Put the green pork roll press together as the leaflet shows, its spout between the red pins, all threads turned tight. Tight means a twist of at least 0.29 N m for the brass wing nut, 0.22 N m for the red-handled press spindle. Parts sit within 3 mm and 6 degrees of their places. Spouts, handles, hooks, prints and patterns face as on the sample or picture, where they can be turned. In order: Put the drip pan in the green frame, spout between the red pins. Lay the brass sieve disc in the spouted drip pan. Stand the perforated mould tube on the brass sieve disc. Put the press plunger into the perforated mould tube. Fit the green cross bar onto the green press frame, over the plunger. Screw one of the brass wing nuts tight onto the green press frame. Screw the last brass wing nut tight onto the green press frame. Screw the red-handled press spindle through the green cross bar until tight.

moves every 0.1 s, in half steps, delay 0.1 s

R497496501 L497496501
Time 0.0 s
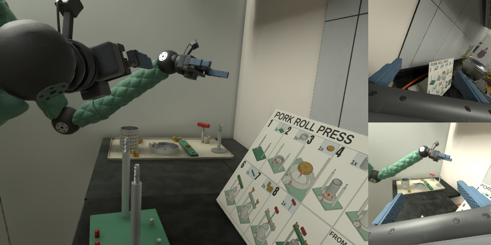C512 R472506383521507597592465483110e354560295 L530503477578507438442474423110e381564531

L484502499497502497500
L461510495493502495500
R495498502 L436520490487504494500
L415526483485506488500
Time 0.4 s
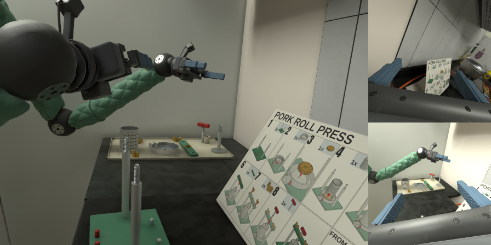C512 R472506383521507597592466483110e354560295 L525505476578503437440473425110e377566531

L405534482483508488500
L402536483483508488500e403534486
L402540483485508488500e401530481
L407538482487508489500e404524477
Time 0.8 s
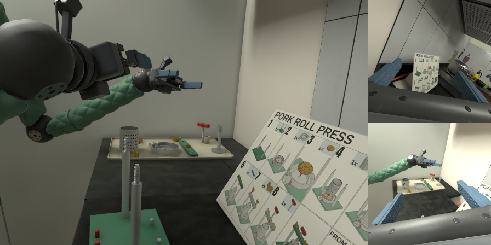C512 R472506383521507597592465482110e354561295 L502514472573488433433469432110e350575528

R499504516496500501500 L405542482487508489500e400522470
R498512542491502501500 L405542482487508489500e402522458
R499518570479504505500 L405540482489508490500e404518448
R500524593464506511500e577466467 L407542482489508490500
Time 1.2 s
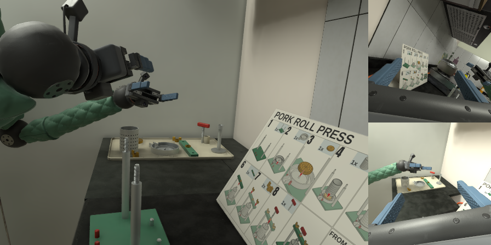C512 R472508389522512597592466483110e356560295 L484522468569477431428469438110e332579523

R499526606454512518500e610458470 L408544485491508490500
R503528602448518522500e626490527 L414540485493508491500
R508526598445522525493e634522591 L418540486493508491500
R510526599447530530500e642518609 L420542487493508491500
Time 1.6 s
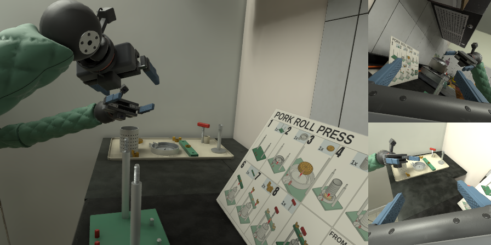C512 R473515411526548584595474485110e376555293 L464532465563468429423470444110e310581511

R511530597449536531486e642500609 L418542486494506492500
R508536594455544531500e625500622 L414542485496506492500
R505538601462552531486e613502639 L407548481496508492500
R498538609471556530500e611480613 L405550482497508490500
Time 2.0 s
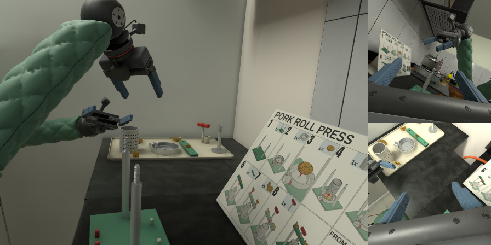C512 R476523433530580552592489462078e405558317 L446542462558462428418472449110e291579500

R494534610483556526486e612452575 L408550485497506490500
R493534612494556523500e603444563 L408554483498506493500
R490534613504556520487e588448564 L409554481498508493500
R488532614511554518500e573452563 L415550481501508492500
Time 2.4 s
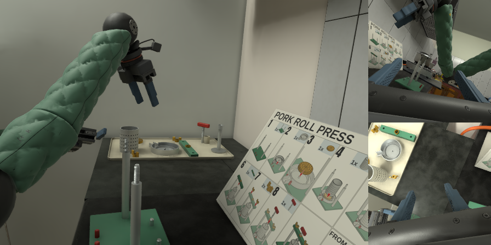C512 R476532460531591528566501425048e433547341 L424555458551456426414477454110e269572491

R486532620516554520495e566454565 L419550483500506494500
R484528619523552521500e556456566 L436538489499504496500
R482530621524554521500e552454569 L455526491501504496500
R482532619523554521500e530476584 L479512495
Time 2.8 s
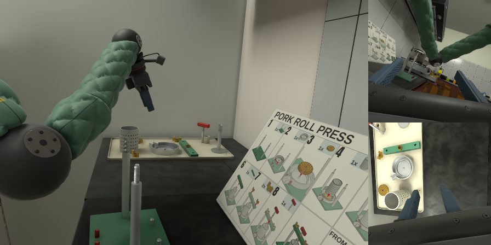C512 R474538483530591528534517408043e444540352 L410563455548454425412480456110e261568489

R482532619520554522500e515492596
R480534618516554522500e517484603 L498498499
R482536612507554522500e520470606
R483540610500556519500e519460621
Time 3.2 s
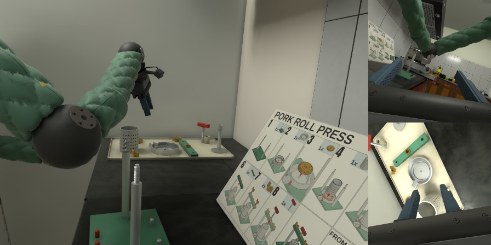C512 R471547509527593526490530405043e450535372 L409565455547455424412481457110e259567489

R482544606492556516500e524440627
R484548600483552511500e521428636
R487552593478544507500e506428642
R489564587475538504500e490432645
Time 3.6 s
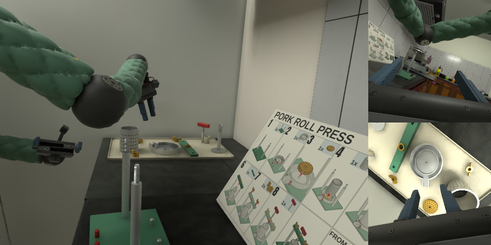C512 R468558533524597507451518415043e455522400 L409565455547455424412481457110e259567489

R495574576474532502500e465454643
R503580554478522501500
R505580529483512500500
R508564507490506499500
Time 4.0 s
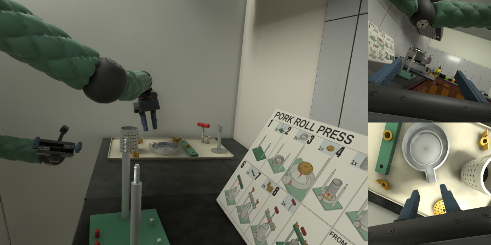C512 R468575548522596483433502426043e449513429 L409564455547455424412481457110e259567489

R506544496
R503522492
R499504496
hold
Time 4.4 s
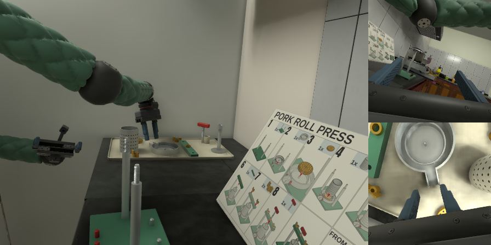C512 R469584548522596480432500427043e445515434 L409564455547455424412481457110e259567489

hold
hold
hold
R498492495 L498496495
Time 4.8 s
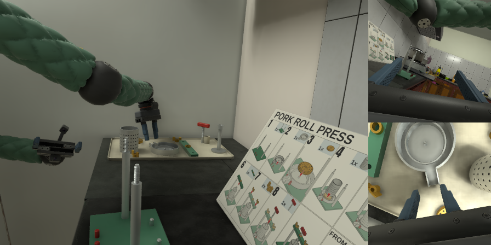C512 R469584548522596480432501427043e445515434 L409564455547455424412481457110e259567489

hold
hold
R499498497499500502500
hold
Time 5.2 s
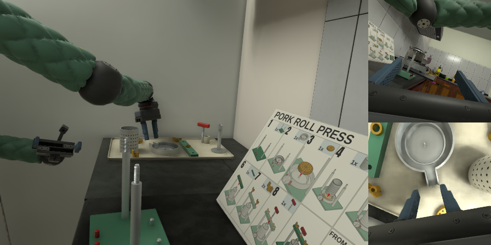C512 R469584548521596480432500426043e445515434 L409564455547455424412481457110e259567489

hold
R500498487
R502502475500502500500 L497498497
R505510474
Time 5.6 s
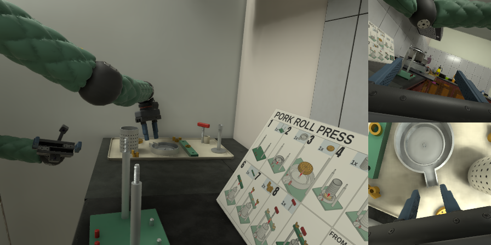C512 R469584547521596480432500427043e445515433 L409564455547455424412481457110e259567489

R504518482
R503520491
R503516492
R501508496
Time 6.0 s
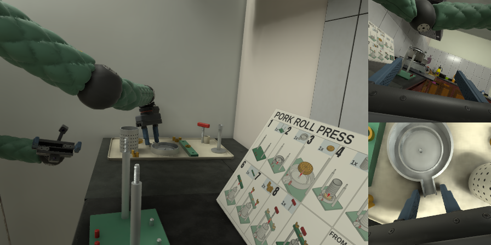C512 R471588544521596480432500427043e446517430 L409564455547455424412481457110e259567489

hold
hold
R499496496501500498460
R499496496501500498460
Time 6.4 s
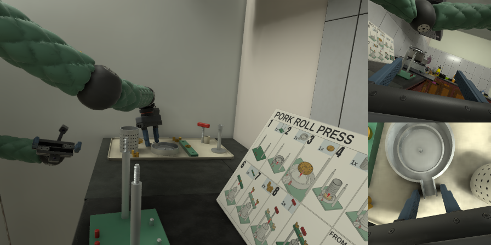C512 R471589543521596480432500427043e446517430 L409564455547455424412481457110e259567489

R499496497500500500460
R499496497500500500460
hold
hold
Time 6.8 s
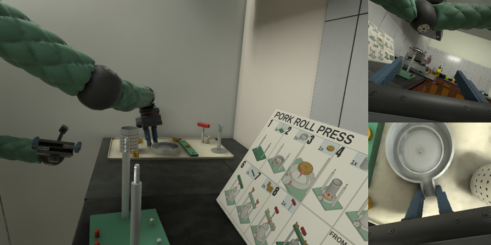C512 R471589543522596480432500427026e446517430 L409564455547455424412481457110e259567489

hold
hold
R499472497
R500446494
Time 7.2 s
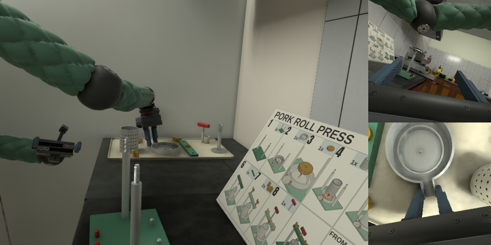C512 R471588543521596480432500427026e446517430 L409564455547455424412481457110e259567489

R512424479
R525418460500498500500
R538424439500496500500
R544438422497494501500
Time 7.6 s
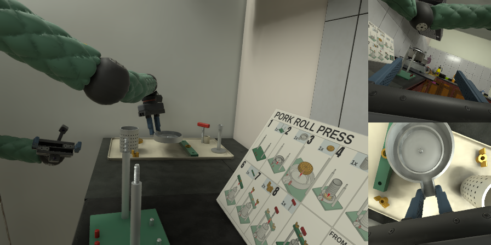C512 R476572535522596481433501426026e455512420 L409564455547455424412481457110e259567489

R550448411497494501500
R546460410500492500500
R544464403500490500500
R540464402500488500500
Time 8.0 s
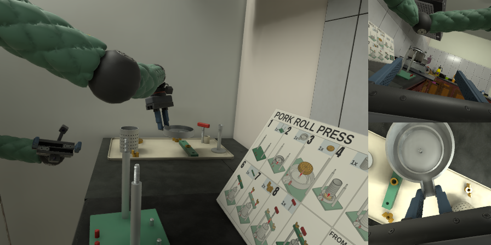C512 R485564518523596482437500423026e462508405 L409564455547455424412481457110e259567489

R538464403498486499500e525488403
R533462404498484499500e521486408
R530460402498484499500e521478403
R526458401500484500500e519472403
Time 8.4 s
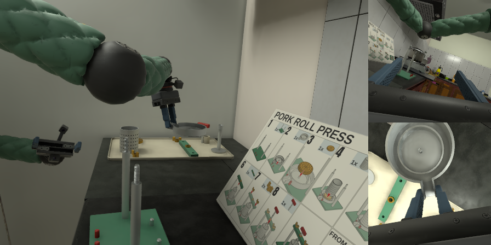C512 R494555494525596485447500415026e469504377 L409564455547455424412481457110e259566489

R519456401500484500500
R516454404500484500500
R515448402498482499500
R508448403498482499500
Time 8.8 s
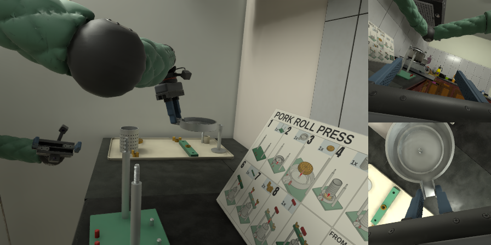C512 R498547475527596488458500409026e471499360 L409564455547455424412481457110e259566489

R504448404500484500500
R504446404500484500500
R500446403498482499500
R495448403498482499500
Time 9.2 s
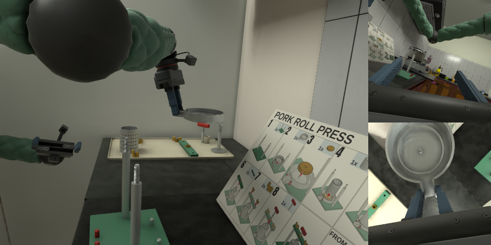C512 R499534451529595492472500404026e469490331 L409564455547455424412481457110e259566489

R490448406499482502500
R488448405500484500500
R484452406498484499500e467460400
R481456407498482499500
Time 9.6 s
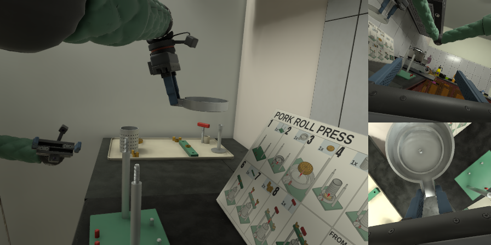C512 R497524430529596496485500401026e462481309 L409564454547455424412481457110e259567489

R476458405500482500500
R471462405500484500500
R464470403498484499500
R459478405498482499500
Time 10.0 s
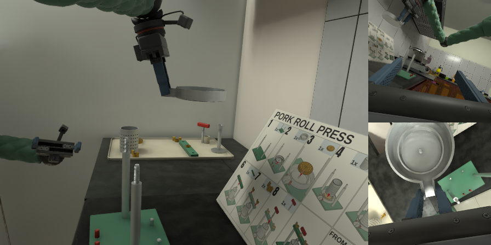C512 R492517411530596499497500400026e453476292 L409564454547455424412481457110e259567489

R452490407500482500500e420472402
R444502411500484500500e414472407
R440516418500484500500
R435532425500482500500
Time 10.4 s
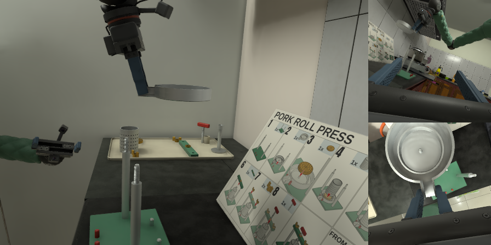C512 R479517388529595504512500401026e430469266 L409564454547455424412481457110e259567489

R432546434498484499500
R431556442498486499500
R432564451500488500500
R437570457500490500500
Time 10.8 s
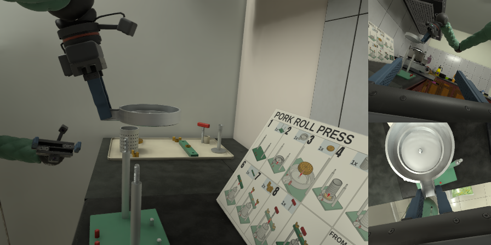C512 R464530375529595507523500403026e411467253 L409564454547455424412481457110e259567489

R440578465500490500500
R447584471500492500500
R453592475500494500500e467504486
R462596482500496500500e481510493
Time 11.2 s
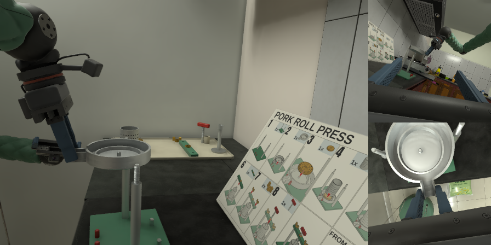C512 R454546368528596508529500404026e401468248 L409564454547455424412481457110e259567489

R475600491500498500500
R494596500500498500500
R514586507
R530570512
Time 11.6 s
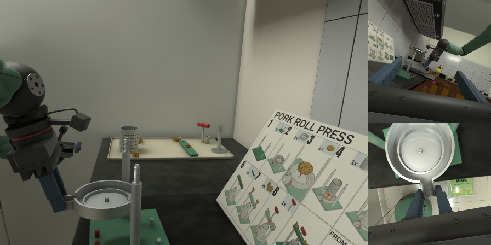C512 R451571367527596509531500405026e402476250 L409564454547455424412481457110e259567489

R535552516
R533532514
R526518511e521512514
R516510508e517506512
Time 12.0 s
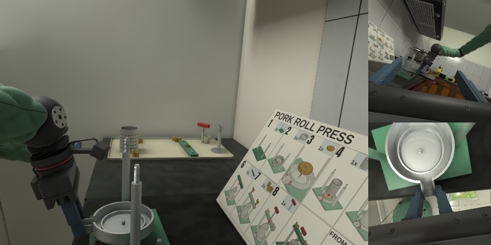C512 R458580369527596509531500405026e406481253 L409564454547455424412481457110e259567489

R507502505
hold
hold
hold
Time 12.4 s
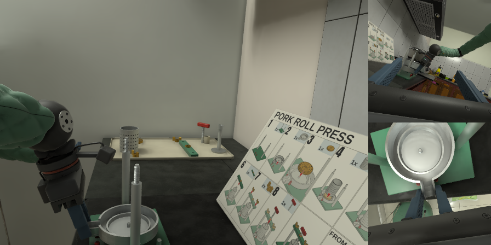C512 R460581370528596509531500405026e408482255 L409564454547455424412481457110e259567489

hold
R499496504
hold
hold
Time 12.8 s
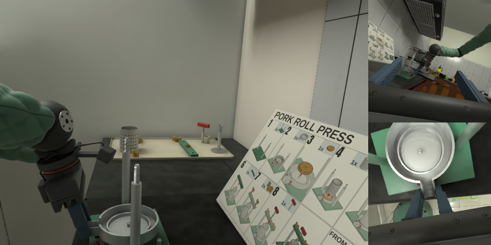C512 R460581370528596509531500405026e409482255 L409564454547455424412481457110e259567489

hold
hold
hold
hold
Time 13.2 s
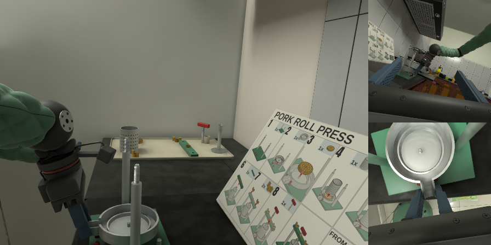C512 R460581370528596509531500405026e408482255 L409564454547455424412481457110e259567489

R499498504
R498500506
R498502506
R499504504
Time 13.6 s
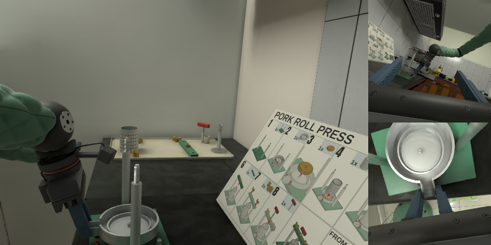C512 R460582371528596509531500405026e409483255 L409564454547455424412481457110e259567489

R497506501
R497508501
R497508501
R497508501
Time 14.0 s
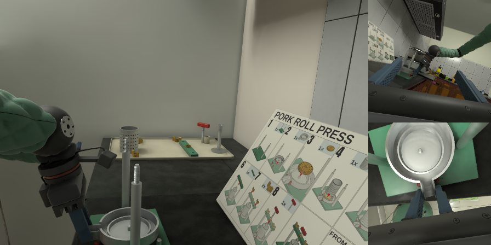C512 R460584371527596509531500405026e409484256 L409564454547455424412481457110e259567489

R497508501
R497506501
R497506501
R497504501501500498500
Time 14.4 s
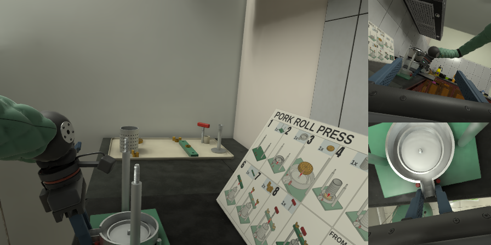C512 R460586371528596509531500405026e409485256 L409564454547455424412481457110e259567489

R497504501
R499502502
R499502502
R497504501
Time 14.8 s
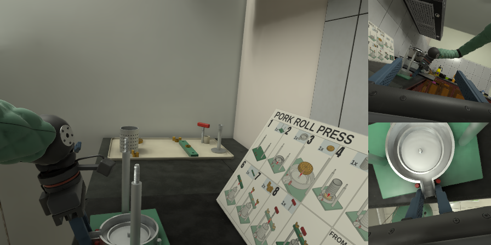C512 R460588371528595509531500405026e409486256 L409564454547455424412481457110e259567489

R497496501
hold
hold
hold
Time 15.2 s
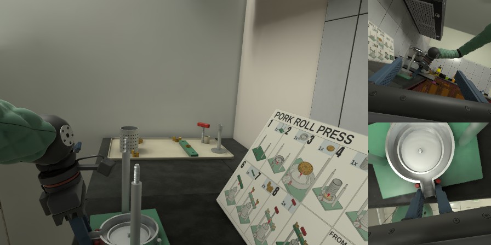C512 R460588371528596509531500405026e409486256 L409564454547455424412481457110e259567489

hold
hold
R497498501500500500512
hold
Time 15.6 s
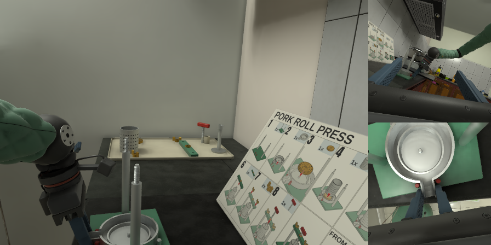C512 R460588371528596509531500405026e409486256 L409564454547455424412481457110e259567489

hold
hold
R494490500
R482474496
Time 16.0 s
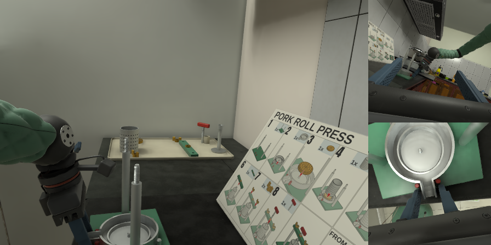C512 R460587371528596509531500405038e409486256 L409564454547455424412481457110e259567489

R472458497
R464446507
R464444526498502499500
R470452557498506499500
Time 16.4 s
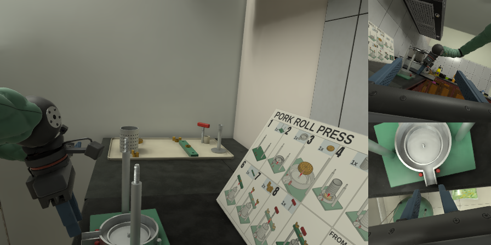C512 R454578371528596509531500405038e406482254 L409564454547455424412481457110e259567489

R477460585500508500500e555540544
R484472600501510503500e569550558
R491480605505512504500e569558570
R495484606508516503500e564562577
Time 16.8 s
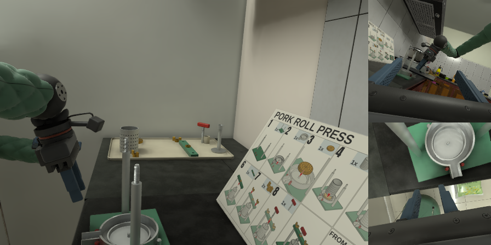C512 R450571390528596508524501403038e417490263 L409564455547455424412481457110e259567489

R496484609508520501508e564562584
R496486609509524503500e560562589
R497486607511524504514e550560587
R499484608514524503500e543558589
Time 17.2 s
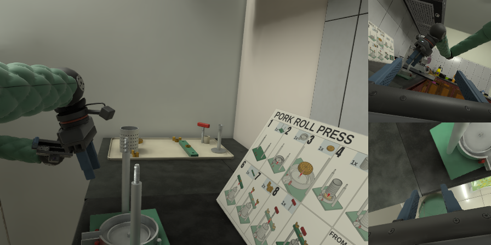C512 R450568416527596511506510401052e434508286 L409564454547455424412481457110e259567489

R501484608516526503507e537556589
R501484608516526503500e532554591
R500482610516526503507e529554595
R501482608516524503500e524550595
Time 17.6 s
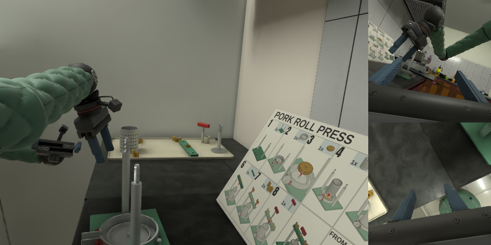C512 R451565437527595516488520403066e440517301 L409564454547455424412481457110e259567489

R501482606516524503507e518548595
R500478610517526506500e515546598
R499480608514526507506e512542599
R499482608514524507500e508540604
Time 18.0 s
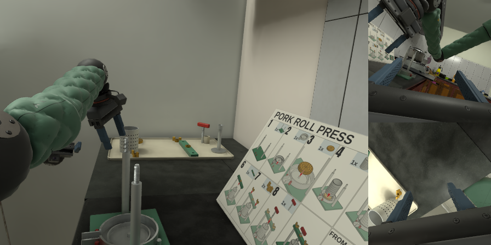C512 R452562461526594522468530410079e445528323 L409564454547455424412481457110e259567489

R500482610514524507500e506538606
R501482608512526508500e502534611
R498482605509526511500e499528612
R497484607506526513500e498522616
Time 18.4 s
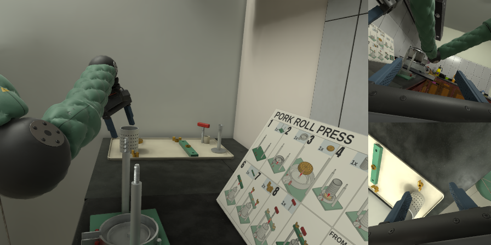C512 R453558488524594525447535422079e446537353 L409564455547455424412481457110e259567489

R497486607504526512500
R498486605502526513500
R494490602499524515500
R494492602497524514500
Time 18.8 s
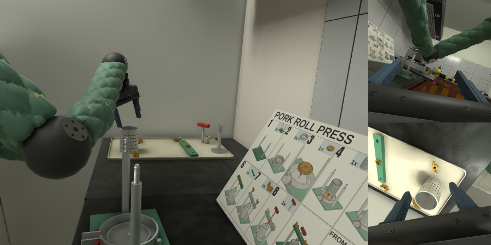C512 R453556509519596523431530433079e445540373 L409564455547455424412481457110e259567489

R493496599495522513500e494484614
R491500599493520514500e513456610
R494506597491516514500e506454612
R494516595490512511500
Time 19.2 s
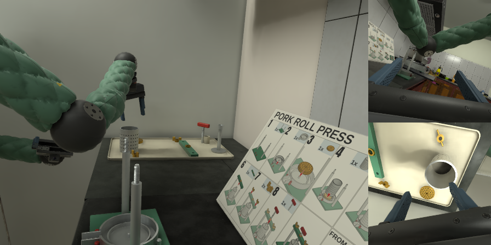C512 R452557534510599514418516445079e444534405 L409564455547455424412481457110e259567489

R491530594488510511500
R489548581489506509500e486462597
R492564567489504507500e491460580
R498576544490502505500
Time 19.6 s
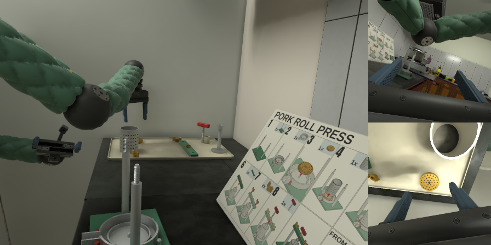C512 R450566552504600505414506449079e441529422 L409564455547455424412481457110e259567489

R498578523494500504500
R497566508497500503500
R498538499
R499518497
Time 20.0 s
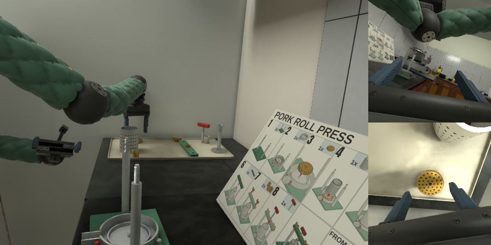C512 R450581557500600500414500449079e437528431 L409564455547455424412481457110e259567489

hold
hold
hold
hold
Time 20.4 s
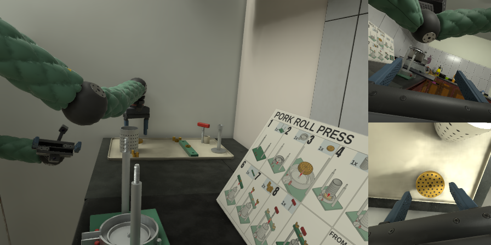C512 R450583557500600500414500449079e436529431 L409564455547455424412481457110e259567489

R499496496
R498496493
R498496493
hold
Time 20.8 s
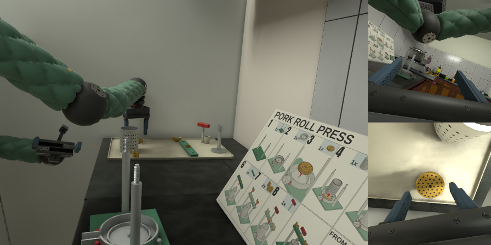C512 R450583557500600500414500449079e436529431 L409564455547455424412481457110e259567489

hold
R498500499
R498512499
R499524497
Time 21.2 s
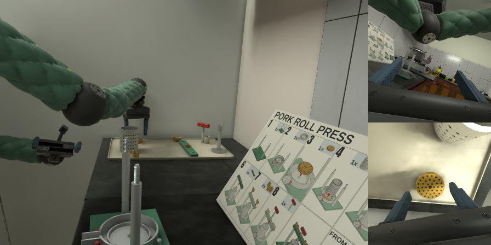C512 R450584557500600500414500449079e436529431 L409564455547455424412481457110e259567489

R499524497
R496520499
R496510499
hold
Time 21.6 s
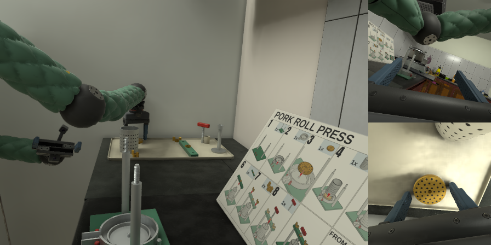C512 R450589557500600500414500449079e434531431 L409564455547455424412481457110e259567489

hold
R499496496500498500460
R499496497500498500460
R499498497500500500460
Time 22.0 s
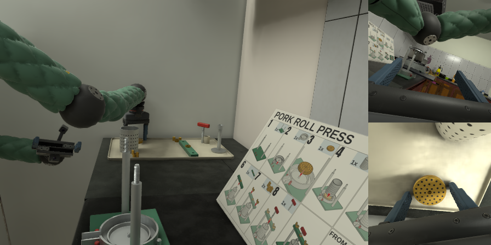C512 R450589557500600500414500448068e435530431 L409564455547455424412481457110e259567489

R499498497500500500460
R499498497500500500490
R499498497500500500490
R499498497500500500490
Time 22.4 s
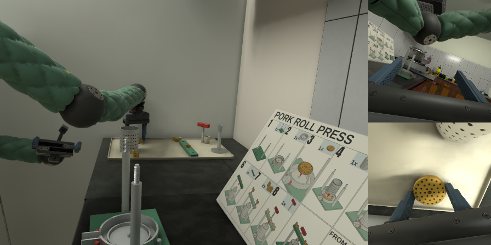C512 R450589557500600500414500449065e435530431 L409564455547455424412481457110e259567489

hold
hold
hold
hold
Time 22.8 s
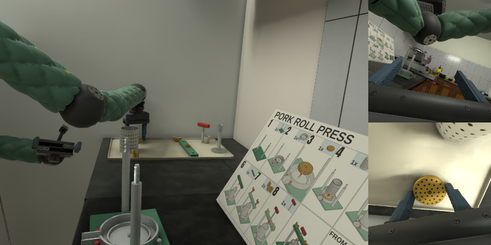C512 R450589557500600500414500448065e435530431 L409564455547455424412481457110e259567489

hold
R499472497
R499446496503500499500
R504416489505498498500
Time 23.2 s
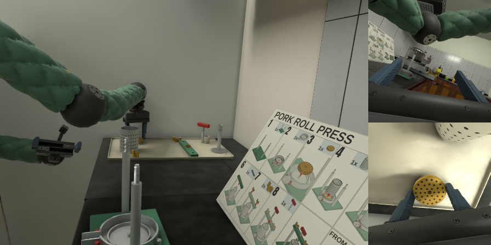C512 R450586556500600500414500449065e435530431 L409564455547455424412481457110e259567489

R510400476508494496500
R515396463511488493500
R520406450511484491500
R523414438510480491500
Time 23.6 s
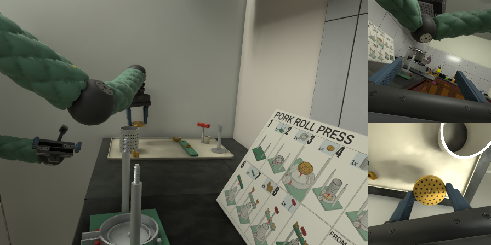C512 R453566550505600507418508444065e443526423 L409564455547455424412481457110e259567489

R527420429510474489500
R528430419511470487500
R528438412510468484500
R525446409506468483500
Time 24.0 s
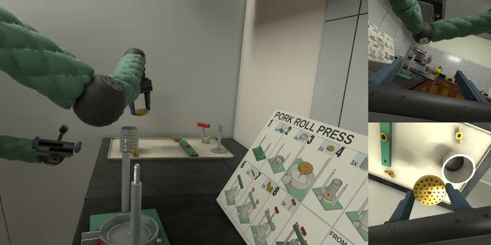C512 R459549532513598518435522428065e456521399 L409564455547455424412481457110e259567489

R523452404504468482500
R519462403504470482500
R516468398501470484500
R509474395497470484500
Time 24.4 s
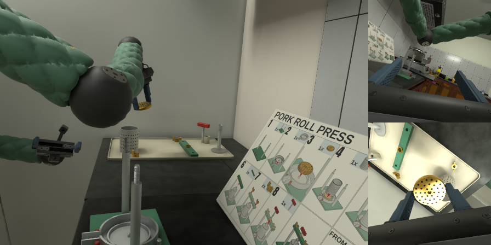C512 R464541514520595524454531417065e462517381 L409564455547455424412481457110e259567489

R506478392495468483500
R502486391493468485500
R498490389490470486500
R494496388489470488500
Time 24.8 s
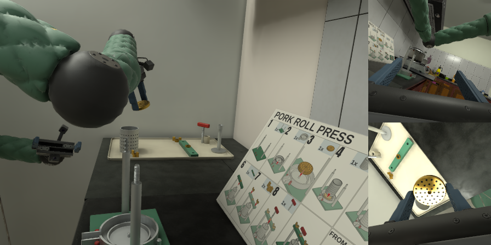C512 R464537487526593525482530406065e465509351 L409564455547455424412481457110e259567489

R491500391487470489500
R489506392486470491500e491464397
R487510392484470492500e487462396
R485512389483472494500e480464400
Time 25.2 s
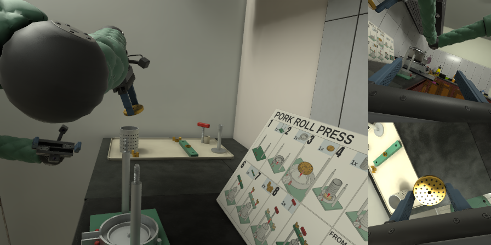C512 R463539466528593523503523403065e464504334 L409564455547455424412481457110e259567489

R485516391482472498500e475464400
R485520391483476500500e470466403
R485520395484480503500e466470408
R486522394483484505500e459474410
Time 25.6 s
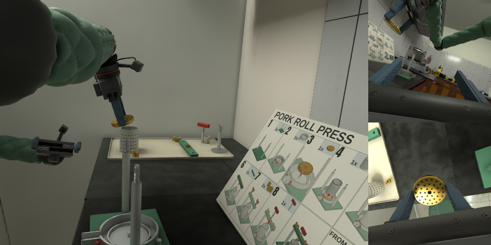C512 R459543442525595516523510403065e458496311 L409564454547455424412481457110e259567489

R487524396485488506500e454474412
R487528396489492509500e448474412
R487528396490496511500e445472413
R491530397490500511500
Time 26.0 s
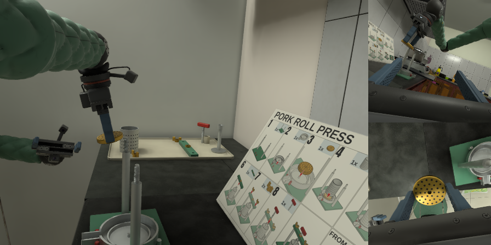C512 R457549418519598509531503405065e447491291 L409564454547455424412481457110e259566489

R496532397490500511500
R497532399492500510500
R500534403494500511500
R504540402494500511500e438468434
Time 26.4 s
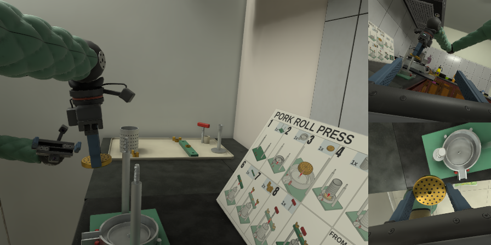C512 R456558393509600502531499405065e430484270 L409564454547455424412481457110e259567489

R511542407497500509500e443468444
R522544419497500509500
R532546431497500508500
R541542461499500504500
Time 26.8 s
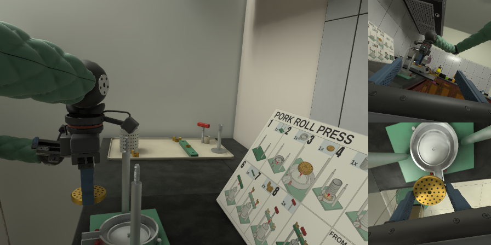C512 R460568376502600500531500405065e421480262 L409564454547455424412481457110e259567489

R546536490
R550528509500500500500
R549526517
R543522517
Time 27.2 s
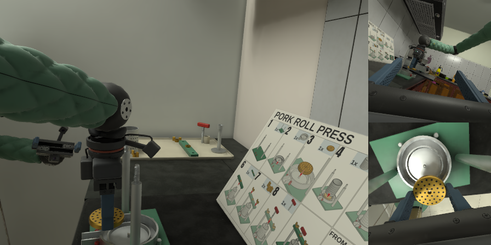C512 R472577374500600501531500405065e423483264 L409564454547455424412481457110e259567489

R539520516e529512527
R528514510
R520508509
hold
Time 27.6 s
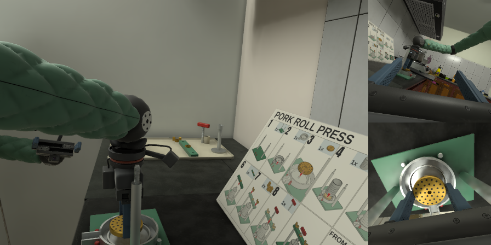C512 R478581376500600500531500405065e427485268 L409564454547455424412481457110e259567489

hold
hold
hold
R499496504
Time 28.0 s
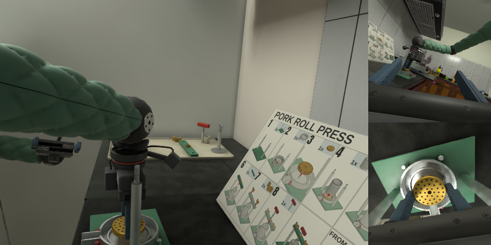C512 R479581376501600501531500405065e428485269 L409564454547455424412481457110e259567489

R498496506
R498496506
hold
hold
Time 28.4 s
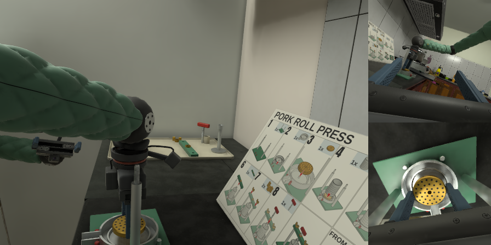C512 R479582377501600501531500405065e428486269 L409564454547455424412481457110e259567489

hold
R497498501
R497500501
R497502501
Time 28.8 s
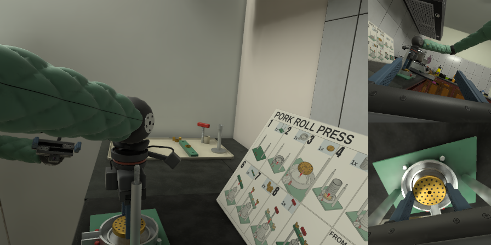C512 R479582377501600501531500405065e428486269 L409564454547455424412481457110e259567489

R497504501
R497506503
R497506503
R497506501
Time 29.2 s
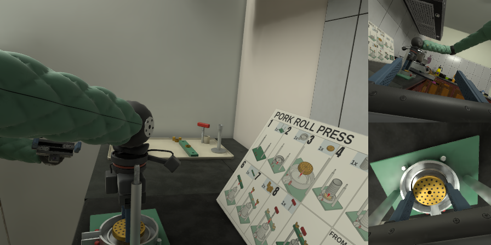C512 R479584377501600501531500405065e428486270 L409564454547455424412481457110e259567489

R498506499
R497506501
R497504501
R497502501
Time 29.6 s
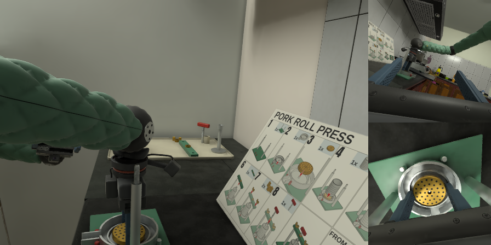C512 R479586377501600500531500405065e428488270 L409564454547455424412481457110e259567489

R497504501
R497506501
hold
R497496501
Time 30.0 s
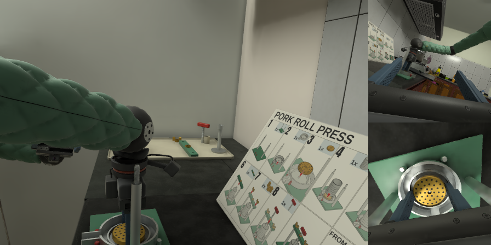C512 R479586377501600500531500405065e429488270 L409564454547455424412481457110e259567489

hold
hold
hold
hold
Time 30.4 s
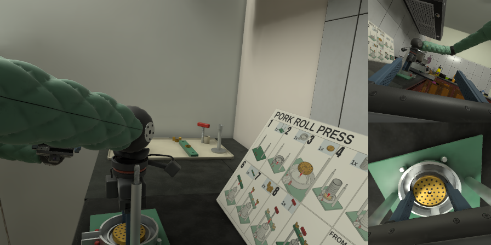C512 R479586377501600500531500405065e428488270 L409564454547455424412481457110e259567489

hold
R497498501500500500510
R497498501500500500508
hold
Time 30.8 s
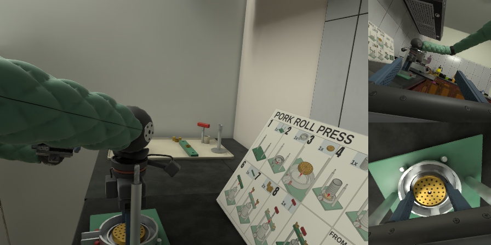C512 R479586377501600500531500405075e428488270 L409564454547455424412481457110e259567489

hold
R492490499
R480472495
R471454492
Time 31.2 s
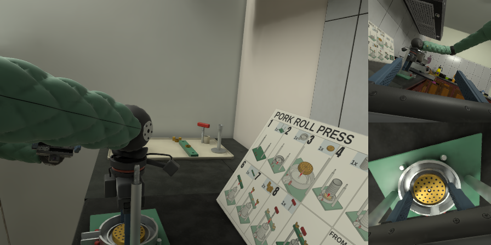C512 R478585377500600500531500405073e428487270 L409564454547455424412481457110e259567489

R465446490
R461440491
R458436492
R458436505501500498500
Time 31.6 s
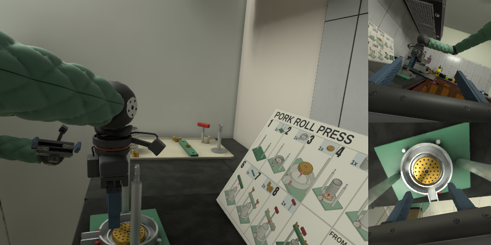C512 R469571374501600501531500405073e422481263 L409564454547455424412481457110e259567489

R455432525500500494500
R457434551501500490500e516490510
R464444574502500488500
R472454592503500486503
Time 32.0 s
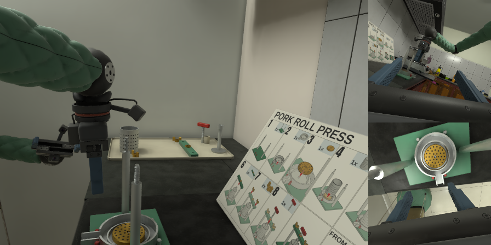C512 R462559382507600501531499405073e422479263 L409564454547455424412481457110e259567489

R478464600505500485500
R482472602508500484503e557532562
R483476604510498484500e559532569
R483478604511498487504e555536574
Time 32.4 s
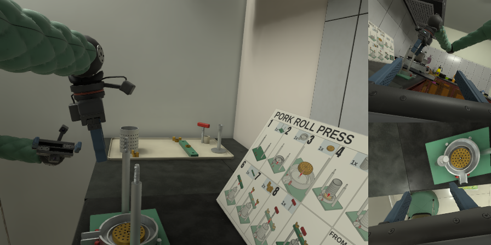C512 R458552403519598506531500405079e435485274 L409564454547455424412481457110e259567489

R484480607511496487500e553538580
R485484609510496489504e553538584
R486488607509496493500e550536587
R485488609510494495504e546536592
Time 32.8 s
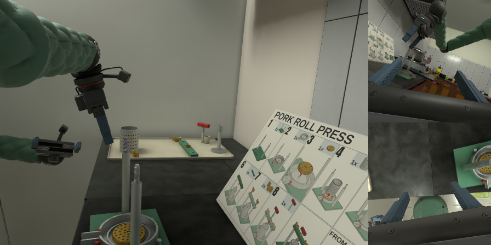C512 R455549426527595514534504406087e447493292 L409564454547455424412481457110e259566489

R484490609510494497500e544532593
R482492608507494498500e542530599
R483492604504494499500e536526599
R482494606504494501500e532526604
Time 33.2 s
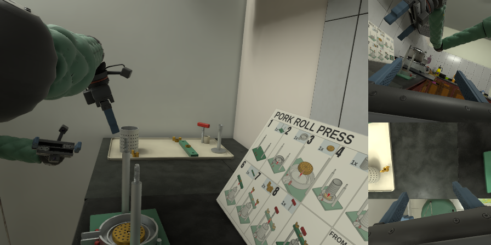C512 R452547450528594520538509408091e457500313 L409564454547455424412481457110e259567489

R480496607504494501500e528524607
R480498605503494499500e526518608
R480498607e523516612
R479500603499496496500
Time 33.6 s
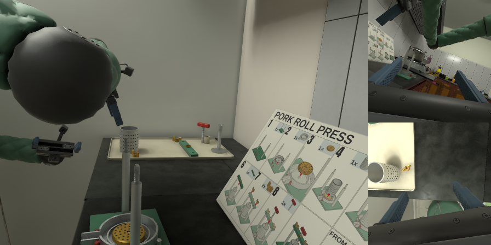C512 R449547473526594523542510410091e464505337 L409564455547455424412481457110e259567489

R479502605500496494500
R482506602498496493500
R482510600499498491500
R483518598497500490500e497504611
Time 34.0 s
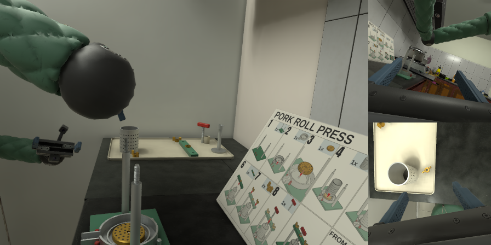C512 R445549496530593522544507411091e467509362 L409564455547455424412481457110e259567489

R486526595496500492500
R493536587496500492500
R503550571496500494500
R510554550
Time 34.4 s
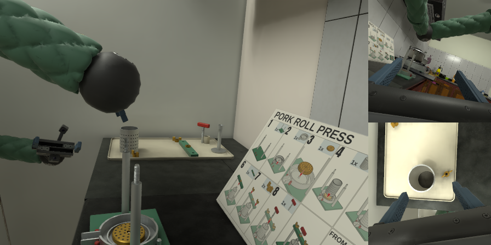C512 R444558519535592518544501410091e464511390 L409564455547455424412481457110e259567489

R513546524501502498500
R510530508
R503510499501500498500
hold
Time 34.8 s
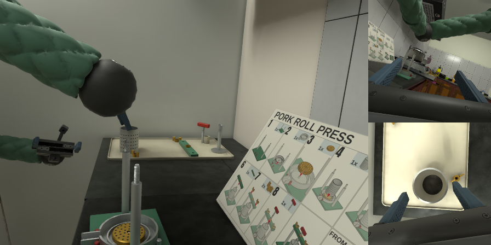C512 R446565523536592518544500410091e462514393 L409564455547455424412481457110e259567489

R499498497
hold
hold
hold
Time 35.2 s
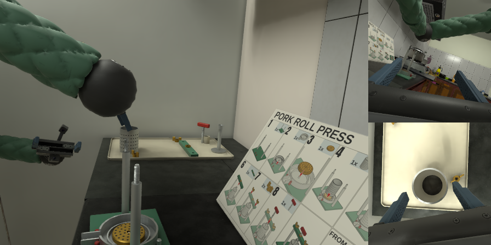C512 R446566523537591518544500410091e462514393 L409564455547455424412481457110e259567489

R499496496
R498496493
hold
hold
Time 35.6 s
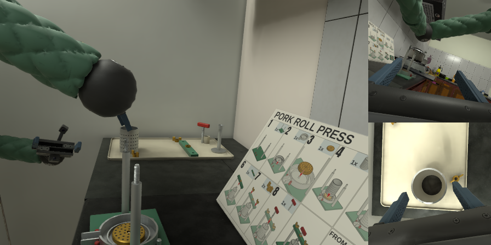C512 R446566522537591518544500410091e462514392 L409564455547455424412481457110e259567489

R501500498
R504512501
R509524503
R511528506
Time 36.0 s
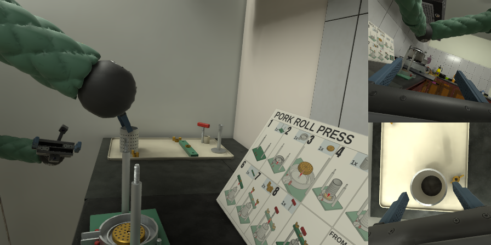C512 R447568523537591518544500410091e462514392 L409564455547455424412481457110e259567489

R511528506
R511526504
R509520503
R504508499
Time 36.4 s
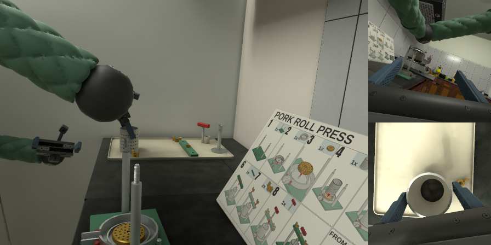C512 R450575524537591518544500410091e461517393 L409564455547455424412481457110e259567489

R499500497
R499498497500500500460
R499498497500500500460
R499496497500500500460
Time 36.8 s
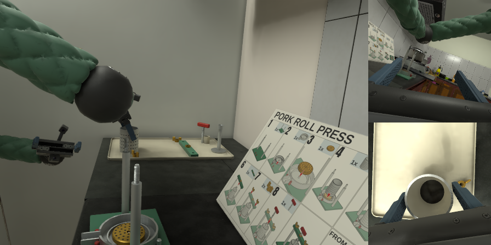C512 R451576524537591517544500410075e460517393 L409564455547455424412481457110e259567489

R499496497500500500490
R498496499500500500490
R498496499500500500490
hold
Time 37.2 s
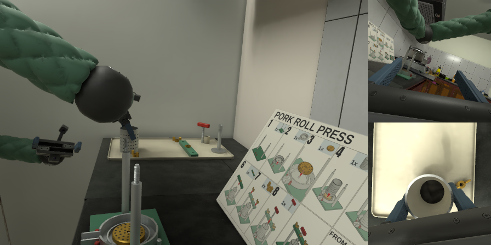C512 R451576524536591517544500410075e460517393 L409564455547455424412481457110e259567489

hold
hold
hold
R498472495
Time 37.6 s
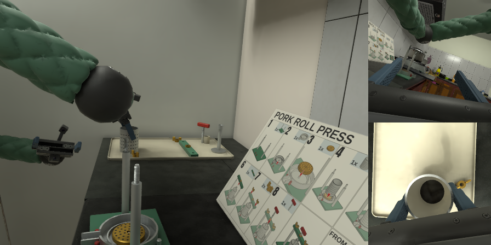C512 R451576524536592517544500410075e460517393 L409564455547455424412481457110e259567489

R499444491e516474497
R503420478e524462485
R506410458e528460467
R508420433
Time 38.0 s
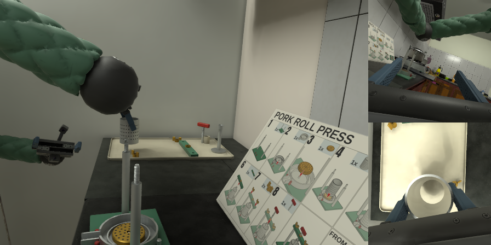C512 R451561520536591517544500410075e465510389 L409564455547455424412481457110e259567489

R514434412500502500500
R514456399500504500500
R515468391500504500500
R513482390500504500500
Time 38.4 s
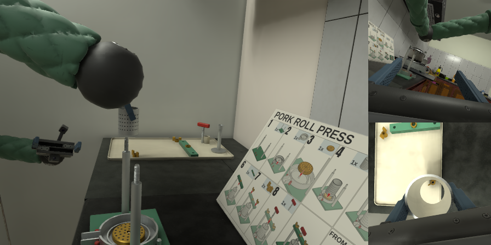C512 R454550499537591517542500409075e469506369 L409564455547455424412481457110e259567489

R510490387500504500500e501486388
R505498387500504500500e494486388
R504502385500504500500e487488385
R499508386498504499500e479494385
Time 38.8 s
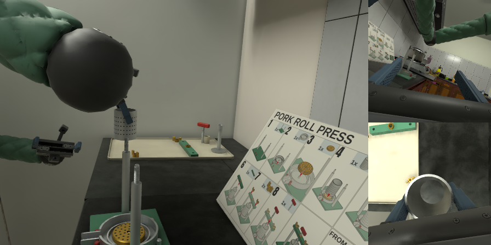C512 R456550478537591517540500408075e468504351 L409564455547455424412481457110e259567489

R495510386498504499500e473494387
R492514387500504500500e468490385
R492516394500504500500e464488390
R492518394497504501500e458488390
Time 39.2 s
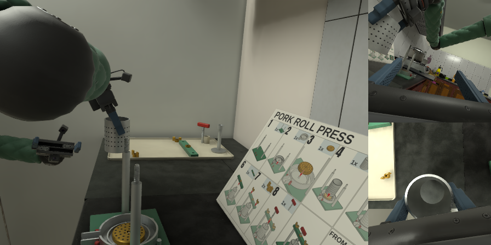C512 R455553450538591515537500407075e460501320 L409564454547455424412481457110e259567489

R491518391497504501500e450486387
R490516393500504500500e446478388
R492516394500504500500e441472389
R497514393500504500500e435468393
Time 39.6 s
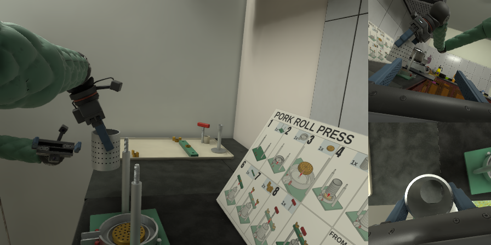C512 R453558426538591514534500406075e447497295 L409564454547455424412481457110e259567489

R501510392498504499500e431462394
R507504394498504499500e429454399
R514500393e423446399
R524494394500502500500e421438405
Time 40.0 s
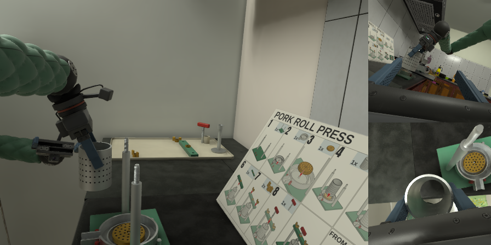C512 R455560402538591512532500405075e431487272 L409564454547455424412481457110e259567489

R533490397500502500500e421438416
R547492408e432444434
R558496418e444452449
R567508441e469470472
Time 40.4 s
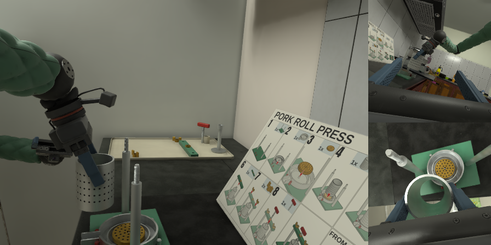C512 R465559381538592512531500405075e416475257 L409564454547455424412481457110e259567489

R567520466e495492496
R559526489e512504508
R546524503
R529518508
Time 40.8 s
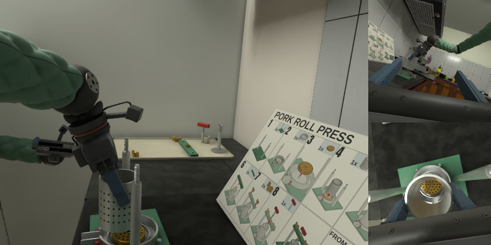C512 R477565376538592512531500405075e416474257 L409564454547455424412481457110e259567489

R515510505
R505502504
R499498504
hold
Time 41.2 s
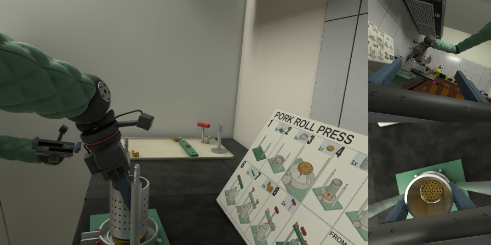C512 R481567377538592512531500405075e418476259 L409564454547455424412481457110e259567489

hold
hold
hold
R497496503
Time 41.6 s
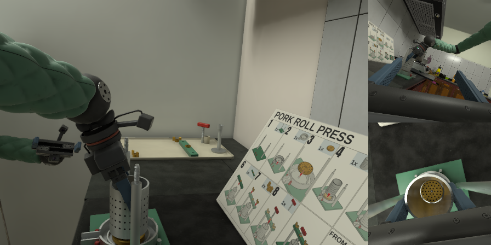C512 R481567377538592512531500405075e419476259 L409564454547455424412481457110e259567489

R496494505
R496494505
hold
hold
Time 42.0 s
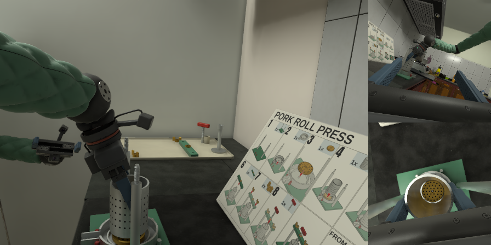C512 R481567378538592512531500405075e419477260 L409564454547455424412481457110e259567489

hold
R497498501
R497500501
R497502501
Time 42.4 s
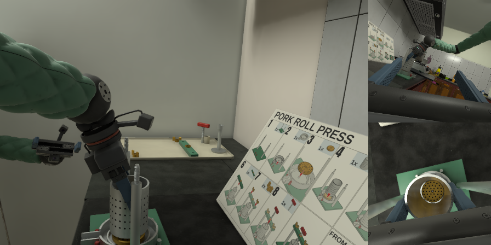C512 R481568378538592512531500405075e419477260 L409564454547455424412481457110e259567489

R497504501
R497506501
R497508501
R497508501
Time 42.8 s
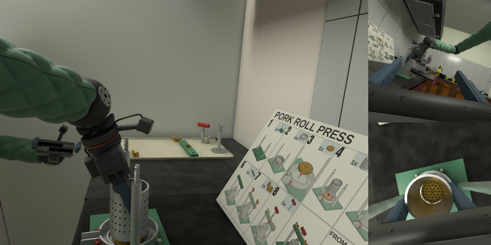C512 R481570378538592512531500405075e419477260 L409564454547455424412481457110e259567489

R497506501
R497504501
R497504501
R497504501
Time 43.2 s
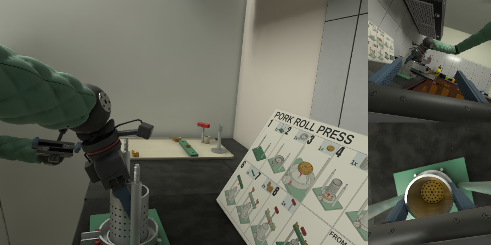C512 R481572378538592512531500405075e419479260 L409564454547455424412481457110e259567489

R497504501
R497504501
R496506501
R497496501500500500500
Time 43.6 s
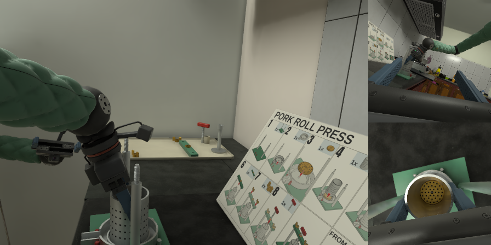C512 R481573378539591512531500405075e419479260 L409564454547455424412481457110e259567489

hold
hold
hold
hold
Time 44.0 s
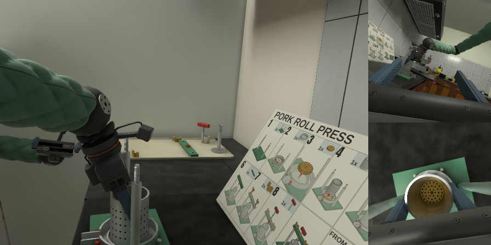C512 R481573377539591512531500405075e419479260 L409564454547455424412481457110e259567489

hold
R496496501500500500513
R496498501
hold
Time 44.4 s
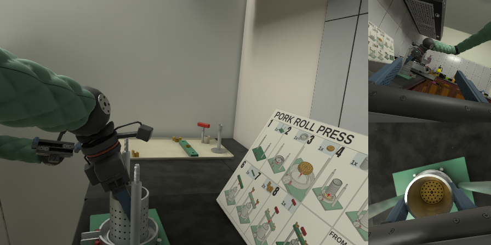C512 R481573377539591512531500405079e419479260 L409564454547455424412481457110e259567489

hold
hold
R487486500
R472468495
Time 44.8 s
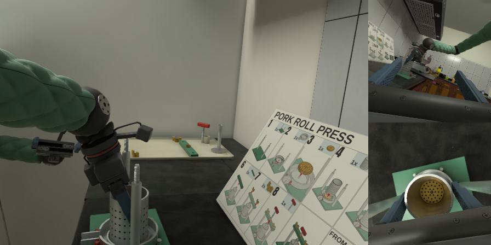C512 R481573377539591512531500405088e419479260 L409564454547455424412481457110e259567489

R456448491
R443430493497502501500
R446416509
R459408532497500501500e511476499
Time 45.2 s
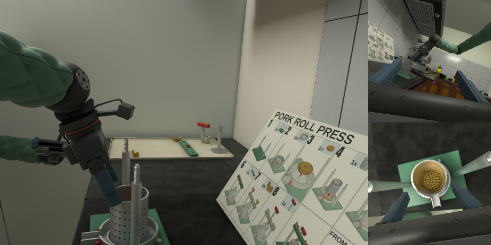C512 R471561376538592511530499405088e414475256 L409564454547455424412481457110e259567489

R479412554e541484523
R500422574497498503496
R514434589
R524442595499496502489
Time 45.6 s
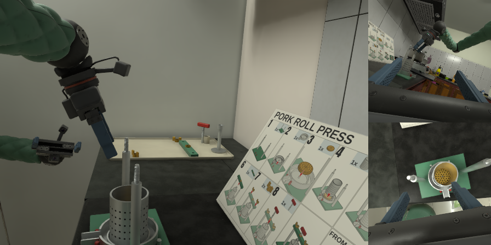C512 R468543389537592510531498405087e422472260 L409564454547455424412481457110e259567489

R528454596499494502500
R533460600500492500492e584506580
R537468602502492501500e580504587
R539474602502490501493e573506589
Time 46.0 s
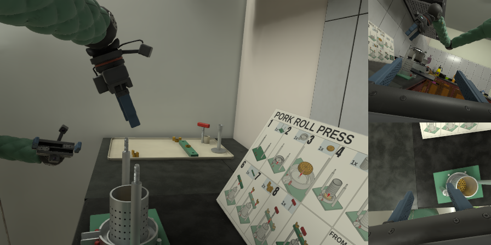C512 R477533412535593512536498407069e445475281 L409564454547455424412481457110e259567489

R540482605503490499500e567512589
R544488606503490499492e562510589
R543492602503490499500
R543494602501490496493
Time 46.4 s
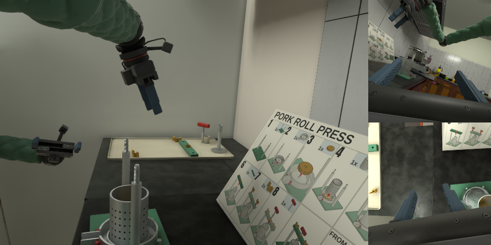C512 R485531432534593516543500410054e456476296 L409564454547455424412481457110e259567489

R541500601502490494500
R543504602504490495500e541508590
R544506600503490497500
R544508600503490497500
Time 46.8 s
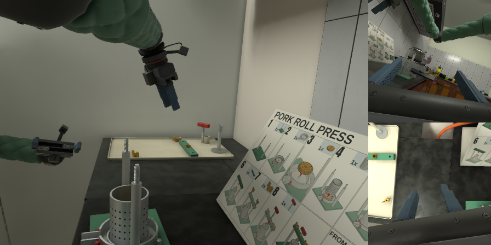C512 R497532457535592520550500414047e468479321 L409564454547455424412481457110e259567489

R546510600501490496500
R544512598501490496500
R546514600501490496500
R546514599501490496500e518508595
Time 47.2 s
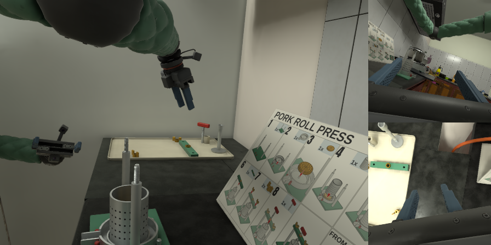C512 R508535479535591523557500418047e474482341 L409564455547455424412481457110e259567489

R546514600503490497500e515502596
R545514596503492497500e510506594
R548512595501492496500
R549512597501492498500
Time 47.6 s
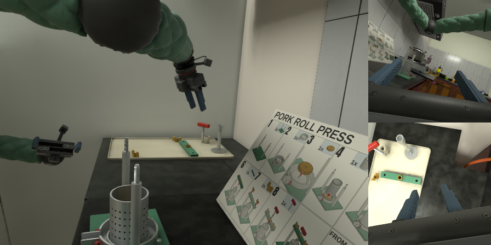C512 R517538498534590526561500421047e477482357 L409564455547455424412481457110e259566489

R548514595
R549518591500496500500
R550522589
R549528585
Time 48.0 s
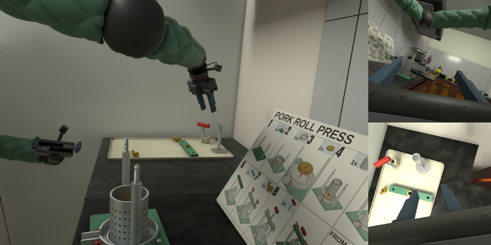C512 R529543520533591527565500424047e476483381 L409564455547455424412481457110e259567489

R549542578
R547554565
R537556547
R522544522
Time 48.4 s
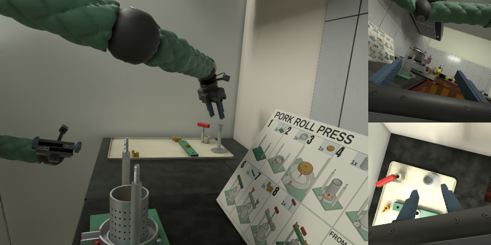C512 R540555538532591527565500424047e470487408 L409564455547455424412481457110e259566489

R513526506
R506510496
hold
hold
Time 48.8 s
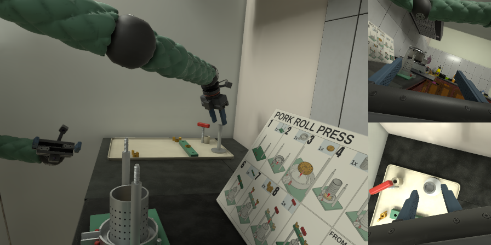C512 R542559539533590528565500424047e469489411 L409564455547455424412481457110e259566489

hold
hold
hold
R498496495
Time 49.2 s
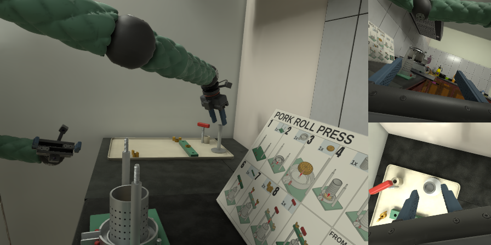C512 R542559539533590528565500424047e468489411 L409564455547455424412481457110e259566489

R498496493
hold
hold
hold
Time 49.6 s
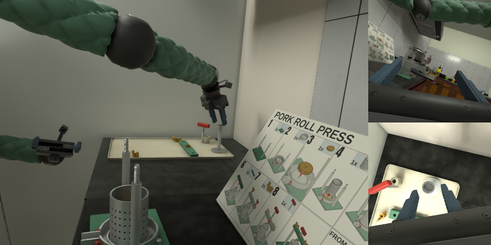C512 R542559538533590528565500424047e469489411 L409564455547455424412481457110e259566489

R503512503
R507528509500498500500
R509532511
R508524507
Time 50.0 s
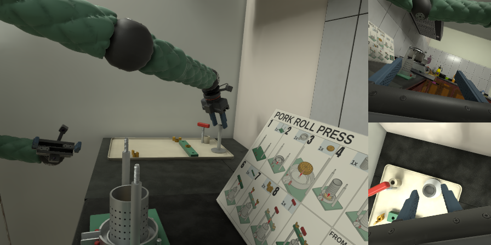C512 R543564540533590528565500424047e467490414 L409564455547455424412481457110e259566489

R503510503
hold
hold
R497496497502500501460
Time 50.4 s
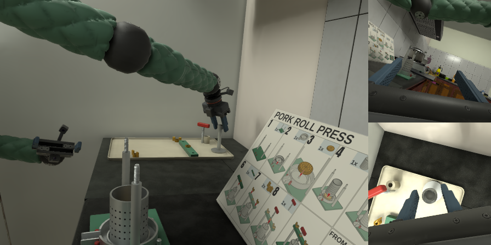C512 R545566541533590528565500424047e465492417 L409564455547455424412481457110e259566489

R497496497502500501460
R497498497500500500460
R499496497500500500473
hold
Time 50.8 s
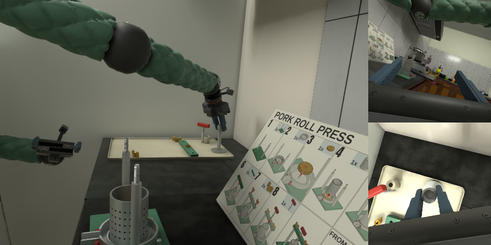C512 R545566541532590528565500424027e465492417 L409564455547455424412481457110e259566489

hold
hold
R497472497
R496446494
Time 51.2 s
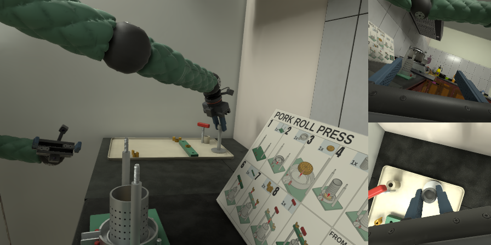C512 R544565541532590528565500424027e466491416 L409564455547455424412481457110e259567489

R493420477
R486410455500502500500
R481414432500504500500
R476428417500506500500
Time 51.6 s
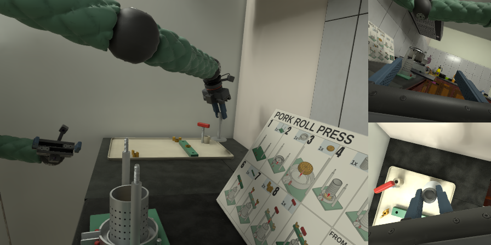C512 R543550535533590528565500424027e471486407 L409564455547455424412481457110e259566489

R471444407500506500500
R470450403500508500500
R469456400500510500500
R465460399501512503500
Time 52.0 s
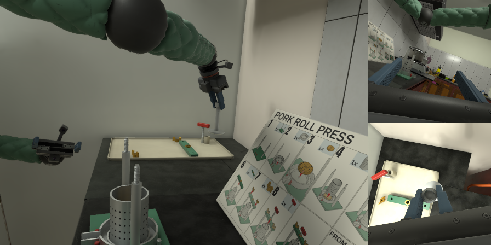C512 R537538515535590526560500420027e477481384 L409564455547455424412481457110e258566489

R465464399501512503500
R466464397500514500500
R464466396500514500500
R465466399500514500500e495484411
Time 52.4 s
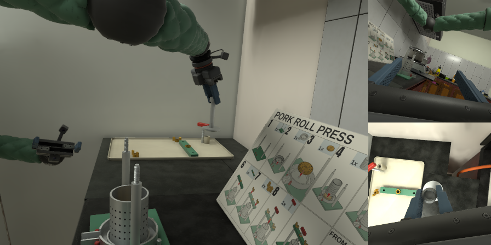C512 R528530490537590522551500414027e477478356 L409564455547455424412481457110e259566489

R465466399499514502500
R463464398499514502500
R461466400500514500500
R459466399500514500500
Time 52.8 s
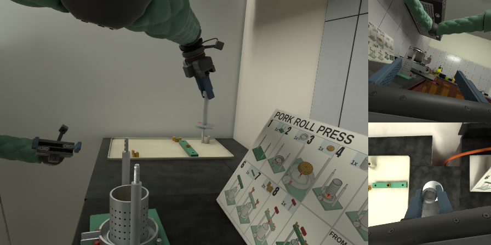C512 R520523469539590518542500409027e474475335 L409564455547455424412481457110e259566489

R460466401500514500500
R461466400500514500500
R459468399500514500500e469482413
R458470401499514502500e466480414
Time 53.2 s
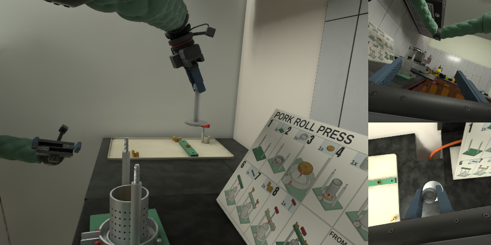C512 R512517447541590515532501405027e468471315 L409564454547455424412481457110e259566489

R457472403499514502500e462484415
R456476402500514500500e457488417
R454476401500516500500e452490418
R453478403500514500500e448490418
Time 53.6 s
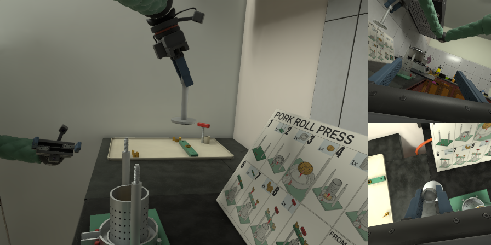C512 R504512428542590511523501403027e460469301 L409564454547455424412481457110e259567489

R453484403500514500500e443486419
R451490403499514502500e438486417
R449496402499512502500e431490419
R447504403498510499500e424492419
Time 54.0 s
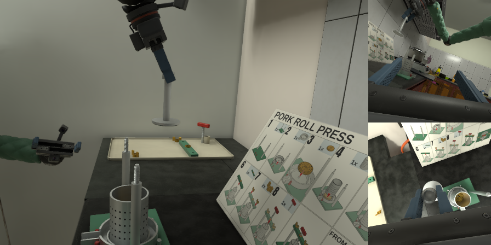C512 R492510403542590506512501401027e443465277 L409564454547455424412481457110e259567489

R447514410498508499500e421492422
R446528411500508500500e414494424
R449544421500506500500
R455556434499504502500
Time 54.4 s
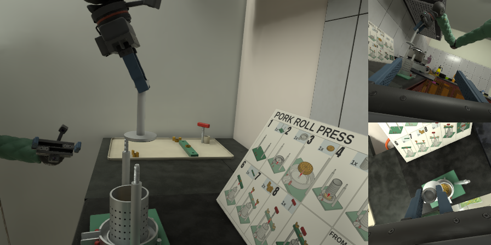C512 R482515386543590504507501400027e430464265 L409564454547455424412481457110e259566489

R468566451
R485568469
R503562486
R513548498
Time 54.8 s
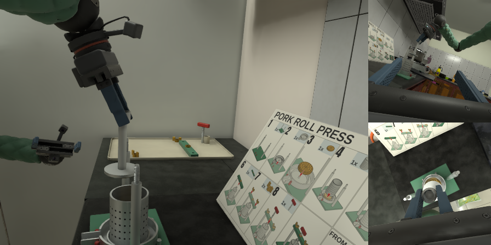C512 R477530376542591503506501400027e417466256 L409564454547455424412481457110e259567489

R513528505
R508516507e509502505
R502504505
hold
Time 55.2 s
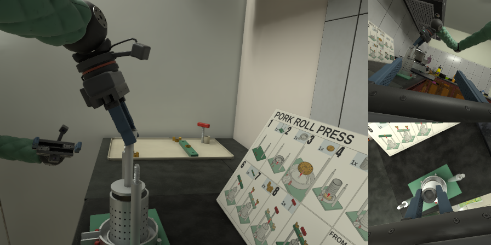C512 R480537376542591503505501400027e418469257 L409564454547455424412481457110e259567489

hold
R497496501
hold
R498496506
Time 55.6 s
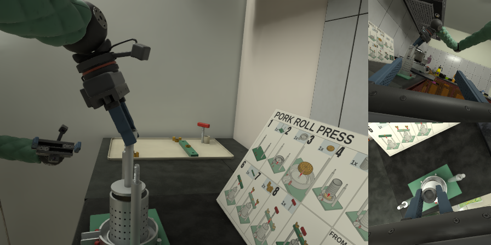C512 R480537376542591503506501400027e418469257 L409564454547455424412481457110e259567489

hold
hold
hold
hold
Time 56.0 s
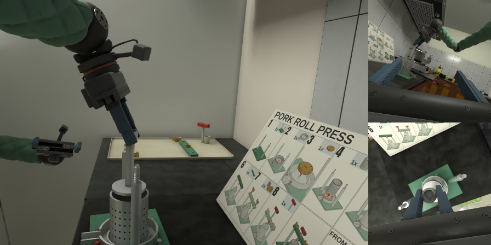C512 R480537377542591503506501400027e419469258 L409564454547455424412481457110e259567489

R497498503
R499500504
R499502502
R497504501
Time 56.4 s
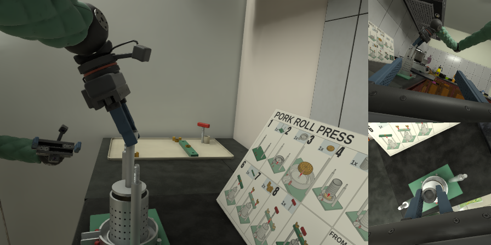C512 R481538377542591503506501400027e419469258 L409564454547455424412481457110e259567489

R497506501
R497504501
R497502501
R497502501
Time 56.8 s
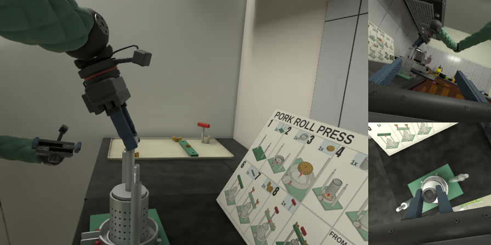C512 R481539377542591503506501400027e419470258 L409564454547455424412481457110e259567489

R497502503
R497500503
R497498501
hold
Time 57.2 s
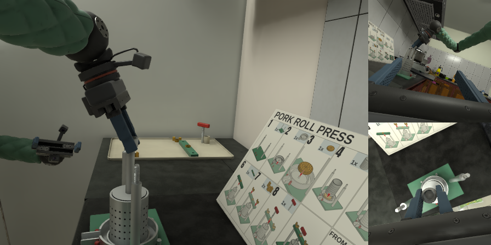C512 R481541377542591503506501400027e419471258 L409564454547455424412481457110e259567489

hold
hold
hold
hold
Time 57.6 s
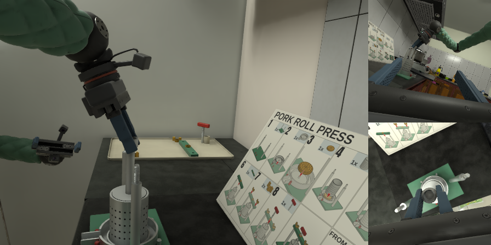C512 R481541377542591503506501400027e419470258 L409564454547455424412481457110e259567489

R496494501
hold
hold
R497496503
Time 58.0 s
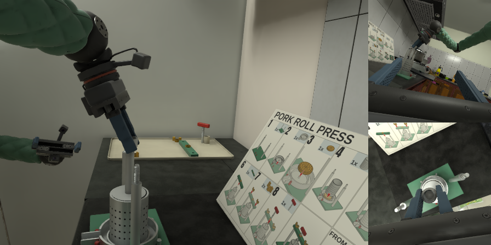C512 R480541377542591503506501400027e419470258 L409564454547455424412481457110e259567489

hold
R497504503
R497522501
R497538501
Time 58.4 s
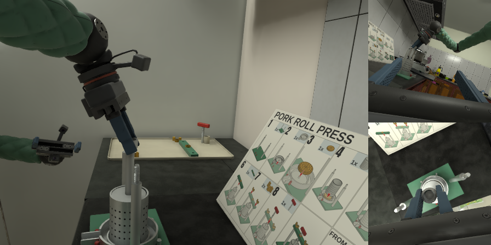C512 R480542377542591503506501400027e419471258 L409564454547455424412481457110e259567489

R497544501
R495544502
R495544502e502516505
R497542501e504512506
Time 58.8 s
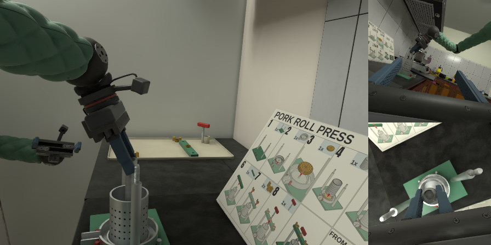C512 R480553377542591503505501400027e419475259 L409564454547455424412481457110e259567489

R497536501e504510506
R497524501501500498513
R497510501
hold
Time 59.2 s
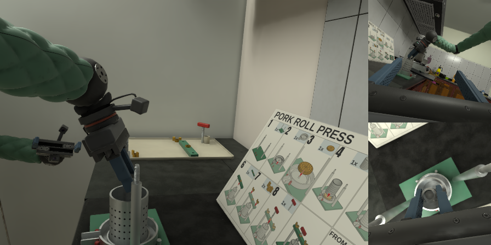C512 R481560377543590503506501400040e420478260 L409564454547455424412481457110e259567489

hold
hold
hold
R481482500
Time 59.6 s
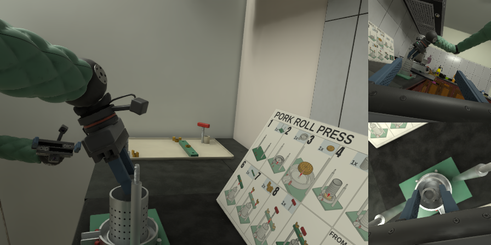C512 R481560377543590503506501400040e420478260 L409564454547455424412481457110e259567489

R463464502
R449450512497500501500
R440444526497498503500
R444448552497494503500
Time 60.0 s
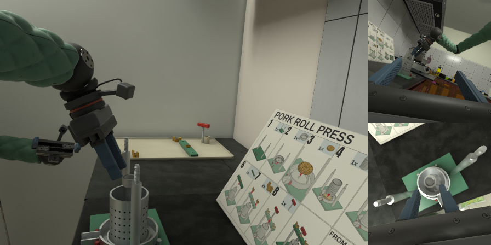C512 R471551379542591503506500400040e419476259 L409564454547455424412481457110e259567489

R454456577496490505500e557514543
R468470593495484507500e575518564
R477480602495480507500e581524577
R486488607495476507500e581526583
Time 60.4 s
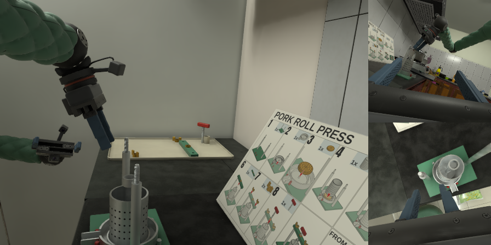C512 R464544396538592504516498401040e429479268 L409564454547455424412481457110e259567489

R492490607496472505503e577522588
R501494606497468503500e570518590
R508496606497466503504e565514588
R511498608497464501500e560510589
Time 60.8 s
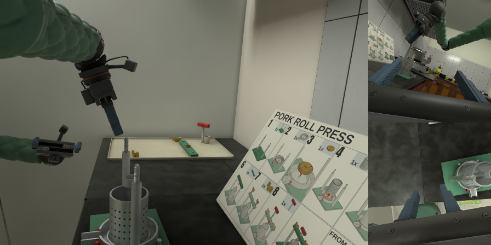C512 R464543419533594509537496407044e447484287 L409564454547455424412481457110e259567489

R519498604498464499500e553506584
R523500603499464497500e549502585
R528500603498466495503e545502583
R532500602498466493500e543496585
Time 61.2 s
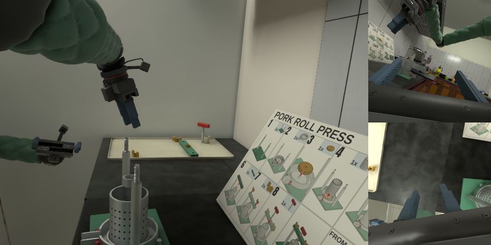C512 R469544442531594516561493421047e460485306 L409564454547455424412481457110e259567489

R534502598498466493500
R538502598497464490500
R540504599495464490500
R541506595493466491500
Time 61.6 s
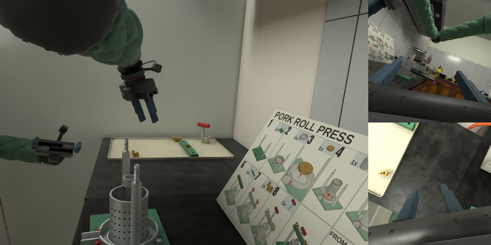C512 R478545464531593521579487440047e469484325 L409564454547455424412481457110e259567489

R543508595492466493503e529482593
R544510593489466494500
R542512593487466495500
R539514590488466498500
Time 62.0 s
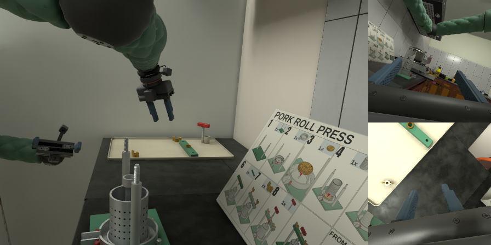C512 R488548485529593522591480464050e475481346 L409564455547455424412481457110e259567489

R536516585487468500500
R536518585485468501500
R533520581484468503500
R531524581485468506500
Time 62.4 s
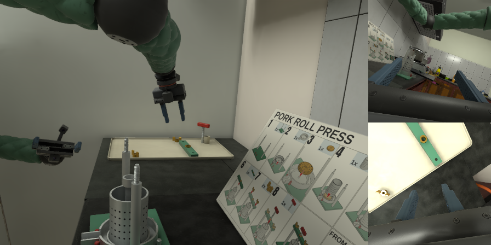C512 R497552504523596518597478490050e478478367 L409564455547455424412481457110e259567489

R533528583484470509500
R531534583483474511500
R528542579485478512500
R527552575487480513500
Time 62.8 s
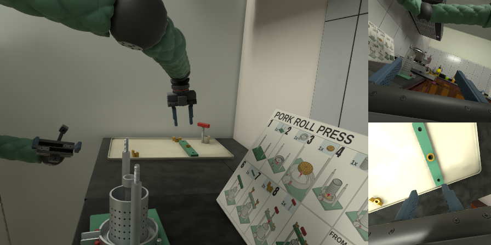C512 R505562525510599508598488516050e474480399 L409564455547455424412481457110e259567489

R525560564487484513500
R518572551490490511500
R512576534493494508500
R506566515
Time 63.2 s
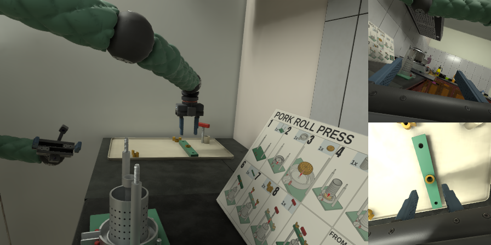C512 R510577537500600501597499525050e464488423 L409564455547455424412481457110e259567489

R501546503498500499500
R499522496500500500500
hold
hold
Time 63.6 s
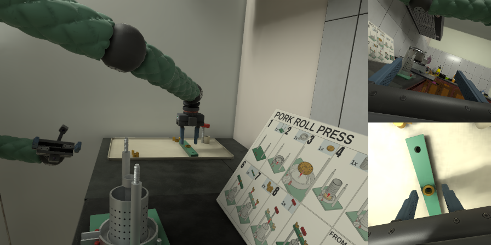C512 R510584538500600500597500526050e461492427 L409564455547455424412481457110e259567489

hold
hold
hold
R498496495
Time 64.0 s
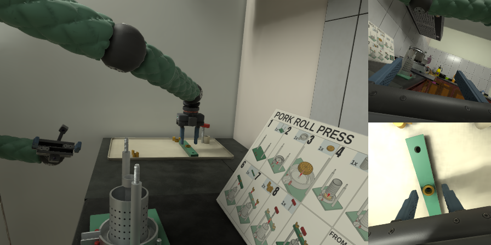C512 R510584538500600500597500526050e461492427 L409564455547455424412481457110e259567489

R498496493
hold
hold
hold
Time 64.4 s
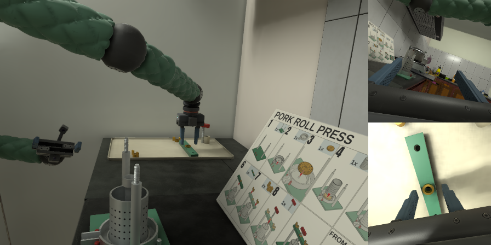C512 R510584538500600500597500526050e461492426 L409564455547455424412481457110e259567489

R497510497
R495524496
R492526497
R495520496
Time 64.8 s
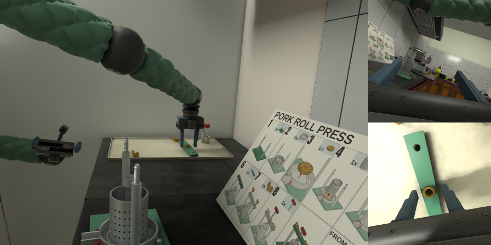C512 R510588538500600500597500526050e460494427 L409564455547455424412481457110e259567489

R497510497
hold
hold
R499496496500500500460
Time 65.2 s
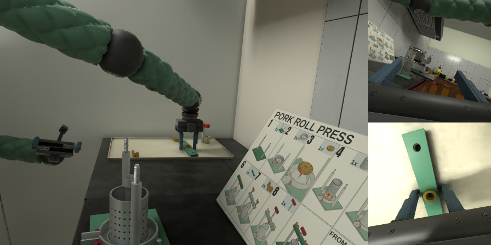C512 R510590538500600500597500526050e459495428 L409564455547455424412481457110e259567489

R499496497500500500460
R497496497500500500460
R497496497500500500460
hold
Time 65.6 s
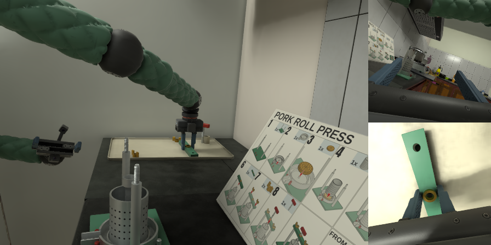C512 R509590538500600500597500526032e459495428 L409564455547455424412481457110e259567489

hold
hold
hold
R499472496501500498500
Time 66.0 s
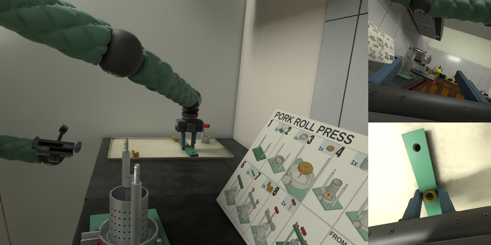C512 R509590538500600500597500526032e459495428 L409564455547455424412481457110e259567489

R498446493
R498422480504500495500
R496408463508500494500
R498408440511500491500
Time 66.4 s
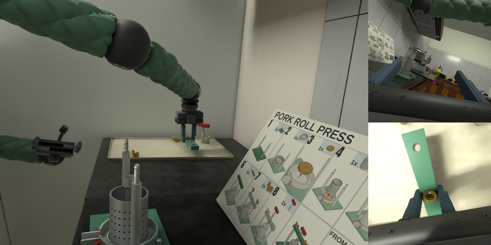C512 R510576534503600503597496526032e467487416 L409564455547455424412481457110e259567489

R496418427512500489500
R495432418511498487500
R494438413512498485500
R491444410512500485500
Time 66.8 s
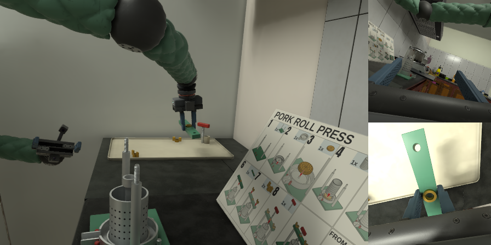C512 R509562519513599511595485526032e475480396 L409564455547455424412481457110e259567489

R490446406512500485500
R491448404509500486500
R490448401507500486500
R485450402506498487500
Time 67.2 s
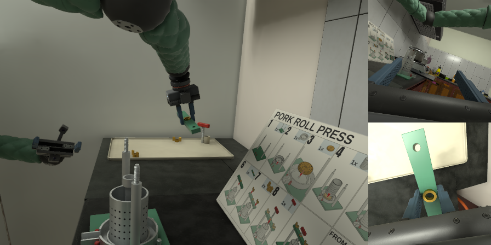C512 R507551499524595519593472524032e479473369 L409564455547455424412481457110e259567489

R485450404504498489500
R484452399501500490500
R483454403500500494500
R483454401498500495500
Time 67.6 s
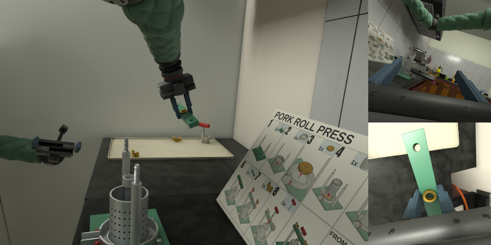C512 R503540475532592522590463524032e477465340 L409564455547455424412481457110e259567489

R482456400e480468412
R479458402494500500500e478462416
R478456399491500501500
R476460399490500505500
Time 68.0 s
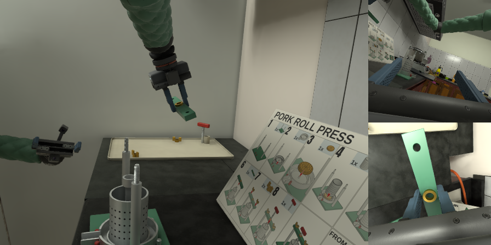C512 R499531453533593518589463525032e471457320 L409564454547455424412481457110e259566489

R477462401491500507500
R476466399490500509500
R474468398490500511500e460470425
R473470395487500513500e458470426
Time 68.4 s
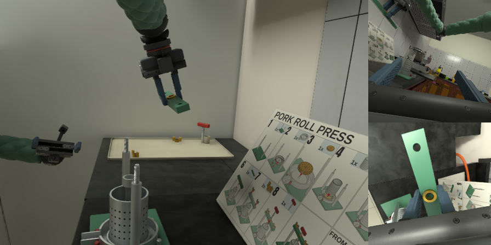C512 R495525433528595513591469528032e465453306 L409564454547455424412481457110e259567489

R472474397488500515500e454476425
R472478397490500516500
R470484397490500516500
R469492394492500516500
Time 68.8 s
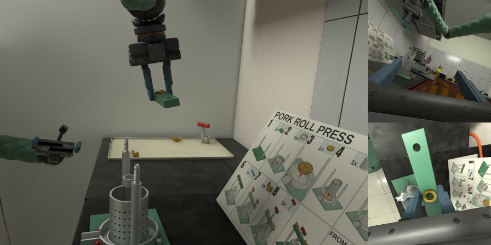C512 R489520410518598506594481530032e454447288 L409564454547455424412481457110e259566489

R469498394494500517500
R470512398494500517500e437502432
R471524407495498515500e440504441
R477538426496498511500e452510456
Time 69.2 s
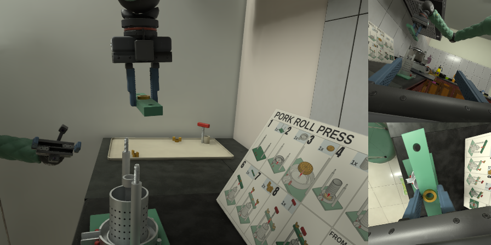C512 R481523385505600501595495531032e436448268 L409564454547455424412481457110e259566489

R481548445497500508500
R490548469498500506500
R493546485499500504500
R495532496
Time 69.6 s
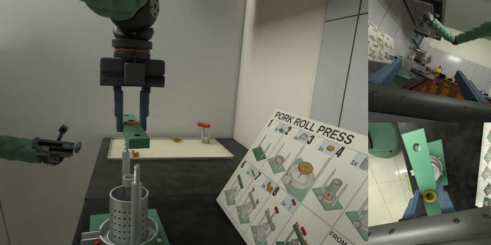C512 R479535377500600500595500531032e431452264 L409564454547455424412481457110e259567489

R497518501
R497508501
hold
hold
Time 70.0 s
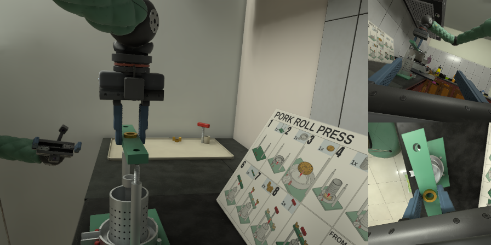C512 R479538376500600500595500531032e431453264 L409564454547455424412481457110e259567489

hold
hold
hold
R497496503
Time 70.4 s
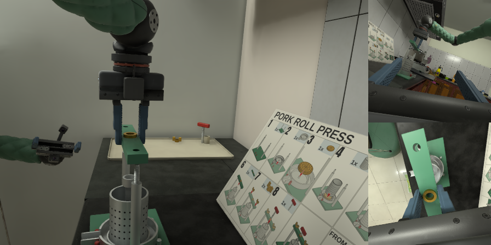C512 R479538376500600500595500531032e431453264 L409564454547455424412481457110e259567489

R497496508
hold
hold
hold
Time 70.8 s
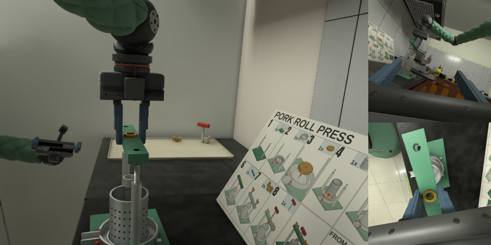C512 R479538377500600500595500531032e431453265 L409564454547455424412481457110e259567489

hold
R497498501
R497500501
R497504501
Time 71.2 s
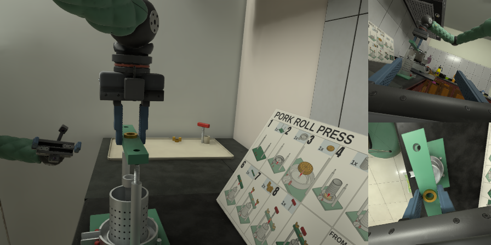C512 R479538377500600500595500531032e431453265 L409564454547455424412481457110e259567489

R497506501
R497506501
R497506501
R497506503
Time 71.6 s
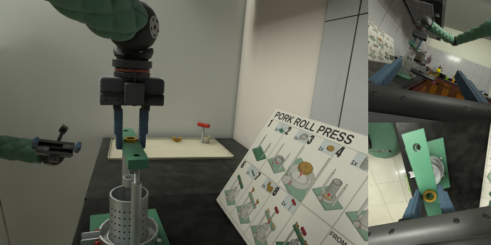C512 R479541377500600500595500531032e431454265 L409564454547455424412481457110e259567489

R497506503
R497506501
R497506501
R497506503
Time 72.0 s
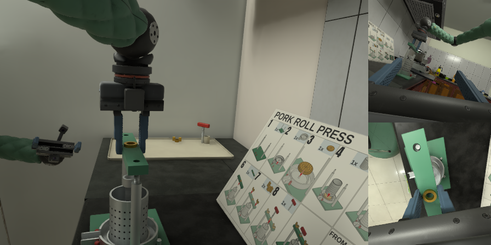C512 R479543377500600500595500531032e432455265 L409564454547455424412481457110e259567489

R497506503
R497506501
R497506501
R497504501
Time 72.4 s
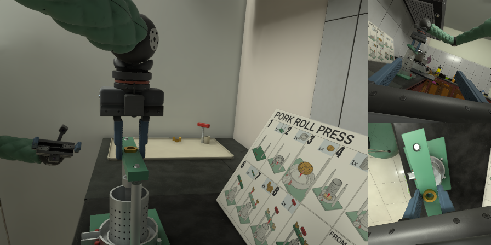C512 R479545377500600500595500531032e432456266 L409564454547455424412481457110e259567489

R497506501e505496504
R497506501e505496504
R497504501
R497504501
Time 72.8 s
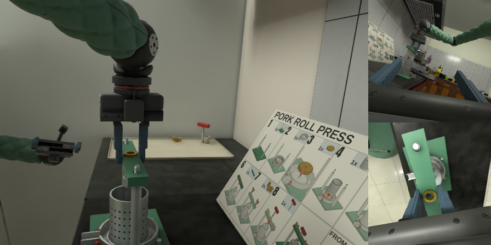C512 R479548377500600500595500531032e433456266 L409564454547455424412481457110e259567489

R497502501
R497496501
hold
hold
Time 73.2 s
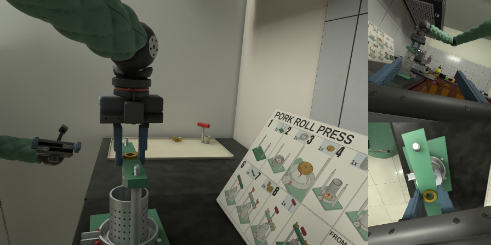C512 R479548377500600500595500531032e433456266 L409564454547455424412481457110e259567489

hold
hold
hold
R497496501500500500512
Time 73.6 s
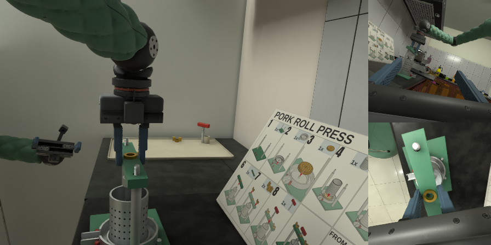C512 R479548377500600500595500531032e433456266 L409564454547455424412481457110e259567489

hold
hold
R497496503
R497496503
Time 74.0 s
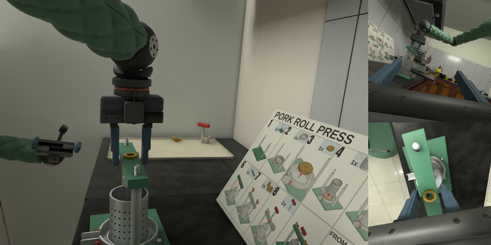C512 R479548377500600500595500531044e433456266 L409564454547455424412481457110e259567489

R497478501
R497454503
R494434517501500496500
R491424537501500492500
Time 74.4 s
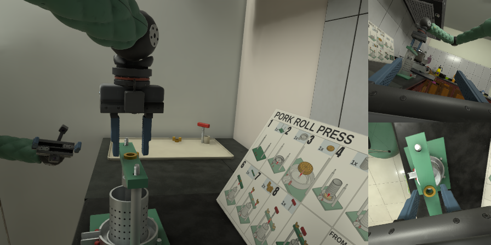C512 R479540378501600501595499531044e432454265 L409564454547455424412481457110e259567489

R488432566502500488500e533480528
R482446589503498486500e551484547
R482466602504498482500e560492559
R484480609507498481497e563504564
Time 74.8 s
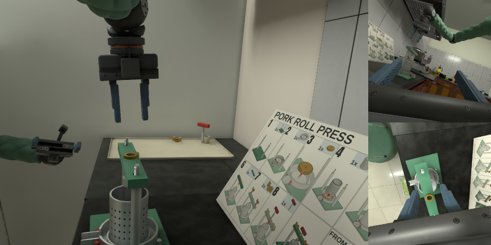C512 R476529393510599502594490532044e438450271 L409564454547455424412481457110e259566489

R484492609508498482500e562510570
R482504608510498482500e562518579
R484508609512498485500e559520580
R484516609511496487497
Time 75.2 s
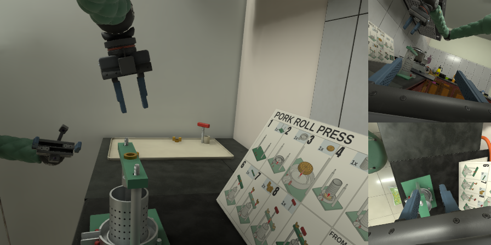C512 R473529419524597509591474531041e456453291 L409564454547455424412481457110e259567489

R483520610510496489500
R484524607511498493500
R485528605510496497500e543534591
R484530602507496498500e539532594
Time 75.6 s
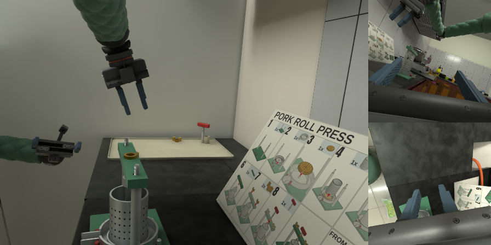C512 R471534440529594516589467531038e465459306 L409564454547455424412481457110e259567489

R482534602506496502500e534536597
R481536604502496505497e532540598
R479538603499498508500e528538607
R480540601499498510500e522536607
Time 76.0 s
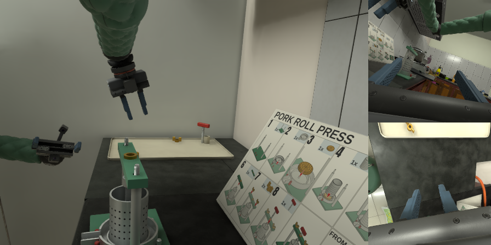C512 R467543466525595519589470533036e475469334 L409564454547455424412481457110e259567489

R479544598495496513500e518532608
R477546591491498514500
R477550590488498515500
R476554589488498517500
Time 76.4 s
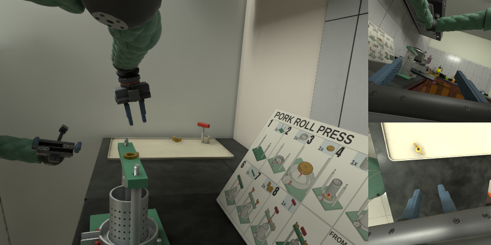C512 R464553484516598515591480536035e478474352 L409564455547455424412481457110e259567489

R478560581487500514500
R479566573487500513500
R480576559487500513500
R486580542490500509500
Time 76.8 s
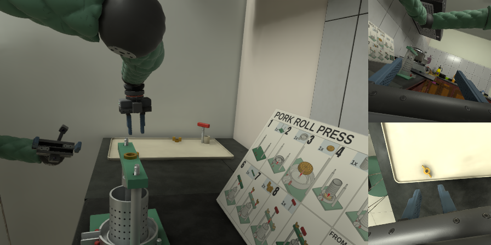C512 R460568502504600504593495538035e477483376 L409564455547455424412481457110e259567489

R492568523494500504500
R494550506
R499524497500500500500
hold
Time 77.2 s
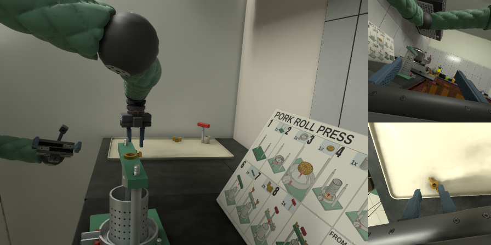C512 R458582507500600500593500538035e473492387 L409564455547455424412481457110e259567489

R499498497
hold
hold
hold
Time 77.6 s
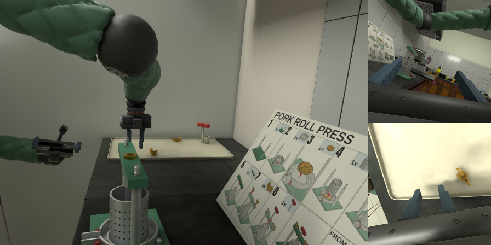C512 R458582507500600500593500538035e473493387 L409564455547455424412481457110e259567489

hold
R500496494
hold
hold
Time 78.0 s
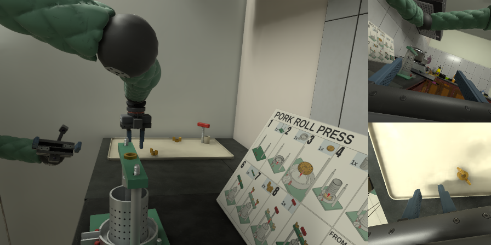C512 R458582506500600500593500538035e473492386 L409564455547455424412481457110e259567489

hold
R500478500
R508458503
R524450515500498500500
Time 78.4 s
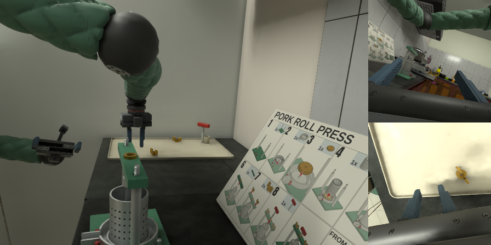C512 R459579506500600500593500538035e473492386 L409564455547455424412481457110e259567489

R540454525
R549472530500496500500
R553496529
R547522525
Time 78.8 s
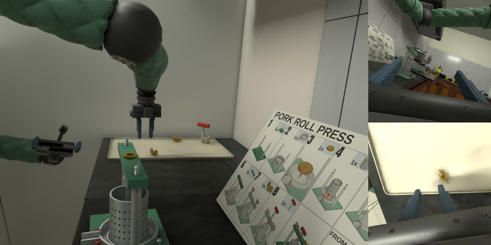C512 R470573513500600500592500540035e474487391 L409564455547455424412481457110e259567489

R537540515500498500500
R523542506
R508532503
R500516500
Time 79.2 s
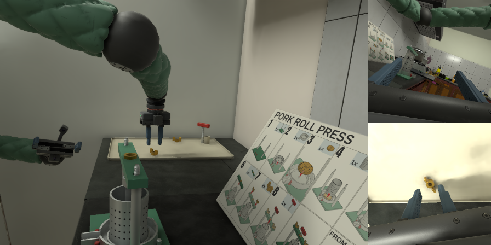C512 R475581515500600499591501541035e473490394 L409564455547455424412481457110e259567489

hold
hold
hold
R497514497
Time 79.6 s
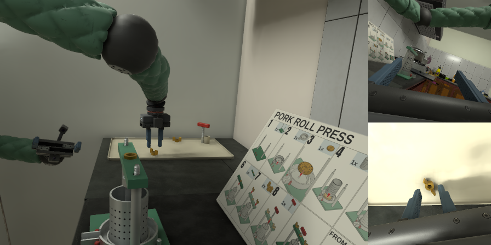C512 R475582516500600500591500541035e472491395 L409564455547455424412481457110e259567489

R498530495502498501500
R498532495
R499524497
R499512497
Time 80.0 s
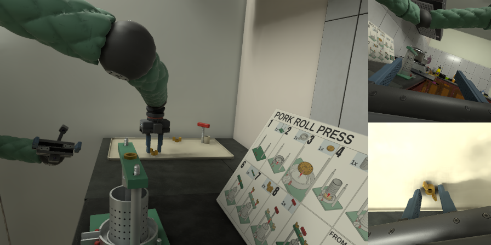C512 R475588515499600500591500542035e471494395 L409564455547455424412481457110e259567489

hold
hold
R499496497501500498465
hold
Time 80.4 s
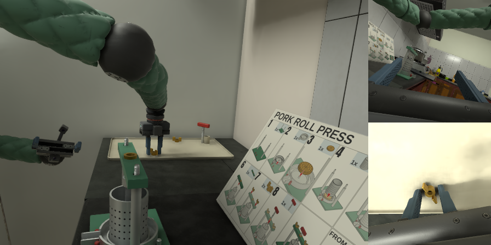C512 R475590515500600500591500542035e471495395 L409564455547455424412481457110e259567489

R498498499500500500500
hold
hold
hold
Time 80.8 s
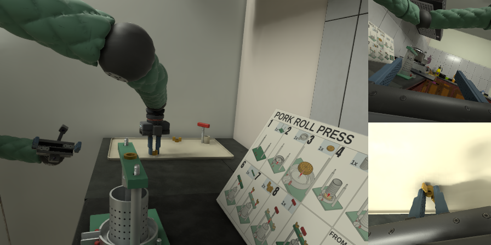C512 R475590515500600500591500542018e470495395 L409564455547455424412481457110e259567489

R498472495
R499444491503498499500
R501418473506494494500
R499404453510488489500
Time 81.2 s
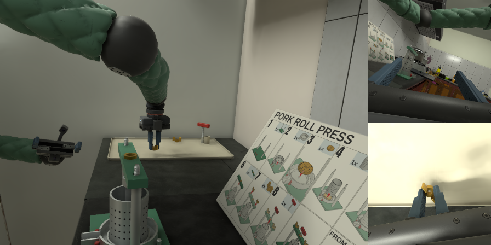C512 R476582514501600502590498543018e472492393 L409564455547455424412481457110e259567489

R503398431514478484500
R503406418515468480500
R504410410512458477500
R503416406507452475500e513426390
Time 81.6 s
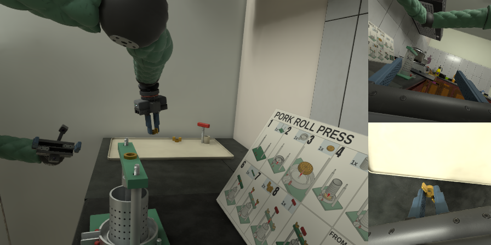C512 R476562499514598514579481558018e478479373 L409564455547455424412481457110e259567489

R501420405501450473500e507418394
R502420401497448473500e500414396
R501422399491448476500
R502426397486448478500
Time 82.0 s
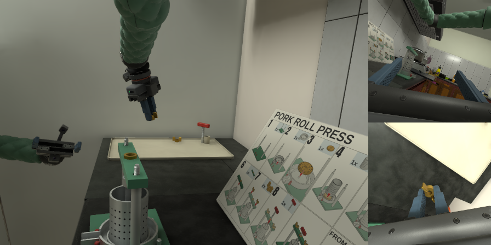C512 R477542475527594522541468585018e479457344 L409564455547455424412481457110e259567489

R501428392481448483500
R499434392477450488500
R499438387473448493500e467414412
R498442385471448498500e460418408
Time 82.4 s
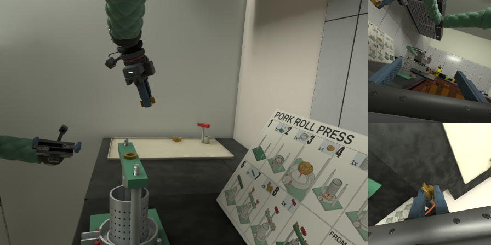C512 R477528451529594518501480598018e472438322 L409564454547455424412481457110e259567489

R496450384471448505500e454434412
R494458377471446509500e446446405
R491472378475450512500e444462406
R491486374476452515500
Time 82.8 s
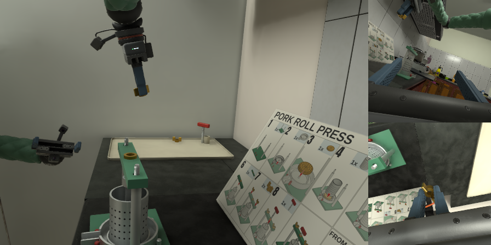C512 R475520428520597510467497595018e464428306 L409564454547455424412481457110e259567489

R490506382481460519500
R491526391485468518500
R492546415490478516500e465524450
R494556439494486513500e479524469
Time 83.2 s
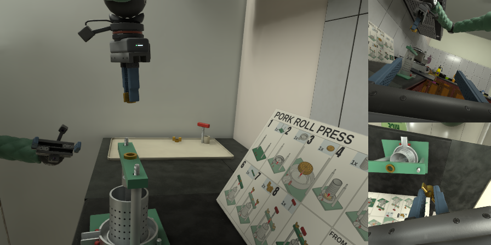C512 R473525401505600502441501581018e449428284 L409564454547455424412481457110e259567489

R495556465495494509500
R497548484498498506500
R497536497
R496524501
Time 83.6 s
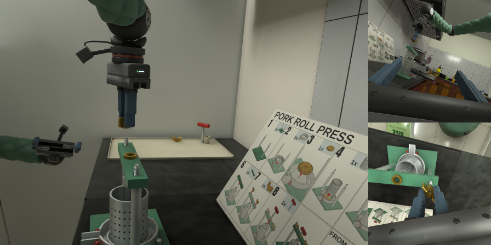C512 R473535396499600500439499579018e448433282 L409564455547455424412481457110e259567489

R496510501
hold
hold
hold
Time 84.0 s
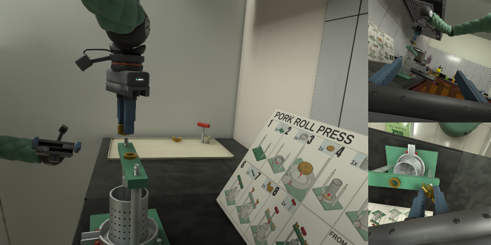C512 R473538396500600501439499579018e448435282 L409564454547455424412481457110e259567489

hold
hold
R499496504
R497496508
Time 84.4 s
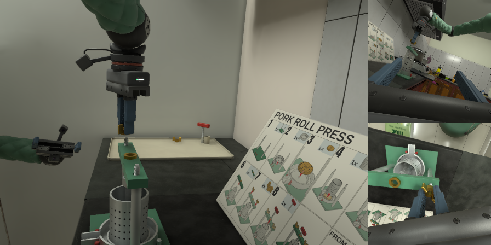C512 R473538396500600501439499579018e448435282 L409564454547455424412481457110e259567489

hold
hold
hold
R497498501
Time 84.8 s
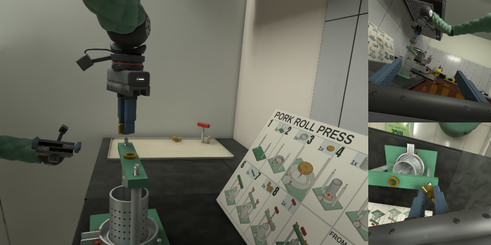C512 R473538396500600501439499579018e449435283 L409564454547455424412481457110e259567489

R497500501
R499504504
R499506504
R497508501
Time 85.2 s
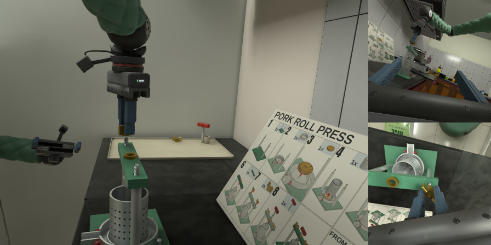C512 R473539397500600501439499579018e449435283 L409564454547455424412481457110e259567489

R497508501
R497508501
R497506501
R497506503
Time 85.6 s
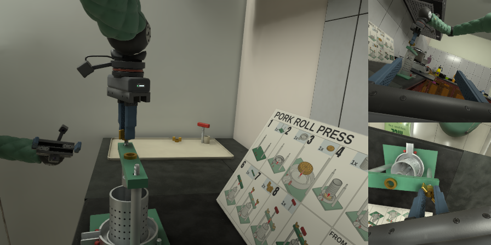C512 R473541397500600501439499579018e449437283 L409564454547455424412481457110e259567489

R497506503
R497504501
R496504501
R497496501
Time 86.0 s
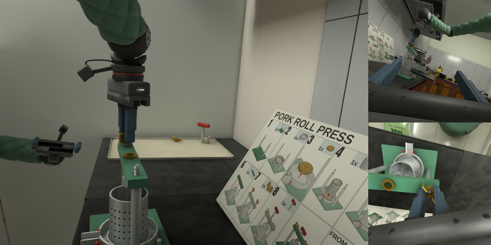C512 R473543397500600500439499579018e450437284 L409564454547455424412481457110e259567489

hold
hold
hold
hold
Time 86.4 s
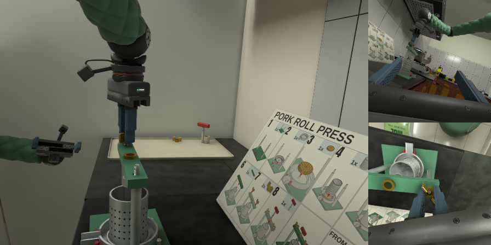C512 R473543397500600501439499579018e450437284 L409564454547455424412481457110e259567489

hold
R497496501500546500500
R497498501500592500500e500512500
R496498501500608500500
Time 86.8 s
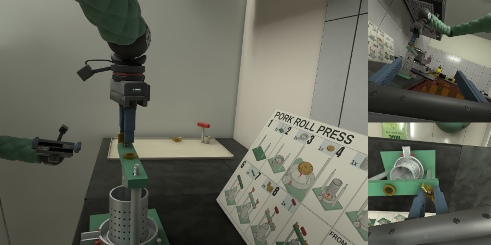C512 R473543397500600501460499592018e450438283 L409564454547455424412481457110e259567489

R496498501500606500500
R495498502499608502500e500516500
R497498503499612502500
R497498503500608500500e500516500
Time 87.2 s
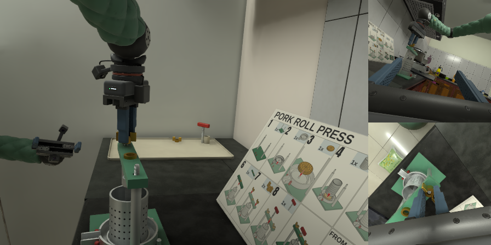C512 R473543396500600500539500592018e449441282 L409564454547455424412481457110e259567489

R497498503500604500500
R496498505499578502500e502510501
R496498505500552500500
R496498505500538500500
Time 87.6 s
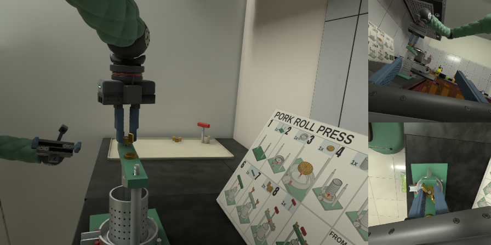C512 R473543396500600500588500547018e448444282 L409564454547455424412481457110e259567489

R498498506501536503500
R498498506502536501500e500502500
R498498506500536500500
R498498506500536500500
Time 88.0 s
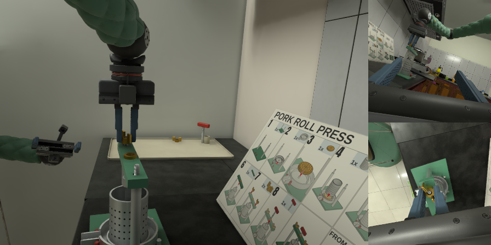C512 R473543396500600500598500518018e448444282 L409564454547455424412481457110e259567489

R498498506502536501500
R498498506502536501500
R498498506502536501500
R498498506502536501500e500502500
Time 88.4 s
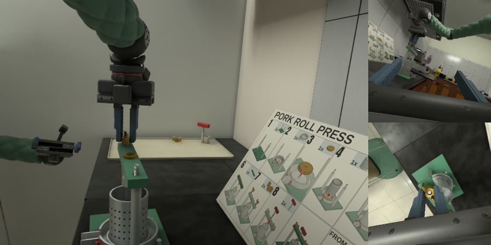C512 R473543396500600500600500490018e448446281 L409564454547455424412481457110e259567489

R498498506502536501500
R498498506502536501500
R500498506502534501500
R500498506502534501500
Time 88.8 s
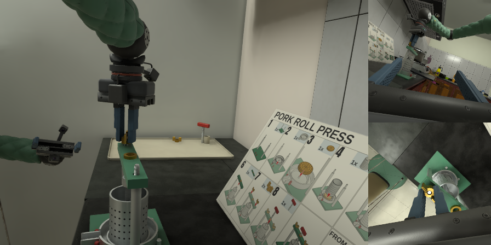C512 R473543396500600500593500464018e448447281 L409564454547455424412481457110e259567489

R500498506502536501500
R499498504502536501500e497502501
R501498504502540501500
R501498504502566501500
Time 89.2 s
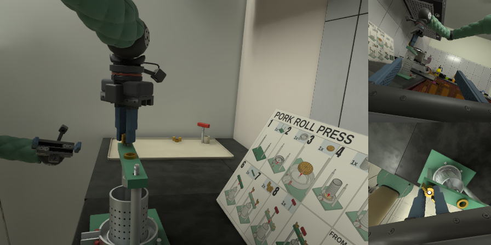C512 R473543396500600500581500442018e448447281 L409564454547455424412481457110e259567489

R501500504502594501500e497516497
R501500504502606501500
R501500504502606501500e498514499
R501498503500580500500
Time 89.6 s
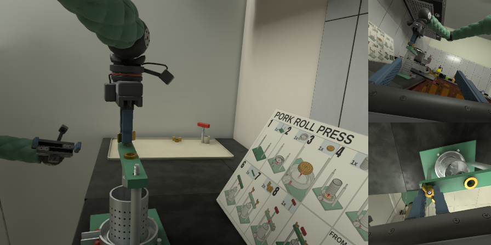C512 R472543397500600500515500401018e447450280 L409564454547455424412481457110e259567489

R501498503500550500500
R501498503501538498500
R499498502501536498500
R499498502500536500500
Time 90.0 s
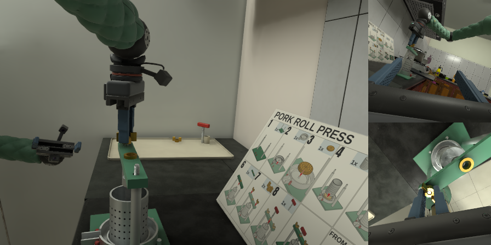C512 R473543397500600500485500401018e447451280 L409564454547455424412481457110e259567489

R499498502500540500500e500504500
R499500502501568498500
R500500500500594500500e498510499
R500500500500606500500
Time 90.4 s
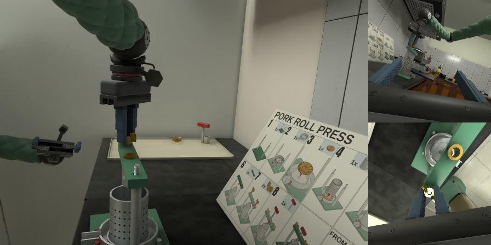C512 R473543397500600500444500417018e446453279 L409564454547455424412481457110e259566489

R500500500500604500500e497514497
R500500500500594500500
R498500499500576500534e498510499
R498498499500544500500
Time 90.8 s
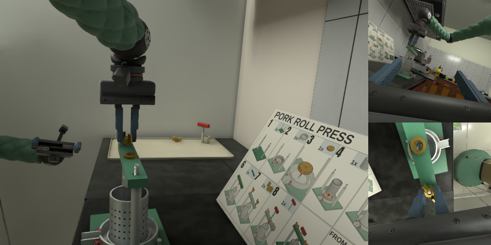C512 R473543397500600500403500476018e446455279 L409564454547455424412481457110e259567489

R498496499500508500500
R498496499500460500500
R497496501500420500500e505488504
R497496503501400498500
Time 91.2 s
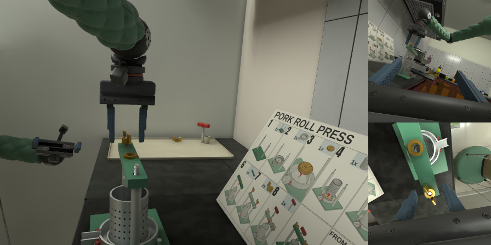C512 R473543396500600500409500459052e446455279 L409564454547455424412481457110e259567489

R497496503501394498500e503490503
R497496503500392500500
R497496501498390499500e507486509
R497498501498390499500
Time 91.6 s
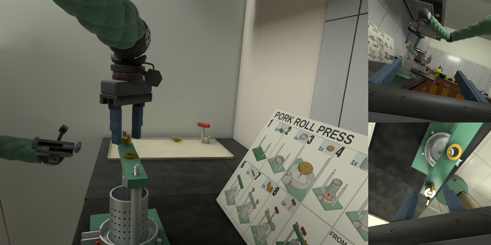C512 R473543397500600500458500409052e446453279 L409564454547455424412481457110e259567489

R497496501500390500500e505484504
R496498501500394500500
R497496501501390498500e503488503
R497496503500390500500
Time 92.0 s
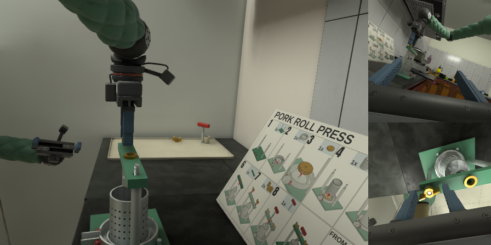C512 R473543397500600500540500408052e447450280 L409564454547455424412481457110e259568489

R497496503500396500500e506488508
R497496501500422500500
R499496502500448500500
R497498501500462500500
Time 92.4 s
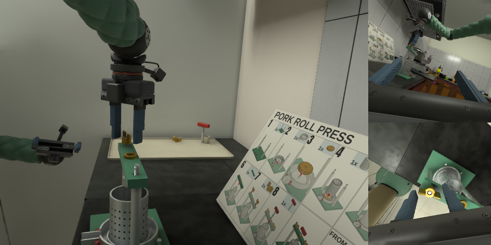C512 R473543397500600500590500456052e448447281 L409564454547455424412481457110e259567489

R497498501500464500500
R496496501500464500500e502492501
R497496501500464500500 Le506502500
R497498501500464500500
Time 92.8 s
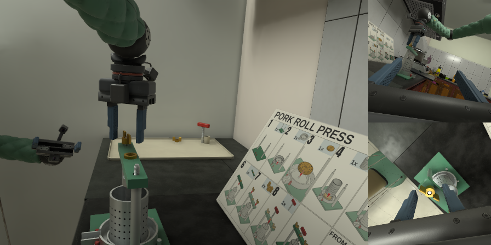C512 R473542397500600500598500479052e448446281 L409564454547455424412481457110e259566489

R497500501500466500500e502496501
R497494501501466498500 Le506502502
R497496503500464500500
R497498503500464500500
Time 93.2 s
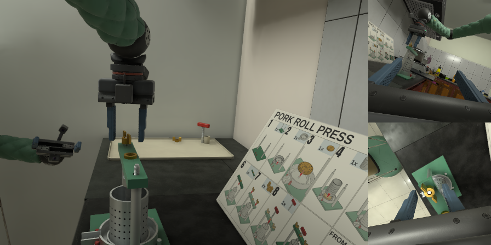C512 R473543397500600500600500510052e448446281 L409565454547455424412481457110e259567489

R499494502500466500500e503490503
R497498501500466500500
R497496501500464500500
R496496501500464500500
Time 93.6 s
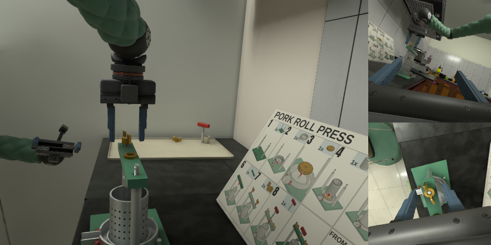C512 R473543397500600500593500536052e448444281 L409564454547455424412481457110e259567489

R497496501500466500500
R497498503501466498500
R497498503501464498460e503492503
R497498501498456499460
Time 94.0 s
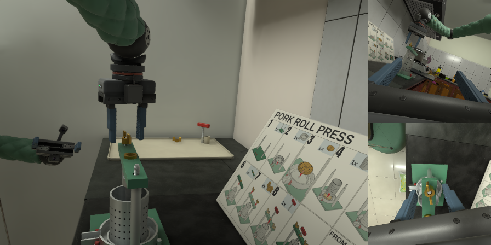C512 R473543397500600501580499560052e448443281 L409564454547455424412481457110e259567489

R497496501498448499460
R497498501500462500465
hold
hold
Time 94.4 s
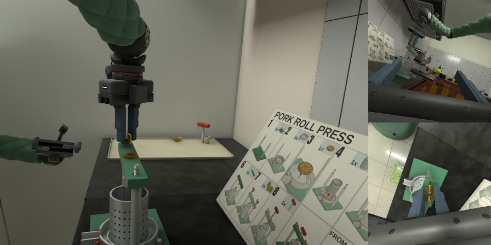C512 R473543397500600500562500579019e449442282 L409564454547455424412481457110e259566489

hold
hold
hold
R497496501500546500500e500504500
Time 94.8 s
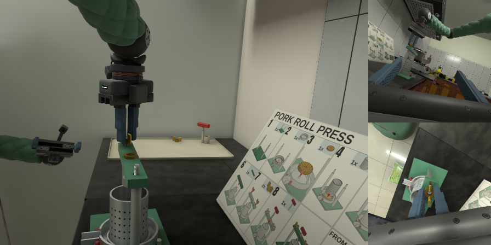C512 R473543397500600500562500579018e449442282 L409564454547455424412481457110e259566489

R497496501500592500500
R497496501500608500500e498512495
R497496501500610500500
R497496501500610500500e499512497
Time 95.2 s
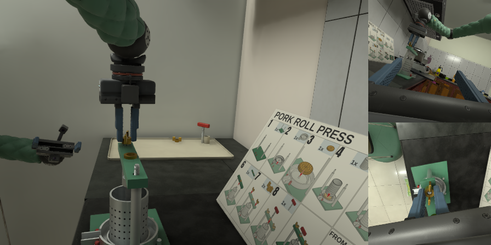C512 R473543397500600500597500525018e448444281 L409564454547455424412481457110e259567489

R497496501500608500500 Le504510499
R497496501500610500500e499510497
R497496501500612500500
R497496501500610500500
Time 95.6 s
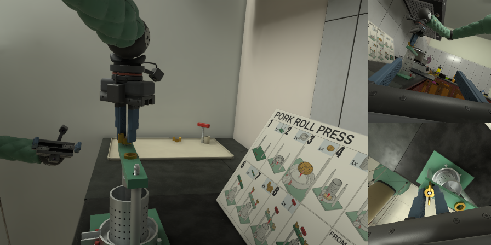C512 R473543397500600500583500445018e448447280 L409564454547455424412481457110e259567489

R497496501500608500500e499512497
R497496501500606500500
R497496501502608501500e497510497
R497496501502608501500
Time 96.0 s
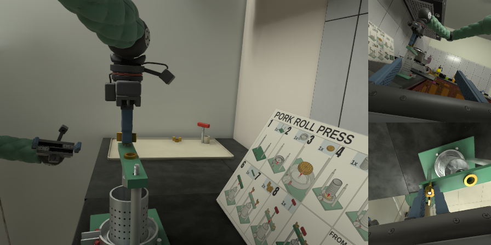C512 R473543397500600500507500400018e447450280 L409564454547455424412481457110e259567489

R497496501500612500500
R497496501500608500500e498516499
R497496501500610500500e499508497
R497496501500610500500
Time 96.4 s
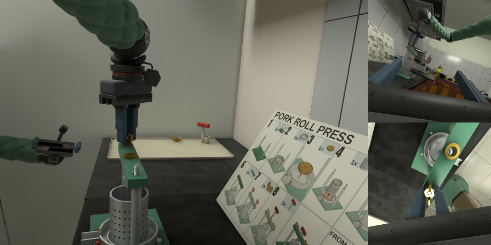C512 R473543397500600500439500421018e446453279 L409564454547455424412481457110e259567489

R497496501500606500500e497514497
R497496501500584500500
R497496501500560500533
R497496501500532500500
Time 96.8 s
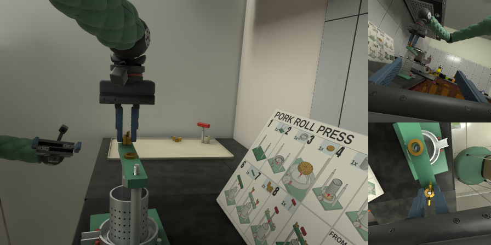C512 R473543397500600500401500485027e445456278 L409564454547455424412481457110e259567489

hold
hold
R497498503500494500500
R497498503500464500500e504490501
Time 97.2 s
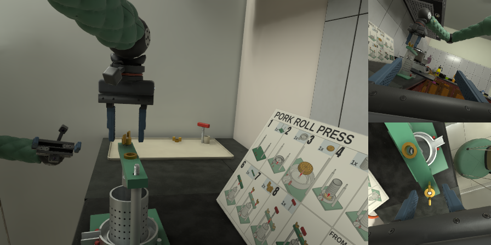C512 R473543397500600500401500487051e445456278 L409564454547455424412481457110e259567489

R497498501500430500500
R497496501500408500500
R497496501500394500500e504488506
R497496501500390500500
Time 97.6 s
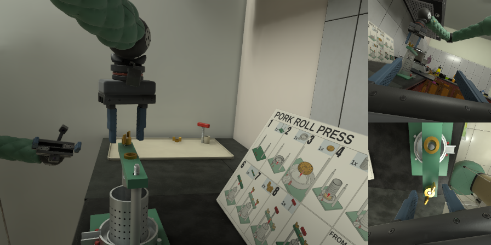C512 R473543397500600500421500438051e446455279 L409564454547455424412481457110e259568489

R497496503501390498500e506482506
R495500502501392498500
R497496501500390500500
R497496501500390500500e505484504
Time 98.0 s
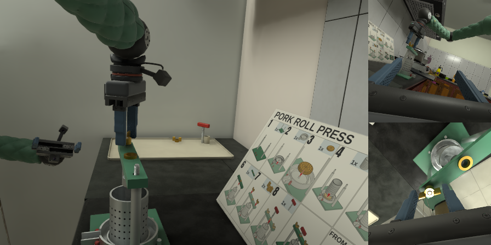C512 R473543397500600500493500400051e447451279 L409564454547455424412481457110e259567489

R497496501501390498500
R499496502501390498500
R497498501500390500500e504490506
R497496503498390499500
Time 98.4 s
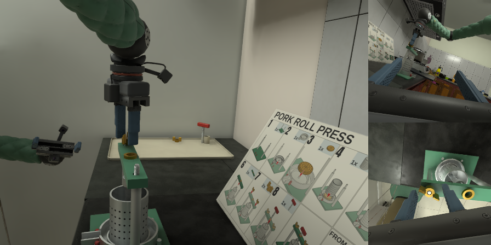C512 R473543396500600501569501428051e447449280 L409564454547455424412481457110e259568489

R499496504501390498500e506488508
R497498501500392500500
R498496499500390500500e503484503
R497496501500392500500
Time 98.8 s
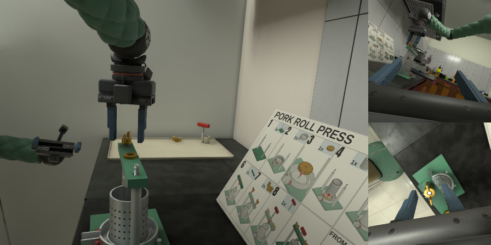C512 R473543397500600500599500512051e448445281 L409564454547455424412481457110e259567489

R497496501500390500500
R495498502500392500500e506488508
R497498503501390498500
R497496501501388498500e504488508
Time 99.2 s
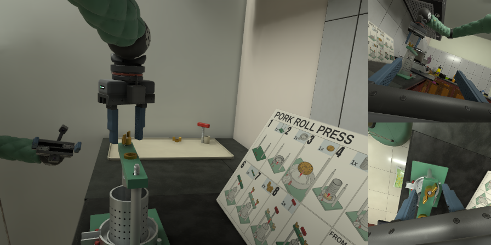C512 R473543397500600500565500576051e449443282 L409564454547455424412481457110e259567489

R497496501500392500500
R497496501500390500500e504486506
R497498501498392499500
R499496502498390499500e506488506
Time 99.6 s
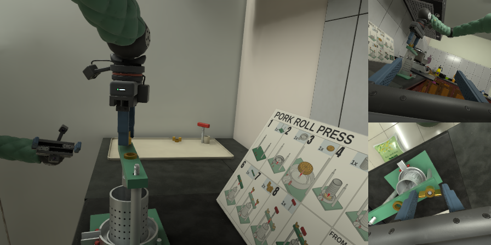C512 R473543396500600501488499599051e449440283 L409564454547455424412481457110e259567489

R497498501500396500460
R497498501500416500460e503488503
R496498501500442500460
R497496503500470500460
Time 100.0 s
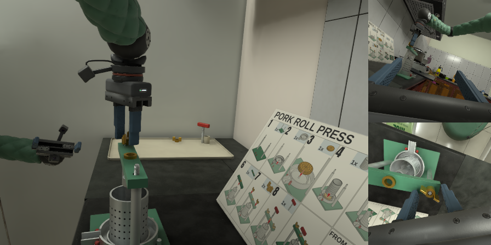C512 R473543397500600500424499565026e450437284 L409564454547455424412481457110e259567489

R497496503500492500475
hold
hold
hold
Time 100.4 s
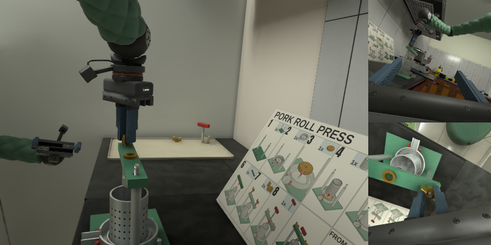C512 R473543397499600500422499562019e450437284 L409564454547455424412481457110e259567489

hold
R497496501500546500500
R497496501500592500500e498514499
R497496501500610500500
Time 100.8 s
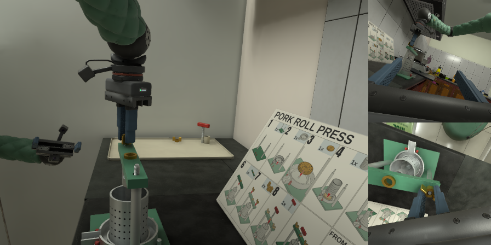C512 R473543397500600500448499585019e450438284 L409564454547455424412481457110e259567489

R497496501500608500500e499510497
R497496501500608500500
R497496501500610500500
R497496501500612500500e499512497
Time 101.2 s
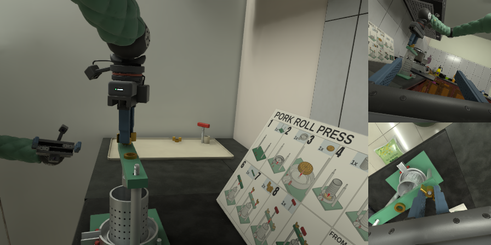C512 R473543397500600501517499599019e449440283 L409564454547455424412481457110e259567489

R497496501499608502500
R497496501499608502500
R497496501500610500500e498514495
R497496501499610502500
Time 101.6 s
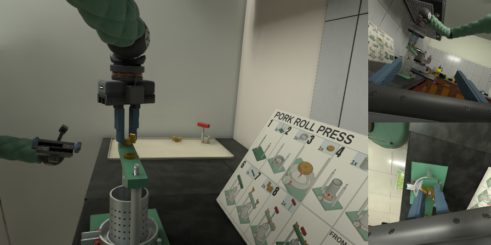C512 R473543397500600500584499554019e449443282 L409564454547455424412481457110e259567489

R497496501499604502500e500514500
R497496501500580500500
R497496501500552500500
R497496501499540502500e501500498
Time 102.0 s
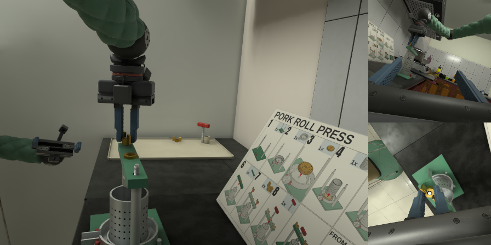C512 R473543397500600500599500490019e448446281 L409564454547455424412481457110e259567489

R497496501500536500500
R497496501500534500500
R497496501500536500500
R497496501502536501500
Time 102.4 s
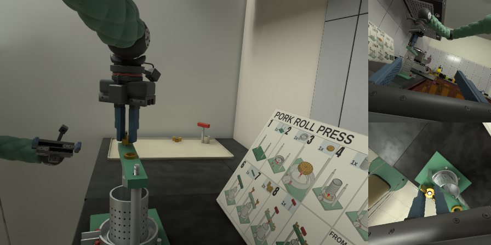C512 R473543397500600500591500459019e448447281 L409564454547455424412481457110e259567489

R497496501502536501500
R497496501500536500500e501502503
R497496501500536500500
R497496501502536501500
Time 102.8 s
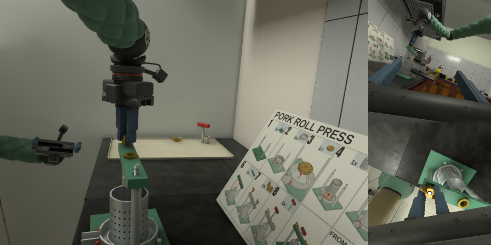C512 R473543397500600500579500439019e448448281 L409564454547455424412481457110e259567489

R497496501502540501500
R497496501502566501500e500502500
R497496501502594501500
R497496501502606501500
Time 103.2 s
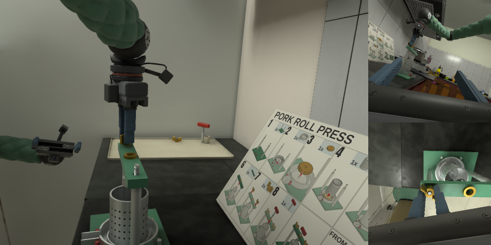C512 R473543397500600500546500411019e447449280 L409564454547455424412481457110e259567489

R497496501502610501500e496518499
R497496501502608501500
R497496501502610501500e497510497
R497496503502610501500
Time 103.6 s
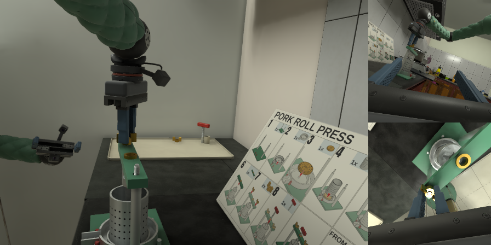C512 R473543397500600500456500410019e447452279 L409564454547455424412481457110e259567489

R497496503500608500500
R497496503500606500500e499512497
R497496503500598500500
R497496503500572500500
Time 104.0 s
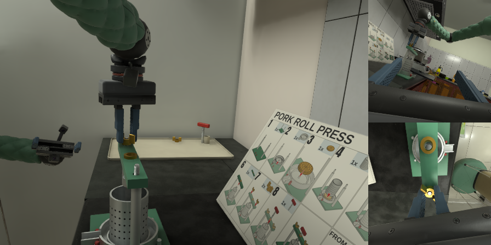C512 R473543396500600500408500460019e446455279 L409564454547455424412481457110e259567489

R497496501500544500533
R497496501500520500500
R497496501500506500500
hold
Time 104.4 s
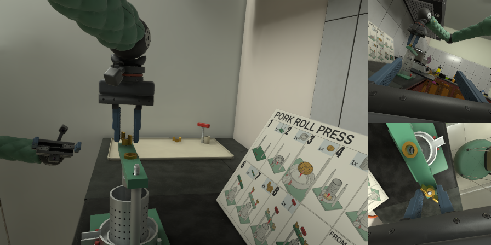C512 R473543397500600500401500488040e446456278 L409564454547455424412481457110e259568489

hold
hold
R497498503500492500500e503496503
R497498503500456500500e504488501
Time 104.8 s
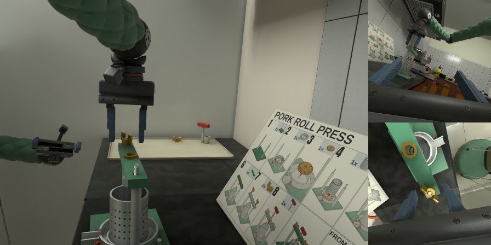C512 R473543396500600500401500488052e445456278 L409564454547455424412481457110e259568489

R497496503501416498500
R497496501500396500500e503492503
R497496501500392500500e505484504
R497496501500390500500
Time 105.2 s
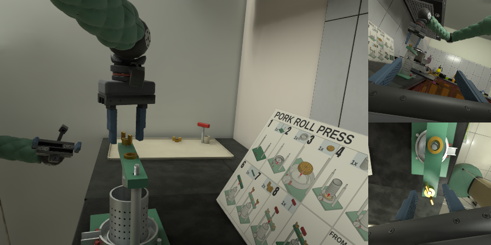C512 R473543397500600500434500425052e446453279 L409564454547455424412481457110e259567489

R497498501501390498500
R499496502501392498500e503488503
R497496501500390500500
R497496503500392500500e506486506
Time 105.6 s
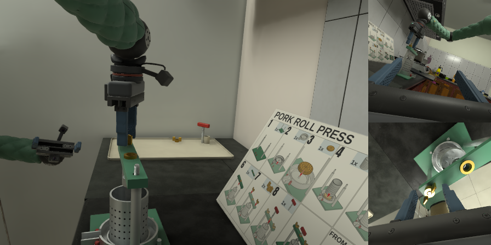C512 R473543397500600500511500401052e447450280 L409564454547455424412481457110e259567489

R495498502500390500500
R497496501501392498500e505488504
R497498501501398498500
R497496501500420500500
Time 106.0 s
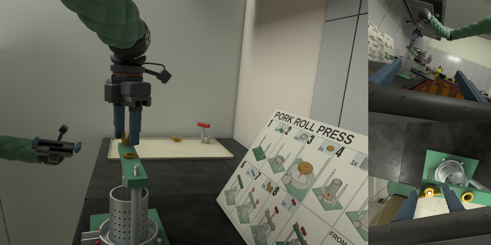C512 R473543397500600501580500440052e447448280 L409564454547455424412481457110e259567489

R497496501500448500500e503492503
R497496501500460500500
R497496501498464499500
R497498501498466499500
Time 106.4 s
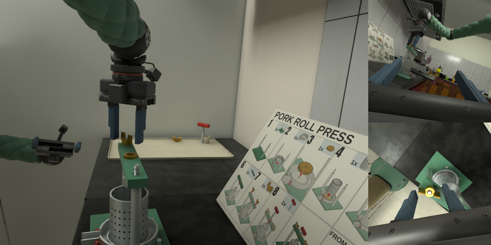C512 R473543396499600500595501468052e448446281 L409564454547455424412481457110e259566489

R497496503501466498460
R497498501500470500460
R497498501500476500460
R497496501500478500474e503494503 Le506506500
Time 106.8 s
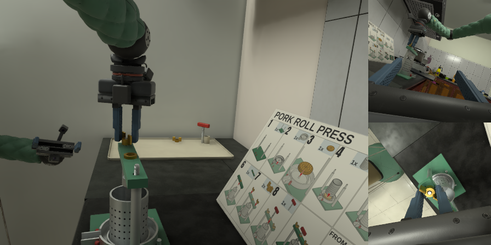C512 R473543397500600500600500493019e448446281 L409564454547455424412481457110e259566489

R497496501500478500500
R497496501500478500500
R497496501500480500500
R497496501500488500500
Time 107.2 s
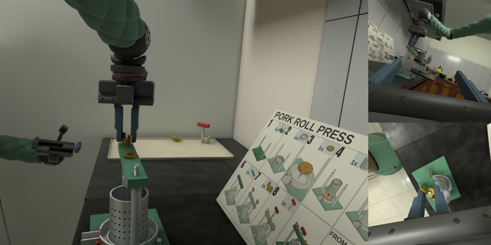C512 R473543397500600500599500510019e448445281 L409564454547455424412481457110e259566489

hold
hold
R497498501500526500500
R497500501500554500500e501506503
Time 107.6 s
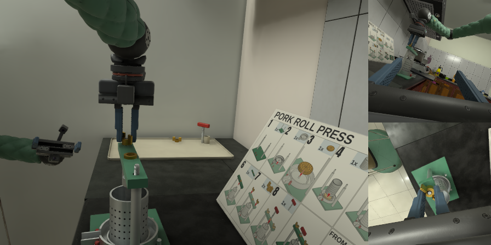C512 R473543397500600500600500509019e448445281 L409564454547455424412481457110e259566489

R497502501500564500500
R497504501500564500500
R497506501500566500500
R497508501500564500500e502512501
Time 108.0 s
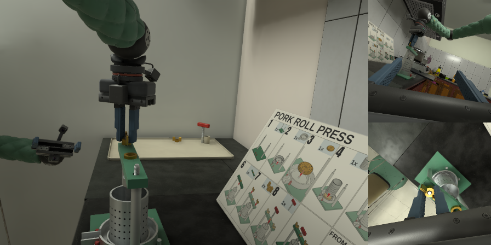C512 R473543397500600500593500463019e448447281 L409564454547455424412481457110e259567489

R497508501500564500500e501510503
R497510501500566500500e501512503
R497510501500566500500e501512503
R497510501500566500500
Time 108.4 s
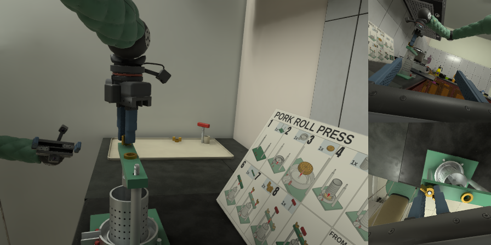C512 R473543397500600500564500423019e448448280 L409564454547455424412481457110e259567489

R497510501500564500500
R497510501500564500500
R497510501500564500500e501512503
R497512501500566500500e501512503
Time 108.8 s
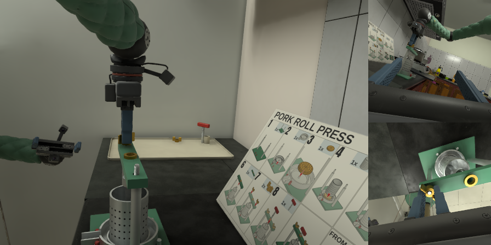C512 R473543397500600500514500401019e447451280 L409564454547455424412481457110e259567489

R497512501500564500500e500514500
R497512501500564500500e500514500
R497512501500564500500e500514500
R497512501500564500500
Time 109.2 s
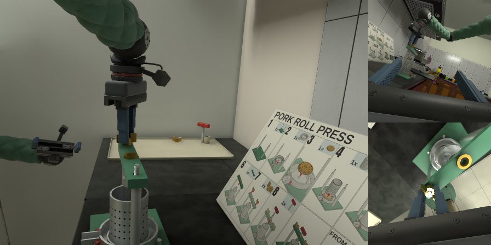C512 R473543397500600500472500404019e447452280 L409564454547455424412481457110e259567489

R497512501500564500500
R497512501500566500500
R497512501500566500500e500512500
R497512501500564500500e500510500
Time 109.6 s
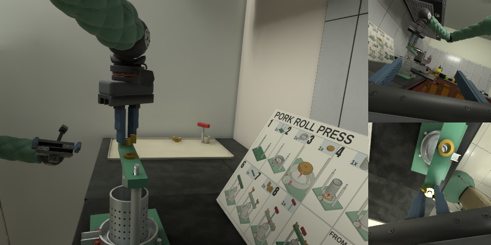C512 R473543397500600500430500428019e446454279 L409564454547455424412481457110e259567489

R497512501500564500500e499516502
R497512501500564500500e498518499
R497512501500562500500e500512500
R497510501500556500500
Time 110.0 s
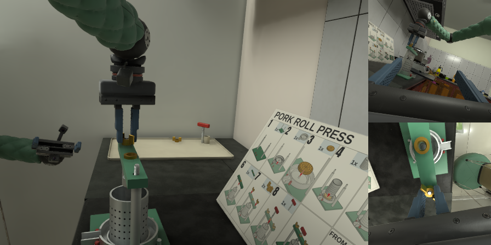C512 R473543397500600500404500474019e446456279 L409564454547455424412481457110e259567489

R497504501500536500500
R497500501500512500533
R497498501
R497498501500500500500
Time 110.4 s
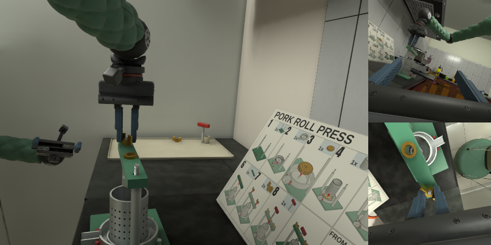C512 R473543397500600500401500489019e446456279 L409564454547455424412481457110e259567489

hold
hold
hold
R497496503500492500500
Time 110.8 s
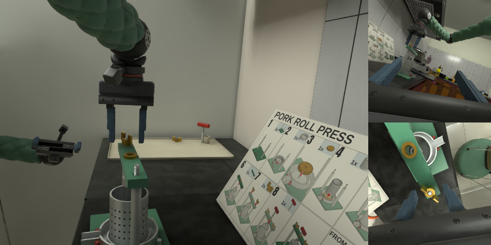C512 R473543397500600500401500489052e446456278 L409564454547455424412481457110e259567489

R497496503500456500500
R497498501500418500500e503492503
R497498501500396500500
R497498501500392500500e506484506
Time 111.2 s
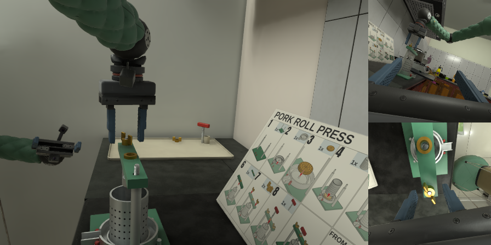C512 R473543397500600500420500440052e446455279 L409564454547455424412481457110e259567489

R497498501500392500500
R497496501501390498500e503486503
R495496502501390498500
R497496503500392500500
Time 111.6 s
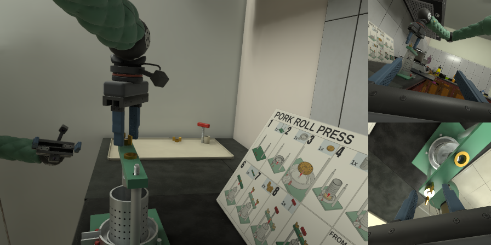C512 R473543397500600500490500401052e447452279 L409564454547455424412481457110e259567489

R497498501500392500500e506490508
R497498501500390500500
R497496501500390500500e505484504
R497496501500392500500
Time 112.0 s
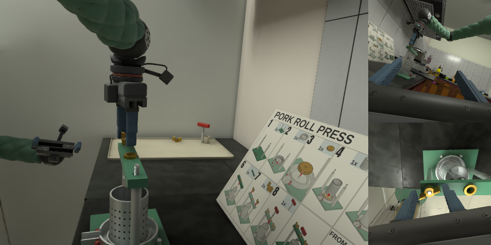C512 R473543397500600500558500419052e447450280 L409564454547455424412481457110e259567489

R497498501501390498500e503486503
R497498503501392498460
R499496502500406500460
R497498501500430500460e504492506 Le506506500
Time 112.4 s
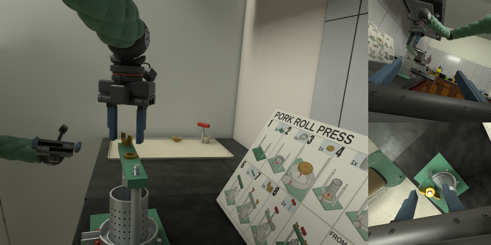C512 R473543397500600500600500494039e448446281 L409564454547455424412481457110e259566489

R497498501500462500461
R497496501500488500500
hold
hold
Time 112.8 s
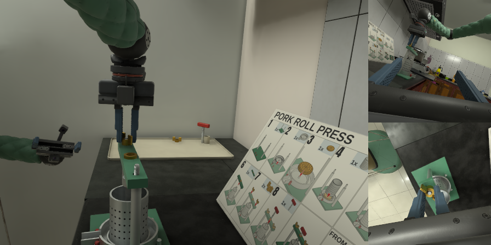C512 R473543397500600500599500511019e448445281 L409564454547455424412481457110e259567489

hold
hold
hold
hold
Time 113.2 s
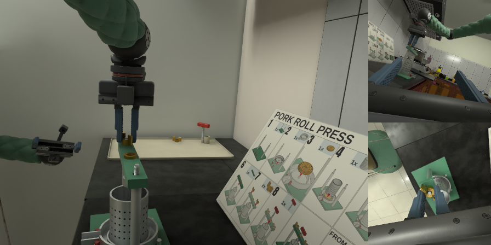C512 R473543397500600500599500511019e448445281 L409564454547455424412481457110e259567489

hold
R496496501
hold
hold
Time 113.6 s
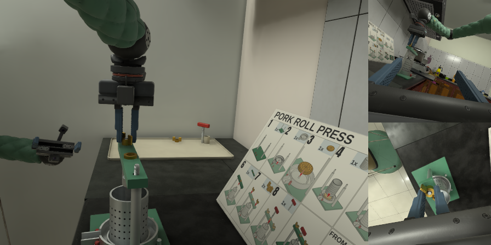C512 R473543397500600501599500511019e448445281 L409564454547455424412481457110e259567489

R496498501500528500500
R496500501498554499500
R496502501498564499500
R496504501500564500500e499512502
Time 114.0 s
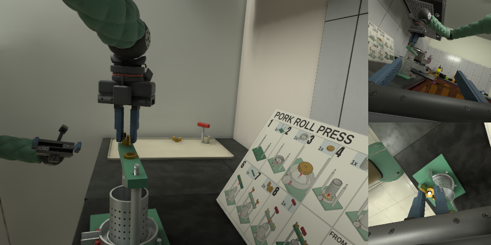C512 R473543397500600501599500485019e448446281 L409564454547455424412481457110e259567489

R496504501500564500500
R496506501500564500500
R496508501500566500500e501512503
R496510501500566500500e503506503
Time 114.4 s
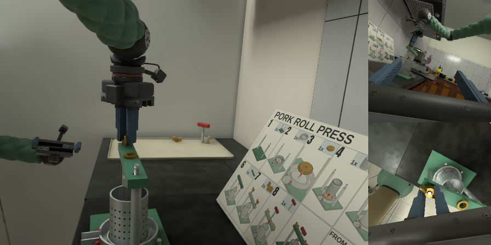C512 R473543397500600501580500441019e447449280 L409564454547455424412481457110e259567489

R496510501499564502500
R496510501499564502500
R496510501499564502500
R496510501499566502500
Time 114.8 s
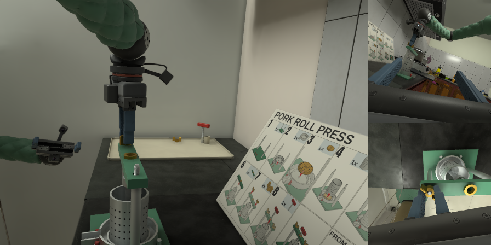C512 R473543397500600500543500410019e447450280 L409564454547455424412481457110e259568489

R496510501499566502500e501514503
R496510501499564502500e501512503
R496510501499566502500e501514503
R496510501499564502500e500516500
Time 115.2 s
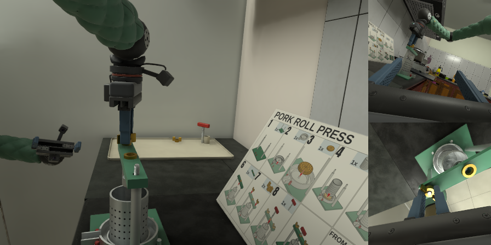C512 R473543397500600500489500401019e447452279 L409564454547455424412481457110e259567489

R496510501499564502500e501514503
R496510501499566502500e501512503
R496510501499566502500e500514500
R496510501501564503500e499514502
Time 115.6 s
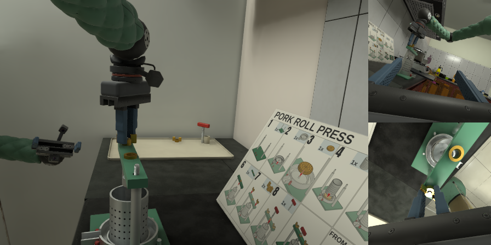C512 R473543397500600500444500417019e446454279 L409564454547455424412481457110e259567489

R496510501501564503500e499514502
R496510501500566500500e498518499
R496510501500566500500e498518499
R496510501500564500500e499516502
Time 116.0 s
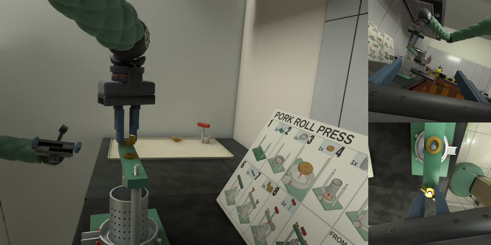C512 R473543397500600500412500453019e446456279 L409564454547455424412481457110e259567489

R496510501500562500500e500510500
R496510501500556500500
R496504501500534500500
R496498501500512500533
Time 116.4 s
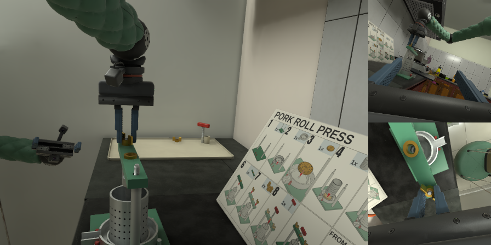C512 R473543397500600500401500487019e446457278 L409564454547455424412481457110e259568489

hold
R496496501
hold
R497496501
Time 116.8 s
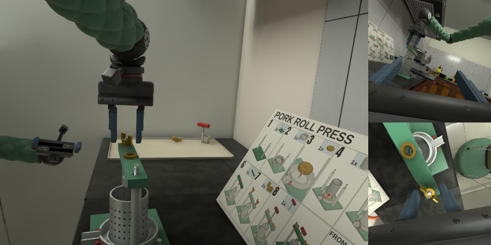C512 R473543396500600500401500490051e445457278 L409564454547455424412481457110e259568489

hold
R499498502500492500500
R497498501500456500500
R497498501500418500500e503490503
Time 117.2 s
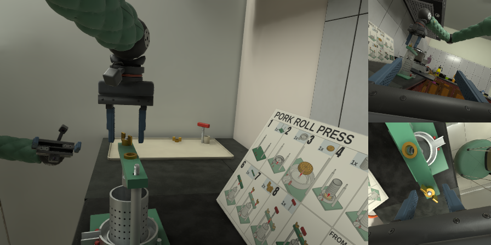C512 R473543396500600500403500476052e445457278 L409564454547455424412481457110e259567489

R497498503500396500500
R497496503500392500500e505486504
R496498501500392500500
R497496501500392500500e504490506
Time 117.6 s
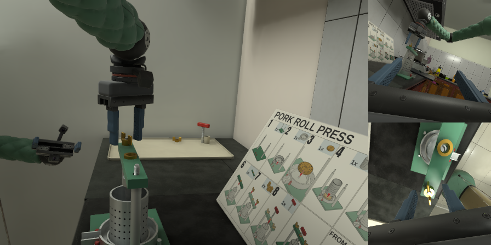C512 R473543396500600500450500413052e446454279 L409564454547455424412481457110e259567489

R497498501500392500500
R497498501501392498500e504488506
R497498501501392498500
R497494503500390500500e506486506
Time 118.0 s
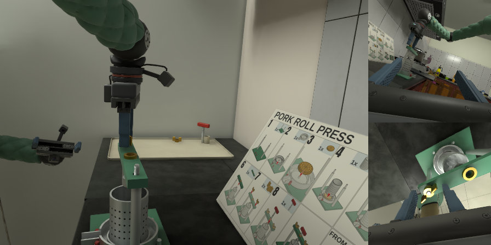C512 R473544396500600500519500402052e446452279 L409564454547455424412481457110e259566489

R497496503500388500500
R497498501501392498500e506486506
R497498501501392498500
R497498501500392500460
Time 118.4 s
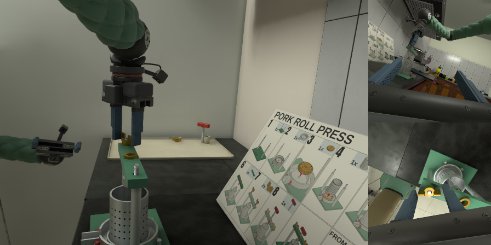C512 R473543396500600500586500449052e447449280 L409564454547455424412481457110e259567489

R497496501498408499460e506492508
R497496501500430500460
R497496503500460500472
hold
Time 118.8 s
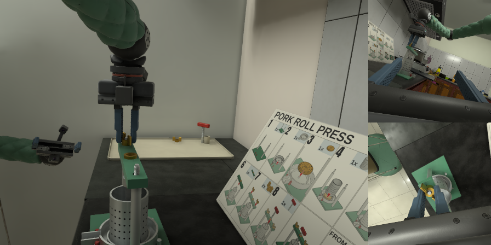C512 R473543396500600500600500508019e448447281 L409564454547455424412481457110e259568489

R497498503500498500500
hold
hold
hold
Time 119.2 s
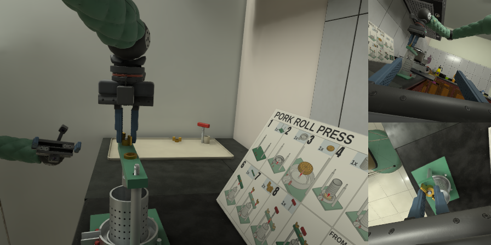C512 R473543396500600500599500511019e448447281 L409564454547455424412481457110e259568489

R497498501500528500500e501502503
R497500503500556500500
R497502503500566500500
R497504501500562500500e500510500
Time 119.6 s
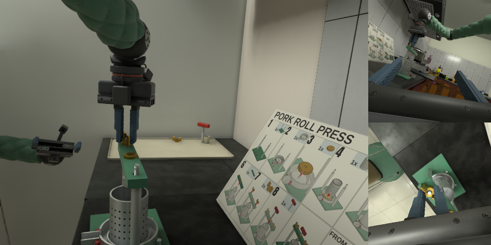C512 R473543396500600500598500479019e448448281 L409564454547455424412481457110e259567489

R497504501500548500500
R497506501500530500500
R497506501500524500500
R497506501500522500500
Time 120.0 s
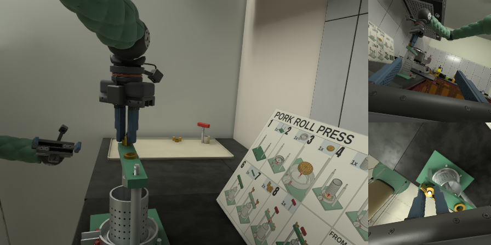C512 R473543396500600500588500453019e447448280 L409564454547455424412481457110e259567489

R497508501500522500500
R497508501500526500500
R497510501500540500500e502506501
R497510501500556500500
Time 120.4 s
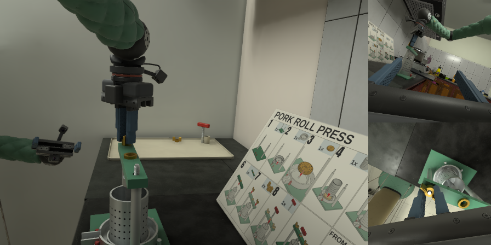C512 R473543396500600500579500439019e447449280 L409564454547455424412481457110e259567489

R497512501500564500500
R497512501500564500500
R497512501500548500500
R497512501500530500500e502504501
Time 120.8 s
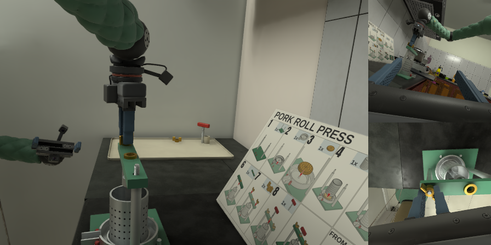C512 R473543396500600500545500411019e447451280 L409564454547455424412481457110e259568489

R497512501500524500500
R497512501500522500500
R497512501500522500500
R497512501500526500500
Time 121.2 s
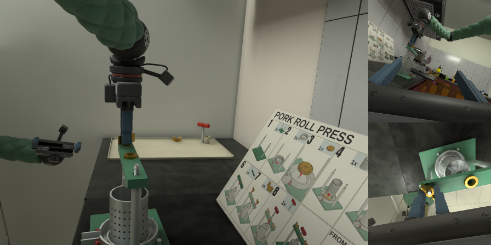C512 R473543397500600500527500404019e447451280 L409564454547455424412481457110e259567489

R498512499500540500500
R498512499500556500500
R498512499500564500500e500510500
R498512499500566500500
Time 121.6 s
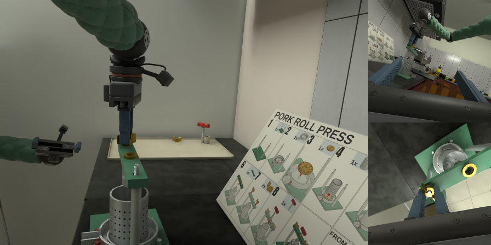C512 R473543397500600500496500400019e447453279 L409564454547455424412481457110e259567489

R498512499500566500500
R498512499500564500500
R498512499500566500500e498516499
R498512499500566500500e500508500
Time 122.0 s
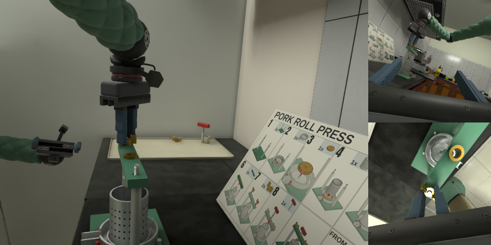C512 R473543397500600500444500417019e446455279 L409564454547455424412481457110e259567489

R498512499500566500500
R497498501500484500500 L497498501
hold
L497496501
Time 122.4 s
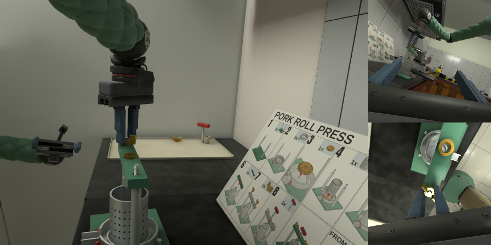C512 R473543397500600500439500421018e446455279 L409564454547455424412481457110e259567489

hold
hold
R497504501
R497510501
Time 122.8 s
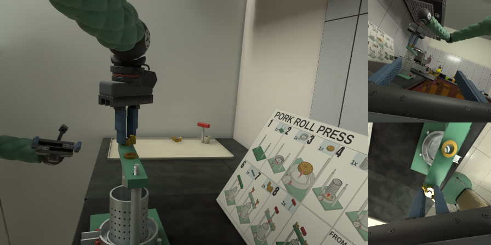C512 R473543397500600500440500420018e446455279 L409564454547455424412481457110e259567489

R497514501500506500500
R497516501500512500500
R497518501500518500500
R497518501500520500500
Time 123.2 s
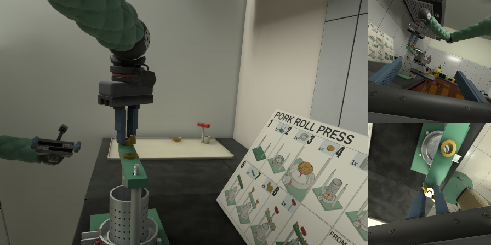C512 R473543397500600500437500422018e446455279 L408564454547455424412481457110e259567489

R497518501500518500500
R499498502500496500500
hold
hold
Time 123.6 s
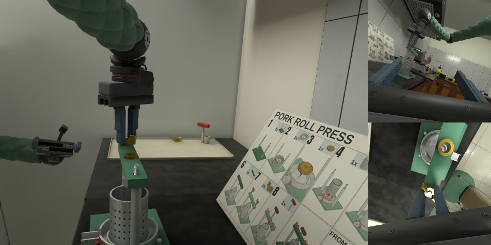C512 R473544397500600500435500424018e446456279 L409564454547455424412481457110e259567489

hold
hold
R499504502
R499510502
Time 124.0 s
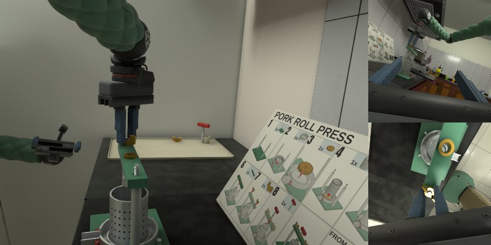C512 R473544397500600500435500424018e446456279 L409564454547455424412481457110e259567489

R499512502500500500500
R499516502500502500500
hold
R499516502500504500500
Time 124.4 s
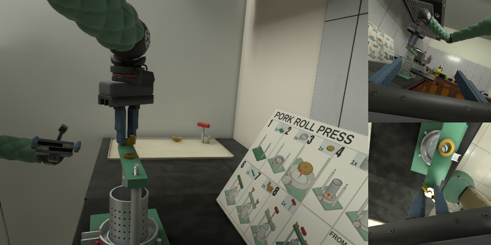C512 R473544397500600500435500424018e446456279 L408564454547455424412481457110e259567489

hold
R499516502500506500500
hold
R499516502501506498500
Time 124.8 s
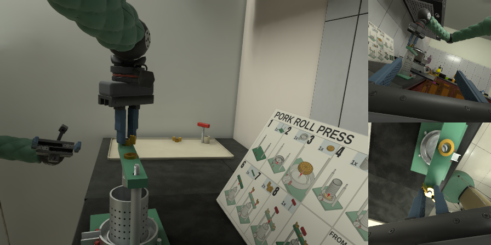C512 R473544397500600500435500424018e446456279 L409564454547455424412481457110e259567489

hold
hold
R499516502500506500500
hold
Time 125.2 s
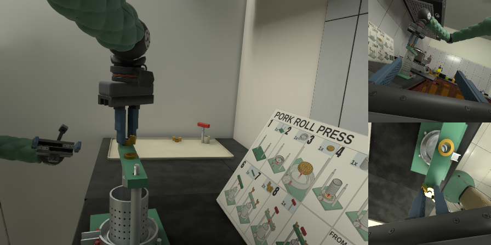C512 R473544397500600500434500425018e446456279 L409564454547455424412481457110e259567489

hold
R499516502501506498500
hold
hold
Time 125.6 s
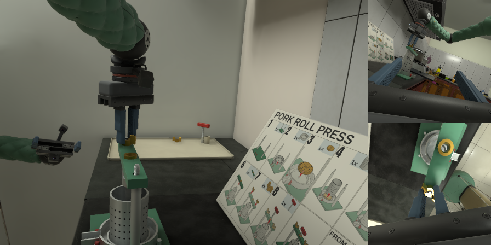C512 R473544397500600500434500425018e446456279 L409564454547455424412481457110e259567489

R499516502500506500500
hold
R499516502500508500500
hold
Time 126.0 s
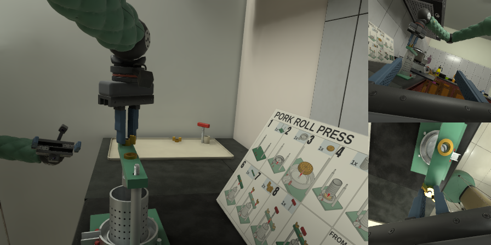C512 R473544397500600500433499426018e446456279 L409564454547455424412481457110e259567489

hold
R499506502501502498500
R499500502501500498534
R499498502501498498500
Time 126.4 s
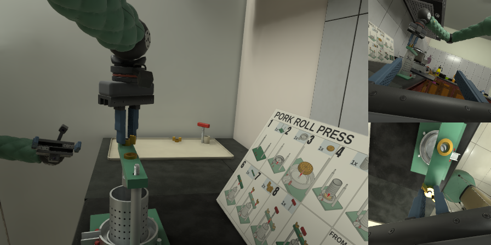C512 R473544397500600499433499426018e446457279 L409564454547455424412481457110e259567489

hold
hold
R495496502
hold
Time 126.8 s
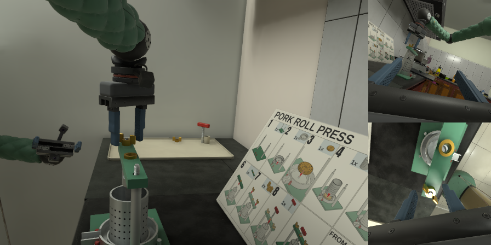C512 R473544397500600500433500425052e446457279 L409564454547455424412481457110e259567489

R495492502
R497474501500504500500e500488500
R499452504501506498500e499476497
R502428513503496492500e500468500
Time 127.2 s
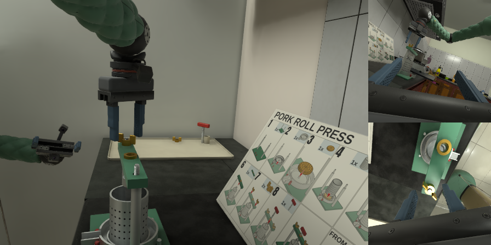C512 R473538397501600500432501427052e445454278 L409564454547455424412481457110e259567489

R505410527503480486500
R508410549503458480500
R512422568503442473497
R516442575498432474500e537470547
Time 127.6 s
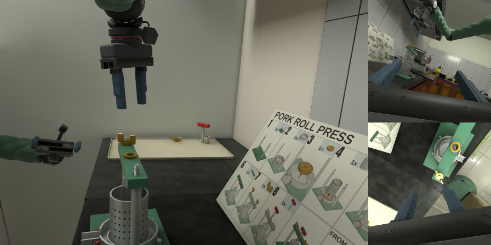C512 R475522404512599504450509414052e447448280 L409564454547455424412481457110e259567489

R518464576496428475495e538474549
R519482572493430478500e537484551
R518492570491428478497e535490550
R519504568488430479500e535490550
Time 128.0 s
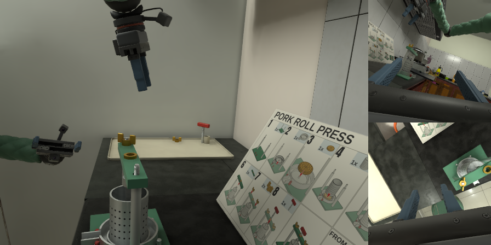C512 R480516422527596511511508401042e457441293 L409564454547455424412481457110e259567489

R519512566486430480497e535494557
R519518566483428481500e535496559
R519526562482430483497e532494560
R521528562481428483500e532494562
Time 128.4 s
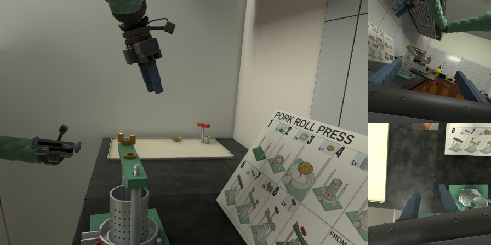C512 R485519434532593515555494417036e463440302 L409564454547455424412481457110e259568489

R520532560480428485500e530494561
R518536557479430486500e527498562
R518534557477430486500e528490567
R515542554477430488500e526494571
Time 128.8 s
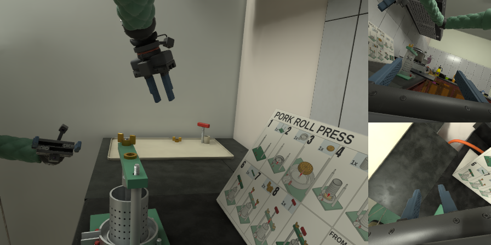C512 R490529449533592518590474465036e471437320 L409564454547455424412481457110e259567489

R516540552479430488500e523492567
R516542552479430488500e521496567
R516544552477428486500e521496575
R516544552479430486500e518496576
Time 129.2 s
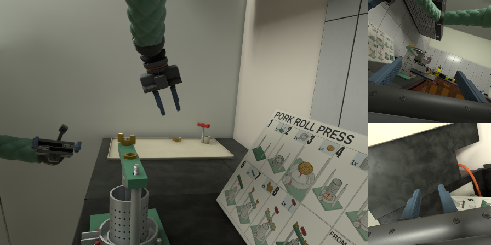C512 R494537459531593520593466514036e475436331 L409564454547455424412481457110e259567489

R516544556479430486500e517498578
R518546565480430485500e517506586
R521548575482434483500e515508598
R522546582486446487500
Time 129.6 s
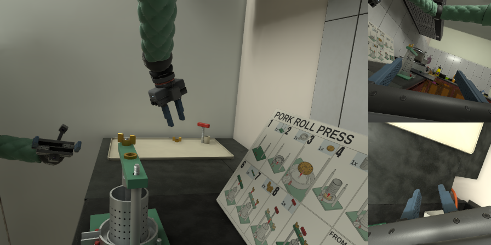C512 R499548472530593521568463564036e479435348 L409564454547455424412481457110e259567489

R523534580491462490500
R516522563495480496500
R512510540499494497500
R506502519
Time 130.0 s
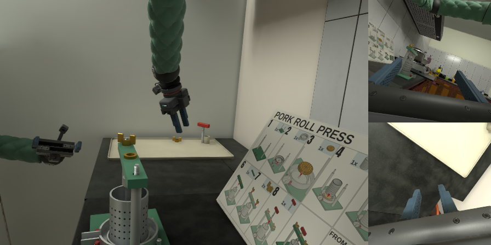C512 R504556488530593523548465580036e481438367 L409564455547455424412481457110e259567489

R499498502500500500500
hold
hold
hold
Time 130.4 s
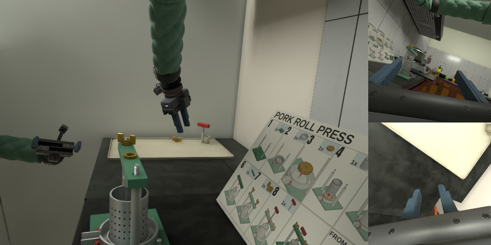C512 R504556489530593523548465581036e481439369 L409564455547455424412481457110e258567489

hold
R499498497
R499498496
hold
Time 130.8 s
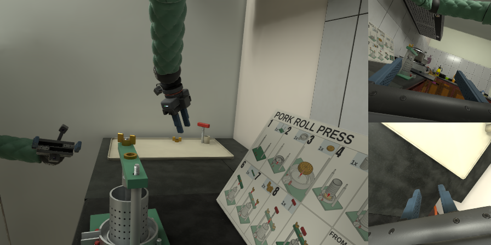C512 R504556489530593522548465580036e481439369 L409564455547455424412481457110e259567489

hold
hold
B502502505
B507507519
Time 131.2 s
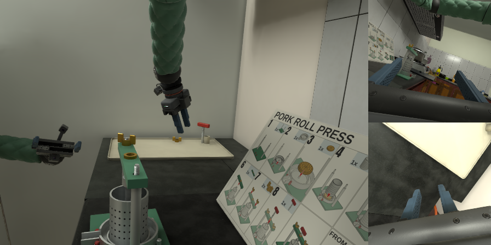C512 R504556490530593523547465581036e482439370 L409564455547455424412481456110e258567489

B514514536
B519520549
B521522555
B520522554
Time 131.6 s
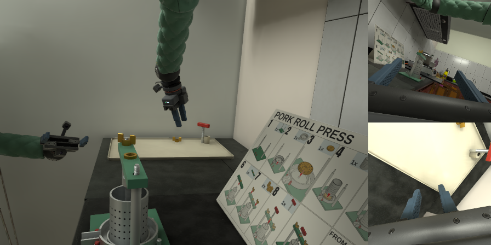C512 R501556518527593526538465585036e490439392 L410564473556455430418481447110e257567489

B517518544
B510510525
hold
hold
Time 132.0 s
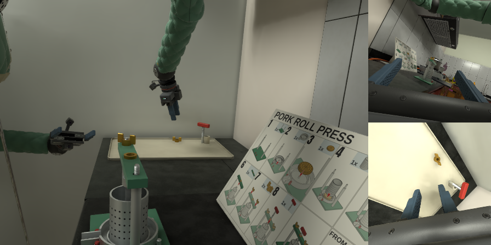C512 R494557546524593528529465589036e499438422 L409564491563455437424480438110e254567489

hold
hold
hold
hold
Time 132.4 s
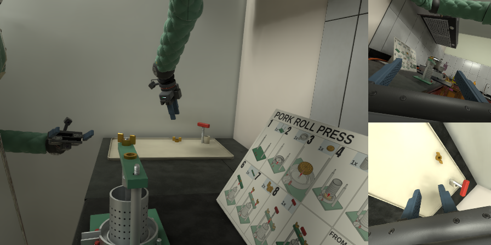C512 R494556544524593529529465589036e499439423 L409564489563455436424481438110e255567489

hold
hold
hold
hold
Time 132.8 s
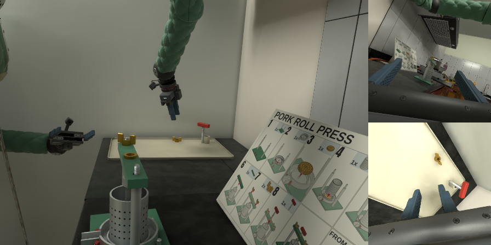C512 R494556545524593529529465589036e499439423 L409564490563455437424481438110e255567489

R499498497e502518494
Re507546481
Re510568470
Re507572467
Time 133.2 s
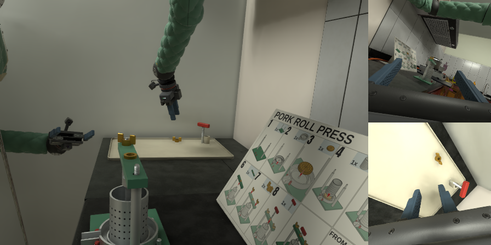C512 R494556545524593529529465589036e499443421 L409564490563455437424481438110e255568489

Re504576470
R496496499e501576473
Re498576476
Re495578477
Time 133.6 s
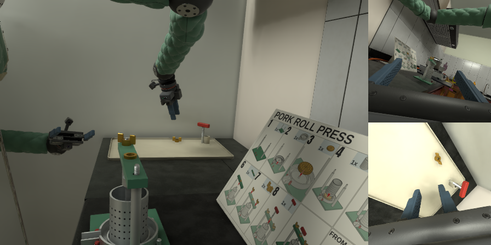C512 R494556545524593529529465589036e500458414 L409564490563455437424481438110e255567489

Re493576478
Re489578482
Re487574483
Re484576486
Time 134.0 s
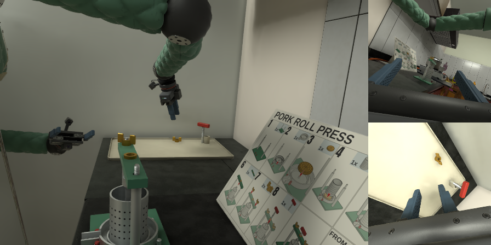C512 R494556545524593529529465589036e498478407 L409564490563455437424481438110e255567489

Re482572490 L498498499
Re482566490
hold
hold
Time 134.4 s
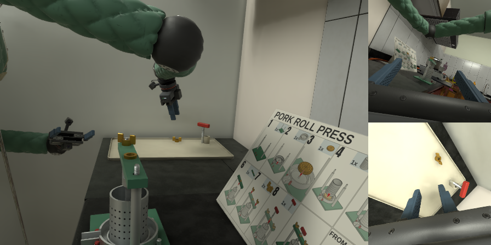C512 R494556545524593529529465589036e495489405 L409564490563455437424481438110e255567489

hold
hold
R501510515498496499500
R502524532494492500500
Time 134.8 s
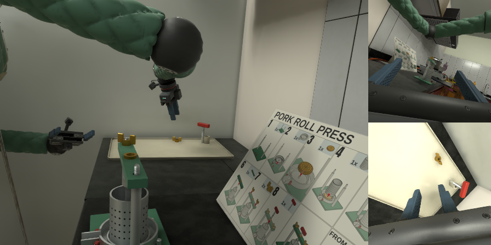C512 R495557546524593528527465590036e495490406 L409564490563455437424481438110e255567489

R499528540489484502500
R498524542483476505500
R501520540481474506500
R503520539481472506500
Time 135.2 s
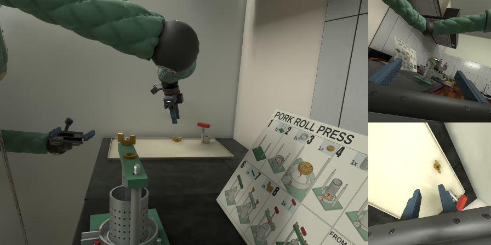C512 R495563554518596522516475596036e494490416 L409564490563455437424481438110e255567489

R505520535481472506500
R506522532483472507500
R504524531484472509500
R502528530484470509500
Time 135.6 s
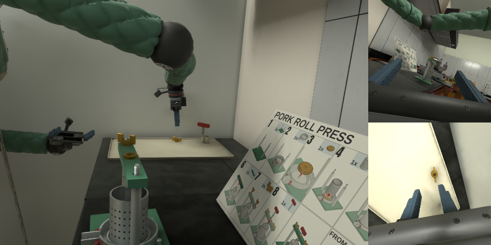C512 R497569562509599511496489599036e491488431 L409564490563455437424481438110e255567489

R499538527485472507500
R499546521487476508500
R499544510492484506500
R499536502
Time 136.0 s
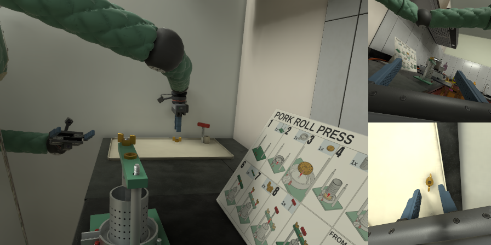C512 R497579569500600501476499597036e484492446 L409564490563455437424481438110e255567489

R499520497500498500500
hold
hold
hold
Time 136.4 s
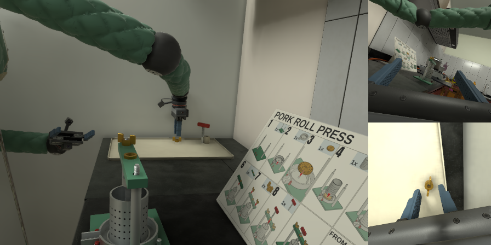C512 R497582569500600501475499597036e483493447 L409564490563455437424481438110e255567489

hold
hold
hold
R499496497
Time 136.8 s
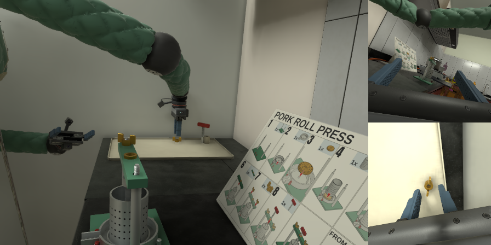C512 R497582569500600501475499597036e483493447 L409564490563455437424481438110e255567489

hold
hold
R499512497
R498528495
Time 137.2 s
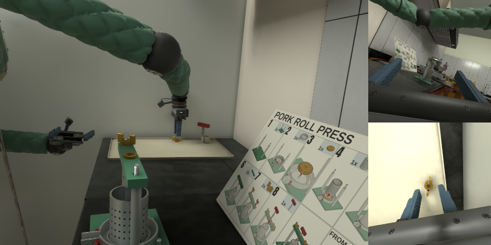C512 R497582569500600501475499597036e483493447 L409564490563455437424481438110e255567489

R498532495
R498526495
R497514497
hold
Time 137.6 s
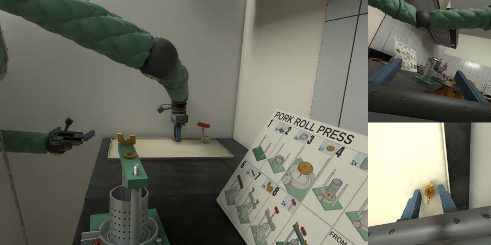C512 R497590568500600501475499597036e481497448 L409564490563455437424481438110e255567489

R499496497
R499496496498502499464
hold
R499496497500500500500
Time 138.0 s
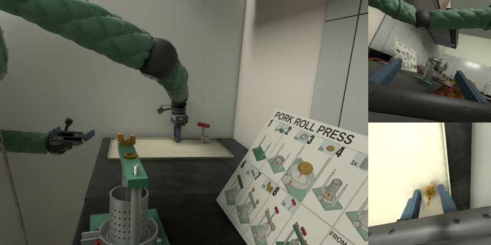C512 R497589568500600500476500597034e481497448 L409564490563455437424481438110e255567489

hold
hold
hold
hold
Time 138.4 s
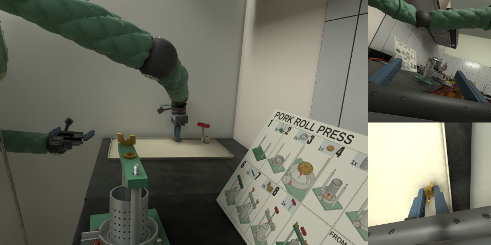C512 R497589568500600500476500597018e481497448 L409564490563455437424481438110e255567489

hold
R499474497
R499448491503500499500
R497424473505500498500
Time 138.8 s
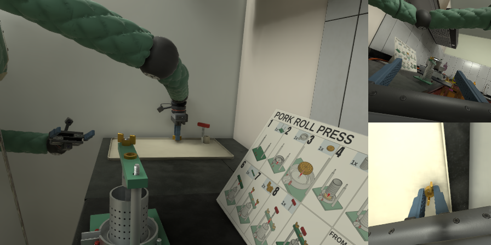C512 R497586568500600500476500597018e481496448 L409564490563455437424481438110e255567489

R495416454506500496500
R494416437508498494500e540470421
R493426421508498494500
R494434413509498493500
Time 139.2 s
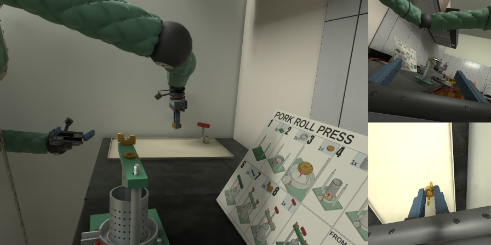C512 R496569557505600506475496597018e490488433 L409564490563455437424481438110e255567489

R493442411509498493500
R494446407510498491500
R495450405510498491500
R494454403508498490500
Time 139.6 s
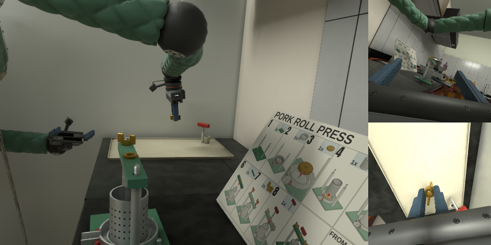C512 R494555535513598514473490596018e498479404 L409564490563455437424481438110e255567489

R494456401508498490500
R495458403506498489500
R498458402504498489500
R498460402503498491500
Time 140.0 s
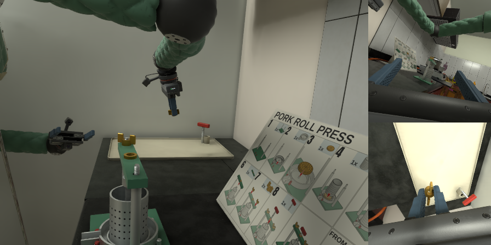C512 R494546513521596520470487595018e499473380 L409564490563455437424481438110e255567489

R498460402501498492500
R499460400501498492500
R497460398499498491500
R499462398496498492500
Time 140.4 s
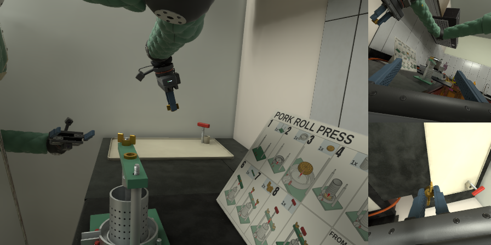C512 R493538491527594521468488594018e496468357 L409564490563455436424481438110e255567490

R501462401496498494500
R501462401495498496500
R499462398493498495500
R499464398492498497500e460466408
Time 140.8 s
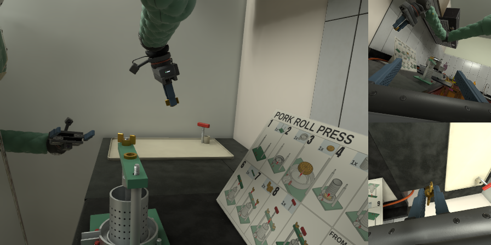C512 R494530469530593518466493594018e488462335 L409564490563455436424481438110e255567490

R501466399492498499500e456464413
R500468396489498501500
R500470396489498502500
R499472398490498505500
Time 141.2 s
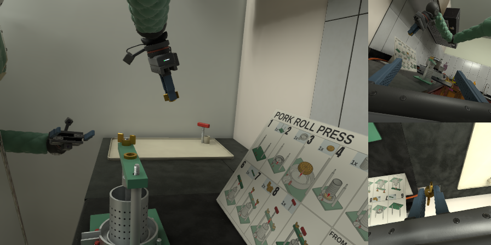C512 R494524446530595512464499593018e477455315 L409564490563455436424481438110e255567490

R498472396489498507500
R497474393489498507500
R497476393489498507500
R494480396490498509500e423486423
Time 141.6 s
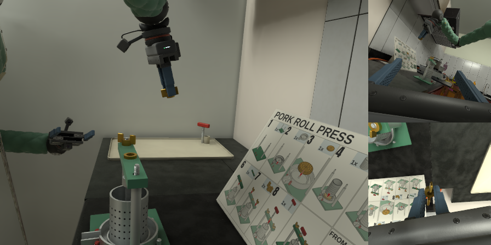C512 R494519425525596507463503593018e465452300 L409564490563455436424481438110e255567490

R490482395492498510500e417486427
R490486393492498512500e414492430
R489490392492498512500e413496434
R488494394494498511500
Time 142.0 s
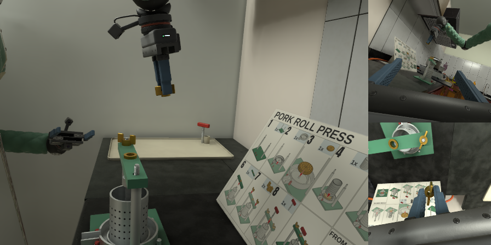C512 R492516398516599501460506592018e442450280 L409564490563455436424481438110e255567490

R485498395496498511500
R484504395495498513500
R483512397498498512500
R483524403499500510500
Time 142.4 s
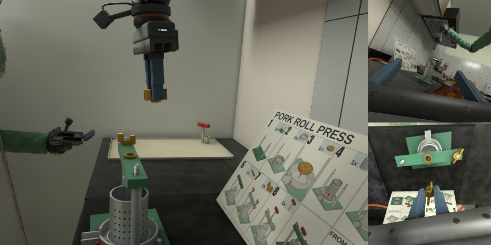C512 R489518375507600499458503591018e421449269 L409564490563455436424481438110e255567490

R481536407499500508500
R485546427500500506500e438500478
R489554447500500506500e462502487
R492552470e485504495 Le503502499
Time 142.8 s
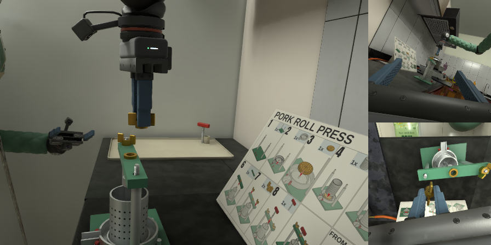C512 R486528358501600500458501591018e407449264 L409564490563455437424481438110e255568490

R496544488499500502500
R497534497
R496522501
R496508501
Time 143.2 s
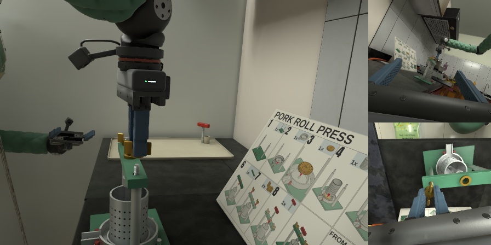C512 R486537356500600499458500591018e407449264 L409564490563455437424481438110e256568490

hold
hold
hold
hold
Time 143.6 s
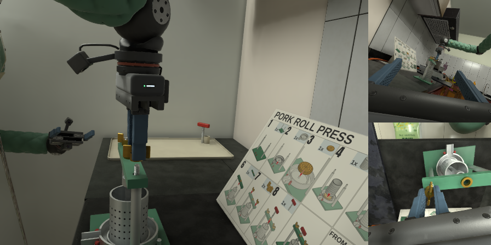C512 R485537356500600500458500591018e407449264 L409564490563455437424481438110e255568490

hold
R497496503
R496496505
hold
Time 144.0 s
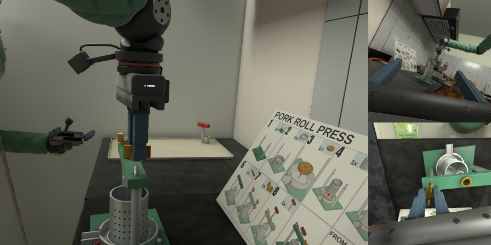C512 R486537357500600500458500591018e408449264 L409564490563455437424481438110e255568490

hold
hold
R497498503
R498500506
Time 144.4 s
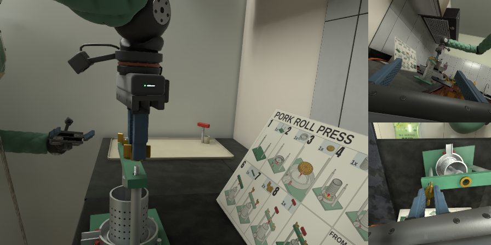C512 R485537357500600500458500591018e408449264 L409564490563455437424481438110e255568490

R498502506
R497504503
R496506501
R496508501
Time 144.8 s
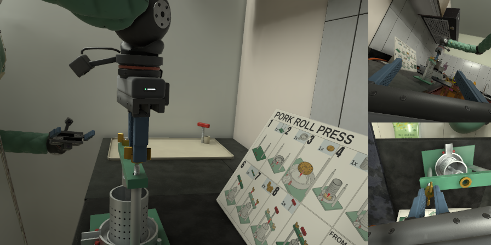C512 R485539357500600500458500591018e409449265 L409564490563455437424481438110e255568490

R497508501
R497508501
R497506501
R497504501
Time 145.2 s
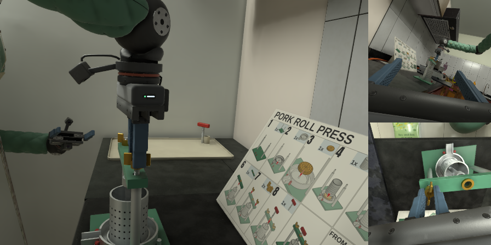C512 R485541357500600499458501591018e410449265 L409564490563455437424481438110e255568490

R497504501
R497504501
R497502501
R497496501
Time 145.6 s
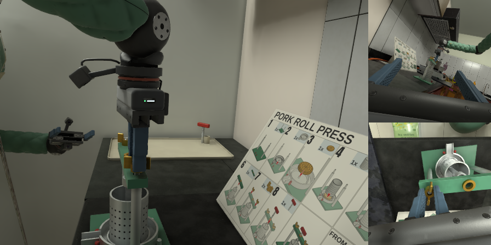C512 R486542357500600500458500591018e410449265 L409564490563455437424481438110e255568490

hold
hold
hold
hold
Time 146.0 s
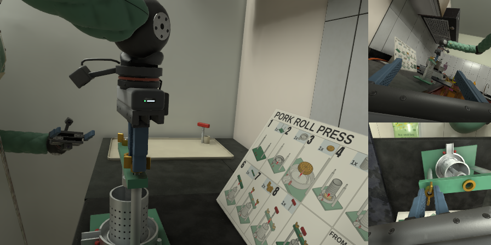C512 R486542357500600500458500591018e410449265 L409564490563455437424481438110e255568490

hold
R497496503500546500500
R497498503500592500500
R497498503500606500500
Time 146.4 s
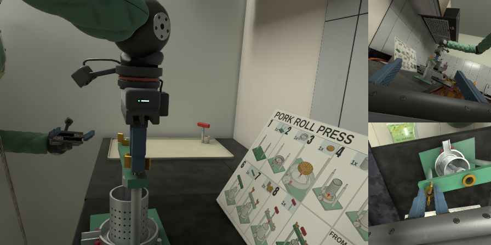C512 R486542357500600500481500598018e410449265 L409564490563455437424481438110e255568490

R497498503500608500500
R497498503501610498500e496506499 Le504502499
R497498501501612498500
R497498501500610500500
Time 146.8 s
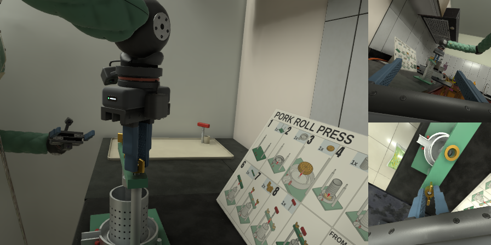C512 R486543358500600500558500581018e410449265 L409564490563455436424481438110e255568490

R497498501500606500500
R497498503501576498500
R497498503500550500500
R497498501500540500500e497504501
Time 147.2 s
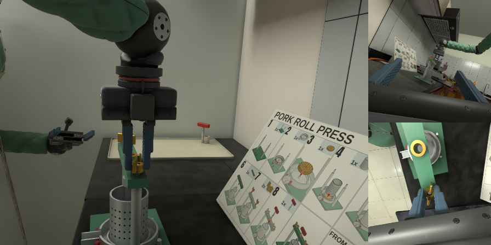C512 R486543358500600500596500527018e410449265 L409564490563455437424481438110e255568490

R497498501501536498500
R497498501500536500500
R497498501500536500500
R497498503501534498500
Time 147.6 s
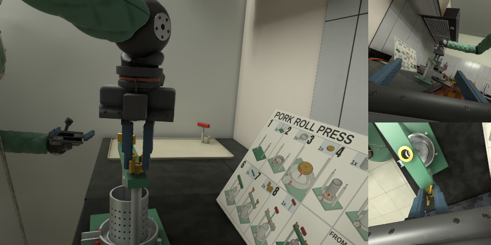C512 R486543358500600500600500499018e410450265 L409564490563455437424481438110e255568490

R497498503500534500500
R497498501500536500500
R497498501501536498500
R497498501500534500500e498506499 Le503498499
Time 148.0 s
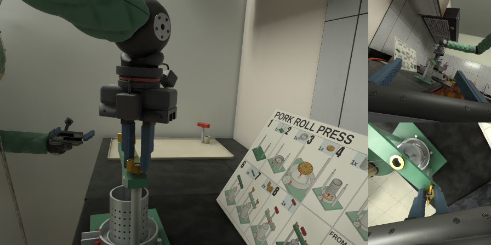C512 R486543358500600500596500472018e410449265 L409564490563455437424481438110e255568490

R497498501500536500500
R497498503501560498500
R497498503500590500500
R497498503500606500500
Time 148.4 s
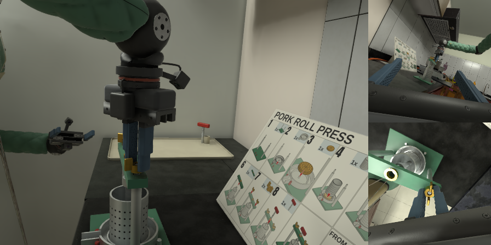C512 R486543358500600500570500429018e410450265 L409564490563455437424481438110e255568490

R497498503500608500500e496506501
R497498503500608500500
R497498503500610500500
R497500503500608500500
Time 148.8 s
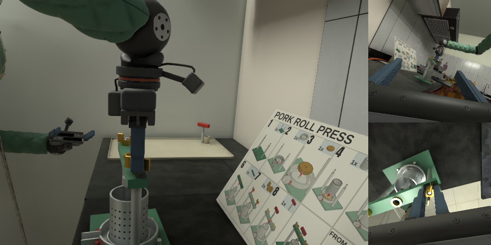C512 R486543357500600500506500400018e410451265 L409564490563455437424481438110e255568490

R497500503500610500500e498504499 Le503498499
R497500503500610500500
R497500503500610500500
R497500503500608500500
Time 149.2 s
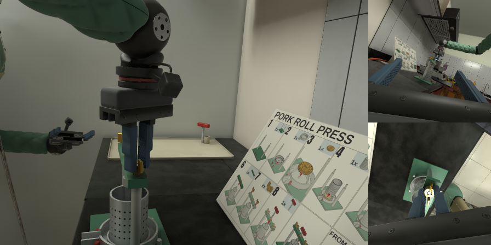C512 R486543357500600500431500428018e410451265 L409564490563455437424481438110e255568490

R497500503500610500500e496506501
R497500503500606500500
R497500503500608500500
R497498503500580500500
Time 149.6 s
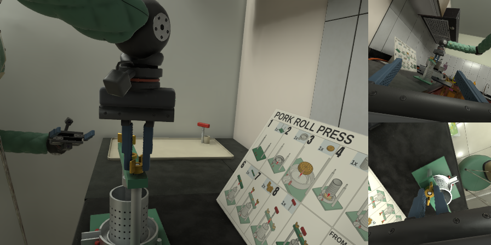C512 R486543357500600500400500502018e410451265 L409564490563455437424481438110e255568490

R497498503500552500534
R497498503500526500500
R497496503500506500500
R497496501500472500500
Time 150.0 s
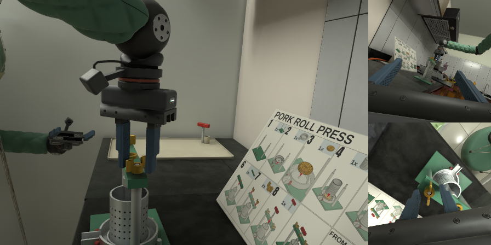C512 R486543358500600500407500536050e410451265 L409564490563455437424481438110e255568490

R497496501500434500500
R496496501500408500500e496504501
R497496501500398500500
R497496501500394500500
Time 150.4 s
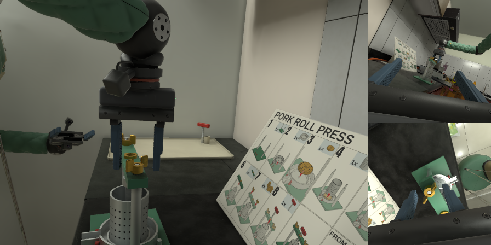C512 R486543358500600500403500474052e410451265 L409564490563455437424481438110e255568490

R497498501500390500500
R497496501501392498500
R497496501501390498500e496502501
R496496501500390500500
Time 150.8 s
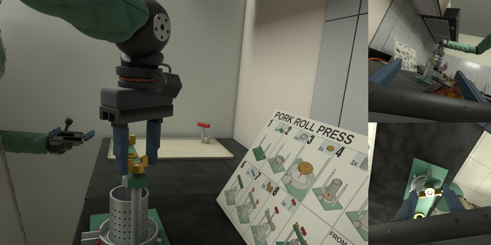C512 R486543358500600500445500416052e410450265 L409564490563455437424481438110e255568490

R497496501500392500500
R497496501500392500500
R497496501498390499500e499502502
R497496501498390499500
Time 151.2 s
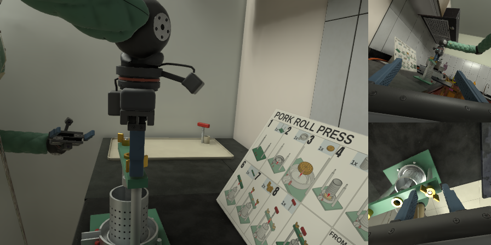C512 R486543358500600500534500406052e410450265 L409564490563455437424481438110e255568490

R497496501500390500500
R497496501500392500500
R496498501500392500500e496502499 Le503500499
R497496501500390500500
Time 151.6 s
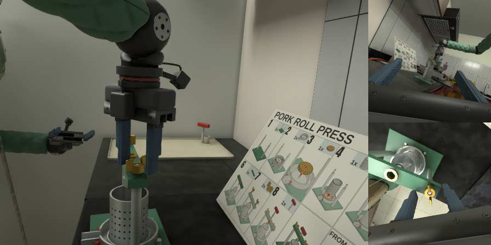C512 R485543358500600500592500462052e410450265 L409564490563455437424481438110e255568490

R497496501500390500500
R497498501500390500500
R497498501500392500500e497500501
R497496501500416500500
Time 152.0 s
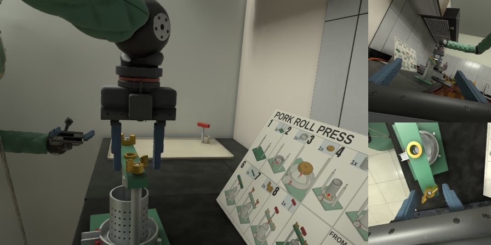C512 R486543358500600500594500533052e410449265 L409564490563455437424481438110e255568490

R496496501500444500500
R496496501500462500500
R497496501500464500500
R497496501500464500500
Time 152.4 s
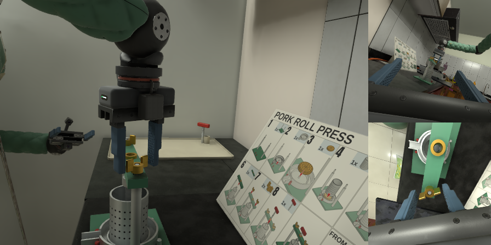C512 R485543358500600500572500569052e410449265 L409564490563455437424481438110e255568490

R497496501500464500500
R497496501500444500500
R497496501500414500500e498504499 Le503500499
R497498501500398500500
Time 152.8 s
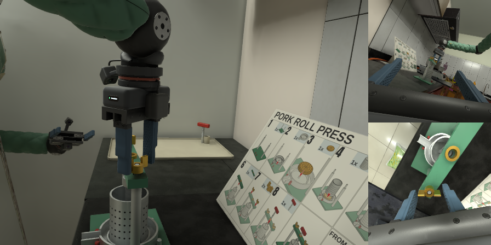C512 R486542358500600500540500591052e410449265 L409564490563455437424481438110e255568490

R497496501500392500460
R496498501498408499460
R497496501501434498460
R497496501500462500460
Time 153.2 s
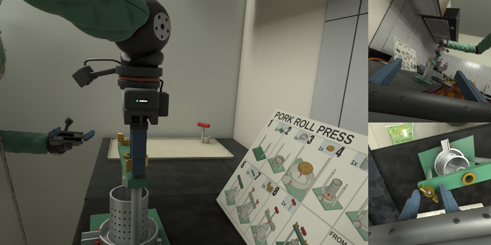C512 R486543358500600500470500595030e410449265 L409564490563455437424481438110e255568490

R497496501500486500500
hold
hold
hold
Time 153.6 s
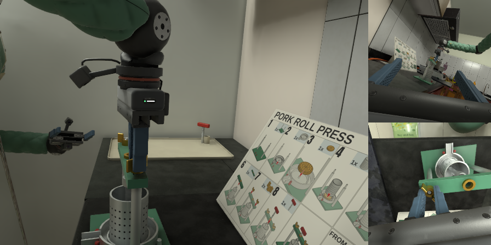C512 R486542358500600500459500591018e410449265 L409564490563455437424481438110e255568490

hold
hold
hold
R496496501
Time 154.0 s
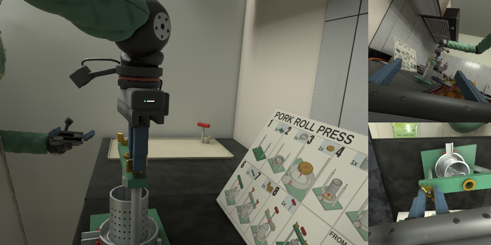C512 R486542358500600500459500591018e410449265 L409564490563455437424481438110e255568490

hold
hold
R496496501500546500500e496508499 Le503500499
R496496501500592500500
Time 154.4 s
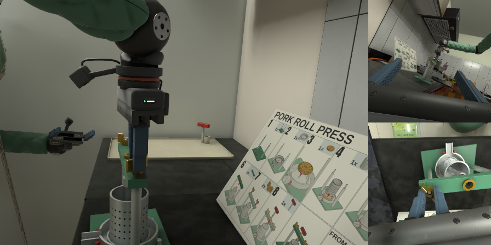C512 R486542358500600500463500593018e410449265 L409564490563455437424481438110e255568490

R496496501500610500500
R496496501500610500500
R495496502500610500500
R495496502500610500500e498506499 Le503500499
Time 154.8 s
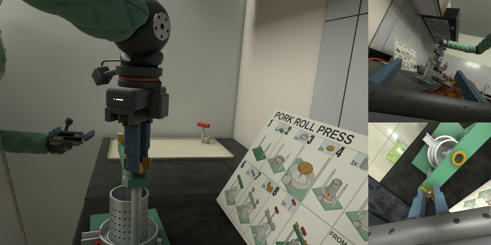C512 R486543357500600500541500591018e410449265 L409564490563455437424481438110e255568490

R496496501500612500500
R496496501500606500500
R496496501500580500500
R496496501500552500500
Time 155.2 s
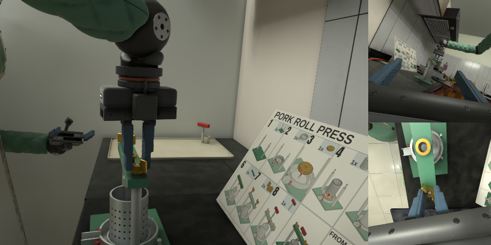C512 R486543357500600500596500529018e410450265 L409564490563455437424481438110e255568490

R496496501500538500500
R496496501500534500500
R496496501500536500500
R496496501500536500500e498506499
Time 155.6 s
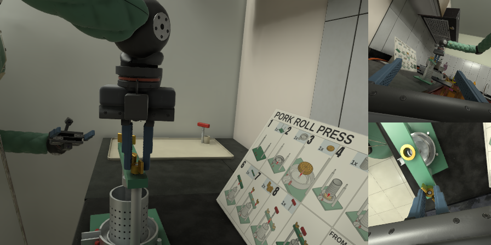C512 R486543357500600500600500505018e410449265 L409564490563455437424481438110e255568490

R496496501500536500500
R496496501500536500500
R496496501500534500500
R496496501500534500500
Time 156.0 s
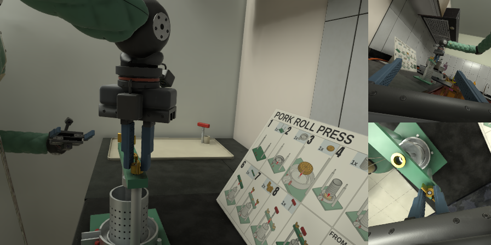C512 R486543357500600500597500478018e410450265 L409564490563455437424481438110e255569490

R496496501500536500500
R496496501500536500500
R496496501500536500500
R496496501500536500500
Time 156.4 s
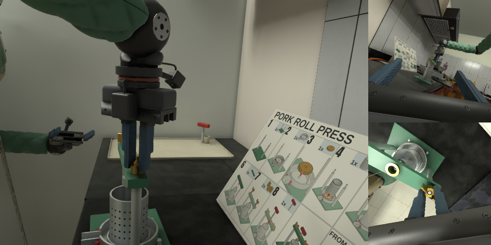C512 R486543357500600500588500452018e410450265 L409564490563455437424481438110e255569490

R496496501500534500500
R496496501500534500500
R496496501500536500500e498508499 Le503500499
R496496501500538500500
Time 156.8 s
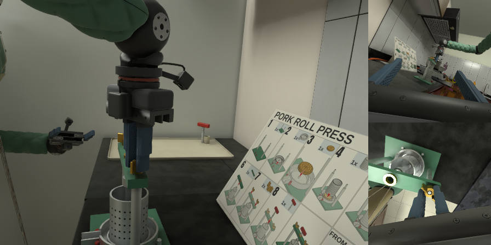C512 R486543357500600500570500428018e409450265 L409564490563455437424481438110e255568490

R496496501500558500500
R496496501500586500500
R496496501500582500500
R496496501500558500500
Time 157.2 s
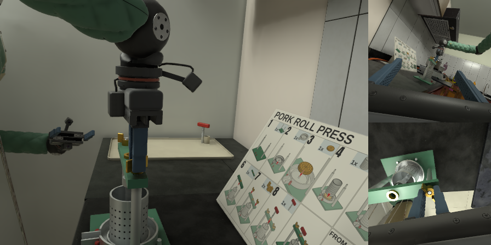C512 R486543357500600500524500403018e410450265 L409564490563455437424481438110e255568490

R496496501500540500500
R496496501500536500500
R496496501500536500500
R496496501500534500500e496506499 Le503500499
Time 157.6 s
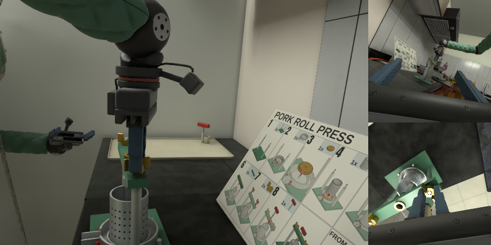C512 R486543357500600500494500400018e410450265 L409564490563455437424481438110e255568490

R496496501500554500500
R496496501500586500500
R496496501500604500500
R496496501500606500500e496504501
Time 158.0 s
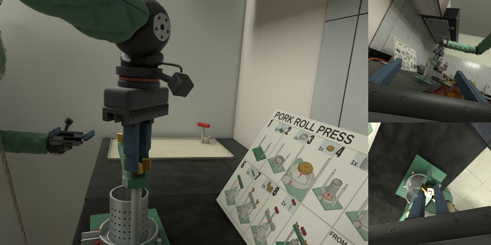C512 R486543357500600500440500420018e410450265 L409564490563455437424481438110e255568490

R496496501501608498500
R496496501501610498500
R496496501500606500500
R496496501500606500500e496504501
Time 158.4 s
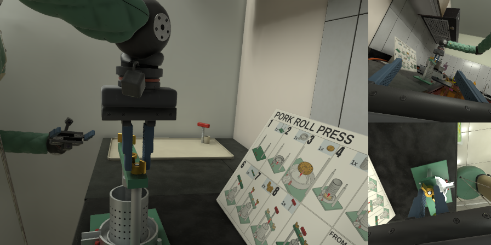C512 R486543358500600500402500480018e409451265 L409564490563455437424481438110e255568490

R496496501501586498500
R496496501500556500533
R496496501500530500500
hold
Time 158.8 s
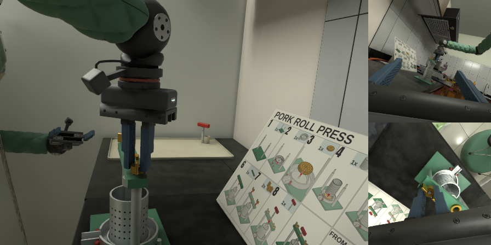C512 R486543358500600500406500534018e409451265 L409564490563455437424481438110e255568490

hold
hold
R497498501500474500500
R497498501500434500500
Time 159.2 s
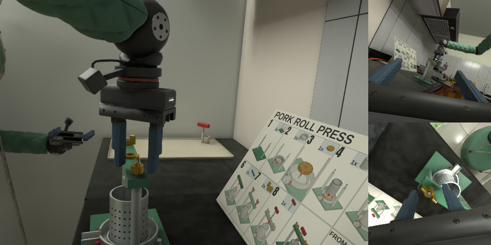C512 R485543357500600500404500529051e409451265 L409564490563455437424481438110e255568490

R497496501500406500500
R497496501498394499500e497502501
R497496501499390497500
R497496501501392498500
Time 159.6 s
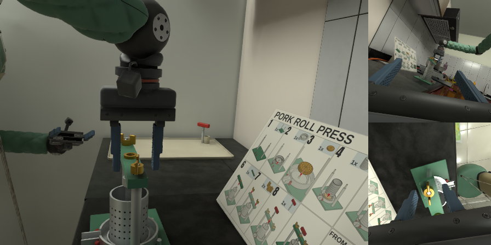C512 R485543357500600500407500464051e409451265 L409564490563455437424481438110e255568490

R496498501500392500500
R497496501500390500500e501500503
R497496501500392500500
R497496501500388500500
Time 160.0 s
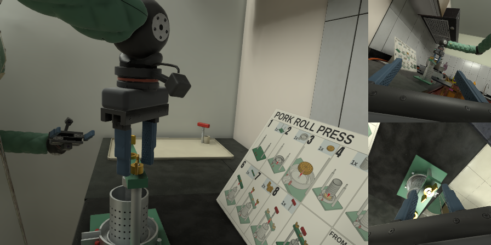C512 R485543357500600500463500407051e409450265 L409564490563455437424481438110e255568490

R497496501498392499500e499502502
R497496501498390499500
R497496501500390500500
R497496503500390500500
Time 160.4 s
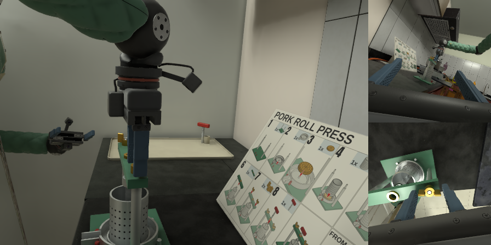C512 R485543357500600499544500410051e410450265 L409564490563455437424481438110e255568490

R496498501500392500500e498502499 Le503500499
R497496501500390500500
R497496501500412500500
R497498501500440500500
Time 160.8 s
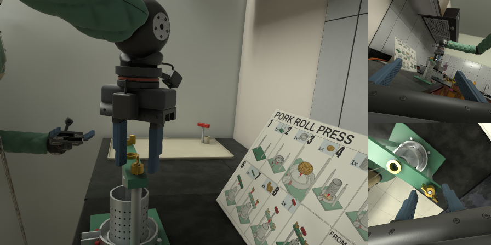C512 R485543357500600500597500477051e410450265 L409564490563455437424481438110e255568490

R497496501500460500500
R497496501500464500500
R497496501500464500500
R496498501500466500500
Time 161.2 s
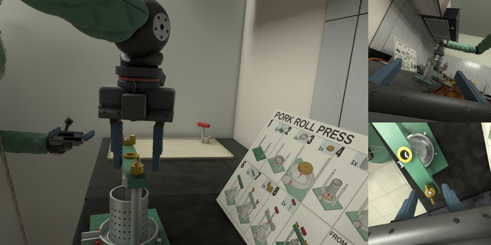C512 R485543358500600500600500503051e410450265 L409564490563455437424481438110e255568490

R496498501500468500460
R497496501500474500460
R497496501500480500460e498506499 Le503500499
R497496501500482500475
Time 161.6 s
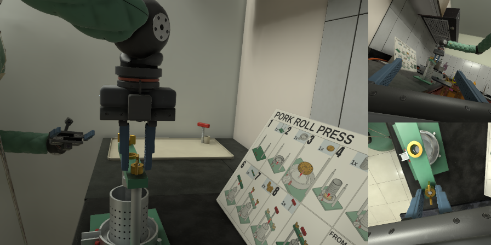C512 R485543357500600500597500525020e410449265 L409564490563455437424481438110e255568490

R497496501500480500500
R497496501500480500500
R497496501500486500500
hold
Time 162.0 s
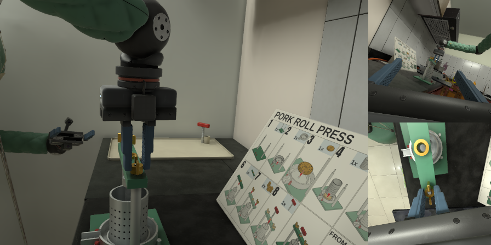C512 R485543357500600500592500539019e410450265 L409564490563455437424481438110e255568490

R497496501500498500500
hold
hold
R497498501500546500500
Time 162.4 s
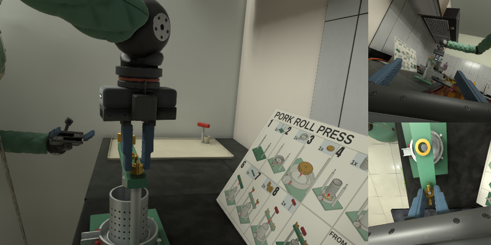C512 R485543357500600500591500540019e410450265 L409564490563455437424481438110e255568490

R497498501500592500500
R497498501500610500500e498504499 Le503500499
R497498501500608500500
R496498501500608500500
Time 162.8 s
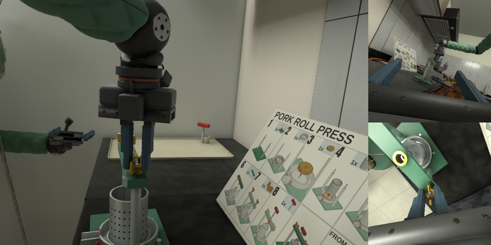C512 R485543357500600500597500476019e410450265 L409564490563455437424481438110e255568490

R496498501500608500500
R496498501500610500500e496504501
R496498501500612500500
R496498501500610500500
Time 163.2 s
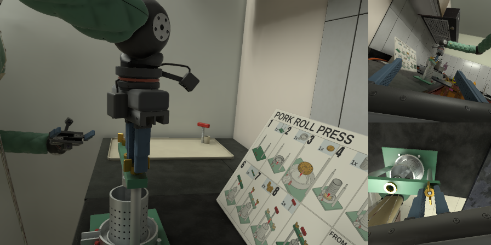C512 R485543357500600500539500408019e409450265 L409564490563455437424481438110e255568490

R497498503500608500500
R497498503500608500500e500506500 Le503500499
R495498502500608500500
R495498502500612500500
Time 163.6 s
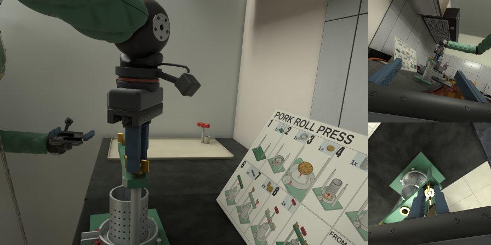C512 R485543357500600500468500405019e409451265 L409564490563455437424481438110e255568490

R495498502500610500500
R495498502500606500500e497504501
R497498503500608500500
R497498503500610500500
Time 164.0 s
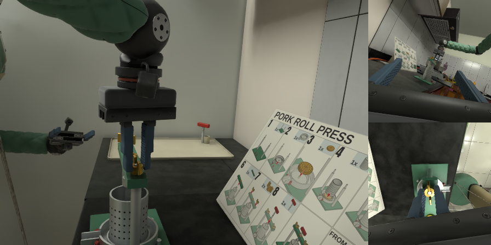C512 R485543357500600500405500469019e409451265 L409564490563455437424481438110e255568490

R497498503500606500500
R497498503500582500500e496504501
R497498503500558500533
R497496503500530500500
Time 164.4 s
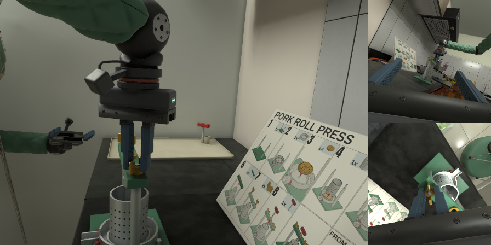C512 R485543357500600500404500528019e409451265 L409564490563455437424481438110e255568490

R497496503500510500500
R497496501
R497496501500494500500
R497496501500464500500
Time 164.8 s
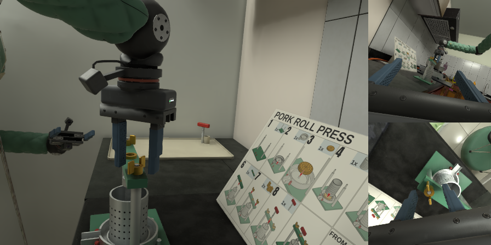C512 R485543358500600500407500536052e410451265 L409564490563455437424481438110e255568490

R497498501500430500500
R497498501500406500500
R497496501501396498500e496500501
R497496501501392498500
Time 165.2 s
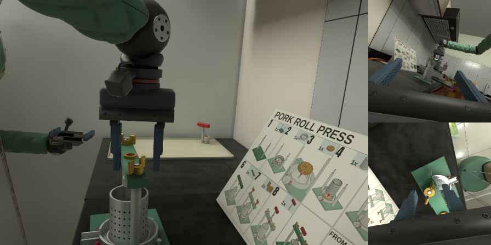C512 R485543358500600500404500471052e410451265 L409564490563455437424481438110e255568490

R496496501500390500500
R496498501500390500500e499500502
R497496501500390500500
R497496501498392499500
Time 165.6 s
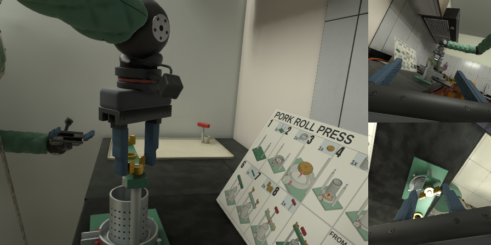C512 R485543358500600500458500409052e410450265 L409564490563455437424481438110e255568490

R497498501498392499500e498500499
R497498501500390500500
R498496499500388500500
R496496501500390500500
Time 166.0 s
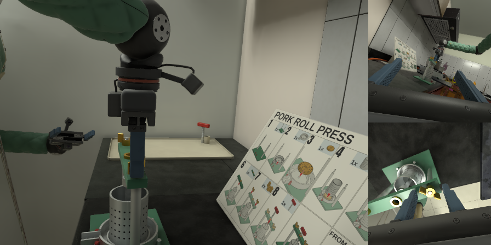C512 R485543358500600500528500404052e410450265 L409564490563455437424481438110e255568490

R497496501500392500500e496502501
R497496501500392500500
R497496501500390500500
R497496501500388500500
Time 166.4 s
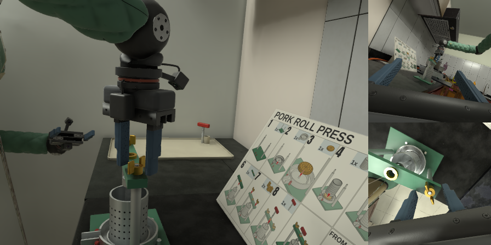C512 R485543357500600500590500456052e410450265 L409564490563455437424481438110e255568490

R497498501500390500500e498502499
R497498501500390500500
R496496501500390500500
R496496501500392500500
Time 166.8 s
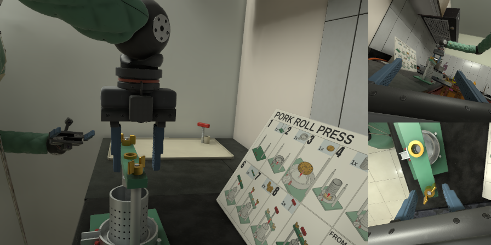C512 R485543357500600500589500546052e410450265 L409564490563455437424481438110e255569490

R497496501500390500500e500502500 Le503498499
R497496501500390500500
R497496501500392500500
R497498501500392500500
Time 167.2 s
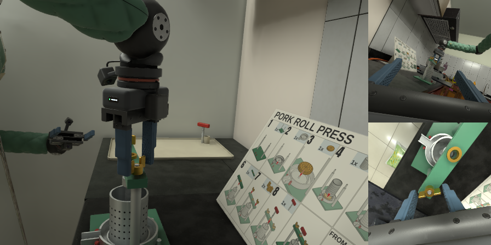C512 R485543357500600500526500597052e410449265 L409564490563455437424481438110e255568490

R497496501500394500460
R497496501500414500460e498504499 Le503500499
R497498501500442500460
R497496501501470498467
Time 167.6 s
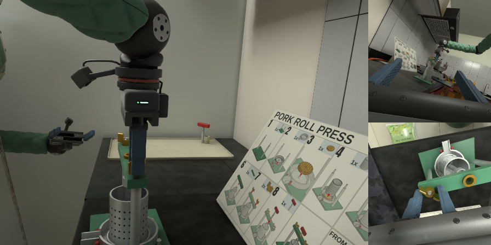C512 R485543357500600500463500593020e410449265 L409564490563455437424481438110e255568490

hold
R496498501500500500500
hold
hold
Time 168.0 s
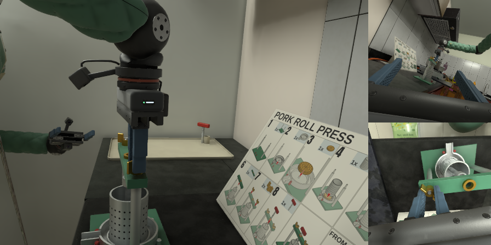C512 R485543357500600500459500591019e410449265 L409564490563455437424481438110e255568490

hold
R497498503500546500500
R497498503500592500500
R497498503500610500500
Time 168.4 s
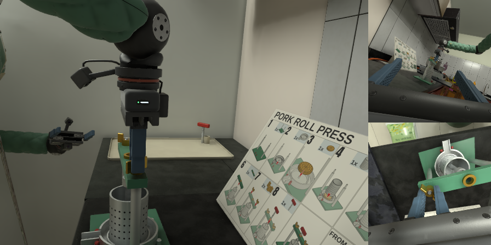C512 R485543357500600500482500598019e410449265 L409564490563455437424481438110e255568490

R496498501500608500500e500506500 Le503500499
R496498501500608500500
R496498501500606500500
R495498502500580500500
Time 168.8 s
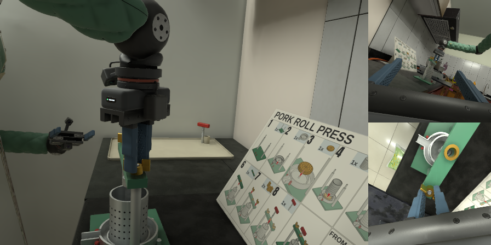C512 R485543357500600500567500574019e410449265 L409564490563455437424481438110e255568490

R497498503500552500500
R497498503500538500500
R497498503500534500500
R495498502500534500500
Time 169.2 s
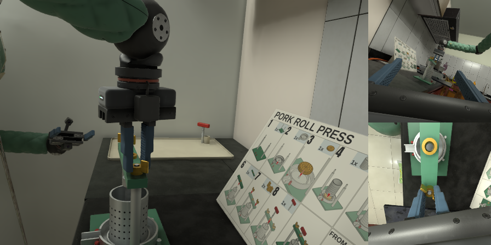C512 R485543357500600500588500547019e410449265 L409564490563455437424481438110e255568490

R495498502500534500500e496506499 Le503500499
R495498502500536500500
R497498503500536500500
R497498503500534500500
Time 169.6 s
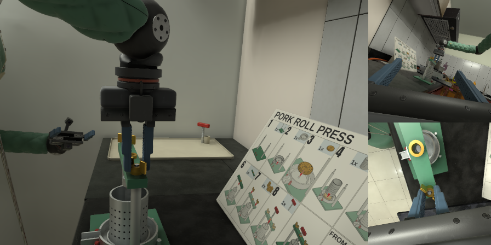C512 R485543357500600500597500525019e410450265 L409564490563455437424481438110e255568490

R497498503500534500500
R497498503500536500500
R497498503500534500500
R497498503500534500500
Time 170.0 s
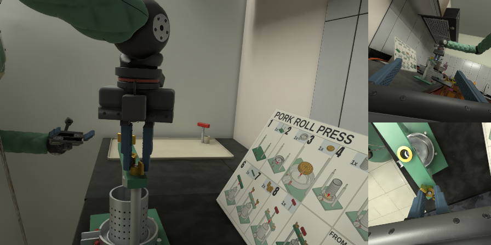C512 R485543357500600500600500498019e410450265 L409564490563455437424481438110e255568490

R497498503500536500500
R497498503500536500500
R497498503500534500500
R497498503502536501500e496504501
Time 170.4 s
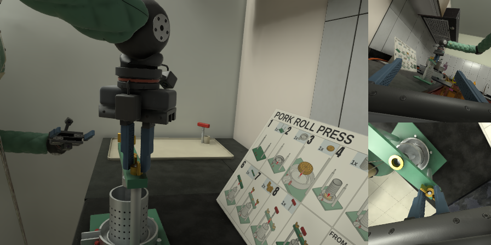C512 R485543357500600499595500468019e410449265 L409564490563455437424481438110e255568490

R497498503502538501500
R497498503500558500500
R497498503500586500500
R497498503501604498500e496506499 Le503498499
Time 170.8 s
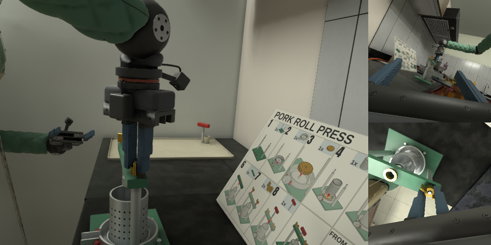C512 R485543357500600499571500429019e410450265 L409564490563455437424481438110e255568490

R497498503501608498500
R497498501501610498500
R497498503501608498500
R497498503501610498500
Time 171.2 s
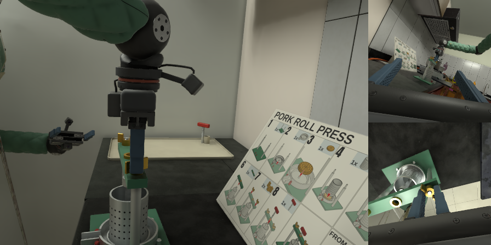C512 R485543357500600500507500400019e410450265 L409564490563455437424481438110e255568490

R497498503501612498500e496504501
R497498501501610498500
R497498501501610498500
R497498501501608498500e497502501
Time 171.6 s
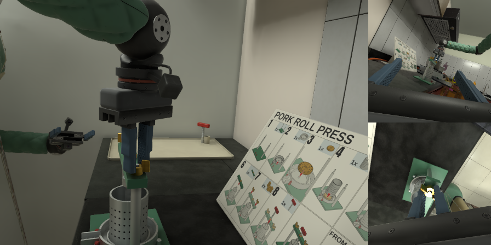C512 R485543357500600500431500428019e410451265 L409564490563455437424481438110e255568490

R497498501501612498500
R497498501500606500500
R497498501500604500500e496506501
R497498503500582500500
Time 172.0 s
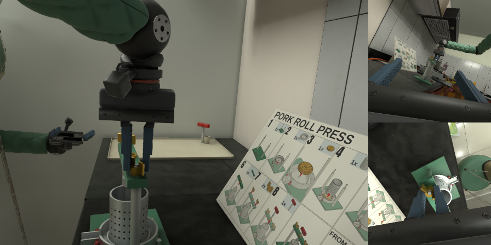C512 R485543357500600500400500502019e410451265 L409564490563455437424481438110e255568490

R497498501500552500533
R496498501500528500500
hold
R497496501
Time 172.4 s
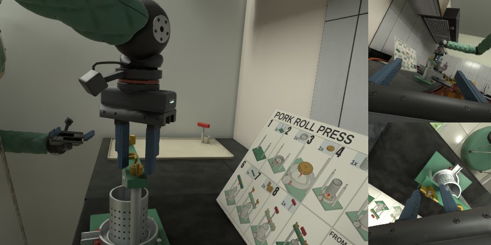C512 R485543357500600500407500537052e409451265 L409564490563455437424481438110e255568490

hold
R497496501501468498500
R497496501501426498500
R497496501498400499500
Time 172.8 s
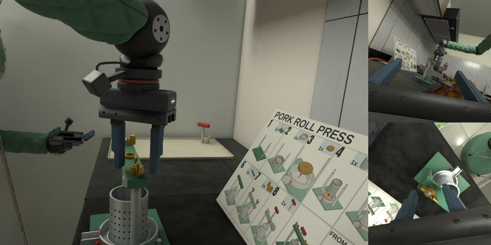C512 R485543357500600501401500511052e409451265 L409564490563455437424481438110e255568490

R497496503498392499500e501504503
R497498503500390500500
R497496501500390500500
R496496499500392500500
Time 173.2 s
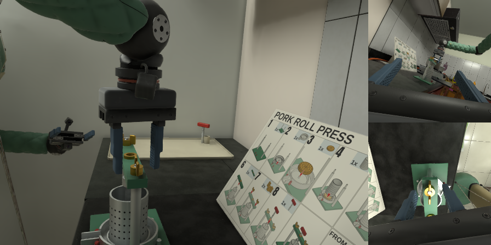C512 R485543358500600500418500443052e409451265 L409564490563455437424481438110e255568490

R497496501500390500500
R497498501500390500500e499502502
R497498501500392500500
R497496501501390498500
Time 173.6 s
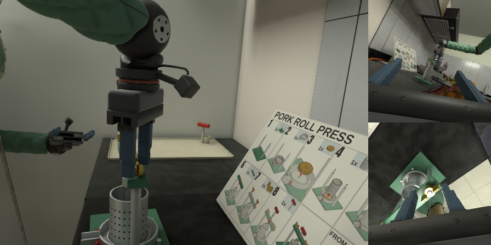C512 R485543358500600500497500400052e410451265 L409564490563455437424481438110e255568490

R496496501501390498500
R496496501500390500500e496502501
R497496501500390500460
R499496502500402500460
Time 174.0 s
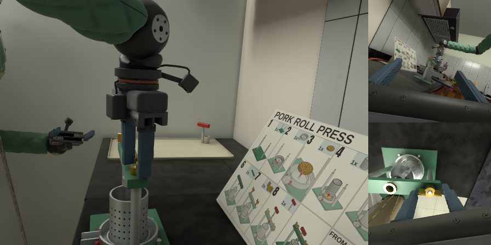C512 R485543357500600500565500424052e410450265 L409564490563455437424481438110e255568490

R497498501498422499460
R497498501500452500460
R497496501500482500476
hold
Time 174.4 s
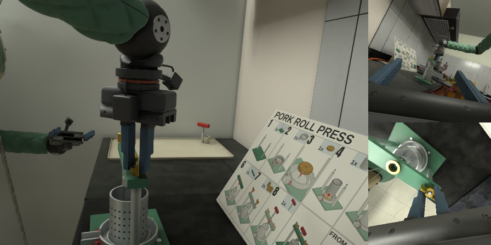C512 R485543357500600500593500463019e410450265 L409564490563455437424481438110e255568490

hold
hold
hold
R496498501500546500500
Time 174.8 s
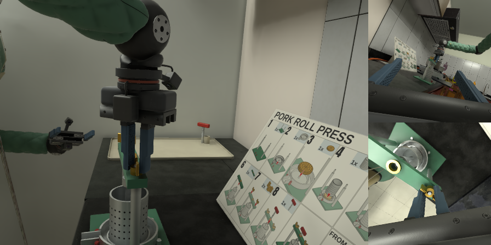C512 R485543357500600500593500464019e410450265 L409564490563455437424481438110e255568490

R497500501500590500500e497504501
R497502501500588500500
R497504501500572500500
R496504501500566500500
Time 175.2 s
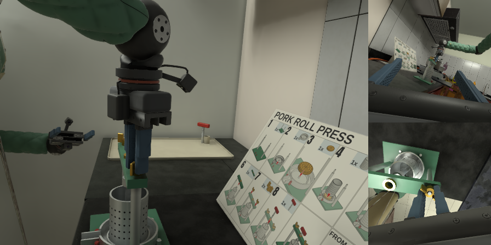C512 R485543357500600500561500421019e410450265 L409564490563455437424481438110e255568490

R496506501500566500500
R496508501500564500500
R496510501500564500500e497506501
R496510501500566500500e499506502
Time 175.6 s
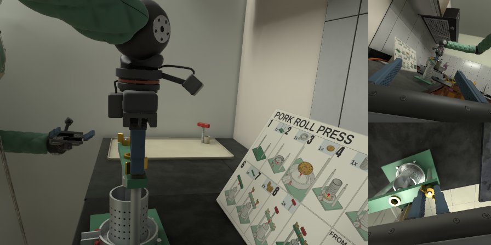C512 R485543357500600500510500400019e410450265 L409564490563455437424481438110e256568490

R496510501500564500500e500504500
R496510501500566500500e502500501
R495510502500566500500e500504500
R495510502500564500500
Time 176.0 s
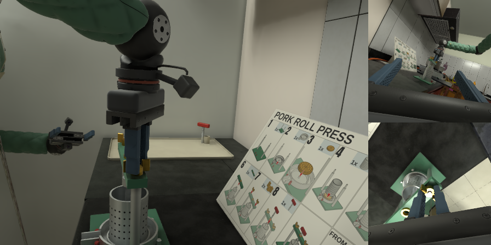C512 R485543357500600500467500405019e410451265 L409564490563455437424481438110e256568490

R495510502500564500500
R495510502500564500500
R495510502500564500500
R495510502500566500500
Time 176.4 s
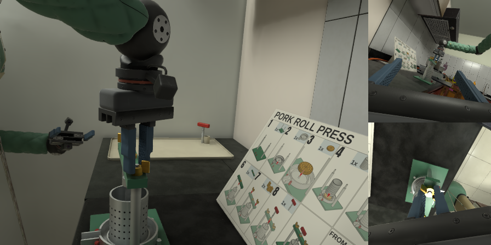C512 R485543357500600500427500431019e410451265 L409564490563455437424481438110e256568490

R495510502500566500500
R497510503500566500500
R497510503500564500500e497506501
R497510503500566500500e498510499
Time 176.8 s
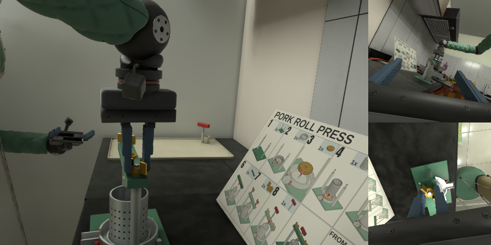C512 R485543357500600500402500480019e410451265 L409564490563455437424481438110e256568490

R495510502500562500500
R497510503500556500500
R497510503500548500500
R497510503500540500500
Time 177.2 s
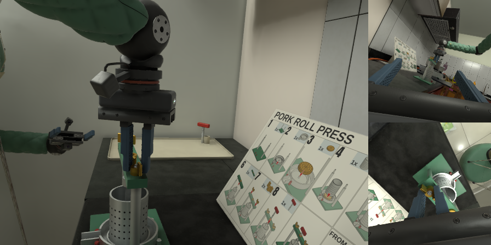C512 R485543357500600500401500517019e410451265 L409564490563455437424481438110e256568490

R497496501500486500500
hold
hold
hold
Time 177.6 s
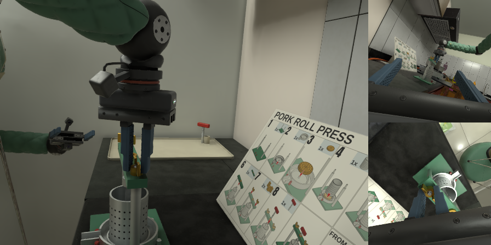C512 R485543357499600500401500515018e410451265 L409564490563455437424481438110e256568490

hold
R497496503501500498533
hold
hold
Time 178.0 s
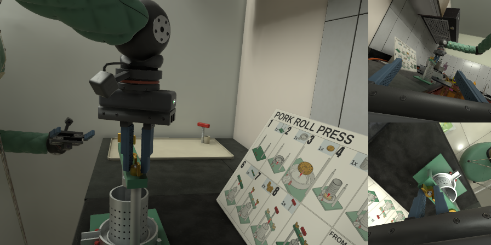C512 R485543357500600500401500515027e410451265 L409564490563455437424481438110e255568490

hold
R498498499
hold
R497498501500480500500
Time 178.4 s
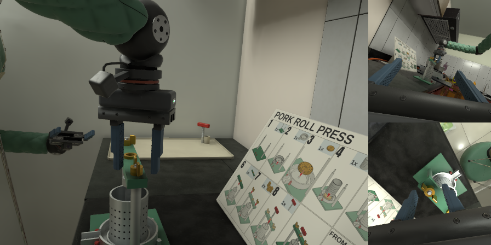C512 R485543357500600500401500515051e409451265 L409564490563455437424481438110e255568490

R497496501500438500500
R497496501500406500500
R497498501500394500500e499502502
R497498501500392500500
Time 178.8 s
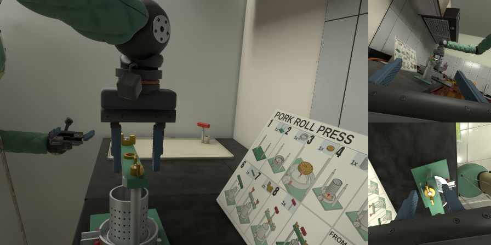C512 R486544357500600500411500454051e410451265 L409564490563455437424481438110e255568490

R497496501500392500500
R496496501498392499500e499502502
R497496501500392500500
R497496501500392500500
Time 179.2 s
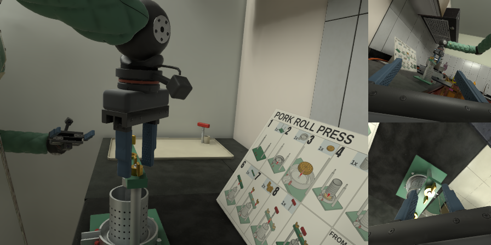C512 R485543357500600500464499407051e410451265 L409564490563455437424481438110e255568490

R496498501500392500500
R497498501500390500500
R497496501500392500500e497502501
R497496501500390500500
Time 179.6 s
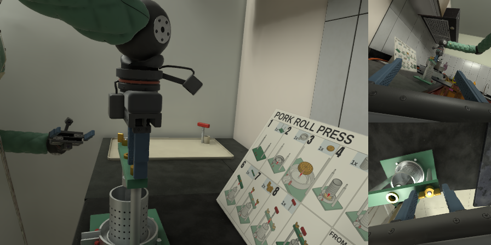C512 R486544357500600500544500410051e410450265 L409564490563455437424481438110e255568490

R497496501500392500500
R497498501500398500460
R497498501500416500460e496502501
R497496501500442500460
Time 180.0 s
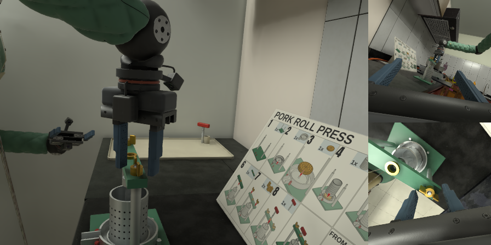C512 R486544357500600499597500474032e410450265 L409564490563455437424481438110e255568490

R497496501500474500468
hold
hold
hold
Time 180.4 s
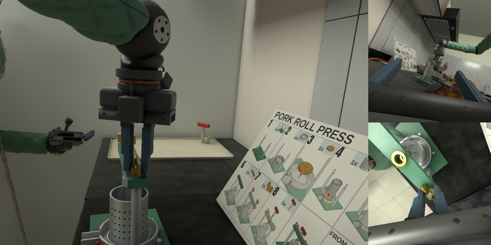C512 R485544357500600499599500486018e410450265 L409564490563455437424481438110e255568490

hold
hold
R497504501
R497510501
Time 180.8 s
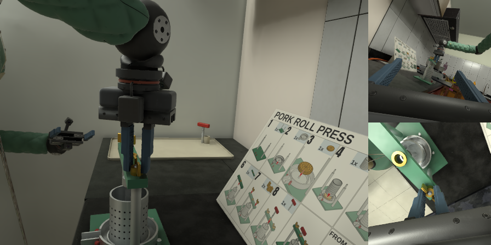C512 R485544357500600499599500486018e410450265 L409564490563455437424481438110e255568490

R497514501500508500500
R497516501500514500500
R497516501500520500500
R500498500500498500500
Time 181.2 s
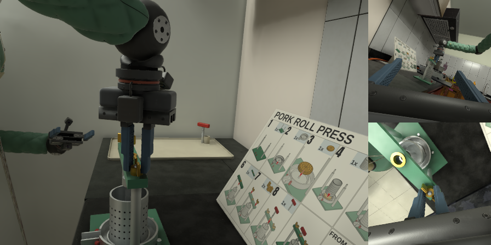C512 R486544357500600499598500482018e411450265 L409564490563455437424481438110e256568490

hold
hold
hold
hold
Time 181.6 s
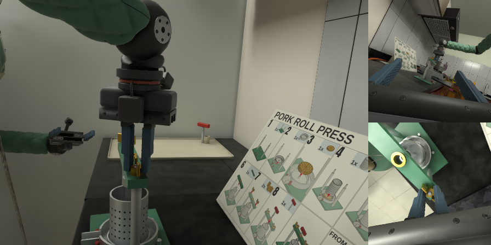C512 R486544357499600499599501484018e411450265 L409564490563455437424481438110e256568490

R497496501500500500500
hold
hold
hold
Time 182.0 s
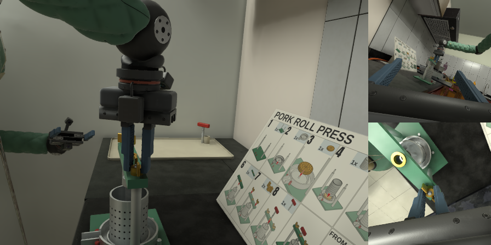C512 R486544357499600499599501484018e411450265 L409564490563455437424481438110e256568490

hold
hold
hold
hold
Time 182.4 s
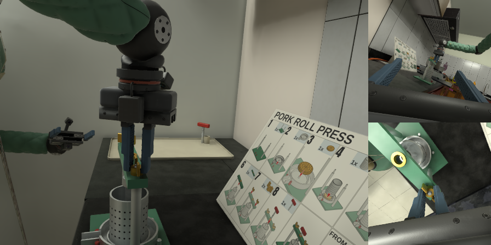C512 R486544357499600500599501484018e411450265 L409564490563455437424481438110e255568490

hold
R497496501500500500534
hold
R500498500499502497500
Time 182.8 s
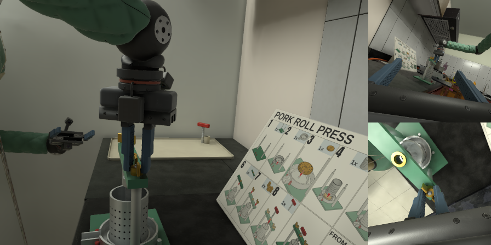C512 R486544357499600500599501484029e411450265 L409564490563455437424481438110e255568490

hold
R496498501500500500500
hold
R497484501
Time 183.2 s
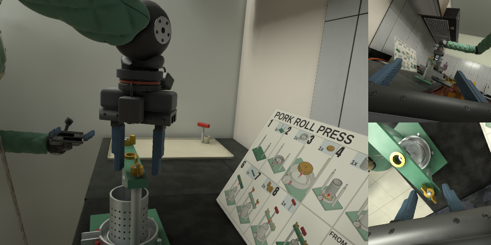C512 R486544357500600499599500484052e410450265 L409564490563455437424481438110e255568490

R497460501
R499436510501500498500
R502418524499502496500
R507418547498506495500
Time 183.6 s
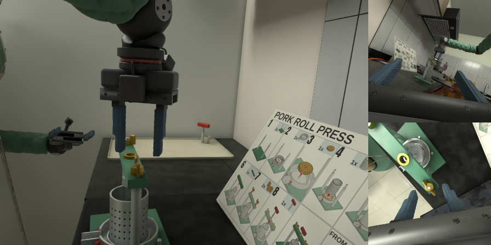C512 R486532359501600499599499483052e409449265 L409564490563455437424481438110e255568490

R516426571498508493500
R520444589499510489500
R521460598502514488500
R522472601504518489500
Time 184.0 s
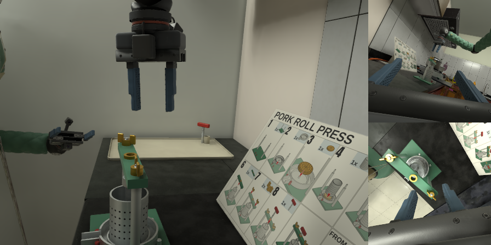C512 R491519377508600499596492475052e424450271 L409564490563455437424481438110e256568490

R521480605505522487500
R520486606507526486497
R520492608509528486500e592502559
R520498608513530487500e588496562
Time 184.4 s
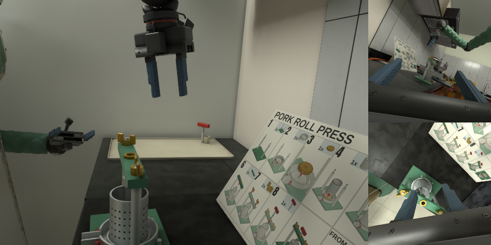C512 R496517397517599500590485459051e440451279 L409564490563455437424481438110e255568490

R521500605515532488497e581500566
R518502606515532488494
R517502603516532491500
R518504608517532493497
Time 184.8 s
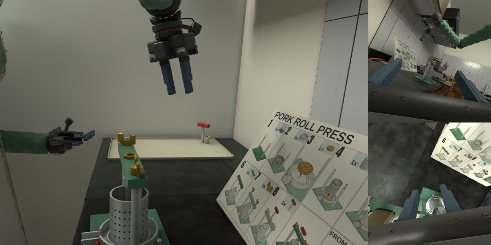C512 R502518424527596506574484434043e463452299 L409564490563455437424481438110e255568490

R516508605519532494500
R518508608521532495497
R516510605520532498500e560516584
R515510609519532500497
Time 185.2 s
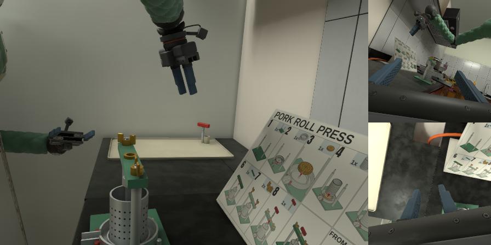C512 R506520444531594512558491419037e474456311 L409564490563455437424481438110e255568490

R515512609519532500500
R514514606518530502500
R516514607520530505500e542532593
R515514605516532508500e539526594
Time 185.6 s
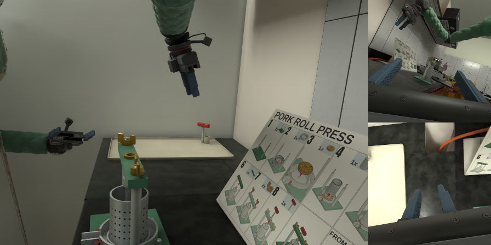C512 R510523468533593517536504407034e487461332 L409564490563455437424481438110e255568489

R513514604516532510500e535526595
R512516606513532511497
R513518604511530512500
R515518605511532512500
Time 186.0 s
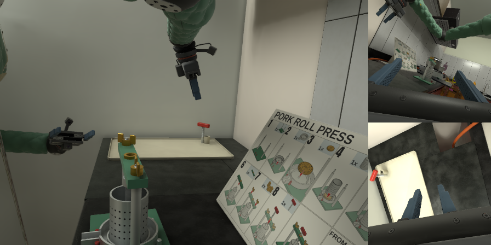C512 R514528491529594519512516402033e495467353 L409564490563455437424481438110e255568489

R515518605510532514500
R513518602507532515500e513526608
R511518601503532516500
R512518599501532515500
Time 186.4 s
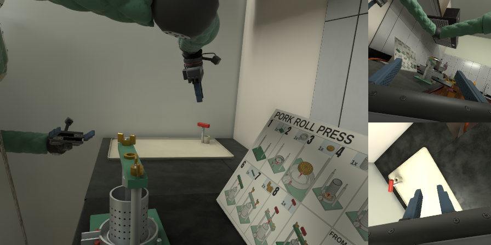C512 R519533516522596517482521404031e499475381 L409564490563455437424481438110e255568489

R513520602501532515500
R514520600499530515500
R513522598495526515500
R512526599493524514500
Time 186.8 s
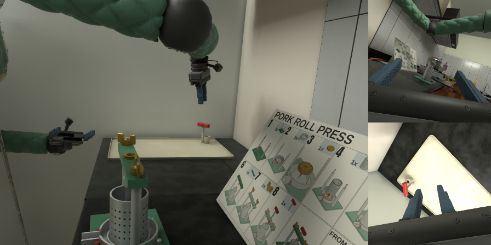C512 R522538536514598513460517410031e499479401 L409564490563455437424481438110e255568489

R515530598492522512500
R515536592492518510500
R514546589492514510500
R512558574493510508500
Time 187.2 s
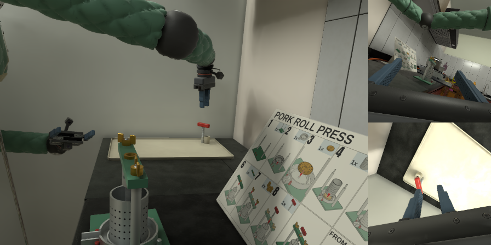C512 R526548560504600504444505417031e491483437 L409564490563455437424481438110e255568489

R510568556494506504500
R509566535495504502500
R504554512
R503532499
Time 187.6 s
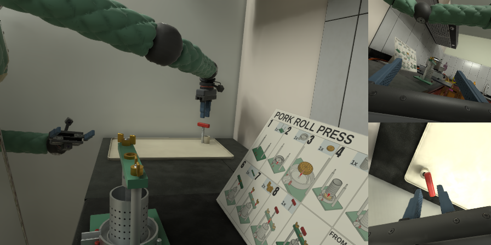C512 R528561570500600499441500419031e483486451 L409564490563455437424481438110e255568489

R502510494
R499498496
hold
hold
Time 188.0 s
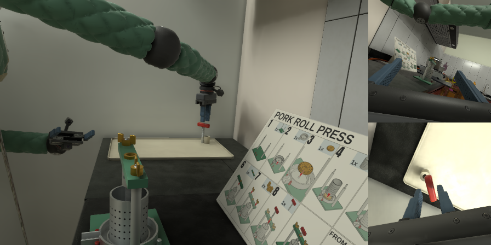C512 R528564569501600500441500419031e482488453 L409564490563455437424481438110e255568489

hold
hold
R500496494
R501496492
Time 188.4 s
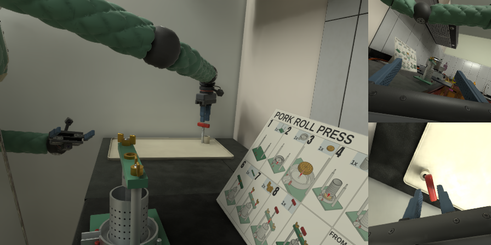C512 R528564570501600500441500419031e482488453 L409564490563455437424481438110e255568489

hold
hold
hold
R494512500
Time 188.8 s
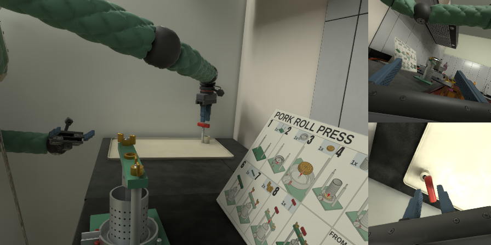C512 R528564569501600500441500419031e482488452 L409564490563455437424481438110e255568489

R489526501501500503500
R490532499
R496526499
R499514497
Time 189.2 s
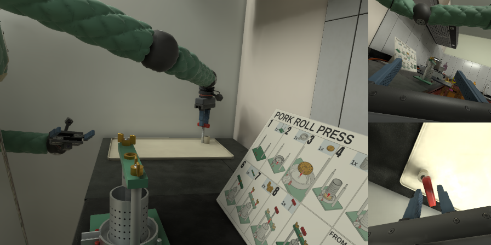C512 R527570570500600500441500419031e481491453 L409564490563455437424481438110e255568489

hold
hold
R498496495501500498469
hold
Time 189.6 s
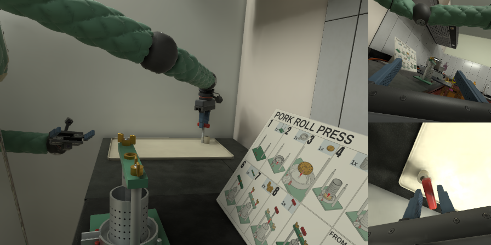C512 R527571569500600500441500419029e480492454 L409564490563455437424481438110e255568489

R499496497
hold
hold
hold
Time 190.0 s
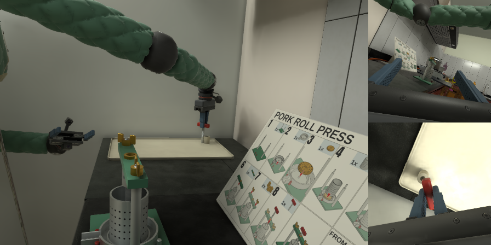C512 R527571570500600500441500419015e480492454 L409564490563455437424481438110e255568489

R499472497
R499444496
R497426490
R495416483503498499500
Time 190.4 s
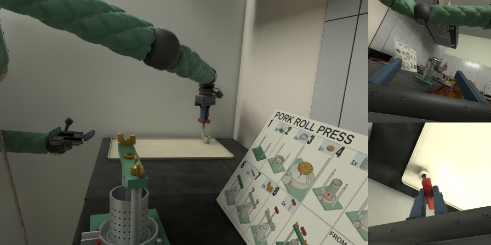C512 R527562569501600500441501419015e483488451 L409564490563455437424481438110e255568489

R493410459506492496500
R488408432509484493500
R483418409510474489500
R480428398509466486500
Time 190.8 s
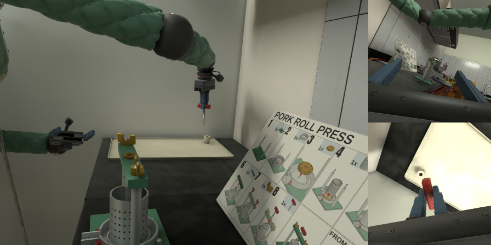C512 R525545559506600506449508414015e491482436 L409564490563455437424481438110e255568489

R479440391508458484500
R479448391505450480500
R480452387502440477500
R479456385498434476500e513462371
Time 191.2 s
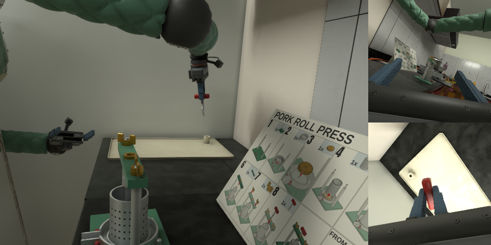C512 R521533536517597515483518403015e499476406 L409564490563455437424481438110e255568489

R479458385493430477500e506454373
R479456385490430475500
R478456387486430474500
R477460384481430474500
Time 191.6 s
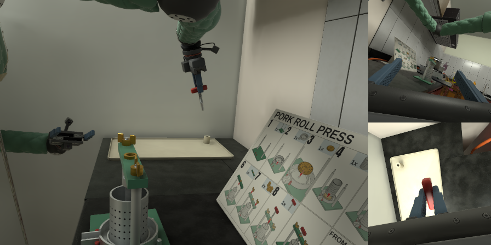C512 R516523511526594521536511407015e500466377 L409564490563455437424481438110e255567489

R477458384476430477500
R475460383474430478500
R475460383473430480500e469448394
R475462383471432486500
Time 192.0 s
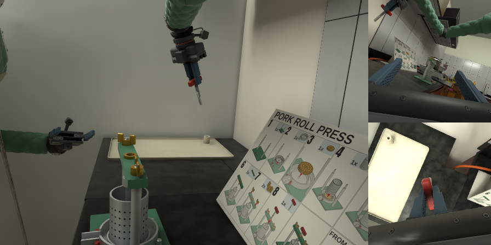C512 R511514482532592520581484444015e493453346 L409564490563455436424481438110e255568489

R473462383468432489500
R471464382467432491500
R471466382467432493500
R470468378467430497500e438472398
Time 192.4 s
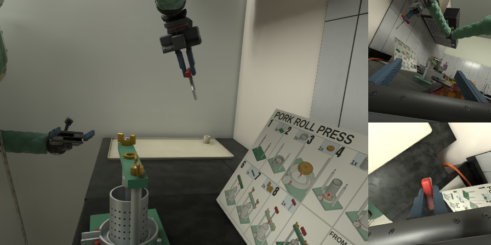C512 R506507459531594515595470490015e486447329 L409564490563455436424481438110e255568489

R470472379468430502500e434474403
R468474379469428504500
R465478380470428507500
R464482378471428509500
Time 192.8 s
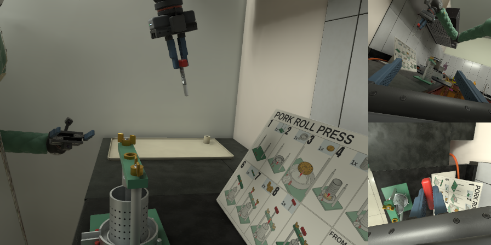C512 R499502432524597508585475546015e471442307 L409564490563455436424481438110e255568489

R463488379477432511500
R461496381481436512500
R460506378485444514500
R456514381488452515500
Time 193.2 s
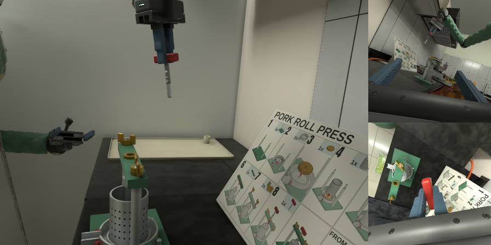C512 R491500406513599502553491584015e450445287 L409564490563455436424481438110e255568490

R457528392493462514500
R460540401495472513500
R469548424497482509500
R475556445497488508500
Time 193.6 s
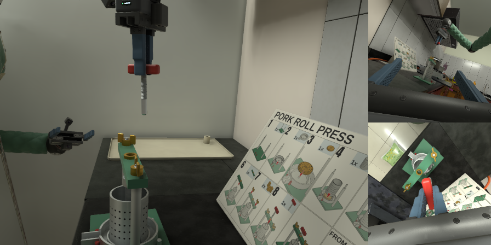C512 R481509381502600500529499596015e423450270 L409564490563455436424481438110e255568490

R483552469501492504500
R491546484501496503500
R494536494
R496524501
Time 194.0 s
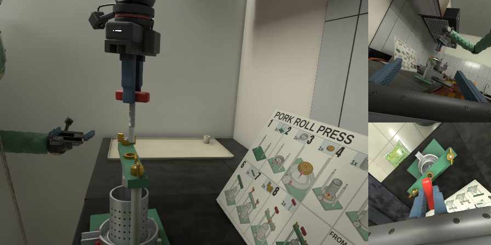C512 R479519376500600500525500597015e418451268 L409564490563455437424481438110e255568490

R497508501
hold
hold
hold
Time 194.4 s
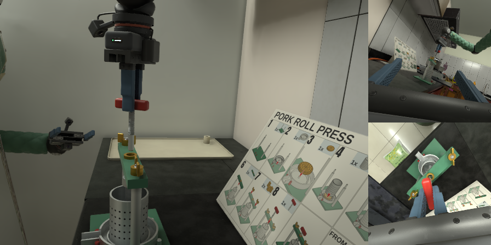C512 R479522376500600500525500597015e418451268 L409564490563455437424481438110e255568490

hold
hold
R497498503
R495498507
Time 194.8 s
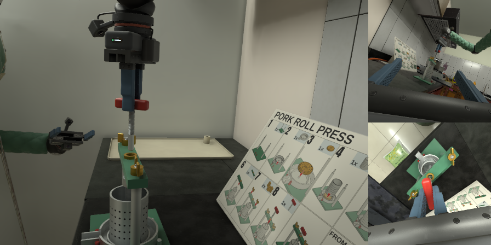C512 R479522376500600500525500597015e418451268 L409564490563455437424481438110e255568490

hold
hold
hold
hold
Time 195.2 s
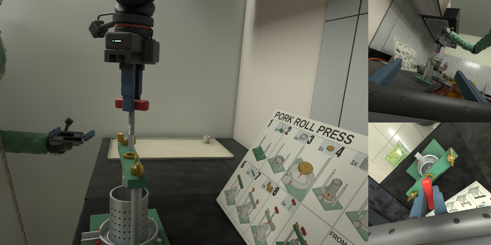C512 R479522377500600500525500597015e419451268 L409564490563455437424481438110e255568490

hold
hold
hold
R498498499
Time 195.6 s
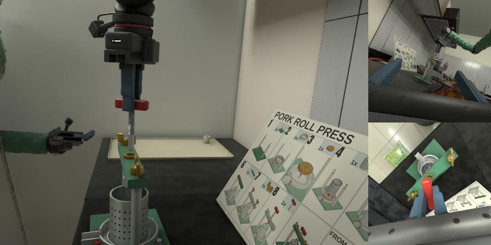C512 R479522377500600500525500597015e418451268 L409564490563455437424481438110e255568490

R496502499
R496506501
R497508501
R497508501
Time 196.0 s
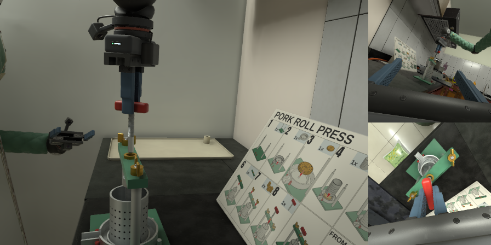C512 R479524376500600500525500597015e418451268 L409564490563455437424481438110e255568490

R497508501
R496508501
R496508501
R497506501
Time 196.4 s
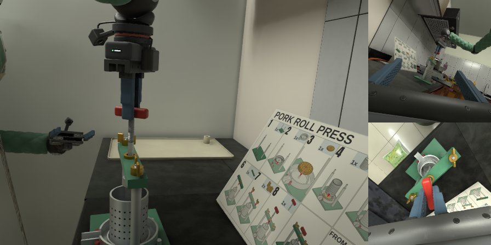C512 R479526376500600500525500597015e419451268 L409564490563455437424481438110e255568490

R497506501
R497506501
R497508501
R497508501
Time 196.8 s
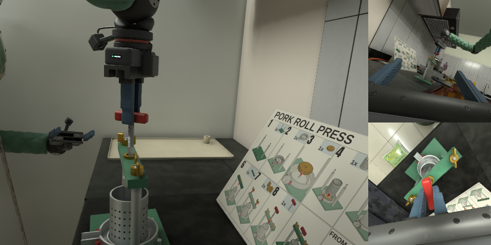C512 R479528376500600500525500597015e419451269 L409564490563455437424481438110e255568490

R497506501
R497506501
R497508501
R497508501
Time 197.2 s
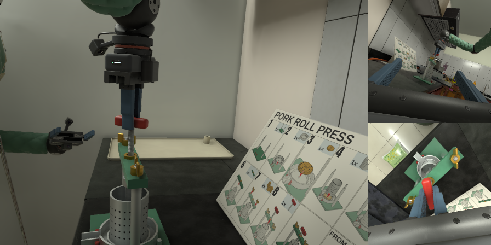C512 R479531376500600500525500597015e420451269 L409564490563455437424481438110e255568490

R497506501
R496506501
R496506501498500499500
R497504501
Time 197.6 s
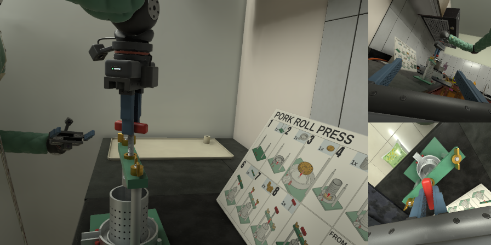C512 R479533376500600500526500597015e420452269 L409564490563455437424481438110e255568490

R497504501
R497504501
R497504501
R497496501
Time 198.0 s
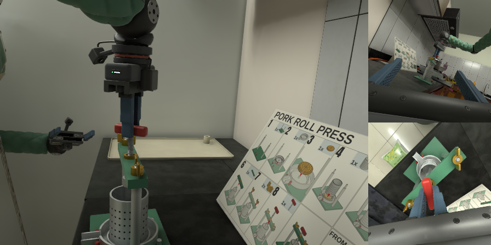C512 R479534377500600500526500597015e421452269 L409564490563455437424481438110e255568490

hold
hold
hold
hold
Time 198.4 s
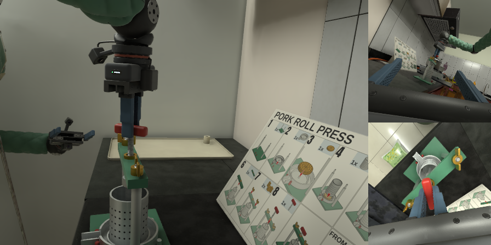C512 R479534377500600500526500597015e421452269 L409564490563455437424481438110e255568490

hold
R498496499500546500500
R498496499500592500500
R498498499500606500500
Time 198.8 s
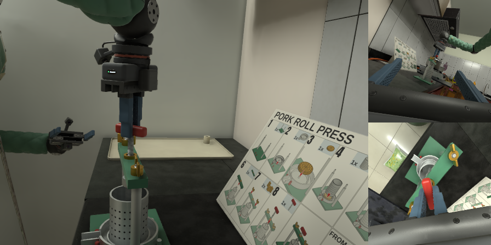C512 R479534377500600500547500588015e421451269 L409564490563455437424481438110e255568490

R498498499500612500500
R498498499500612500500
R498498499500612500500
R496498499500612500500
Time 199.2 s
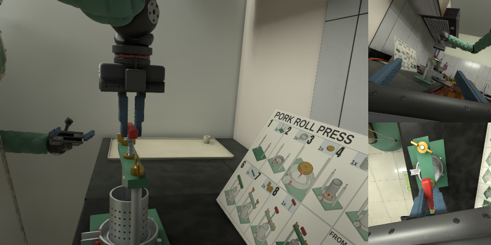C512 R479534377500600500597500525015e421451269 L409564490563455437424481438110e255568490

R496498499500610500500
R496498499500608500500
R496498499500610500500
R496498499500610500500e498508499 Le504502501
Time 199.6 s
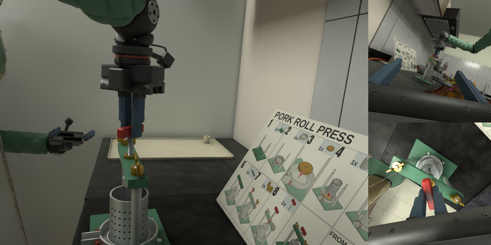C512 R479534377500600500578500437015e421451269 L409564490563455437424481438110e255568490

R496498499500610500500
R496498501500618500500
R496498501500618500500
R496498501500612500500
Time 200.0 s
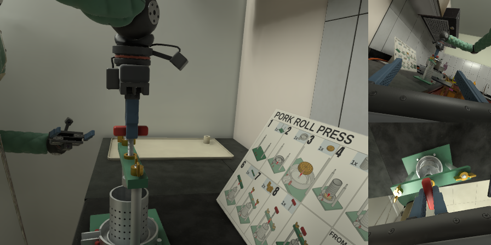C512 R479535377500600500516500401015e421452269 L409564490563455437424481438110e255568490

R496498501500610500500
R496498501500612500500
R496498501500610500500
R496498501500608500500
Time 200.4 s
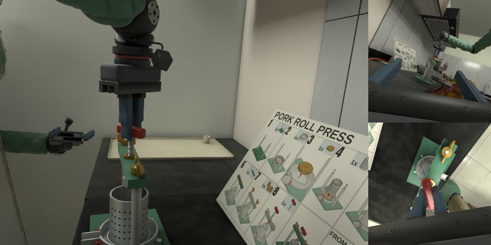C512 R479535376500600500438500422015e421451269 L409564490563455437424481438110e255568490

R496498501500610500500
R496498501500608500500
R496498501500602500500
R495498502500572500500e498508499 Le504502499
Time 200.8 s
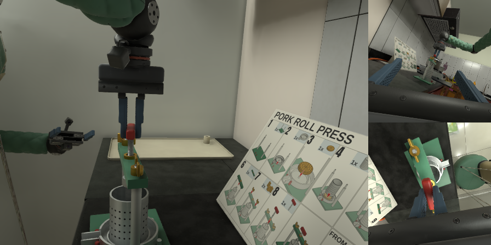C512 R479535376500600500400500492015e421451269 L409564490563455437424481438110e255568490

R497498503500538500540
R497496501500518500540
R497496501500498500540
R497496503500456500537
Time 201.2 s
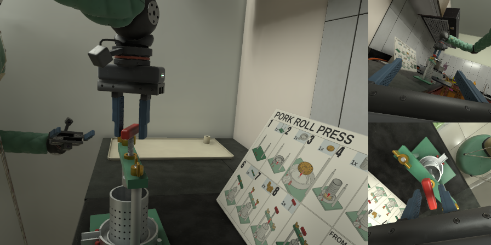C512 R479535376500600500402500518047e421452269 L409564490563455437424481438110e255568490

R497496503500416500500
R496496501500398500500
R497496501500394500500
R497496501500392500500
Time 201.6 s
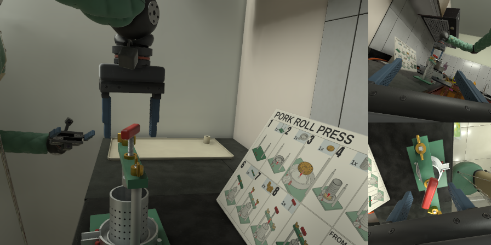C512 R479535376500600500415499447073e421452269 L409564490563455437424481438110e255568490

R497498501500392500500
R497498501501392498500
R497496501501390498500
R497496501500392500500
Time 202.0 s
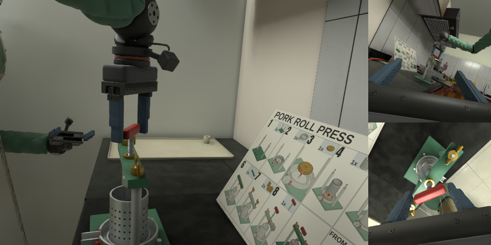C512 R479535376500600500472500404073e421451269 L409564490563455437424481438110e255568490

R496498501500392500500
R497496501500392500500
R497496501500394500500e496506499 Le504502499
R497496501500390500500
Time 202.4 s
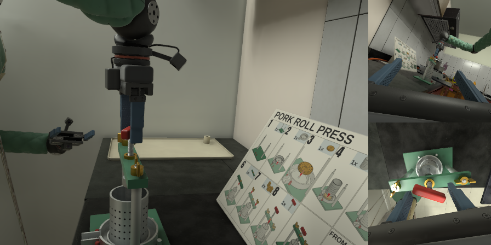C512 R479535376500600500550500414073e421451269 L409564490563455437424481438110e255568490

R497496501500386500460
R496498501500406500460
R497498501500428500460
R497496501500460500460
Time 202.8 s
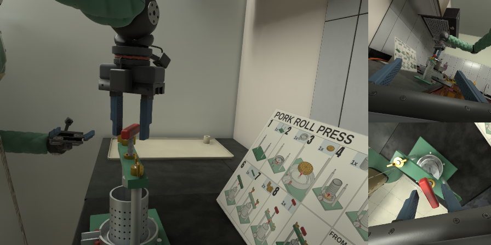C512 R479535376500600500596500471037e421451269 L409564490563455437424481438110e255568490

R497496501500488500467
hold
hold
hold
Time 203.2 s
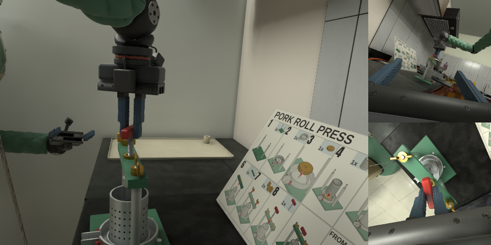C512 R479535376500600500598500482015e421451269 L409564490563455437424481438110e255568490

hold
hold
hold
R496496501
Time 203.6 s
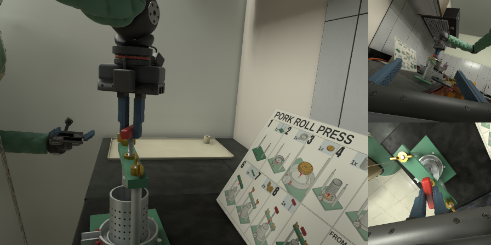C512 R479535376500600500598500482015e421451269 L409564490563455437424481438110e255568490

hold
hold
R496496501500546500500
R496496501500592500500
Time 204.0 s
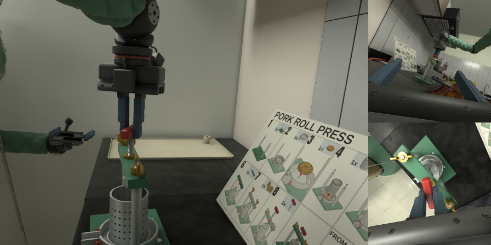C512 R479535376500600500595500468015e421451269 L409564490563455437424481438110e255568490

R496496501500606500500
R496496499500610500500
R496496499500608500500
R496496499500610500500
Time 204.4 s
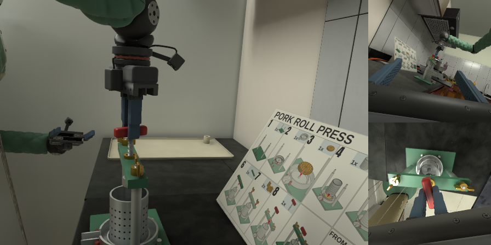C512 R479535376500600500542500409015e421451269 L409564490563455437424481438110e255568490

R496496499500612500500e498506499 Le506502500
R496496499500610500500
R496496499500616500500
R496496499500612500500
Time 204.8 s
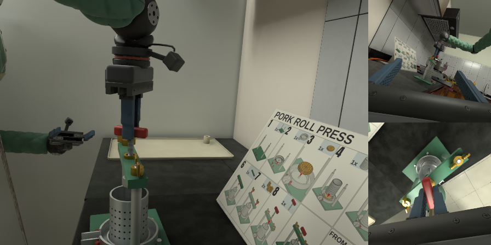C512 R479535377500600500470500404015e420452269 L409564490563455437424481438110e255568489

R496496499500610500500
R496496499500608500500
R496496499499610502500
R496496499499608502500
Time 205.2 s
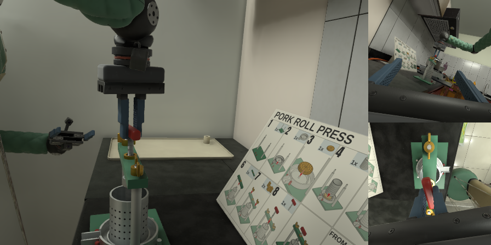C512 R479535377500600500406500466015e421451269 L409564490563455437424481438110e255568489

R496496499499590502500
R496496499499568502540
R494496498499538502540
R494496498500512500540
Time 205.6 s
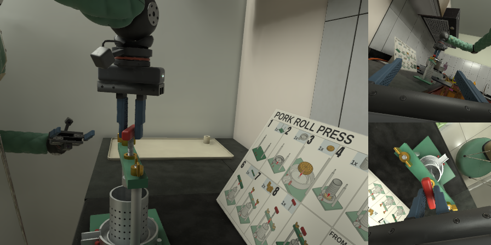C512 R479535376500600500401500517040e421451269 L409564490563455437424481438110e255568489

R497496501500502500532
hold
hold
R497498501500492500500
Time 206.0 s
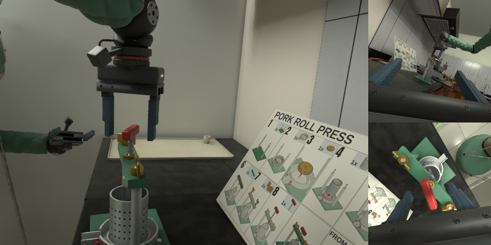C512 R479535376500600500402500518072e421451269 L409564490563455437424481438110e255568490

R497496501500456500500e496508499 Le504502499
R496496501500418500500
R497496501500390500500
R497498501500390500500
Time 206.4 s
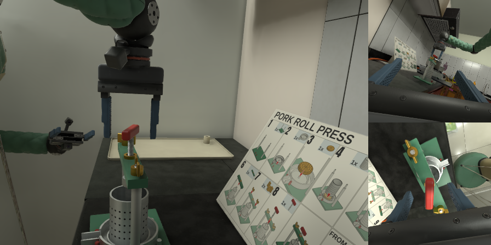C512 R479535376499600500406499466072e421452269 L409564490563455437424481438110e255568489

R497498501501392498500
R497496501501392498500
R496496501500390500500
R497496503500392500500
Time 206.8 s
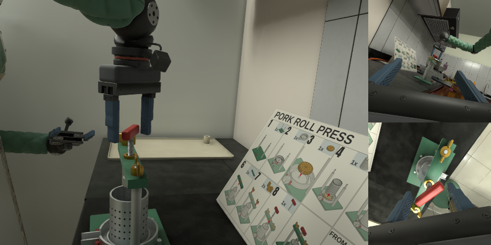C512 R479535376500600500453500412072e421451269 L409564490563455437424481438110e255568489

R497496501500392500500
R497496501500390500500
R497498501501390498500
R497498501501390498500
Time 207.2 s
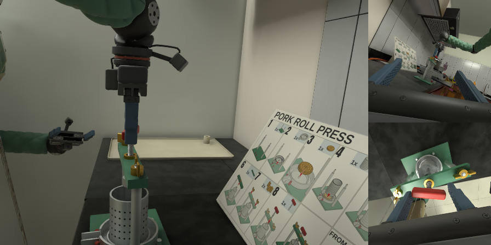C512 R479535376499600500533500406072e421451269 L409564490563455437424481438110e255568489

R496496501500392500500e496506499 Le503500499
R496496501500394500460
R497496501500398500460
R497498501500424500460
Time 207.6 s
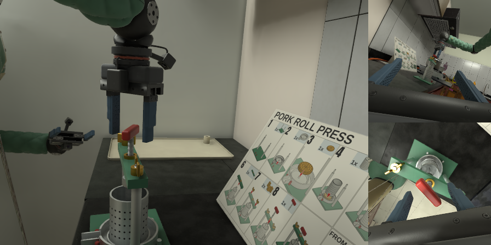C512 R479535376500600500591500458072e421451269 L409564490563455437424481438110e255568489

R497496501500460500460
R497496501500488500460
R497496503500498500468
hold
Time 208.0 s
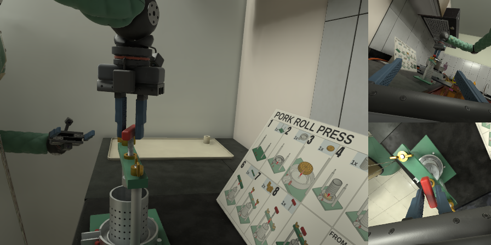C512 R479535376500600500598500482016e421451269 L409564490563455437424481438110e255568489

hold
hold
hold
R496498501500546500500
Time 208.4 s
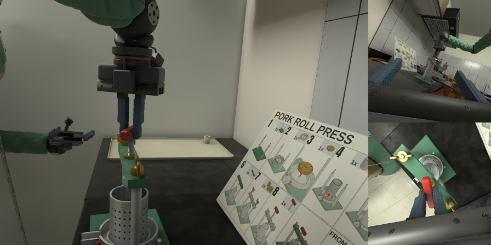C512 R479535376500600500598500482015e421451269 L409564490563455437424481438110e255568489

R496498501500594500500
R497498501500608500500
R497498501500606500500
R497498501500608500500
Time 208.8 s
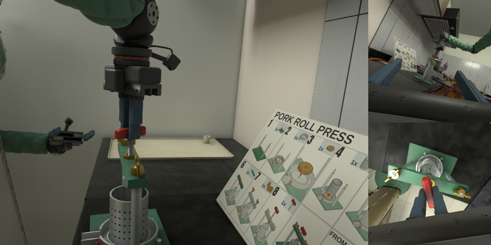C512 R479535376500600500568500426015e421451269 L409564490563455437424481438110e255568489

R497498501500610500500
R498498499500610500500
R498498499500608500500e497504501
R498498499500610500500
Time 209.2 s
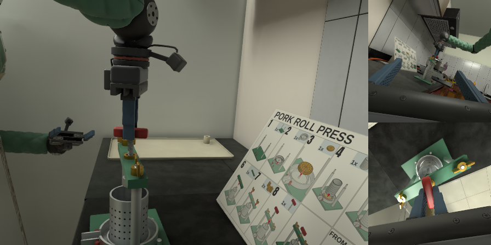C512 R479535377500600500491500400015e421451269 L409564490563455437424481438110e255568489

R499498497500610500500
R499498497500608500500
R499498497500608500500
R497498497500610500500
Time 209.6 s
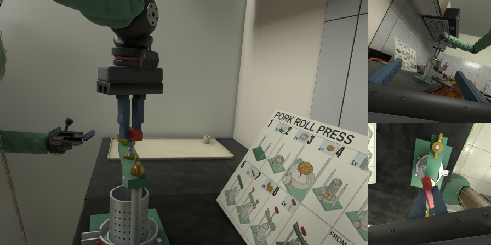C512 R479535377500600500420500439015e421451269 L409564490563455437424481438110e255569489

R497498497499608502500
R497498497499590502500
R497498497500566500540e496506499 Le502500501
R495496496500538500540
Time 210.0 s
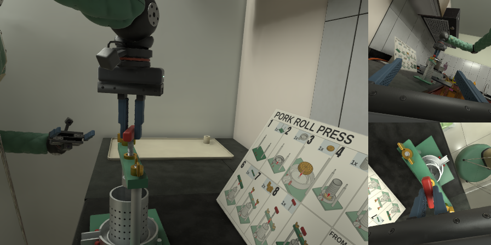C512 R479535377500600500401500511016e421451269 L409564490563455437424481438110e255569489

R495496496500518500540
R496498501499504502535
hold
R499496504500498500500
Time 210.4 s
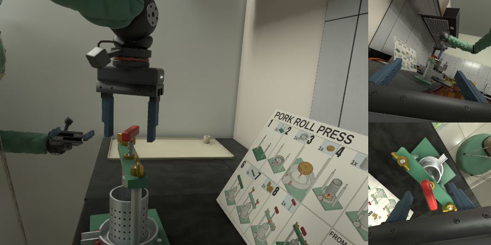C512 R479536376499600500402499519073e421452269 L409564489563455436424481438110e255568490

R497496503501492498500
R497496501500456500500
R496496501500416500500
R497498501500398500500
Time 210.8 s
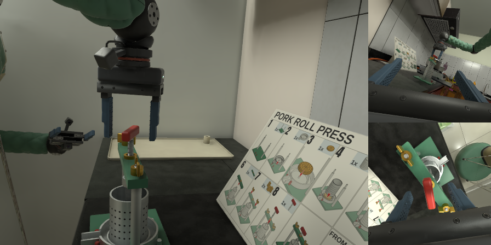C512 R479535376500600500401500486073e421452269 L409564490563455437424481438110e255568490

R497498501500392500500
R497496501500392500500
R497496501501392498500
R497498501501392498500
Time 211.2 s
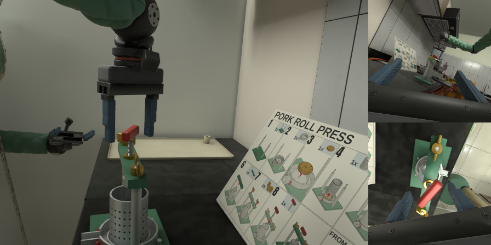C512 R479535376499600500435499424073e421451269 L409564490563455437424481438110e255568490

R496498501500392500500
R496496501500390500500
R497496501500392500500e496506499 Le503500499
R497498501500392500500
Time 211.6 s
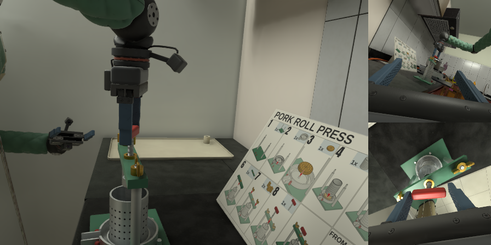C512 R479535376500600500510500400073e421451269 L409564490563455437424481438110e255568490

R499496502500378500500
R497498501500380500500
R496498501500390500460
R496496501500410500460
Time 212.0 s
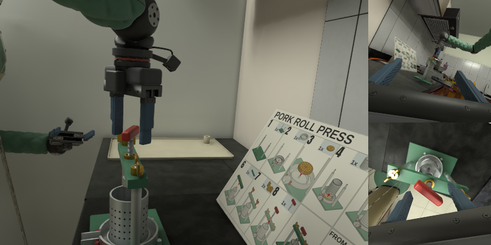C512 R479536376500600500582500442073e421452269 L409564490563455437424481438110e255568490

R497496501502432501460
R497498501502462501460
R497498501501486498467
hold
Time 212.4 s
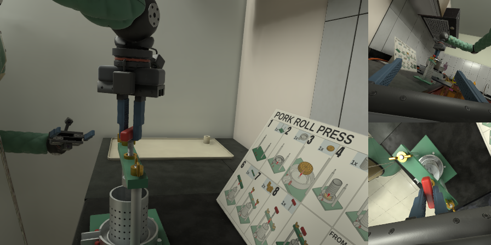C512 R479536376499600500598501481015e421451269 L409564490563455437424481438110e255568490

hold
hold
hold
R497496503500548500500
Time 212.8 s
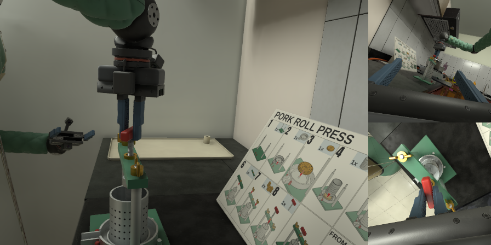C512 R479536376500600500598500482015e421451269 L409564490563455437424481438110e255568490

R497496503500594500500
R497496501500606500500
R497496501500608500500
R497496501498608499500
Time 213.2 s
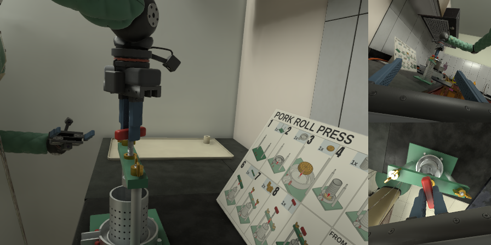C512 R479536376500600500566501425015e421451269 L409564490563455437424481438110e255568490

R497496501500608500500e498506499 Le503500499
R498496499500610500500
R498496499499618502500
R498496499499614502500
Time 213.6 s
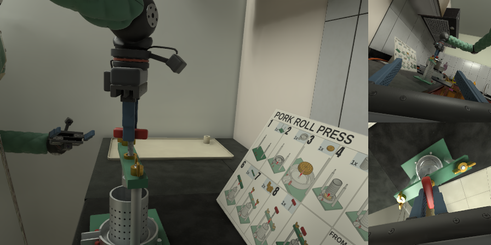C512 R479536377500600500490500401015e421451269 L409564490563455437424481438110e255568489

R498496499499608502500
R499496497499608502500
R499496497499608502500
R497496497499610502500
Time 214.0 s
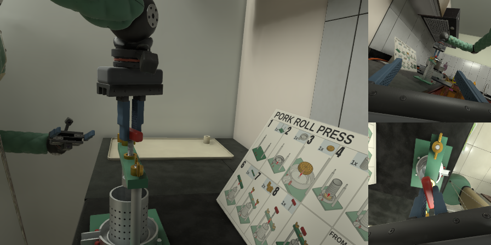C512 R479536377500600500420500440015e421451269 L409564490563455437424481438110e255568489

R497496497499608502500
R497496497499590502500e496504501
R497496497500568500540
R495496496500538500540
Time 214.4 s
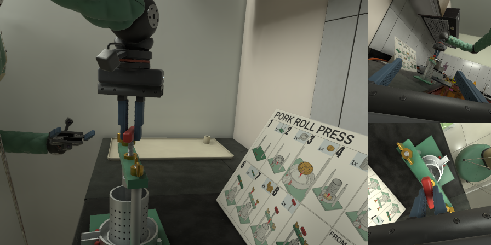C512 R479536377500600500400500508015e421451269 L409564490563455437424481438110e255568489

R495496496499512502540
R496496499500502500540
R499496504500500500522
hold
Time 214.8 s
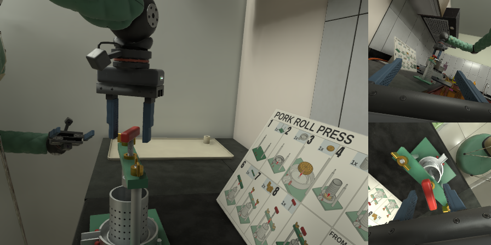C512 R479536376500600500402500520055e421452269 L409564489563455436424481438110e255569489

hold
hold
R496498501501492498500
R496498501501456498500
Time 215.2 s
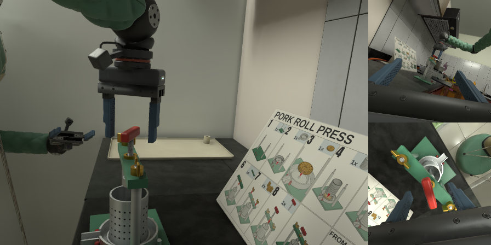C512 R479536376500600500401500517073e421452269 L409564490563455437424481438110e255569490

R496496501500418500500
R497496501500398500500
R497498501500392500500
R497496501500390500500
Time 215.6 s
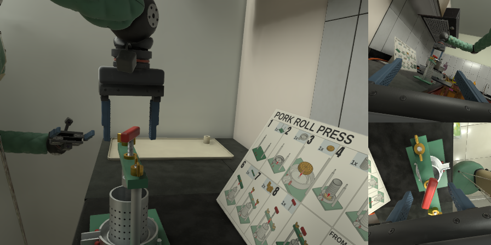C512 R479536376500600500415500448073e421451269 L409564490563455437424481438110e255569490

R497496501500392500500
R497496501501392498500
R497496501501392498500e496506499 Le503500499
R496498501500390500500
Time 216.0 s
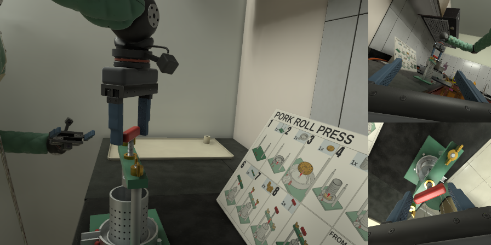C512 R479536376500600500476500403073e421451269 L409564490563455437424481438110e255569489

R497496501500380500500
R497498501500382500500
R497498501500390500500
R497496501501392498500
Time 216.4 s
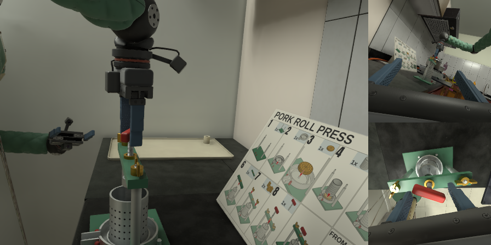C512 R479536376499600500551500414073e421452269 L409564490563455437424481438110e255569489

R497496501501396498460
R496496501500408500460
R496496501500428500460
R497498501500462500460
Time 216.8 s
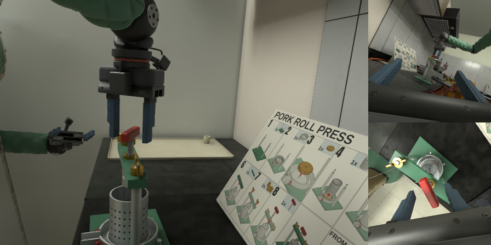C512 R479536376500600500595500470050e421451269 L409564490563455437424481438110e255569489

R497498501500488500461
R497496501500498500500
hold
hold
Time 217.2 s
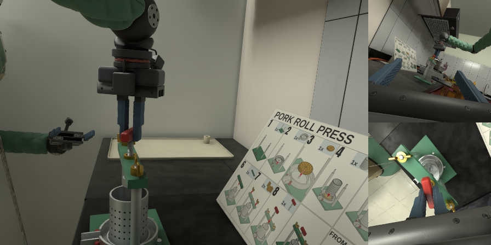C512 R479536376500600500598500481015e421451269 L409564490563455437424481438110e255569489

hold
R495496502500546500500
R497496503500592500500
R497496501500608500500
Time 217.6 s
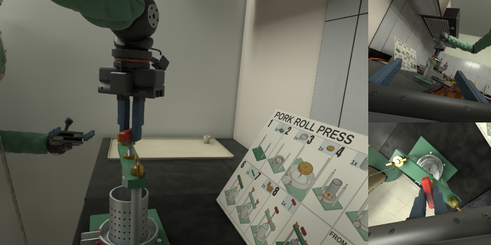C512 R479536376500600500591500458015e421451269 L409564490563455437424481438110e255569489

R497496501500608500500
R497496501500610500500
R497496501500610500500
R497496501500608500500
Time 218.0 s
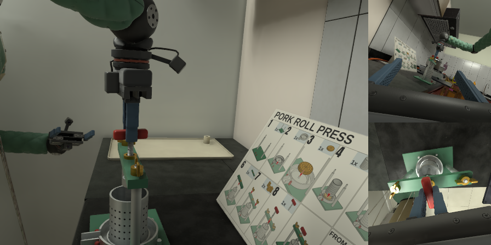C512 R479536376500600500520500402015e421451269 L409564490563455437424481438110e255569489

R498496499500608500500
R498496499500610500500
R498496499499608502500
R498496499499612502500
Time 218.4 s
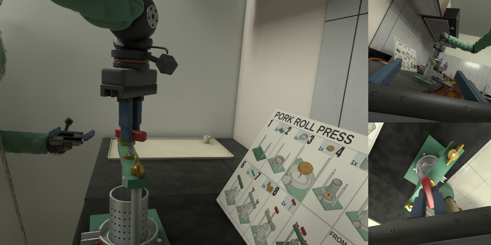C512 R479536377500600500450500413015e421450269 L409564490563455437424481438110e255569489

R498496499500608500500e498506499
R496496499500610500500
R497496497499608502500
R497496497499586502500
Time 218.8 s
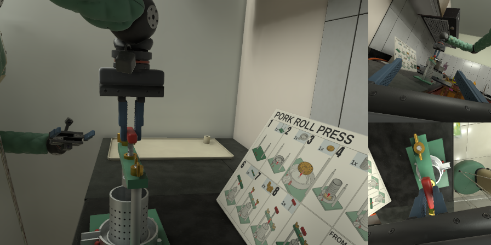C512 R479536377500600500402500478015e421451269 L409564490563455437424481438110e255570489

R496496499500566500540
R496496499500536500540
R494496498499512502540
R494496498500502500540
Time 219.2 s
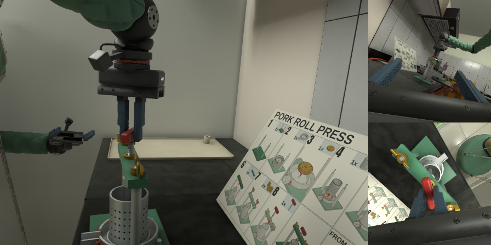C512 R479536376500600500402500519038e421451269 L409564490563455436424481438110e255569489

R497496501500500500535
hold
R499498502500492500500
R497498501500454500500
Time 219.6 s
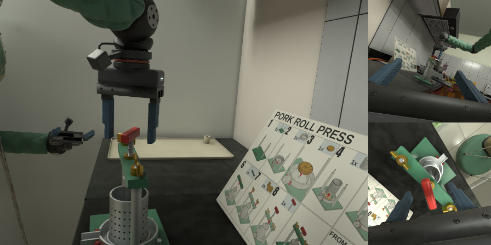C512 R479536376500600500401500517073e421451269 L409564490563455437424481438110e255569490

R496496501500416500500
R496496501500398500500
R497496501501390498500
R497498501501390498500
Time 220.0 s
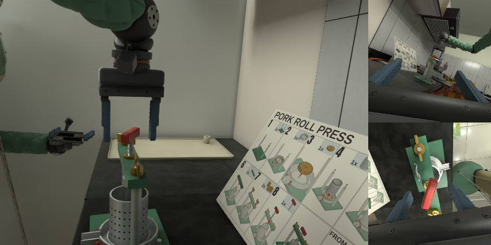C512 R479536376500600500414500448073e421451269 L409564490563455437424481438110e255569490

R497498501500390500500
R497498501500390500500
R497496501500390500500
R497496501500392500500e496506499 Le503500499
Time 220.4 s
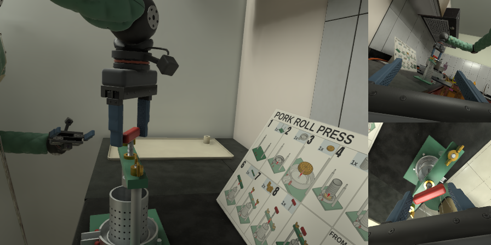C512 R479536376500600500480500402073e421450269 L409564490563455437424481438110e255569490

R497496501500390500500
R497496501501380498500
R496498501500384500500
R496498501500388500500
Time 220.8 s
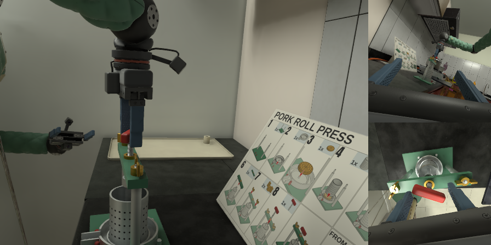C512 R479536376500600500559500420073e421451269 L409564490563455437424481438110e255569489

R497498503500394500460
R497498501500408500460
R497496501500430500460
R497496501500462500460
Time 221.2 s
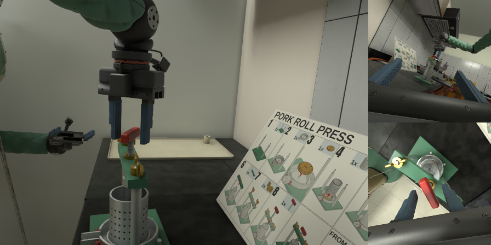C512 R479537376500600500597500476033e421451269 L409564490563455437424481438110e255569489

R497496501500488500467
R496496501500498500500
hold
hold
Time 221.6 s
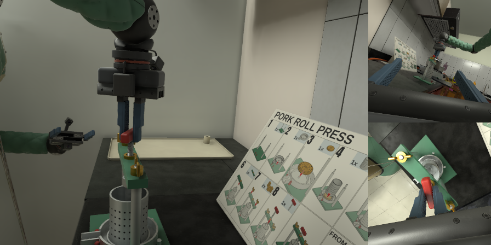C512 R479537376500600500598500482015e421451269 L409564490563455437424481438110e255569489

hold
R497498501500546500500
R497498501500592500500
R497498501500610500500
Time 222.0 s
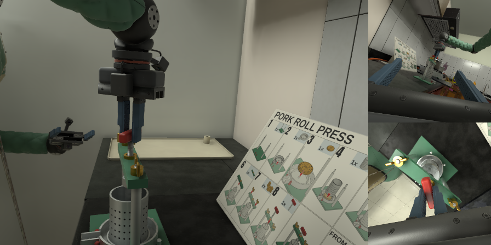C512 R479537376500600500591500459015e421451269 L409564490563455437424481438110e255569489

R497498501500610500500
R497498501500610500500
R497498501500608500500
R497498501500608500500
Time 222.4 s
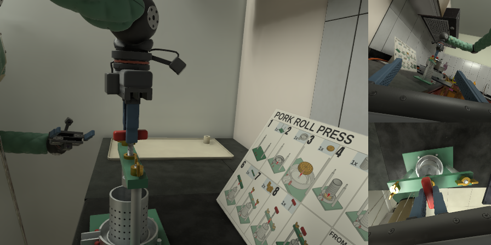C512 R479537376500600500522500402015e421450269 L409564490563455437424481438110e255569489

R498498499500610500500
R498498499500610500500
R498498499500610500500
R498498499500610500500
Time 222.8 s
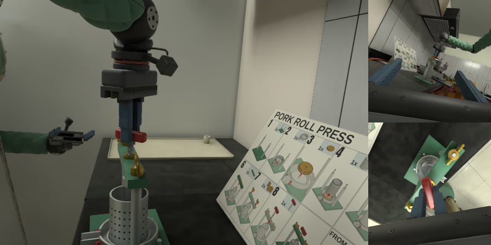C512 R479537377500600500451500413015e421450269 L409564490563455437424481438110e255569489

R498498499499610502500
R496498499499610502500
R496498499500608500500e498506499
R496496499499588502500
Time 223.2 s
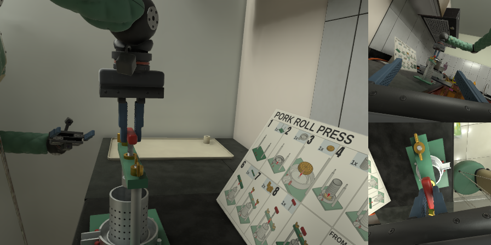C512 R479537377500600500403500477015e422450270 L409564490563455437424481438110e255569489

R496496499499568502540
R496496499500536500540
R496496499499512502540
R496496501499502502540
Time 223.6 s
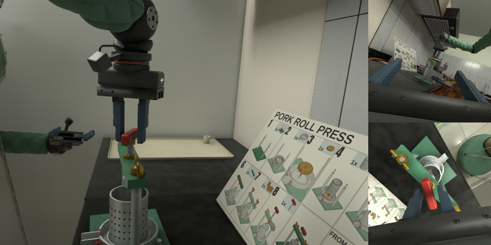C512 R479537376500600500402500518043e421451269 L409564490563455436424481438110e255570489

R497496501500500500519
hold
hold
R497498503
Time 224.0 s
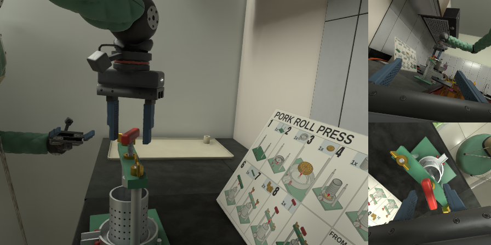C512 R479537376500600500402500519055e421451269 L409564490563455437424481438110e255570490

hold
hold
R497496501500492500500
R497496501500456500500
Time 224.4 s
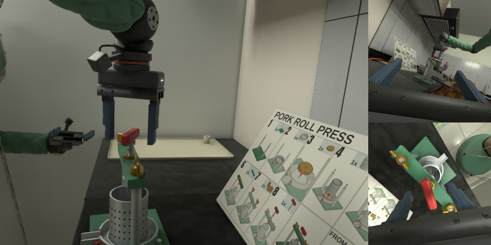C512 R479537376500600500401500516072e421451269 L409564490563455437424481438110e255570490

R497496501500418500500
R496498501500396500500
R496498501500390500500
R497496501501390498500
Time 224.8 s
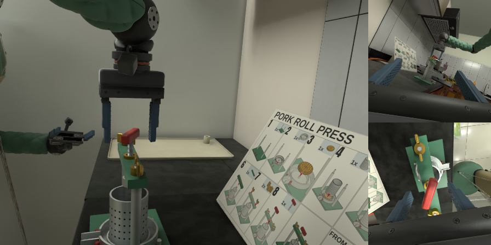C512 R479537376499600500410499456072e422451270 L409564490563455437424481438110e255570490

R497496501501392498500
R497498501500392500500
R497496501500390500500
R497496501500390500500
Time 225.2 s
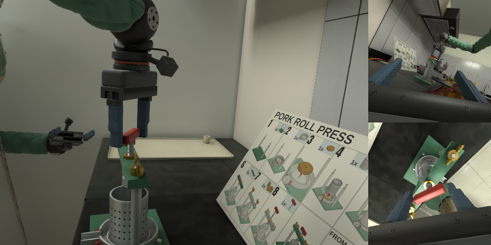C512 R479537376500600500470500404072e422450270 L409564490563455437424481438110e255570490

R496496501500390500500
R497498501500390500500
R497496501501390498500e496506499 Le503500499
R497496501501392498500
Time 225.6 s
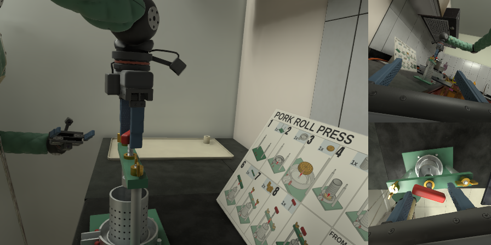C512 R479537376500600500556500417072e422450270 L409564490563455437424481438110e255570489

R497496501500382500460
R496498501500400500460
R497498501500430500460
R497496501500460500460
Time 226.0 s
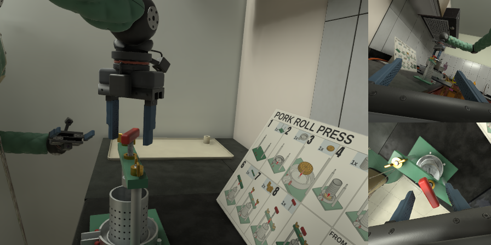C512 R479537376500600500597500476042e421451269 L409564490563455437424481438110e255570489

R497496503500486500460
R497496501500498500474
hold
hold
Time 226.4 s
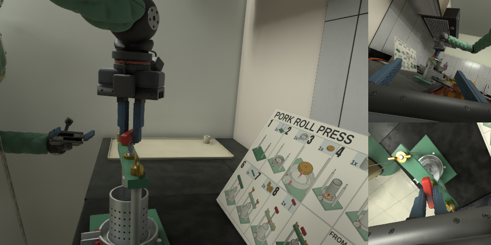C512 R479537376500600500598500482015e422451269 L409564490563455437424481438110e255570489

hold
R496500501500546500500
R496502501500592500500
R497502501500610500500
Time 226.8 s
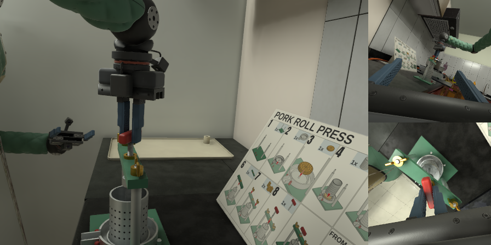C512 R479537376500600500591500459015e421451269 L409564490563455437424481438110e255570489

R497504501500610500500
R497506501500610500500
R497508501500606500500
R497510501500582500500
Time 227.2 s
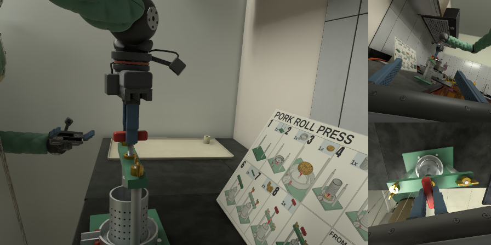C512 R479537376500600500532500405015e422450270 L409564490563455437424481438110e255570489

R498512499500558500500
R498512499500546500500
R498512499500544500500
R498512499500546500500
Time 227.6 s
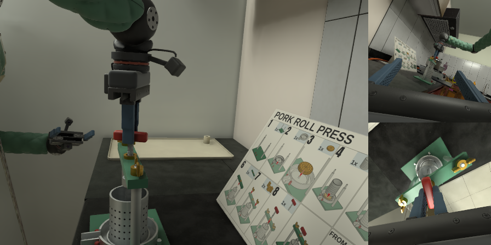C512 R479537376500600500484500401015e422450270 L409564490563455437424481438110e255570489

R498512499500546500500
R498512499500544500500
R498512499500544500500
R498512499500544500500
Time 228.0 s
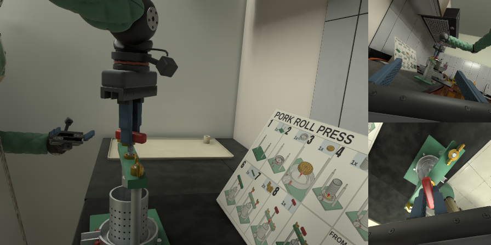C512 R479537377500600500453500412015e422450270 L409564490563455437424481438110e255570489

R498512499500544500500
R498512499500546500500
R496512499500546500500
R496512499500544500500
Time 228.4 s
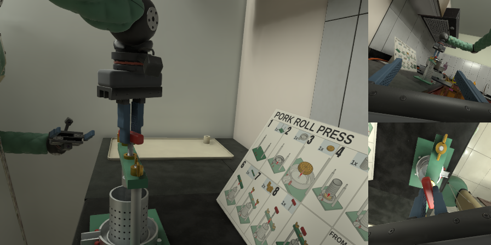C512 R479537377500600500427500432015e422450270 L409564490563455437424481438110e255570489

R496512499499544502500
R497512497500544500500
R497512497500544500500
R497512497499544502500
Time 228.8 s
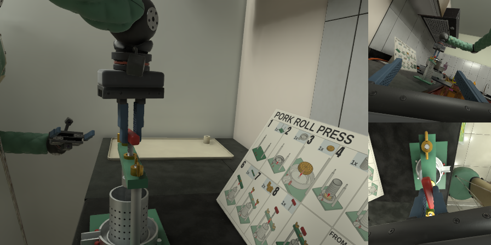C512 R479537377500600500410500456015e422450270 L409564490563455437424481438110e255570489

R496512499500544500500
R496512499500544500500
R497512497499544502500
R497512497499544502500e498510499 Le502498501
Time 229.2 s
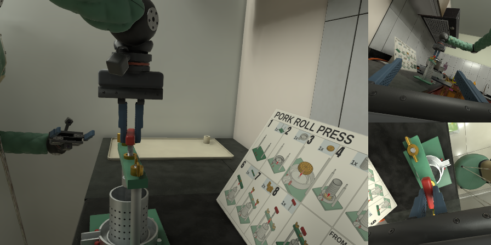C512 R479537377500600500401500487015e422450270 L409564490563455437424481438110e255570489

R496512499500542500500
R496512499500540500500
R495510496499528502500
R494504498500514500500
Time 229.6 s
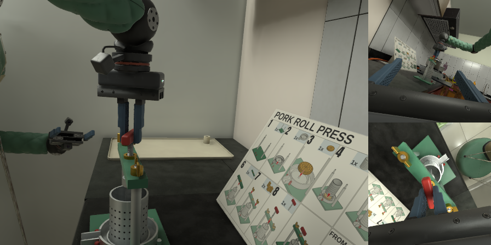C512 R479537377500600500401500514015e422451270 L409564490563455437424481438110e255570489

R494498498500506500540
R494498498499502502540
R496496499500500500540
R497496501500500500528
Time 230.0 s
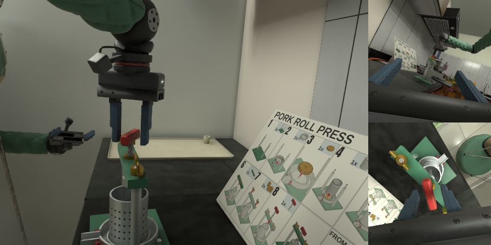C512 R479538376499600500402499519054e421451269 L409564489563455436424481438110e255570489

R497496503
hold
R497496503500492500500
R497498501500456500500
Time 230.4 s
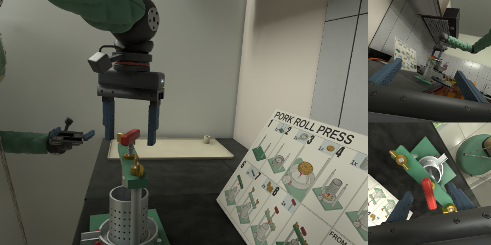C512 R479537376499600500402499518073e422451270 L409564490563455437424481438110e255570490

R496498499501418498500
R496498499501398498500
R496498501500392500500
R497496503500388500500
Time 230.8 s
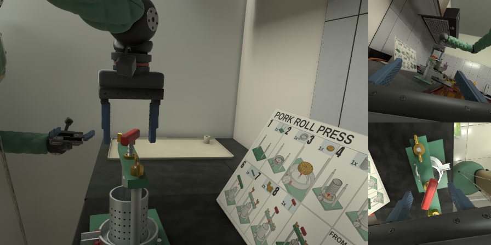C512 R479537376500600500414500448073e421451269 L409564490563455437424481438110e255570490

R497498503500390500500
R497498501500392500500
R499496502500390500500
R497498501501390498500
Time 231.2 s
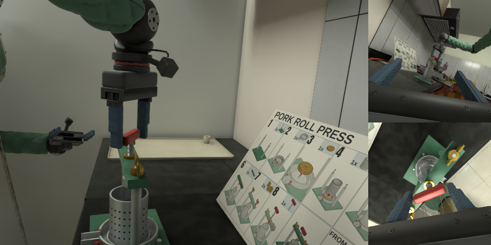C512 R479537376499600500471500404073e422451270 L409564490563455437424481438110e255570490

R496498501501390498500
R496496501500390500500
R497496501500390500500
R499498502500392500500
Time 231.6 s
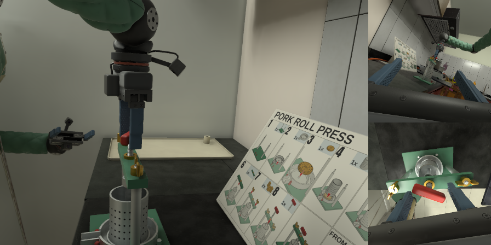C512 R479537376500600500559500420073e422450270 L409564490563455437424481438110e255570490

R497498501500392500460
R496498501500408500460e496506499 Le503500499
R497496501500432500460
R497496501500454500460
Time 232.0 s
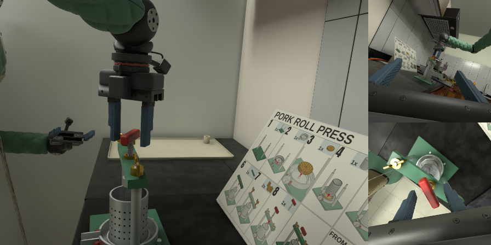C512 R479537376500600500596500474034e422451270 L409564490563455437424481438110e255569489

R496498501500482500466
hold
hold
hold
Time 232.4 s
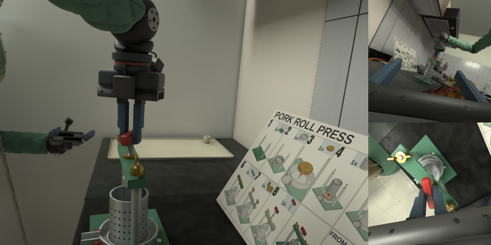C512 R479537376500600500598500482015e422451270 L409564490563455437424481438110e255569489

hold
R496500501500518500500
R496502501500536500500
R496504501500544500500
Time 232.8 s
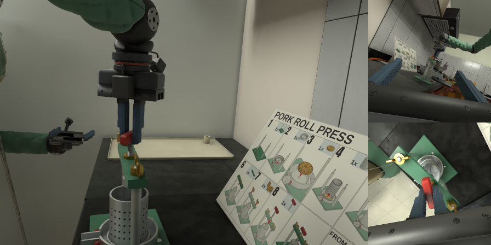C512 R479537376500600500596500473015e422451270 L409564490563455437424481438110e255569489

R497504501500546500500
R497506501500544500500
R497508501500542500500
R497498501500492500500
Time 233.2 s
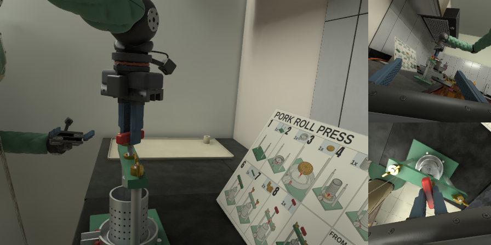C512 R479537376500600500583500444015e422451270 L409564490563455437424481438110e255569489

hold
hold
hold
hold
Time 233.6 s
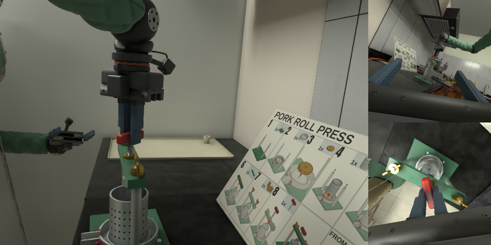C512 R479537376500600500586500450015e422451270 L409564490563455437424481438110e255570489

R497504501
R497510501500502500500
R497514501500508500500
R497516501500514500500
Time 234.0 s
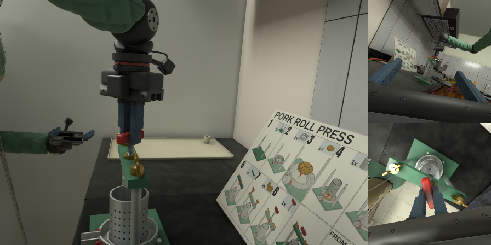C512 R479537376500600500586500449015e422451270 L409564490563455437424481438110e255569490

R497518501500516500500
R497518501500516500500
R497518501500518500500
R497518501500518500500
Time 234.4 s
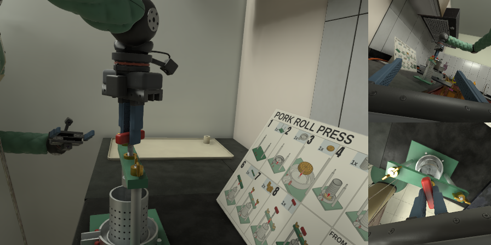C512 R479537376500600500580500440015e422451270 L409564490563455437424481438110e256570490

R497518501500518500500
R497518501500518500500
R497518501500518500500
R497518501500518500500
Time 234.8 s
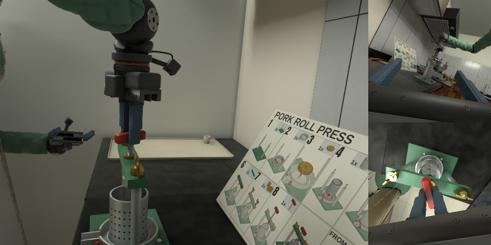C512 R479537376500600500572500431015e422451270 L409564490563455437424481438110e255570490

R497498501500500500500
hold
hold
hold
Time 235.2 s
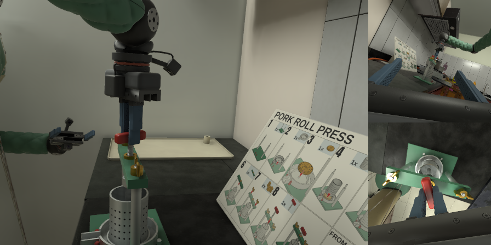C512 R479537376500600500572500431015e422451270 L409564490563455437424481438110e255570490

hold
R497498501500500500540
R497498501500500500540
R497498501500500500540
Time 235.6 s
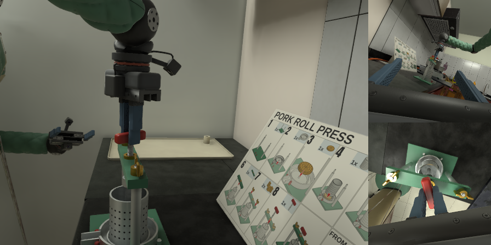C512 R479537376500600500572500431015e422451270 L409564490563455437424481438110e255570489

R497496501500500500540
R497496501500500500530
hold
hold
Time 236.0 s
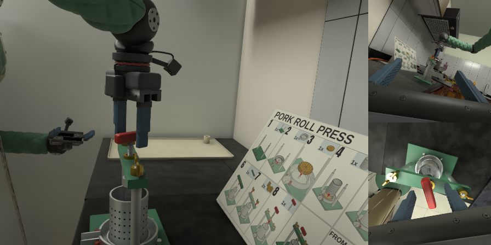C512 R479537376500600500572500431073e422451270 L409564490563455437424481438110e255569489

hold
R497496501
R497480501
R497458501
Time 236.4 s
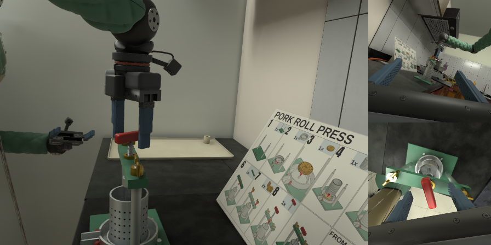C512 R479537376499600500572500431073e422451270 L409564490563455437424481438110e255569489

R497436501
R497422503
R497426501
R496444501
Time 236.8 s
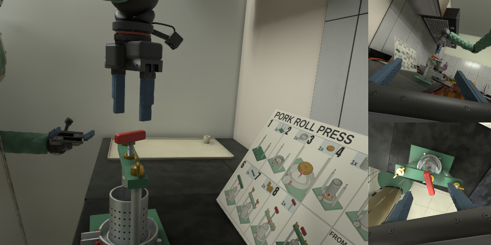C512 R479521376500600500572500431073e419448268 L409564490563455437424481438110e255569489

R497466501
hold
hold
hold
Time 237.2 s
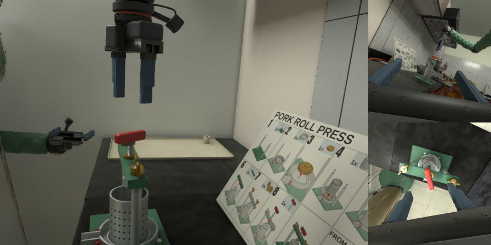C512 R479517376500600500572500431073e418448268 L409564490563455437424481438110e255570490

hold
hold
hold
R496498501
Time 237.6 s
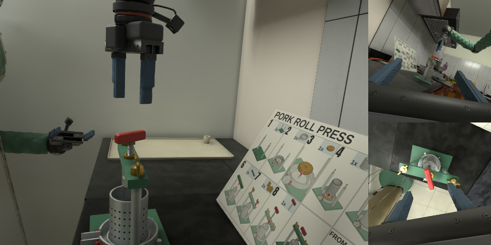C512 R479517376500600500572500431073e418448268 L409564490563455437424481438110e255569489

hold
hold
hold
hold
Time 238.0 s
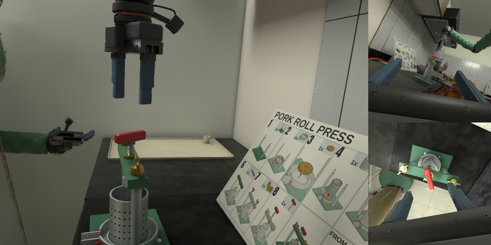C512 R479518376499600500572500431073e418448268 L409564490563455437424481438110e255570489

hold
hold
hold
hold
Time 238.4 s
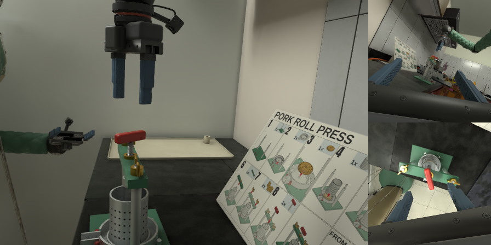C512 R479518376500600500572500431073e418448268 L409564490563455437424481438110e255570489

hold
hold
hold
hold
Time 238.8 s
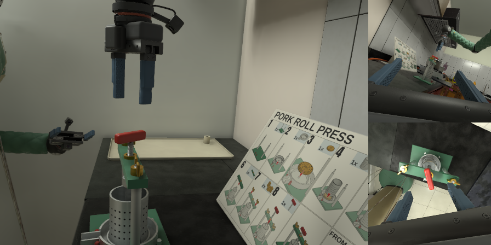C512 R479518376500600500572500431073e418448268 L409564490563455437424481438110e255570489

hold
hold
hold
hold
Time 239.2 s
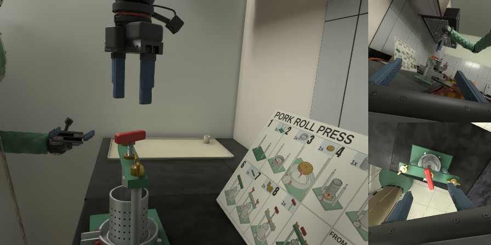C512 R479518376500600500572500431073e418448268 L409564490563455437424481438110e255570489

done
